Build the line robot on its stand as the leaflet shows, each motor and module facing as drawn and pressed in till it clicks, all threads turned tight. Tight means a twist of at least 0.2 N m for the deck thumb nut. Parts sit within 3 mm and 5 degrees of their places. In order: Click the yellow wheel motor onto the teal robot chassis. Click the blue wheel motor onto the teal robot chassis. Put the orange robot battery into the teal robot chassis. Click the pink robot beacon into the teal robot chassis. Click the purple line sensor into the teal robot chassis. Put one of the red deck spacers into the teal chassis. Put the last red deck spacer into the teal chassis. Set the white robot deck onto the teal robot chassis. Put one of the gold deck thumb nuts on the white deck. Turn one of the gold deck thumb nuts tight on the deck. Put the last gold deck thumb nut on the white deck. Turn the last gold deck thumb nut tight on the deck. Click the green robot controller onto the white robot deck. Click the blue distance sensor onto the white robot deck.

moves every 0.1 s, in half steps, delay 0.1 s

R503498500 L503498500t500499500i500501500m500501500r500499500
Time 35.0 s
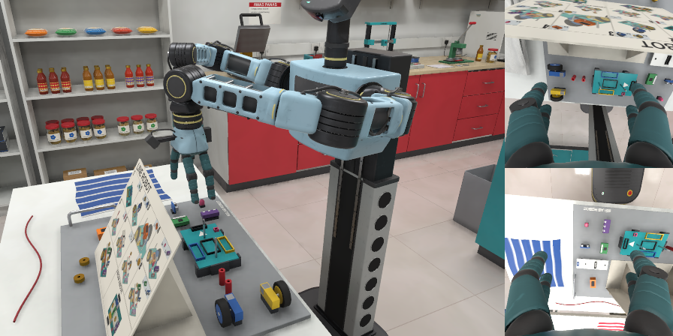C523 R453594537500600500549500413112t519434631i519566631m481566631r481434631e470550611 L469596444500600500451500587111t519566631i519434631m481434631r481566631e541551420

R501484499501516499500 L522500493500490500500t500488500i500512500m500512500r500488500
R501464496501540496500 L553500483500472500500
R497438489500562494500 L588504471500456500500t500489500i500511500m500511500r500489500
R493420478501578493500 L616510462500446500500t500489500i500511500m500511500r500489500
R487414461500586492500 L632522455500438500500t500489500i500511500m500511500r500489500
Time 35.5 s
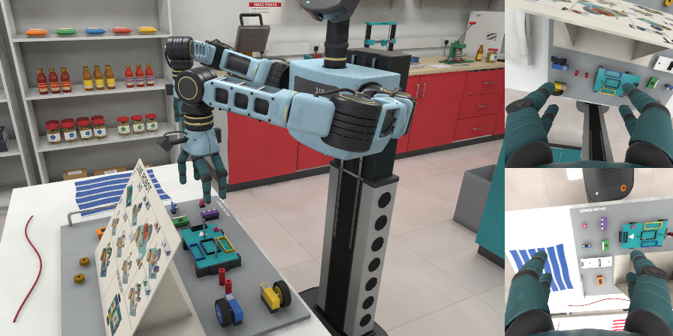C523 R452588537502600500529499404112t519434631i519566631m481566631r481434631e470549610 L477596441500600500439500579091t519553631i519446631m481446631r481554631e547551416

R479416446498590490500e484454440 L636534453501434499500t500489500i500511500m500511500r500489500
R471426433498596490500e484454431 L634552456501428499500t500489500i500511500m500511500r500489500
R465436425495600490500e486456428 L625572460501426499500t500499500i500501500m500501500r500499500
R463448418494606492500e488462427 L612592466501422499500t500490499i500515499m500515499r500485499
R462460414491610492500e491468430 L595610473503422497500t500497500i500504500m500504500r500496500
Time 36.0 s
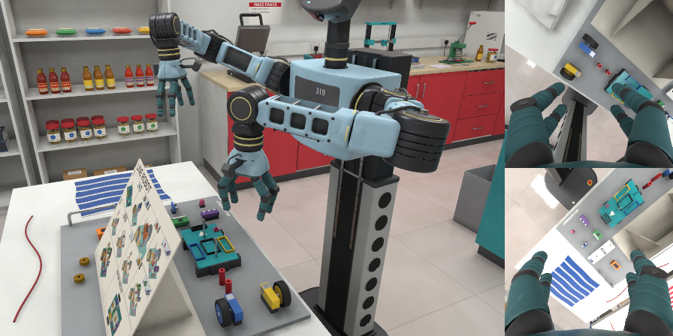C523 R447573525509600495465499406112t519434631i519566631m481566631r481434631e467541598 L502605432499600500410499543066t519540631i519458632m481458632r481542632e572556405

R460468410490614493500e492472431 L575624479503422497500i500504500m500504500r500496500
R459474409488616495500e497474432 L557634484500424497500t500501500i500499500m500499500r500501500
R457480407487616499500e498476434 L542636489500428497500
R457484407486616501500e502476432 L529634494500432500500
R458486406486614504500e505478429 L518616498500436500500
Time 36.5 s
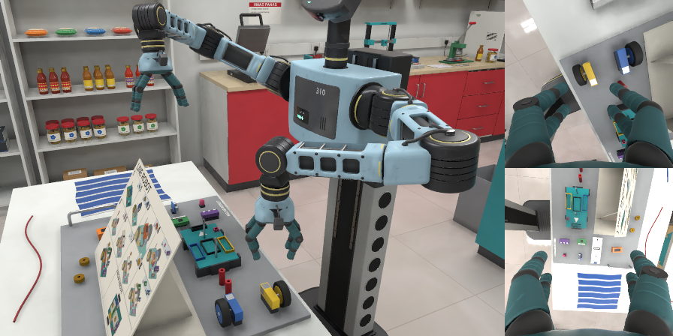C523 R438567505503598483406497465112t519434631i519566631m481566631r481434631e465534582 L515633428500600500401500487057t519537631i519463631m481463631r481537631e586565403

R458490406486612504500e509478424 L511592499499440501500
R458492403486608506500 L507560501499454501500
R457494404488604508500 L504532501
R460494407489598509500 L501514501500488500500
R462496411489594509500
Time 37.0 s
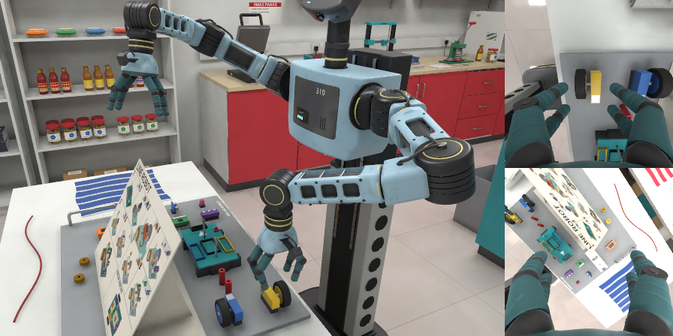C523 R430565487489597479405496532112t519434631i519566631m481566631r481434631e467530568 L516646427500600500408500460057t519537631i519463631m481463631r481537631e586569404

R466498421491588510500 L500500503
R473500435493586510500
R482500454495568509500
R492500476496542507500
R497500492
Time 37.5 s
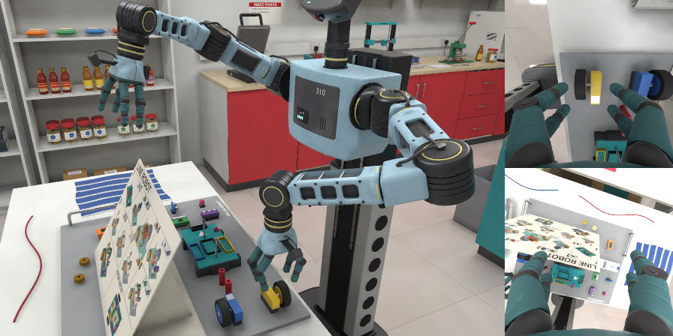C523 R424565473474596486438494578112t519434631i519566631m481566631r481434631e473531548 L516646427500600500409500459057t519537631i519463631m481463631r481537631e586569404

hold
hold
hold
hold
hold
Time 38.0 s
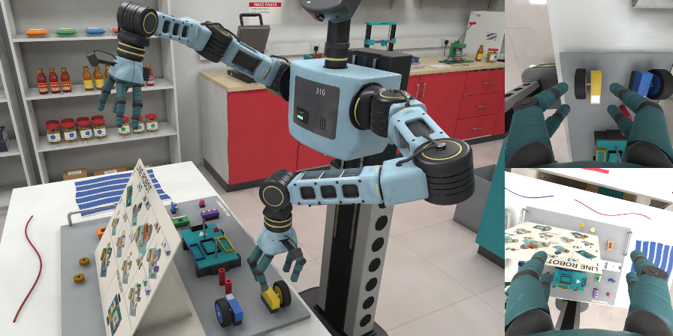C523 R423565472472595487442494581112t519434631i519566631m481566631r481434631e474531546 L516646427500600500409500459057t519537631i519463631m481463631r481537631e586569404

hold
R503500508e503494500 L502498504
Re503494500
hold
hold
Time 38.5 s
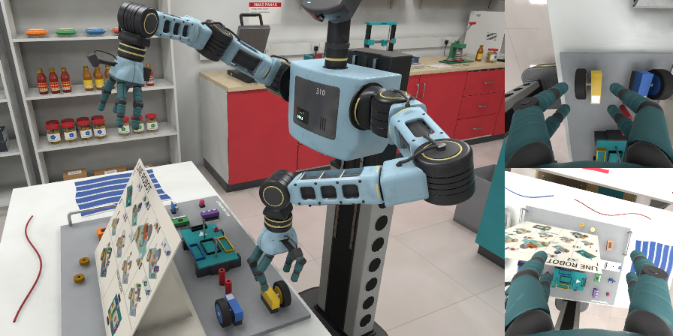C523 R423565473472595487441494581112t519434631i519566631m481566631r481434631e474530546 L516646428500600500409500459057t519537631i519463631m481463631r481537631e586569404

hold
L501502501
L500524503
R502498504 L502546504
L502558504
L501554501
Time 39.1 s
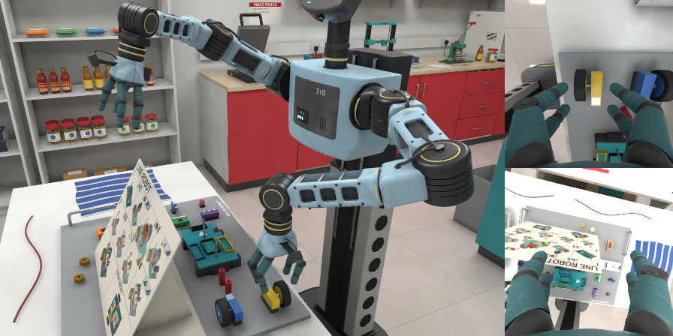C523 R423565473471595487442494581112t519434631i519566631m481566631r481434631e474530546 L516649428500600500409500459057t519537631i519463631m481463631r481537631e585570404

L501536501
hold
L502506504
hold
hold
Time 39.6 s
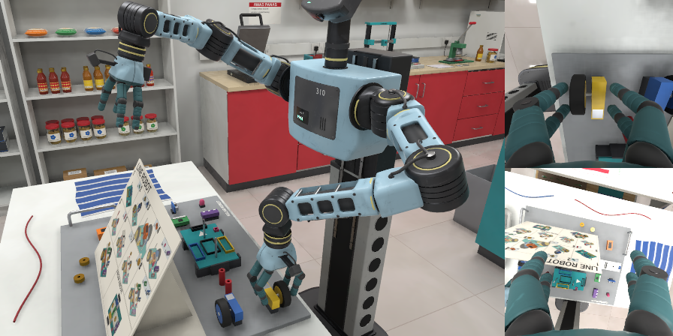C523 R423565473472595487441494581112t519434631i519566631m481566631r481434631e474530546 L516656428500600500409500459057t519537631i519463631m481463631r481537631e583573404

hold
R503500530504502490500 Lt500494500i500506500m500506500r500494500
R506498556509502478500 L501498501t500498500i500503500m500503500r500497500
R507498587514502470500 Lt500492499i500513498m500513498r500487498
R509498603515500465500 Lt500495500i500505500m500505500r500495500
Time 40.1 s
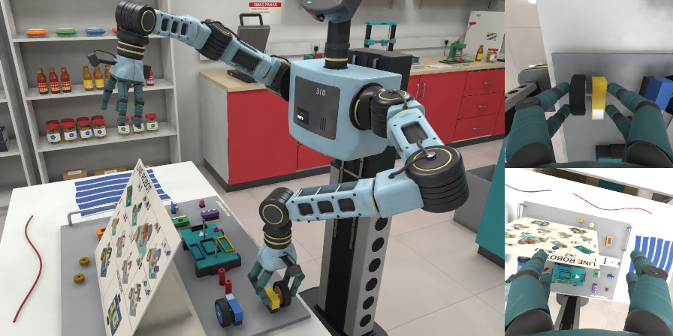C523 R424565479479597491442496581112t519434631i519566631m481566631r481434631e473530549 L517656428500600500409500459049t519533631i519468631m481468631r481532631e583573404

R509500600517500464500 Lt500495500i500505500m500505500r500495500
R509500586515500465500 L500496503t500497500i500505499m500506499r500494499
R507500558513500474500 L501486501t500490498i500518496m500518496r500482496
L499472504t500483495i500529490m500529490r500472490
L491456519t500481494i500530489m500530489r500470489
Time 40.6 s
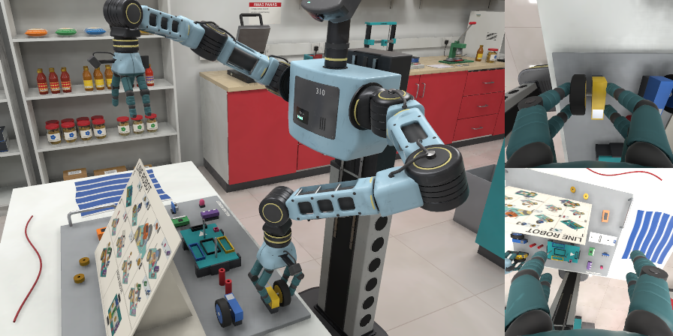C523 R425565494499600499441500581112t519434631i519566631m481566631r481434631e470531553 L516655428500600500409500459041t519529631i519472631m481472631r481529631e584572404

L478448542r500470489e472482499
L458450573
L444460598
L434472615
L431480624
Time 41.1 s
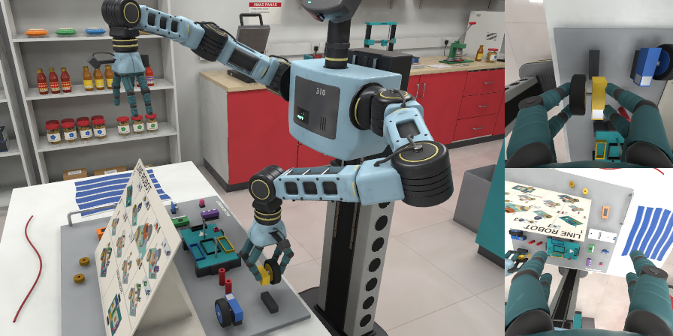C523 R425565494500600500441500581112t519434631i519566631m481566631r481434631e470531553 L510647439500600500409500459040t519528630i519472631m481472631r481528631e577570404

L431488627
L430494628
L431500627
L433504622e389516569
L443512605e408514566
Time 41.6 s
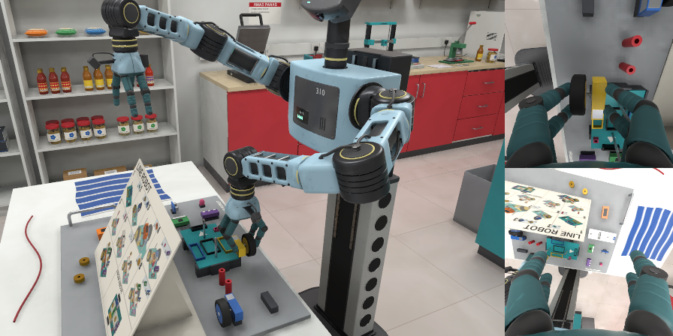C523 R425565494500600500441500581112t519434631i519566631m481566631r481434631e470531553 L494646466501600500409501459040t519528630i519472631m481472631r481528631e548574415

L456516584
L473514554
hold
hold
hold
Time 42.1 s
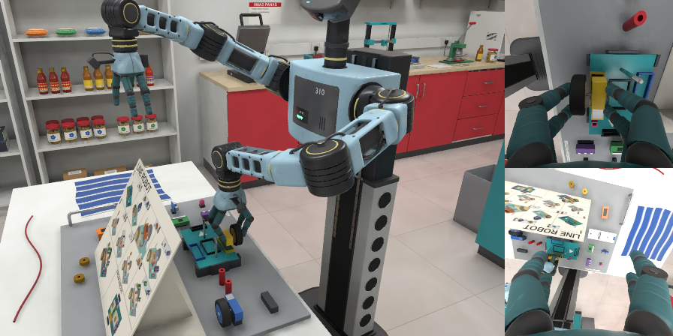C523 R425565494500600500441500581112t519434631i519566631m481566631r481434631e470531553 L488648477501600500409501459040t519528630i519472631m481472631r481528631e539576422

L501500501
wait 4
L501500499
hold
hold
L503498500
hold
hold
hold
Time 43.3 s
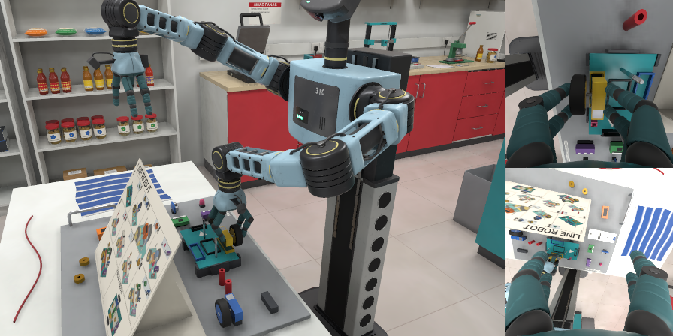C523 R425565494500600500441500581112t519434631i519566631m481566631r481434631e470531553 L488648476500600500409500459040t519528630i519472631m481472631r481528631e539576422

L501502501
L500508500501498499500
L501514501
L501516501
L501516501
L501518501
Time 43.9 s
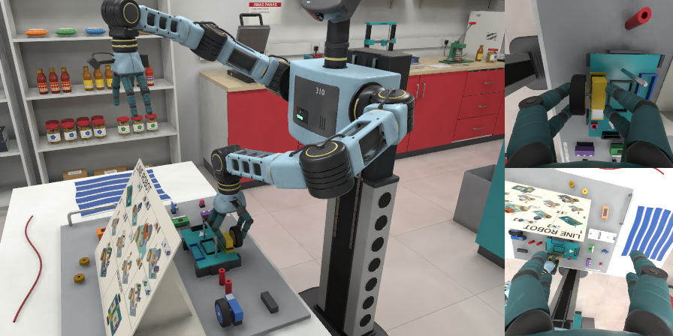C523 R425565494500600500441500581112t519434631i519566631m481566631r481434631e470531553 L488650477501600501409501458040t519528630i519472631m481472631r481528631e539577423

L501518501
L503516500
L503516500
L503516500
R503500500 L503520500
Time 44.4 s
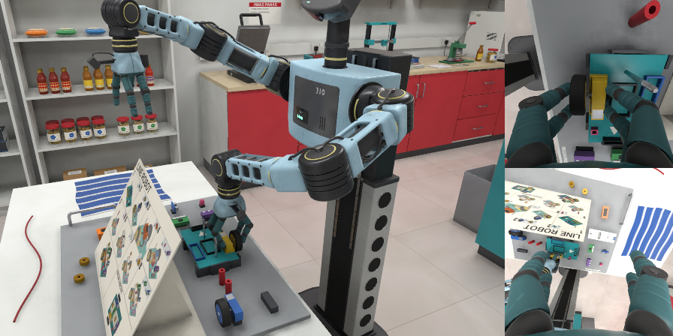C523 R425565494500600500441500581112t519434631i519566631m481566631r481434631e470531553 L488653477501600501409501458040t519528630i519472631m481472631r481528631e539579423

L503522500
hold
L503522500
hold
hold
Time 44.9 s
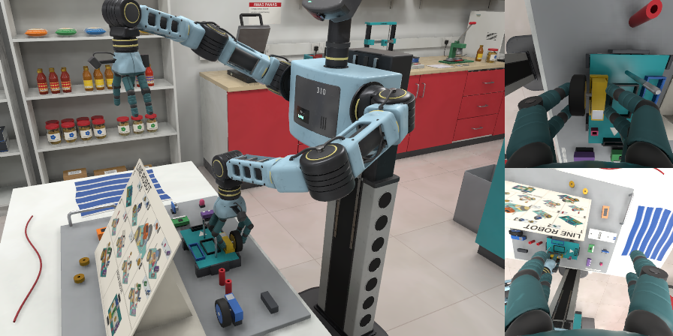C523 R426565494500600500441500581112t519434631i519566631m481566631r481434631e470531553 L488654477500600501409500458040t519528630i519472631m481472631r481528630e539579423

L503510500t500487497i500522493m500523493r500478493
L501502499500500500500t500495499i500508498m500508498r500492498
L501500499t500501500i500499500m500499500r500501500
Lt500503500i500497500m500497500r500503500
L503500500t500505500i500495500m500495500r500505500
L503498500t500508500i500493500m500493500r500508500
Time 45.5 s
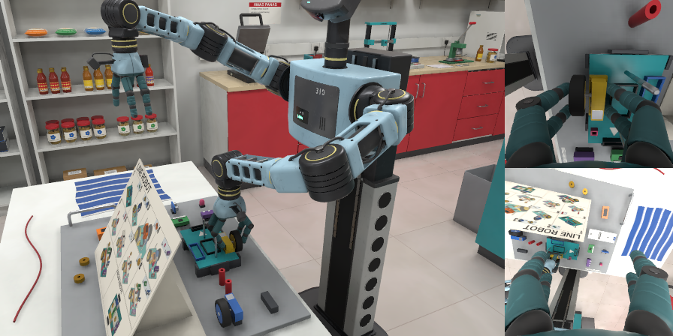C523 R425565494500600500441500581112t519434631i519566631m481566631r481434631e470532553 L488654476500600501409501458045t519531630i519469631m481469631r481530630e539579423

L501484501t500506501
L506472500t500503501m500496500r500504500
L525464487m500499500
L548466468i500500501r500500501
L566472439
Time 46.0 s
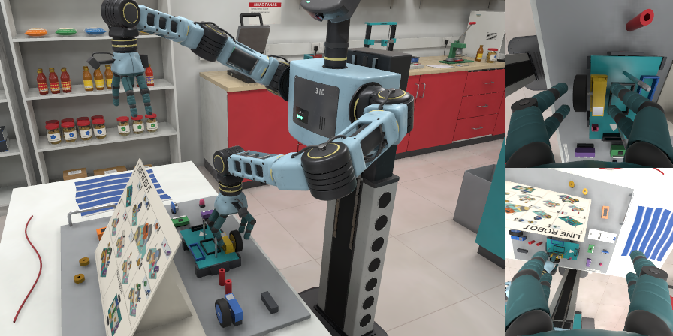C523 R425565494500600500441500581112t519434631i519566631m481566631r481434631e470531553 L491649475500600501409500458057t519537631i519463631m481463631r481537630e542577420

L573478410
L566486388
L550490373
L527494366
L507496361499500499500
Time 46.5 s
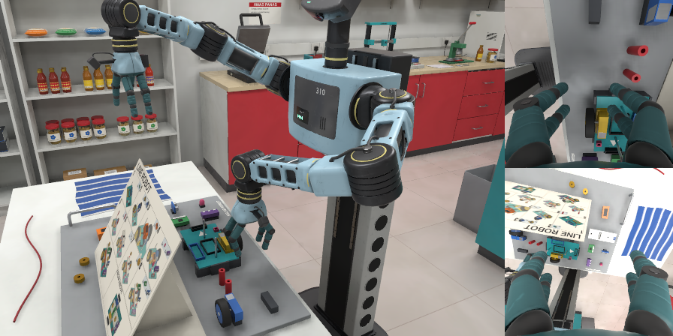C523 R425565494500600500441500581112t519434631i519566631m481566631r481434631e470531553 L502646453500600501409500458057t519537631i519463631m481463631r481537631e561573408

L486496361
L470498363
L458498368e506488497
L451498375
L451498393
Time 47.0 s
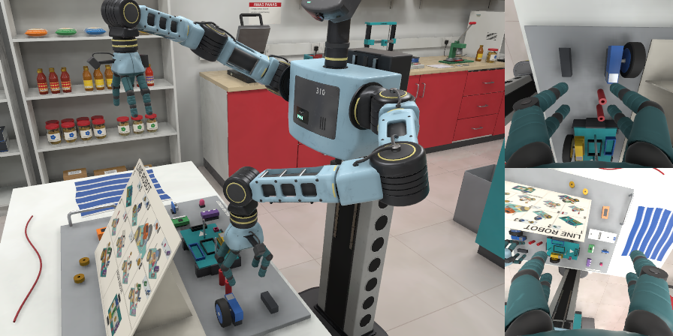C523 R425565494500600500441500581112t519434631i519566631m481566631r481434631e470531553 L496646426501600501409501458057t519537631i519463631m481463631r481537631e567571406

L456498417
L469498448
hold
hold
hold
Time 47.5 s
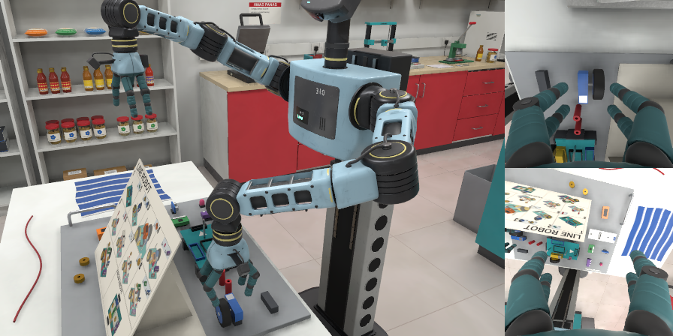C523 R425565494500600500441500581112t519434631i519566631m481566631r481434631e470531553 L490646415500600501409501458057t519537631i519463631m481463631r481537631e564571407

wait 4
L502498504
hold
L500498503
hold
hold
hold
L500524503
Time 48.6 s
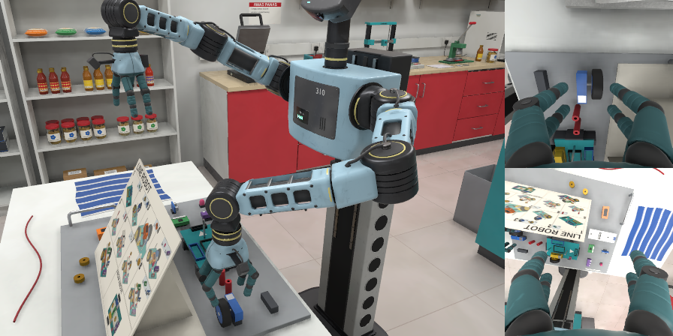C523 R425565494500600500441500581112t519434631i519566631m481566631r481434631e470531553 L490646415500600500409500458057t519537631i519463631m481463631r481537631e564571407

L500548503500502500500
L500560503
L500556503
L500536503499500501500
L503520503
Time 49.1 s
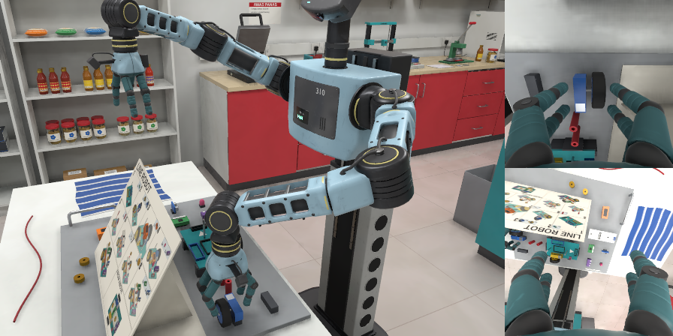C523 R425565494500600500441500581112t519434631i519566631m481566631r481434631e470531553 L489655416501600501409501459057t519537631i519463631m481463631r481537631e562575408

hold
hold
hold
hold
L500498503t500489501i500511500m500511501r500489500
Lt500495500i500507499m500508500r500493499
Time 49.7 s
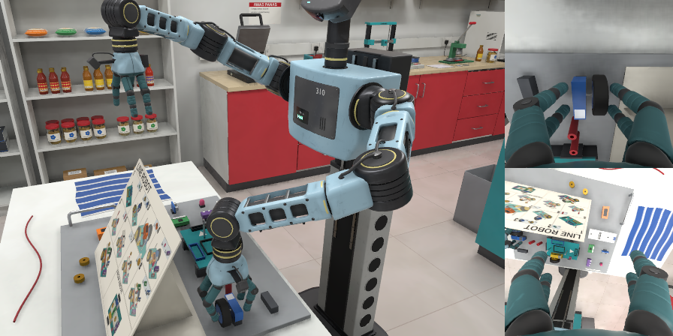C523 R425565494500600500441500581112t519434631i519566631m481566631r481434631e470531553 L490657416500600500409500459056t519536631i519464631m481463631r481537631e562575409

Li500504499m500504500r500496499
Lt500499500i500501500m500505500r500495500
Lt500491499i500512498m500512498r500488498
L501496501t500483496i500524494m500523494r500477494
L501484501t500479493i500531489m500531489r500469489
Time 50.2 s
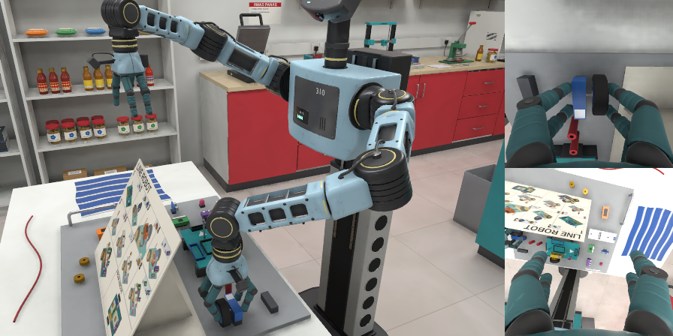C523 R425565494500600500441500581112t519434631i519566631m481566631r481434631e470531553 L489657416500600500409500459042t519529631i519471631m481471631r481529631e562575409

L502470504
L496450513t500481494
L487436526
L474434552
L459440579
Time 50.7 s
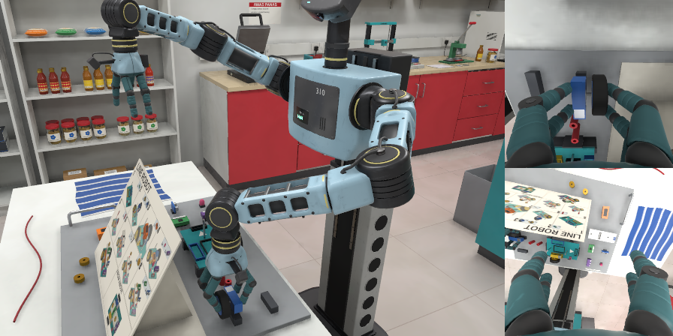C523 R425565494500600500441500581112t519434631i519566631m481566631r481434631e470531553 L489650417500600500409500459040t519527630i519471631m481471631r481528631e562573408

L448452599
L443466611e424490536
L441478616
L439488618
L439496618
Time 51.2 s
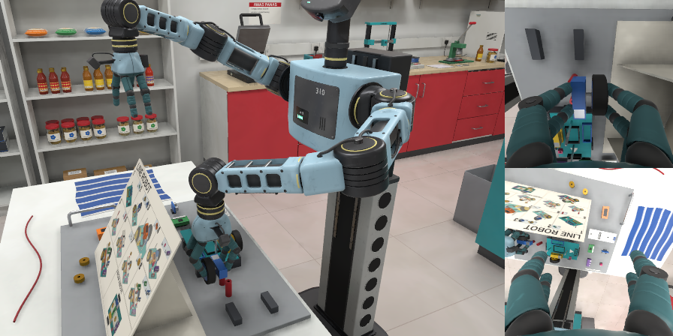C523 R425565494500600500441500581112t519434631i519566631m481566631r481434631e470531553 L479642435500600500409500459040t519527630i519471631m481471631r481528631e551570413

L439502618
L442512615
L446522608
L459532587
L471538562
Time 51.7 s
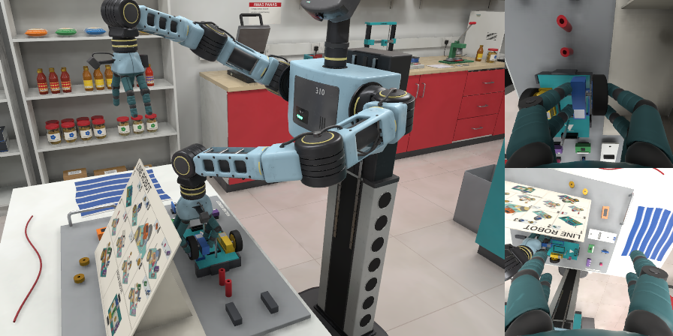C523 R425565494500600500441500581112t519434631i519566631m481566631r481434631e470531553 L467643457501600500409501459040t519527630i519471631m481471631r481528631e535572426

L485530535
L495518517
hold
hold
hold
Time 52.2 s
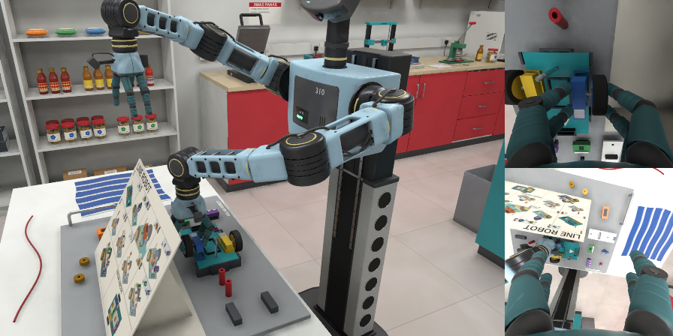C523 R425565494500600500441500581112t519434631i519566631m481566631r481434631e470531553 L463648465500600500409500459040t519527630i519471631m481471631r481528631e530576433

hold
hold
hold
L503498497
hold
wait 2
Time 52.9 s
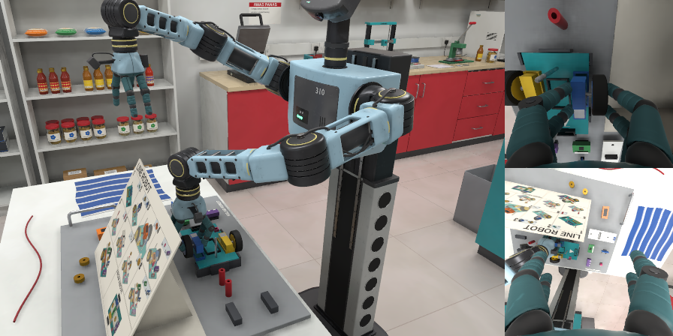C523 R425565494500600500441500581112t519434631i519566631m481566631r481434631e470531553 L463648465500600500409500459040t519527630i519471631m481471631r481528631e530576433

hold
L501502501
L501508501501500499500
L500514500
L501518499503500500500
L503518500
L503518500
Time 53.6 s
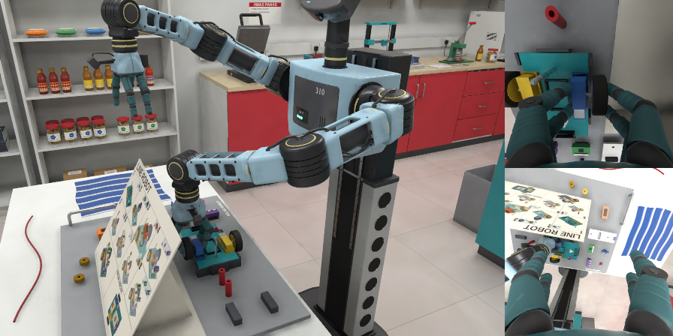C523 R425565494500600500441500581112t519434631i519566631m481566631r481434631e470531553 L462650465501600501409501459040t519527630i519471631m481471631r481528631e530577433

L503516500
L501516501
L501516501t500482495i500531488m500531488
L501516501
L503518500
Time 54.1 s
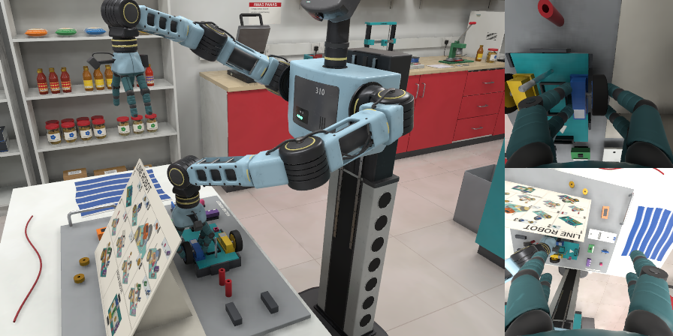C523 R425565494500600500441500581112t519434631i519566631m481566631r481434631e470531553 L462653465500600501409501459040t519528630i519471631m481471631r481528631e530578434

L503522500i500530489m500530489
L501522501
L501524501
L503524500
hold
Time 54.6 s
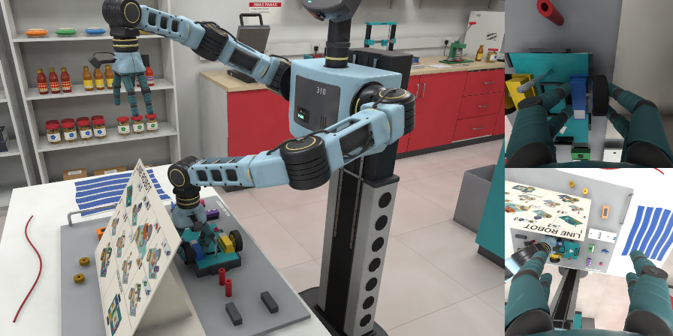C523 R426565495500600500441500581112t519434631i519566631m481566631r481434631e470531553 L463654465500600501409501459040t519528630i519472631m481472631r481528631e530579434

hold
L503512500t500490498i500515496m500515496r500485496
L503502500t500501500i500500501m500501500r500501500
L503500500500500500500t500502500i500498500m500498500r500502500
Lt500504500i500496500m500496500r500504500
L503498500t500506500i500495500m500495500r500507500
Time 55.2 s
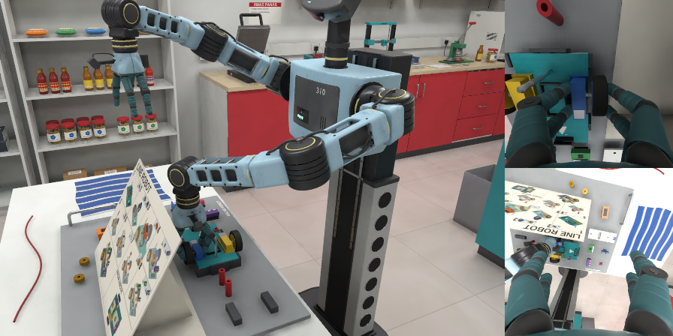C523 R425565494500600500441500581112t519434631i519566631m481566631r481434631e470532553 L462654465500600502409501459044t519530630i519469631m481469631r481530631e530579434

L504494501t500506500i500495500m500495500
L504482501i500497500r500504500
L501470501m500498500
L501454501
L501444501t500500501
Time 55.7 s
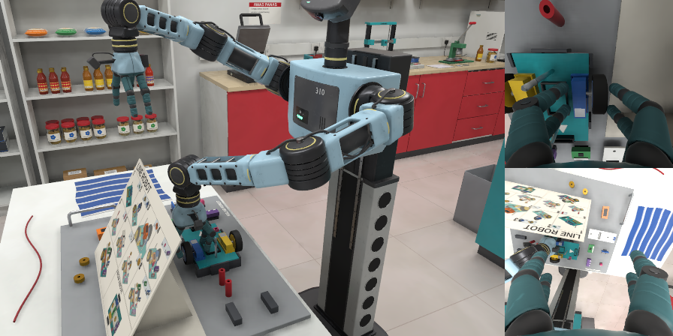C523 R425565494500600500441500581112t519434631i519566631m481566631r481434631e470531553 L463651465500600501409501459055t519536630i519464631m481464631r481535631e530577433

L503430500
L503424500
L501426501
L501440501500500497500
L503460500
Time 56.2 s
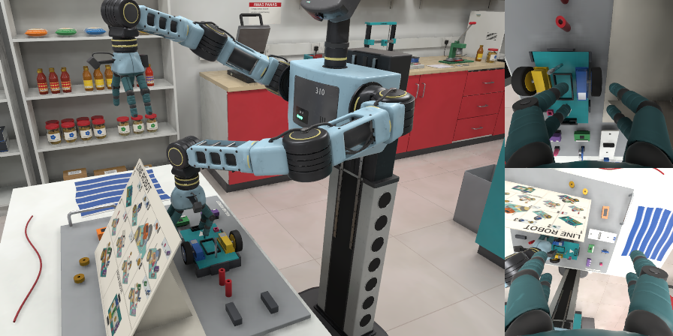C523 R425565494500600500441500581112t519434631i519566631m481566631r481434631e470531553 L463638465500600501409500459055t519536631i519464631m481464631r481535631e531571431

hold
hold
hold
hold
B500500501
B499497508
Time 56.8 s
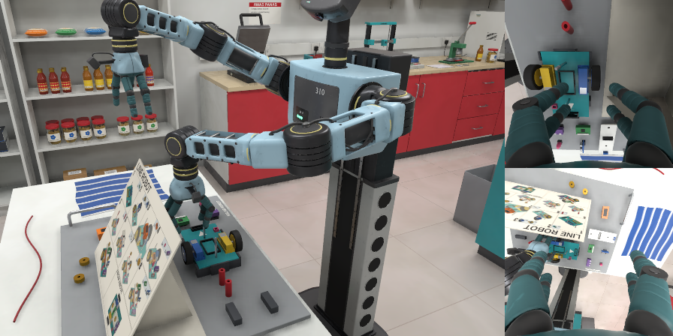C523 R425565494500600500441500581112t519434631i519566631m481566631r481434631e470531553 L463634465501600501409501459055t519536631i519464631m481464631r481535631e531569431

B497493520
B496488535
B495483548
B493479559
B492476566
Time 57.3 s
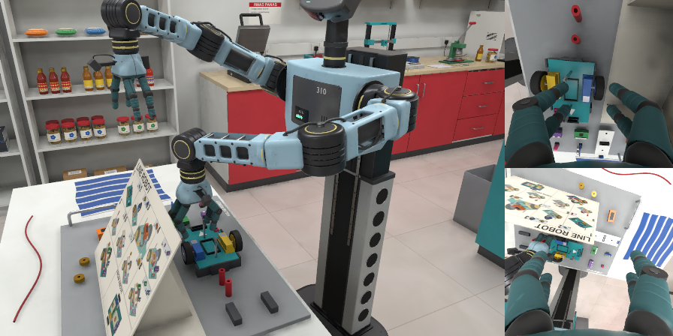C523 R429565485500600500434500575112t519434631i519566631m481566631r481434631e468531548 L469634460501600501413501450055t519536631i519464631m481464631r481535631e540569432

B492475571
B493475573
B493475571
B493477565
B494480557
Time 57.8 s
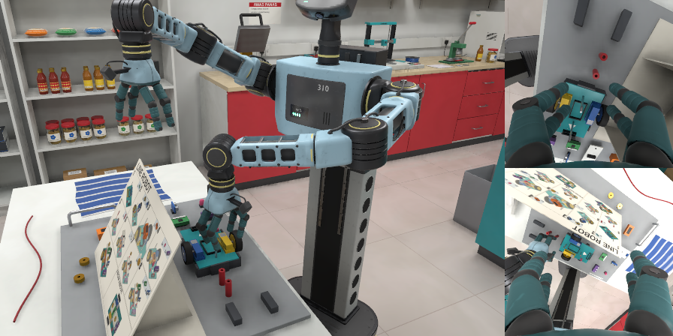C523 R442565463500600500417500555112t519434631i519566631m481566631r481434631e463531534 L487634449500600502429501429055t519536631i519464631m481464631r481535631e563570441

B495484546
B496488533
B497493519
hold
hold
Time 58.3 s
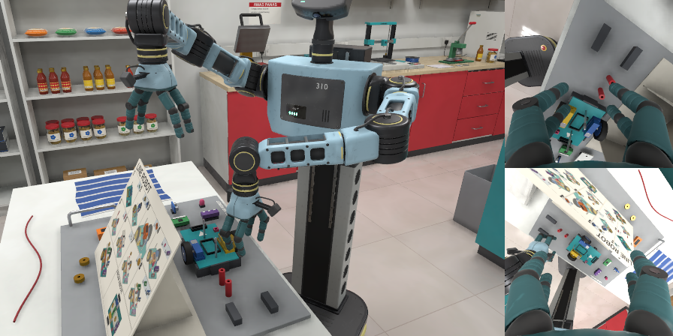C523 R452565452500600500409500541112t519434631i519566631m481566631r481434631e462531525 L499634445500600502441501419055t519536631i519464631m481464631r481535631e575570449

hold
hold
hold
R480500522500474500500t500504500i500495500m500496500r500504500 L501488501497500500500
R457500542500446500500t500512500i500488500m500488500r500512500 L501480501
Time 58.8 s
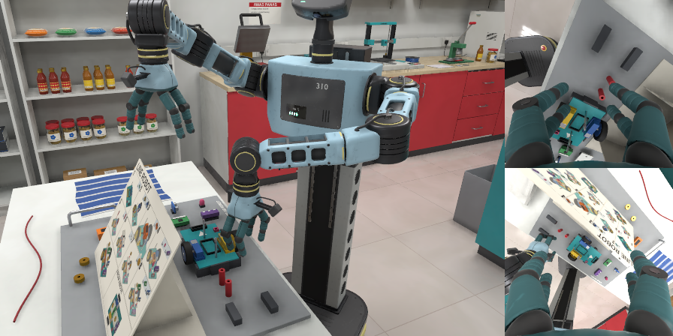C523 R452565452500600500409500541112t519434631i519566631m481566631r481434631e462531526 L499634445500600502441501419055t519536631i519464631m481464631r481535631e575569448

R430504563500424500500t500512500 L501482501497500500500
R411508578500414500500t500511500i500489500m500489500r500511500 L502488504
R401512586500410500500t500511500i500489500m500490500r500511500e436512571
R397518587500406500500t500511500i500489500m500489500r500511500e441516571
R400528587500402500500t500502500i500499500m500499500r500501500e445520569 L501498501
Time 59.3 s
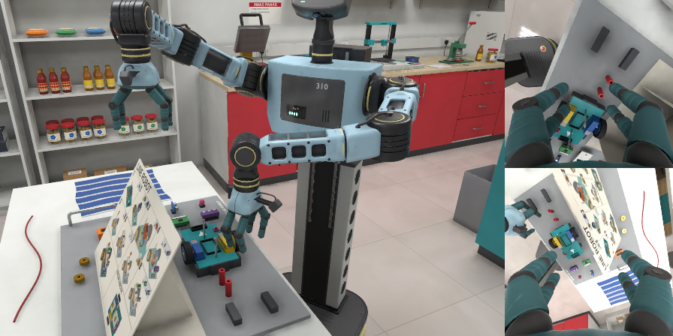C523 R437567464500600500401500490082t519451631i519550632m481550632r481450632e449533539 L499632445500600500441500419055t519536631i519464631m481464631r481535631e576568448

R402536584500398500500t500505500i500492500m500491500r500508500
R405548581501392501500i500496500m500497500r500503500
R408560578501388501500i500497499
R415572574501384501500i500498500m500498500r500502500
R421584569501382501500t500510499i500485499m500485499r500515499e469544553
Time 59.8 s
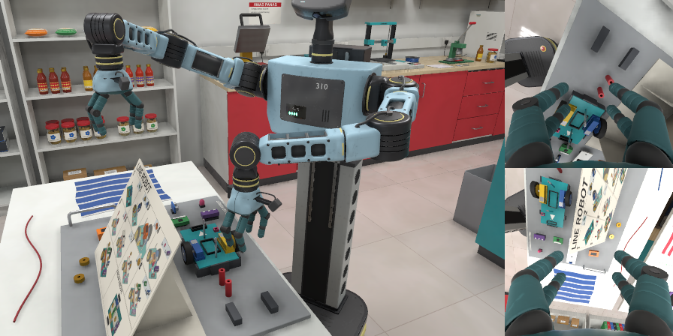C523 R417576480500600500432500426069t519458631i519543631m481544632r481456632e439540553 L499632445500600500441500419055t519536631i519464631m481464631r481535631e575568448

R430594563501378501500t500500499i500499500m500498500r500502500e474544549
R438604557500376500500t500498500e478544542
R447612549500374500500m500506500r500494500
R454618542500374500500
R462622536501376501500
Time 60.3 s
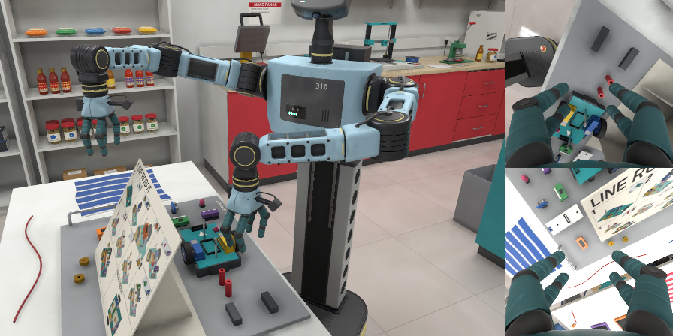C523 R403596492501600500509500400067t519458631i519541631m481541632r481459632e435549562 L499632445500600500441500419055t519536631i519464631m481464631r481535631e575568448

R468626530500376503500
R474628525499380501500e493542507
R480630522499382501500
R484632518499386501500
R488634513499390501500
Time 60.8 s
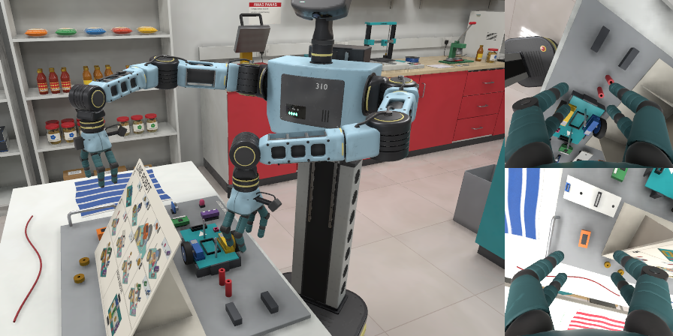C523 R397619497501600500575500434068t519458631i519542631m481542631r481458631e433556564 L499632445500600500441500419055t519536631i519464631m481464631r481535631e575568448

R493634510499394501500
R496630507499398501500
R497614506499402501500
R500594503499406501500
R503570503499410501500e507530477
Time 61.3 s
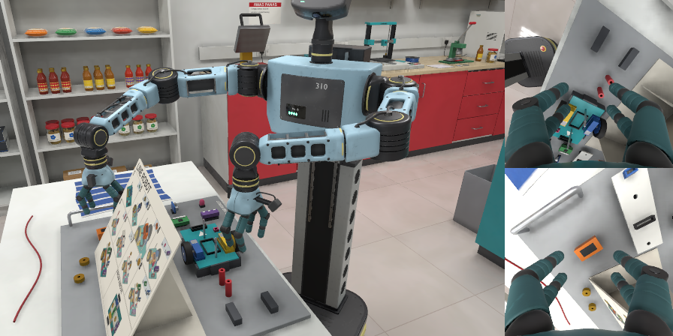C523 R394647499501600500600499507068t519458631i519542631m481542631r481458631e434569560 L499632445500600500441500419055t519536631i519464631m481464631r481535631e575568448

R504550501499416501500
R504530501499438501500
hold
hold
hold
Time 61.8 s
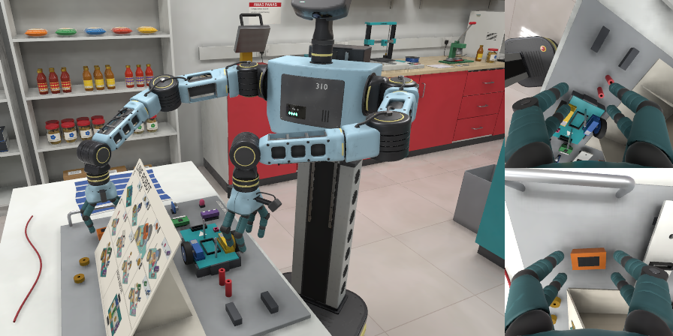C523 R394655499500600500587499549068t519458631i519542631m481542631r481458631e434571558 L499632445500600500441500419055t519536631i519464631m481464631r481535631e575568448

R503498500
hold
R503500500
R501510501
R501522501
R501528501
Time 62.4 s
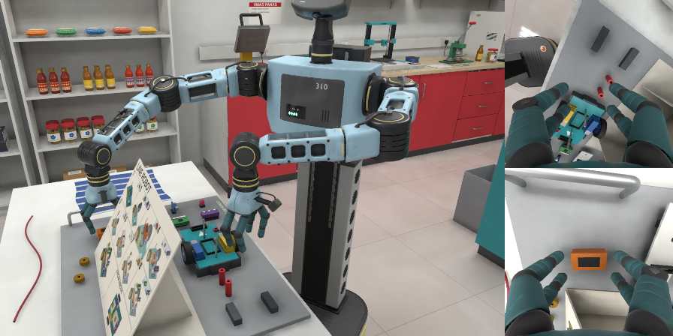C523 R394657499500600500586500550068t519458631i519542631m481542631r481458631e435572558 L499632445500600500441500419055t519536631i519464631m481464631r481535631e575568448

R503528503
hold
hold
hold
hold
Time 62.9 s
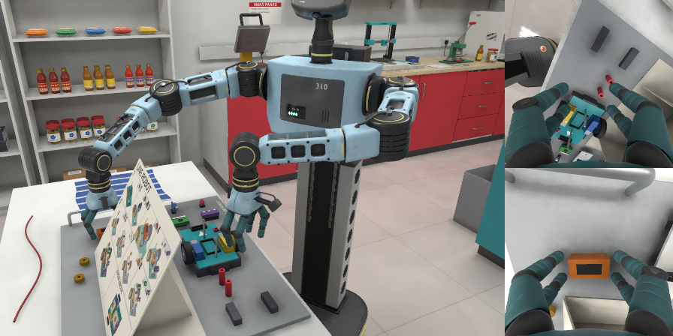C523 R394661499500600500586500550068t519458631i519542631m481542631r481458631e435574556 L499632445500600500441500419055t519536631i519464631m481464631r481535631e575568448

hold
hold
R503498500
R504496498
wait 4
Rt500511500i500489500m500489500r500511500
Rt500503500i500495500m500496500r500504500
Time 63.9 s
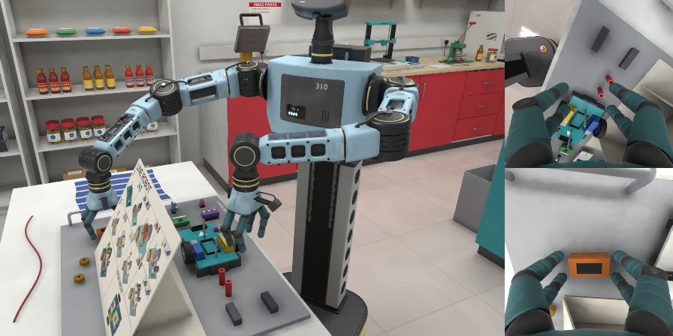C523 R394661499500600500586500550068t519458631i519542631m481542631r481458631e435574556 L499632445500600500441500419055t519536631i519464631m481464631r481535631e575568448

Rt500503500
Rt500505500m500495500r500505500
Rt500505500
Rt500505500
Rt500502499i500496499m500497499r500503499
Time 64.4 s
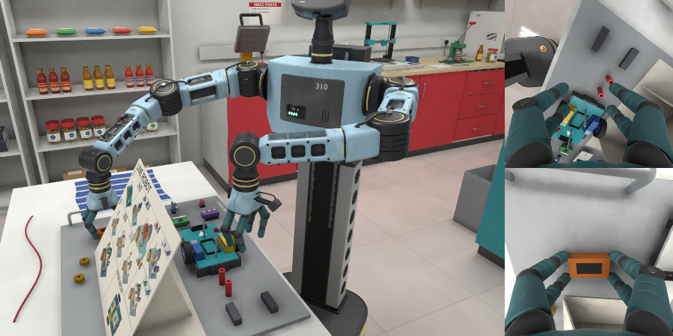C523 R394661499500600500586500550055t519466631i519537631m481536632r481466631e435574556 L499632445500600500441500419055t519536631i519464631m481464631r481535631e575568448

Rt500505499i500490499m500491499r500507499
Rm500490498r500508498
Rt500505499
hold
Ri500493499
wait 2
R503492503
R503482503
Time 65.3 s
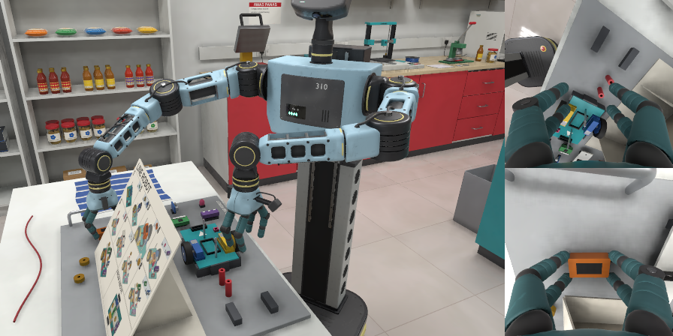C523 R394661499500600500586500550053t519466631i519535631m481534631r481466631e435574556 L499632445500600500441500419055t519536631i519464631m481464631r481535631e575568448

R503458503500508500500
R507426504500520500500
R516394506500532500500e488446537
R527374511500540500500
R541366518500544500500
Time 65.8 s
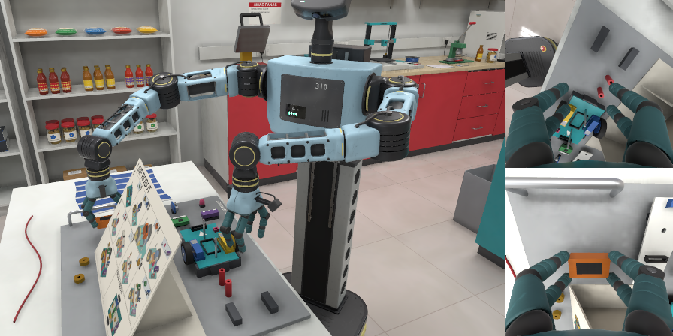C523 R395649499500600500591500541053t519466631i519535631m481534631r481466631e434570560 L499632445500600500441500419055t519536631i519464631m481464631r481535631e575568448

R555366526501546499500
R570372530501550499500
R584382535501552499500
R598392537501554499500
R610404540501556499500
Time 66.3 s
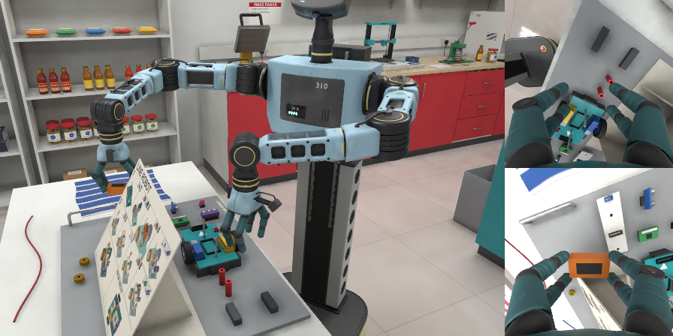C523 R409622505499600499600501505053t519466631i519535631m481534631r481466631e433559578 L499632445500600500441500419055t519536631i519464631m481464631r481535631e575568448

R619416538503558497500
R626428536503560497500
R634442527503562497500
R641454514503562497500e503486508
R643470494501562499500e498482482
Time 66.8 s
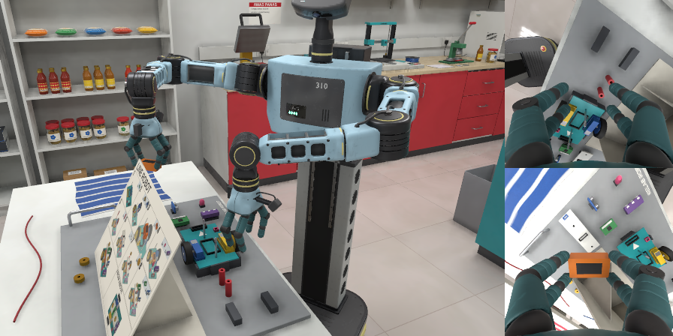C523 R431610510499600499595501469053t519466631i519535631m481534631r481466631e434558587 L499632445500600500441500419055t519536631i519464631m481464631r481535631e575568448

R640486470501560499500e493474451
R632504447500558497500
R619522425500556497500
R606538410500554497500
R594554399500552497500
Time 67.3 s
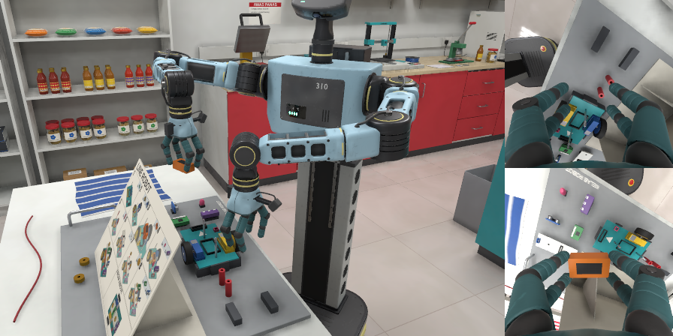C523 R458610500499600500573501431053t519466631i519535631m481534631r481466631e433553572 L499632445500600500441500419055t519536631i519464631m481464631r481535631e575568448

R580568397500550497500e519500363
R570582399497548497500e525510374
R559596408497544497500
R550610418497538500500
R538618434497528500500
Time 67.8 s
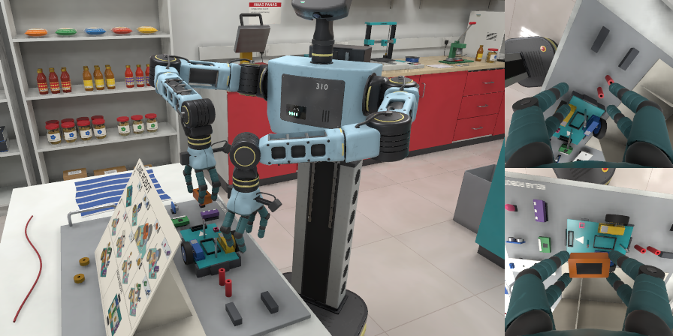C523 R471626481500600501548501412053t519466631i519535631m481534631r481466631e438555547 L499632445500600500441500419055t519536631i519464631m481464631r481535631e575568448

R527622452
R518610471
R512590484e516542471
R508562494e510528482
Re505510491
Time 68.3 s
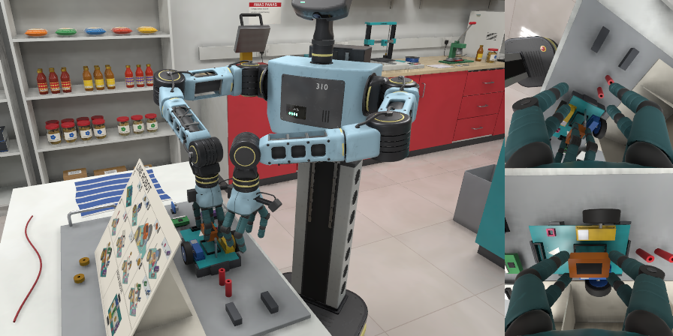C523 R474646474500600501541501409053t519466631i519535631m481534631r481466631e442564538 L499632445500600500441500419055t519536631i519464631m481464631r481535631e575568448

hold
hold
hold
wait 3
R500500500
hold
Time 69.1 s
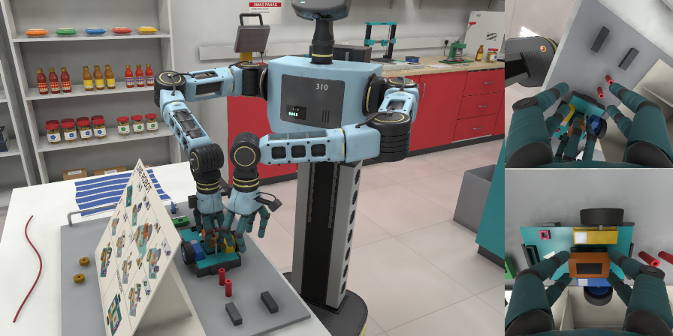C523 R474648474500600500541500409053t519466631i519535631m481534631r481466631e442565537 L499632445500600500441500419055t519536631i519464631m481464631r481535631e575568448

hold
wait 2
R501502501
R501506501499498499500
R501510501
R500512503
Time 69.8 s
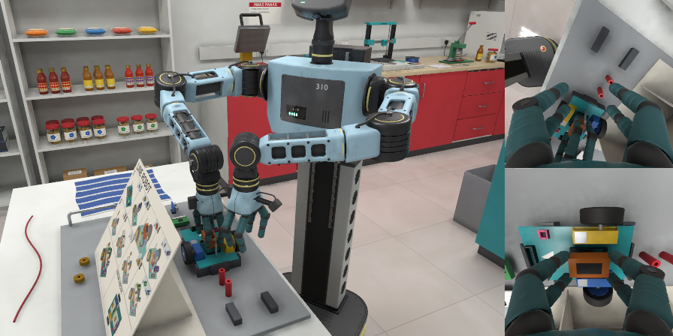C523 R474649474500600500542499409053t519466631i519535631m481534631r481466631e442565537 L499632445500600500441500419055t519536631i519464631m481464631r481535631e575568448

R500512503
R501512501
R501512501
R501512501
R501512501
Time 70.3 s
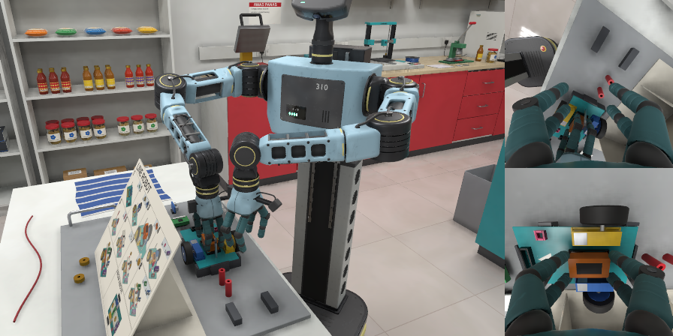C523 R474652474501600500542499409053t519466631i519535631m481534631r481466631e442566537 L499632445500600500441500419055t519536631i519464631m481464631r481535631e575568448

R501510501
hold
R501504501
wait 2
R501500501t500504500i500494500m500494500r500505500
Rt500501500i500498500m500498500r500502500
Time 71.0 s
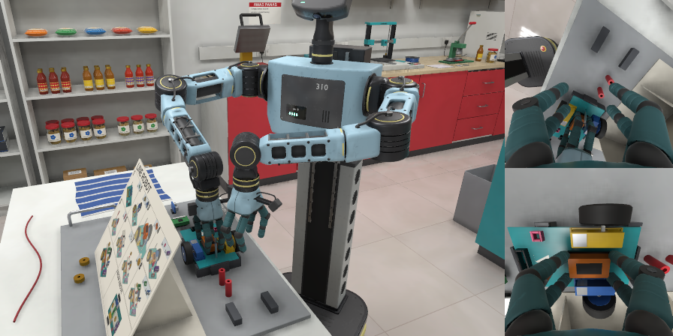C523 R474654474501600499542499409055t519465631i519536631m481536631r481465631e442567537 L499632445500600500441500419055t519536631i519464631m481464631r481535631e575568448

Rt500499500i500501500m500501500r500499500
Rt500497500i500503500m500503500r500497500
Rt500495500i500505500m500505500r500495500
R503496500t500493500i500506500m500506500r500493500
R503484500t500496500i500504500m500504500r500495500
R501470501i500502500
R501454501
R501442501
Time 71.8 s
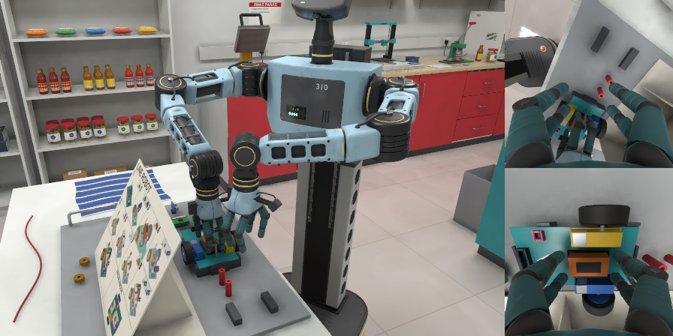C523 R474651474501600499542499409066t519459631i519541631m481541631r481459631e442566538 L499632445500600500441500419055t519536631i519464631m481464631r481535631e575568448

R501432501
R501424501
R501428501e497466506
R501438501
R503460503
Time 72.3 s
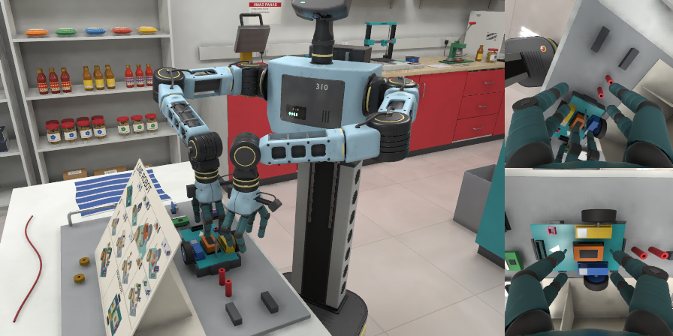C523 R474638474501600499542499409066t519459631i519541631m481541631r481459631e441560540 L499632445500600500441500419055t519536631i519464631m481464631r481535631e575568448

hold
hold
R501496501
hold
hold
B499499496
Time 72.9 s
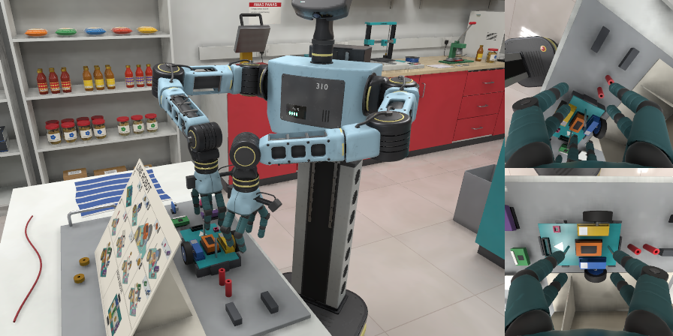C523 R474634474501600499542499409066t519459631i519541631m481541631r481459631e441559540 L499632445500600500441500419055t519536631i519464631m481464631r481535631e575568448

B496498483
B492496466
B488494451
B485492441
B483492436
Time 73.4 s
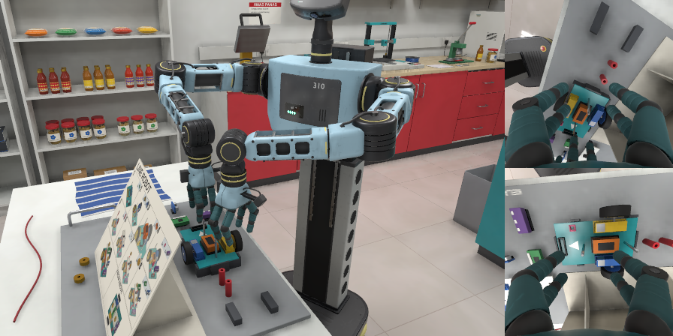C523 R466634488500600500532499405066t519459631i519541631m481541631r481459631e440559563 L487632457500600500432500427055t519536631i519464631m481464631r481535631e561568453

B484493437
B486493443
B489494455
B493497471
hold
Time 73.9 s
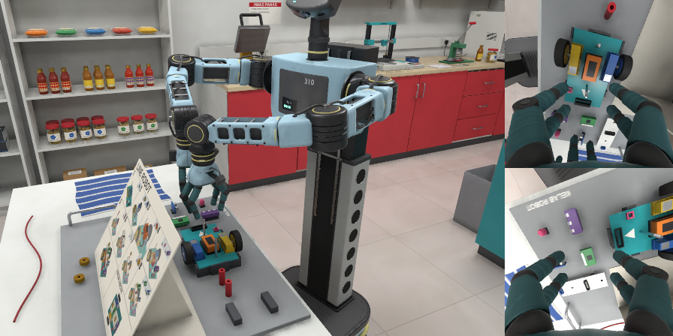C523 R455634518501600499512499401066t519459631i519541631m481541631r481459631e444559592 L469632483500600500419500442055t519536631i519464631m481464631r481535631e542568462

hold
hold
hold
hold
hold
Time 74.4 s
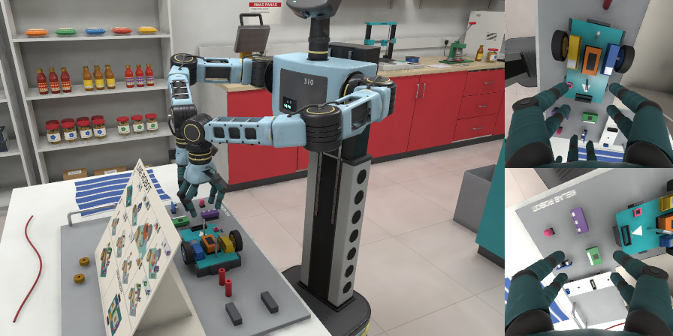C523 R454634518500600499511499401066t519459631i519541631m481541631r481459631e444559592 L469632483500600500418500443055t519536631i519464631m481464631r481535631e542568462

hold
hold
R506500514500526500500t500507500i500493500m500493500r500507500 L511500485500478500500t500495500i500505500m500505500r500495500
R511500529500554500500t500512500i500488500m500488500r500512500 L520498472500456500500
R515500546500578500500t500512500i500488500m500488500r500512500 L530498452500436500500t500495500
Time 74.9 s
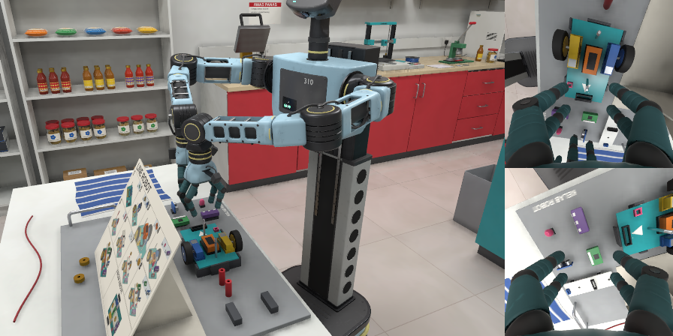C523 R455634520500600499505499400061t519462631i519539631m481538631r481461631e444559594 L469632482500600500421500438051t519534631i519466631m481466631r481534631e543568461

R519500560500590500500t500512500i500488500m500488500r500512500 L539498439500424500500t500495500i500505500m500505500r500495500
R522504568500598500500t500501500i500498500m500498500r500502500e497494557 L543498428500416500500t500495500i500505500m500505500r500495500
R522508574501606499500t500505499i500492499m500492499r500507499 L546500423500410500500t500495500i500505500m500505500
R524516575501612499500t500504500i500495500m500495500r500505500 L547500421500406500500t500494500i500505500m500505500r500496500
R524522575501618499500 L547500421500404500500t500494500i500505500m500505500r500495500
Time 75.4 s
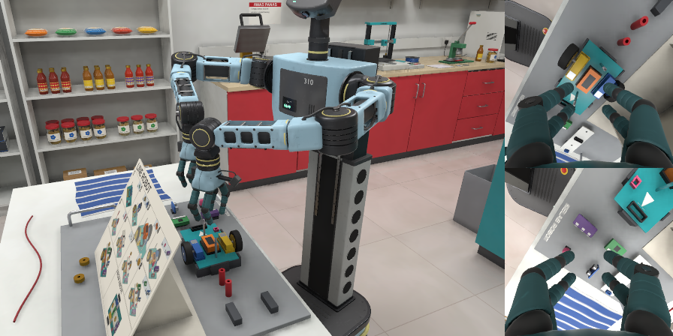C523 R458635530500600499450499413039t519473631i519528631m481527631r481472631e443558603 L476632471500600500458500409038t519527631i519472631m481472631r481528631e551568455

R522532571503620500500t500501500i500497500m500497500r500502500 L546498425500408500500t500494500i500505500m500505500
R520542567501622499500t500505499i500492498m500491498r500508498e505516545 L542498433499412499500t500494500i500505500m500505500r500496500
R517554556501618499500t500501500i500499500m500499500r500501500e503524535 L535498443499418499500t500494500i500505500m500505500r500496500
R515560543501616499500m500501500e504528522 L527500455500426500500t500494500i500505500m500505500r500496500
R510560531501610499500t500498501e502528510 L518500471500448500500t500494500i500505500m500505500r500496500
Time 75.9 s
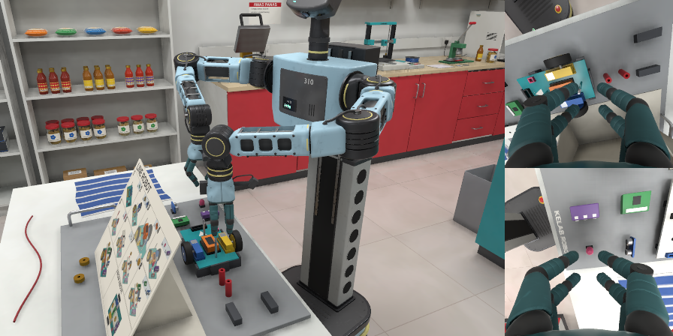C523 R461642544500600499403500476024t519479630i519520630m481519630r481480630e444561614 L484632457500600500520500402023t519518631i519479631m481479631r481522631e560568450

R507556519500604500500 Lt500494500i500505500m500505500r500496500
R505548512500596500500 Li500505500m500505500r500496500
R505538507500588500500 Li500505500m500505500r500496500
R503524503500562500500 Li500505500m500505500r500496500
Li500504500m500504500r500496500
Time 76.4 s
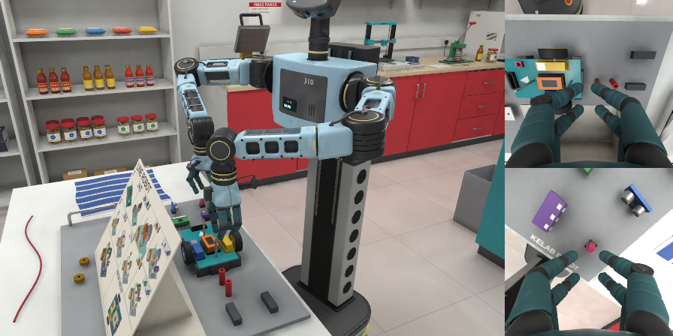C523 R463653548500600500411500545028t519478631i519522631m481522631r481478631e444567615 L486632453500600500541500409008t519510631i519486631m481485631r481517631e563568449

Li500503500m500503500r500496500
Lt500498499i500503499m500503499r500498499
Lt500494497i500508497m500508497r500493497
Lt500501500i500501500m500501500r500497500
R501502501 Lt500502501i500499501m500499501
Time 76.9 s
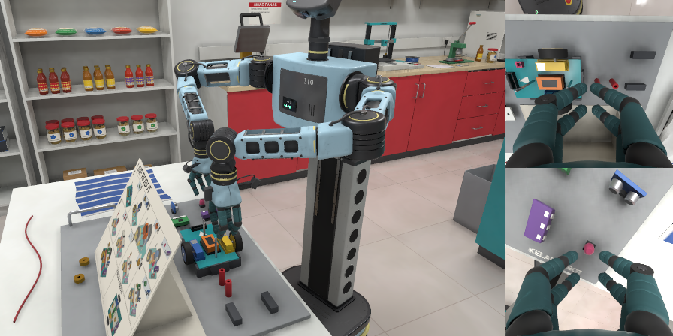C523 R463654548500600500419500558028t519478631i519522631m481522631r481478631e444568615 L486632453500600500541500409000t519507630i519492630m481493630r481510629e563568449

R501518501
R500534500
R500542500
R501538501
R501524501
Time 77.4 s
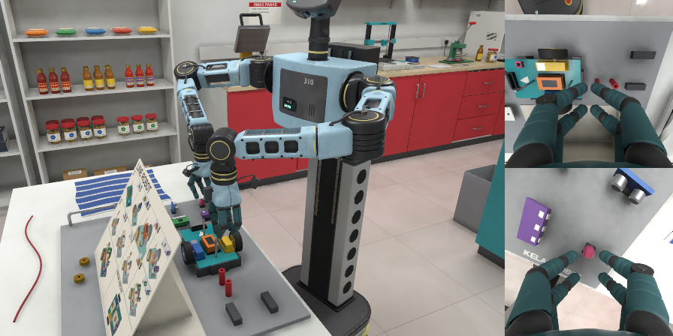C523 R463659548501600500418500558028t519478631i519522631m481522631r481478631e444571614 L486632453500600500541500409003t519510631i519491631m481490631r481510631e563568449

hold
R503504500
hold
hold
hold
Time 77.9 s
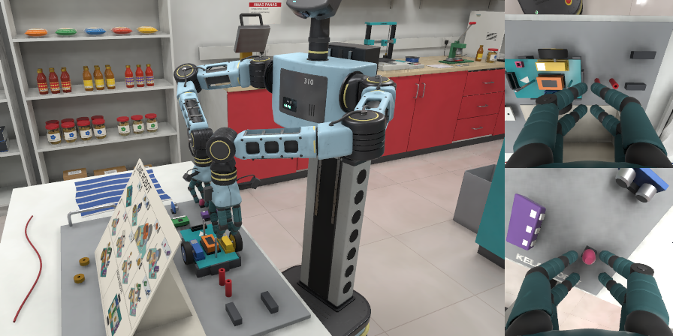C523 R463662548500600500418500558028t519478631i519522631m481522631r481478631e444571613 L486632453500600500541500409003t519510631i519490631m481490631r481510631e563568449

Rt500506500i500494500m500495500r500505500
Rt500503500i500498500m500498500r500502500
Rt500508498i500488497m500488497r500512497
Rt500506500i500495500m500496500r500504500
Rt500505500m500496500r500504500
Rt500498500i500503501m500498501r500502501
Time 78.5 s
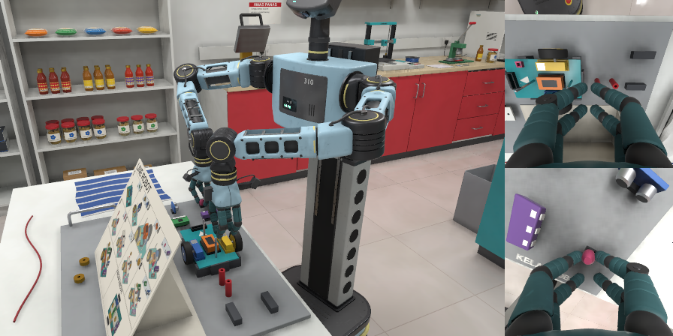C523 R463662548500600500418500558015t519484631i519516631m481514630r481486630e444571613 L486632453500600500541500409003t519510631i519490631m481490631r481510631e563568449

Rm500497501r500503501
Rt500505499i500493498m500495499r500505499
Rt500514496i500481493m500486494r500514494
Rt500520492i500472486m500477487r500523487
Rt500519491i500472485m500479487r500521487
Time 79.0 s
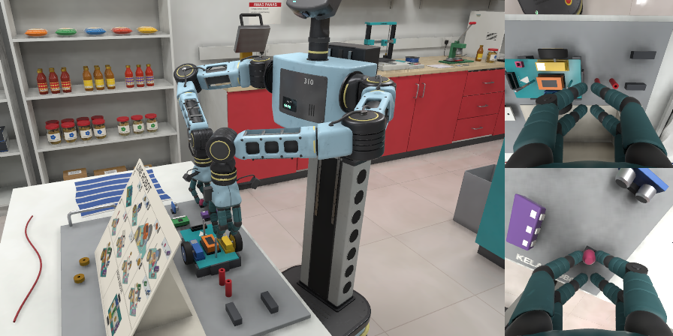C523 R463662548500600500418500558012t519487631i519515631m481506628r481494628e444571613 L486632453500600500541500409003t519510631i519490631m481490631r481510631e563568449

Rt500519491i500471485m500482489r500518489
Rt500514495i500478491m500490495r500510495
Rt500508498i500486495m500497499r500503499
hold
hold
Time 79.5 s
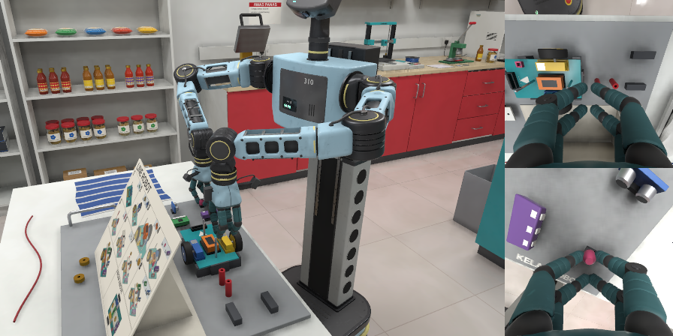C523 R463662548500600500418500558013t519486631i519515631m481506628r481494628e444571613 L486632453500600500541500409003t519510631i519490631m481490631r481510631e563568449

R500498503t500509496
R500490503
R501478501
R501464501e499480504
R503454497
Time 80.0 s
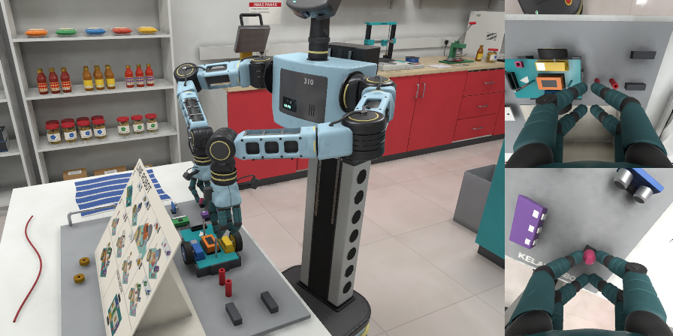C523 R463659548500600500418500558012t519487631i519515631m481506628r481494628e444570614 L486632453500600500541500409003t519510631i519490631m481490631r481510631e563568449

R509452481
R518456457
R527464425
R535474402
R539480385e502504381
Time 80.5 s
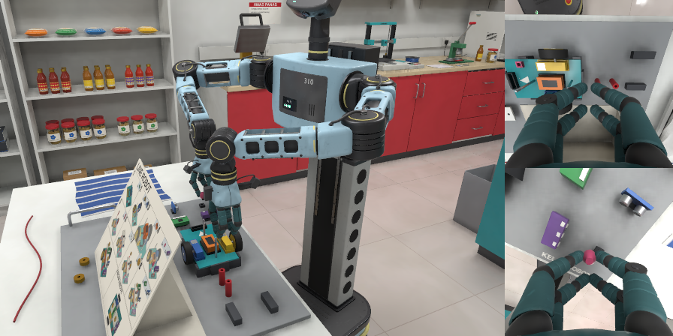C523 R466651538500600500419500558012t519487631i519515631m481506628r481494628e443568605 L486632453500600500541500409003t519510631i519490631m481490631r481510631e563568449

R543486377t500510496i500484493m500494497r500506497e511504375
R545490376t500512496i500481492m500491496r500509496e520506373
R546494377t500514494i500478490m500489494r500511494
R545496379t500515494i500475488m500486493r500514493
R544496383t500517492i500473486m500484491r500516491
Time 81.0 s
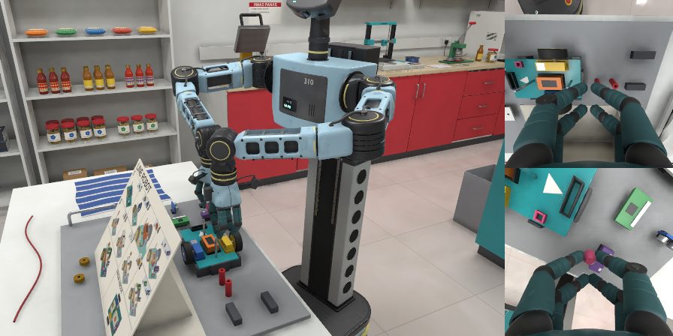C523 R473650516500600501418500558012t519487631i519515631m481506628r481494628e446569585 L486632453500600500541500409003t519510631i519490631m481490631r481510631e563568449

R537498399t499519491i500471484m500482489r500518489
R530498419
R520498448t500518492m500483490r500517490
hold
hold
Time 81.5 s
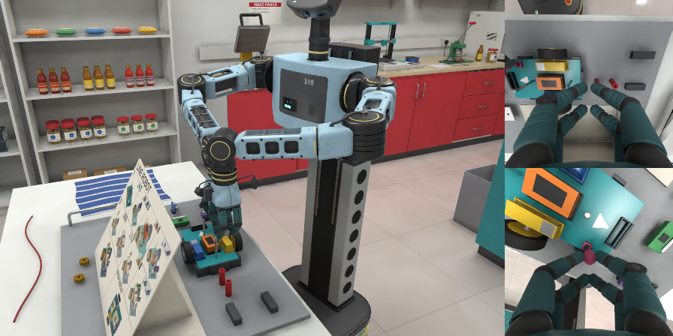C523 R479649499501600501419500558011t519487630i519515631m481505628r481495628e454572568 L486632453500600500541500409003t519510631i519490631m481490631r481510631e563568449

Rt500513495i500478490m500490495r500510495
Rt500508497i500486494m500497498r500503498
hold
Rm500496498
Ri500485494r500504498
R499500504
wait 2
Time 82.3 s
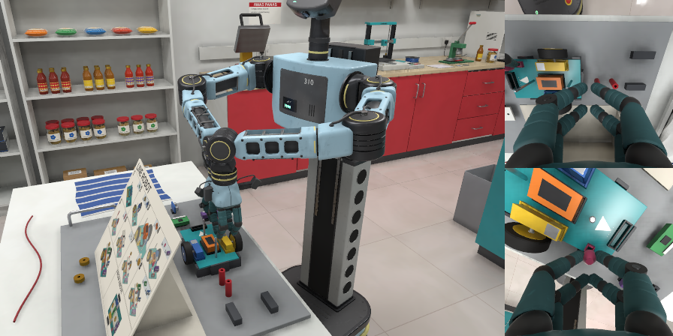C523 R479649498500600500418500558012t519487631i519515631m481506628r481494628e454572567 L486632453500600500541500409003t519510631i519490631m481490631r481510631e563568449

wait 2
R500502500
R499508499503500500500
R500512497
R500516500
R501516501501500501500
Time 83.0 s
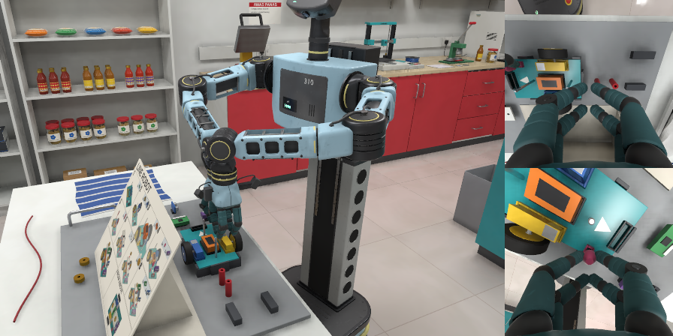C523 R479651498501600501418500558012t519487631i519515631m481506628r481494628e455573566 L486632453500600500541500409003t519510631i519490631m481490631r481510631e563568449

R501518501
R501518501
R500518503
R500518503
R500518503t499509497i501483493m500494498r500506498
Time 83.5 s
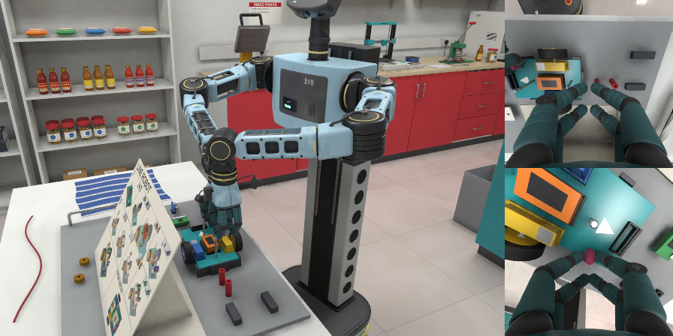C523 R479654498500600502418499558012t519487631i519515631m481506628r481494628e456575566 L486632453500600500541500409003t519510631i519490631m481490631r481510631e563568449

R500520503t499511495i501480491m500492496r500509496
R500520503t500513495i501478490m500489495r500511495
R500520503t500515494i501475488m500486493r500513493
R500520503t500517493i500474487m500484491r500516491
R499520504t500518491i500471485m500482489r500518489
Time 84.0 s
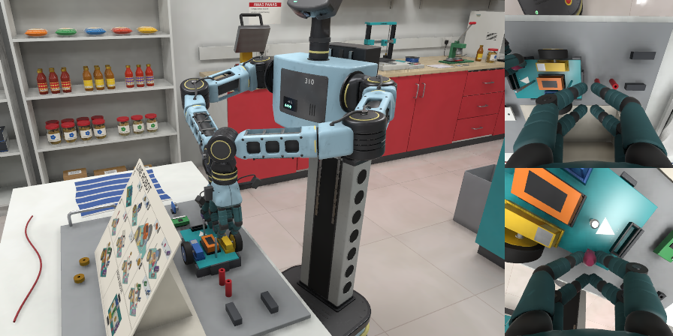C523 R479655498499600501418499558011t518488630i519515630m481505628r481494628e456575566 L486632453500600500541500409003t519510631i519490631m481490631r481510631e562568449

Rt500518492
R499520504
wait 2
R500510503501500499500t500509496i500485494m500491495r500509495
R500502503t500501500i500501500m500500501r500500501
R500500503500500500500t500498500i500502500m500502500r500498500
Rt500496500i500504500m500504500r500496500
Rt500489501i500510500m500513501r500487501
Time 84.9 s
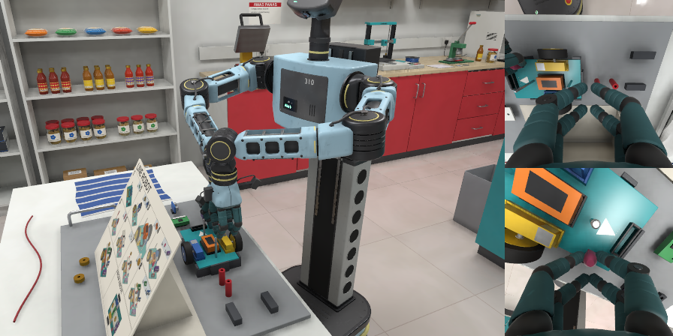C523 R479655497499600500418499558015t518486630i519517630m481507628r481493628e456575566 L486632453500600500541500409003t519510631i519490631m481490631r481510631e562568449

R502494504t500486501i500513500m500516502r500484502
R500484503t500490501i500507500m500515502r500485502
R500472503500496500500i500503501m500510502r500490502
R498472509500474500500i500501501
R495476514500448500500m500503501r500497501
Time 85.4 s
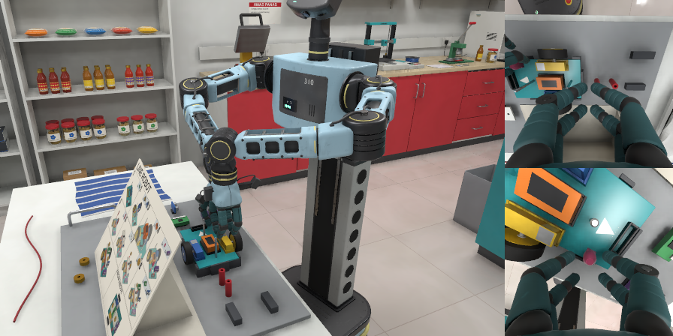C523 R479653498499600500418499557037t518473631i519527631m481524631r481476630e455574567 L486632453500600500541500409003t519510631i519490631m481490631r481510631e563568449

R493482526501424499500e485482519
R489488533501412499500
R487492542501402499500m500501500r500499500
R484494548500396500500
R481496553500390500500e477484544
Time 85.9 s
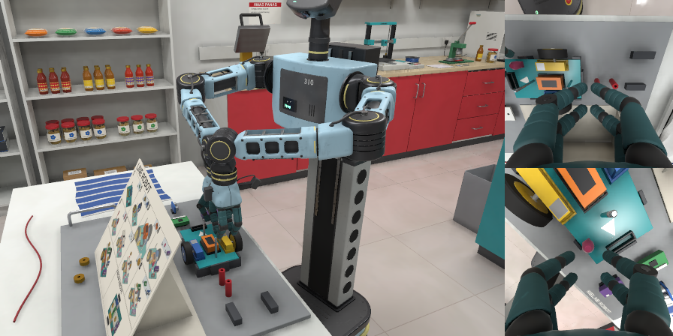C523 R477650502499600500401499514038t518473631i519527631m481526631r481474631e452571571 L486632453500600500541500409003t519510631i519490631m481490631r481510631e563568449

R480498555500386500500
R480500555501382499500
R480502555501378499500
R483504555503378500500e484490545
R481506553503378500500e485486543
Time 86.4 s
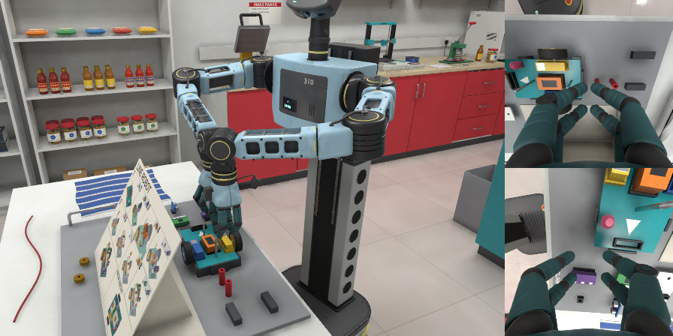C523 R473650513500600499426499433038t518473631i519527631m481526631r481474631e447568582 L486632453500600500541500409003t519510631i519490631m481490631r481510631e563568449

R483508549503382500500e489490536
R485512546503386500500e490494534
R486514539500392500500e493496529
R490516532500398500500e495498520
R493518523500404500500e498502511
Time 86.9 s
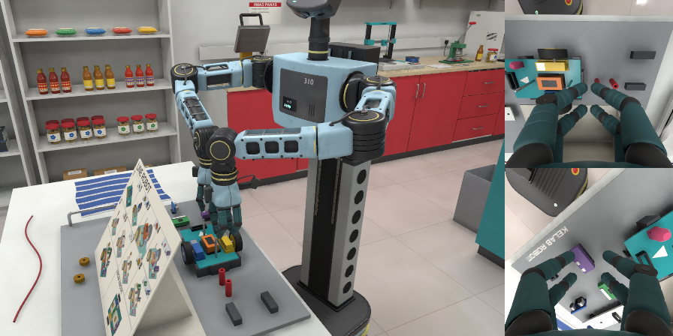C523 R470652522500600500488500401038t518473631i519527631m481526631r481474631e445567588 L486632453500600500541500409003t519510631i519490631m481490631r481510631e563568449

R497518516501414501500e499500504
R499512510501438501500
hold
R501502501
hold
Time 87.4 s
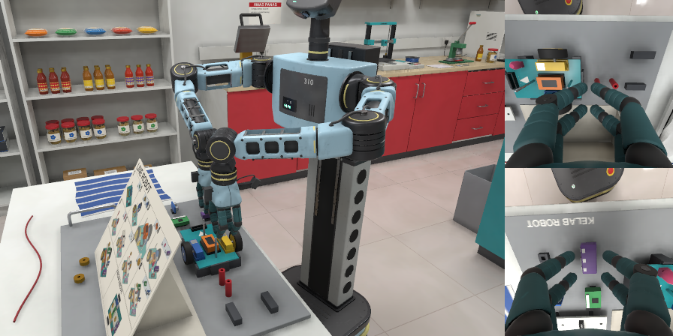C523 R469655525500600500540500408038t518473631i519527631m481526631r481474631e445567590 L486632453500600500541500409003t519510631i519490631m481490631r481510631e563568449

hold
hold
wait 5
R501514501
R503528500
R503534500
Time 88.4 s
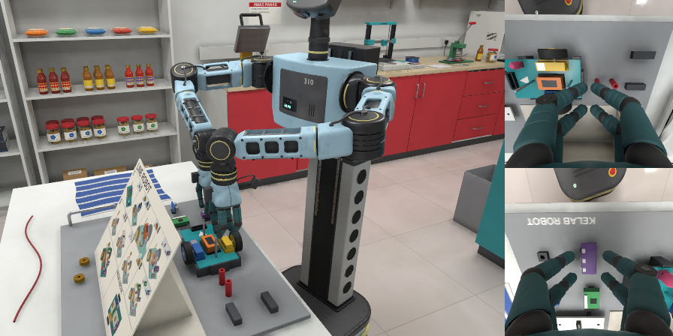C523 R469656525500600500541500409038t518473631i519527631m481526631r481474631e445568589 L486632453500600500541500409003t519510631i519490631m481490631r481510631e563568449

R501532501
hold
R503510503
hold
R501502501
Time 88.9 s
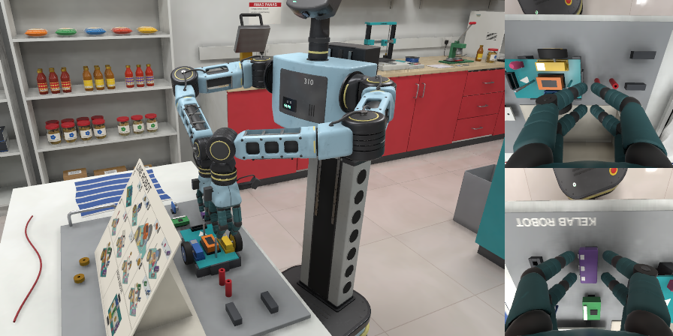C523 R469661525500600500541500409038t518473631i519527631m481526631r481474631e445570588 L486632453500600500541500409003t519510631i519490631m481490631r481510631e563568449

hold
hold
Rt500505500i500494500m500494500r500506500 L488508516
Rt500502500i500497499m500497499r500503499 L475524531
Rt500506499i500489497m500489497r500511497 L471554538
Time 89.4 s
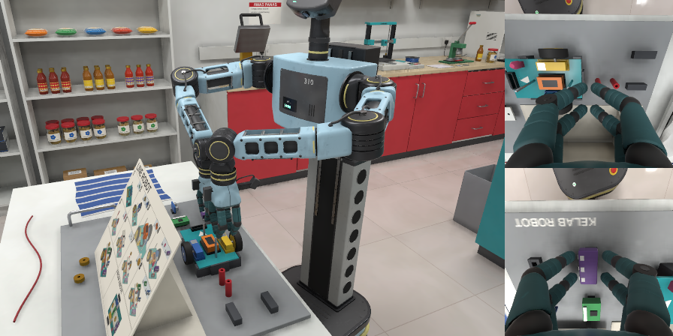C523 R469661525500600500541500409033t518475631i519525631m481524631r481476631e445570588 L485632454500600500541500409003t519510631i519490631m481490631r481510631e562568449

Rt500504500i500495500m500495500r500505500 L473580535
L480598525
R501496501t500503501i500503501m500503501r500497501 L488602516
R501488501t500500501i500499500m500499500r500501500 L496590510
R501478501t500506498i500488496m500488496r500511496 L500570506
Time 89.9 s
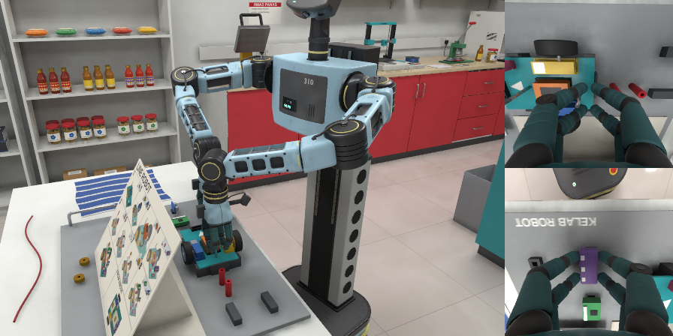C523 R469661525500600500541500409025t518480631i519521631m481521631r481479631e445570588 L480649459501600500541500409003t519510631i519490631m481490631r481510631e555575454

R501464501t500512495i500478492m500479492r500521492 L503544503
R501454499t500517493i500474489m500474489r500526489
R498450485 L501508501
R494452465
R487462437
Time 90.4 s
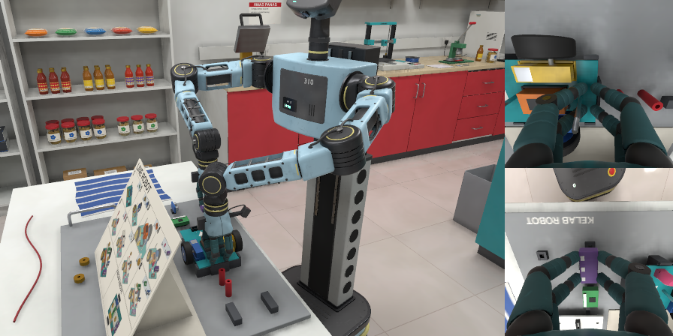C523 R468652523500600500541500409020t518482630i519518630m481518630r481482630e445566589 L480656460500600500541500409003t519510631i519490631m481490631r481510631e554579455

R481472410e520496430
R479482398e527502419
R480488393e534510415
R482492406e533512428 Li500499500
R485496424e531512439 Lm500499500
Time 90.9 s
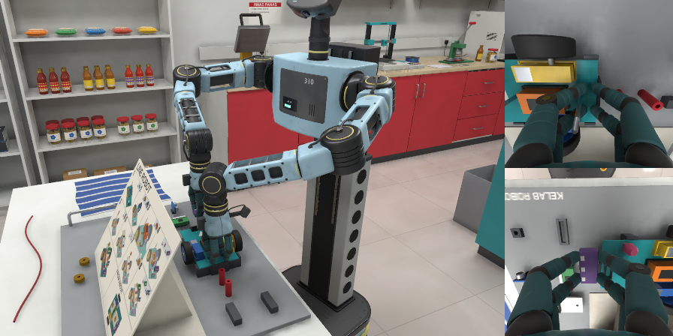C523 R465649506500600501541501409020t518482630i519518630m481518630r481482630e448566577 L480656459500600500541500409003t519510631i519490631m481490631r481510631e554579456

R490498451
hold
hold
hold
hold
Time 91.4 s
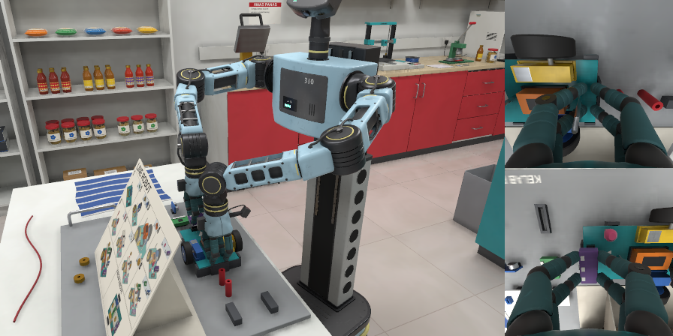C523 R463648498500600500541500409020t518482630i519518630m481518630r481482630e453568569 L480656459500600500541500409003t519510631i519490631m481490631r481510631e554579456

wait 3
R500504503497500503500
R502510504496500507500 Lm500499501
R502516504 Li500499501
R503518503
R501518501 Li500500501
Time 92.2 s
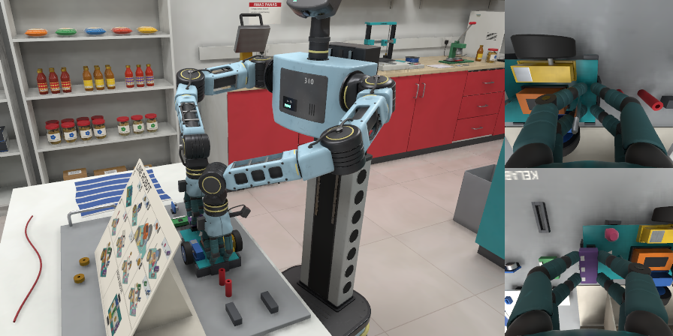C523 R463650498497600499541500409020t518482630i519518630m481518630r481482630e452568569 L480656459500600500541500409003t519510631i519490631m481490631r481510631e554579456

R500518500
R499518501
R500518503 Li500499500
R499518501
R499520501
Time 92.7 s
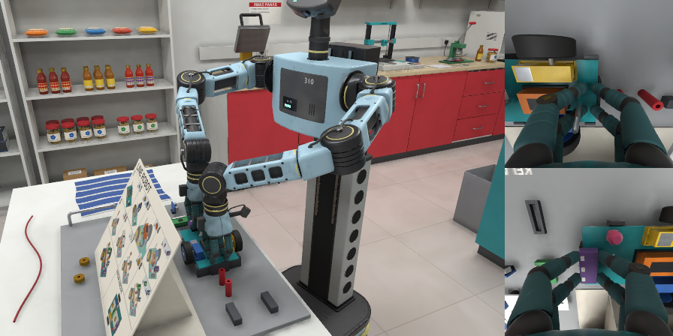C523 R463653498497600498541500409020t518482630i519518630m481518630r481482630e453570569 L480656460500600500541500409003t519510631i519491631m481490631r481510631e554579456

R499522501
R499522501
R500522503
hold
L500504500m500499500
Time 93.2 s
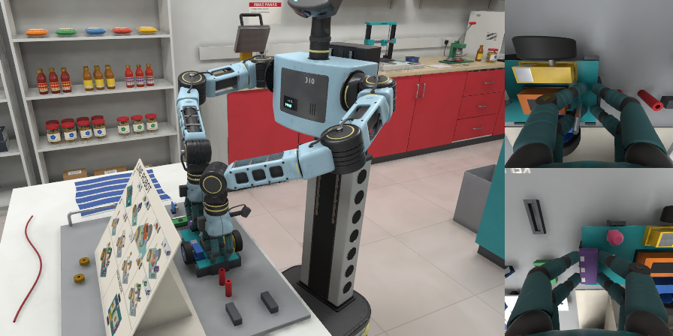C523 R463654498496600498541500409020t518482630i519518630m481518630r481482630e453570569 L481656460500600500541500409003t518510631i519490631m481490631r481510631e554579456

hold
Lt500500499
hold
R500522503
hold
L499502499t500500501
hold
Lm500498501
hold
Rt500513495i500479491m500479491r500521491 L500502500t500505500i500495500m500495500r500504500
R501514501t500505498i500491497m500491497r500509497 Lt500514500i500485500m500485500r500512500
R501502501500500500500t500499500i500501500m500501500r500499500 Lt500516500i500483500m500483500
R501500501t500498500i500503500m500503500r500498500 L500492500t500513500i500484500m500484500
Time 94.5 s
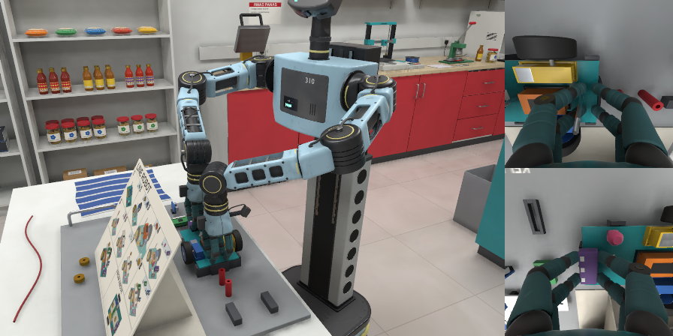C523 R463654498496600498541500409020t518481630i519517630m481518630r481481630e453571569 L480656460500600500541500409010t519513631i519487631m481487631r481513631e554579456

Rt500496500i500505500m500505500r500496500 L501480501t500505500i500487500m500487500
Rt500486500i500516500m500516500r500486500 L507470490499492504500t500499500m500489500
R502494504t500476500i500521501m500521501r500476500 L518468471493482510500t500497500
R502486504t500481501r500481500 L525474439492474515500t500497500i500497501m500500501
R500474503500502500500t500491500r500489500 L526482418490470518500i500505501m500506501
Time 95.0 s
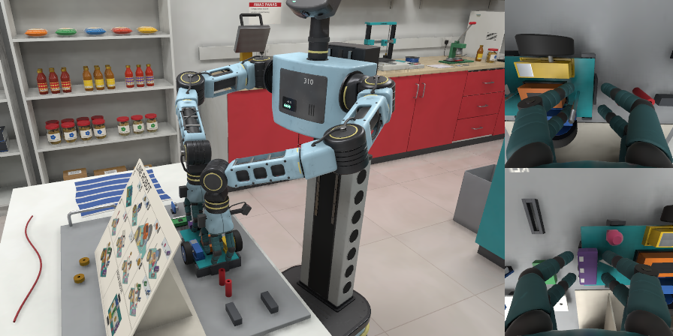C523 R463654498496600498541500409047t518467630i519530631m481530631r481469631e453570569 L481652457498600499544500410036t519524631i519471630m481470630r481521631e557578454

R486470506500520500500t500499500i500505500m500505500r500497500 L511492419490468518500i500507501m500508501
R464472516500544500500t500501500 L491496435488470516500i500507500
R438480527500568497500 L482498460491476513500m500504500
R414486538500582497500i500501500e482492535 L485498481493486507500
R400492545500594497500
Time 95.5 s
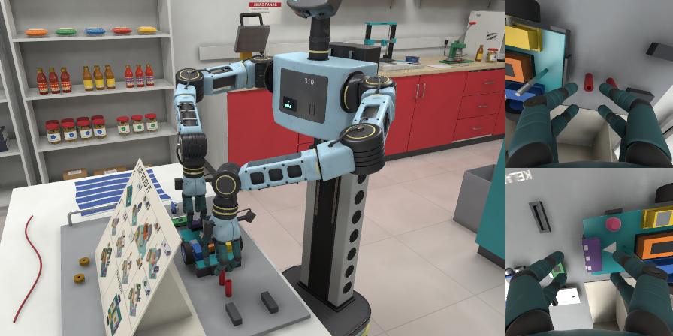C523 R457649500496600499518499402067t518458631i519541631m481541631r481458631e450568574 L482650443487599490562500422028t519522631i519477631m481478631r481522631e563577451

R393496546500600497500 Li500501500
R391500547500606497500
R392506548500608497500
R395512548500606497500e493512520
R399518546499600499500e495512512
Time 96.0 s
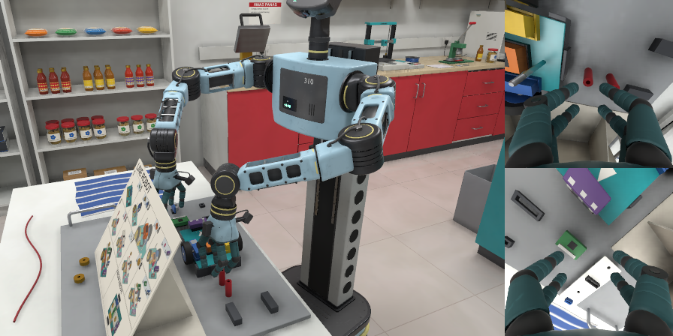C523 R436649509499600501450500413067t518458631i519541631m481541631r481458631e447569581 L481650442487599489563500423027t519522631i519478631m481478631r481522631e563577451

R417524538499594499500
R438528527497586500500
R463524517499564501500
R482516511
hold
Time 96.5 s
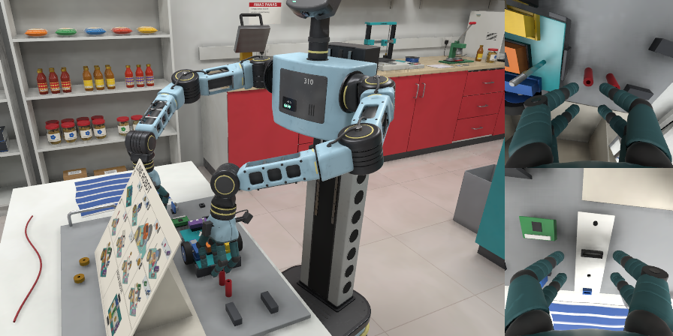C523 R422654515500600500411500455067t518458631i519541631m481541631r481458631e447572582 L481650442487599489563500423027t519522631i519478631m481478631r481522631e563577451

hold
hold
hold
R501498501 L500512503
L500524503
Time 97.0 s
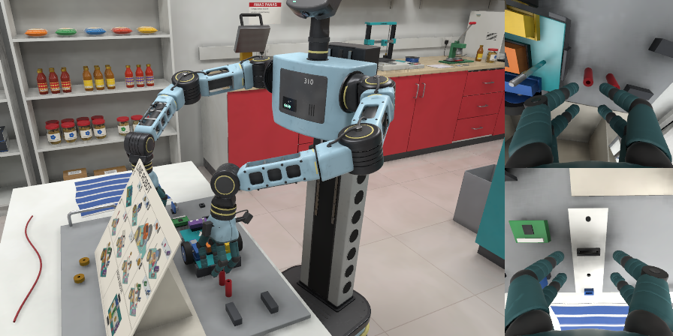C523 R421654515500600500409500459067t518458631i519541631m481541631r481458631e447572582 L481650442487599489563500423027t519522631i519478631m481478631r481522631e563577451

L500530503
L500526503
hold
L503508503
hold
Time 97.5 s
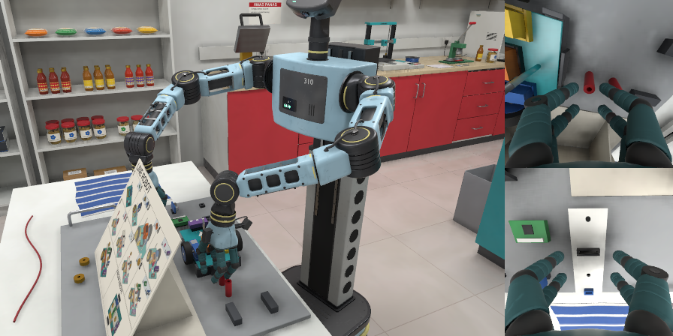C523 R421654515500600500409500459067t518458631i519541631m481541631r481458631e447572582 L481655443487599489563500423027t519522631i519478631m481478631r481522631e562579452

hold
hold
Lt500495500i500506500m500507500r500495500
Lt500497500i500502500m500503499r500498500
L500498503t500496499i500507498m500508498r500493499
Lt500496500i500505500m500505500r500496500
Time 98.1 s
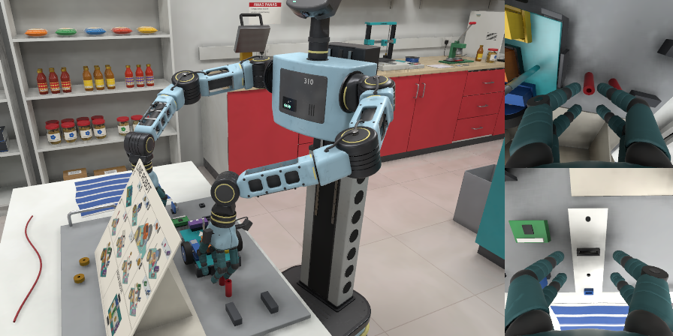C523 R421654515500600500409500459067t518458631i519541631m481541631r481458631e447572582 L481656443487599489563500423021t519519631i519481631m481482631r481519631e562579452

hold
Lt500497501i500503501m500503501r500497501
Lt500496500i500504500m500504500r500497500
Lt500501500i500504500r500496500
Lt500498499i500503499m500503499r500498499
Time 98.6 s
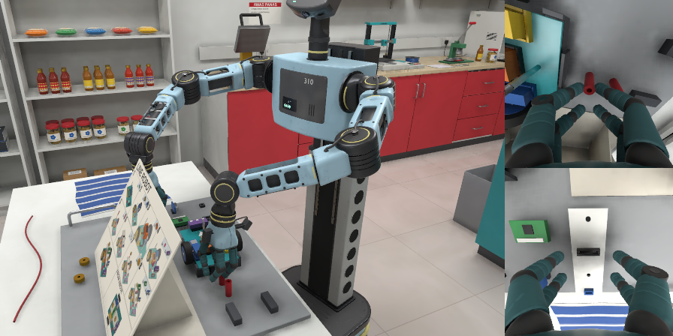C523 R421654515500600500409500459067t518458631i519541631m481541631r481458631e447572582 L481655443487599489563500423012t519515631i519486631m481488631r481514631e562579452

Lt500494498i500509496m500508497r500493497
Lt500489496i500514494m500513494r500488495
Lt500489495i500515493m500513493r500487494
Lt500489496i500516493m500510495
Lr500491496
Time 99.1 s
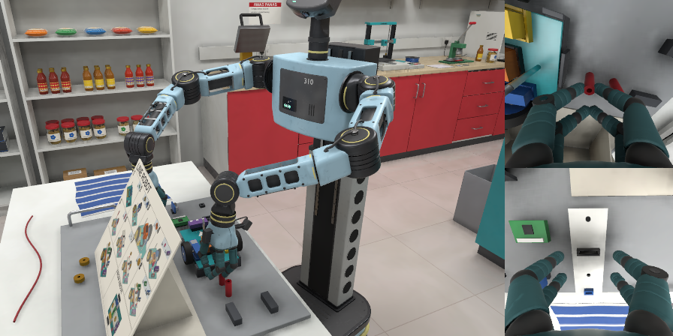C523 R421654515500600500409500459067t518458631i519541631m481541631r481458631e447572582 L481655443487599489563500423009t519513630i519488631m481495628r481507628e562579452

hold
hold
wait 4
L501496501
L501486501
L501472501
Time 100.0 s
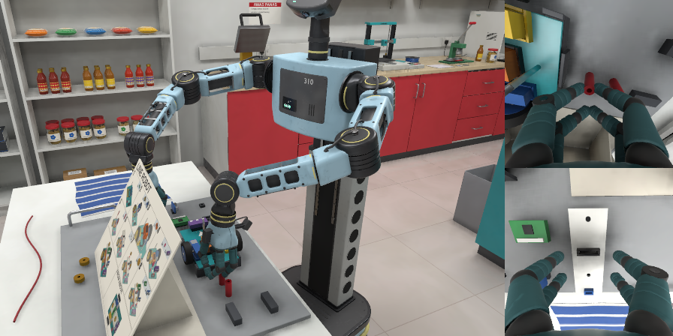C523 R421654515500600500409500459067t518458631i519541631m481541631r481458631e447572582 L481655443487599489563500423009t519513631i519488631m481495628r481507628e562579451

L501452501
L501434501
L500420506500504500500
L497414516500510500500
L488412537500514500500
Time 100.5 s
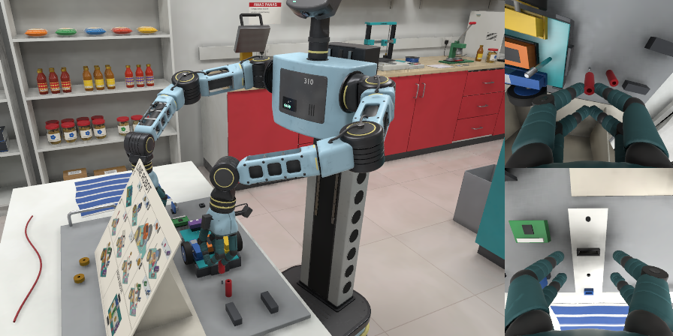C523 R421654515500600500409500459067t518458631i519541631m481541631r481458631e447572582 L480644443486598489563500422009t519513631i519488631m481495628r481507628e563575450

L479414562500516500500
L469426585500516500500e467464510
L461444603500516500500e454474518
L459462614501516499500
L457476620501516499500
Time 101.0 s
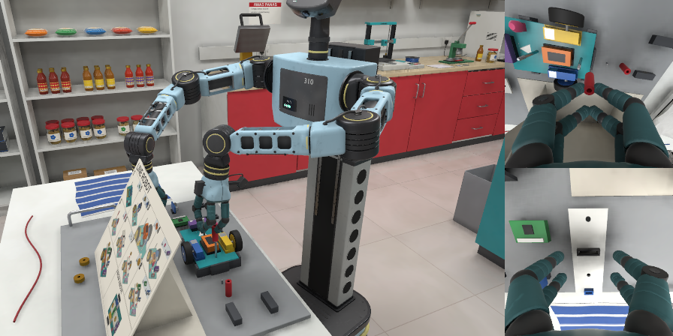C523 R421654515500600500409500459067t518458631i519541631m481541631r481458631e447572582 L474629459485598491553500415009t519513630i519488631m481495628r481507628e558568451

L457488620500516500500
L459498614500516500500
L465510598500516500500
L474516576500514500500
L484514548501510501500
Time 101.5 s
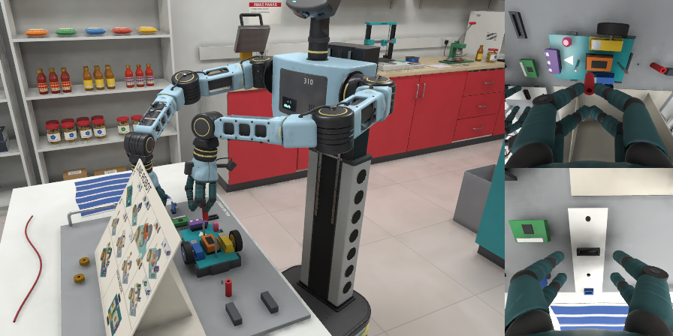C523 R421654515500600500409500459067t518458631i519541631m481541631r481458631e447572582 L466629480485599492544499410009t519513630i519488631m481495628r481507628e546568459

L493508523501506501500
hold
hold
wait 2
L503500503501500501500
L503500503503500500500
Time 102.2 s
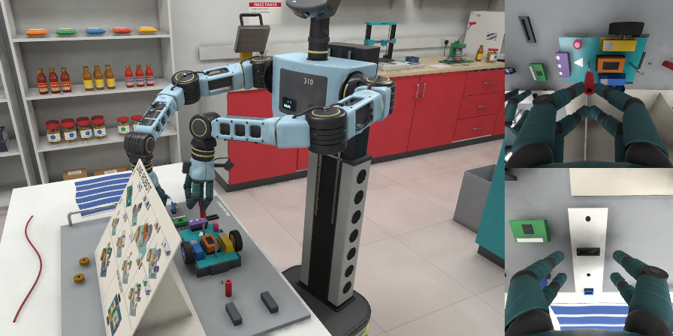C523 R421654515500600500409500459067t518458631i519541631m481541631r481458631e447572582 L465631483484599493541500409009t519513630i519488631m481495628r481507628e545569460

L501504501
L501506501
L501510501
L501510501
L503512500
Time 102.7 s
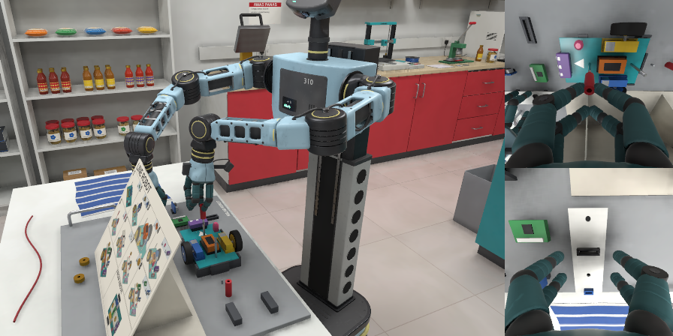C523 R421654515500600500409500459067t518458631i519541631m481541631r481458631e447572582 L465632483485599494541501409009t519513630i519488631m481495628r481507628e545570460

L503512500
L503512500
L501512501
hold
hold
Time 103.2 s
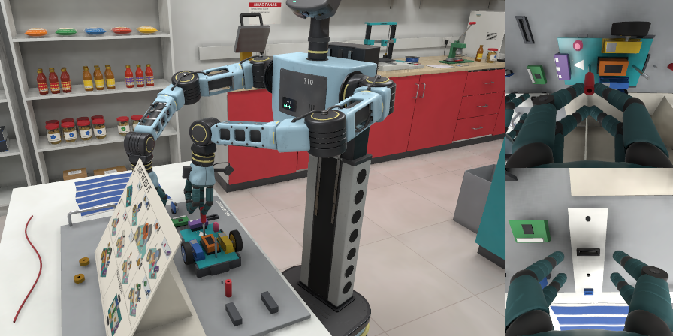C523 R421654515500600500409500459067t518458631i519541631m481541631r481458631e447572582 L465635483485599494541501409009t519513630i519488631m481495628r481507628e545571460

hold
hold
L503516500
L503532500
L503548500
L503556500
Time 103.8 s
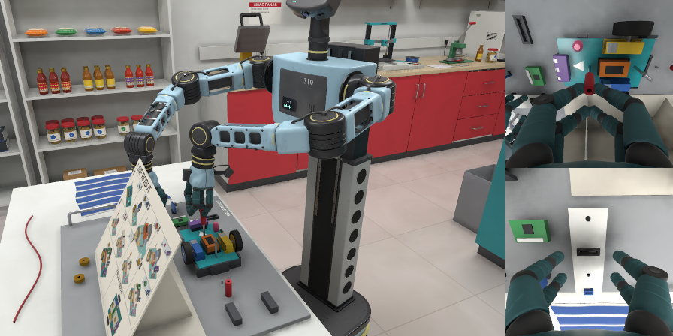C523 R421654515500600500409500459067t518458631i519541631m481541631r481458631e447572582 L465637483485599494541501409009t519513630i519488631m481495628r481507628e545572460

L504552501
L503544500
L503532500
L501522501
L501512501
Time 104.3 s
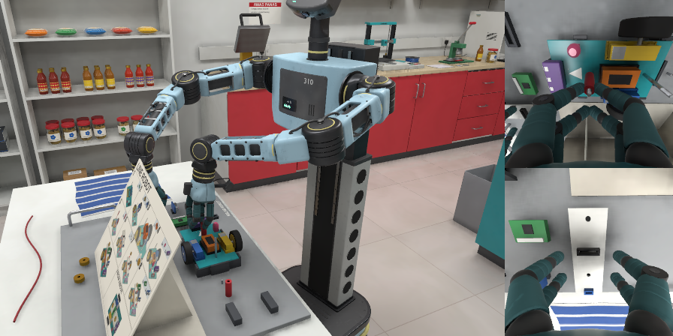C523 R421654515500600500409500459067t518458631i519541631m481541631r481458631e447572582 L465646483485599494541501409009t519513630i519488631m481495628r481507628e544577462

hold
hold
L503500500
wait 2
Lt500495498i500509497m500504498r500495498
Lt500501500i500501500m500499500r500499500
Lt500502500i500498500m500498500r500502500
Lt500504500i500496500m500496500r500504500
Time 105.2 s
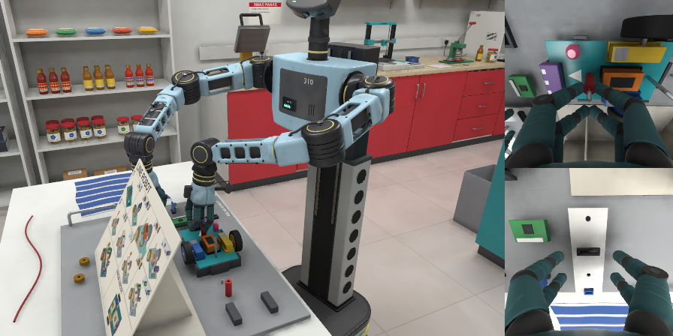C523 R421654515500600500409500459067t518458631i519541631m481541631r481458631e447572582 L465648483485599494541501409012t519515631i519486631m481493629r481508629e544578462

Lt500507500i500492500m500490501r500509501
L501496501t500507500i500492500m500488502r500510502
L501484501t500504500i500495500m500489502r500509502
L503468500500502500500r500507502
L505446494500518500500m500496501
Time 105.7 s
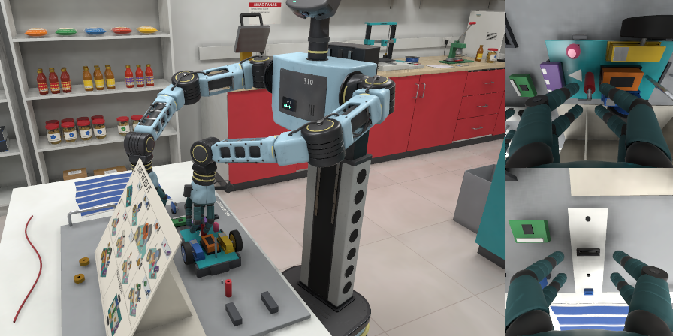C523 R421654515500600500409500459067t518458631i519541631m481541631r481458631e447572582 L465647483485599494541501409027t519522631i519479631m481482630r481518630e544577462

L510430482500534500500m500497501
L526432453500550500500
L540444420500560500500r500501500
L553464394500566500500
L559478381500570500500
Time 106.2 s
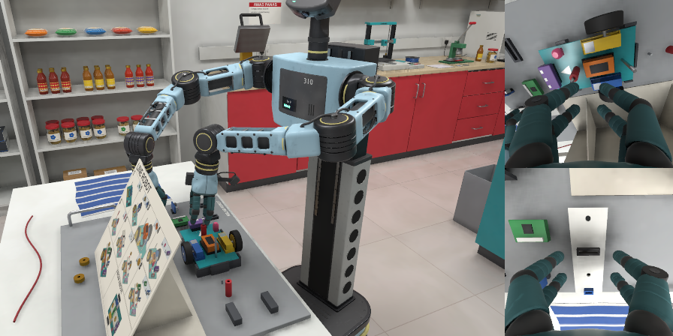C523 R421654515500600500409500459067t518458631i519541631m481541631r481458631e447572582 L468636476483599499515501401027t519522631i519479631m481479631r481521631e550572457

L562490375500574500500
L563500374499578501500
L563510374499578501500
L560524379499578501500
L550550400499574501500
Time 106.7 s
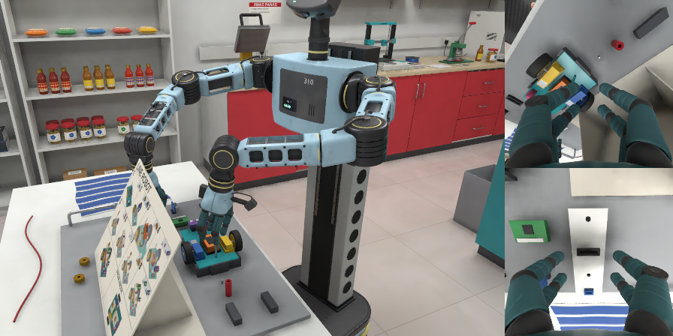C523 R421654515500600500409500459067t518458631i519541631m481541631r481458631e447572582 L481635448484598508460501408027t519522631i519479631m481479631r481521631e566572448

L539574424499570501500
L525580455497564500500
L514574478497558500500
L507550493497542500500
hold
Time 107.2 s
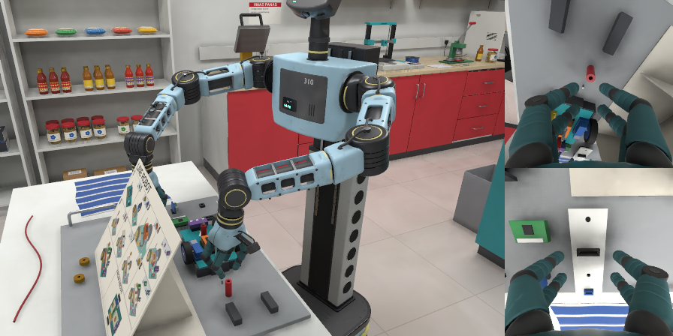C523 R421654515500600500409500459067t518458631i519541631m481541631r481458631e447572582 L486649438489598514425501433027t519522631i519479631m481479631r481521631e565578450

hold
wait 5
L500498503
hold
hold
L502510504
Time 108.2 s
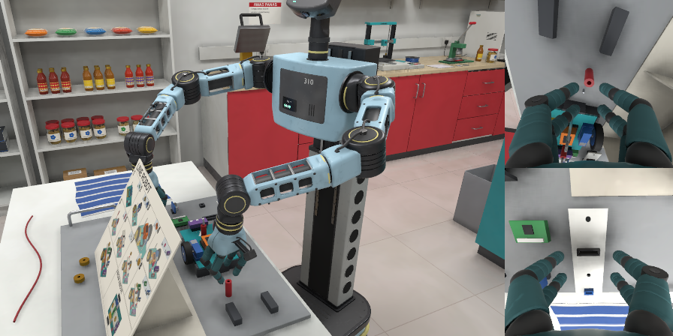C523 R421654515500600500409500459067t518458631i519541631m481541631r481458631e447572582 L486651438489599513423500437027t519522631i519479631m481479631r481521631e565578450

L502522504
L500528503
L500526503
hold
hold
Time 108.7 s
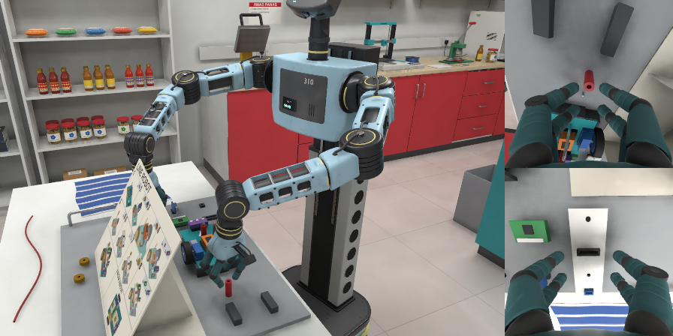C523 R421654515500600500409500459067t518458631i519541631m481541631r481458631e447572582 L486655439489599514423500437027t519522631i519479631m481479631r481521631e563580451

hold
hold
Lt500495500i500506500m500506500r500494500
Li500504500m500504500r500496500
L503500500t500497499i500507498m500507498r500493498
Lt500497500i500504500m500505500r500495500
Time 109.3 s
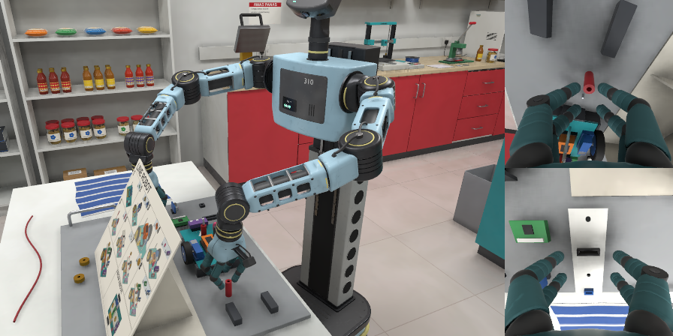C523 R421654515500600500409500459067t518458631i519541631m481541631r481458631e447572582 L486655439489599513423500437019t519518631i519482631m481482631r481518631e563580451

Lt500496500i500505500m500505500r500495500
Lt500497501
Lt500496500i500504500m500504500r500496500
Lt500499500i500504499m500503499r500497499
Lt500495497i500510495m500509496r500491496
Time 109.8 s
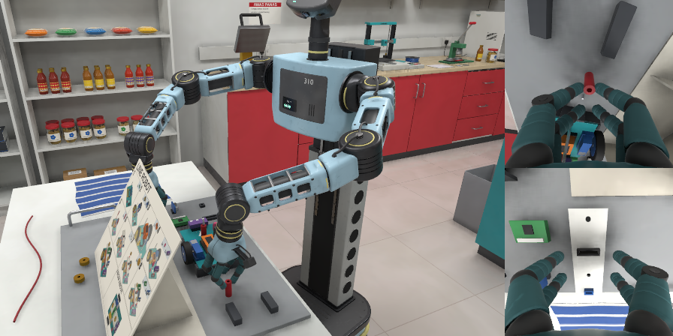C523 R421654515500600500409500459067t518458631i519541631m481541631r481458631e447572582 L486655438489599513423500437012t519515631i519486631m481488631r481512631e563580451

Lt500491496i500516493m500513494r500487494
Lm500512494r500488494
Lt500490497i500515494m500510496r500490496
Lm500509496r500491496
hold
hold
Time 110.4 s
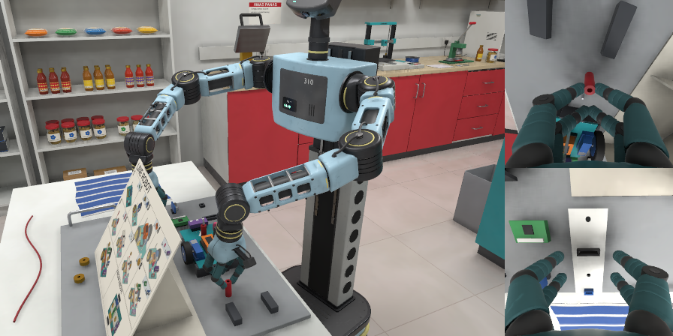C523 R421654515500600500409500459067t518458631i519541631m481541631r481458631e447572582 L486656438489599513423500437009t519514631i519488631m481494629r481506628e563580451

hold
L503496503
L503486503
L501470501
L501450501e501474493
L502432504500502500500
L501418511500514500500
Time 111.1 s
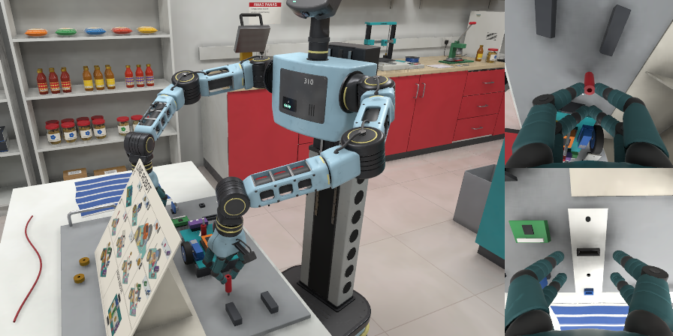C523 R421654515500600500409500459067t518458631i519541631m481541631r481458631e447572582 L486651438489599513423500437009t519514631i519488631m481494629r481506628e564579450

L496410523500528500500
L487410553500540500500
L477420585501546499500
L470440613501548499500
L468460625501548499500
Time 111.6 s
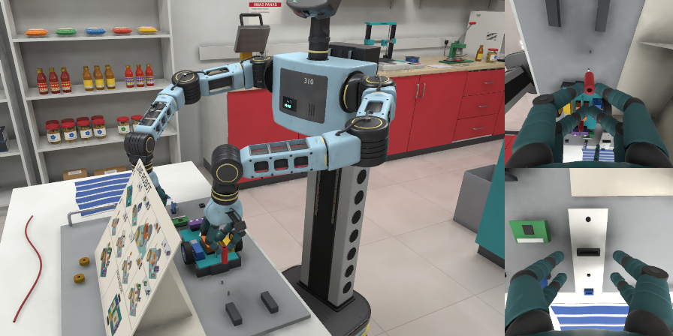C523 R421654515500600500409500459067t518458631i519541631m481541631r481458631e447572582 L483633449493599515410500457009t519514631i519488631m481494629r481506628e563571449

L471478616500548500500
L475488596500546500500
L485494564501534501500
hold
hold
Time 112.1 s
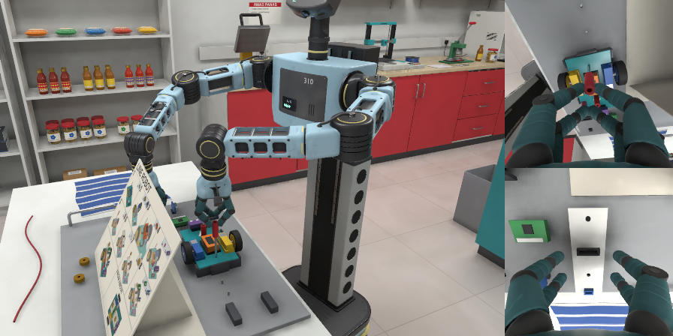C523 R421654515500600500409500459067t518458631i519541631m481541631r481458631e447572582 L478630467497599517401500483009t519514631i519488631m481494629r481506628e557570452

hold
hold
hold
L503502500
L503506500
L504508501499500501500
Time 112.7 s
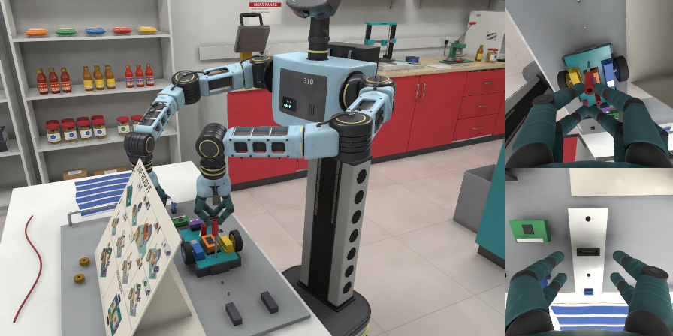C523 R421654515500600500409500459067t518458631i519541631m481541631r481458631e447572582 L478631467497598517401500484009t519514631i519488631m481494629r481506628e557570452

L504510501
L503512500
L501512501
L501512501
L501512501
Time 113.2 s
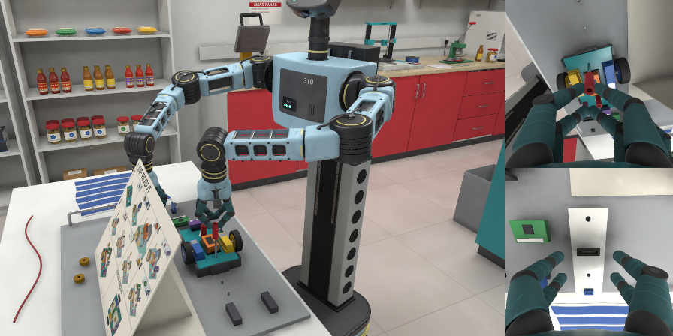C523 R421654515500600500409500459067t518458631i519541631m481541631r481458631e447572582 L478633467496599517401499484009t519514631i519488631m481494629r481506628e557571452

L501510501
hold
hold
hold
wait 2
L503516500
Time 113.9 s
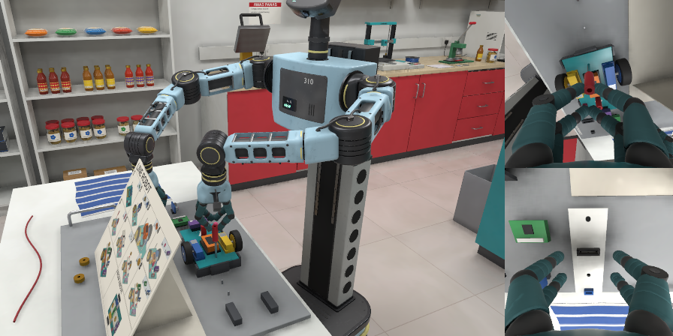C523 R421654515500600500409500459067t518458631i519541631m481541631r481458631e447572582 L478635467496599517401499484009t519514631i519488631m481494629r481506628e557572452

L503532500
L501548501
L501556501
L501554501
L503546503
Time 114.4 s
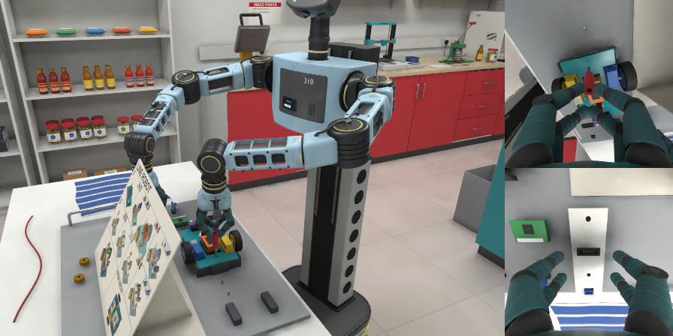C523 R421654515500600500409500459067t518458631i519541631m481541631r481458631e447572582 L478641467497599517401499484009t518514631i519488631m481494629r481506628e556575453

L503532503
L503522503
hold
hold
hold
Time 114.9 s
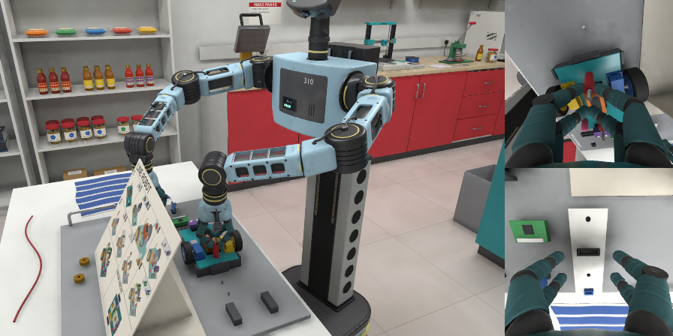C523 R421654515500600500409500459067t518458631i519541631m481541631r481458631e447572582 L478648467496599517401499484009t519513631i519488631m481494629r481506628e556578454

L501500501
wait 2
R501516501 Lt500493497i500512495m500507497r500493497
R501534501 L501498501t500498499i500504499m500502499r500498499
R501542501 Lt500501500i500499500m500499500r500501500
R504538501 Lt500503500i500497500m500497500r500503500
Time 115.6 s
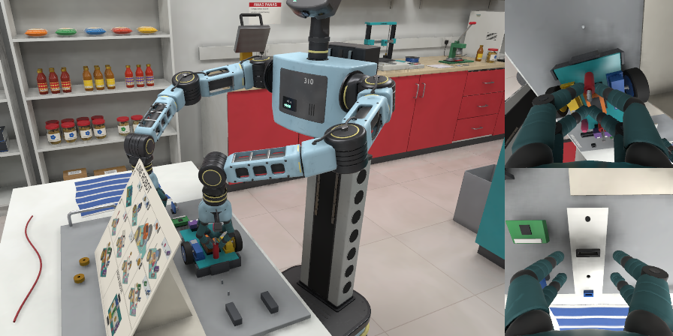C523 R421657515500600500409500458067t518458631i519541631m481541631r481458631e448574581 L478648467496599517401499484011t519514631i519487631m481494629r481506629e556578454

R503524503 Lt500505500i500495500m500495500r500505500
Lt500507500i500493500m500490501r500510501
Lt500504500m500490502r500510502
Lm500491502r500509502
Li500499500
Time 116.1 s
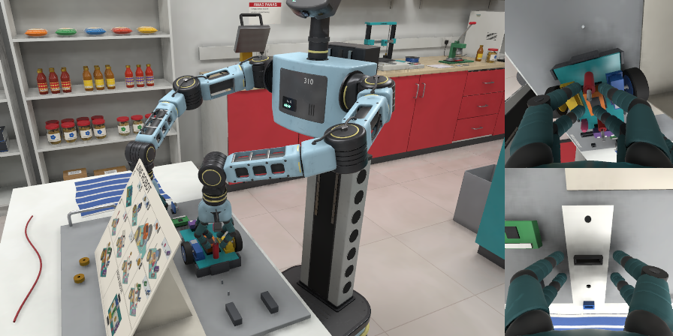C523 R421661515500600500409500459067t518458631i519541631m481541631r481458631e449576580 L478648467496599517401499484024t519521631i519480631m481484630r481516630e556578454

hold
Rt500507500i500494500m500494500r500506500 L501496501
Rt500502500i500498500m500498500r500503500 L501484501m500499500r500501500
R503498500t500506500i500490500m500491500r500510500 L503470500
Rt500505500i500495500m500495500r500505500 L507452495496500499500m500499500
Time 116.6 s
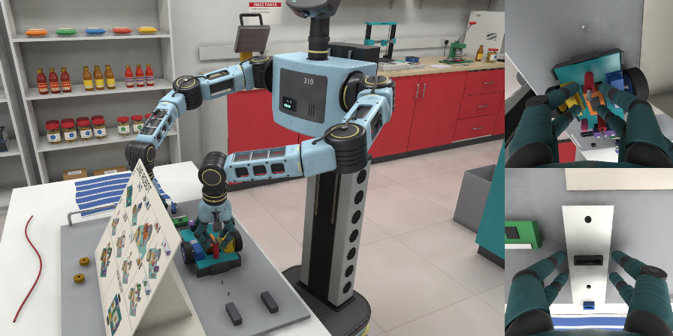C523 R421661515500600500409500459060t518462631i519538631m481538631r481461631e449576580 L478648467496599517401499484025t519521631i519479631m481480631r481520631e556578454

Ri500495500m500495500r500505500 L515438486493500499500
Rt500505500i500499500m500499500r500500501 L532432467490500496500
R501496501i500492499m500492499r500508499 L551436444489500498500
R501488501t500509498i500484497m500484497r500516497 L567450426489500498500
R501476501t500513498i500477495m500477495r500522495 L576464415489500498500
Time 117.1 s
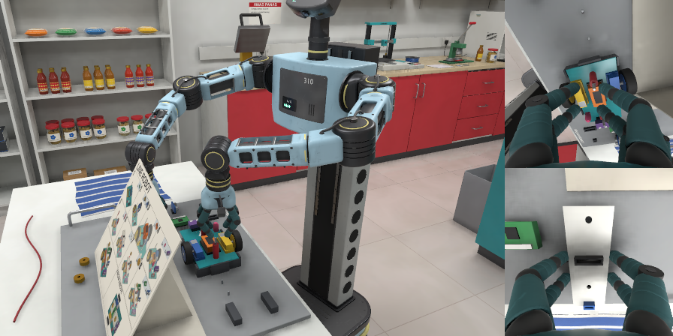C523 R421661515500600500409500459052t518466631i519534631m481534631r481465631e449576580 L483636461497599511401499484025t519521631i519479631m481480631r481520631e563571450

R501462501m500479495 L580476411488500495500
R503452500t500512498 L578486414488500495500e563480481
R511436497 L568492424488500495500
R523422486e494458503 L554494441487500496500
R548418468e499454489 L536498463
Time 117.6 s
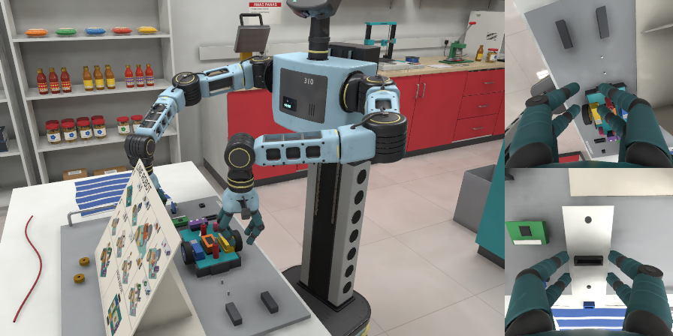C523 R421654514500600500409500459050t518466631i519533631m481533631r481466631e447572582 L497632445499600504401499484025t519521631i519479631m481479631r481520631e574568446

R572422450
R593436436
R605452425
R614466422
R616476419e536496427 L501498501
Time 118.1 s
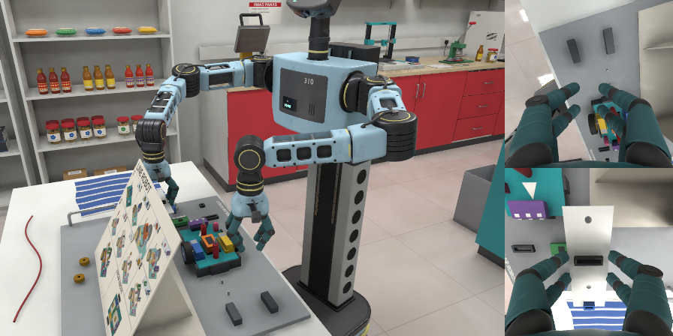C523 R435640505499600500409500459050t518466631i519533631m481533631r481466631e448565578 L501632440500600500401500484025t519521631i519479631m481479631r481520631e577567445

R619486419e544496421
R619492416
R618498418
R614504422
R597512434
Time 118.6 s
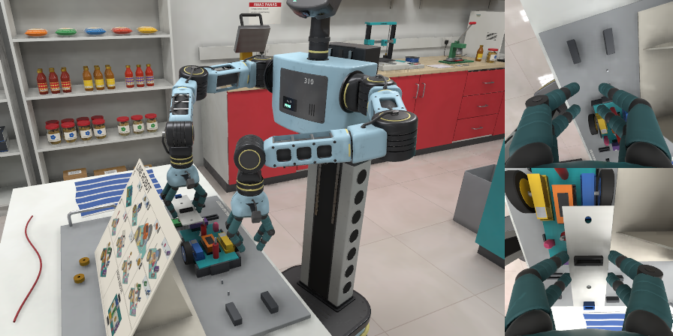C523 R460638486500600501409500459050t518466631i519533631m481533631r481466631e460565559 L501632440500600500401500484025t519521631i519479631m481479631r481520631e577567445

R577516448
R549514469
hold
hold
hold
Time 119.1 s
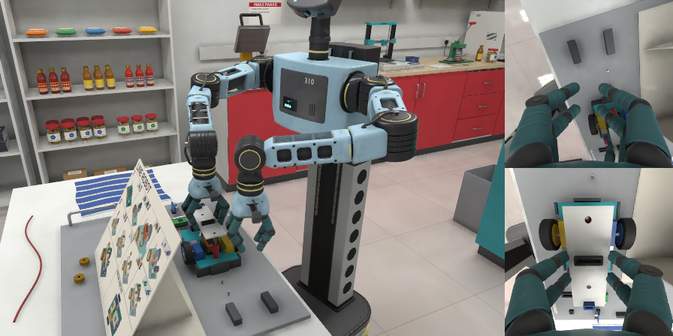C523 R472640477500600501409500459050t518466631i519533631m481533631r481466631e467568552 L501632440500600500401500484025t519521631i519479631m481479631r481520631e577567445

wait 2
R500498503
hold
R500502503
R501508501
R501512501
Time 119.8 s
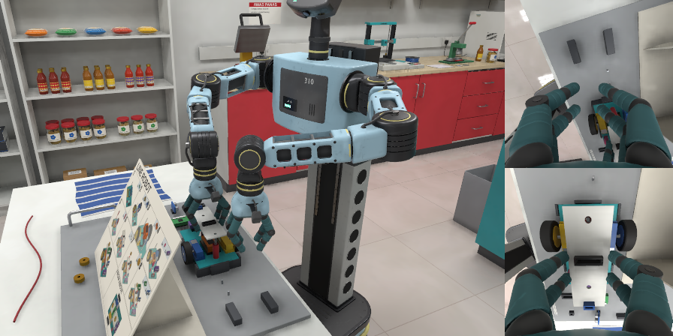C523 R472641477500600500409500459050t518466631i519533631m481533631r481466631e467568552 L501632440500600500401500484025t519521631i519479631m481479631r481520631e577567445

R501514501
R500514503
R502514504
R502514504
R502514504
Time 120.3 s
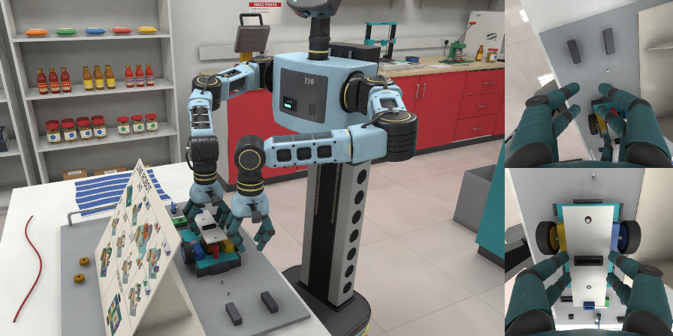C523 R472644477500600500409500459050t518466631i519533631m481533631r481466631e467570552 L501632440500600500401500484025t519521631i519479631m481479631r481520631e577567445

R500514503
R500514503e508502494
R500514503
R500512503
R500508503
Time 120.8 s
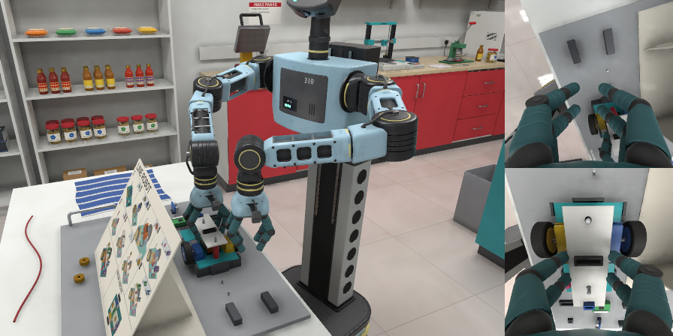C523 R472647477500600500409500458050t518466631i519533631m481533631r481466631e468570551 L501632440500600500401500484025t519521631i519479631m481479631r481520631e577567445

R500498503
hold
hold
hold
hold
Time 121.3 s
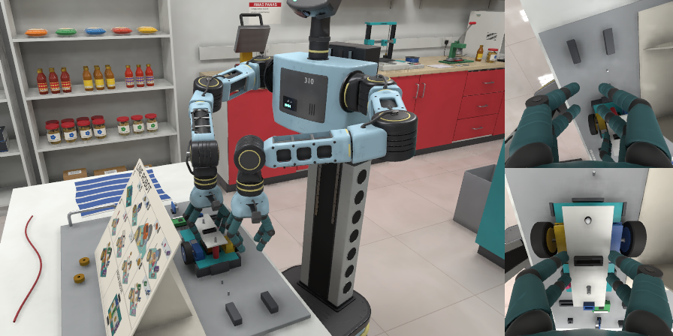C523 R472646477500600500409500458050t518466631i519533631m481533631r481466631e468570551 L501632440500600500401500484025t519521631i519479631m481479631r481520631e577567445

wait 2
R500498503
R500496503
hold
R500498503
R500500503
R500504503
R502506504
R502508504
hold
R500498503
hold
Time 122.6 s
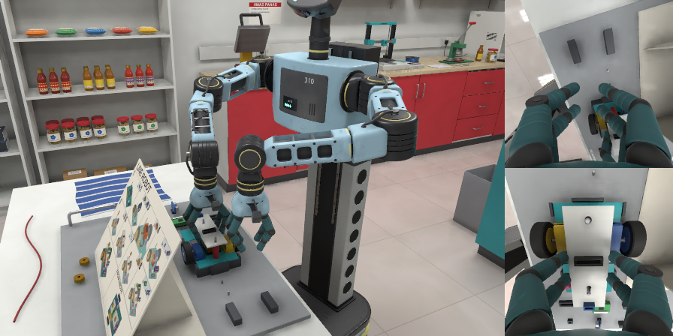C523 R472647477500600500409500459050t518467631i519533631m481533631r481466631e468571551 L501632440500600500401500484025t519521631i519479631m481479631r481520631e577567445

hold
hold
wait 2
R500486503
R500474503
R501464501
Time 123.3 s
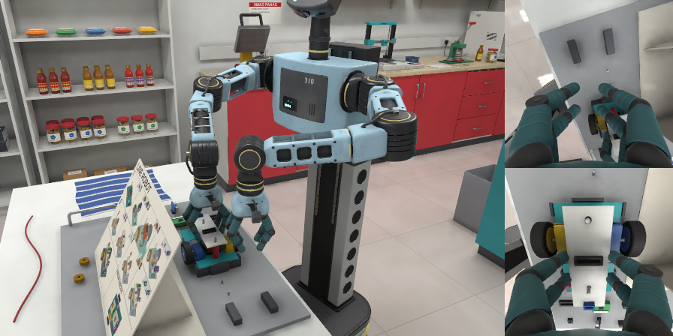C523 R472646477500600500409500458050t518466631i519533631m481533631r481466631e468570551 L501632440500600500401500484025t519521631i519479631m481479631r481520631e577567445

R501464501
R503472503
hold
hold
hold
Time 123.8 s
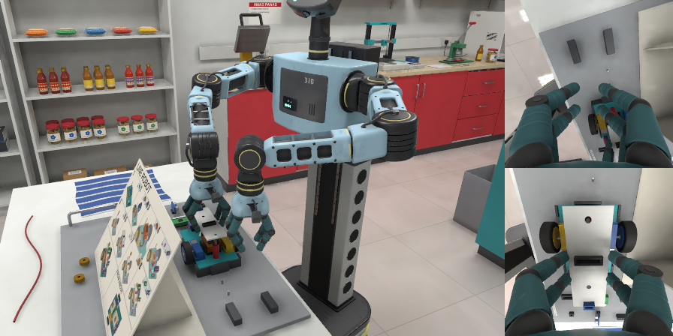C523 R473641477500600500409500459050t518466631i519533631m481533631r481466631e467568552 L501632440500600500401500484025t519521631i519479631m481479631r481520631e577567445

hold
hold
hold
R499498504
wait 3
R499500504
R500506506
R500510506
R500512506
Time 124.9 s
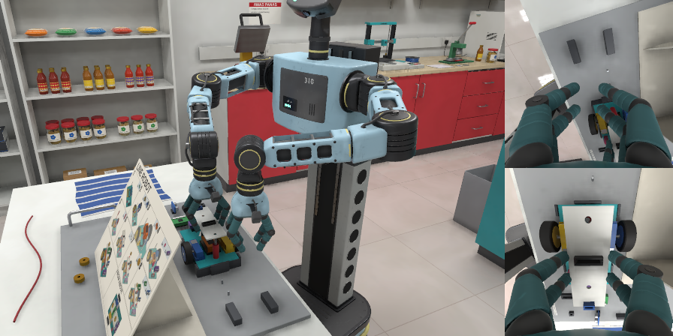C523 R472641477500600500409500459050t518466631i519533631m481533631r481466631e467568552 L501632440500600500401500484025t519521631i519479631m481479631r481520631e577567445

R502514504
R500514503
R500514503
R500512503
R502512504
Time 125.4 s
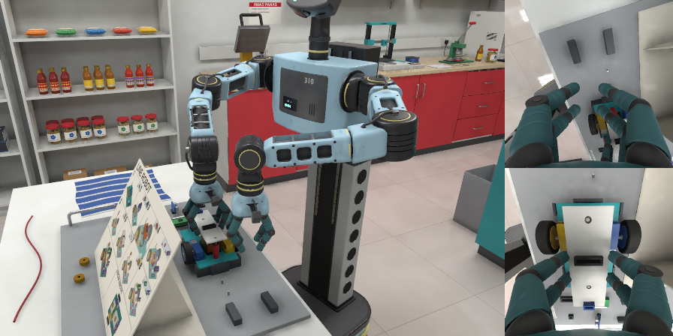C523 R472644477500600500409500459050t518466631i519533631m481533631r481466631e467570552 L501632440500600500401500484025t519521631i519479631m481479631r481520631e577567445

R502514504
R502514504
R500514503
R500510503
R500506503
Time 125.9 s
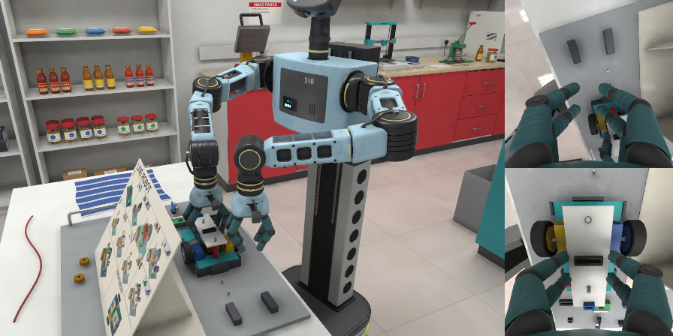C523 R472647477500600500409500458050t518466631i519533631m481533631r481466631e468571551 L501632440500600500401500484025t519521631i519479631m481479631r481520631e577567445

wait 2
Rt500509499i500484497m500485497r500516497
Rt500503499i500495499m500495499r500505499
Rt500499500i500501500m500501500r500499500
Rt500497500i500503500m500503500r500497500
R500498503t500495500i500505500m500505500r500495500
R500496503t500494500i500507500m500507500r500494500
R500484503i500505500m500505500
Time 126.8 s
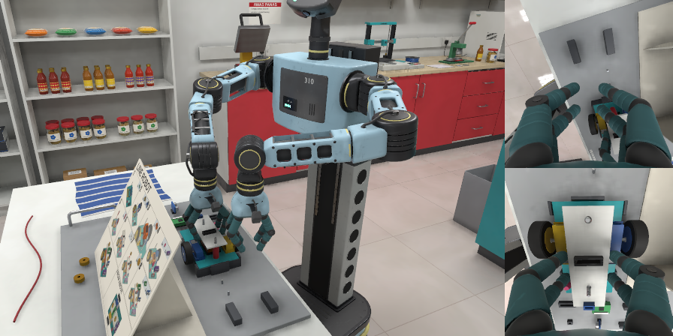C523 R472648477500600500409500459058t518462631i519537631m481537631r481463631e468572551 L501632440500600500401500484025t519521631i519479631m481479631r481520631e577567445

R500470503t500498500r500498500
R500454506
R500444506e493468499
R502440504
R500442503
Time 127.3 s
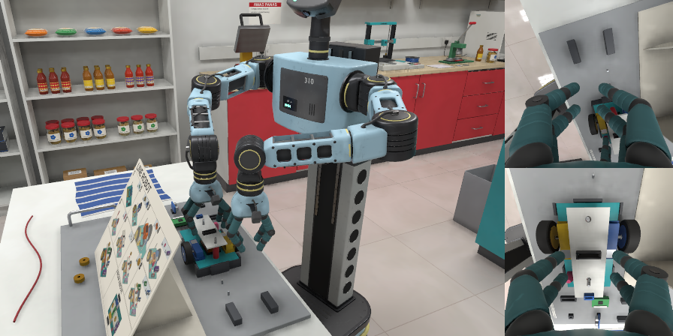C523 R472642477500600500409500459065t518459631i519541631m481541631r481459631e467568552 L501632440500600500401500484025t519521631i519479631m481479631r481520631e577567445

R500458503
hold
hold
hold
hold
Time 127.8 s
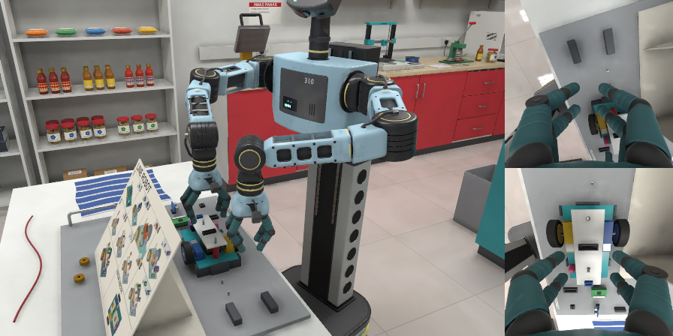C523 R472634477500600500409500459065t518459631i519541631m481541631r481459631e466564553 L501632440500600500401500484025t519521631i519479631m481479631r481520631e577567445

hold
B500499504
B499498511
B498496519
B498494527
B498492535
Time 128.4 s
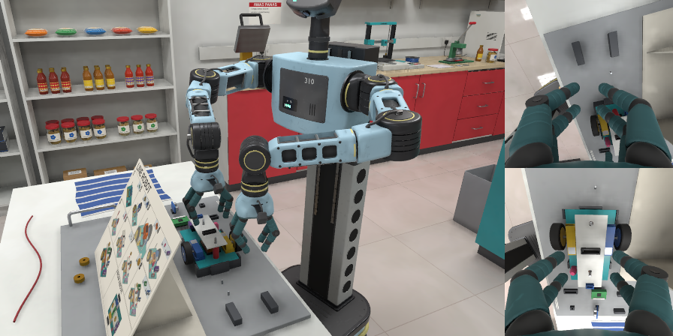C523 R476634475500600500411500455065t518459631i519541631m481541631r481459631e466564549 L506632439500600500402500480025t519521631i519479631m481479631r481520631e583567448

B497490542
B496489549
B496488555
B496486561
B496485566
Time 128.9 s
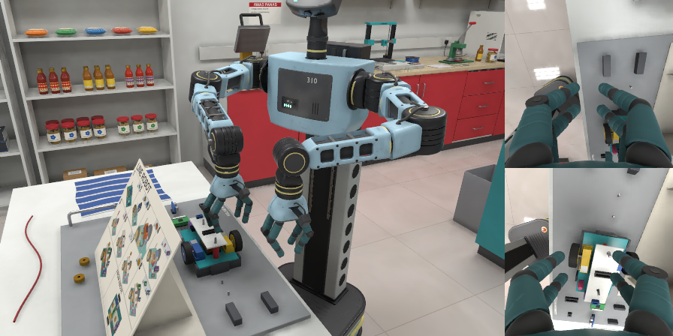C523 R491634466500600500420500440065t518459631i519541631m481541631r481459631e469564537 L528632436500600500407500463025t519521631i519479631m481479631r481520631e603567460

B495484571
B495483575
B495482578
B495482581
B495482582
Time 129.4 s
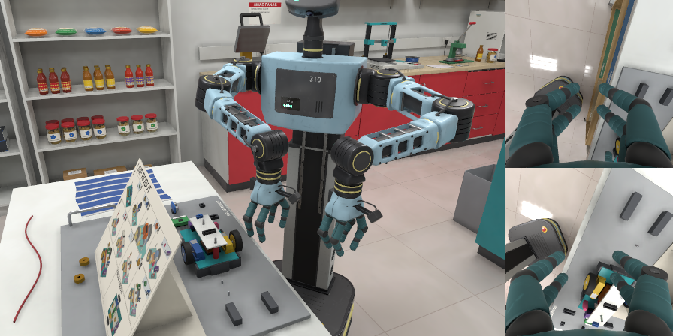C523 R518634459500600500440500420065t518459631i519541631m481541631r481459631e478564520 L561632440500600500421500439025t519521631i519479631m481479631r481520631e628567484

B495481583
B494481583
B494481583
R499498504 B495482581
B495482579
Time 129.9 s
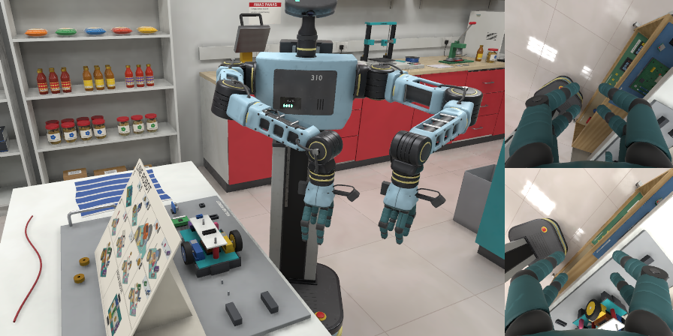C523 R550634460500600500468500405065t518459631i519541631m481541631r481459631e492564505 L596632455500600500444500417025t519521631i519479631m481479631r481520631e646567517

B495483576
B495484573
B496485568
B496486563
B496487557
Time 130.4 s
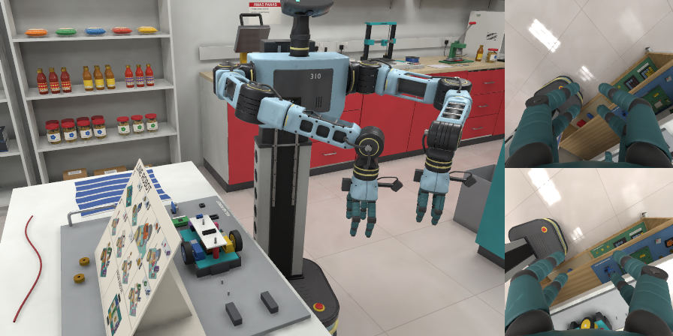C523 R574634467500600500492500400065t518459631i519541631m481541631r481459631e505564498 L620632475500600500466500406025t519521631i519479631m481479631r481520631e653567544

B496488551
B497490544
B498492537
B498494529
B498495522
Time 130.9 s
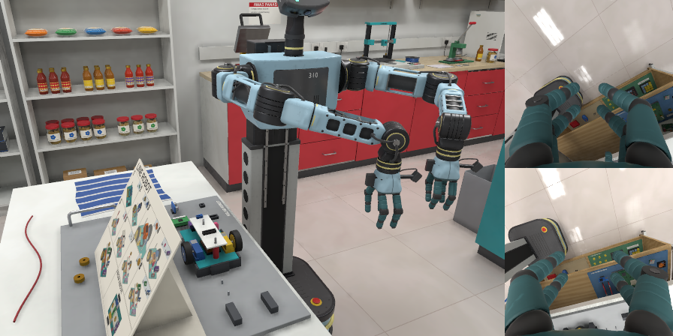C523 R590634476500600500511500401065t518459631i519541631m481541631r481459631e516564494 L634632492500600500484500401025t519521631i519479631m481479631r481520631e653567566

B499497514
hold
hold
hold
hold
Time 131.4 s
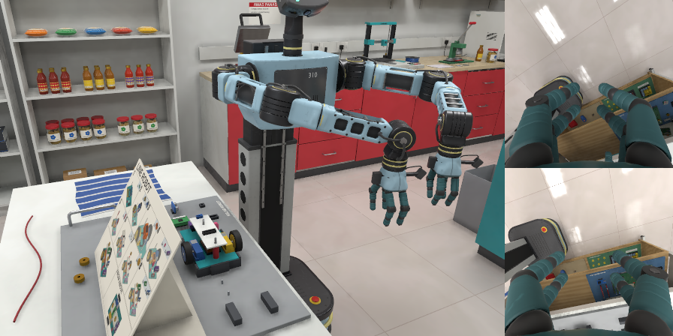C523 R593634479500600500515500401065t518459631i519541631m481541631r481459631e519564493 L637632497500600500489500401025t519521631i519479631m481479631r481520631e653567571

hold
R493460502500496500500t500506500i500495500m500495500r500505500
R486422501499490501500t500513500i500488500m500488500r500512500
R472386499500486503500i500488500m500488500r500512500
R456370498500484503500t500504500i500496500m500496500r500504500
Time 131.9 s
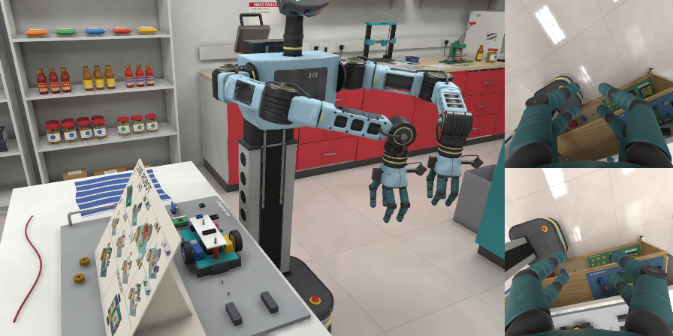C523 R593628479499600499518499402051t518467631i519535631m481535631r481466631e517560492 L637632497500600500489500401025t519521631i519479631m481479631r481520631e653567571

R436368496500484503500t500504500i500493499m500493499r500507499e444430479
R419374494499484504500t500503500i500495500m500496500r500504500
R402386492500484506500t500504500i500493499m500493499r500507499
R388398490500484506500i500498500m500498500r500502500
R376410491500484506500t500505499i500493499m500493499r500507499
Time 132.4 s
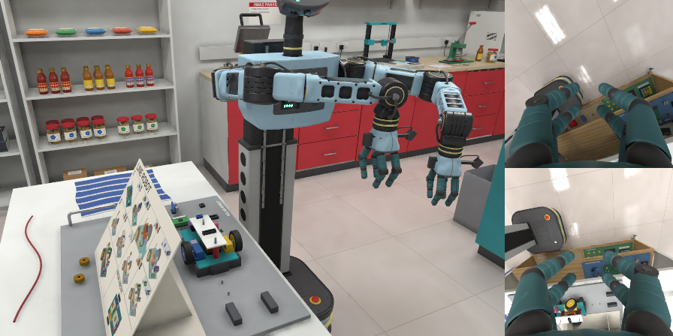C523 R579603478498600498529499404036t518473631i519526631m481526630r481474630e501547487 L637632497500600500489500401025t519521631i519479631m481479631r481520631e653567571

R369420490502484504500t500500501i500499500m500500501r500500501e383464489
R362432489500484506500t500499501i500501501r500499501
R358440487500484506500t500498501i500503501
R354450489500484506500
R352458488500484506500m500501500
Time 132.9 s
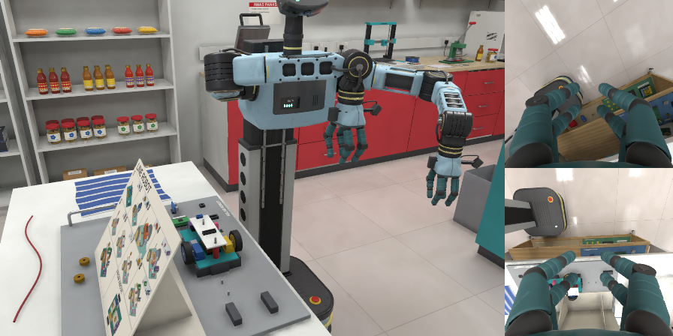C523 R553589475496600497539499408035t518474631i519525631m481525631r481475631e477542486 L637632497500600500489500401025t519521631i519479631m481479631r481520631e653567571

R351464489500484506500
R349470488500484506500e377508535
R348476489500484506500
R348480489500484506500
R348486489500484506500
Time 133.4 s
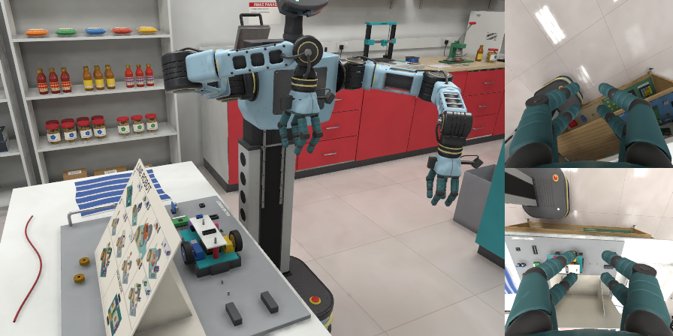C523 R527583472495600496548499412035t518474631i519526631m481526631r481474631e456543491 L637632497500600500489500401025t519521631i519479631m481479631r481520631e653567571

R348490489499484504500
R348494489499484504500
R348498489499484504500
R348502489500484506500
R348508489499484507500
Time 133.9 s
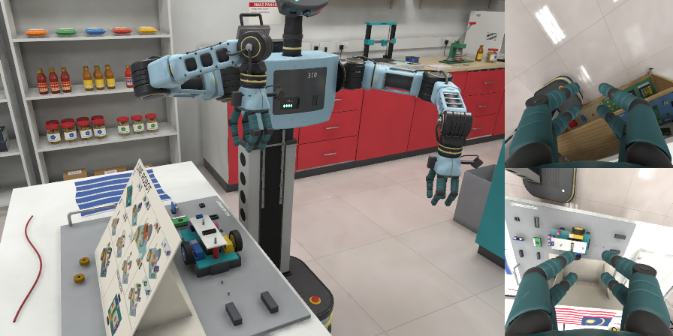C523 R495581469494600494559499419035t518474631i519526631m481526631r481474631e432553506 L637632497500600500489500401025t519521631i519479631m481479631r481520631e653567571

R348512489497484506500
R348516489497484506500
R348520489499484504500
R349524491499484504500
R349532491497484506500e471542574
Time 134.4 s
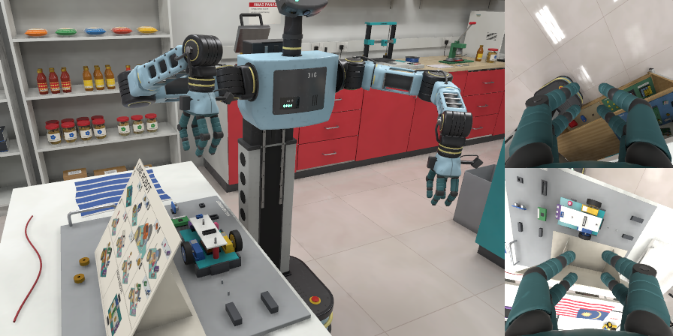C523 R468583467493599492567499426035t518474631i519526631m481526631r481474631e422560519 L636632497500600500489500401025t519521631i519479631m481479631r481520631e653567571

R352536491497484506500
R355544490497484506500
R357548492497484506500e481510569
R357556492496484504500e485504564
R359560492496484504500e489504557
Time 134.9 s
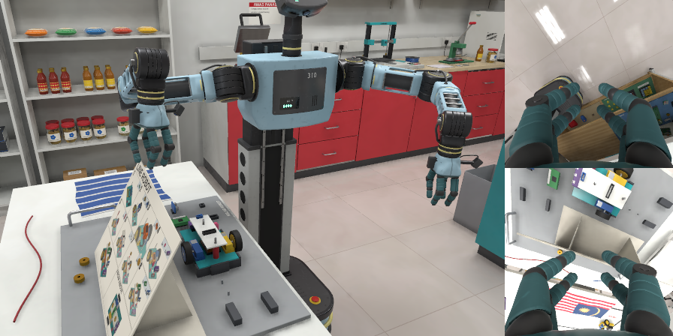C523 R437592464492599490575499434035t518474631i519526631m481526631r481474631e416567536 L636632497500600500489500401025t519521631i519479631m481479631r481520631e653567571

R364568493496484504500
R369578492496484504500
R376588494496484504500
R384598495496484504500
R394606496496484504500
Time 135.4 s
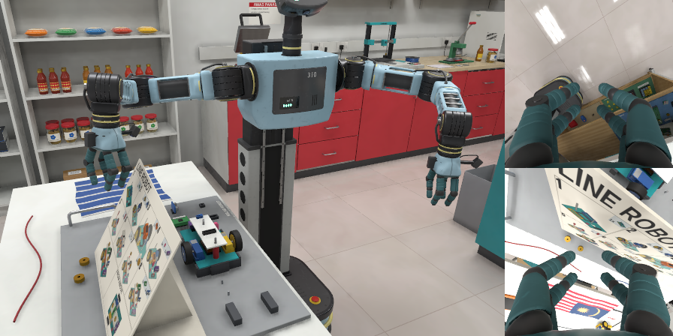C523 R411607461493599488582499443035t518474631i519526631m481526631r481474631e415568543 L636632497500600500489500401025t519521631i519479631m481479631r481520631e653567571

R404616496496484504500e500508503
R416624497496484504500e503514497
R428632499495484506500
R442636502495484506500
R455638502496484504500
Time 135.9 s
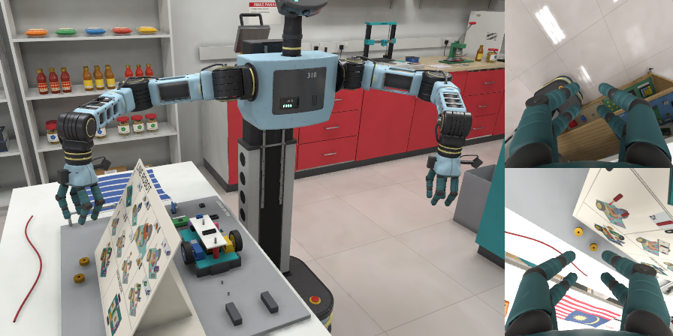C523 R394631459493599485588499453035t518474631i519526631m481526631r481474631e415570542 L636632497500600500489500401025t519521631i519479631m481479631r481520631e653567571

R468628503496484504500
R478612504494484503500
R486588504494484503500
R492562503494486503500e505512480
R496536504497490503500
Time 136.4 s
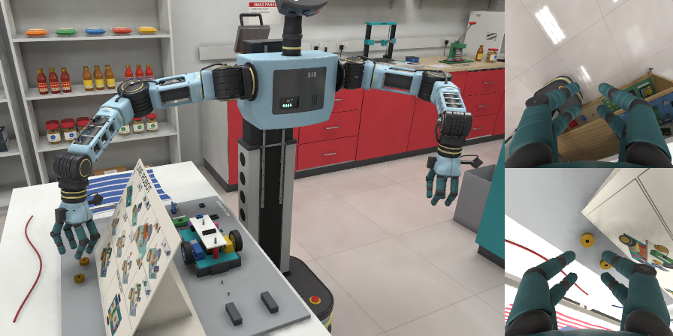C523 R389653459493598482592499462035t518474631i519526631m481526631r481474631e416571537 L636632497500600500489500401025t519521631i519479631m481479631r481520631e653567571

hold
hold
hold
R500500503
hold
hold
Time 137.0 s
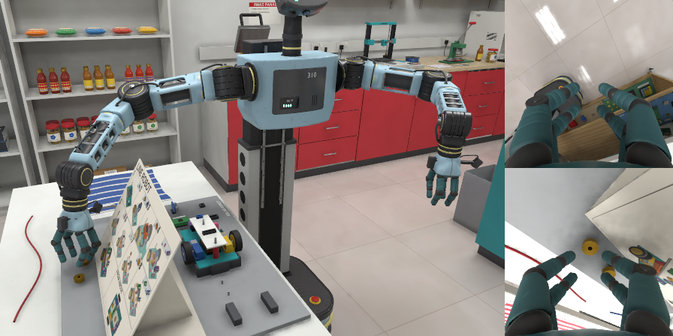C523 R388658459493598481594500466035t518474631i519526631m481526631r481474631e416572536 L636632497500600500489500401025t519521631i519479631m481479631r481520631e653567571

hold
hold
R503496503
R506496503 L503500503
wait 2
L502500504
hold
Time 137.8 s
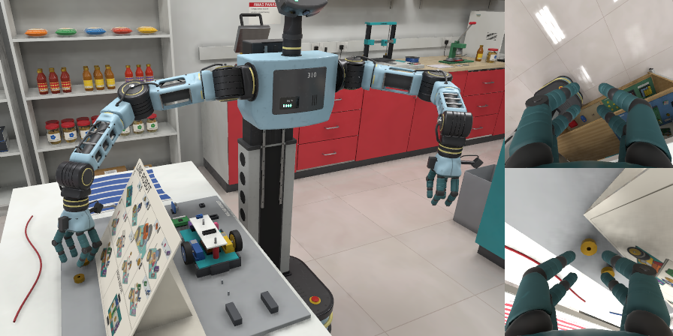C523 R389657459493598481594500466035t518474631i519526631m481526631r481474631e416572536 L637632497500600500489500401025t519521631i519479631m481479631r481520631e653567571

hold
R502510504t500502500i500498500m500498500r500502500
R503520506t500504499i500494499m500494499r500506499
R502524504t500501500i500499500m500499500r500501500
R502520504
R501512501t500499500m500501500
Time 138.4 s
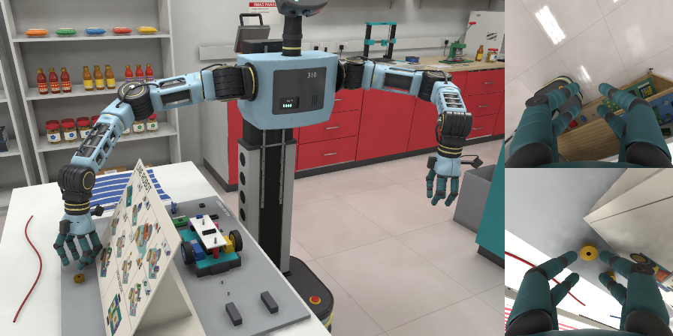C523 R389661460493598481594500466031t518476631i519523631m481523631r481477631e417572534 L637632497500600500489500401025t519521631i519479631m481479631r481520631e653567571

R501504501i500501500r500499500
hold
hold
Rt500505500i500495500m500495500r500505500e501494499
R500498503500498500500
Ri500495500r500505500
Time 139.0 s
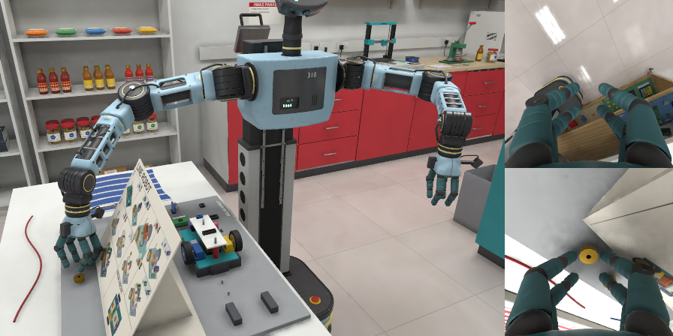C523 R389662460493598481594500466026t518479631i519521631m481521631r481479631e417572534 L637632497500600500489500401025t519521631i519479631m481479631r481520631e653567571

Rt500505500i500495500m500496500r500505500
Rt500505500i500495500m500496500r500505500
Rt500504499i500493498m500494498r500507498
Rt500508496i500486494m500488495r500512495
Rt500511494i500480491m500483492r500516492
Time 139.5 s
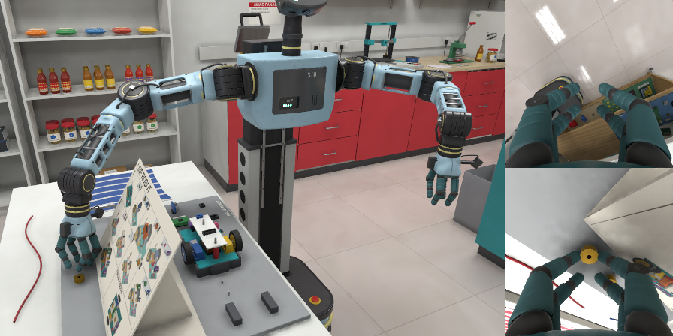C523 R389662460493598481594500467020t518482631i519518631m481513629r481487630e417571533 L637632497500600500489500401025t519521631i519479631m481479631r481520631e653567571

R503488503t500511495i500481492m500487494r500513494e499492504
R503476503t500513496i500481492m500491496r500509496e496490507
R502460504e495488520
R502446504
R500434503
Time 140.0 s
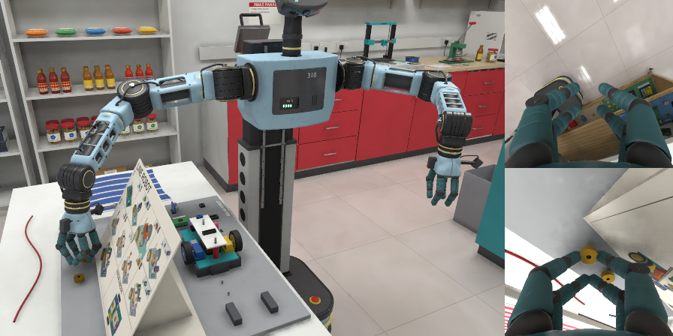C523 R389657460493598481594500467018t518483630i519517631m481506626r481494627e416570536 L637632497500600500489500401025t519521631i519479631m481479631r481520631e653567571

R500428503500498500500
R501412501500486500500
R503396503500474500500
R509378502500464500500
R514366502499458499500
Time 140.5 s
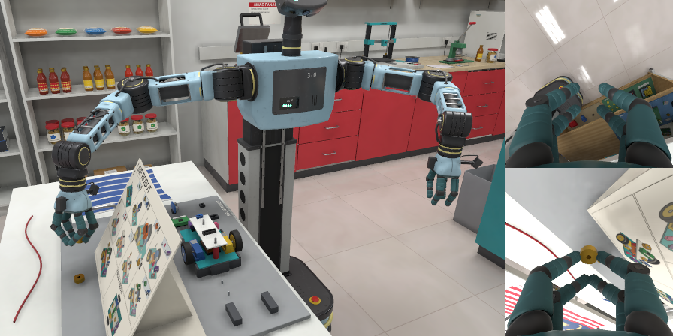C523 R390639460495598480597500477018t518483630i519517631m481506626r481494627e415568542 L637632497500600500489500401025t519521631i519479631m481479631r481520631e653567571

R521360503500456500500
R529358504500456500500e498494509
R540360504500454500500
R551364503500454500500
R564370504500454500500
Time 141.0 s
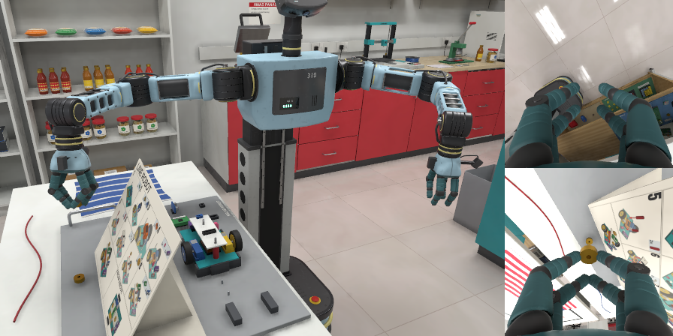C523 R396612460501598479600500507018t518483630i519517631m481506626r481494627e414566545 L637632497500600500489500401025t519521631i519479631m481479631r481520631e653567571

R578376503500456500500
R594388504501456499500
R606400504501454499500
R616414505501454499500
R626428506501454499500
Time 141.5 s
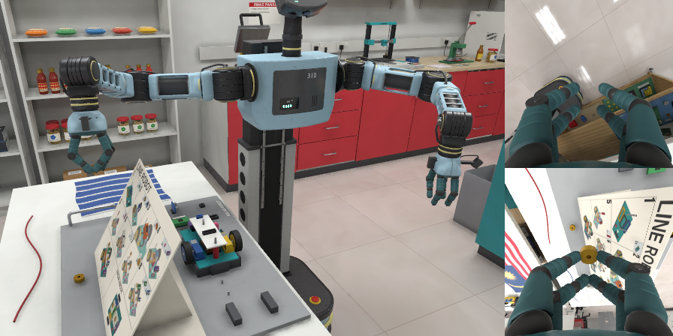C523 R413591460507598480593501536018t518483630i519517631m481506626r481494627e414564543 L637632497500600500489500401025t519521631i519479631m481479631r481520631e653567571

R635446506501454499500e507498466
R640462506501454499500e508500464
R645480507501454499500e507500466
R646496505500454497500e509498463
R645516507501454499500
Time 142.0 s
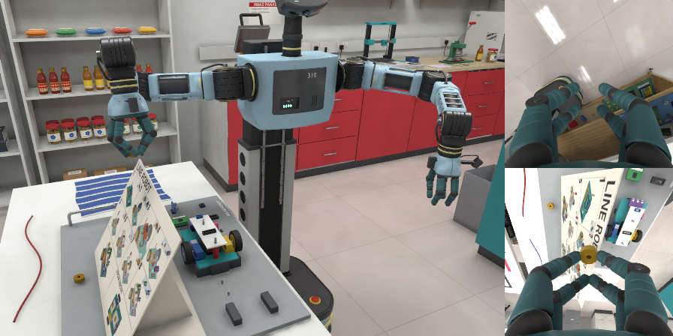C523 R440584461512598484578501562018t518483630i519517631m481506626r481494627e416564536 L637632497500600500489500401025t519521631i519479631m481479631r481520631e653567571

R642530507500454497500
R636548507501454499500
R629564506500454497500
R618584507500454497500
R607598507500454497500
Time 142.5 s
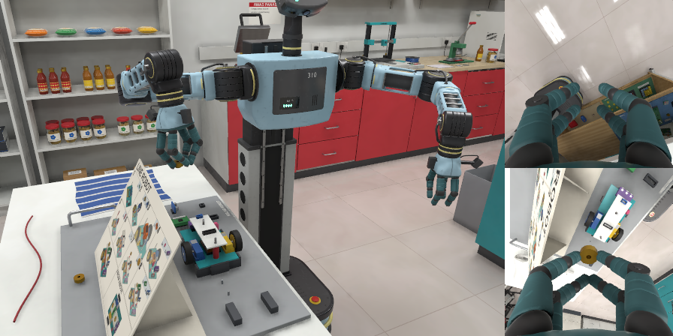C523 R466593461516598488556501583018t518483630i519517631m481506626r481494627e418562529 L637632497500600500489500401025t519521631i519479631m481479631r481520631e653567571

R591612507500456497500
R575622506500456497500
R560632505500456497500
R546636506500454497500
R531632504500454497500
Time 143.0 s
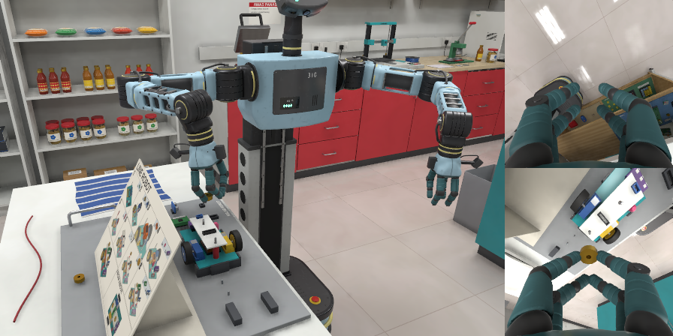C523 R481617462519598494528500596018t518483630i519517631m481506626r481494627e420562523 L637632497500600500489500401025t519521631i519479631m481479631r481520631e653567571

R520622505499454499500
R510598504499456499500
R506572505500458500500
R503542503500470500500
hold
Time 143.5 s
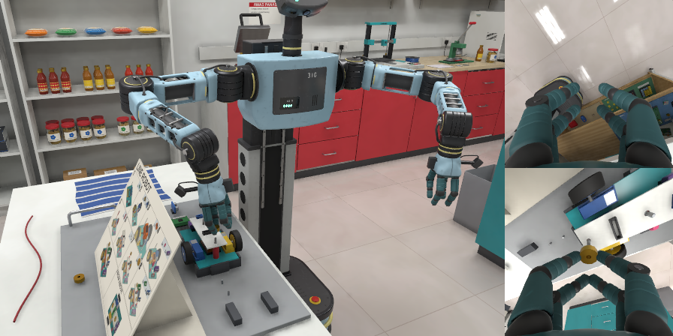C523 R483636462521598501500499600018t518483630i519517631m481506626r481494627e423564518 L637632497500600500489500401025t519521631i519479631m481479631r481520631e653567571

hold
R500502503
hold
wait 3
R500500503499500501500
R502504504
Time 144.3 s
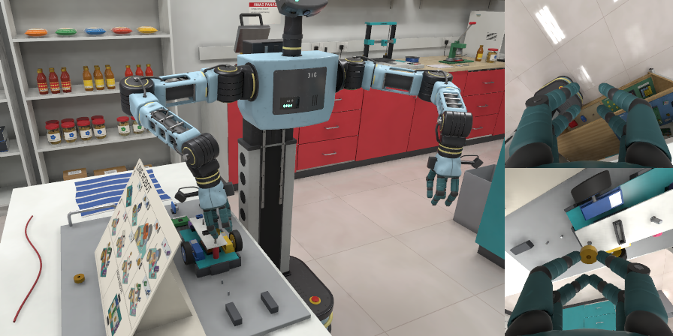C523 R484637462521598501497500600018t518483630i519517631m481506626r481494627e423564517 L637632497500600500489500401025t519521631i519479631m481479631r481520631e653567571

R502508504499500504500
R502512504
R501512501
R501512501
R501512501
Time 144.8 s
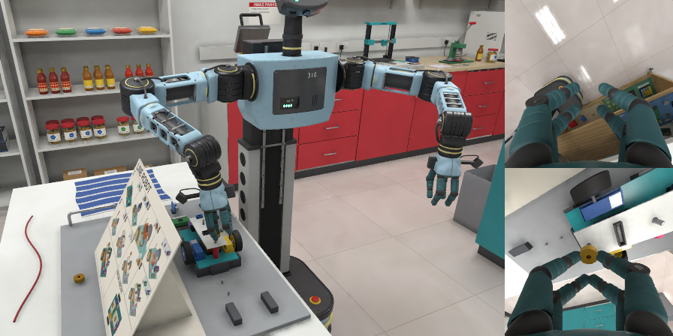C523 R484639462519598501497500600018t518483630i519517631m481506626r481494627e423564517 L637632497500600500489500401025t519521631i519479631m481479631r481520631e653567571

R500512503
R500512503
R500512503
R500510503
hold
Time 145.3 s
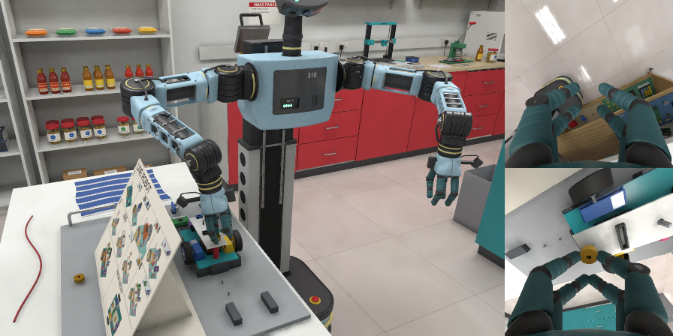C523 R484642462519598501497500600018t518483630i519517631m481506626r481494627e424565516 L637632497500600500489500401025t519521631i519479631m481479631r481520631e653567571

hold
hold
R501500499500516500500t500516494i500476490m500489495r500511495
R501500496500536500500t500516493i500475488m500488494r500512493
R498500490500574500500r500512494
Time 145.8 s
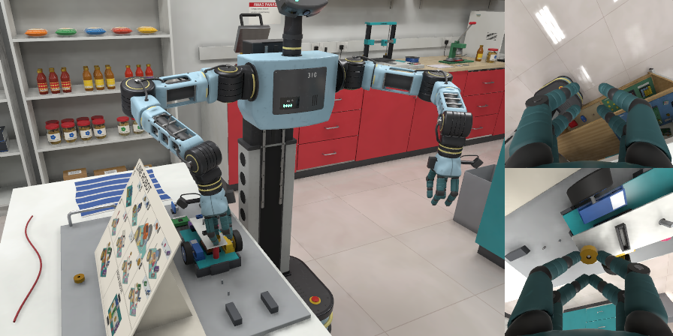C523 R484642462519598499504500600018t518483630i519517631m481506626r481494627e424565516 L637632497500600500489500401025t519521631i519479631m481479631r481520631e653567571

R496500486500610500500m500488494
R492498485500636500500
R489498485499648499500
R485498487499654499500
R482498490499656499500
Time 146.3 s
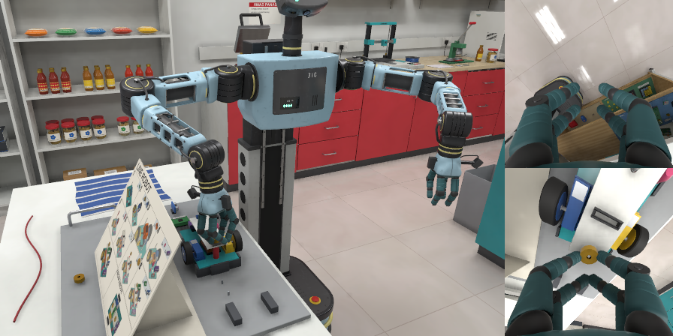C523 R482642459511598486578500562018t518483630i519517631m481506626r481494627e423565517 L637632497500600500489500401025t519521631i519479631m481479631r481520631e653567571

R480498493499656499500
R479498497499656499500
R479500502500656500500
R481500507500658500500
R482498511499658501500e520502469 Le500500497
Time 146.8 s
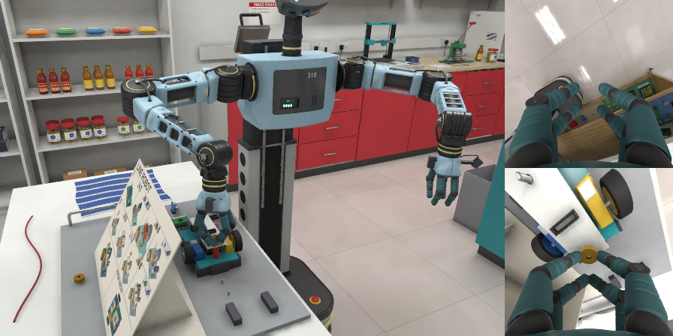C523 R477642458493598483592500461018t518483630i519517631m481506627r481494627e425566514 L637632497500600500489500401025t519521631i519479631m481479631r481520631e653567571

R484498515499656501500e520502469
R487498518499656501500e520498469
R490498520500656500500
R494498522500656500500
R498500523500656500500
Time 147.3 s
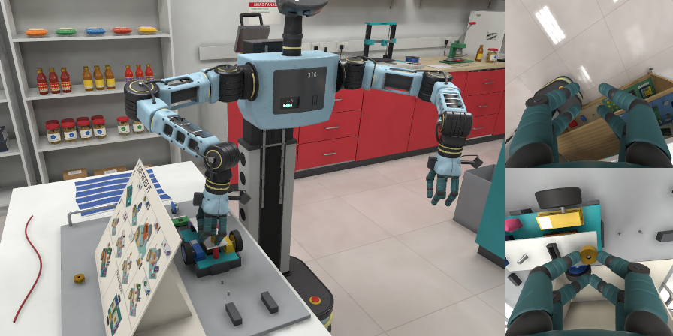C523 R475642462482598498511500401018t518483630i519517630m481506627r481494627e428566510 L637632497500600500489500401025t519521631i519479631m481479631r481520631e653567571

R505498524501656501500
R510498522501656501500
R512498519501658501500
R516498518500656500500
R518498513500656500500
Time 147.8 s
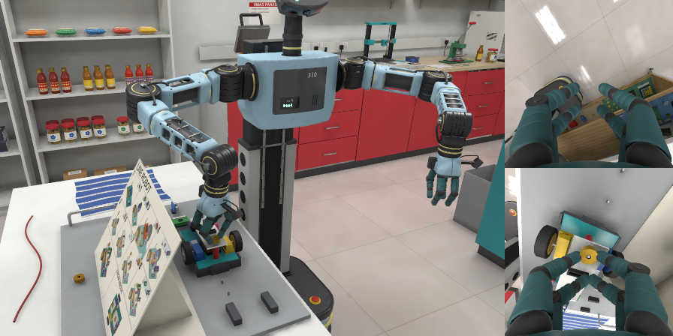C523 R477642466489598515418500443018t518483630i519517630m481506627r481494627e429566508 L637632497500600500489500401025t519521631i519479631m481479631r481520631e653567571

R520498510500656500500
R520498505500656500500
R521498500500648500500
R516498501500608500500
R508498500500564500500
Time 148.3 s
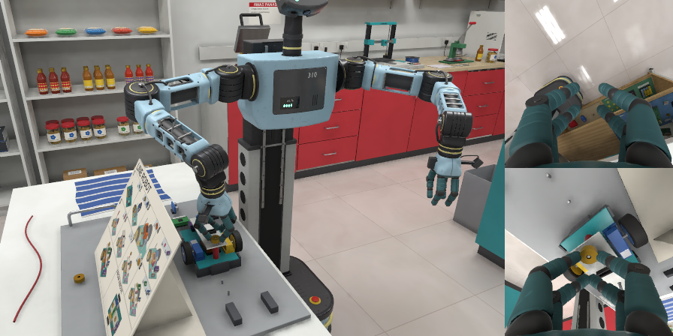C523 R481642466507598517407500538018t518483630i519517630m481506627r481494627e427566511 L637632497500600500489500401025t519521631i519479631m481479631r481520631e653567571

hold
hold
hold
hold
R500498503500498500500t500512495i500481492m500491495r500509495
R499498504500494500500t500504499i500493498m500497499r500503499
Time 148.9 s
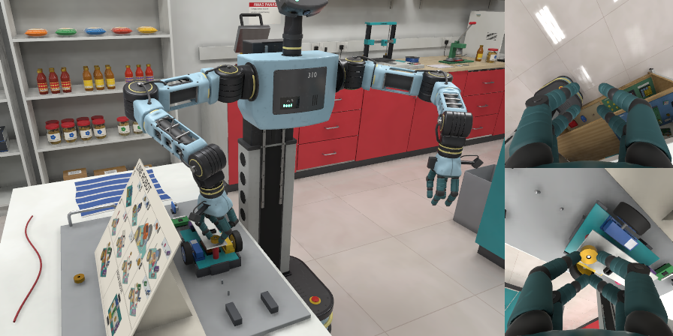C523 R481642466509598516413500549018t518483630i519517630m481506627r481494627e427566512 L637632497500600500489500401025t519521631i519479631m481479631r481520631e653567571

R497498506500482500500t500499500i500501500m500501500r500499500
R496498504500466500500t500497500i500503500m500503500r500497500
R490500505501430499500t500496500i500505500m500505500r500495500
R485498502501394499500t500494500i500507500m500512502r500488502
R482498500503368500500i500505500m500513503r500487503
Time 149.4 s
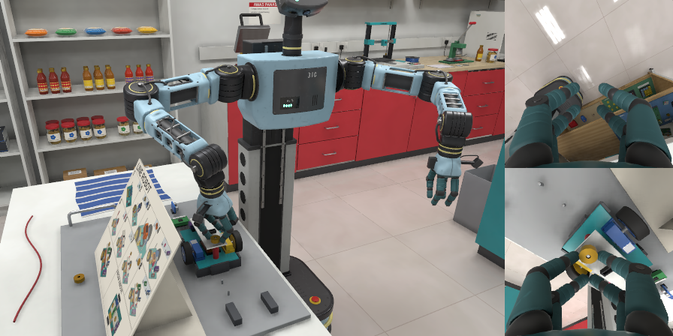C523 R480642467505598519404500526026t518479630i519521631m481509627r481491627e428567510 L637632497500600500489500401025t519521631i519479631m481479631r481520631e653567571

R483498495503356500500t500498500i500502500m500512503r500488503
R484498494501352501500
R484498491501350501500
R488498489501350501500m500503501r500497501
R489498488501350501500
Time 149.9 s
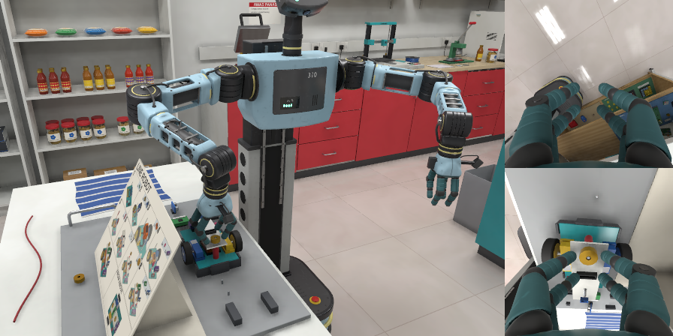C523 R477642465489598517418500442033t518475631i519524631m481522630r481478630e430568508 L637632497500600500489500401025t519521631i519479631m481479631r481520631e653567571

R492498485500350500500t500500501
R496498483500350500500
R499498483499350501500
R503498481499348501500
R506498484500348500500
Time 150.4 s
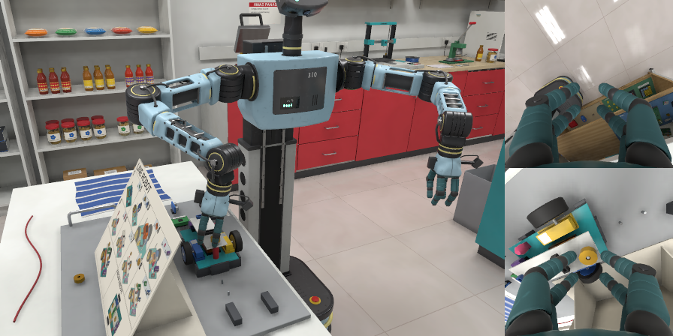C523 R475642461480598496517500402032t518475631i519524631m481524631r481476631e428567510 L637632497500600500489500401025t519521631i519479631m481479631r481520631e653567571

R511498485500348500500
R515498489500350500500
R517498491500350500500
R517498496499350501500
R518498500499350499500
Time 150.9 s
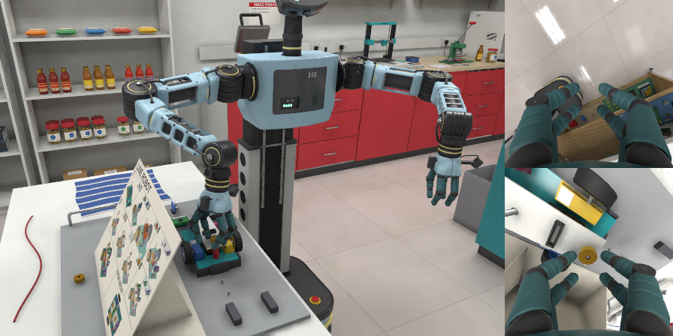C523 R477642458491598482589500455032t518475631i519524631m481524631r481476631e425566514 L637632497500600500489500401025t519521631i519479631m481479631r481520631e653567571

R519498503499350499500
R519498506499348499500
R518498510499348499500
R515498513499348499500
R512498516499350499500
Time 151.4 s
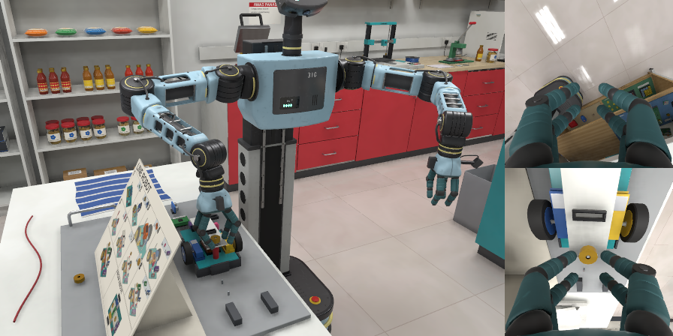C523 R482642458511598483584500554032t518475631i519524631m481524631r481476631e423564518 L637632497500600500489500401025t519521631i519479631m481479631r481520631e653567571

R508498518499350499500
R507498519499350499500
R502498521499356499500
R502498515499394499500
R501498511500438500500
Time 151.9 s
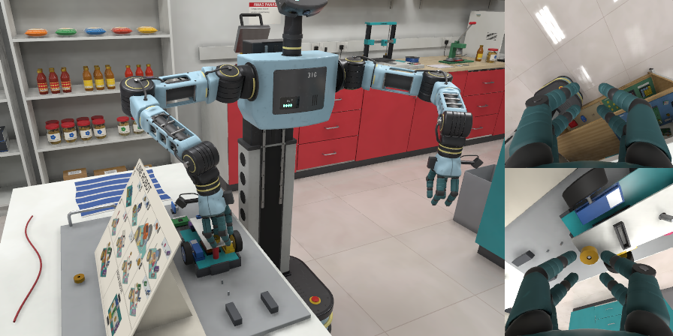C523 R483642462521598502489500599032t518475631i519524631m481524631r481476631e424565516 L637632497500600500489500401025t519521631i519479631m481479631r481520631e653567571

hold
hold
hold
hold
R500500503500498500500t500507499i500495500m500495500r500506500
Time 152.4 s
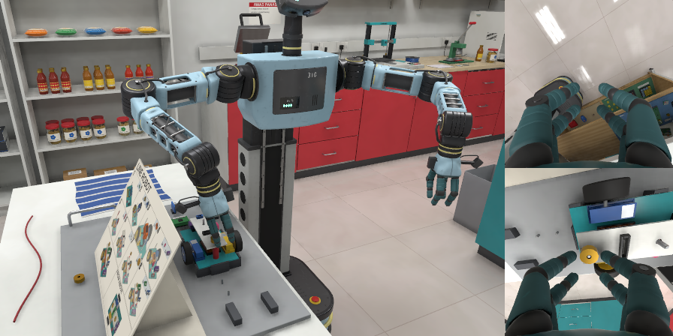C523 R483642463520598506471500596032t518475631i519524631m481524631r481476631e424565515 L637632497500600500489500401025t519521631i519479631m481479631r481520631e653567571

Rt500512499i500489500m500489500r500512500
Rt500511500i500489500m500489500
Rt500504499i500494498m500494498r500506498
Rt500508496i500486494m500488495r500511495
Rt500515492i500477488m500482490r500518489
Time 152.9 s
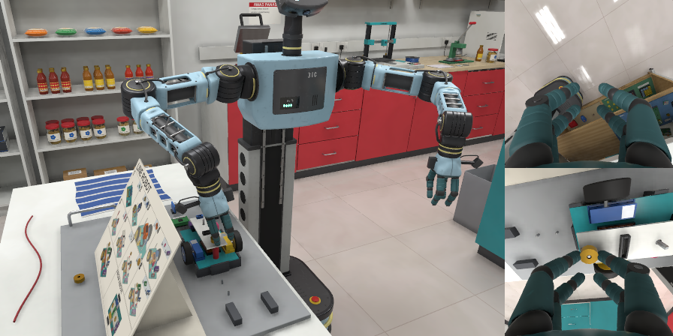C523 R483642463520598506471500596020t518482631i519518631m481513629r481488630e424566515 L637632497500600500489500401025t519521631i519479631m481479631r481520631e653567571

Ri500476489m500482491r500518491
R500498500500502500500t500518493i500475488m500486493r500514493
R500498500500514500500m500488494
R500498497499534499500
R500498492500572500500t500517493
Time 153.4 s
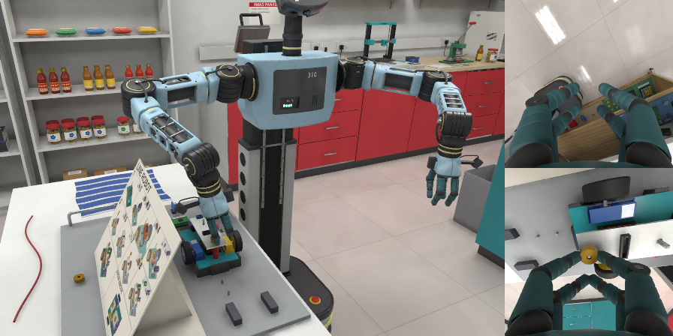C523 R483642463520598505477500597018t518484630i519518630m481506626r481495626e424565515 L637632497500600500489500401025t519521631i519479631m481479631r481520631e653567571

R499498486500608500500
R496498483500634500500
R493498483499646501500
R491498486500652500500
R487498488499652499500
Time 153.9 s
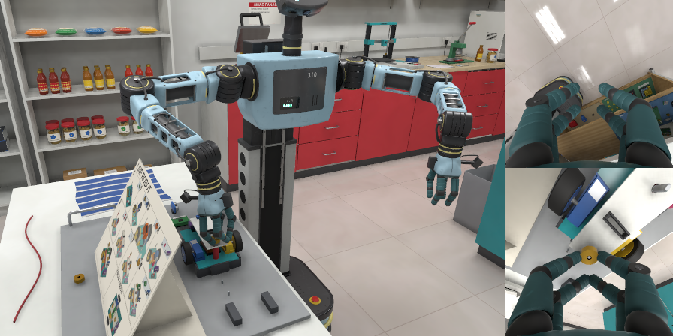C523 R483642459516598489558500582018t518484630i519518630m481506626r481495626e423564518 L637632497500600500489500401025t519521631i519479631m481479631r481520631e653567571

R484498491499654499500
R483498495499654499500
R483498498500654500500
R482498502500654500500
R483498507499652501500
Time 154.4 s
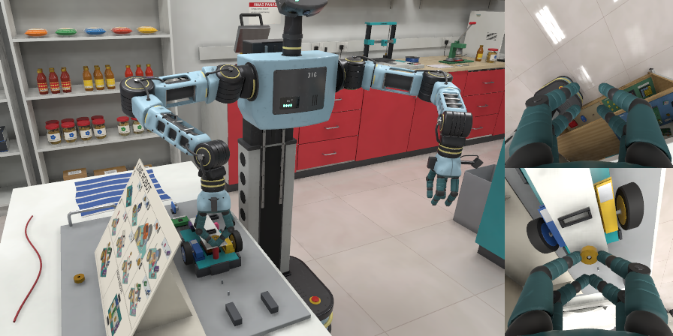C523 R479642458498598480600500491018t518484630i519518630m481506626r481495626e424565516 L637632497500600500489500401025t519521631i519479631m481479631r481520631e653567571

R483498509499652501500
R485498514499652501500
R488498516500654500500
R491498519500654500500e521512471
R495500520500654500500
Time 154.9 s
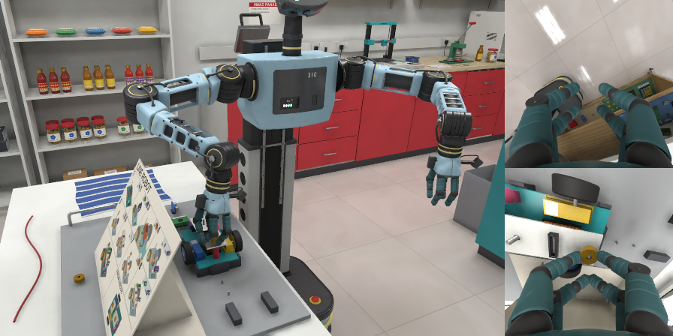C523 R475643460483598490552500414018t518484630i519518630m481506626r481495626e426568512 L637632497500600500489500401025t519521631i519479631m481479631r481520631e653567571

R500498521499654501500
R504498520501654501500
R508498518501654501500
R511498518500652500500
R514498515500654500500
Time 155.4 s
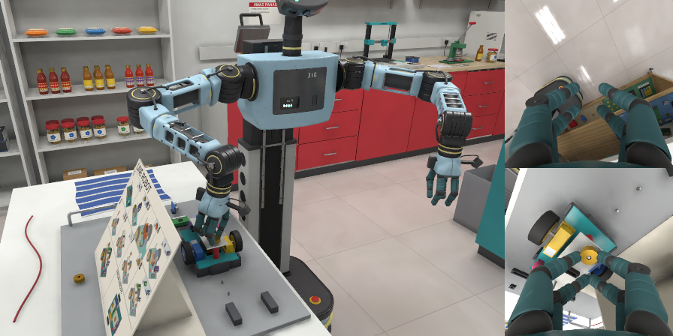C523 R476643465483598512443500418018t518483630i519517630m481506626r481495626e430570508 L637632497500600500489500401025t519521631i519479631m481479631r481520631e653567571

R516498512500654500500
R517498508500654500500
R519498503500654500500
R520498499500654500500
R518498498501646499500
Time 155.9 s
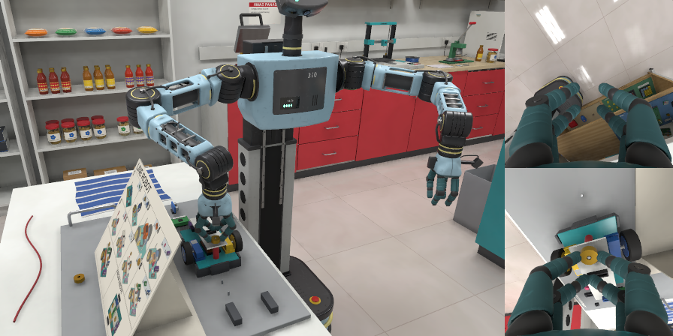C523 R480643466501598520400499508018t518484630i519518630m481506626r481495626e428570510 L637632497500600500489500401025t519521631i519479631m481479631r481520631e653567571

R512498495501608499500
hold
hold
R500498500499510499500
hold
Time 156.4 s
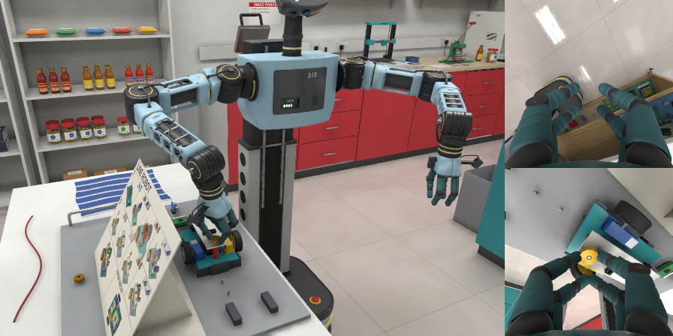C523 R482643466511598518415499552018t518484630i519518630m481506626r481495626e427569512 L637632497500600500489500401025t519521631i519479631m481479631r481520631e653567571

hold
hold
R499498501500498500500t501513495i499480492m500491495r500509495
R499498501500494500500t500504499i500493498m500497499r500503499
R497498503500482500500t500499500i500501500m500501500r500499500
R494498503500464500500t500497500i500503500m500503500r500497500
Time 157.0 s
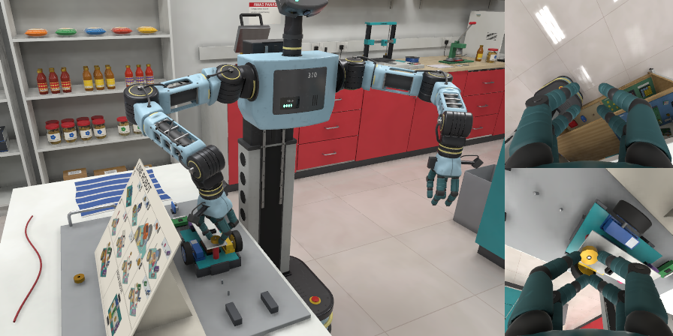C523 R481643466510598518414500550020t518482631i519519631m481507627r481494627e427569512 L637632497500600500489500401025t519521631i519479631m481479631r481520631e653567571

R490500505500430500500t500495500i500505500m500505500r500495500
R486498504500394500500t500494500i500507500m500511502r500488502e515504481
R483498504500368500500t500494500i500504500m500512503r500487503
R483498501500356500500t500498500i500501500m500511503r500488503
R483498498500352500500m500508502
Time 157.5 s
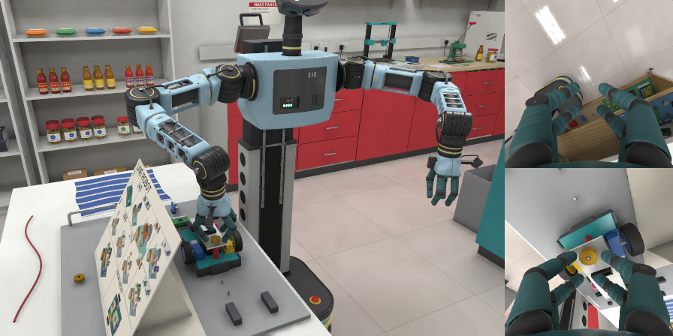C523 R478643466497598520401500484033t518475631i519525631m481519629r481481629e429570509 L637632497500600500489500401025t519521631i519479631m481479631r481520631e653567571

R484498494500350500500r500495501
R485498489500348500500m500503501r500497501
R488498486500348500500
R492498485500348500500
R495498485500350500500
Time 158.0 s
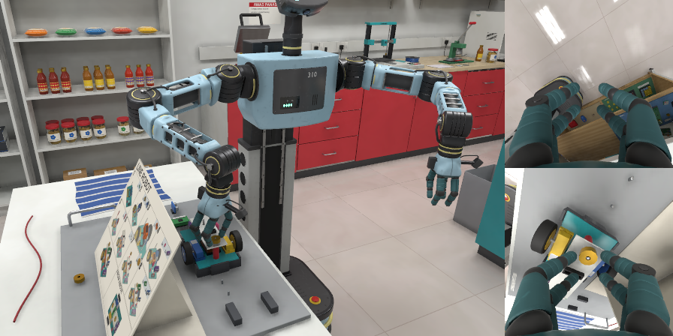C523 R475642463481598507463500407032t518476631i519524631m481523631r481476631e430570508 L637632497500600500489500401025t519521631i519479631m481479631r481520631e653567571

R499498483499350501500
R502498483499350501500
R506498484499348501500
R511498485499348501500
R514498488500348500500
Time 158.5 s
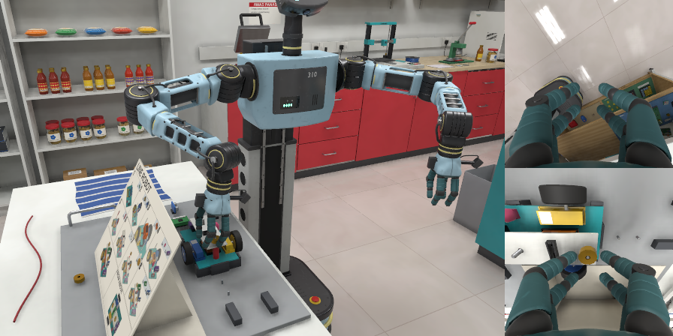C523 R476642460483598489552500415032t518476631i519524631m481524631r481476631e427569511 L637632497500600500489500401025t519521631i519479631m481479631r481520631e653567571

R515498492500350500500
R518498495500350500500
R518498498499350501500
R517498502499348501500
R519498506499348499500
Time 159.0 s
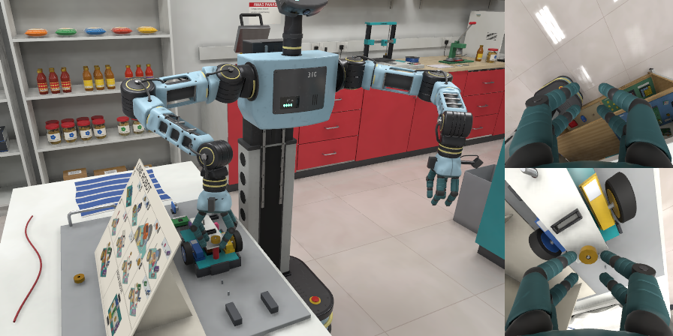C523 R480642458502598480599500512032t518476631i519524631m481524631r481476631e423565517 L637632497500600500489500401025t519521631i519479631m481479631r481520631e653567571

R518498510499348499500
R515498513499350499500
R512498516499350499500
R511498518499348499500
R507498519499348499500
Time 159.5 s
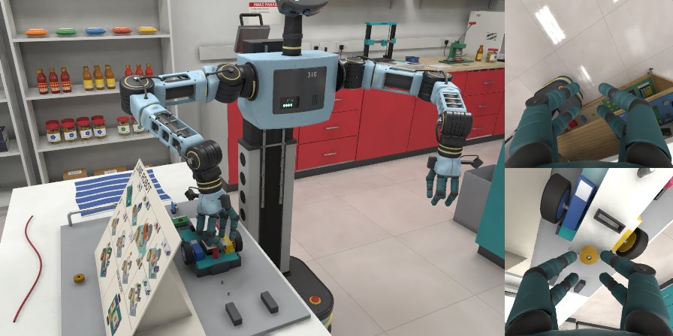C523 R483642460519598492541500591032t518476631i519524631m481524631r481476631e423564518 L637632497500600500489500401025t519521631i519479631m481479631r481520631e653567571

R504498520500356500500
R502498515500394500500
R501498511500438500500
hold
hold
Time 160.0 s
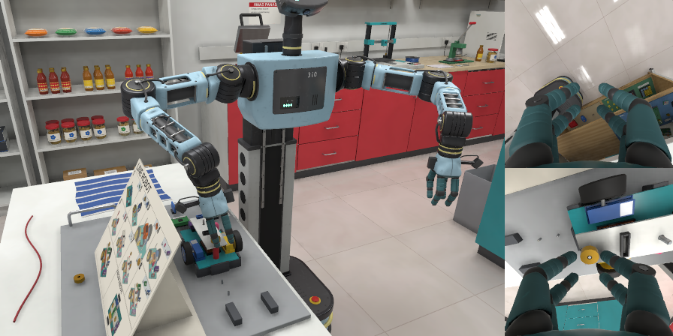C523 R483642463520598505477500597032t518476631i519524631m481524631r481476631e424566515 L637632497500600500489500401025t519521631i519479631m481479631r481520631e653567571

hold
hold
R501500501t500505500i500495500m500495500r500505500
R501500501500502500500t500511500i500489500m500489500r500511500
Rt500511500i500489500m500489500r500511500
Rt500503499i500494498m500495498r500506498
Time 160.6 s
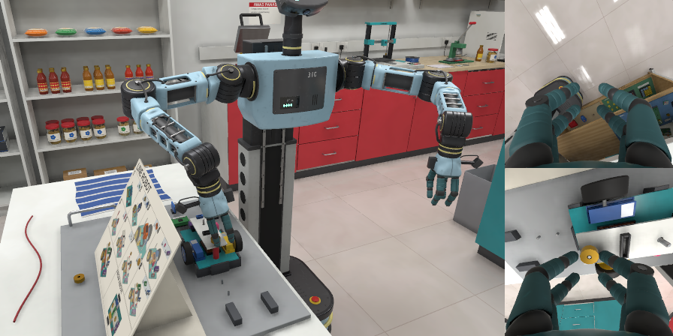C523 R484642463520598506475500597021t518482631i519519631m481518631r481482631e424566515 L637632497500600500489500401025t519521631i519479631m481479631r481520631e653567571

Rt500507497i500485494m500489495r500511495
Rt500513493i500476488m500482490r500518490
Rt500514493r500517491
R500498500499502499500t500517493i500474488m500485493r500515493
R500498500499516499500i500474488m500488494r500512494
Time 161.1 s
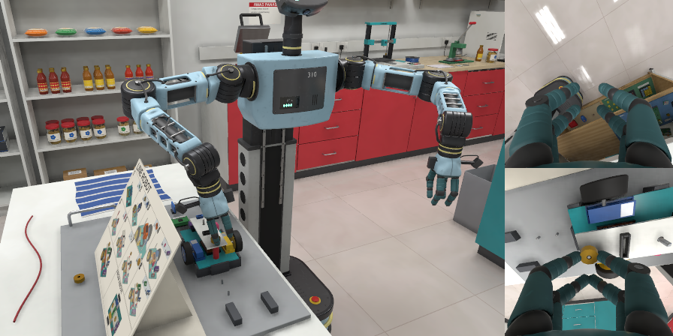C523 R484643463520598506475499597018t518483630i519518631m481506626r481494626e424566515 L637632497500600500489500401025t519521631i519479631m481479631r481520631e653567571

R500498497500536500500
R500498492500572500500m500488494r500512494
R498498487500608500500
R495498485499632501500
R492498485499644501500
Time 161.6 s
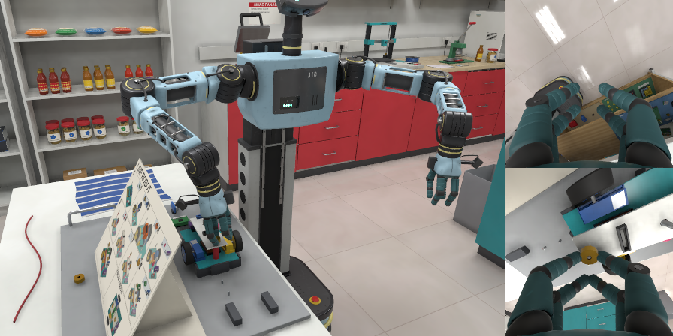C523 R483643461520598497517500599018t518484630i519518631m481506626r481494626e423564517 L637632497500600500489500401025t519521631i519479631m481479631r481520631e653567571

R489498485500648500500
R487498488499650499500
R484498491499652499500
R483498495499652499500
R482498500499652499500
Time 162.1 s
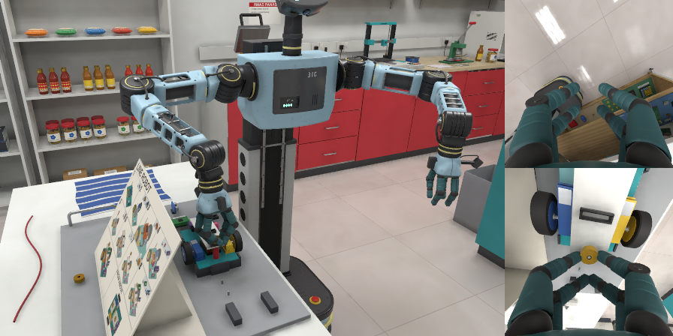C523 R481643458508598481592500538018t518484630i519518631m481506626r481494627e423564517 L637632497500600500489500401025t519521631i519479631m481479631r481520631e653567571

R482498502500652500500
R483498507500652500500
R485498511499652501500
R487498515499652501500
R490498518499652501500
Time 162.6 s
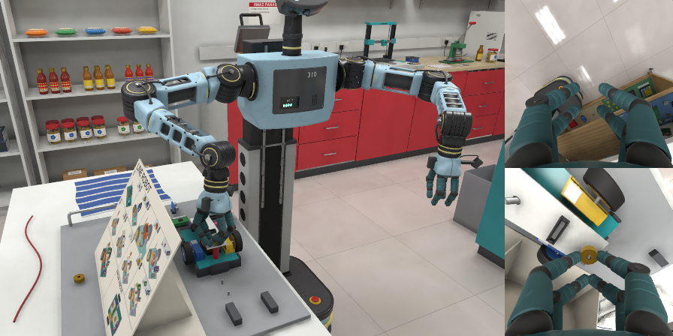C523 R476643459488598484580500440018t518483630i519517631m481506626r481494627e426568513 L637632497500600500489500401025t519521631i519479631m481479631r481520631e653567571

R494500519500652500500e521520473
R495500520500652500500e519514476
R501498520500652500500
R504498520501652501500
R509498519501652501500
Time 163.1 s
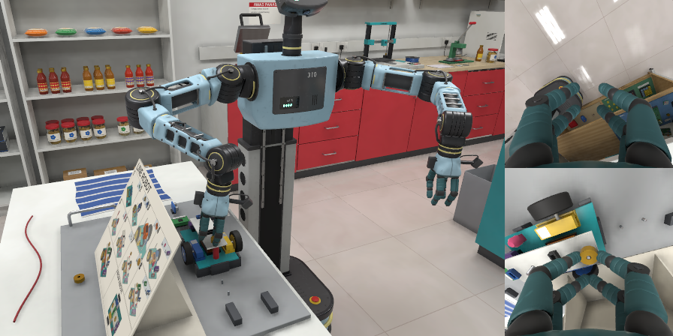C523 R475643463480598502489500401018t518483630i519517631m481506626r481494627e429571509 L637632497500600500489500401025t519521631i519479631m481479631r481520631e653567571

R511498518500652500500
R516500515500652500500
R516500512500652500500
R520498507500652500500
R520498505500652500500
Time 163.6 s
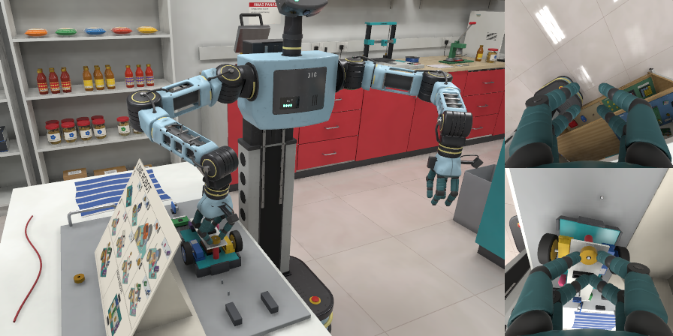C523 R477643466491598519409500458018t518483630i519517631m481506626r481494627e429572509 L637632497500600500489500401025t519521631i519479631m481479631r481520631e653567571

R521498500501652499500
R520498496500644497500
R514498496500606497500
hold
hold
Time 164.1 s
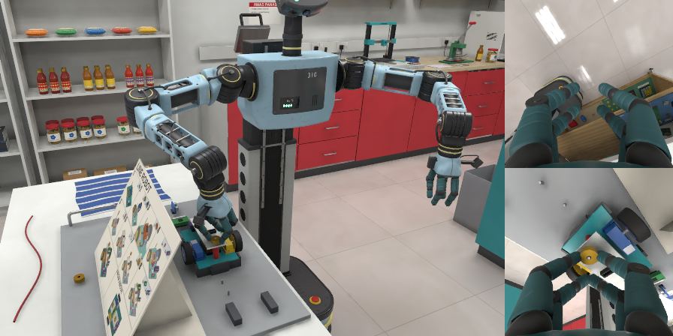C523 R481643466509598518411500547018t518483630i519517631m481506626r481494627e427570512 L637632497500600500489500401025t519521631i519479631m481479631r481520631e653567571

hold
R501498501500504500500
hold
R501498501500500500500
Rt501512496i499480492m500491496r500509496
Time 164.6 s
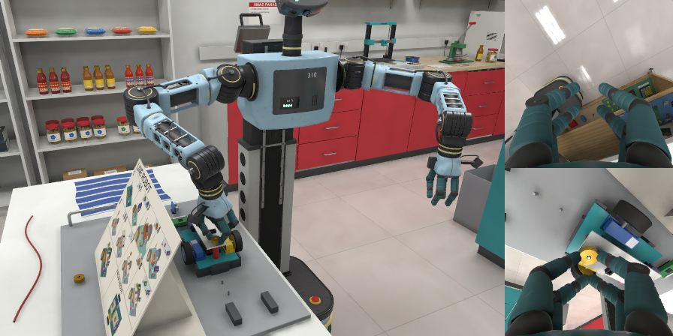C523 R482643466511598518415500553018t518483630i519517631m481506626r481494627e427570512 L637632497500600500489500401025t519521631i519479631m481479631r481520631e653567571

R500498500500498500500t500504499i500493498m500497499r500503499
R500500500500494500500t500499500i500501500m500501500r500499500
R499500501500482500500t500497500i500503500m500503500r500497500
R496500504499466499500t500495500i500504500m500505500r500495500
R490498505499430499500t500493500i500505499m500511502r500489502
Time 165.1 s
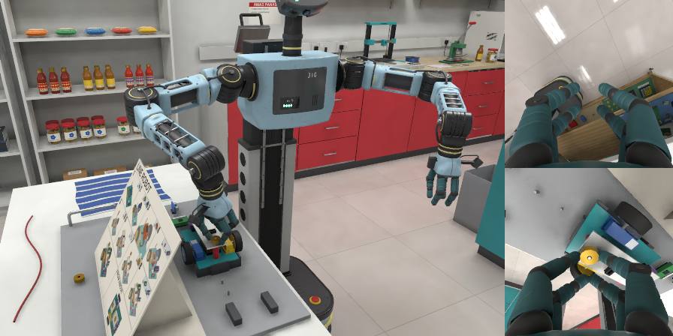C523 R481643466510598519411500546025t518480631i519521631m481508627r481491627e427570512 L637632497500600500489500401025t519521631i519479631m481479631r481520631e653567571

R486498506500394500500t500496500i500505499m500513503r500487503
R483498504500368500500i500502500m500512503r500488503
R482498502500356500500e516510482
R483498498500350500500m500505501r500495501e513506485
R484498494499350501500m500503501r500497501e509504490
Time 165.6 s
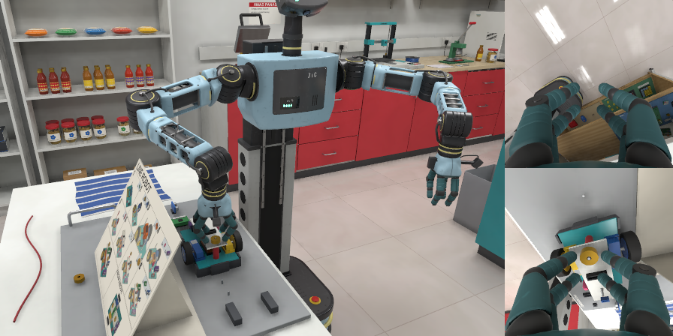C523 R478643466493598519407501464032t518476631i519524631m481522630r481478630e429572509 L637632497500600500489500401025t519521631i519479631m481479631r481520631e653567571

R485498489499350501500e507502493
R488498486500350500500
R491498486500348500500
R493498483500348500500
R499498483499348501500
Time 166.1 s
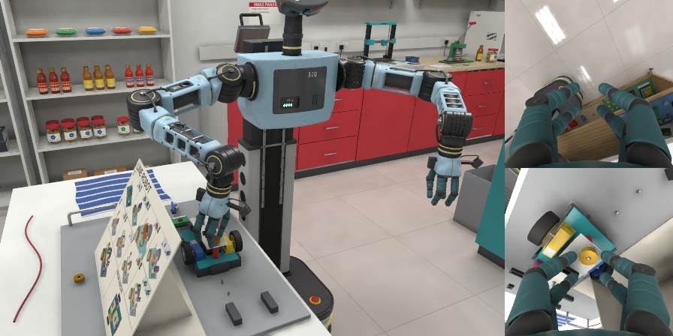C523 R475643463480598503483500401032t518476631i519524631m481524631r481476631e429571509 L637632497500600500489500401025t519521631i519479631m481479631r481520631e653567571

R502498483499350501500
R506498484499350501500
R509498487500350500500
R514498488500348500500
R515500492500348500500
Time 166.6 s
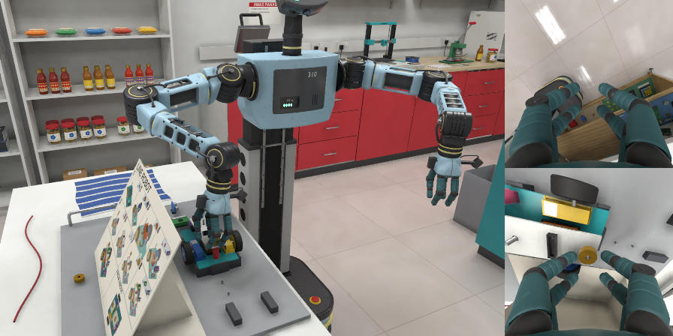C523 R476643459485598486569500427032t518476631i519524631m481524631r481476631e427569512 L637632497500600500489500401025t519521631i519479631m481479631r481520631e653567571

R518500495499348501500
R518498498499350501500
R519498503499350501500
R519498506500350500500
R518498510499348499500
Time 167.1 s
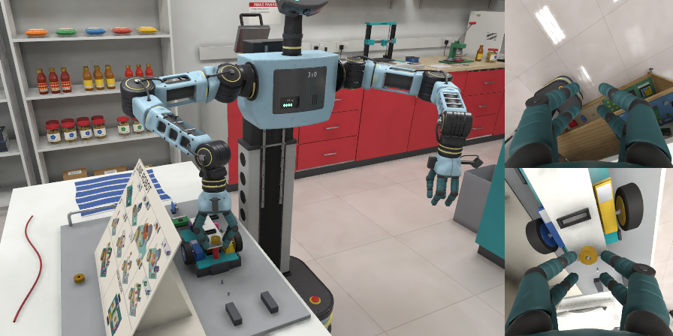C523 R481643458506598481595500532032t518476631i519524631m481524631r481476631e423564517 L637632497500600500489500401025t519521631i519479631m481479631r481520631e653567571

R516496512499348499500
R514498515499348499500
R509498517499348499500
R507498519499348499500
R502498521500356500500
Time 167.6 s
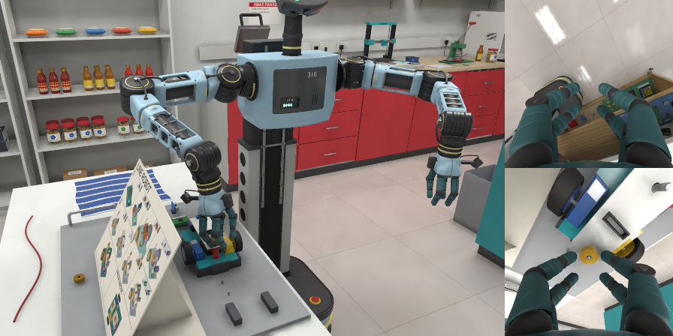C523 R483643461520598496521500598032t518476631i519524631m481524631r481476631e423564517 L637632497500600500489500401025t519521631i519479631m481479631r481520631e653567571

R501498517501394499500
R501498511
hold
hold
hold
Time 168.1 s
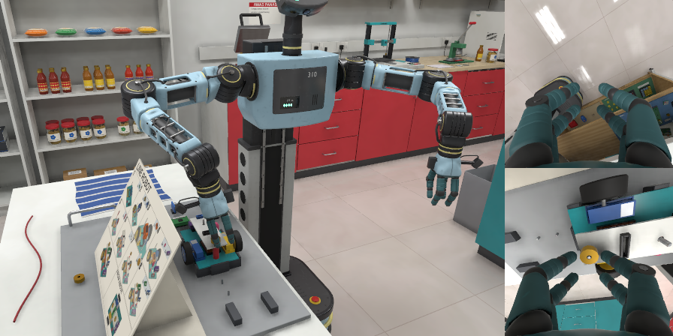C523 R483643463520598506475499597032t518476631i519524631m481524631r481476631e424566515 L637632497500600500489500401025t519521631i519479631m481479631r481520631e653567571

hold
Rt501505500i500494500m500494500r500506500
Rt501511500i500488500m500488500r500512500
R500500503497498500500t500511500
Rt500503499i500494498m500494498r500506498
Rt500507496i500485493m500489494r500511494
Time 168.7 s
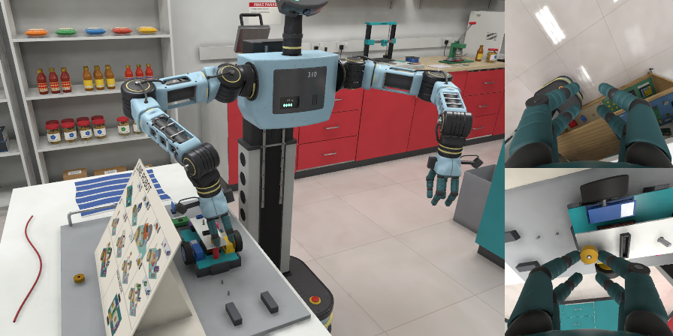C523 R484643463520598506475500597020t519483631i519519632m481516631r481484631e424566515 L637632497500600500489500401025t519521631i519479631m481479631r481520631e653567571

R501500501500500500500t500513493i500476488m500482490r500518490
R500498500t500515493i500476488m500482490r500518490
R500498500500504500500t500516494i500475488m500486493r500514493
R501498499500516500500m500488494r500512494
R501498496500536500500i500474488
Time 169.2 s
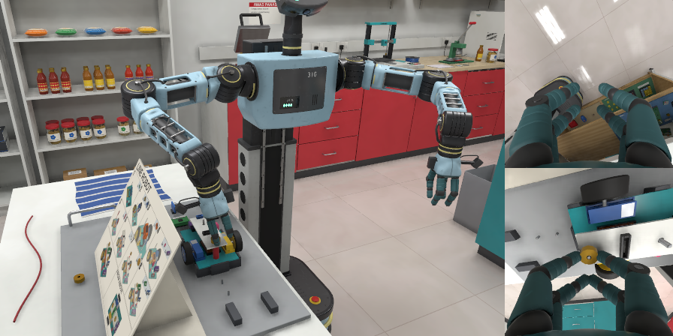C523 R484643463520598505475500597018t519483630i519517631m481505626r481494626e424566515 L637632497500600500489500401025t519521631i519479631m481479631r481520631e653567571

R500498492500572500500
R498498487500608500500
R495498485500632500500
R492498485500644500500
R489498485500648500500
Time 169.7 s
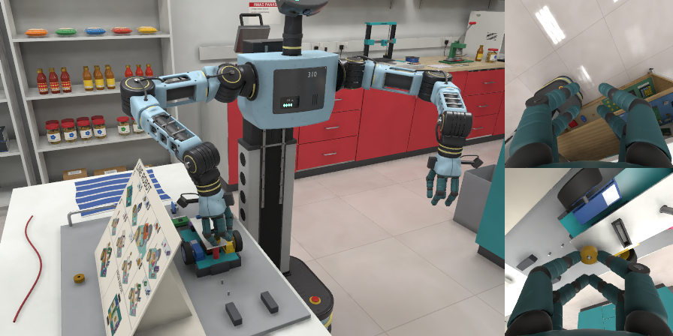C523 R483643460519598493534500594018t519483630i519517631m481506626r481494626e423564517 L637632497500600500489500401025t519521631i519479631m481479631r481520631e653567571

R487498488499650499500
R484498491497652500500
R483498495497652500500
R482500500500652500500
R482500502500652500500
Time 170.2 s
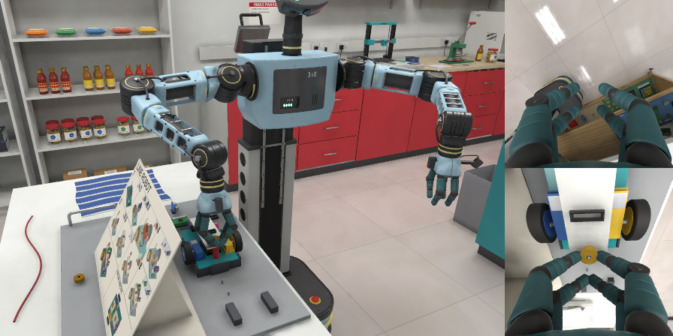C523 R480643458504598480598500519018t519483630i519517631m481506626r481494626e423565517 L637632497500600500489500401025t519521631i519479631m481479631r481520631e653567571

R483498507500652500500
R483498509500652500500
R485498514499652501500
R488498516499652501500
R493498520499652501500e523526475
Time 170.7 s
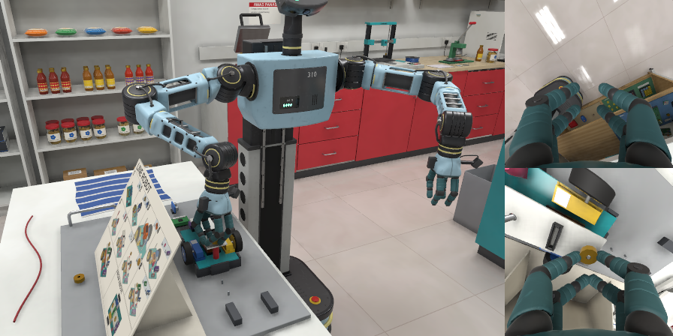C523 R476643459485598487567500425018t519483630i519517631m481506626r481494626e427570512 L637632497500600500489500401025t519521631i519479631m481479631r481520631e653567571

R495500520500652500500e520520478
R500500521500652500500e517516481
R505498521500652500500
R508498521500652500500
R512498519500652500500
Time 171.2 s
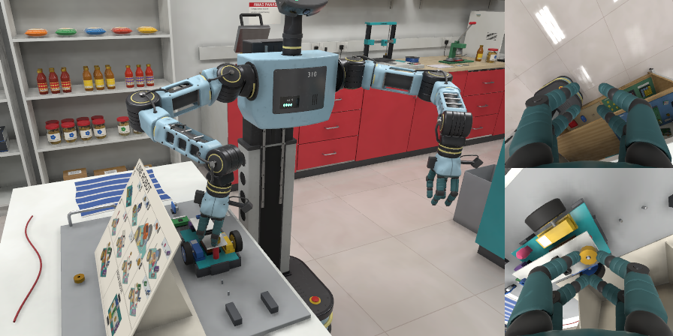C523 R475643463480598506470500405018t518483630i519517631m481506626r481494626e430573509 L637632497500600500489500401025t519521631i519479631m481479631r481520631e653567571

R515498516500652500500
R518500513500652500500
R520500507500652500500
R520498505501652499500
R521498500501652499500
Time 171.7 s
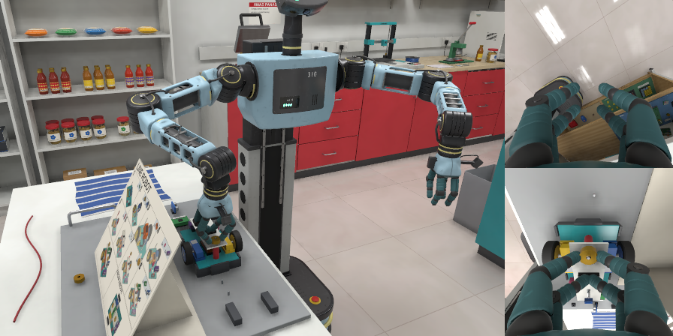C523 R478643466495598520403499477018t518483630i519517631m481506626r481494626e429573510 L637632497500600500489500401025t519521631i519479631m481479631r481520631e653567571

R520498496501646499500
R515498495501608499500
hold
R504498498
hold
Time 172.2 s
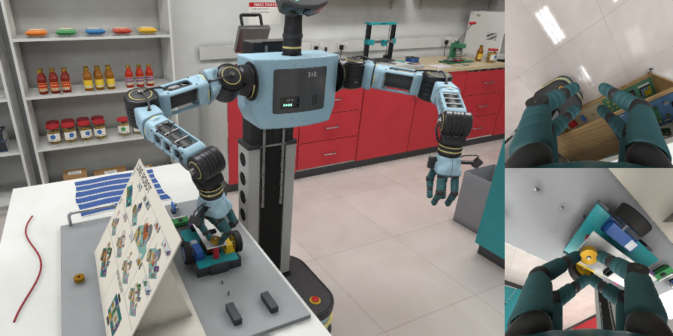C523 R481643466510598518414499551018t518483630i519517631m481506626r481494626e427571512 L637632497500600500489500401025t519521631i519479631m481479631r481520631e653567571

hold
hold
R501498501499498499500t500512496i500480492m500491496r500509496
R500498500499494499500t500504499i500493498m500497499r500503499
R499500501499482499500t500499500i500501500m500501500r500499500
R497500503500466500500t500497500i500503500m500503500r500497500
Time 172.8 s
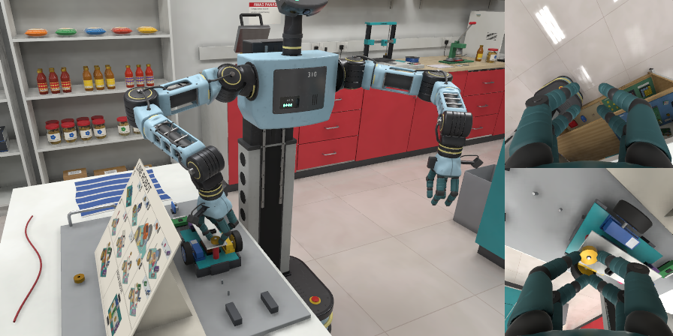C523 R481643466511598518415500552019t518483630i519518631m481506627r481494627e427571512 L637632497500600500489500401025t519521631i519479631m481479631r481520631e653567571

R492500503500430500500t500495500i500504500m500505500r500495500
R488498505500394500500t500493500i500505499m500511502r500489502
R483498504500368500500t500496500i500505499m500513503r500487503
R482498502500354500500m500512503r500489503e515510484
R483498498500350500500i500501500r500492502
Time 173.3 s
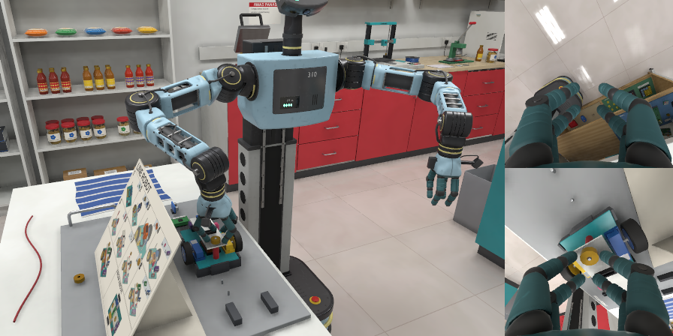C523 R479643466499598521400500495032t518476630i519524631m481517629r481483629e429574510 L637632497500600500489500401025t519521631i519479631m481479631r481520631e653567571

R483498495500350500500t500500501m500505502r500495502
R484498491500350500500
R487498488500350500500
R492498485500348500500
R495498482499348501500
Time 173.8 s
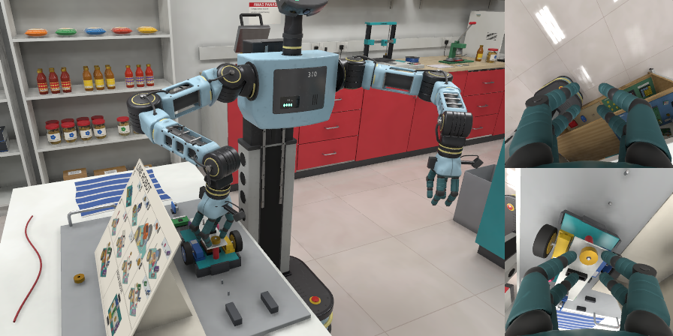C523 R476643464482598510453500412033t518476631i519525631m481524631r481476631e430574509 L637632497500600500489500401025t519521631i519479631m481479631r481520631e653567571

R498498482499350501500
R502498483500350500500
R508498485500350500500
R511498485500348500500
R514498488499348501500
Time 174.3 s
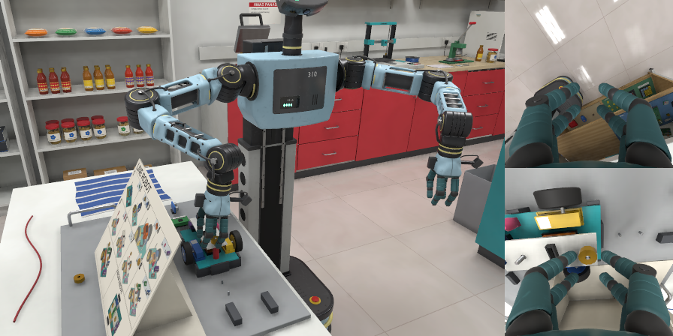C523 R476643460483598489552500415033t518476631i519525631m481524631r481476631e427570512 L637632497500600500489500401025t519521631i519479631m481479631r481520631e653567571

R515498492500348500500
R517498496500350500500
R518498498500350500500
R520498502499350499500
R519498506499348499500
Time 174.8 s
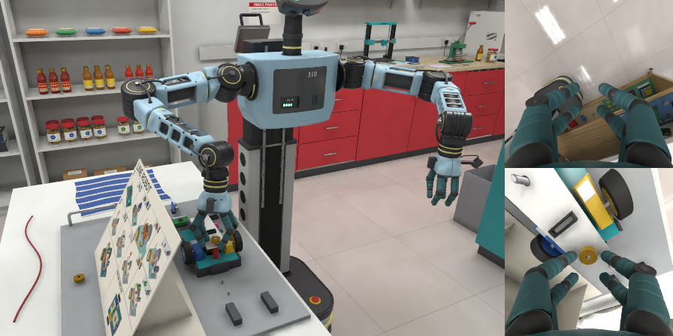C523 R479643458500598480600500501033t518476631i519525631m481524631r481476631e423565516 L637632497500600500489500401025t519521631i519479631m481479631r481520631e653567571

R516498509499348499500
R516498512499348499500
R514498515499350499500
R511498518499350499500
R505498521499348499500
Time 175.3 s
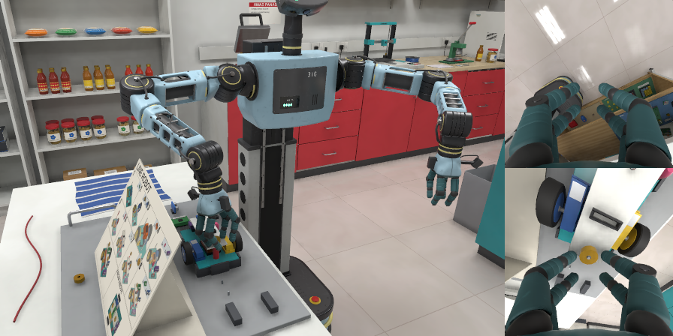C523 R483643460518598490550500586033t518476631i519525631m481524631r481476631e423564517 L637632497500600500489500401025t519521631i519479631m481479631r481520631e653567571

R502498521499356499500
R501498517499394499500
R502498510499438499500
R500498506
hold
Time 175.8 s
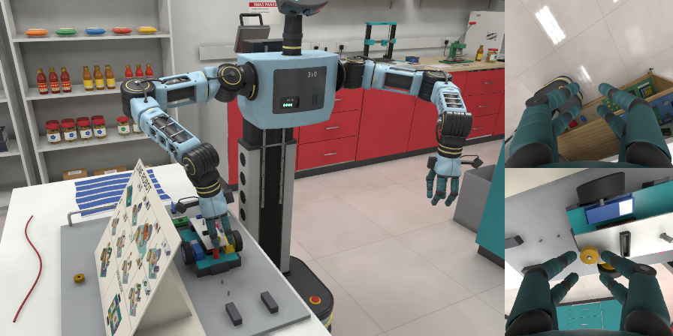C523 R483643463520598504479500598033t518476631i519525631m481524631r481476631e424566516 L637632497500600500489500401025t519521631i519479631m481479631r481520631e653567571

hold
hold
R500500503500502500500t500507500i500495500m500494500r500506500
Rt500512500i500489501m500488500r500512500
Ri500489501
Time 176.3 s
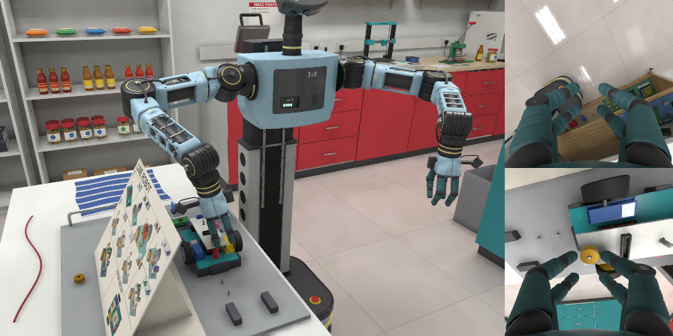C523 R483643463520598505475500597024t518481632i519521631m481520631r481480631e424566516 L637632497500600500489500401025t519521631i519479631m481479631r481520631e653567571

Ri500495500m500495500r500506500
Rt500505498i500494498m500496499r500504499
Rt500512495i500484493m500489494r500512494
Rt500517492i500476489m500480490r500520490
R500498503500504500500t500519491i500473487m500480489r500520489
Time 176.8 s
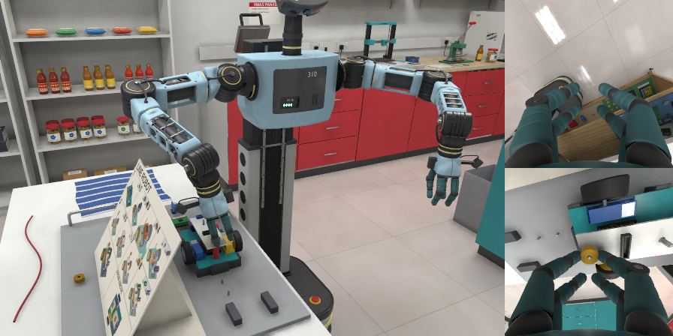C523 R484643463520598505475500597019t518484632i519519632m481509629r481492629e424566516 L637632497500600500489500401025t519521631i519479631m481479631r481520631e653567571

R500498500500516500500m500485492
R500498497500536500500r500514492
R500498492500576500500
R498498487500614500500
R495500485500640500500
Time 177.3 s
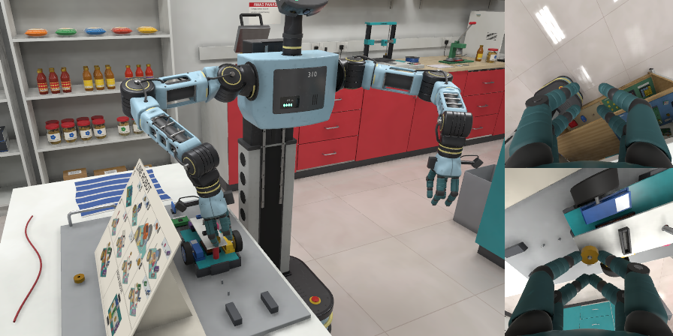C523 R483643461521598498509500600018t518484631i519518631m481506627r481495627e423565517 L637632497500600500489500401025t519521631i519479631m481479631r481520631e653567571

R492500485500652500500
R488500486500658500500
R485498489500660500500
R484498494499662499500
R481498497499662499500
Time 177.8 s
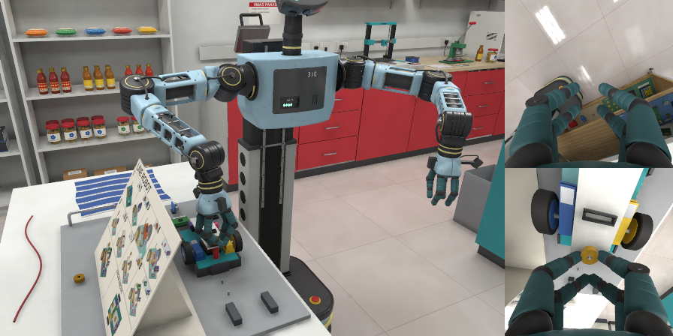C523 R481643458508598482591500541018t518484631i519518631m481506627r481495627e423564517 L637632497500600500489500401025t519521631i519479631m481479631r481520631e653567571

R483498501497662500500
R482498505499662501500
R483498509499662501500e520532472
R484498512499660501500e521526471
R488498516499660501500e523526472
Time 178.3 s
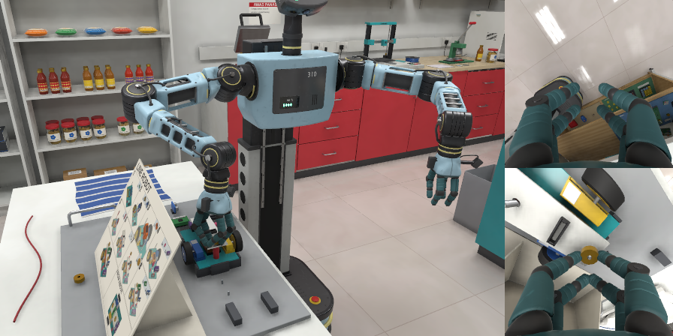C523 R476643459487598484578500437018t518484631i519518631m481506627r481495627e426569514 L637632497500600500489500401025t519521631i519479631m481479631r481520631e653567571

R491498519499660501500
R495498520500662500500
R500500521500662500500
R504498520500662500500
R508498518501662501500
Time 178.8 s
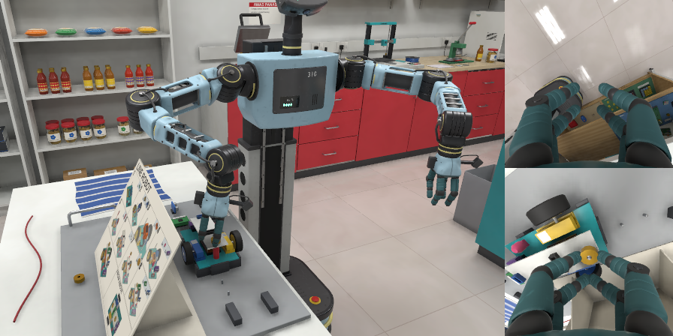C523 R475643463480598502490500400018t518484631i519518631m481506627r481495627e429572510 L637632497500600500489500401025t519521631i519479631m481479631r481520631e653567571

R512498516501662501500
R514498515501654501500
R510498509500612500500
R506498505500566500500
hold
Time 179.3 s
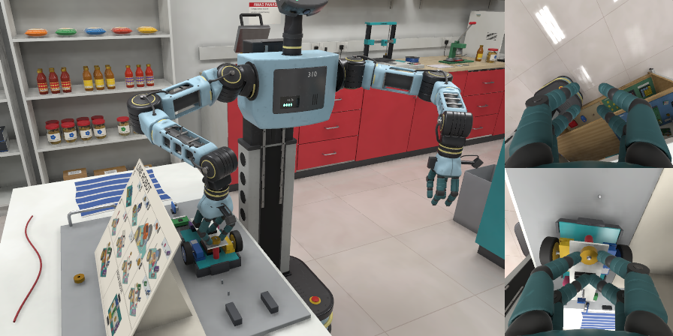C523 R477643466490598518411500454018t517484631i519518631m481506627r481495627e430574509 L637632497500600500489500401025t519521631i519479631m481479631r481520631e653567571

hold
hold
R500498500
R500498500500504500500t502521490i499470484m500482489r500518489
R501498501500524500500t502525487i499465479m500477485r500523485
R506498503500544500500t502526487i499464478m500476484r500523484
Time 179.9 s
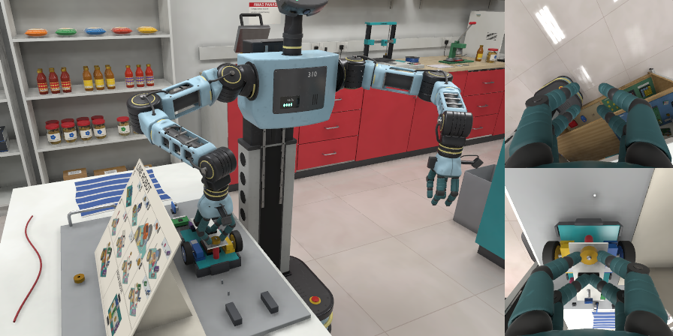C523 R478643466491598519409500459018t518484631i519518631m481505627r481495627e430574509 L637632497500600500489500401025t519521631i519479631m481479631r481520631e653567571

R507498501500562500500i499464478
R507498501500566500500i499464478r500523484
R507498501500552500500
hold
hold
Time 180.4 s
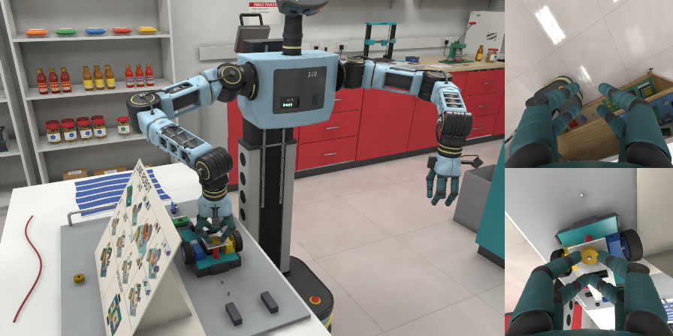C523 R479643466498598521400500493017t518484631i519518631m481505627r481495627e429574510 L637632497500600500489500401025t519521631i519479631m481479631r481520631e653567571

Ri499464478
Ri499464478
Ri499464478
Rt501520491i499471485m500482489r500518489
Rt500507498i500489497m500493497r500507497
R501498501500500500500t500499500i500501500m500501500r500499500
Rt500497500i500503500m500503500r500497500
Rt501495500i500505500m500505500r500495500
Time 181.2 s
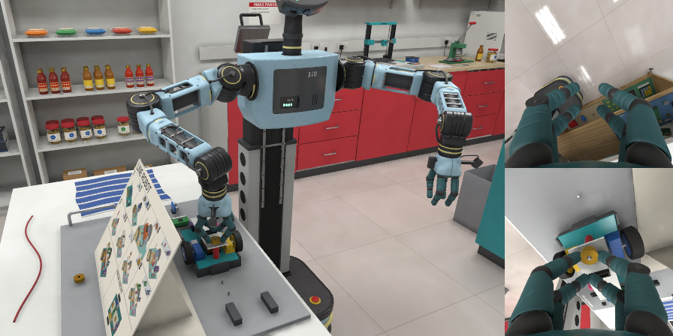C523 R479643466499598521400500496022t517482631i519520631m481507628r481493628e429574510 L637632497500600500489500401025t519521631i519479631m481479631r481520631e653567571

Rt501490500i500510500m500514502r500485502
R500496503i500510500m500515503r500484503
R500486503t501492500i500506500m500514503r500486503
R500468503500498500500t500498500i500499500
R500438500500484500500t500501500m500505501r500495501
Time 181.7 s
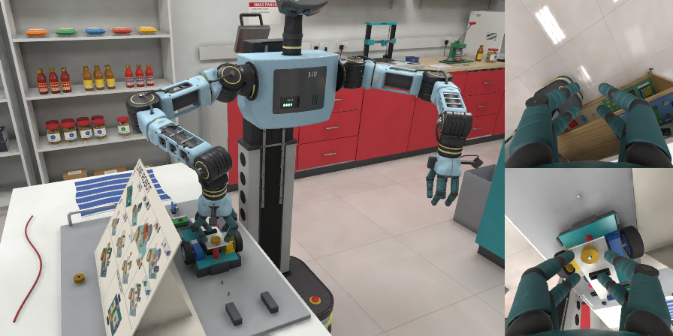C523 R479641466499598521400500496042t519471631i519529632m481523631r481477631e429573510 L637632497500600500489500401025t519521631i519479631m481479631r481520631e653567571

R498408496500468500500
R497382489501456501500t500502500
R493366481501450501500m500501500
R490360469501448501500e523488469
R484362461503446500500e531490463
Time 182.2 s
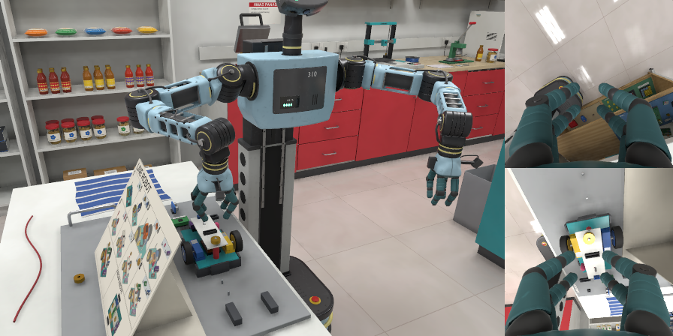C523 R478620463493598520405499470036t518474631i519526632m481526631r481474631e430570508 L637632497500600500489500401025t519521631i519479631m481479631r481520631e653567571

R479374454504448501500e531470460
R473388452503450503500e528442466 Le500500497
R463398445501450501500e523420472 Le500502497
R447402436500446503500e523412480
R426410430500442503500e521418486
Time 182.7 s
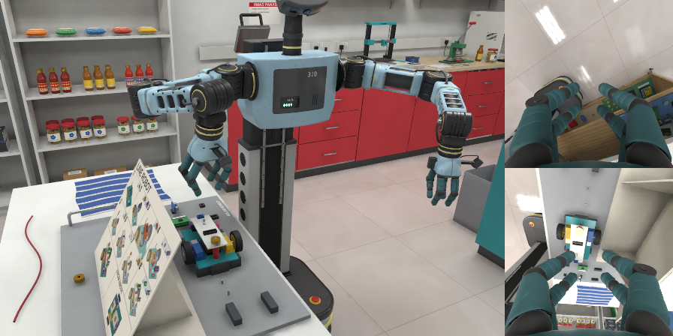C523 R473598452486597518421500438036t518474631i519526632m481526631r481474631e435560502 L637632497500600500489500401025t519521631i519479631m481479631r481520631e653567571

R404422427500438503500e515436495
R387440431499434501500e507456501
R374460440499432501500
R365478453499430504500
R358494466499428504500
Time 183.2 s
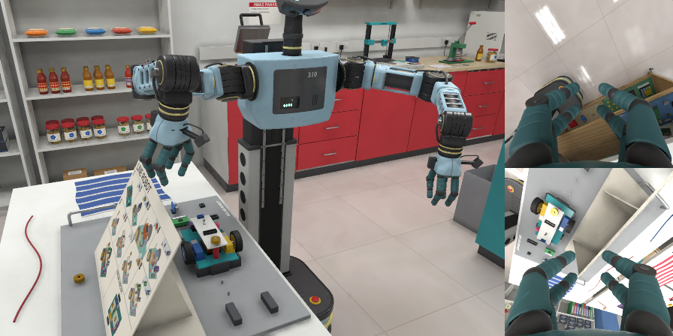C523 R451587439480597511455501410036t518474631i519526632m481526631r481474631e435551503 L637632497500600500489500401025t519521631i519479631m481479631r481520631e653567572

R356508480499426504500
R357520492499424504500
R357532503497424506500
R360546511497426506500
R366560520497426506500
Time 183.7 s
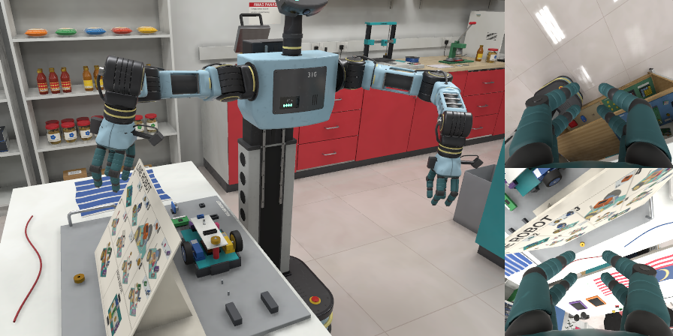C523 R423591436476597499505500400036t518474631i519526632m481526631r481474631e427556511 L637632497500600500489500401025t519521631i519479631m481479631r481520631e653567572

R375574525499426504500
R387588527499428504500
R402602528497430503500
R418616525497432503500e475540561
R435626525496434504500
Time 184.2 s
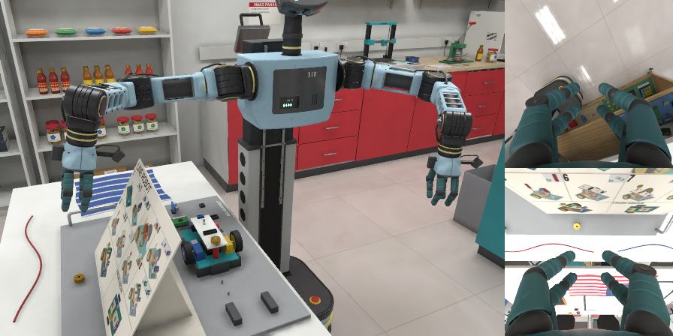C523 R401609440478597487551500414036t518474631i519526632m481526631r481474631e420564523 L637632497500600500489500401025t519521631i519479631m481479631r481520631e653567571

R450634520497434503500
R463640517497436503500
R475642513496440502500
R483644509496442502500
R489634509494444500500
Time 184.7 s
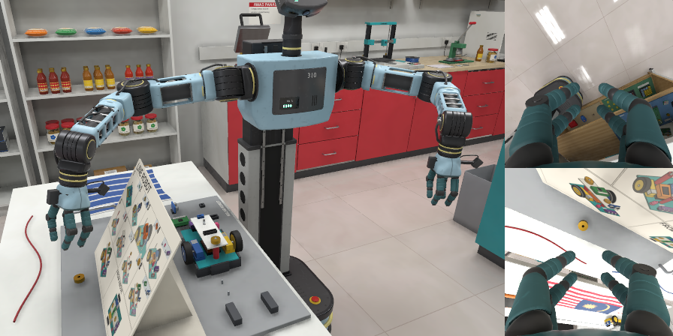C523 R394637442484596478582500443036t518474631i519526632m481526631r481474631e418568528 L637632497500600500489500401025t519521631i519479631m481479631r481520631e653567571

R492614509496446502500e511492470
R493590507496446502500e514490464
R495566506496448502500e515492462
R496546504497456500500
R497526503497472500500
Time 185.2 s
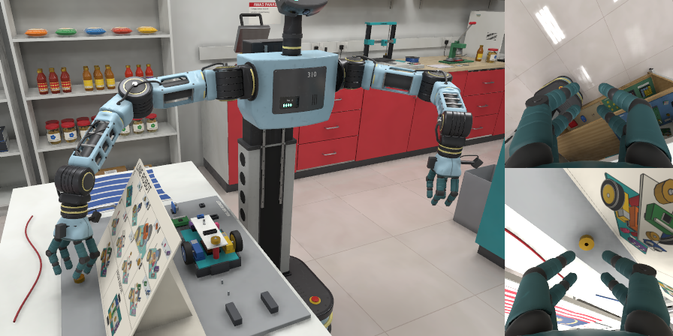C523 R394655443493596473596500474036t518474631i519526632m481526631r481474631e420567523 L637632497500600500489500401025t519521631i519479631m481479631r481520631e653567571

hold
hold
hold
hold
hold
R501508501
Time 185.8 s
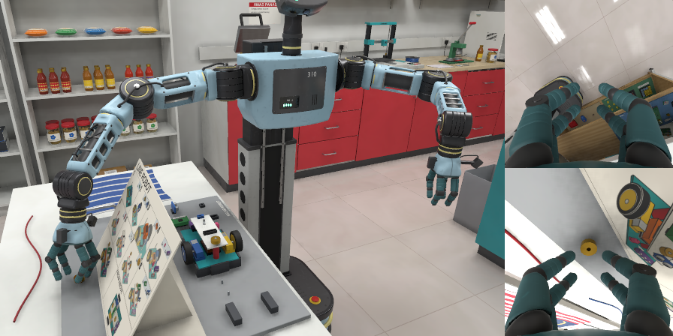C523 R393657443495596471598500482036t518474631i519526632m481526631r481474631e421567520 L637632497500600500489500401025t519521631i519479631m481479631r481520631e653567571

R501518501
R501522501
R500520503
R500512503
hold
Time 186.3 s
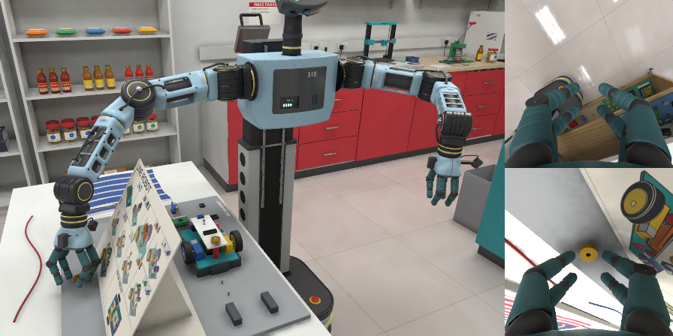C523 R393661442495596471598500482036t518474631i519526632m481526631r481474631e423567518 L637632497500600500489500401025t519521631i519479631m481479631r481520631e653567571

hold
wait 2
R503498503t500507500i500494500m500494500r500506500
Rt500511500m500489500r500511500
Rt500506500i500494500r500507500
R502498504t500506500i500494500m500495500r500506500
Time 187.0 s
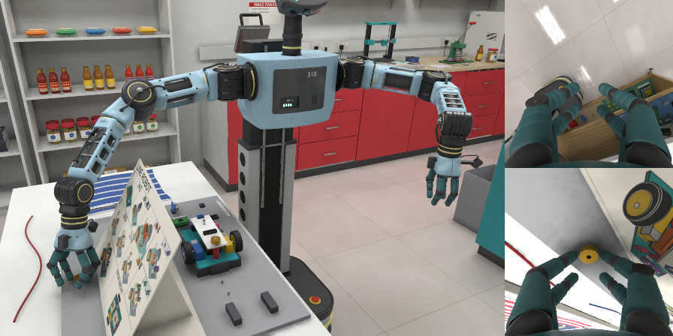C523 R393662443495596471598500482025t518481632i519522632m481520631r481480631e423567517 L637632497500600500489500401025t519521631i519479631m481479631r481520631e653567571

Rt500502500i500496500m500499500r500501500
Rt500507497i500491497m500494497r500508497
Rt500511495i500484493m500486494r500514494
Rt500513495i500481492m500483493r500517493
Rt500510496i500483493m500489495r500511495
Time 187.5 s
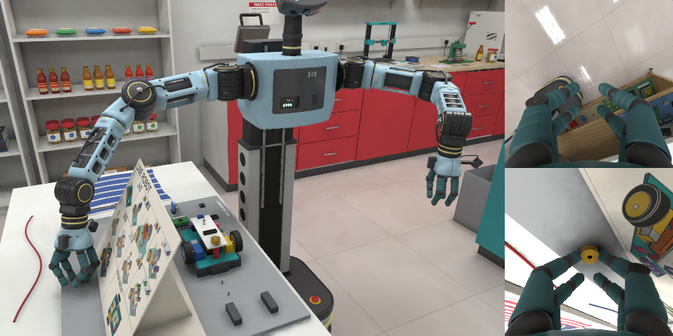C523 R393662443495596471598500482019t518484631i519519631m481509628r481491628e423567517 L637632497500600500489500401025t519521631i519479631m481479631r481520631e653567571

R501496501t500506498i500489496m500501500r500500501
R503488503t500505499i500491497m500503502r500497502
R503472503500498500500r500498501
R502438504500486500500m500501501
R500402503500474500500r500499500e472490552
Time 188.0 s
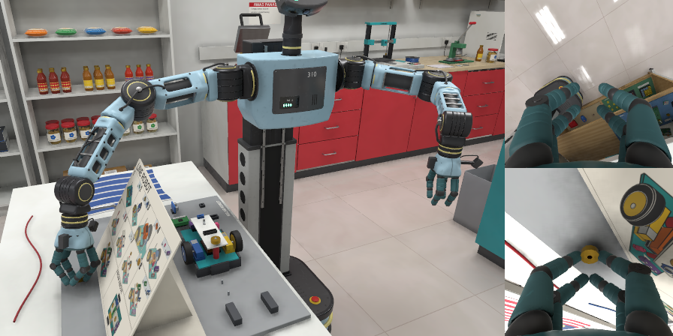C523 R393660443495596471599500483020t518483631i519519631m481509628r481492628e422567520 L637632497500600500489500401025t519521631i519479631m481479631r481520631e653567571

R500372503500464500500e473488557
R499354504499458501500t500507497i500489496m500499499r500501499
R502346504499456501500i500488496m500498499r500502499
R504344504499456501500t500508497i500487495m500496498r500504498
R514344505500456500500t500510496i500483493m500494497r500506497
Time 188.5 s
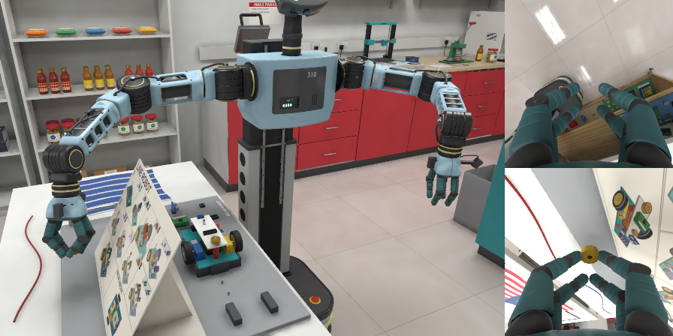C523 R394634443502596471600500508019t518484631i519519631m481508628r481492628e417565530 L637632497500600500489500401025t519521631i519479631m481479631r481520631e653567571

R523348507500456500500t500512495i500480492m500491496r500508496
R542352511500456500500
R560362514500456500500
R584378517500456500500
R606396520501456499500e500500503
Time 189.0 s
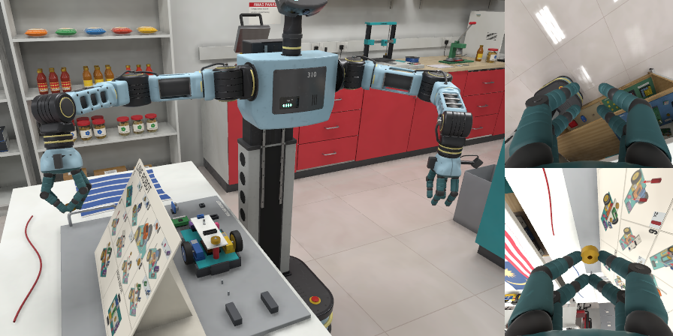C523 R401606444510596472593500536018t518484630i519519631m481506627r481494627e416563533 L637632497500600500489500401025t519521631i519479631m481479631r481520631e653567571

R623416522501456499500e502502504
R636436526501456499500e501504501
R643452527501454499500e500502500
R649466529501454499500e503502494
R652476529501454499500
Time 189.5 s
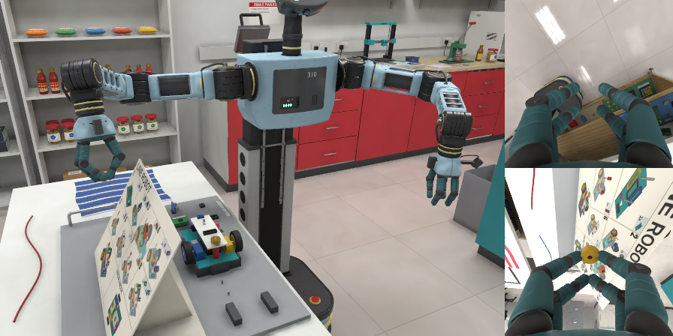C523 R425591448517596476579501562018t518484630i519519631m481506627r481494627e416563534 L637632497500600500489500401025t519521631i519479631m481479631r481520631e653567571

R653484530501454499500
R654492529501454499500
R654496529503454497500
R654502529503454497500
R654506529503456497500
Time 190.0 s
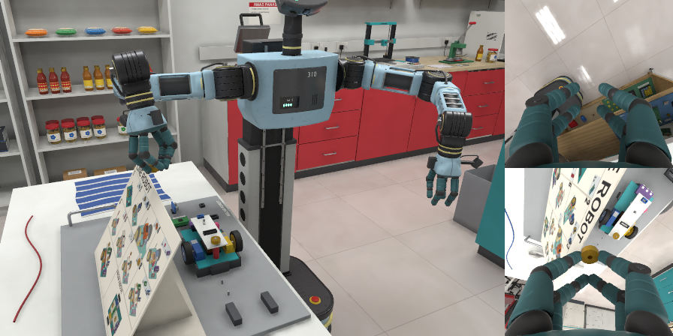C523 R452589453522596482559501581018t518484630i519519631m481506627r481494627e417563531 L637632497500600500489500401025t519521631i519479631m481479631r481520631e653567571

R653514530501456499500
R653522530500456497500
R649534529500454497500
R643548530501454496500
R627574526501454499500
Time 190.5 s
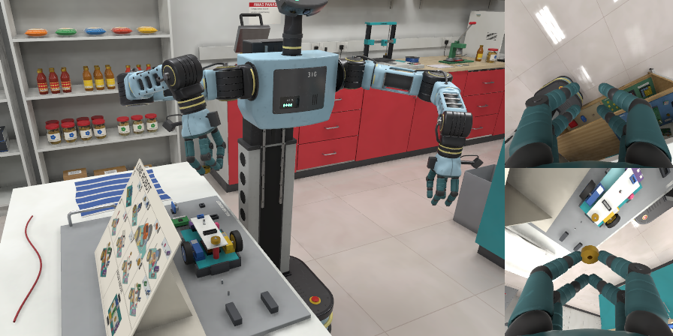C523 R484593458527596491530501595018t518484630i519519631m481506627r481494627e422560518 L637632497500600500489500401025t519521631i519479631m481479631r481520631e653567571

R607598521501456499500
R579622517501456499500
R552636514500456497500
R529638510500456497500
R515630508500456497500e518516474
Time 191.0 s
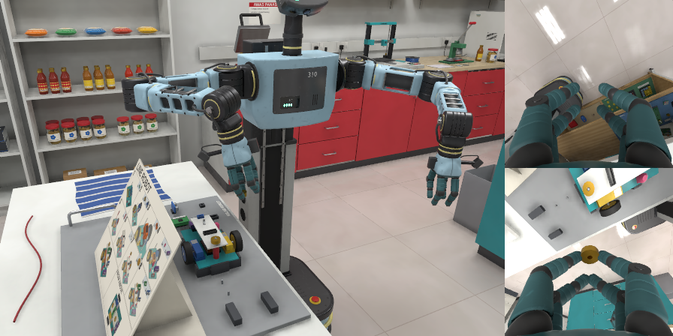C523 R502614461528596500500500600018t518484630i519519631m481506627r481494627e428562510 L637632497500600500489500401025t519521631i519479631m481479631r481520631e653567571

R506606505500456497500e518510474
R503578506500458500500
R502546504500470500500
hold
R500508503
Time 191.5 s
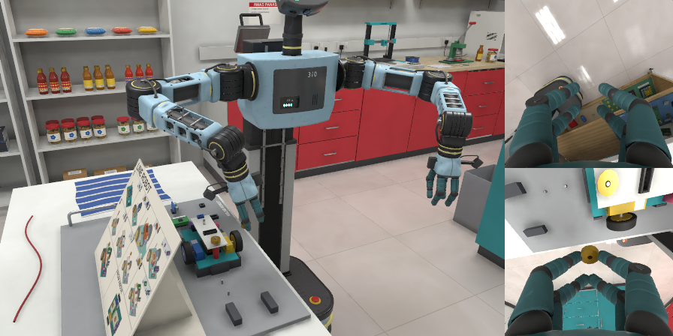C523 R503631462528596508474499597018t518484630i519519631m481506627r481494627e431564506 L637632497500600500489500401025t519521631i519479631m481479631r481520631e653567572

Rt500508498i500486495m500499500r500502500
Rt500504499i500491497m500503501r500497501
R500500503
hold
hold
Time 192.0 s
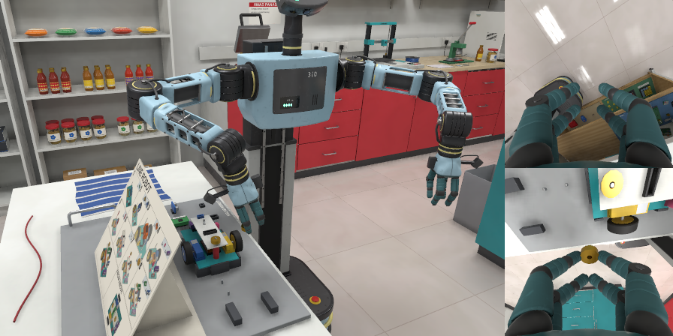C523 R503632462528596509472499596020t518483631i519519631m481508628r481491628e431564506 L637632497500600500489500401025t519521631i519479631m481479631r481520631e653567572

hold
R497500503
hold
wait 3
B502503494
B505507484
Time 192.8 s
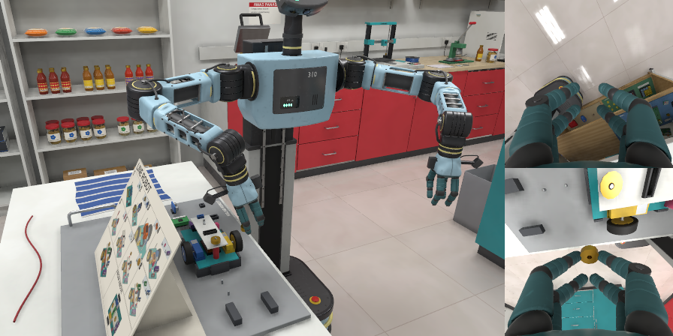C523 R503632462528596508473500596020t518483631i519519631m481508628r481491628e431564506 L637632497500600500489500401025t519521631i519479631m481479631r481520631e653567571

B509512472
R504498501 B514517462
B518522452
B520526443
B523529435
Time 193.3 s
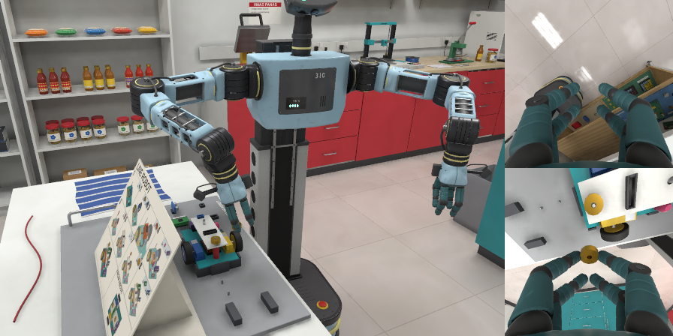C523 R495632464529596504488499599020t518483631i519519631m481508628r481491628e431564519 L633632477500600500473500404025t519521631i519479631m481479631r481520631e660567548

B525531429
B527533425
B528534422
B529534421
B528533423
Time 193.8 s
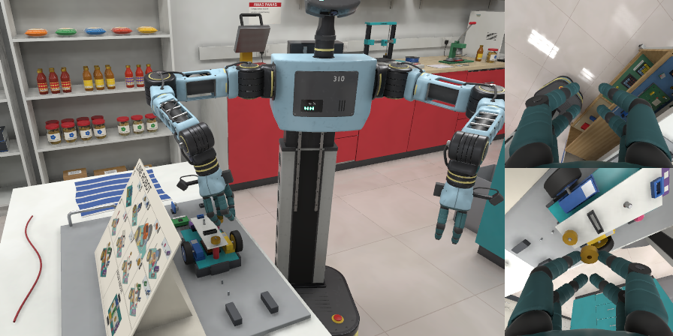C523 R484632470529596496514500599020t518483631i519519631m481508628r481491628e435564538 L620632448500600500450500414025t519521631i519479631m481479631r481520631e665567515

B527532426
B525531430
B523529435
B520525443
B517521452
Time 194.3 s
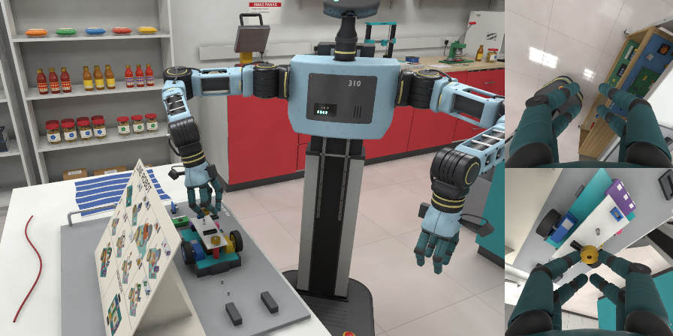C523 R473632480527596488541500591020t518483631i519519631m481508628r481491628e447564561 L598632421500600500427500431025t519521631i519479631m481479631r481520631e658567468

B513517462
B509512473
B505507485
hold
hold
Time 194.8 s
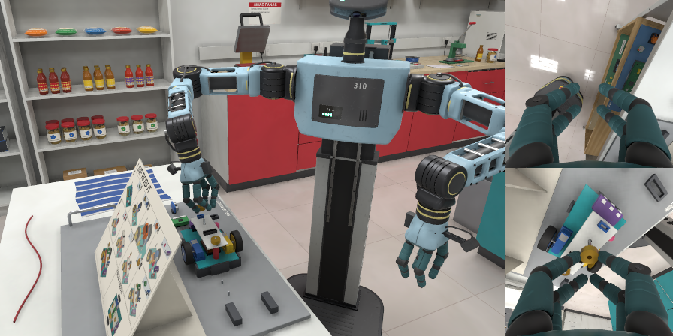C523 R471632484526596486549500587020t518483631i519519631m481508628r481491628e451564567 L590632413500600500421500438025t519521631i519479631m481479631r481520631e654567455

hold
hold
hold
hold
hold
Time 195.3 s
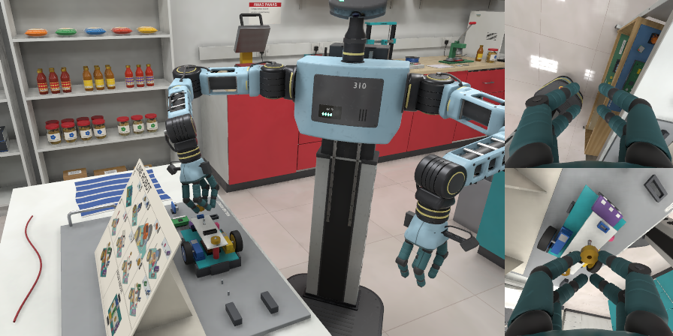C523 R471632484526596486549499587020t518483631i519519631m481508628r481491628e451564567 L590632414500600500422500438025t519521631i519479631m481479631r481520631e654567455

hold
R511518497502500504500
R521534492502500507500
R521534492
Rt500507498i500490497m500499500r500501500
Rt500506498i500491497m500501500
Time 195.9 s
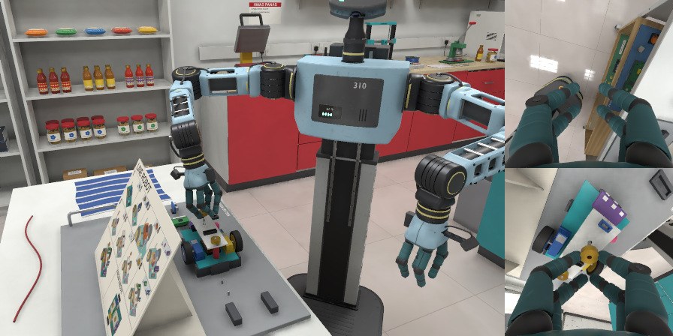C523 R473637483523596487549500587020t518483631i519519631m481508628r481491628e451565564 L590632414500600500422500438025t519521631i519479631m481479631r481520631e654567455

hold
Rm500501500
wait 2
R501502501
R501506501
R501510501
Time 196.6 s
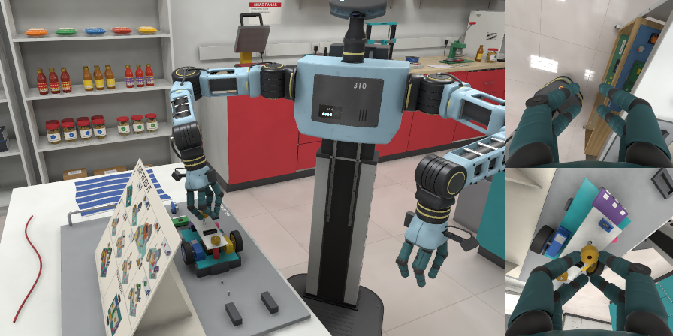C523 R473637483523596487549500587019t518483631i519519631m481509628r481492628e451565564 L590632414500600500422500438025t519521631i519479631m481479631r481520631e654567455

R501512501
R501512501
R501510501500500500500
R501510501
R501510501
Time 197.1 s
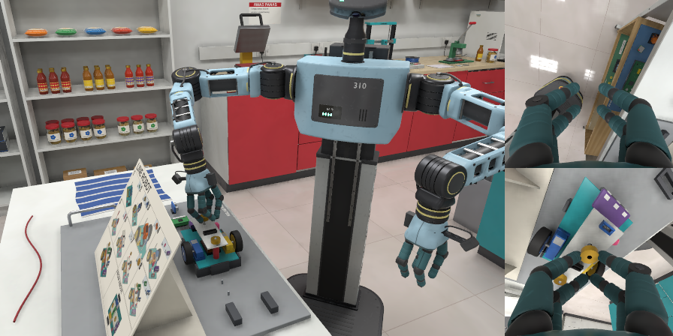C523 R473640483523596487549500587019t518483631i519519631m481509628r481492628e451566563 L590632414500600500422500438025t519521631i519479631m481479631r481520631e654567455

R501512501
R501512501
hold
hold
Rt500507498i499489496m500498499r500501499
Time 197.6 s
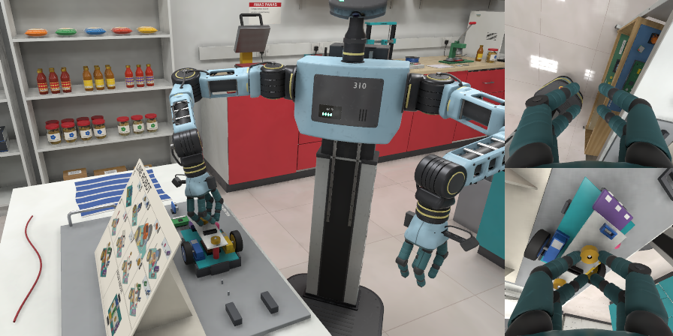C523 R473642483523596487549500587019t518483631i519519631m481509628r481492628e451566563 L590632414500600500422500438025t519521631i519479631m481479631r481520631e654567455

Rt500508498i499487496m500496499r500503499
Rt500510497i499485495m500494498r500505498
Rt500511496i499483494m500493497r500506498
R501500501500502500500t500514494i499479491m500490495r500510495
R500500500500516500500t500516493i499475489m500487493r500513493
R499500499500536500500
R494500495500576500500i499475488
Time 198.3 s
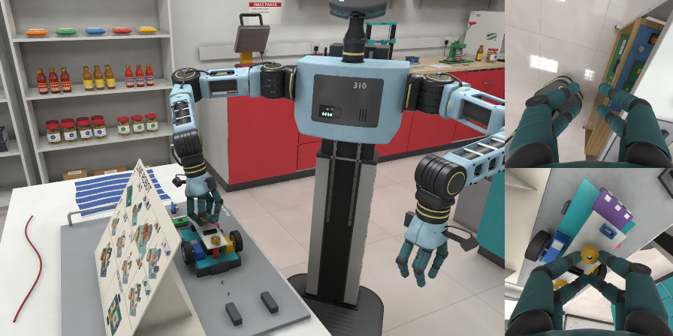C523 R473642482522597486555500584018t518484630i519518631m481506627r481494627e451566563 L590632414500600500422500438025t519521631i519479631m481479631r481520631e654567455

R491500492500612500500
R485500492500640500500
R484500494499652499500
R483500498499656499500
R482498502497658500500e499500483
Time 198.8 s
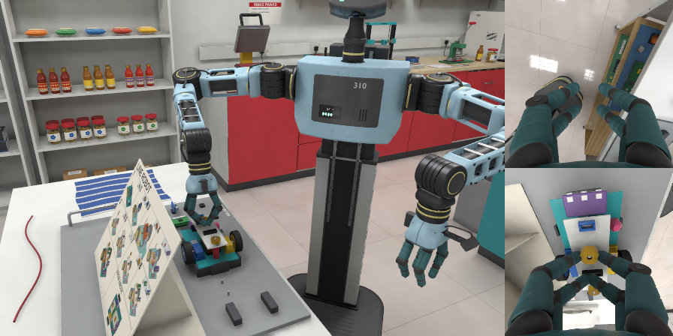C523 R469642481503597475599500511018t518484630i519518630m481506627r481494627e451567566 L590632414500600500422500438025t519521631i519479631m481479631r481520631e654567455

R482498505497660500500e499500472
R483498509499660501500e499504459
R487500515499660501500e500508452
R488500516499660501500e503510443
R494500519499660501500e504510442
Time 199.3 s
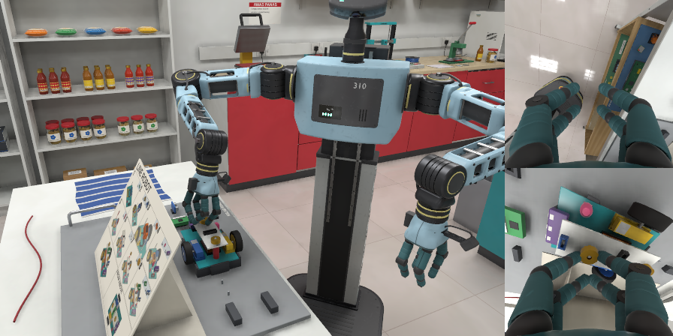C523 R465642483479597485556500417018t518484630i519518630m481506627r481494627e451567559 L590632414500600500422500438025t519521631i519479631m481479631r481520631e654567455

R497498521499660501500e506508443
R502498521500660500500
R505500521501660501500
R511500518501660501500
R514500518501660501500
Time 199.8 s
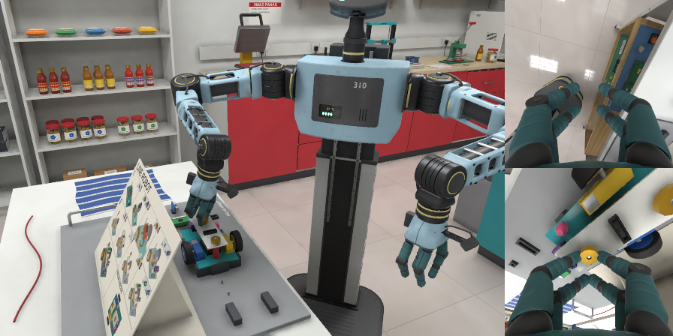C523 R465642487477597512453500412018t518484630i519518630m481506627r481494627e452569550 L590632414500600500422500438025t519521631i519479631m481479631r481520631e654567455

R518498513500660500500e506506473
R520498510500660500500
R522498506500660500500
R523498502500660500500i499476489
R521498498501660499500
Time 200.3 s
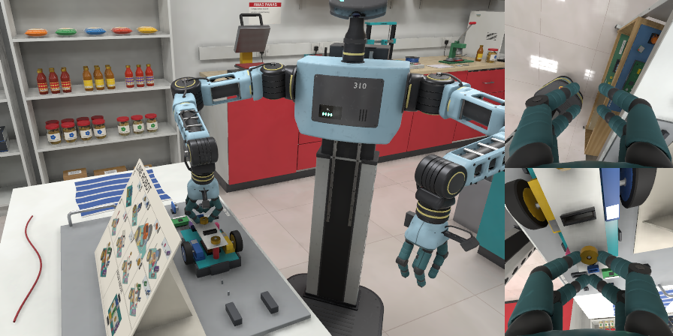C523 R469642489500597526400500501018t518484630i519518630m481506627r481494627e453571548 L590632414500600500422500438025t519521631i519479631m481479631r481520631e654567455

R519500493501660499500
R518500489501660499500e496498526
R515498486501652499500
R509498490501612499500
hold
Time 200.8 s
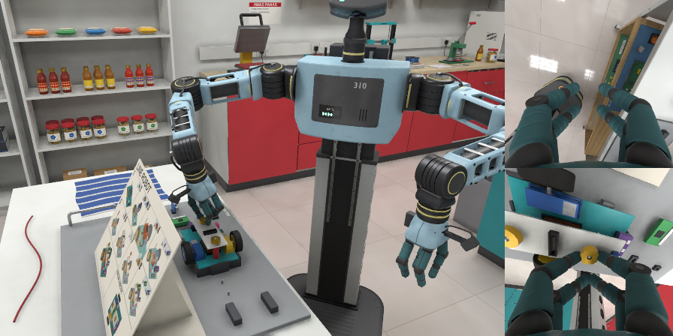C523 R473642487523596514449500586018t518484630i519518630m481506627r481494627e452571554 L590632414500600500422500438025t519521631i519479631m481479631r481520631e654567455

R503498497500528500500
Rt501514495i499479492m500491496r500509496
Rt501509497i499487496m500498499r500502499
R501500501t500507498i499489497m500501500r500499500
Ri499489496
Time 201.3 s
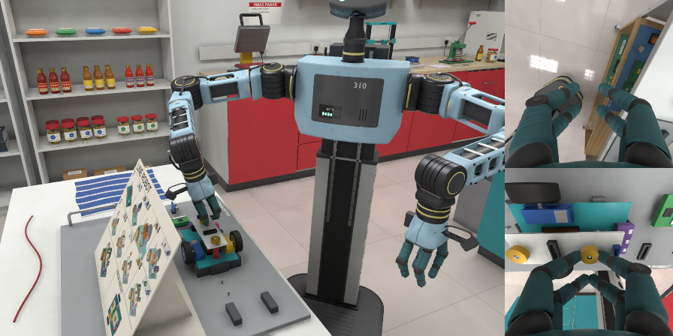C523 R473642487524596511460500592019t519484631i519519631m481507628r481493627e452571555 L590632414500600500422500438025t519521631i519479631m481479631r481520631e654567455

Rt500505499i499491497
R500500503500498500500t500502499i500497499m500499500r500501500
R500500503500494500500t500499500i500501500m500501500r500499500
R500500503500482500500t500497500i500503500m500502500r500498500
R500500506500466500500t500495500i500505500m500505500r500495500
R496500510499430501500t500493500i500507500m500512502r500489502
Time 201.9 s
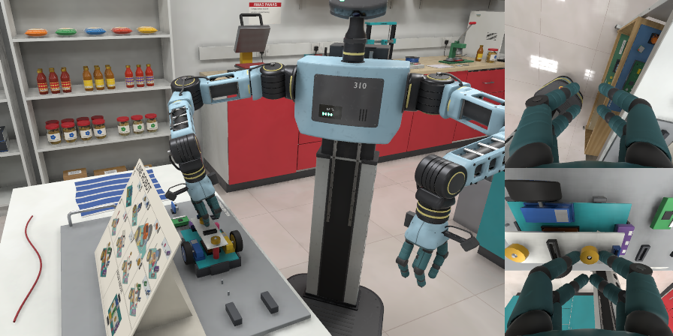C523 R473642487523596513453500588025t518480631i519522631m481509628r481491627e452571554 L590632414500600500422500438025t519521631i519479631m481479631r481520631e654567455

R491498513496394504500t500495500i500504500m500513503r500487503
R486496512493368505500t500498500i500501500m500511503r500489503
R485496511490356505500m500507502r500493502e502494480
R483498507493352502500m500504501r500496501
R482498505496350502500i500499500
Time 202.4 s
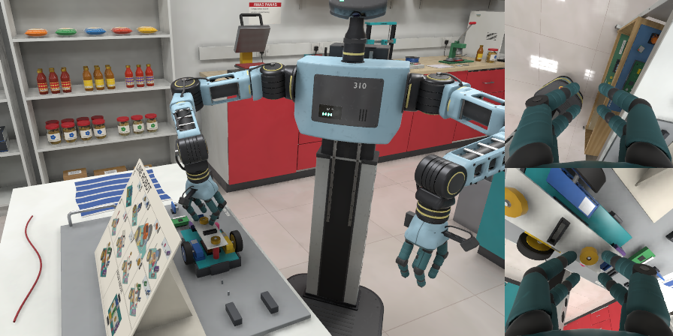C523 R470642489506598521403501524033t518476631i519525631m481522631r481478631e452571551 L590632414500600500422500438025t519521631i519479631m481479631r481520631e654567455

R483498501499350501500
R484498497499350501500m500501500r500499500
R485498492500350500500e499490501
R485498489501350501500
R488498486501350501500
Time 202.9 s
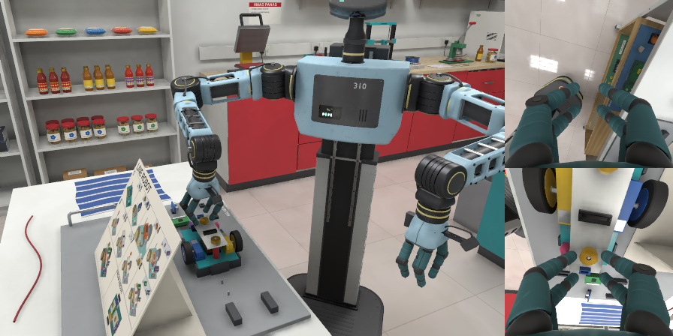C523 R466642488486598514429500429032t518476631i519524631m481524631r481476631e452570551 L590632414500600500422500438025t519521631i519479631m481479631r481520631e654567455

R492500485500350500500
R496500483500350500500
R499500483500350500500
R505498483500348500500
R509498484500348500500e496488534
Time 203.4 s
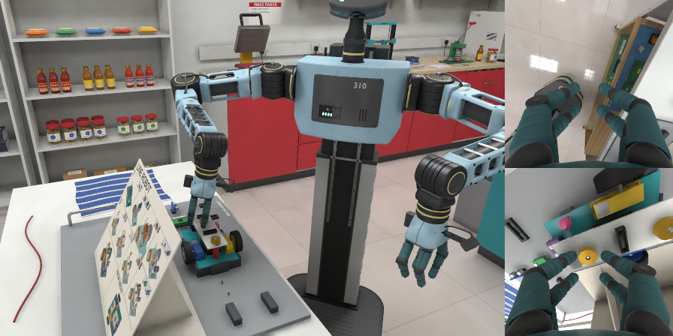C523 R465642484480598495524500403032t518476631i519524631m481524631r481476631e451569556 L590632414500600500422500438025t519521631i519479631m481479631r481520631e654567455

R511498485499348501500e497488533
R514498488499350501500e499490528
R517498491499350501500e498490526
R519498493500350500500
R520498499500350500500
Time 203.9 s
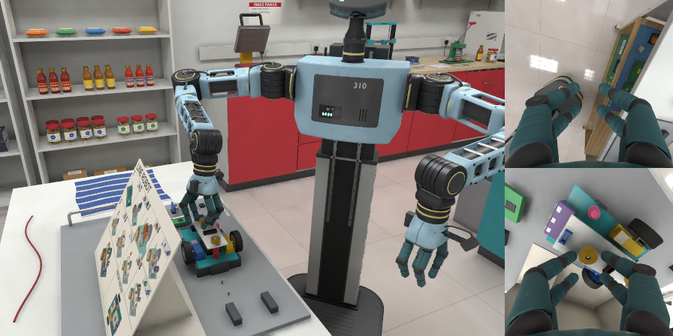C523 R468642481494598481596500471032t518476631i519524631m481524631r481476631e451567562 L590632414500600500422500438025t519521631i519479631m481479631r481520631e654567455

R520498502499350499500
R519498506499350499500
R519498509499348499500
R516498512499348499500
R515500513499356499500
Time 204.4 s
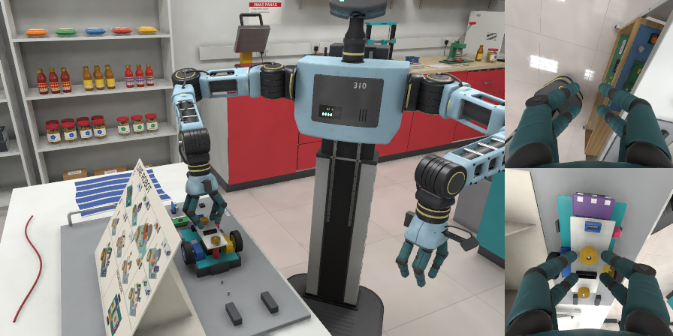C523 R472642482512598484580500559032t518476631i519524631m481524631r481476631e451567563 L590632414500600500422500438025t519521631i519479631m481479631r481520631e654567455

R511498512499394499500
hold
hold
hold
hold
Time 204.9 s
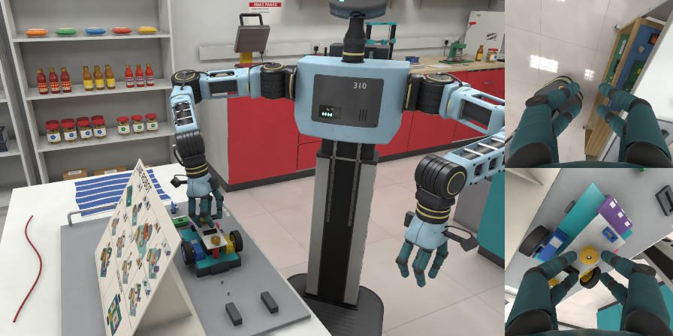C523 R473642483520598493536500593032t518476631i519524631m481524631r481476631e451567560 L590632414500600500422500438025t519521631i519479631m481479631r481520631e654567455

hold
R501500501499498501500t500505500i500494500m500494500r500505500
Rt500512500i500488500m500488500r500511500
Rr500511500
Rt500504499i500494498m500494498r500506498
Rt500508496i500485494m500489495r500512495
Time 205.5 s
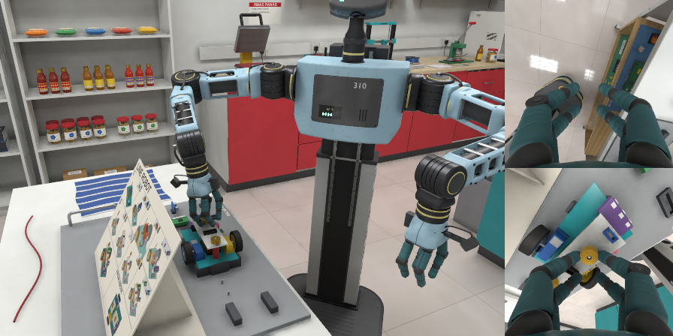C523 R473642483519598493535500594020t518483632i519519632m481516631r481484631e451567561 L590632414500600500422500438025t519521631i519479631m481479631r481520631e654567455

Rt500514493i500476488m500482490r500518490
Rt500515493i500476488m500482490r500518491
R501498501500502500500t500517493i500473488m500485493r500514493
R500498500500516500500i500474488m500487494
R500498497500536500500
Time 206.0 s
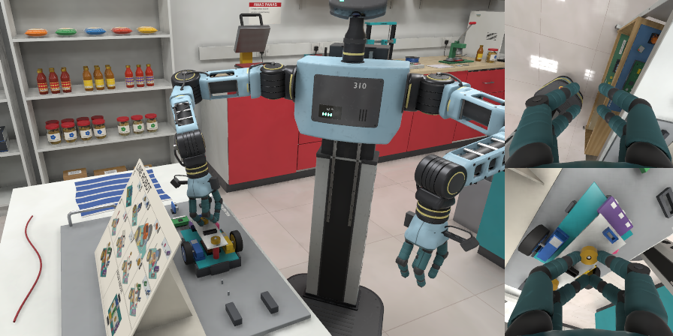C523 R473642483519598493536500593018t518483630i519517631m481505626r481494626e451567561 L590632414500600500422500438025t519521631i519479631m481479631r481520631e654567455

R495498493500576500500e499494510
R491498489500614500500e499492513
R487498491500642500500
R484498491500654500500
R483498495500660500500
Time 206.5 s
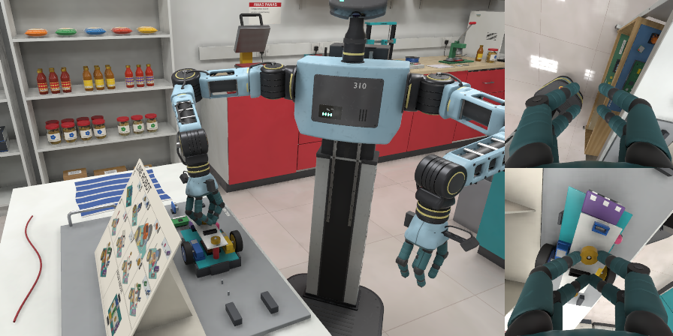C523 R471643481511598483584500554018t518483630i519517631m481505627r481494627e451567563 L590632414500600500422500438025t519521631i519479631m481479631r481520631e654567455

R482498500500662500500
R480498504499662501500
R482498508499662501500
R484498512499664501500e500504470
R488498516499664501500e501504463
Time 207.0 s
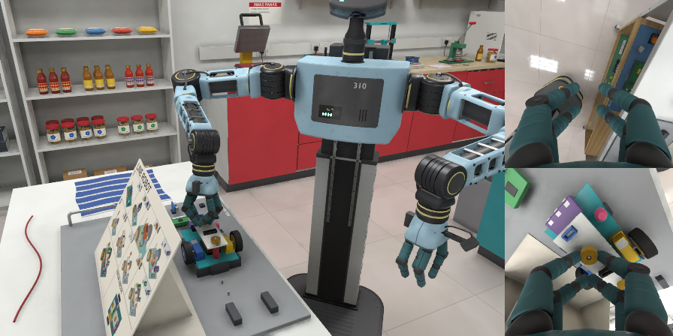C523 R467643481490598483586500450018t518483630i519517631m481505627r481494627e451568561 L590632414500600500422500438025t519521631i519479631m481479631r481520631e654567455

R491498519499664501500e502504459
R495498520499662501500e503506457
R500498521499662501500e505506456
R504498520500662500500
R508498521500662500500
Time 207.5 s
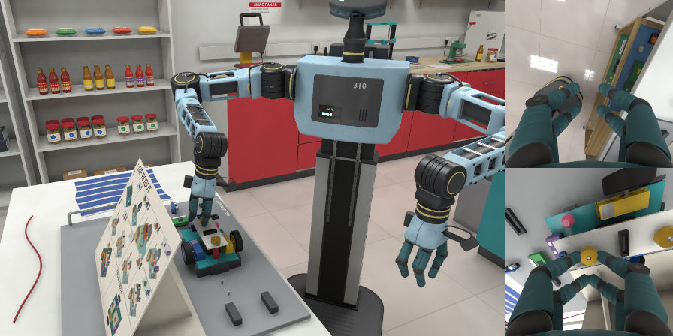C523 R465643485480598501493500400018t518483630i519517631m481505627r481494627e452569554 L590632414500600500422500438025t519521631i519479631m481479631r481520631e654567455

R514498518500662500500
R516498515500664500500
R519498512500664500500e503506484
R520498507500664500500e502506491
R521498503500662500500e500500500
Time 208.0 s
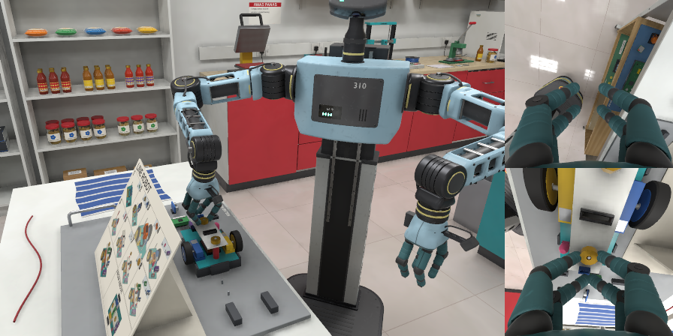C523 R468643489492598519408500462018t518483630i519517631m481505627r481494627e452570550 L590632414500600500422500438025t519521631i519479631m481479631r481520631e654567455

R523498499500662500500
R521498495500662500500
R519498491501662499500
R516498488501654499500
R512498489500614500500
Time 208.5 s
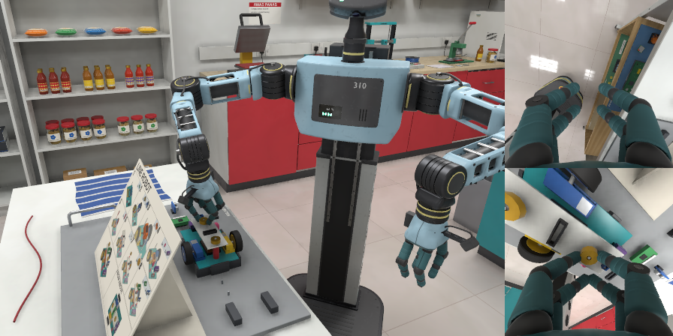C523 R472643488513598516424500566018t518483630i519517631m481505627r481494627e452571554 L590632414500600500422500438025t519521631i519479631m481479631r481520631e654567455

R507498495500566500500
hold
hold
hold
hold
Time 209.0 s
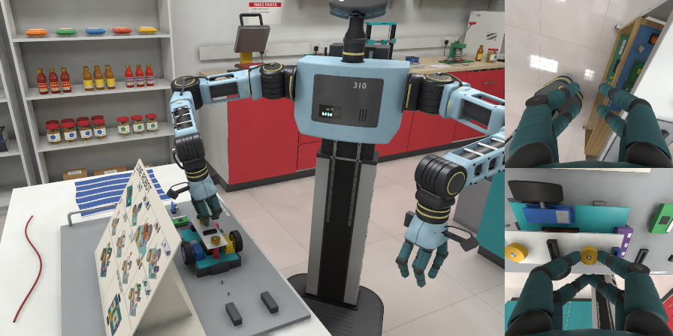C523 R473643487519598510455500589018t518483630i519517631m481505627r481494627e452571556 L590632414500600500422500438025t519521631i519479631m481479631r481520631e654567455

R501498501500498500500t500513495i500480491m500490495r500510495
R501498501500494500500t500504499i500493498m500497499r500503499
R500498503500484500500t500499500i500501500m500501500r500499500
R499500507500466500500t500497500i500503500m500503500r500497500
R495500509500430500500t500495500i500505500m500505500r500495500
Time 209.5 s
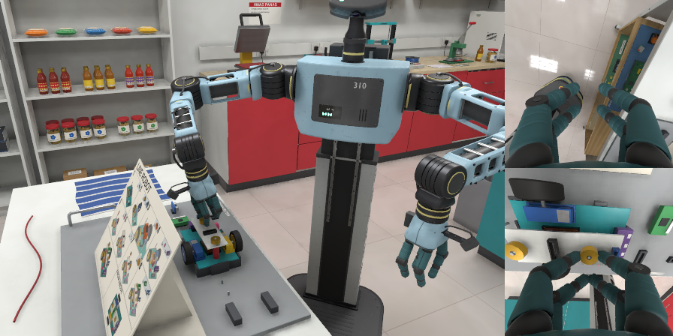C523 R473643487518598511451500587021t518482631i519519631m481507628r481493627e452571555 L590632414500600500422500438025t519521631i519479631m481479631r481520631e654567455

R491498510500394500500t500493500i500506500m500512502r500489502e503498473
R488498511500368500500t500494500i500504500m500513503r500487503e503496473
R483498509500356500500t500498500m500512503r500489503e503494473
R483498507500352500500m500508502r500492502
R482498502500350500500
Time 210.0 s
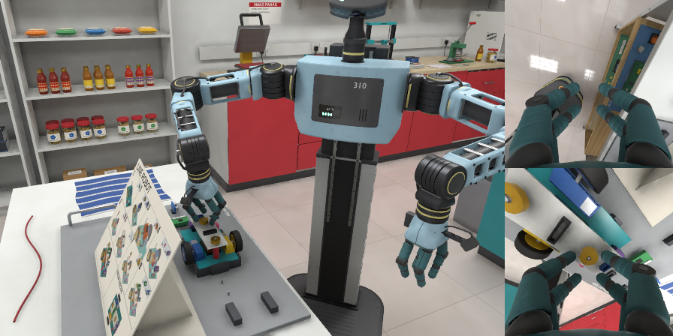C523 R470643489504598520402500519033t518475631i519524631m481521630r481479630e452571551 L590632414500600500422500438025t519521631i519479631m481479631r481520631e654567455

R482498500500350500500r500497501
R483498495500350500500
R485498492500350500500m500501500
R487498488500350500500e498492509
R491498486500348500500e498490511
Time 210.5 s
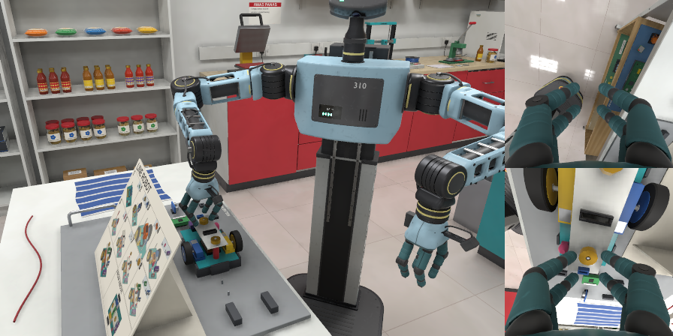C523 R466643488487598515426500433033t518476631i519524631m481523631r481476631e452570551 L590632414500600500422500438025t519521631i519479631m481479631r481520631e654567455

R493498483501348501500e495488520
R498498485499348501500e497490524
R500498482499350501500
R505498483500350500500
R508500485500350500500
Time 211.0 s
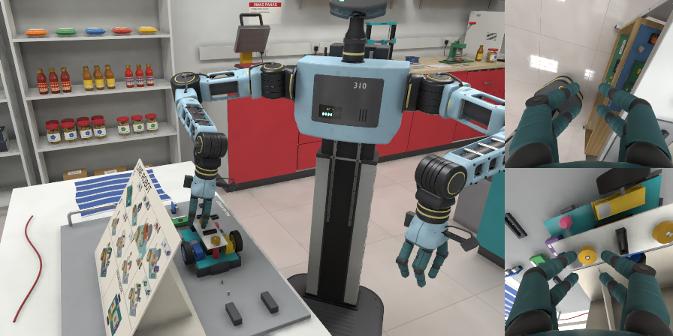C523 R465642484480598496520500402033t518476631i519524631m481524631r481476631e452568555 L590632414500600500422500438025t519521631i519479631m481479631r481520631e654567455

R512500487500350500500
R515498489499350501500
R518498492499350501500
R518498495499348501500
R520498499500348500500e499494510
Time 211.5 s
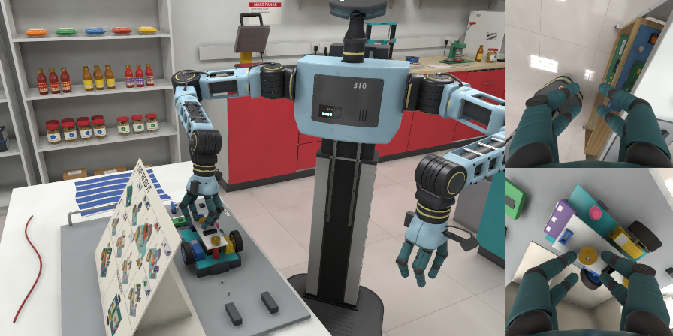C523 R468643481495598481597500476033t518476631i519524631m481524631r481476631e451568563 L590632414500600500422500438025t519521631i519479631m481479631r481520631e654567455

R520498502499348499500e499492504
R519498506499350499500e500496494
R518498510499350499500e499498489
R518498513499348499500e500500476
R514498515499356499500
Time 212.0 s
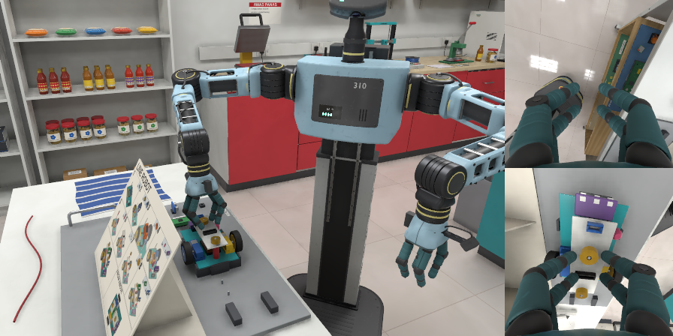C523 R472643482515598486570500571033t518476631i519524631m481524631r481476631e451567562 L590632414500600500422500438025t519521631i519479631m481479631r481520631e654567455

R511498512499394499500
hold
hold
hold
hold
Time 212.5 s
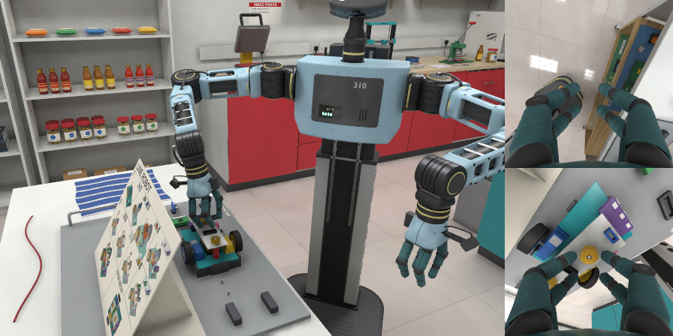C523 R473642483520598494531500595033t518476631i519524631m481524631r481476631e451567560 L590632414500600500422500438025t519521631i519479631m481479631r481520631e654567455

R501500501499498501500
hold
hold
Rt500505500i500494500m500495500r500506500
Rt500511500i500488500m500489500r500512500
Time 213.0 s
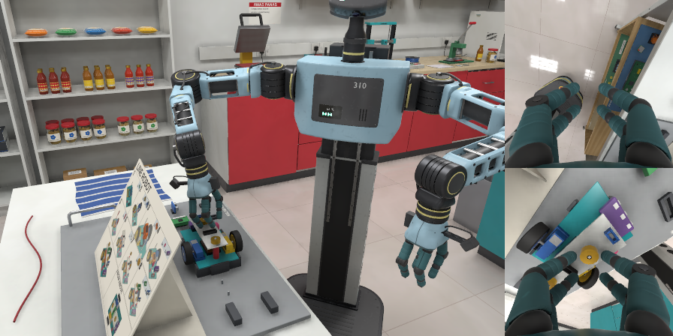C523 R473643483520598493530500595032t518476631i519524631m481524631r481476631e451567560 L590632414500600500422500438025t519521631i519479631m481479631r481520631e654567455

Rt500511500i500488500m500489500r500511500
Rt500502500i500496499m500496499r500504499
Rt500505497i500487494m500491496r500509495
Rt500512494i500478489m500483491r500517491
Rt500515493i500475488m500481490r500519490
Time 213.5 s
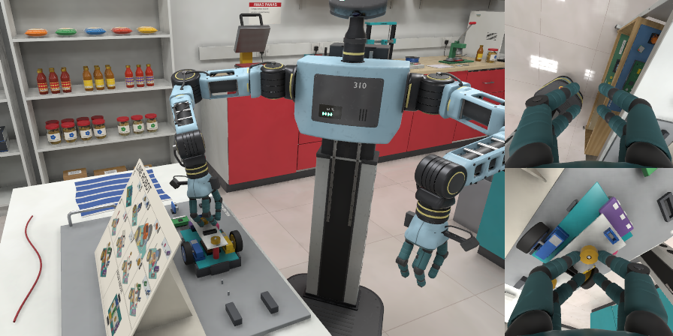C523 R473643483520598493530500595019t518483630i519518631m481509628r481492628e451567560 L590632414500600500422500438025t519521631i519479631m481479631r481520631e654567455

R500498500500502500500t500516493i500474488m500484492r500516492
R499498499500514500500t500516494r500513494
R497498497500536500500
R495498493500572500500
R492498490500608500500
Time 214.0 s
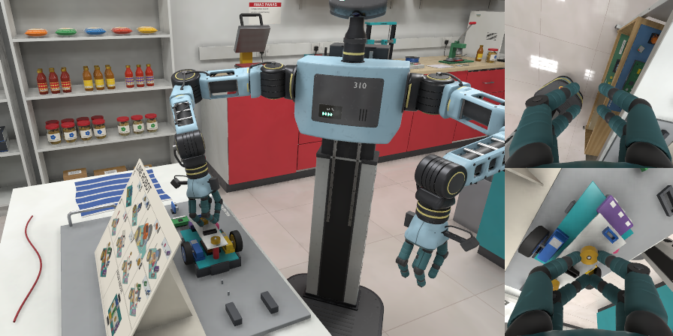C523 R473643483519598492541500591018t518483630i519517631m481506627r481495627e451567560 L590632414500600500422500438025t519521631i519479631m481479631r481520631e654567455

R488498489500632500500
R485498489500644500500
R484498494500650500500
R483498498500652500500e499496499
R482498502500652500500
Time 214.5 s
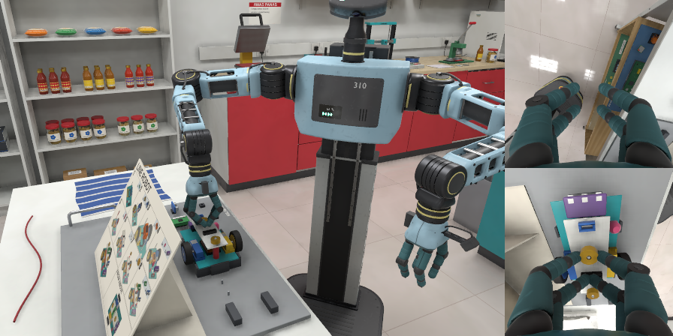C523 R469643480503598480599500514018t518483630i519517631m481506627r481495627e451567563 L590632414500600500422500438025t519521631i519479631m481479631r481520631e654567455

R482498505499652501500
R483498509499652501500
R486498512499652501500
R489498515499652501500
R492498517499652501500e502506462
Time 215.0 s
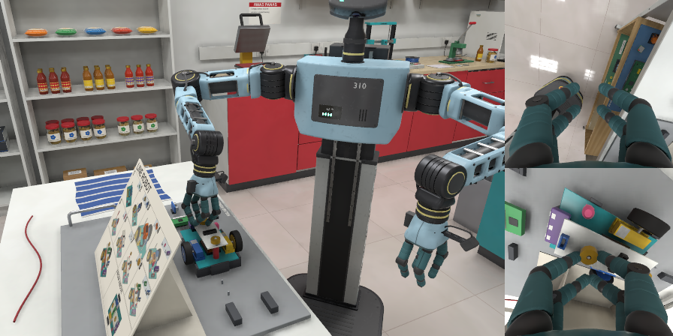C523 R466643482485598486570500429018t518483630i519517631m481506627r481495627e451568560 L590632414500600500422500438025t519521631i519479631m481479631r481520631e654567455

R497498519500652500500e503504457
R501498520500652500500e504504460
R504498520500652500500e505508462
R507498519500652500500e505510467
R511498518500652500500e506508470
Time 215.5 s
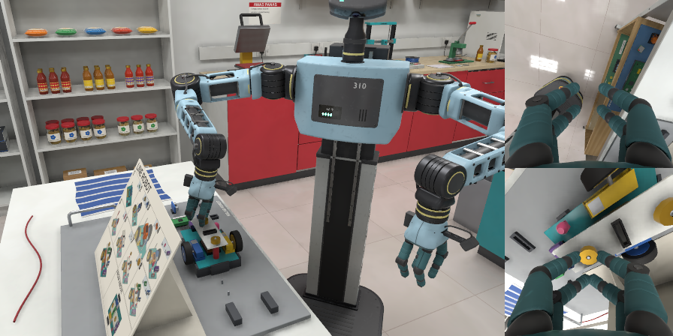C523 R465643486480598505475500403018t518483630i519517631m481506627r481495627e452569554 L590632414500600500422500438025t519521631i519479631m481479631r481520631e654567455

R515498516500652500500
R519498512501652501500
R520498507500652500500
R521498503500652500500
R521498500500652500500e500504503
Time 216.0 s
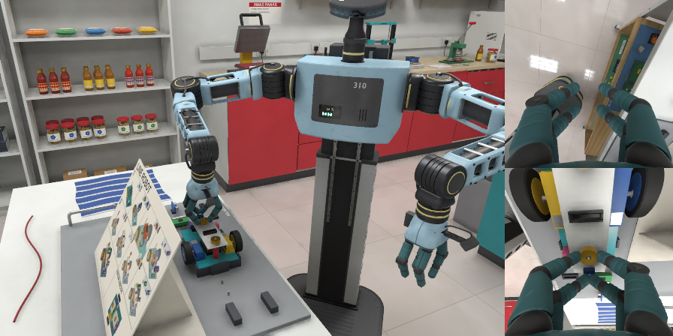C523 R468643489494598520404500472018t518483630i519517631m481506627r481495627e452571550 L590632414500600500422500438025t519521631i519479631m481479631r481520631e654567455

R521498498500650500500e499502507
R521498492500650500500e498500514
R518498489500652500500e497498521
R515498486499644499500
R509498490499606499500
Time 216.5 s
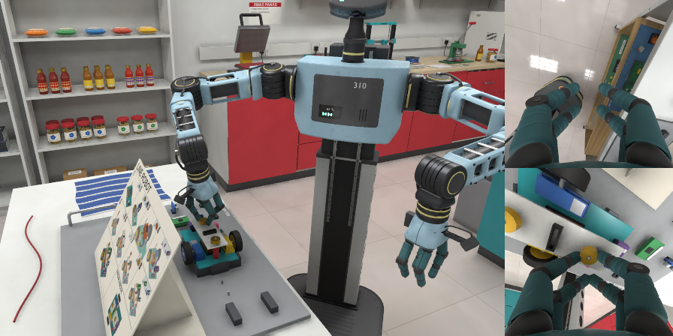C523 R472643488515598514434499575018t518483630i519517631m481506627r481495627e452571554 L590632414500600500422500438025t519521631i519479631m481479631r481520631e654567455

R505498494499562499500
hold
hold
hold
hold
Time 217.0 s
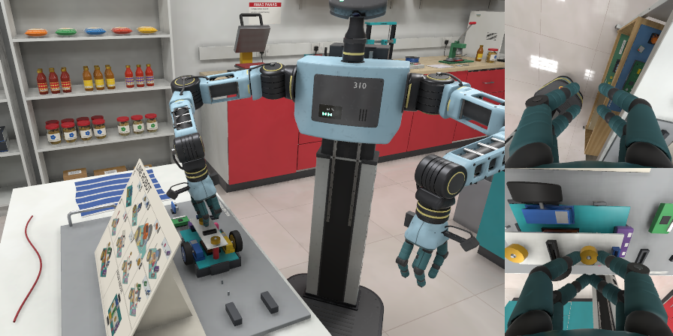C523 R473643487519598509456500590018t518483630i519517631m481506627r481495627e452571556 L590632414500600500422500438025t519521631i519479631m481479631r481520631e654567455

R501498501500498500500t501512495i499480492m500490495r500509495
R501498501500494500500t500504499i500493498m500497499r500503499
R500498503500482500500t500499500i500501500m500501500r500499500
R499500504500466500500t500497500i500503500m500503500r500497500
R495500509500430500500t500495500i500505500m500505500r500495500
R491498510500394500500t500493500i500506499m500511502r500488502
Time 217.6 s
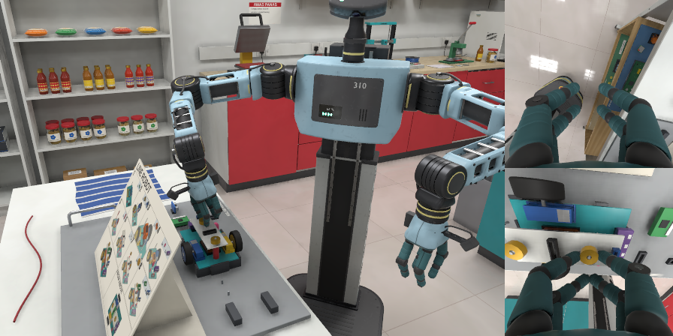C523 R473643487518598511449500586022t518481631i519520631m481508627r481493627e452571555 L590632414500600500422500438025t519521631i519479631m481479631r481520631e654567455

R486498512500368500500i500504499m500512503r500486503
R483498509500356500500t500498500i500502500m500511503r500488503e503494473
R483498507500352500500m500508502r500492502
R483498504500350500500r500495501
R482498500500348500500r500497501
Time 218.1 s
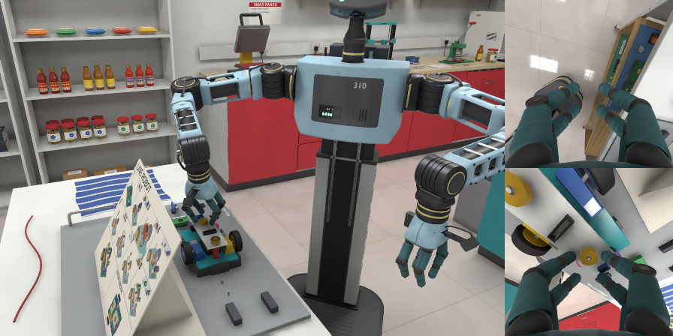C523 R469643489502598520400500510033t518475631i519524631m481522630r481478630e452571550 L590632414500600500422500438025t519521631i519479631m481479631r481520631e654567455

R483498495500348500500
R484498491500348500500
R487498488500348503500e498490509
R491498486499350501500
R495498485500350500500
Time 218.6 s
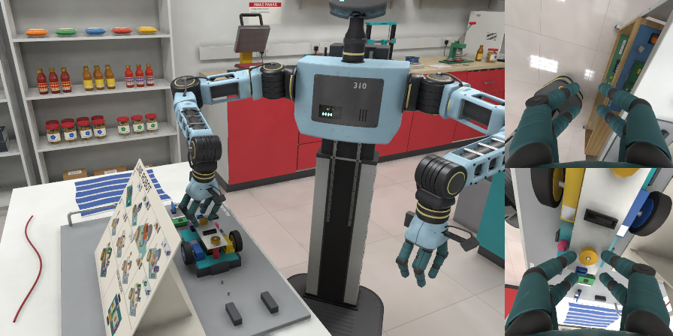C523 R466643487485598514433500425033t518476631i519524631m481524631r481476631e452570551 L590632414500600500422500438025t519521631i519479631m481479631r481520631e654567455

R498498485500350500500
R499498483501348501500
R505498483499348501500
R509500484499348501500
R513500485499348501500
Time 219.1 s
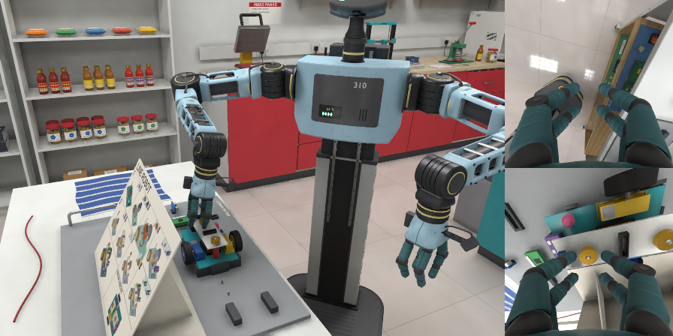C523 R465643483481598492540500408033t518476631i519524631m481524631r481476631e451568558 L590632414500600500422500438025t519521631i519479631m481479631r481520631e654567455

R515498489500348500500e498488523
R518498492500350500500
R518498495500350500500
R520498499497350500500
R520498502497348500500
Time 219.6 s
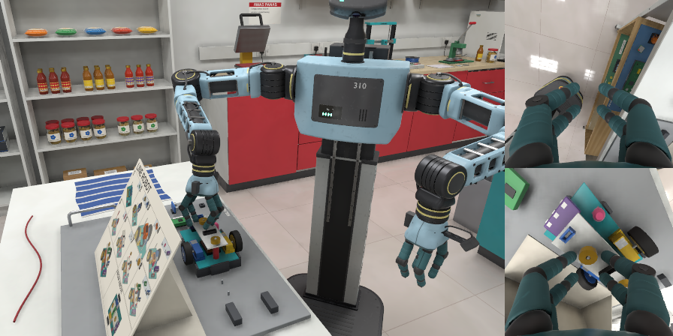C523 R468643481498598480599500487033t518476631i519524631m481524631r481476631e451567563 L590632414500600500422500438025t519521631i519479631m481479631r481520631e654567455

R519498506497348500500
R518498510500348500500
R516498515500348500500
R514498515499356499500e500500473
R511498512499394499500e500496476
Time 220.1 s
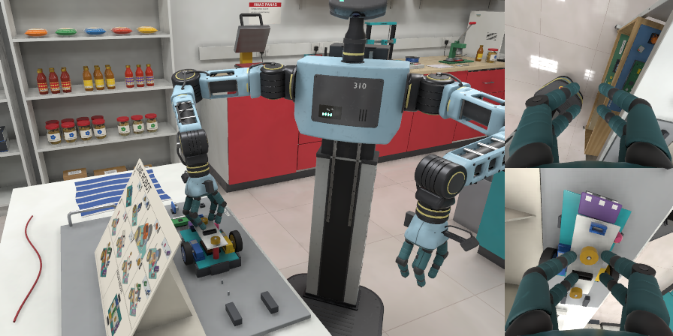C523 R472643482516598488562500579033t518476631i519524631m481524631r481476631e451567561 L590632414500600500422500438025t519521631i519479631m481479631r481520631e654567455

R506498508499438499500
hold
hold
hold
hold
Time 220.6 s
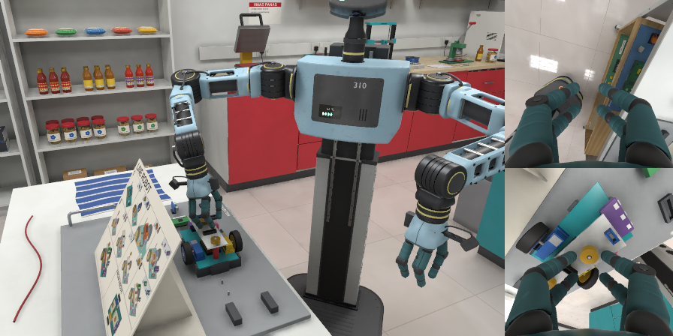C523 R473643483520598494529500596033t518476631i519524631m481524631r481476631e451567560 L590632414500600500422500438025t519521631i519479631m481479631r481520631e654567455

Rt500505500i500494500m500495500r500506500
Rt500511500i500488500m500489500r500512500
Rt500511501
Rt500501500i500496499m500497500r500504499
Rt500505497i500487494m500492496r500509495
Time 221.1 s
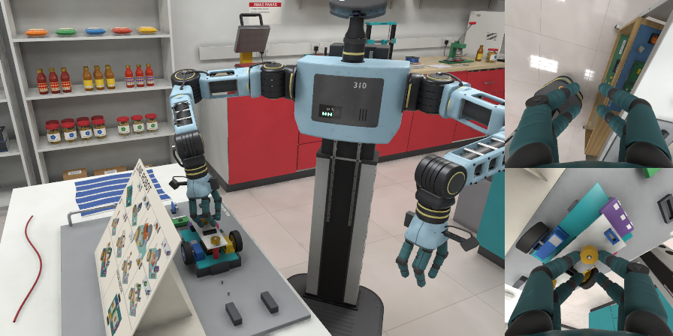C523 R473643483520598494529500596020t518483632i519519632m481515631r481486631e451567560 L590632414500600500422500438025t519521631i519479631m481479631r481520631e654567455

Rt500512494i500478489m500484492r500517491
Rt500515493i500475488m500480490r500520490
R500498500500504500500t500516494i500474488m500483492r500516492
R499498499500516500500t500516494
R498498496500536500500i500474488
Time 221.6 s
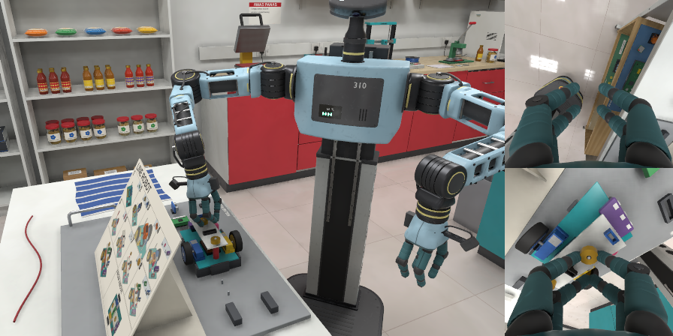C523 R473643483520598494531500595018t518483630i519517631m481506627r481495626e451567560 L590632414500600500422500438025t519521631i519479631m481479631r481520631e654567455

R495498493500572500500
R492500490501608501500
R488500489501634501500
R487500491499646501500
R484498494499650501500
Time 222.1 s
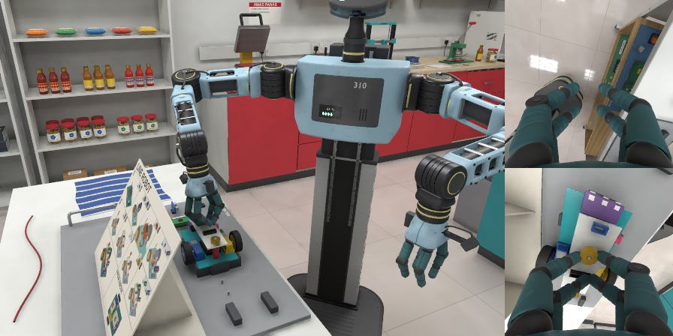C523 R471643481511598483585500553018t518483630i519517631m481506627r481495626e451567563 L590632414500600500422500438025t519521631i519479631m481479631r481520631e654567455

R483498498497650500500
R482500502499652499500e499498489
R482500505499652499500
R483498509500652500500
R486498512500652500500
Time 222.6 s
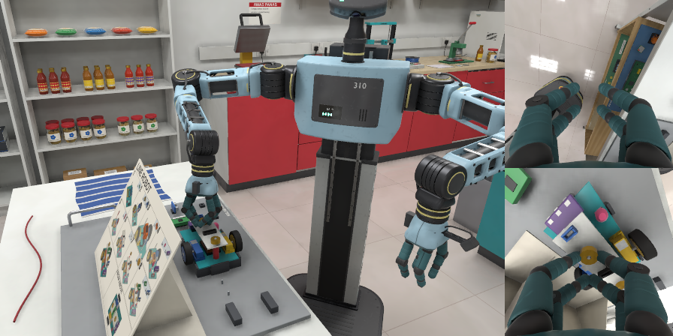C523 R467643481491598482589500454018t518483630i519517631m481506627r481495626e451567562 L590632414500600500422500438025t519521631i519479631m481479631r481520631e654567455

R488498516499652501500
R492500517499652501500
R495498520499652501500
R500500521500652500500e504504460
R504500520500652500500
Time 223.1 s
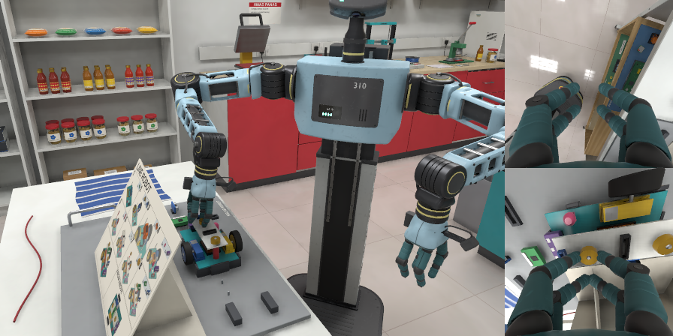C523 R464643485480598499506500400018t518483630i519517631m481506627r481495626e452569555 L590632414500600500422500438025t519521631i519479631m481479631r481520631e654567455

R507498519501652501500
R511498518501652501500
R515498516501652501500
R518500513500652500500
R519500509500652500500e502502489
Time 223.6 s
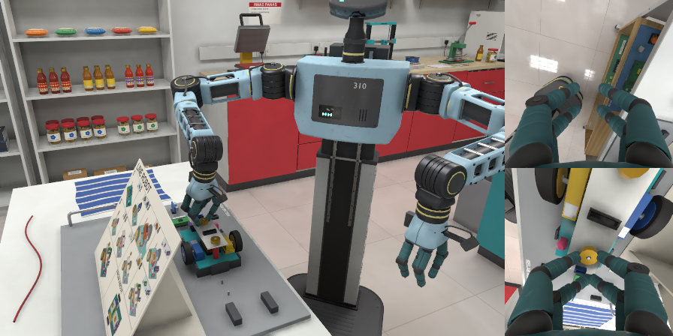C523 R466643488487598516423500436018t518483630i519517631m481506627r481495626e452570551 L590632414500600500422500438025t519521631i519479631m481479631r481520631e654567455

R520498505500652500500
R521498500500652500500
R521500498500652500500
R519500493500652500500
R518500489500652500500
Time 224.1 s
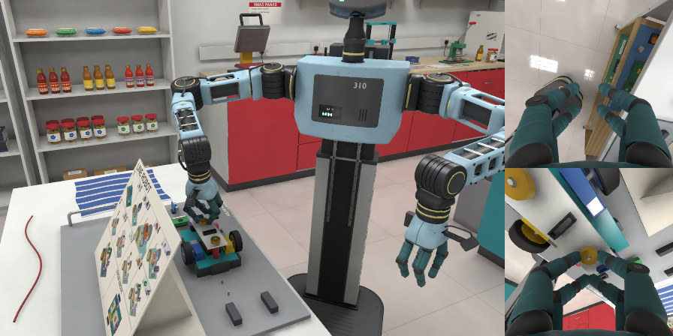C523 R471643489509598519410500543018t518483630i519517631m481506627r481495626e452571552 L590632414500600500422500438025t519521631i519479631m481479631r481520631e654567455

R515498486500646500500
R509498490500606500500
R505500494500562500500
hold
hold
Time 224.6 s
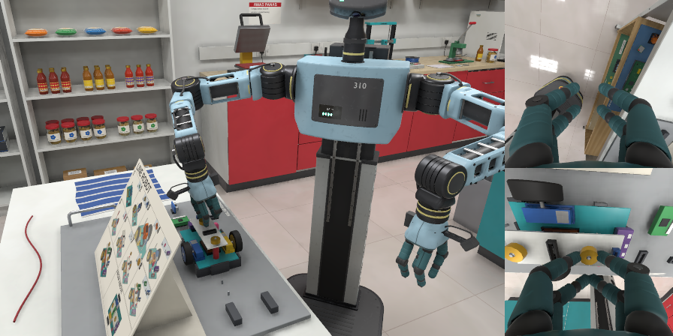C523 R473643487518598509456500590018t518483630i519517631m481506627r481495626e452571555 L590632414500600500422500438025t519521631i519479631m481479631r481520631e654567455

hold
hold
R501498501500498500500t501512495i499480492m500490495r500510495
R501498501500494500500t500504499i500493498m500497499r500503499
R500498503500482500500t500499500i500501500m500501500r500499500
R499500504500466500500t500497500i500503500m500503500r500497500
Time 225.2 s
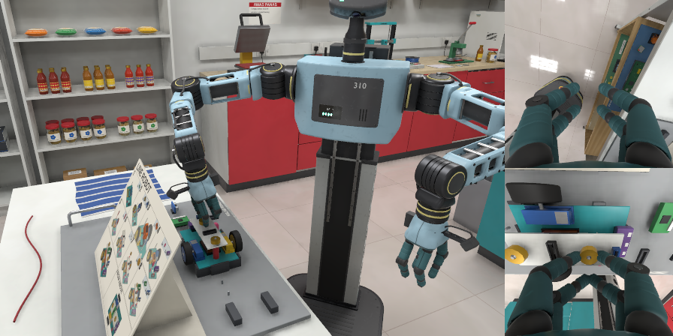C523 R473643487518598509456500590019t518483630i519518631m481506627r481495627e452571555 L590632414500600500422500438025t519521631i519479631m481479631r481520631e654567455

R495500509500430500500t500495500i500505500m500505500r500495500e502498480
R491500510499394499500t500493500i500506499m500511502r500488502e503498473
R486498512500368500500t500495501i500506500m500513503r500487504e503496473
R483498509500356500500t500498501i500505500m500511503r500488504e503494473
R483498507500352500500i500501500m500508502r500492502
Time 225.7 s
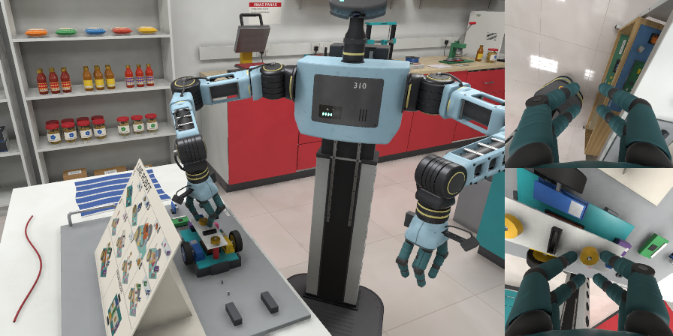C523 R471643488510598518413500549033t518475631i519525631m481518629r481483629e452571552 L590632414500600500422500438025t519521631i519479631m481479631r481520631e654567455

R482498505500350500500t500501500i500499500r500495501
R483498501500348500500
R484498497501348501500
R484498491501348501500
R487498488501350501500r500499500
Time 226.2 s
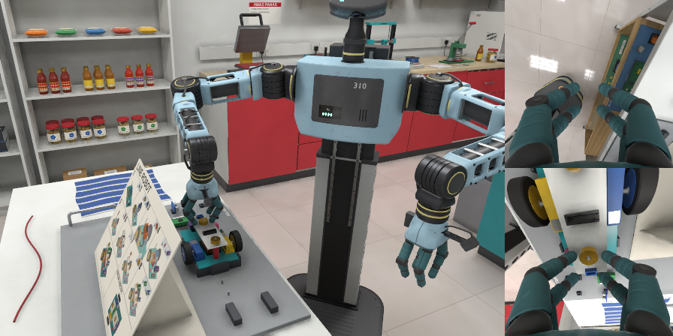C523 R467643488490598518413500451032t518476631i519525631m481523631r481477631e452570551 L590632414500600500422500438025t519521631i519479631m481479631r481520631e654567455

R489498485500350500500e497490516
R492498485500350500500e496488523
R496498483500350500500e496488526
R501500484500348500500e497492527
R505498483500348500500e497494530
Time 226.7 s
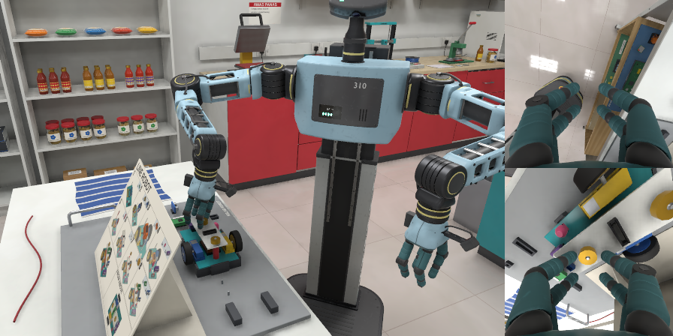C523 R465643485480598501498500400032t518476631i519525631m481523631r481476631e452569555 L590632414500600500422500438025t519521631i519479631m481479631r481520631e654567455

R509500484500348500500e496490534
R512498487499350501500
R515498489499350501500
R518498492499350501500
R518500495500348500500
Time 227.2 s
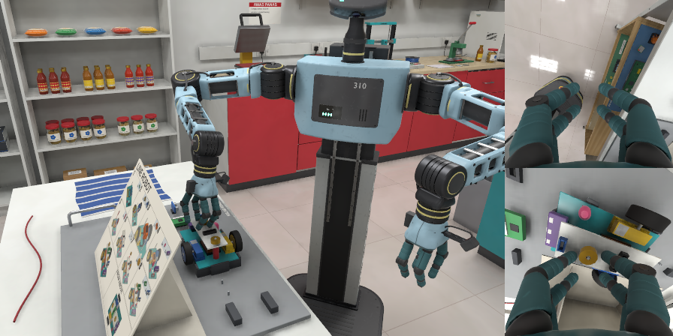C523 R467643481489598483585500447032t518476631i519525631m481523631r481476631e451567561 L590632414500600500422500438025t519521631i519479631m481479631r481520631e654567455

R518498498499348499500
R520498502499348499500
R519498506499348499500
R519498509497350500500e499496486
R518498513499350499500
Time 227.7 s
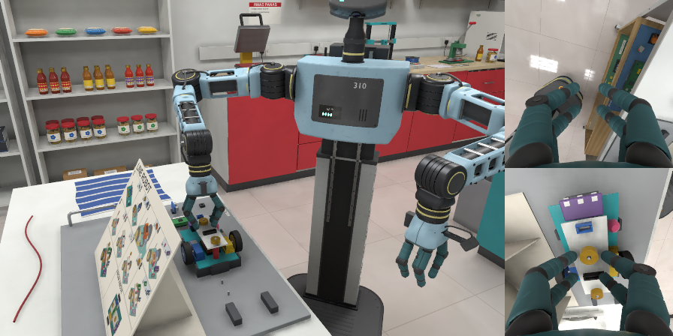C523 R471643481510598482589499546032t518476631i519525631m481523631r481476631e451567563 L590632414500600500422500438025t519521631i519479631m481479631r481520631e654567455

R514498515499356499500
R509498514499394499500
R506498508499438499500
hold
hold
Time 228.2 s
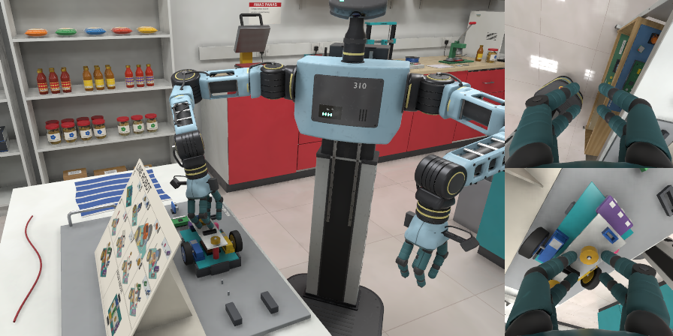C523 R473643483520598493533500594032t518476631i519525631m481523631r481476631e451567560 L590632414500600500422500438025t519521631i519479631m481479631r481520631e654567455

hold
hold
Rt500506500i500494500m500495500r500506500
R501500501499502501500t500512500i500488500m500489500r500512500
hold
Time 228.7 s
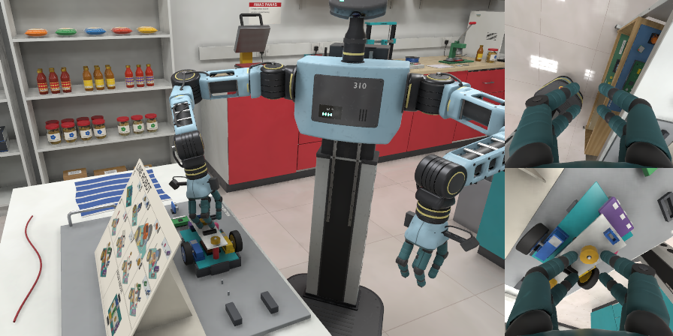C523 R473643483520598494531500595023t518481631i519520631m481520631r481480631e451567560 L590632414500600500422500438025t519521631i519479631m481479631r481520631e654567455

Rt500504498i500493498m500493498r500507498
Rt500509495i500485493m500488494r500512494
Rt500515492i500476488m500481490r500519490
Rt500516493i500476489m500482491r500517491
R499498501500502500500t500517493i500474488m500486493r500513493
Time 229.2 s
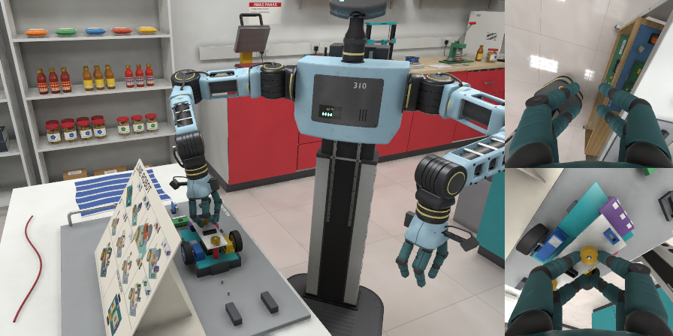C523 R473643483520598493532500595018t518483630i519518631m481506626r481494626e451567560 L590632414500600500422500438025t519521631i519479631m481479631r481520631e654567455

R500498500500516500500m500488494r500512494
R499498499500536500500
R495498493500576500500
R491498489500612500500
R488498489500638500500
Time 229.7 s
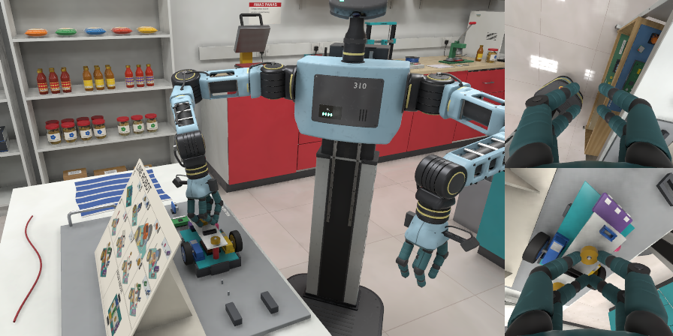C523 R473643482518598489554500584018t518484630i519518631m481505626r481494627e451567561 L590632414500600500422500438025t519521631i519479631m481479631r481520631e654567455

R484498491500652500500
R483500495500656500500e499496504
R482500500500658500500e500498494
R480498504500660500500e499496486
R482498508500660500500
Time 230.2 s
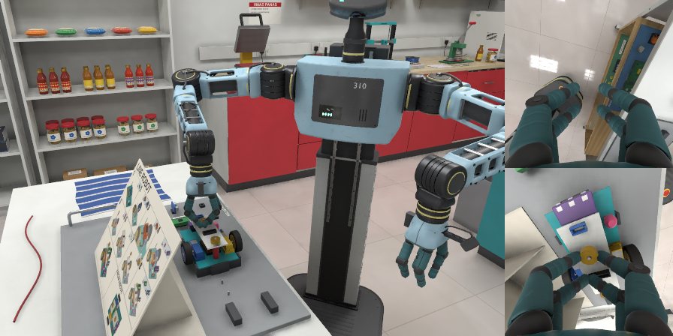C523 R468643481497598480599500486018t518484630i519518631m481505626r481494627e451567563 L590632414500600500422500438025t519521631i519479631m481479631r481520631e654567455

R485498511499660501500
R487498515499660501500
R490498518499660501500
R494498519499660501500
R498500520499660501500e504508460
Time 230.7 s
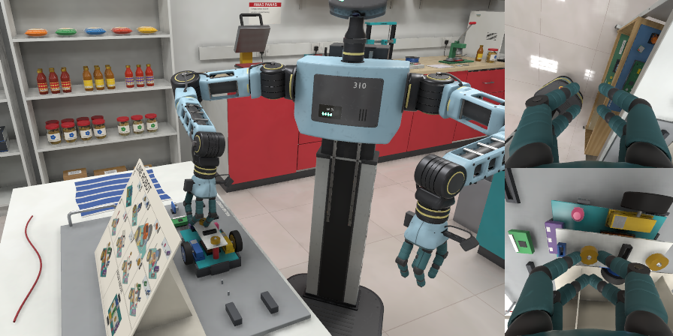C523 R465643483482598491544500410018t518484630i519518631m481505626r481494627e451568559 L590632414500600500422500438025t519521631i519479631m481479631r481520631e654567455

R502500521500658500500e505506459
R507498519501658501500e505506462
R511498518501660501500e505510467
R514500515501660501500e504508474
R518500513500660500500
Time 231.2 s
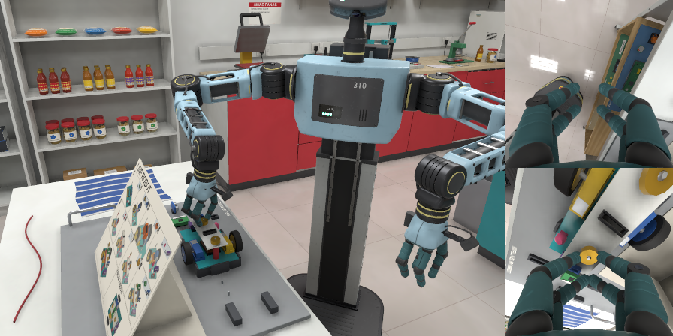C523 R466643488485598514432500426018t518483630i519517631m481505626r481494627e452570551 L590632414500600500422500438025t519521631i519479631m481479631r481520631e654567455

R519500509500660500500
R520498505500652500500
R514498502501612499500
hold
R506498500500528500500
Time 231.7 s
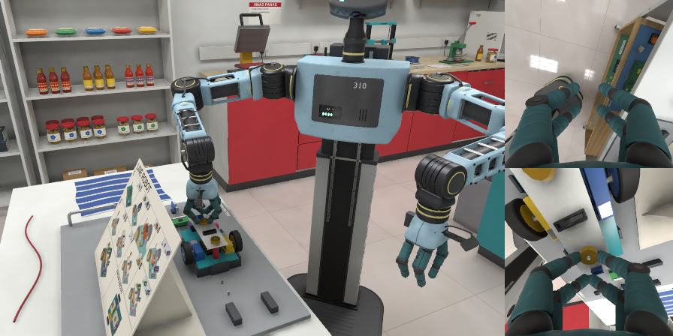C523 R469643489501598521400500505018t517483631i519517631m481505626r481494627e452571550 L590632414500600500422500438025t519521631i519479631m481479631r481520631e654567455

R503500500
hold
hold
R503498500500524500500t502520491i499471485m500484491r500516491
R507498498500548500500t502524488i499466480m500479486r500521486
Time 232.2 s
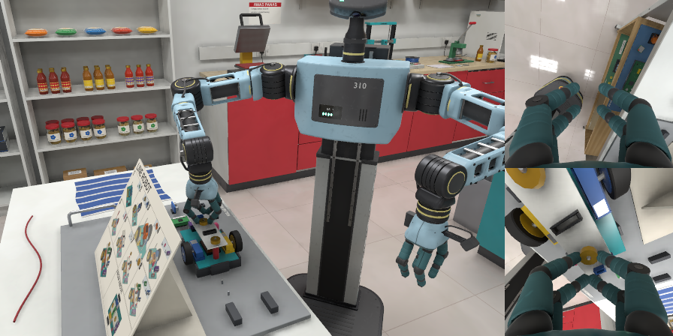C523 R469643489502598521400500509018t517483630i519517631m481505626r481494627e452571551 L590632414500600500422500438025t519521631i519479631m481479631r481520631e654567455

R510498498500566500500t502525488i499465479m500478486r500522486
R508500497499568499500i499465479e499496504
R507498498499552499500i499464479
Rt501524488i499464479
Ri499464479
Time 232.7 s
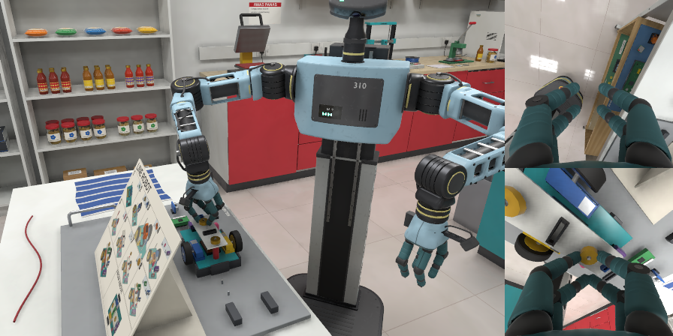C523 R471643489510598518411500546018t518484630i519517631m481505626r481495626e452571552 L590632414500600500422500438025t519521631i519479631m481479631r481520631e654567455

Ri499464479
R500498500500504500500i499464479
Ri499464479
Rt501519492i499472486m500483490r500517490
R501500501t500507498i500490497m500494497r500506497
R501500501500500500500t500499500i500501500m500501500r500499500
Rt500497500i500503500m500503500r500497500
R503500503t501495500i500505500m500505500r500495500
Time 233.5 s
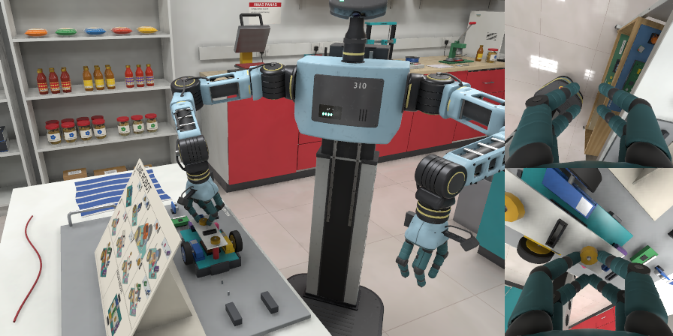C523 R471643489510598518412500548020t517482631i519518631m481506627r481494627e452571552 L590632414500600500422500438025t519521631i519479631m481479631r481520631e654567455

Rt501486500i500514500m500518503r500482503
R503498503t501484500i500516500m500520504r500481504
R501486501t501485499i500516499m500518503r500483503
R500474503500494500500t501492500i500509500m500511502r500489502
R493470510497474500500t500502500i500499500
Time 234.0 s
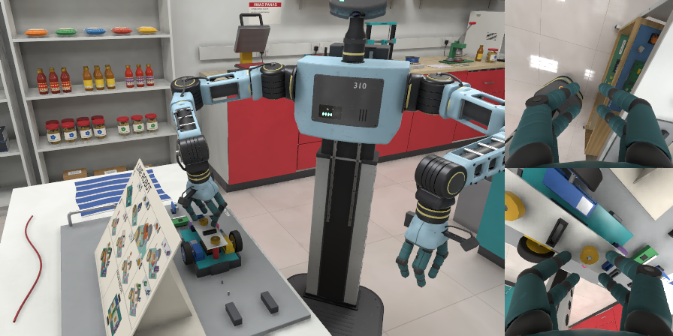C523 R471642489510598518412500547054t519465630i519535631m481526630r481474630e452570552 L590632414500600500422500438025t519521631i519479631m481479631r481520631e654567455

R487474518496450502500t500505501i500495501
R476482530494428500500t500506500m500502500
R465488539493416502500t500503500r500499500
R457494547492408500500i500498500
R453498552492402500500
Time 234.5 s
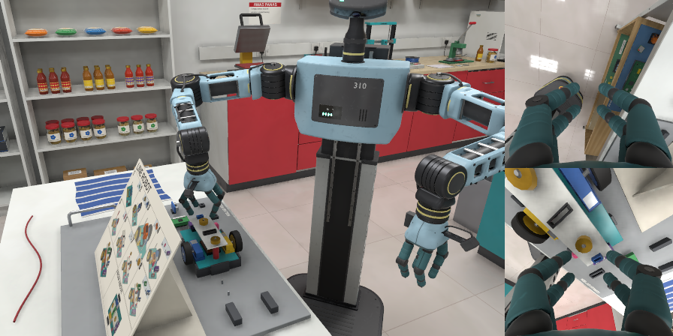C523 R467638493502599517400501510046t519469631i519532631m481530631r481470631e451568559 L590632414500600500422500438025t519521631i519479631m481479631r481520631e654567455

R452502556493396499500
R451506558493390499500
R449512556493386496500
R450516555494384495500
R452526553493382493500
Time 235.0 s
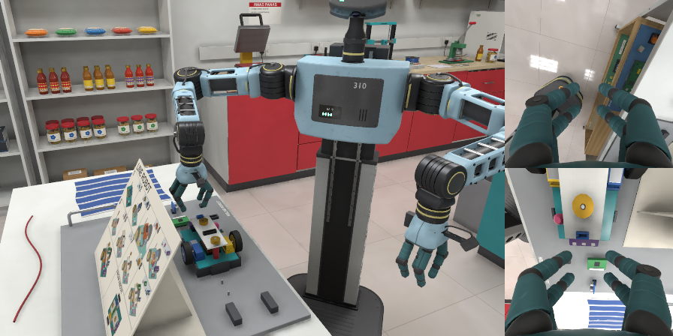C523 R456640503494599509419500441045t519469631i519531631m481531631r481470631e452566574 L590632414500600500422500438025t519521631i519479631m481479631r481520631e654567455

R456534549494384492500
R461542543495388493500
R468548536497392492500
R476550527498398493500
R485550519500402492500
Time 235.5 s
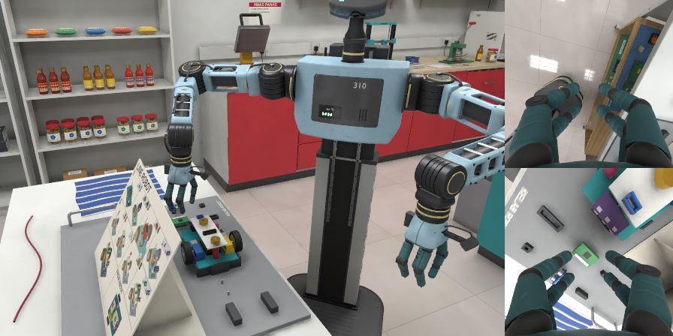C523 R448647512496600501484500401045t519469631i519531631m481531631r481470631e454564582 L590632414500600500422500438025t519521631i519479631m481479631r481520631e654567455

R491542510500408494500
R497534506500416494500
R500520503501440496500
hold
hold
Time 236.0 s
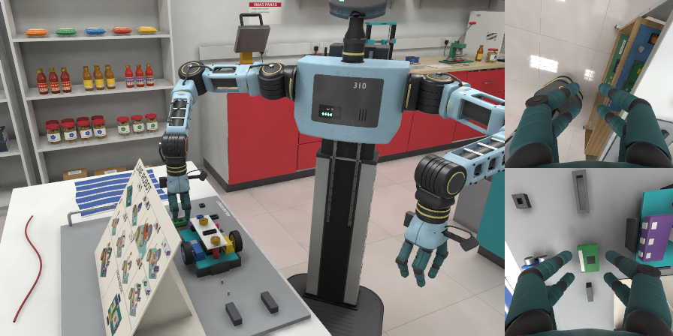C523 R447655513500600500536500407045t519469631i519531631m481531631r481470631e454564581 L590632414500600500422500438025t519521631i519479631m481479631r481520631e654567455

hold
hold
hold
R501516501
R501530501
R501538501
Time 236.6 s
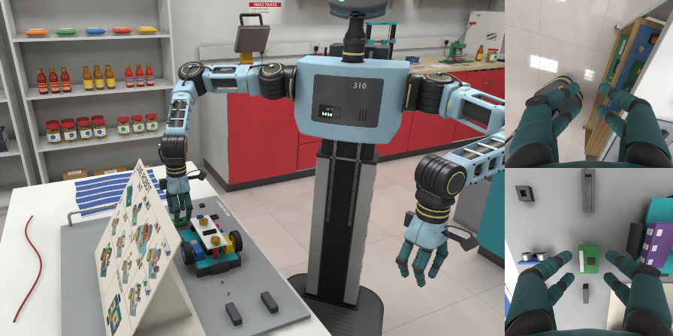C523 R447656513500600500542500409045t519469631i519531631m481531631r481470631e454565580 L590632414500600500422500438025t519521631i519479631m481479631r481520631e654567455

R501534501
R503522500
R501512501
hold
R501500501
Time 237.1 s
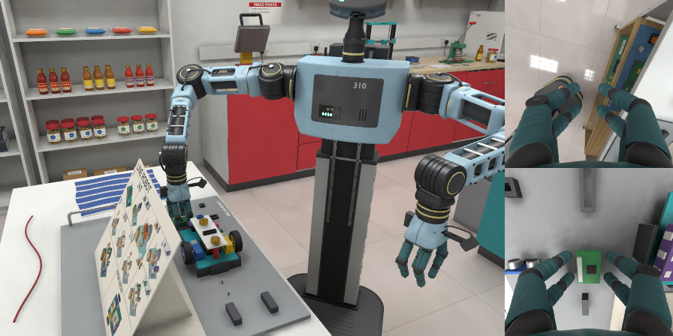C523 R447662513500600501541500409045t519469631i519531631m481531631r481470631e453567578 L590632414500600500422500438025t519521631i519479631m481479631r481520631e654567455

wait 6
R500498500t500511500i500489500m500489500r500511500
Rt500504500i500493499m500494499r500507499
Rt500503500i500496500m500496500r500504500
Rt500505500i500495500m500495500r500505500
Rt500505499i500493499m500494499r500507499
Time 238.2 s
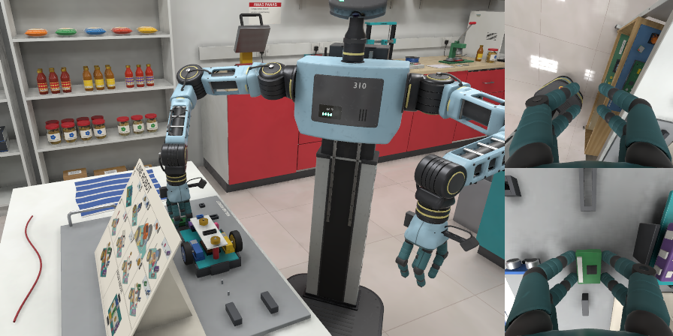C523 R446662513500600500541500409034t519474631i519525631m481525631r481475631e453567578 L590632414500600500422500438025t519521631i519479631m481479631r481520631e654567455

Rt500511497i500483495m500484496r500517495
Rt500516494i500474489m500475490r500526489
Rt500516494m500475490r500526489
hold
hold
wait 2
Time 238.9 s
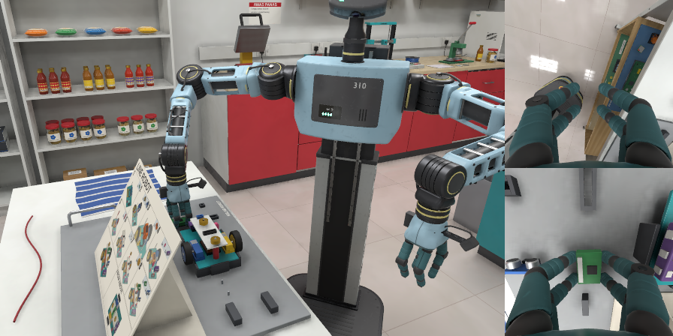C523 R446662513500600500541500409028t519478630i519522631m481522631r481478631e453567578 L590632414500600500422500438025t519521631i519479631m481479631r481520631e654567455

R503492500
R503482500
R503468500
R501458501
R504442498
R508426494
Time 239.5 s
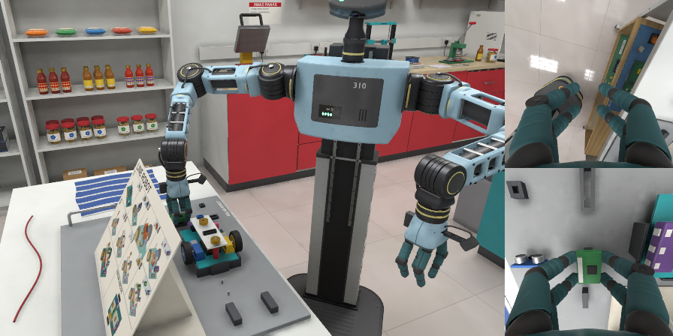C523 R446657513500600500541500409028t519478630i519522631m481522631r481478631e454566580 L590632414500600500422500438025t519521631i519479631m481479631r481520631e654567455

R519412476
R533406454500502500500
R550414429
R563430409
R574448394
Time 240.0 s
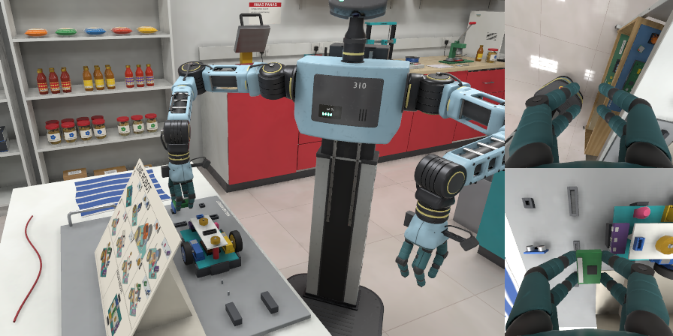C523 R453640503500600500541500409028t519478630i519522631m481522631r481478631e453565577 L590632414500600500422500438025t519521631i519479631m481479631r481520631e654567455

R579464388
R582480385
R582492388e502526375
R574502397
R564512415
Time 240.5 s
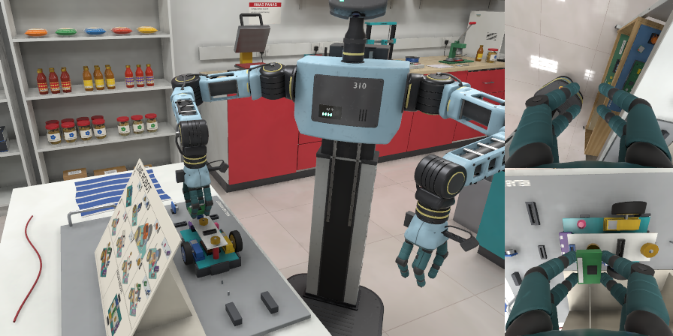C523 R467636483500600501541501409028t519478630i519522631m481522631r481478631e451570560 L590632414500600500422500438025t519521631i519479631m481479631r481520631e654567455

R545514441
R527512467
hold
hold
hold
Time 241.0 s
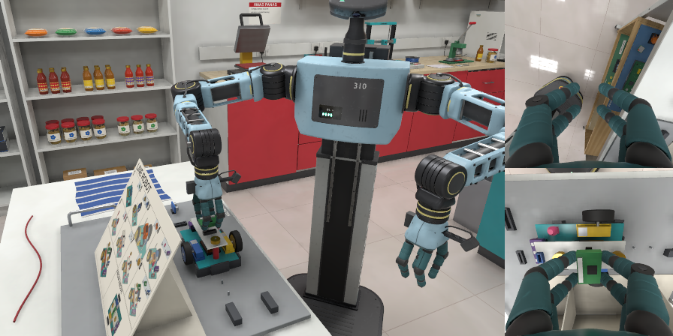C523 R474638473500600501541500409028t519478630i519522631m481522631r481478631e453573546 L590632414500600500422500438025t519521631i519479631m481479631r481520631e654567455

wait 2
R501504501496500499500
R502512504494500497500
R502516504
R502518504
R501518501
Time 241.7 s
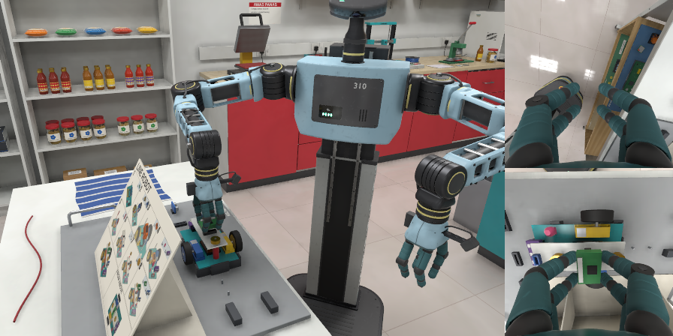C523 R474640473501600498541498409028t519478630i519522631m481522631r481478631e453573548 L590632414500600500422500438025t519521631i519479631m481479631r481520631e654567455

R501518501
R501518501
R501518501
R501516501
R501516501
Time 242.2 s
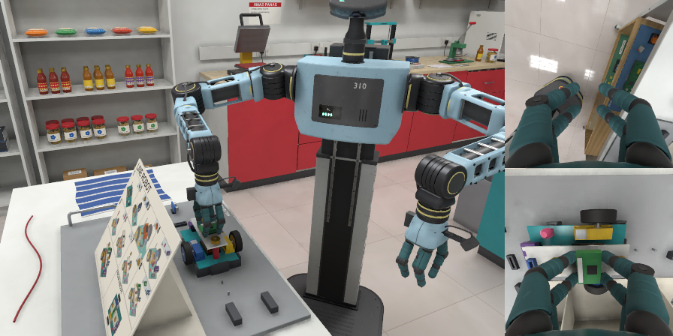C523 R474643473501600498541498409028t519478630i519522631m481522631r481478631e453574547 L590632414500600500422500438025t519521631i519479631m481479631r481520631e654567455

R501518501
R501520501
R501522501
R501522501
hold
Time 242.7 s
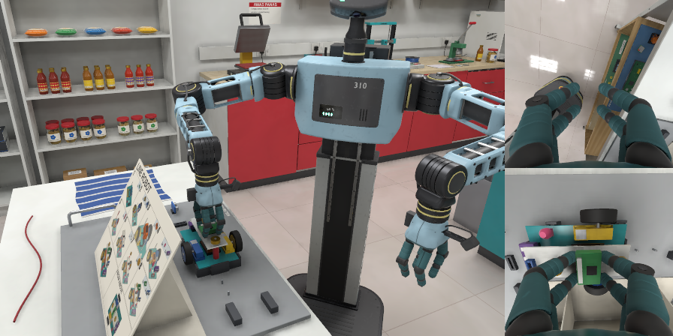C523 R474643473501600497540497409028t519478630i519522630m481522630r481478631e454574547 L590632414500600500422500438025t519521631i519479631m481479631r481520631e654567455

hold
R501510501t500512497i500482494m500482494r500519494
R501500501500500500500t500504499i500494498m500494498r500507498
R501498501t500499500i500501500m500501500r500499500
Rt500497500i500503500m500503500r500497500
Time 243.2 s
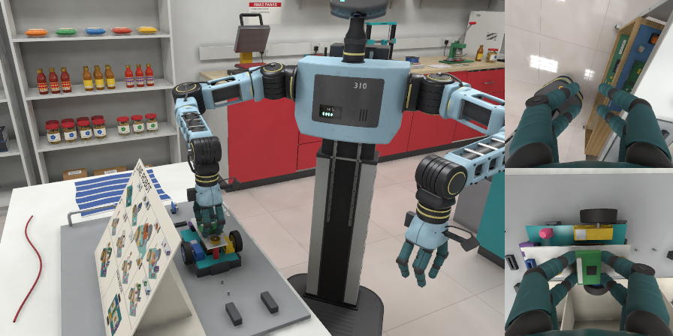C523 R474643473501600498540498409030t519476630i519523630m481523630r481476631e454575547 L590632414500600500422500438025t519521631i519479631m481479631r481520631e654567455

Rt500496500i500504500m500504500r500496500
R501498501
R501484501
R499472504500504500500i500503500m500503500r500498500
R487460523500518500500t500499501i500503501
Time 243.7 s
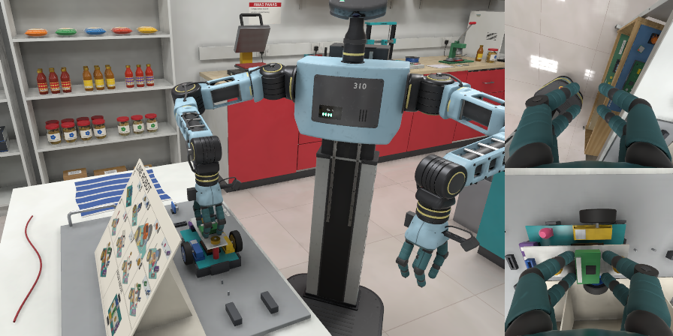C523 R474642473501600497540497408038t519472630i519527630m481527630r481472631e453574548 L590632414500600500422500438025t519521631i519479631m481479631r481520631e654567455

R474458547500536500500t500498501m500503501
R457464577500550500500r500499501
R444474601501560499500i500501500
R436484615503566500500r500499500
R433492622503572500500
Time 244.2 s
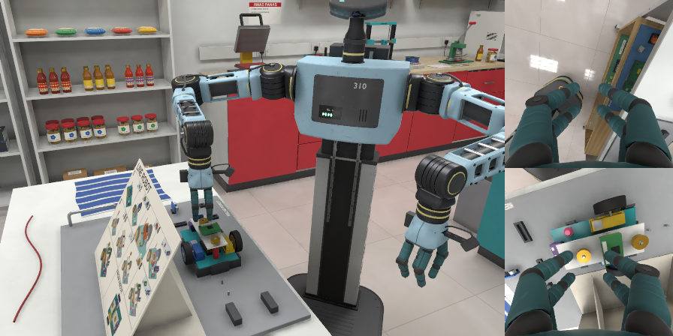C523 R467636485500600497514497401042t519471631i519529631m481530631r481471631e451570559 L590632414500600500422500438025t519521631i519479631m481479631r481520631e654567455

R431498624503576500500
R430502625503580500500
R430510625503582500500
R431516624503582500500
R433526622501580499500
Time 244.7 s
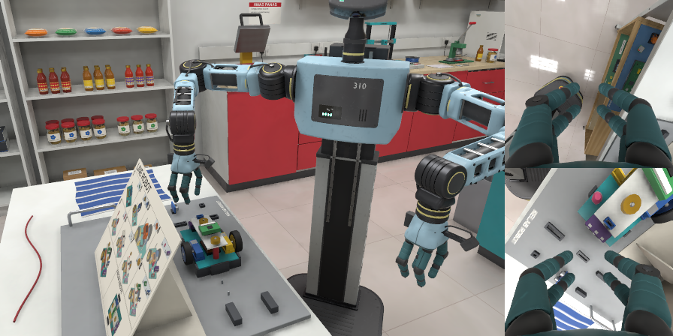C523 R452636512499600498456498410043t519471631i519529631m481530631r481471631e456561586 L590632414500600500422500438025t519521631i519479631m481479631r481520631e654567455

R435536619501578499500e536472573
R440552608501574499500
R450568595503570500500
R464574570503566500500
R478568542503558500500
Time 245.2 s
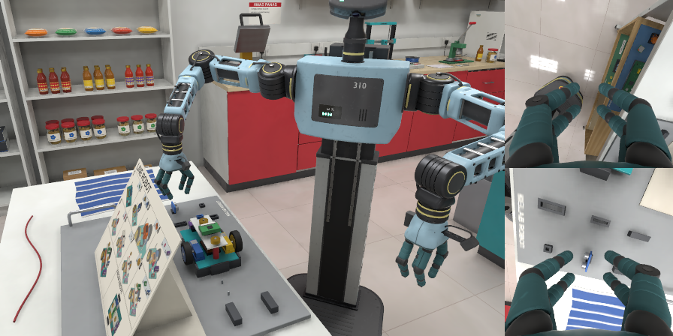C523 R440647532500600500418500443043t519471631i519529631m481530631r481471631e461557597 L590632414500600500422500438025t519521631i519479631m481479631r481520631e654567455

R490546523500542500500
hold
hold
hold
R503500500
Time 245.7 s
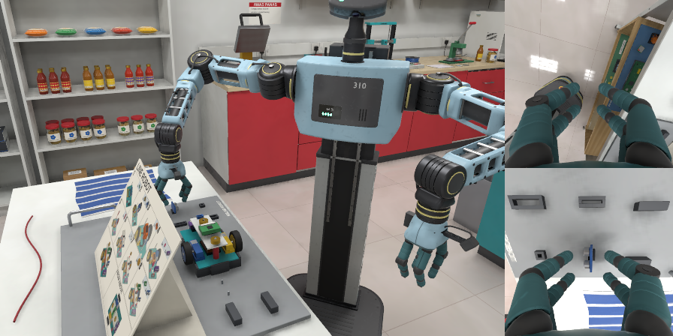C523 R439653535500600500409500459043t519471631i519529631m481530631r481471631e460557596 L590632414500600500422500438025t519521631i519479631m481479631r481520631e654567455

hold
R503502500t500505500i500495500m500495500r500505500
R503516500500502500500
R504532501500504500500t500505500m500495500
R503540503t500505500i500495500m500495500r500505500
R501536501t500501500i500499500m500499500r500501500
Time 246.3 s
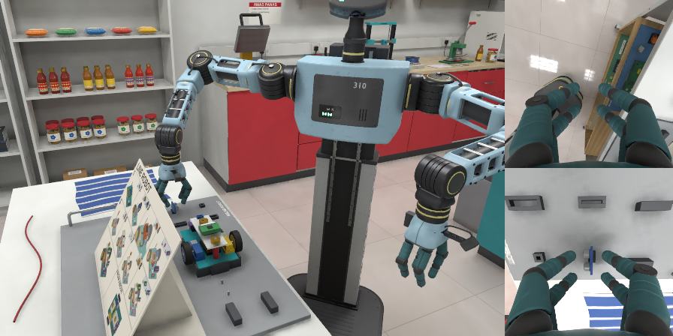C523 R439655534500600500409500459034t519475631i519525631m481526631r481475631e460558595 L590632414500600500422500438025t519521631i519479631m481479631r481520631e654567455

R501524501t500505499i500492498m500492498r500508498
Rt500501500i500498500m500498500r500502500
Rt500506498i500491498m500490497r500509498
Rt500499501i500501501m500501501r500499501
Rt500499501
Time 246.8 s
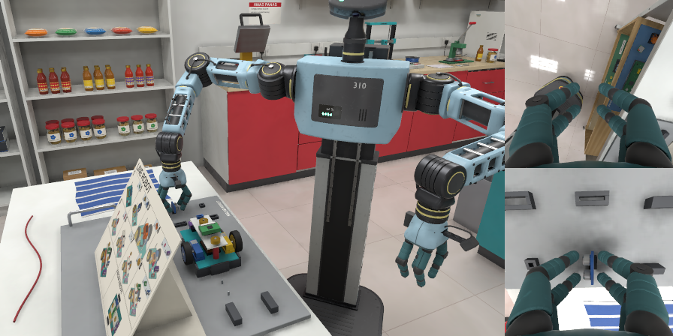C523 R439660534500600500408500460021t519481630i519518630m481518630r481482630e458559592 L590632414500600500422500438025t519521631i519479631m481479631r481520631e654567455

hold
Rt500505500i500496501m500496501r500503501
R501498501500498500500i500496500m500495500
Rt500506500i500495500m500494500r500505500
R500498500500496500500t500505500i500495500m500494500r500505500
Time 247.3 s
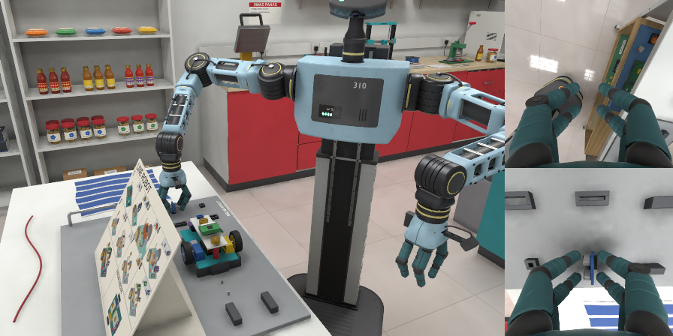C523 R439660534500600500408500460018t519484631i519517631m481517631r481482631e458559592 L590632414500600500422500438025t519521631i519479631m481479631r481520631e654567455

Rt500505500i500495500m500494500r500505500
Rt500505500i500495500r500505500
R501498501t500503499i500496498m500495498r500504498
R501488501t500507497i500488495m500488495r500512495
R501478501t500512494i500481491m500481491r500518491
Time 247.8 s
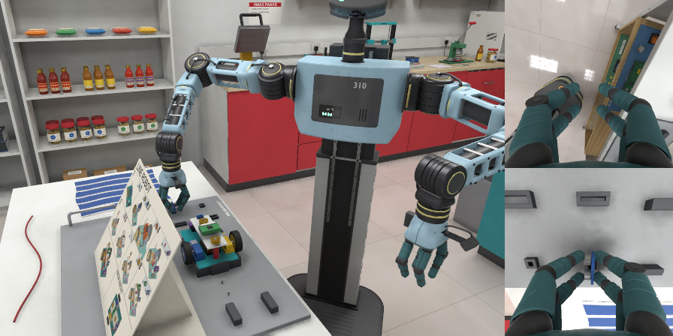C523 R439660534500600500409500459012t519487632i519515632m481513632r481485632e458559592 L590632414500600500422500438025t519521631i519479631m481479631r481520631e654567455

R501464501t500513494i500480491m500480490r500519491
R503452500500496500500t500512494
R507438495500476500500
R513426485500452500500i500480491
R528420460500430500500
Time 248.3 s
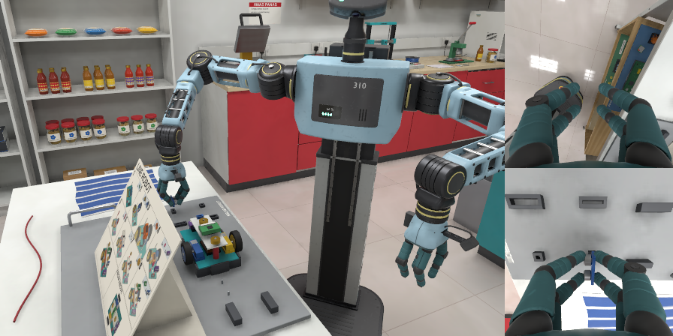C523 R439653534500600500410500456009t519488630i519514631m481512631r481487631e460557595 L590632414500600500422500438025t519521631i519479631m481479631r481520631e654567455

R544422437500414500500
R556434414500404500500
R566450403500396500500
R571466394500392500500
R574478391500392500500
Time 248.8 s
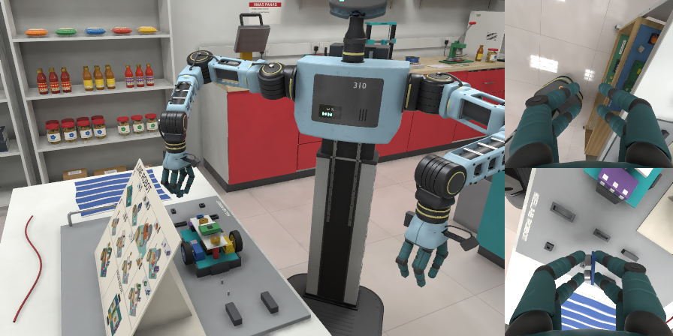C523 R448639520500600500455500411009t519488630i519514631m481512631r481487631e457559590 L590632414500600500422500438025t519521631i519479631m481479631r481520631e654567455

R574486391500396500500
R571490394500402500500
R563492409500408500500
R553496427499418499500
R534498453497442500500
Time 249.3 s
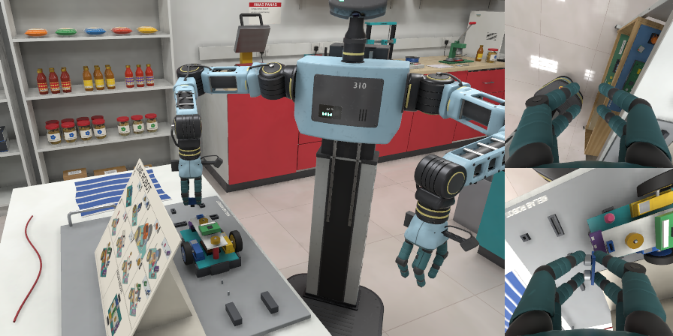C523 R461636499500600501522501402009t519488630i519514631m481512631r481487631e452567572 L590632414500600500422500438025t519521631i519479631m481479631r481520631e654567455

hold
Rt500511496
hold
hold
hold
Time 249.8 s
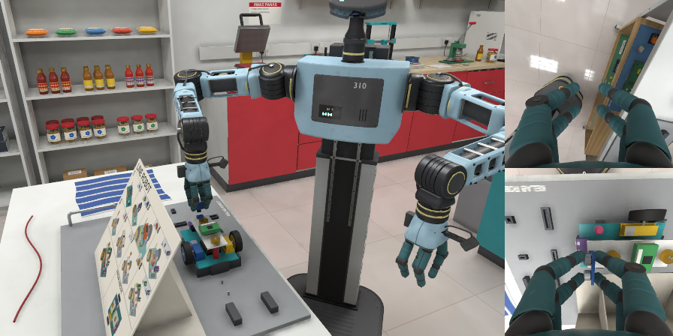C523 R464636495500600500541500409009t519488631i519513631m481512631r481487631e452568569 L590632414500600500422500438025t519521631i519479631m481479631r481520631e654567455

R501502501500498500500
R503508503497494500500
R503514503496492499500
R502516504
R501516501
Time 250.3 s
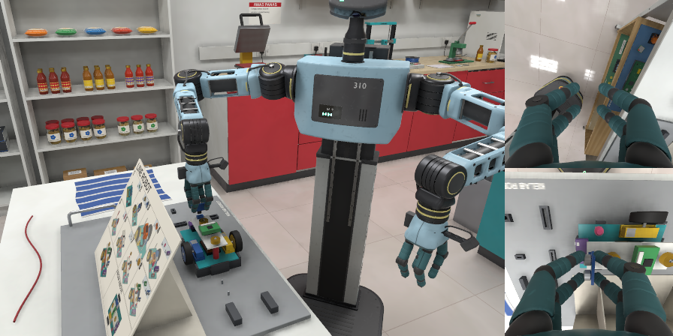C523 R465638495501600498543498410009t519488631i519513631m481512631r481487631e452568570 L590632414500600500422500438025t519521631i519479631m481479631r481520631e654567455

R501518501
R501518501
R501518501
R501520501
R500518500
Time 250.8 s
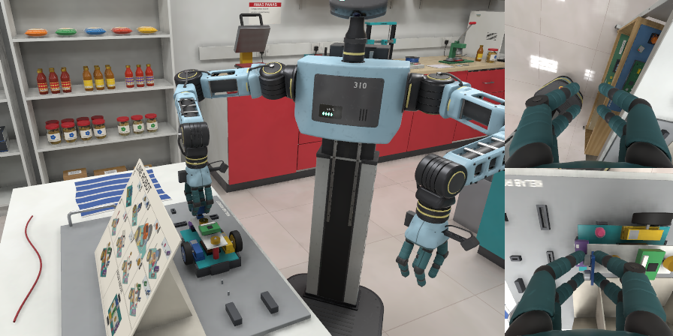C523 R465641495501600498544498410009t519488631i519513631m481512631r481487631e452569570 L590632414500600500422500438025t519521631i519479631m481479631r481520631e654567455

R500512500
R500516500
R500518500
R500518500
R500518500
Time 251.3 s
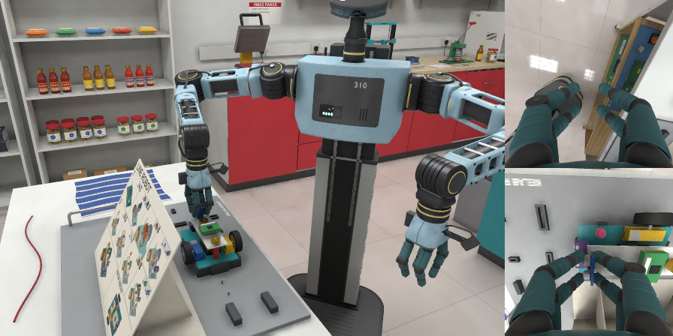C523 R465642495500600498544498410009t519487631i519513630m481511631r481486630e452569569 L590632414500600500422500438025t519521631i519479631m481479631r481520631e654567455

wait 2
R500508500t500509496i500486494m500486494r500514494
R501500501t500503499i500495498m500495498r500505498
R501500501t500499500i500501500m500501500r500499500
R501500501t500497500i500503500m500503500r500497500
Rt500495500i500505500m500505500r500495500
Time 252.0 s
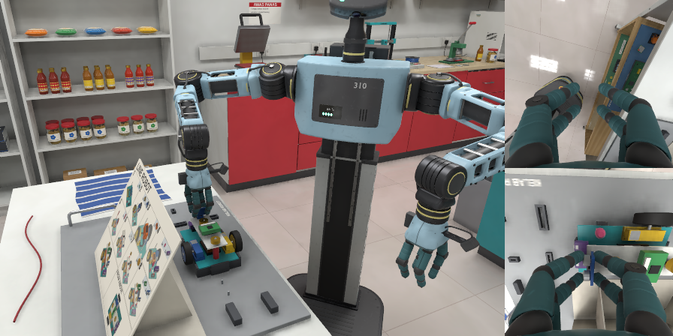C523 R465642495501600498544498410013t519485631i519514631m481513631r481484631e452569569 L590632414500600500422500438025t519521631i519479631m481479631r481520631e654567455

R501496501t500486500i500515500m500516500r500486500
R501484501t500487500i500513500m500514500
R501468501t500491500i500509500m500510500r500492500
R501450501t500498500r500498500
R501434501
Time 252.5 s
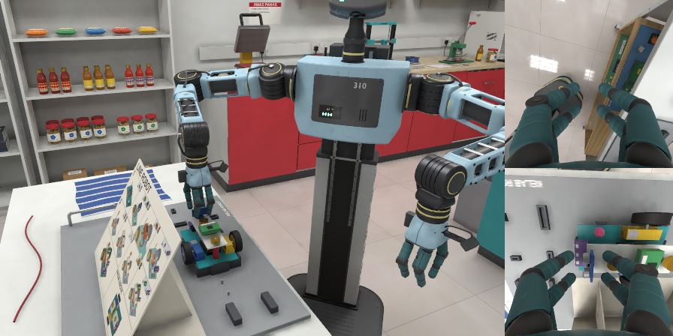C523 R465638495501600498544498410039t519472631i519527631m481527631r481472631e452568570 L590632414500600500422500438025t519521631i519479631m481479631r481520631e654567455

R501428501
R502430504
R501442501
R501458501
R501474501
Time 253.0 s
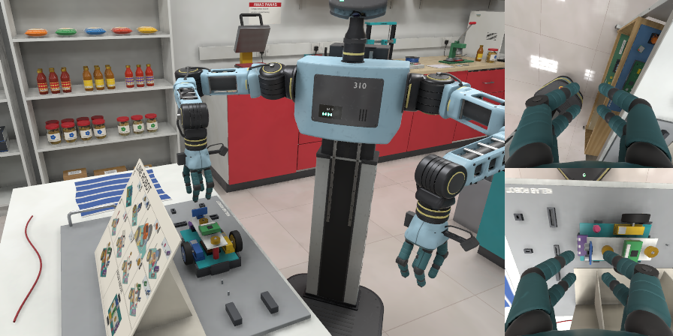C523 R465626495500600498544498410039t519473631i519527631m481527631r481472631e452566572 L590632414500600500422500438025t519521631i519479631m481479631r481520631e654567455

hold
hold
hold
hold
hold
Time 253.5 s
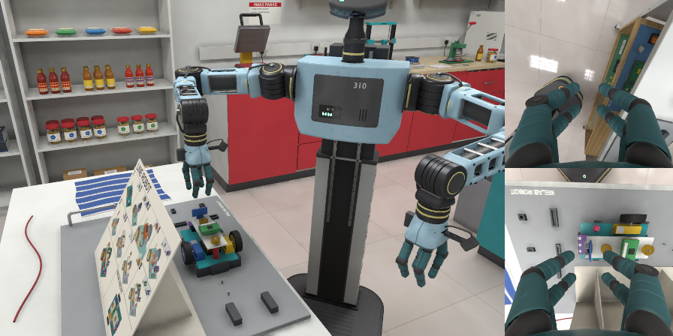C523 R465624495501600498544498410039t519473631i519527631m481527631r481472631e452566572 L590632414500600500422500438025t519521631i519479631m481479631r481520631e654567455

hold
hold
hold
hold
hold
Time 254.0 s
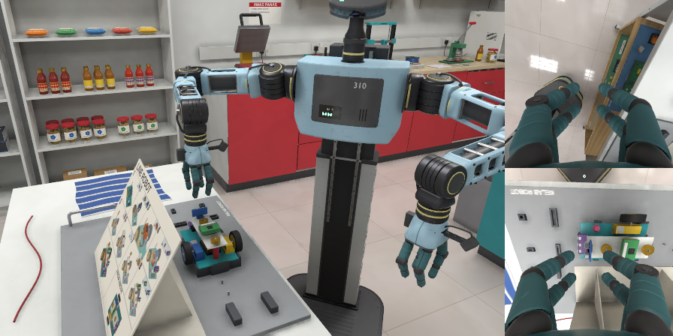C523 R465624495501600498544498410039t519473631i519527631m481527631r481472631e452566572 L590632414500600500422500438025t519521631i519479631m481479631r481520631e654567455

done
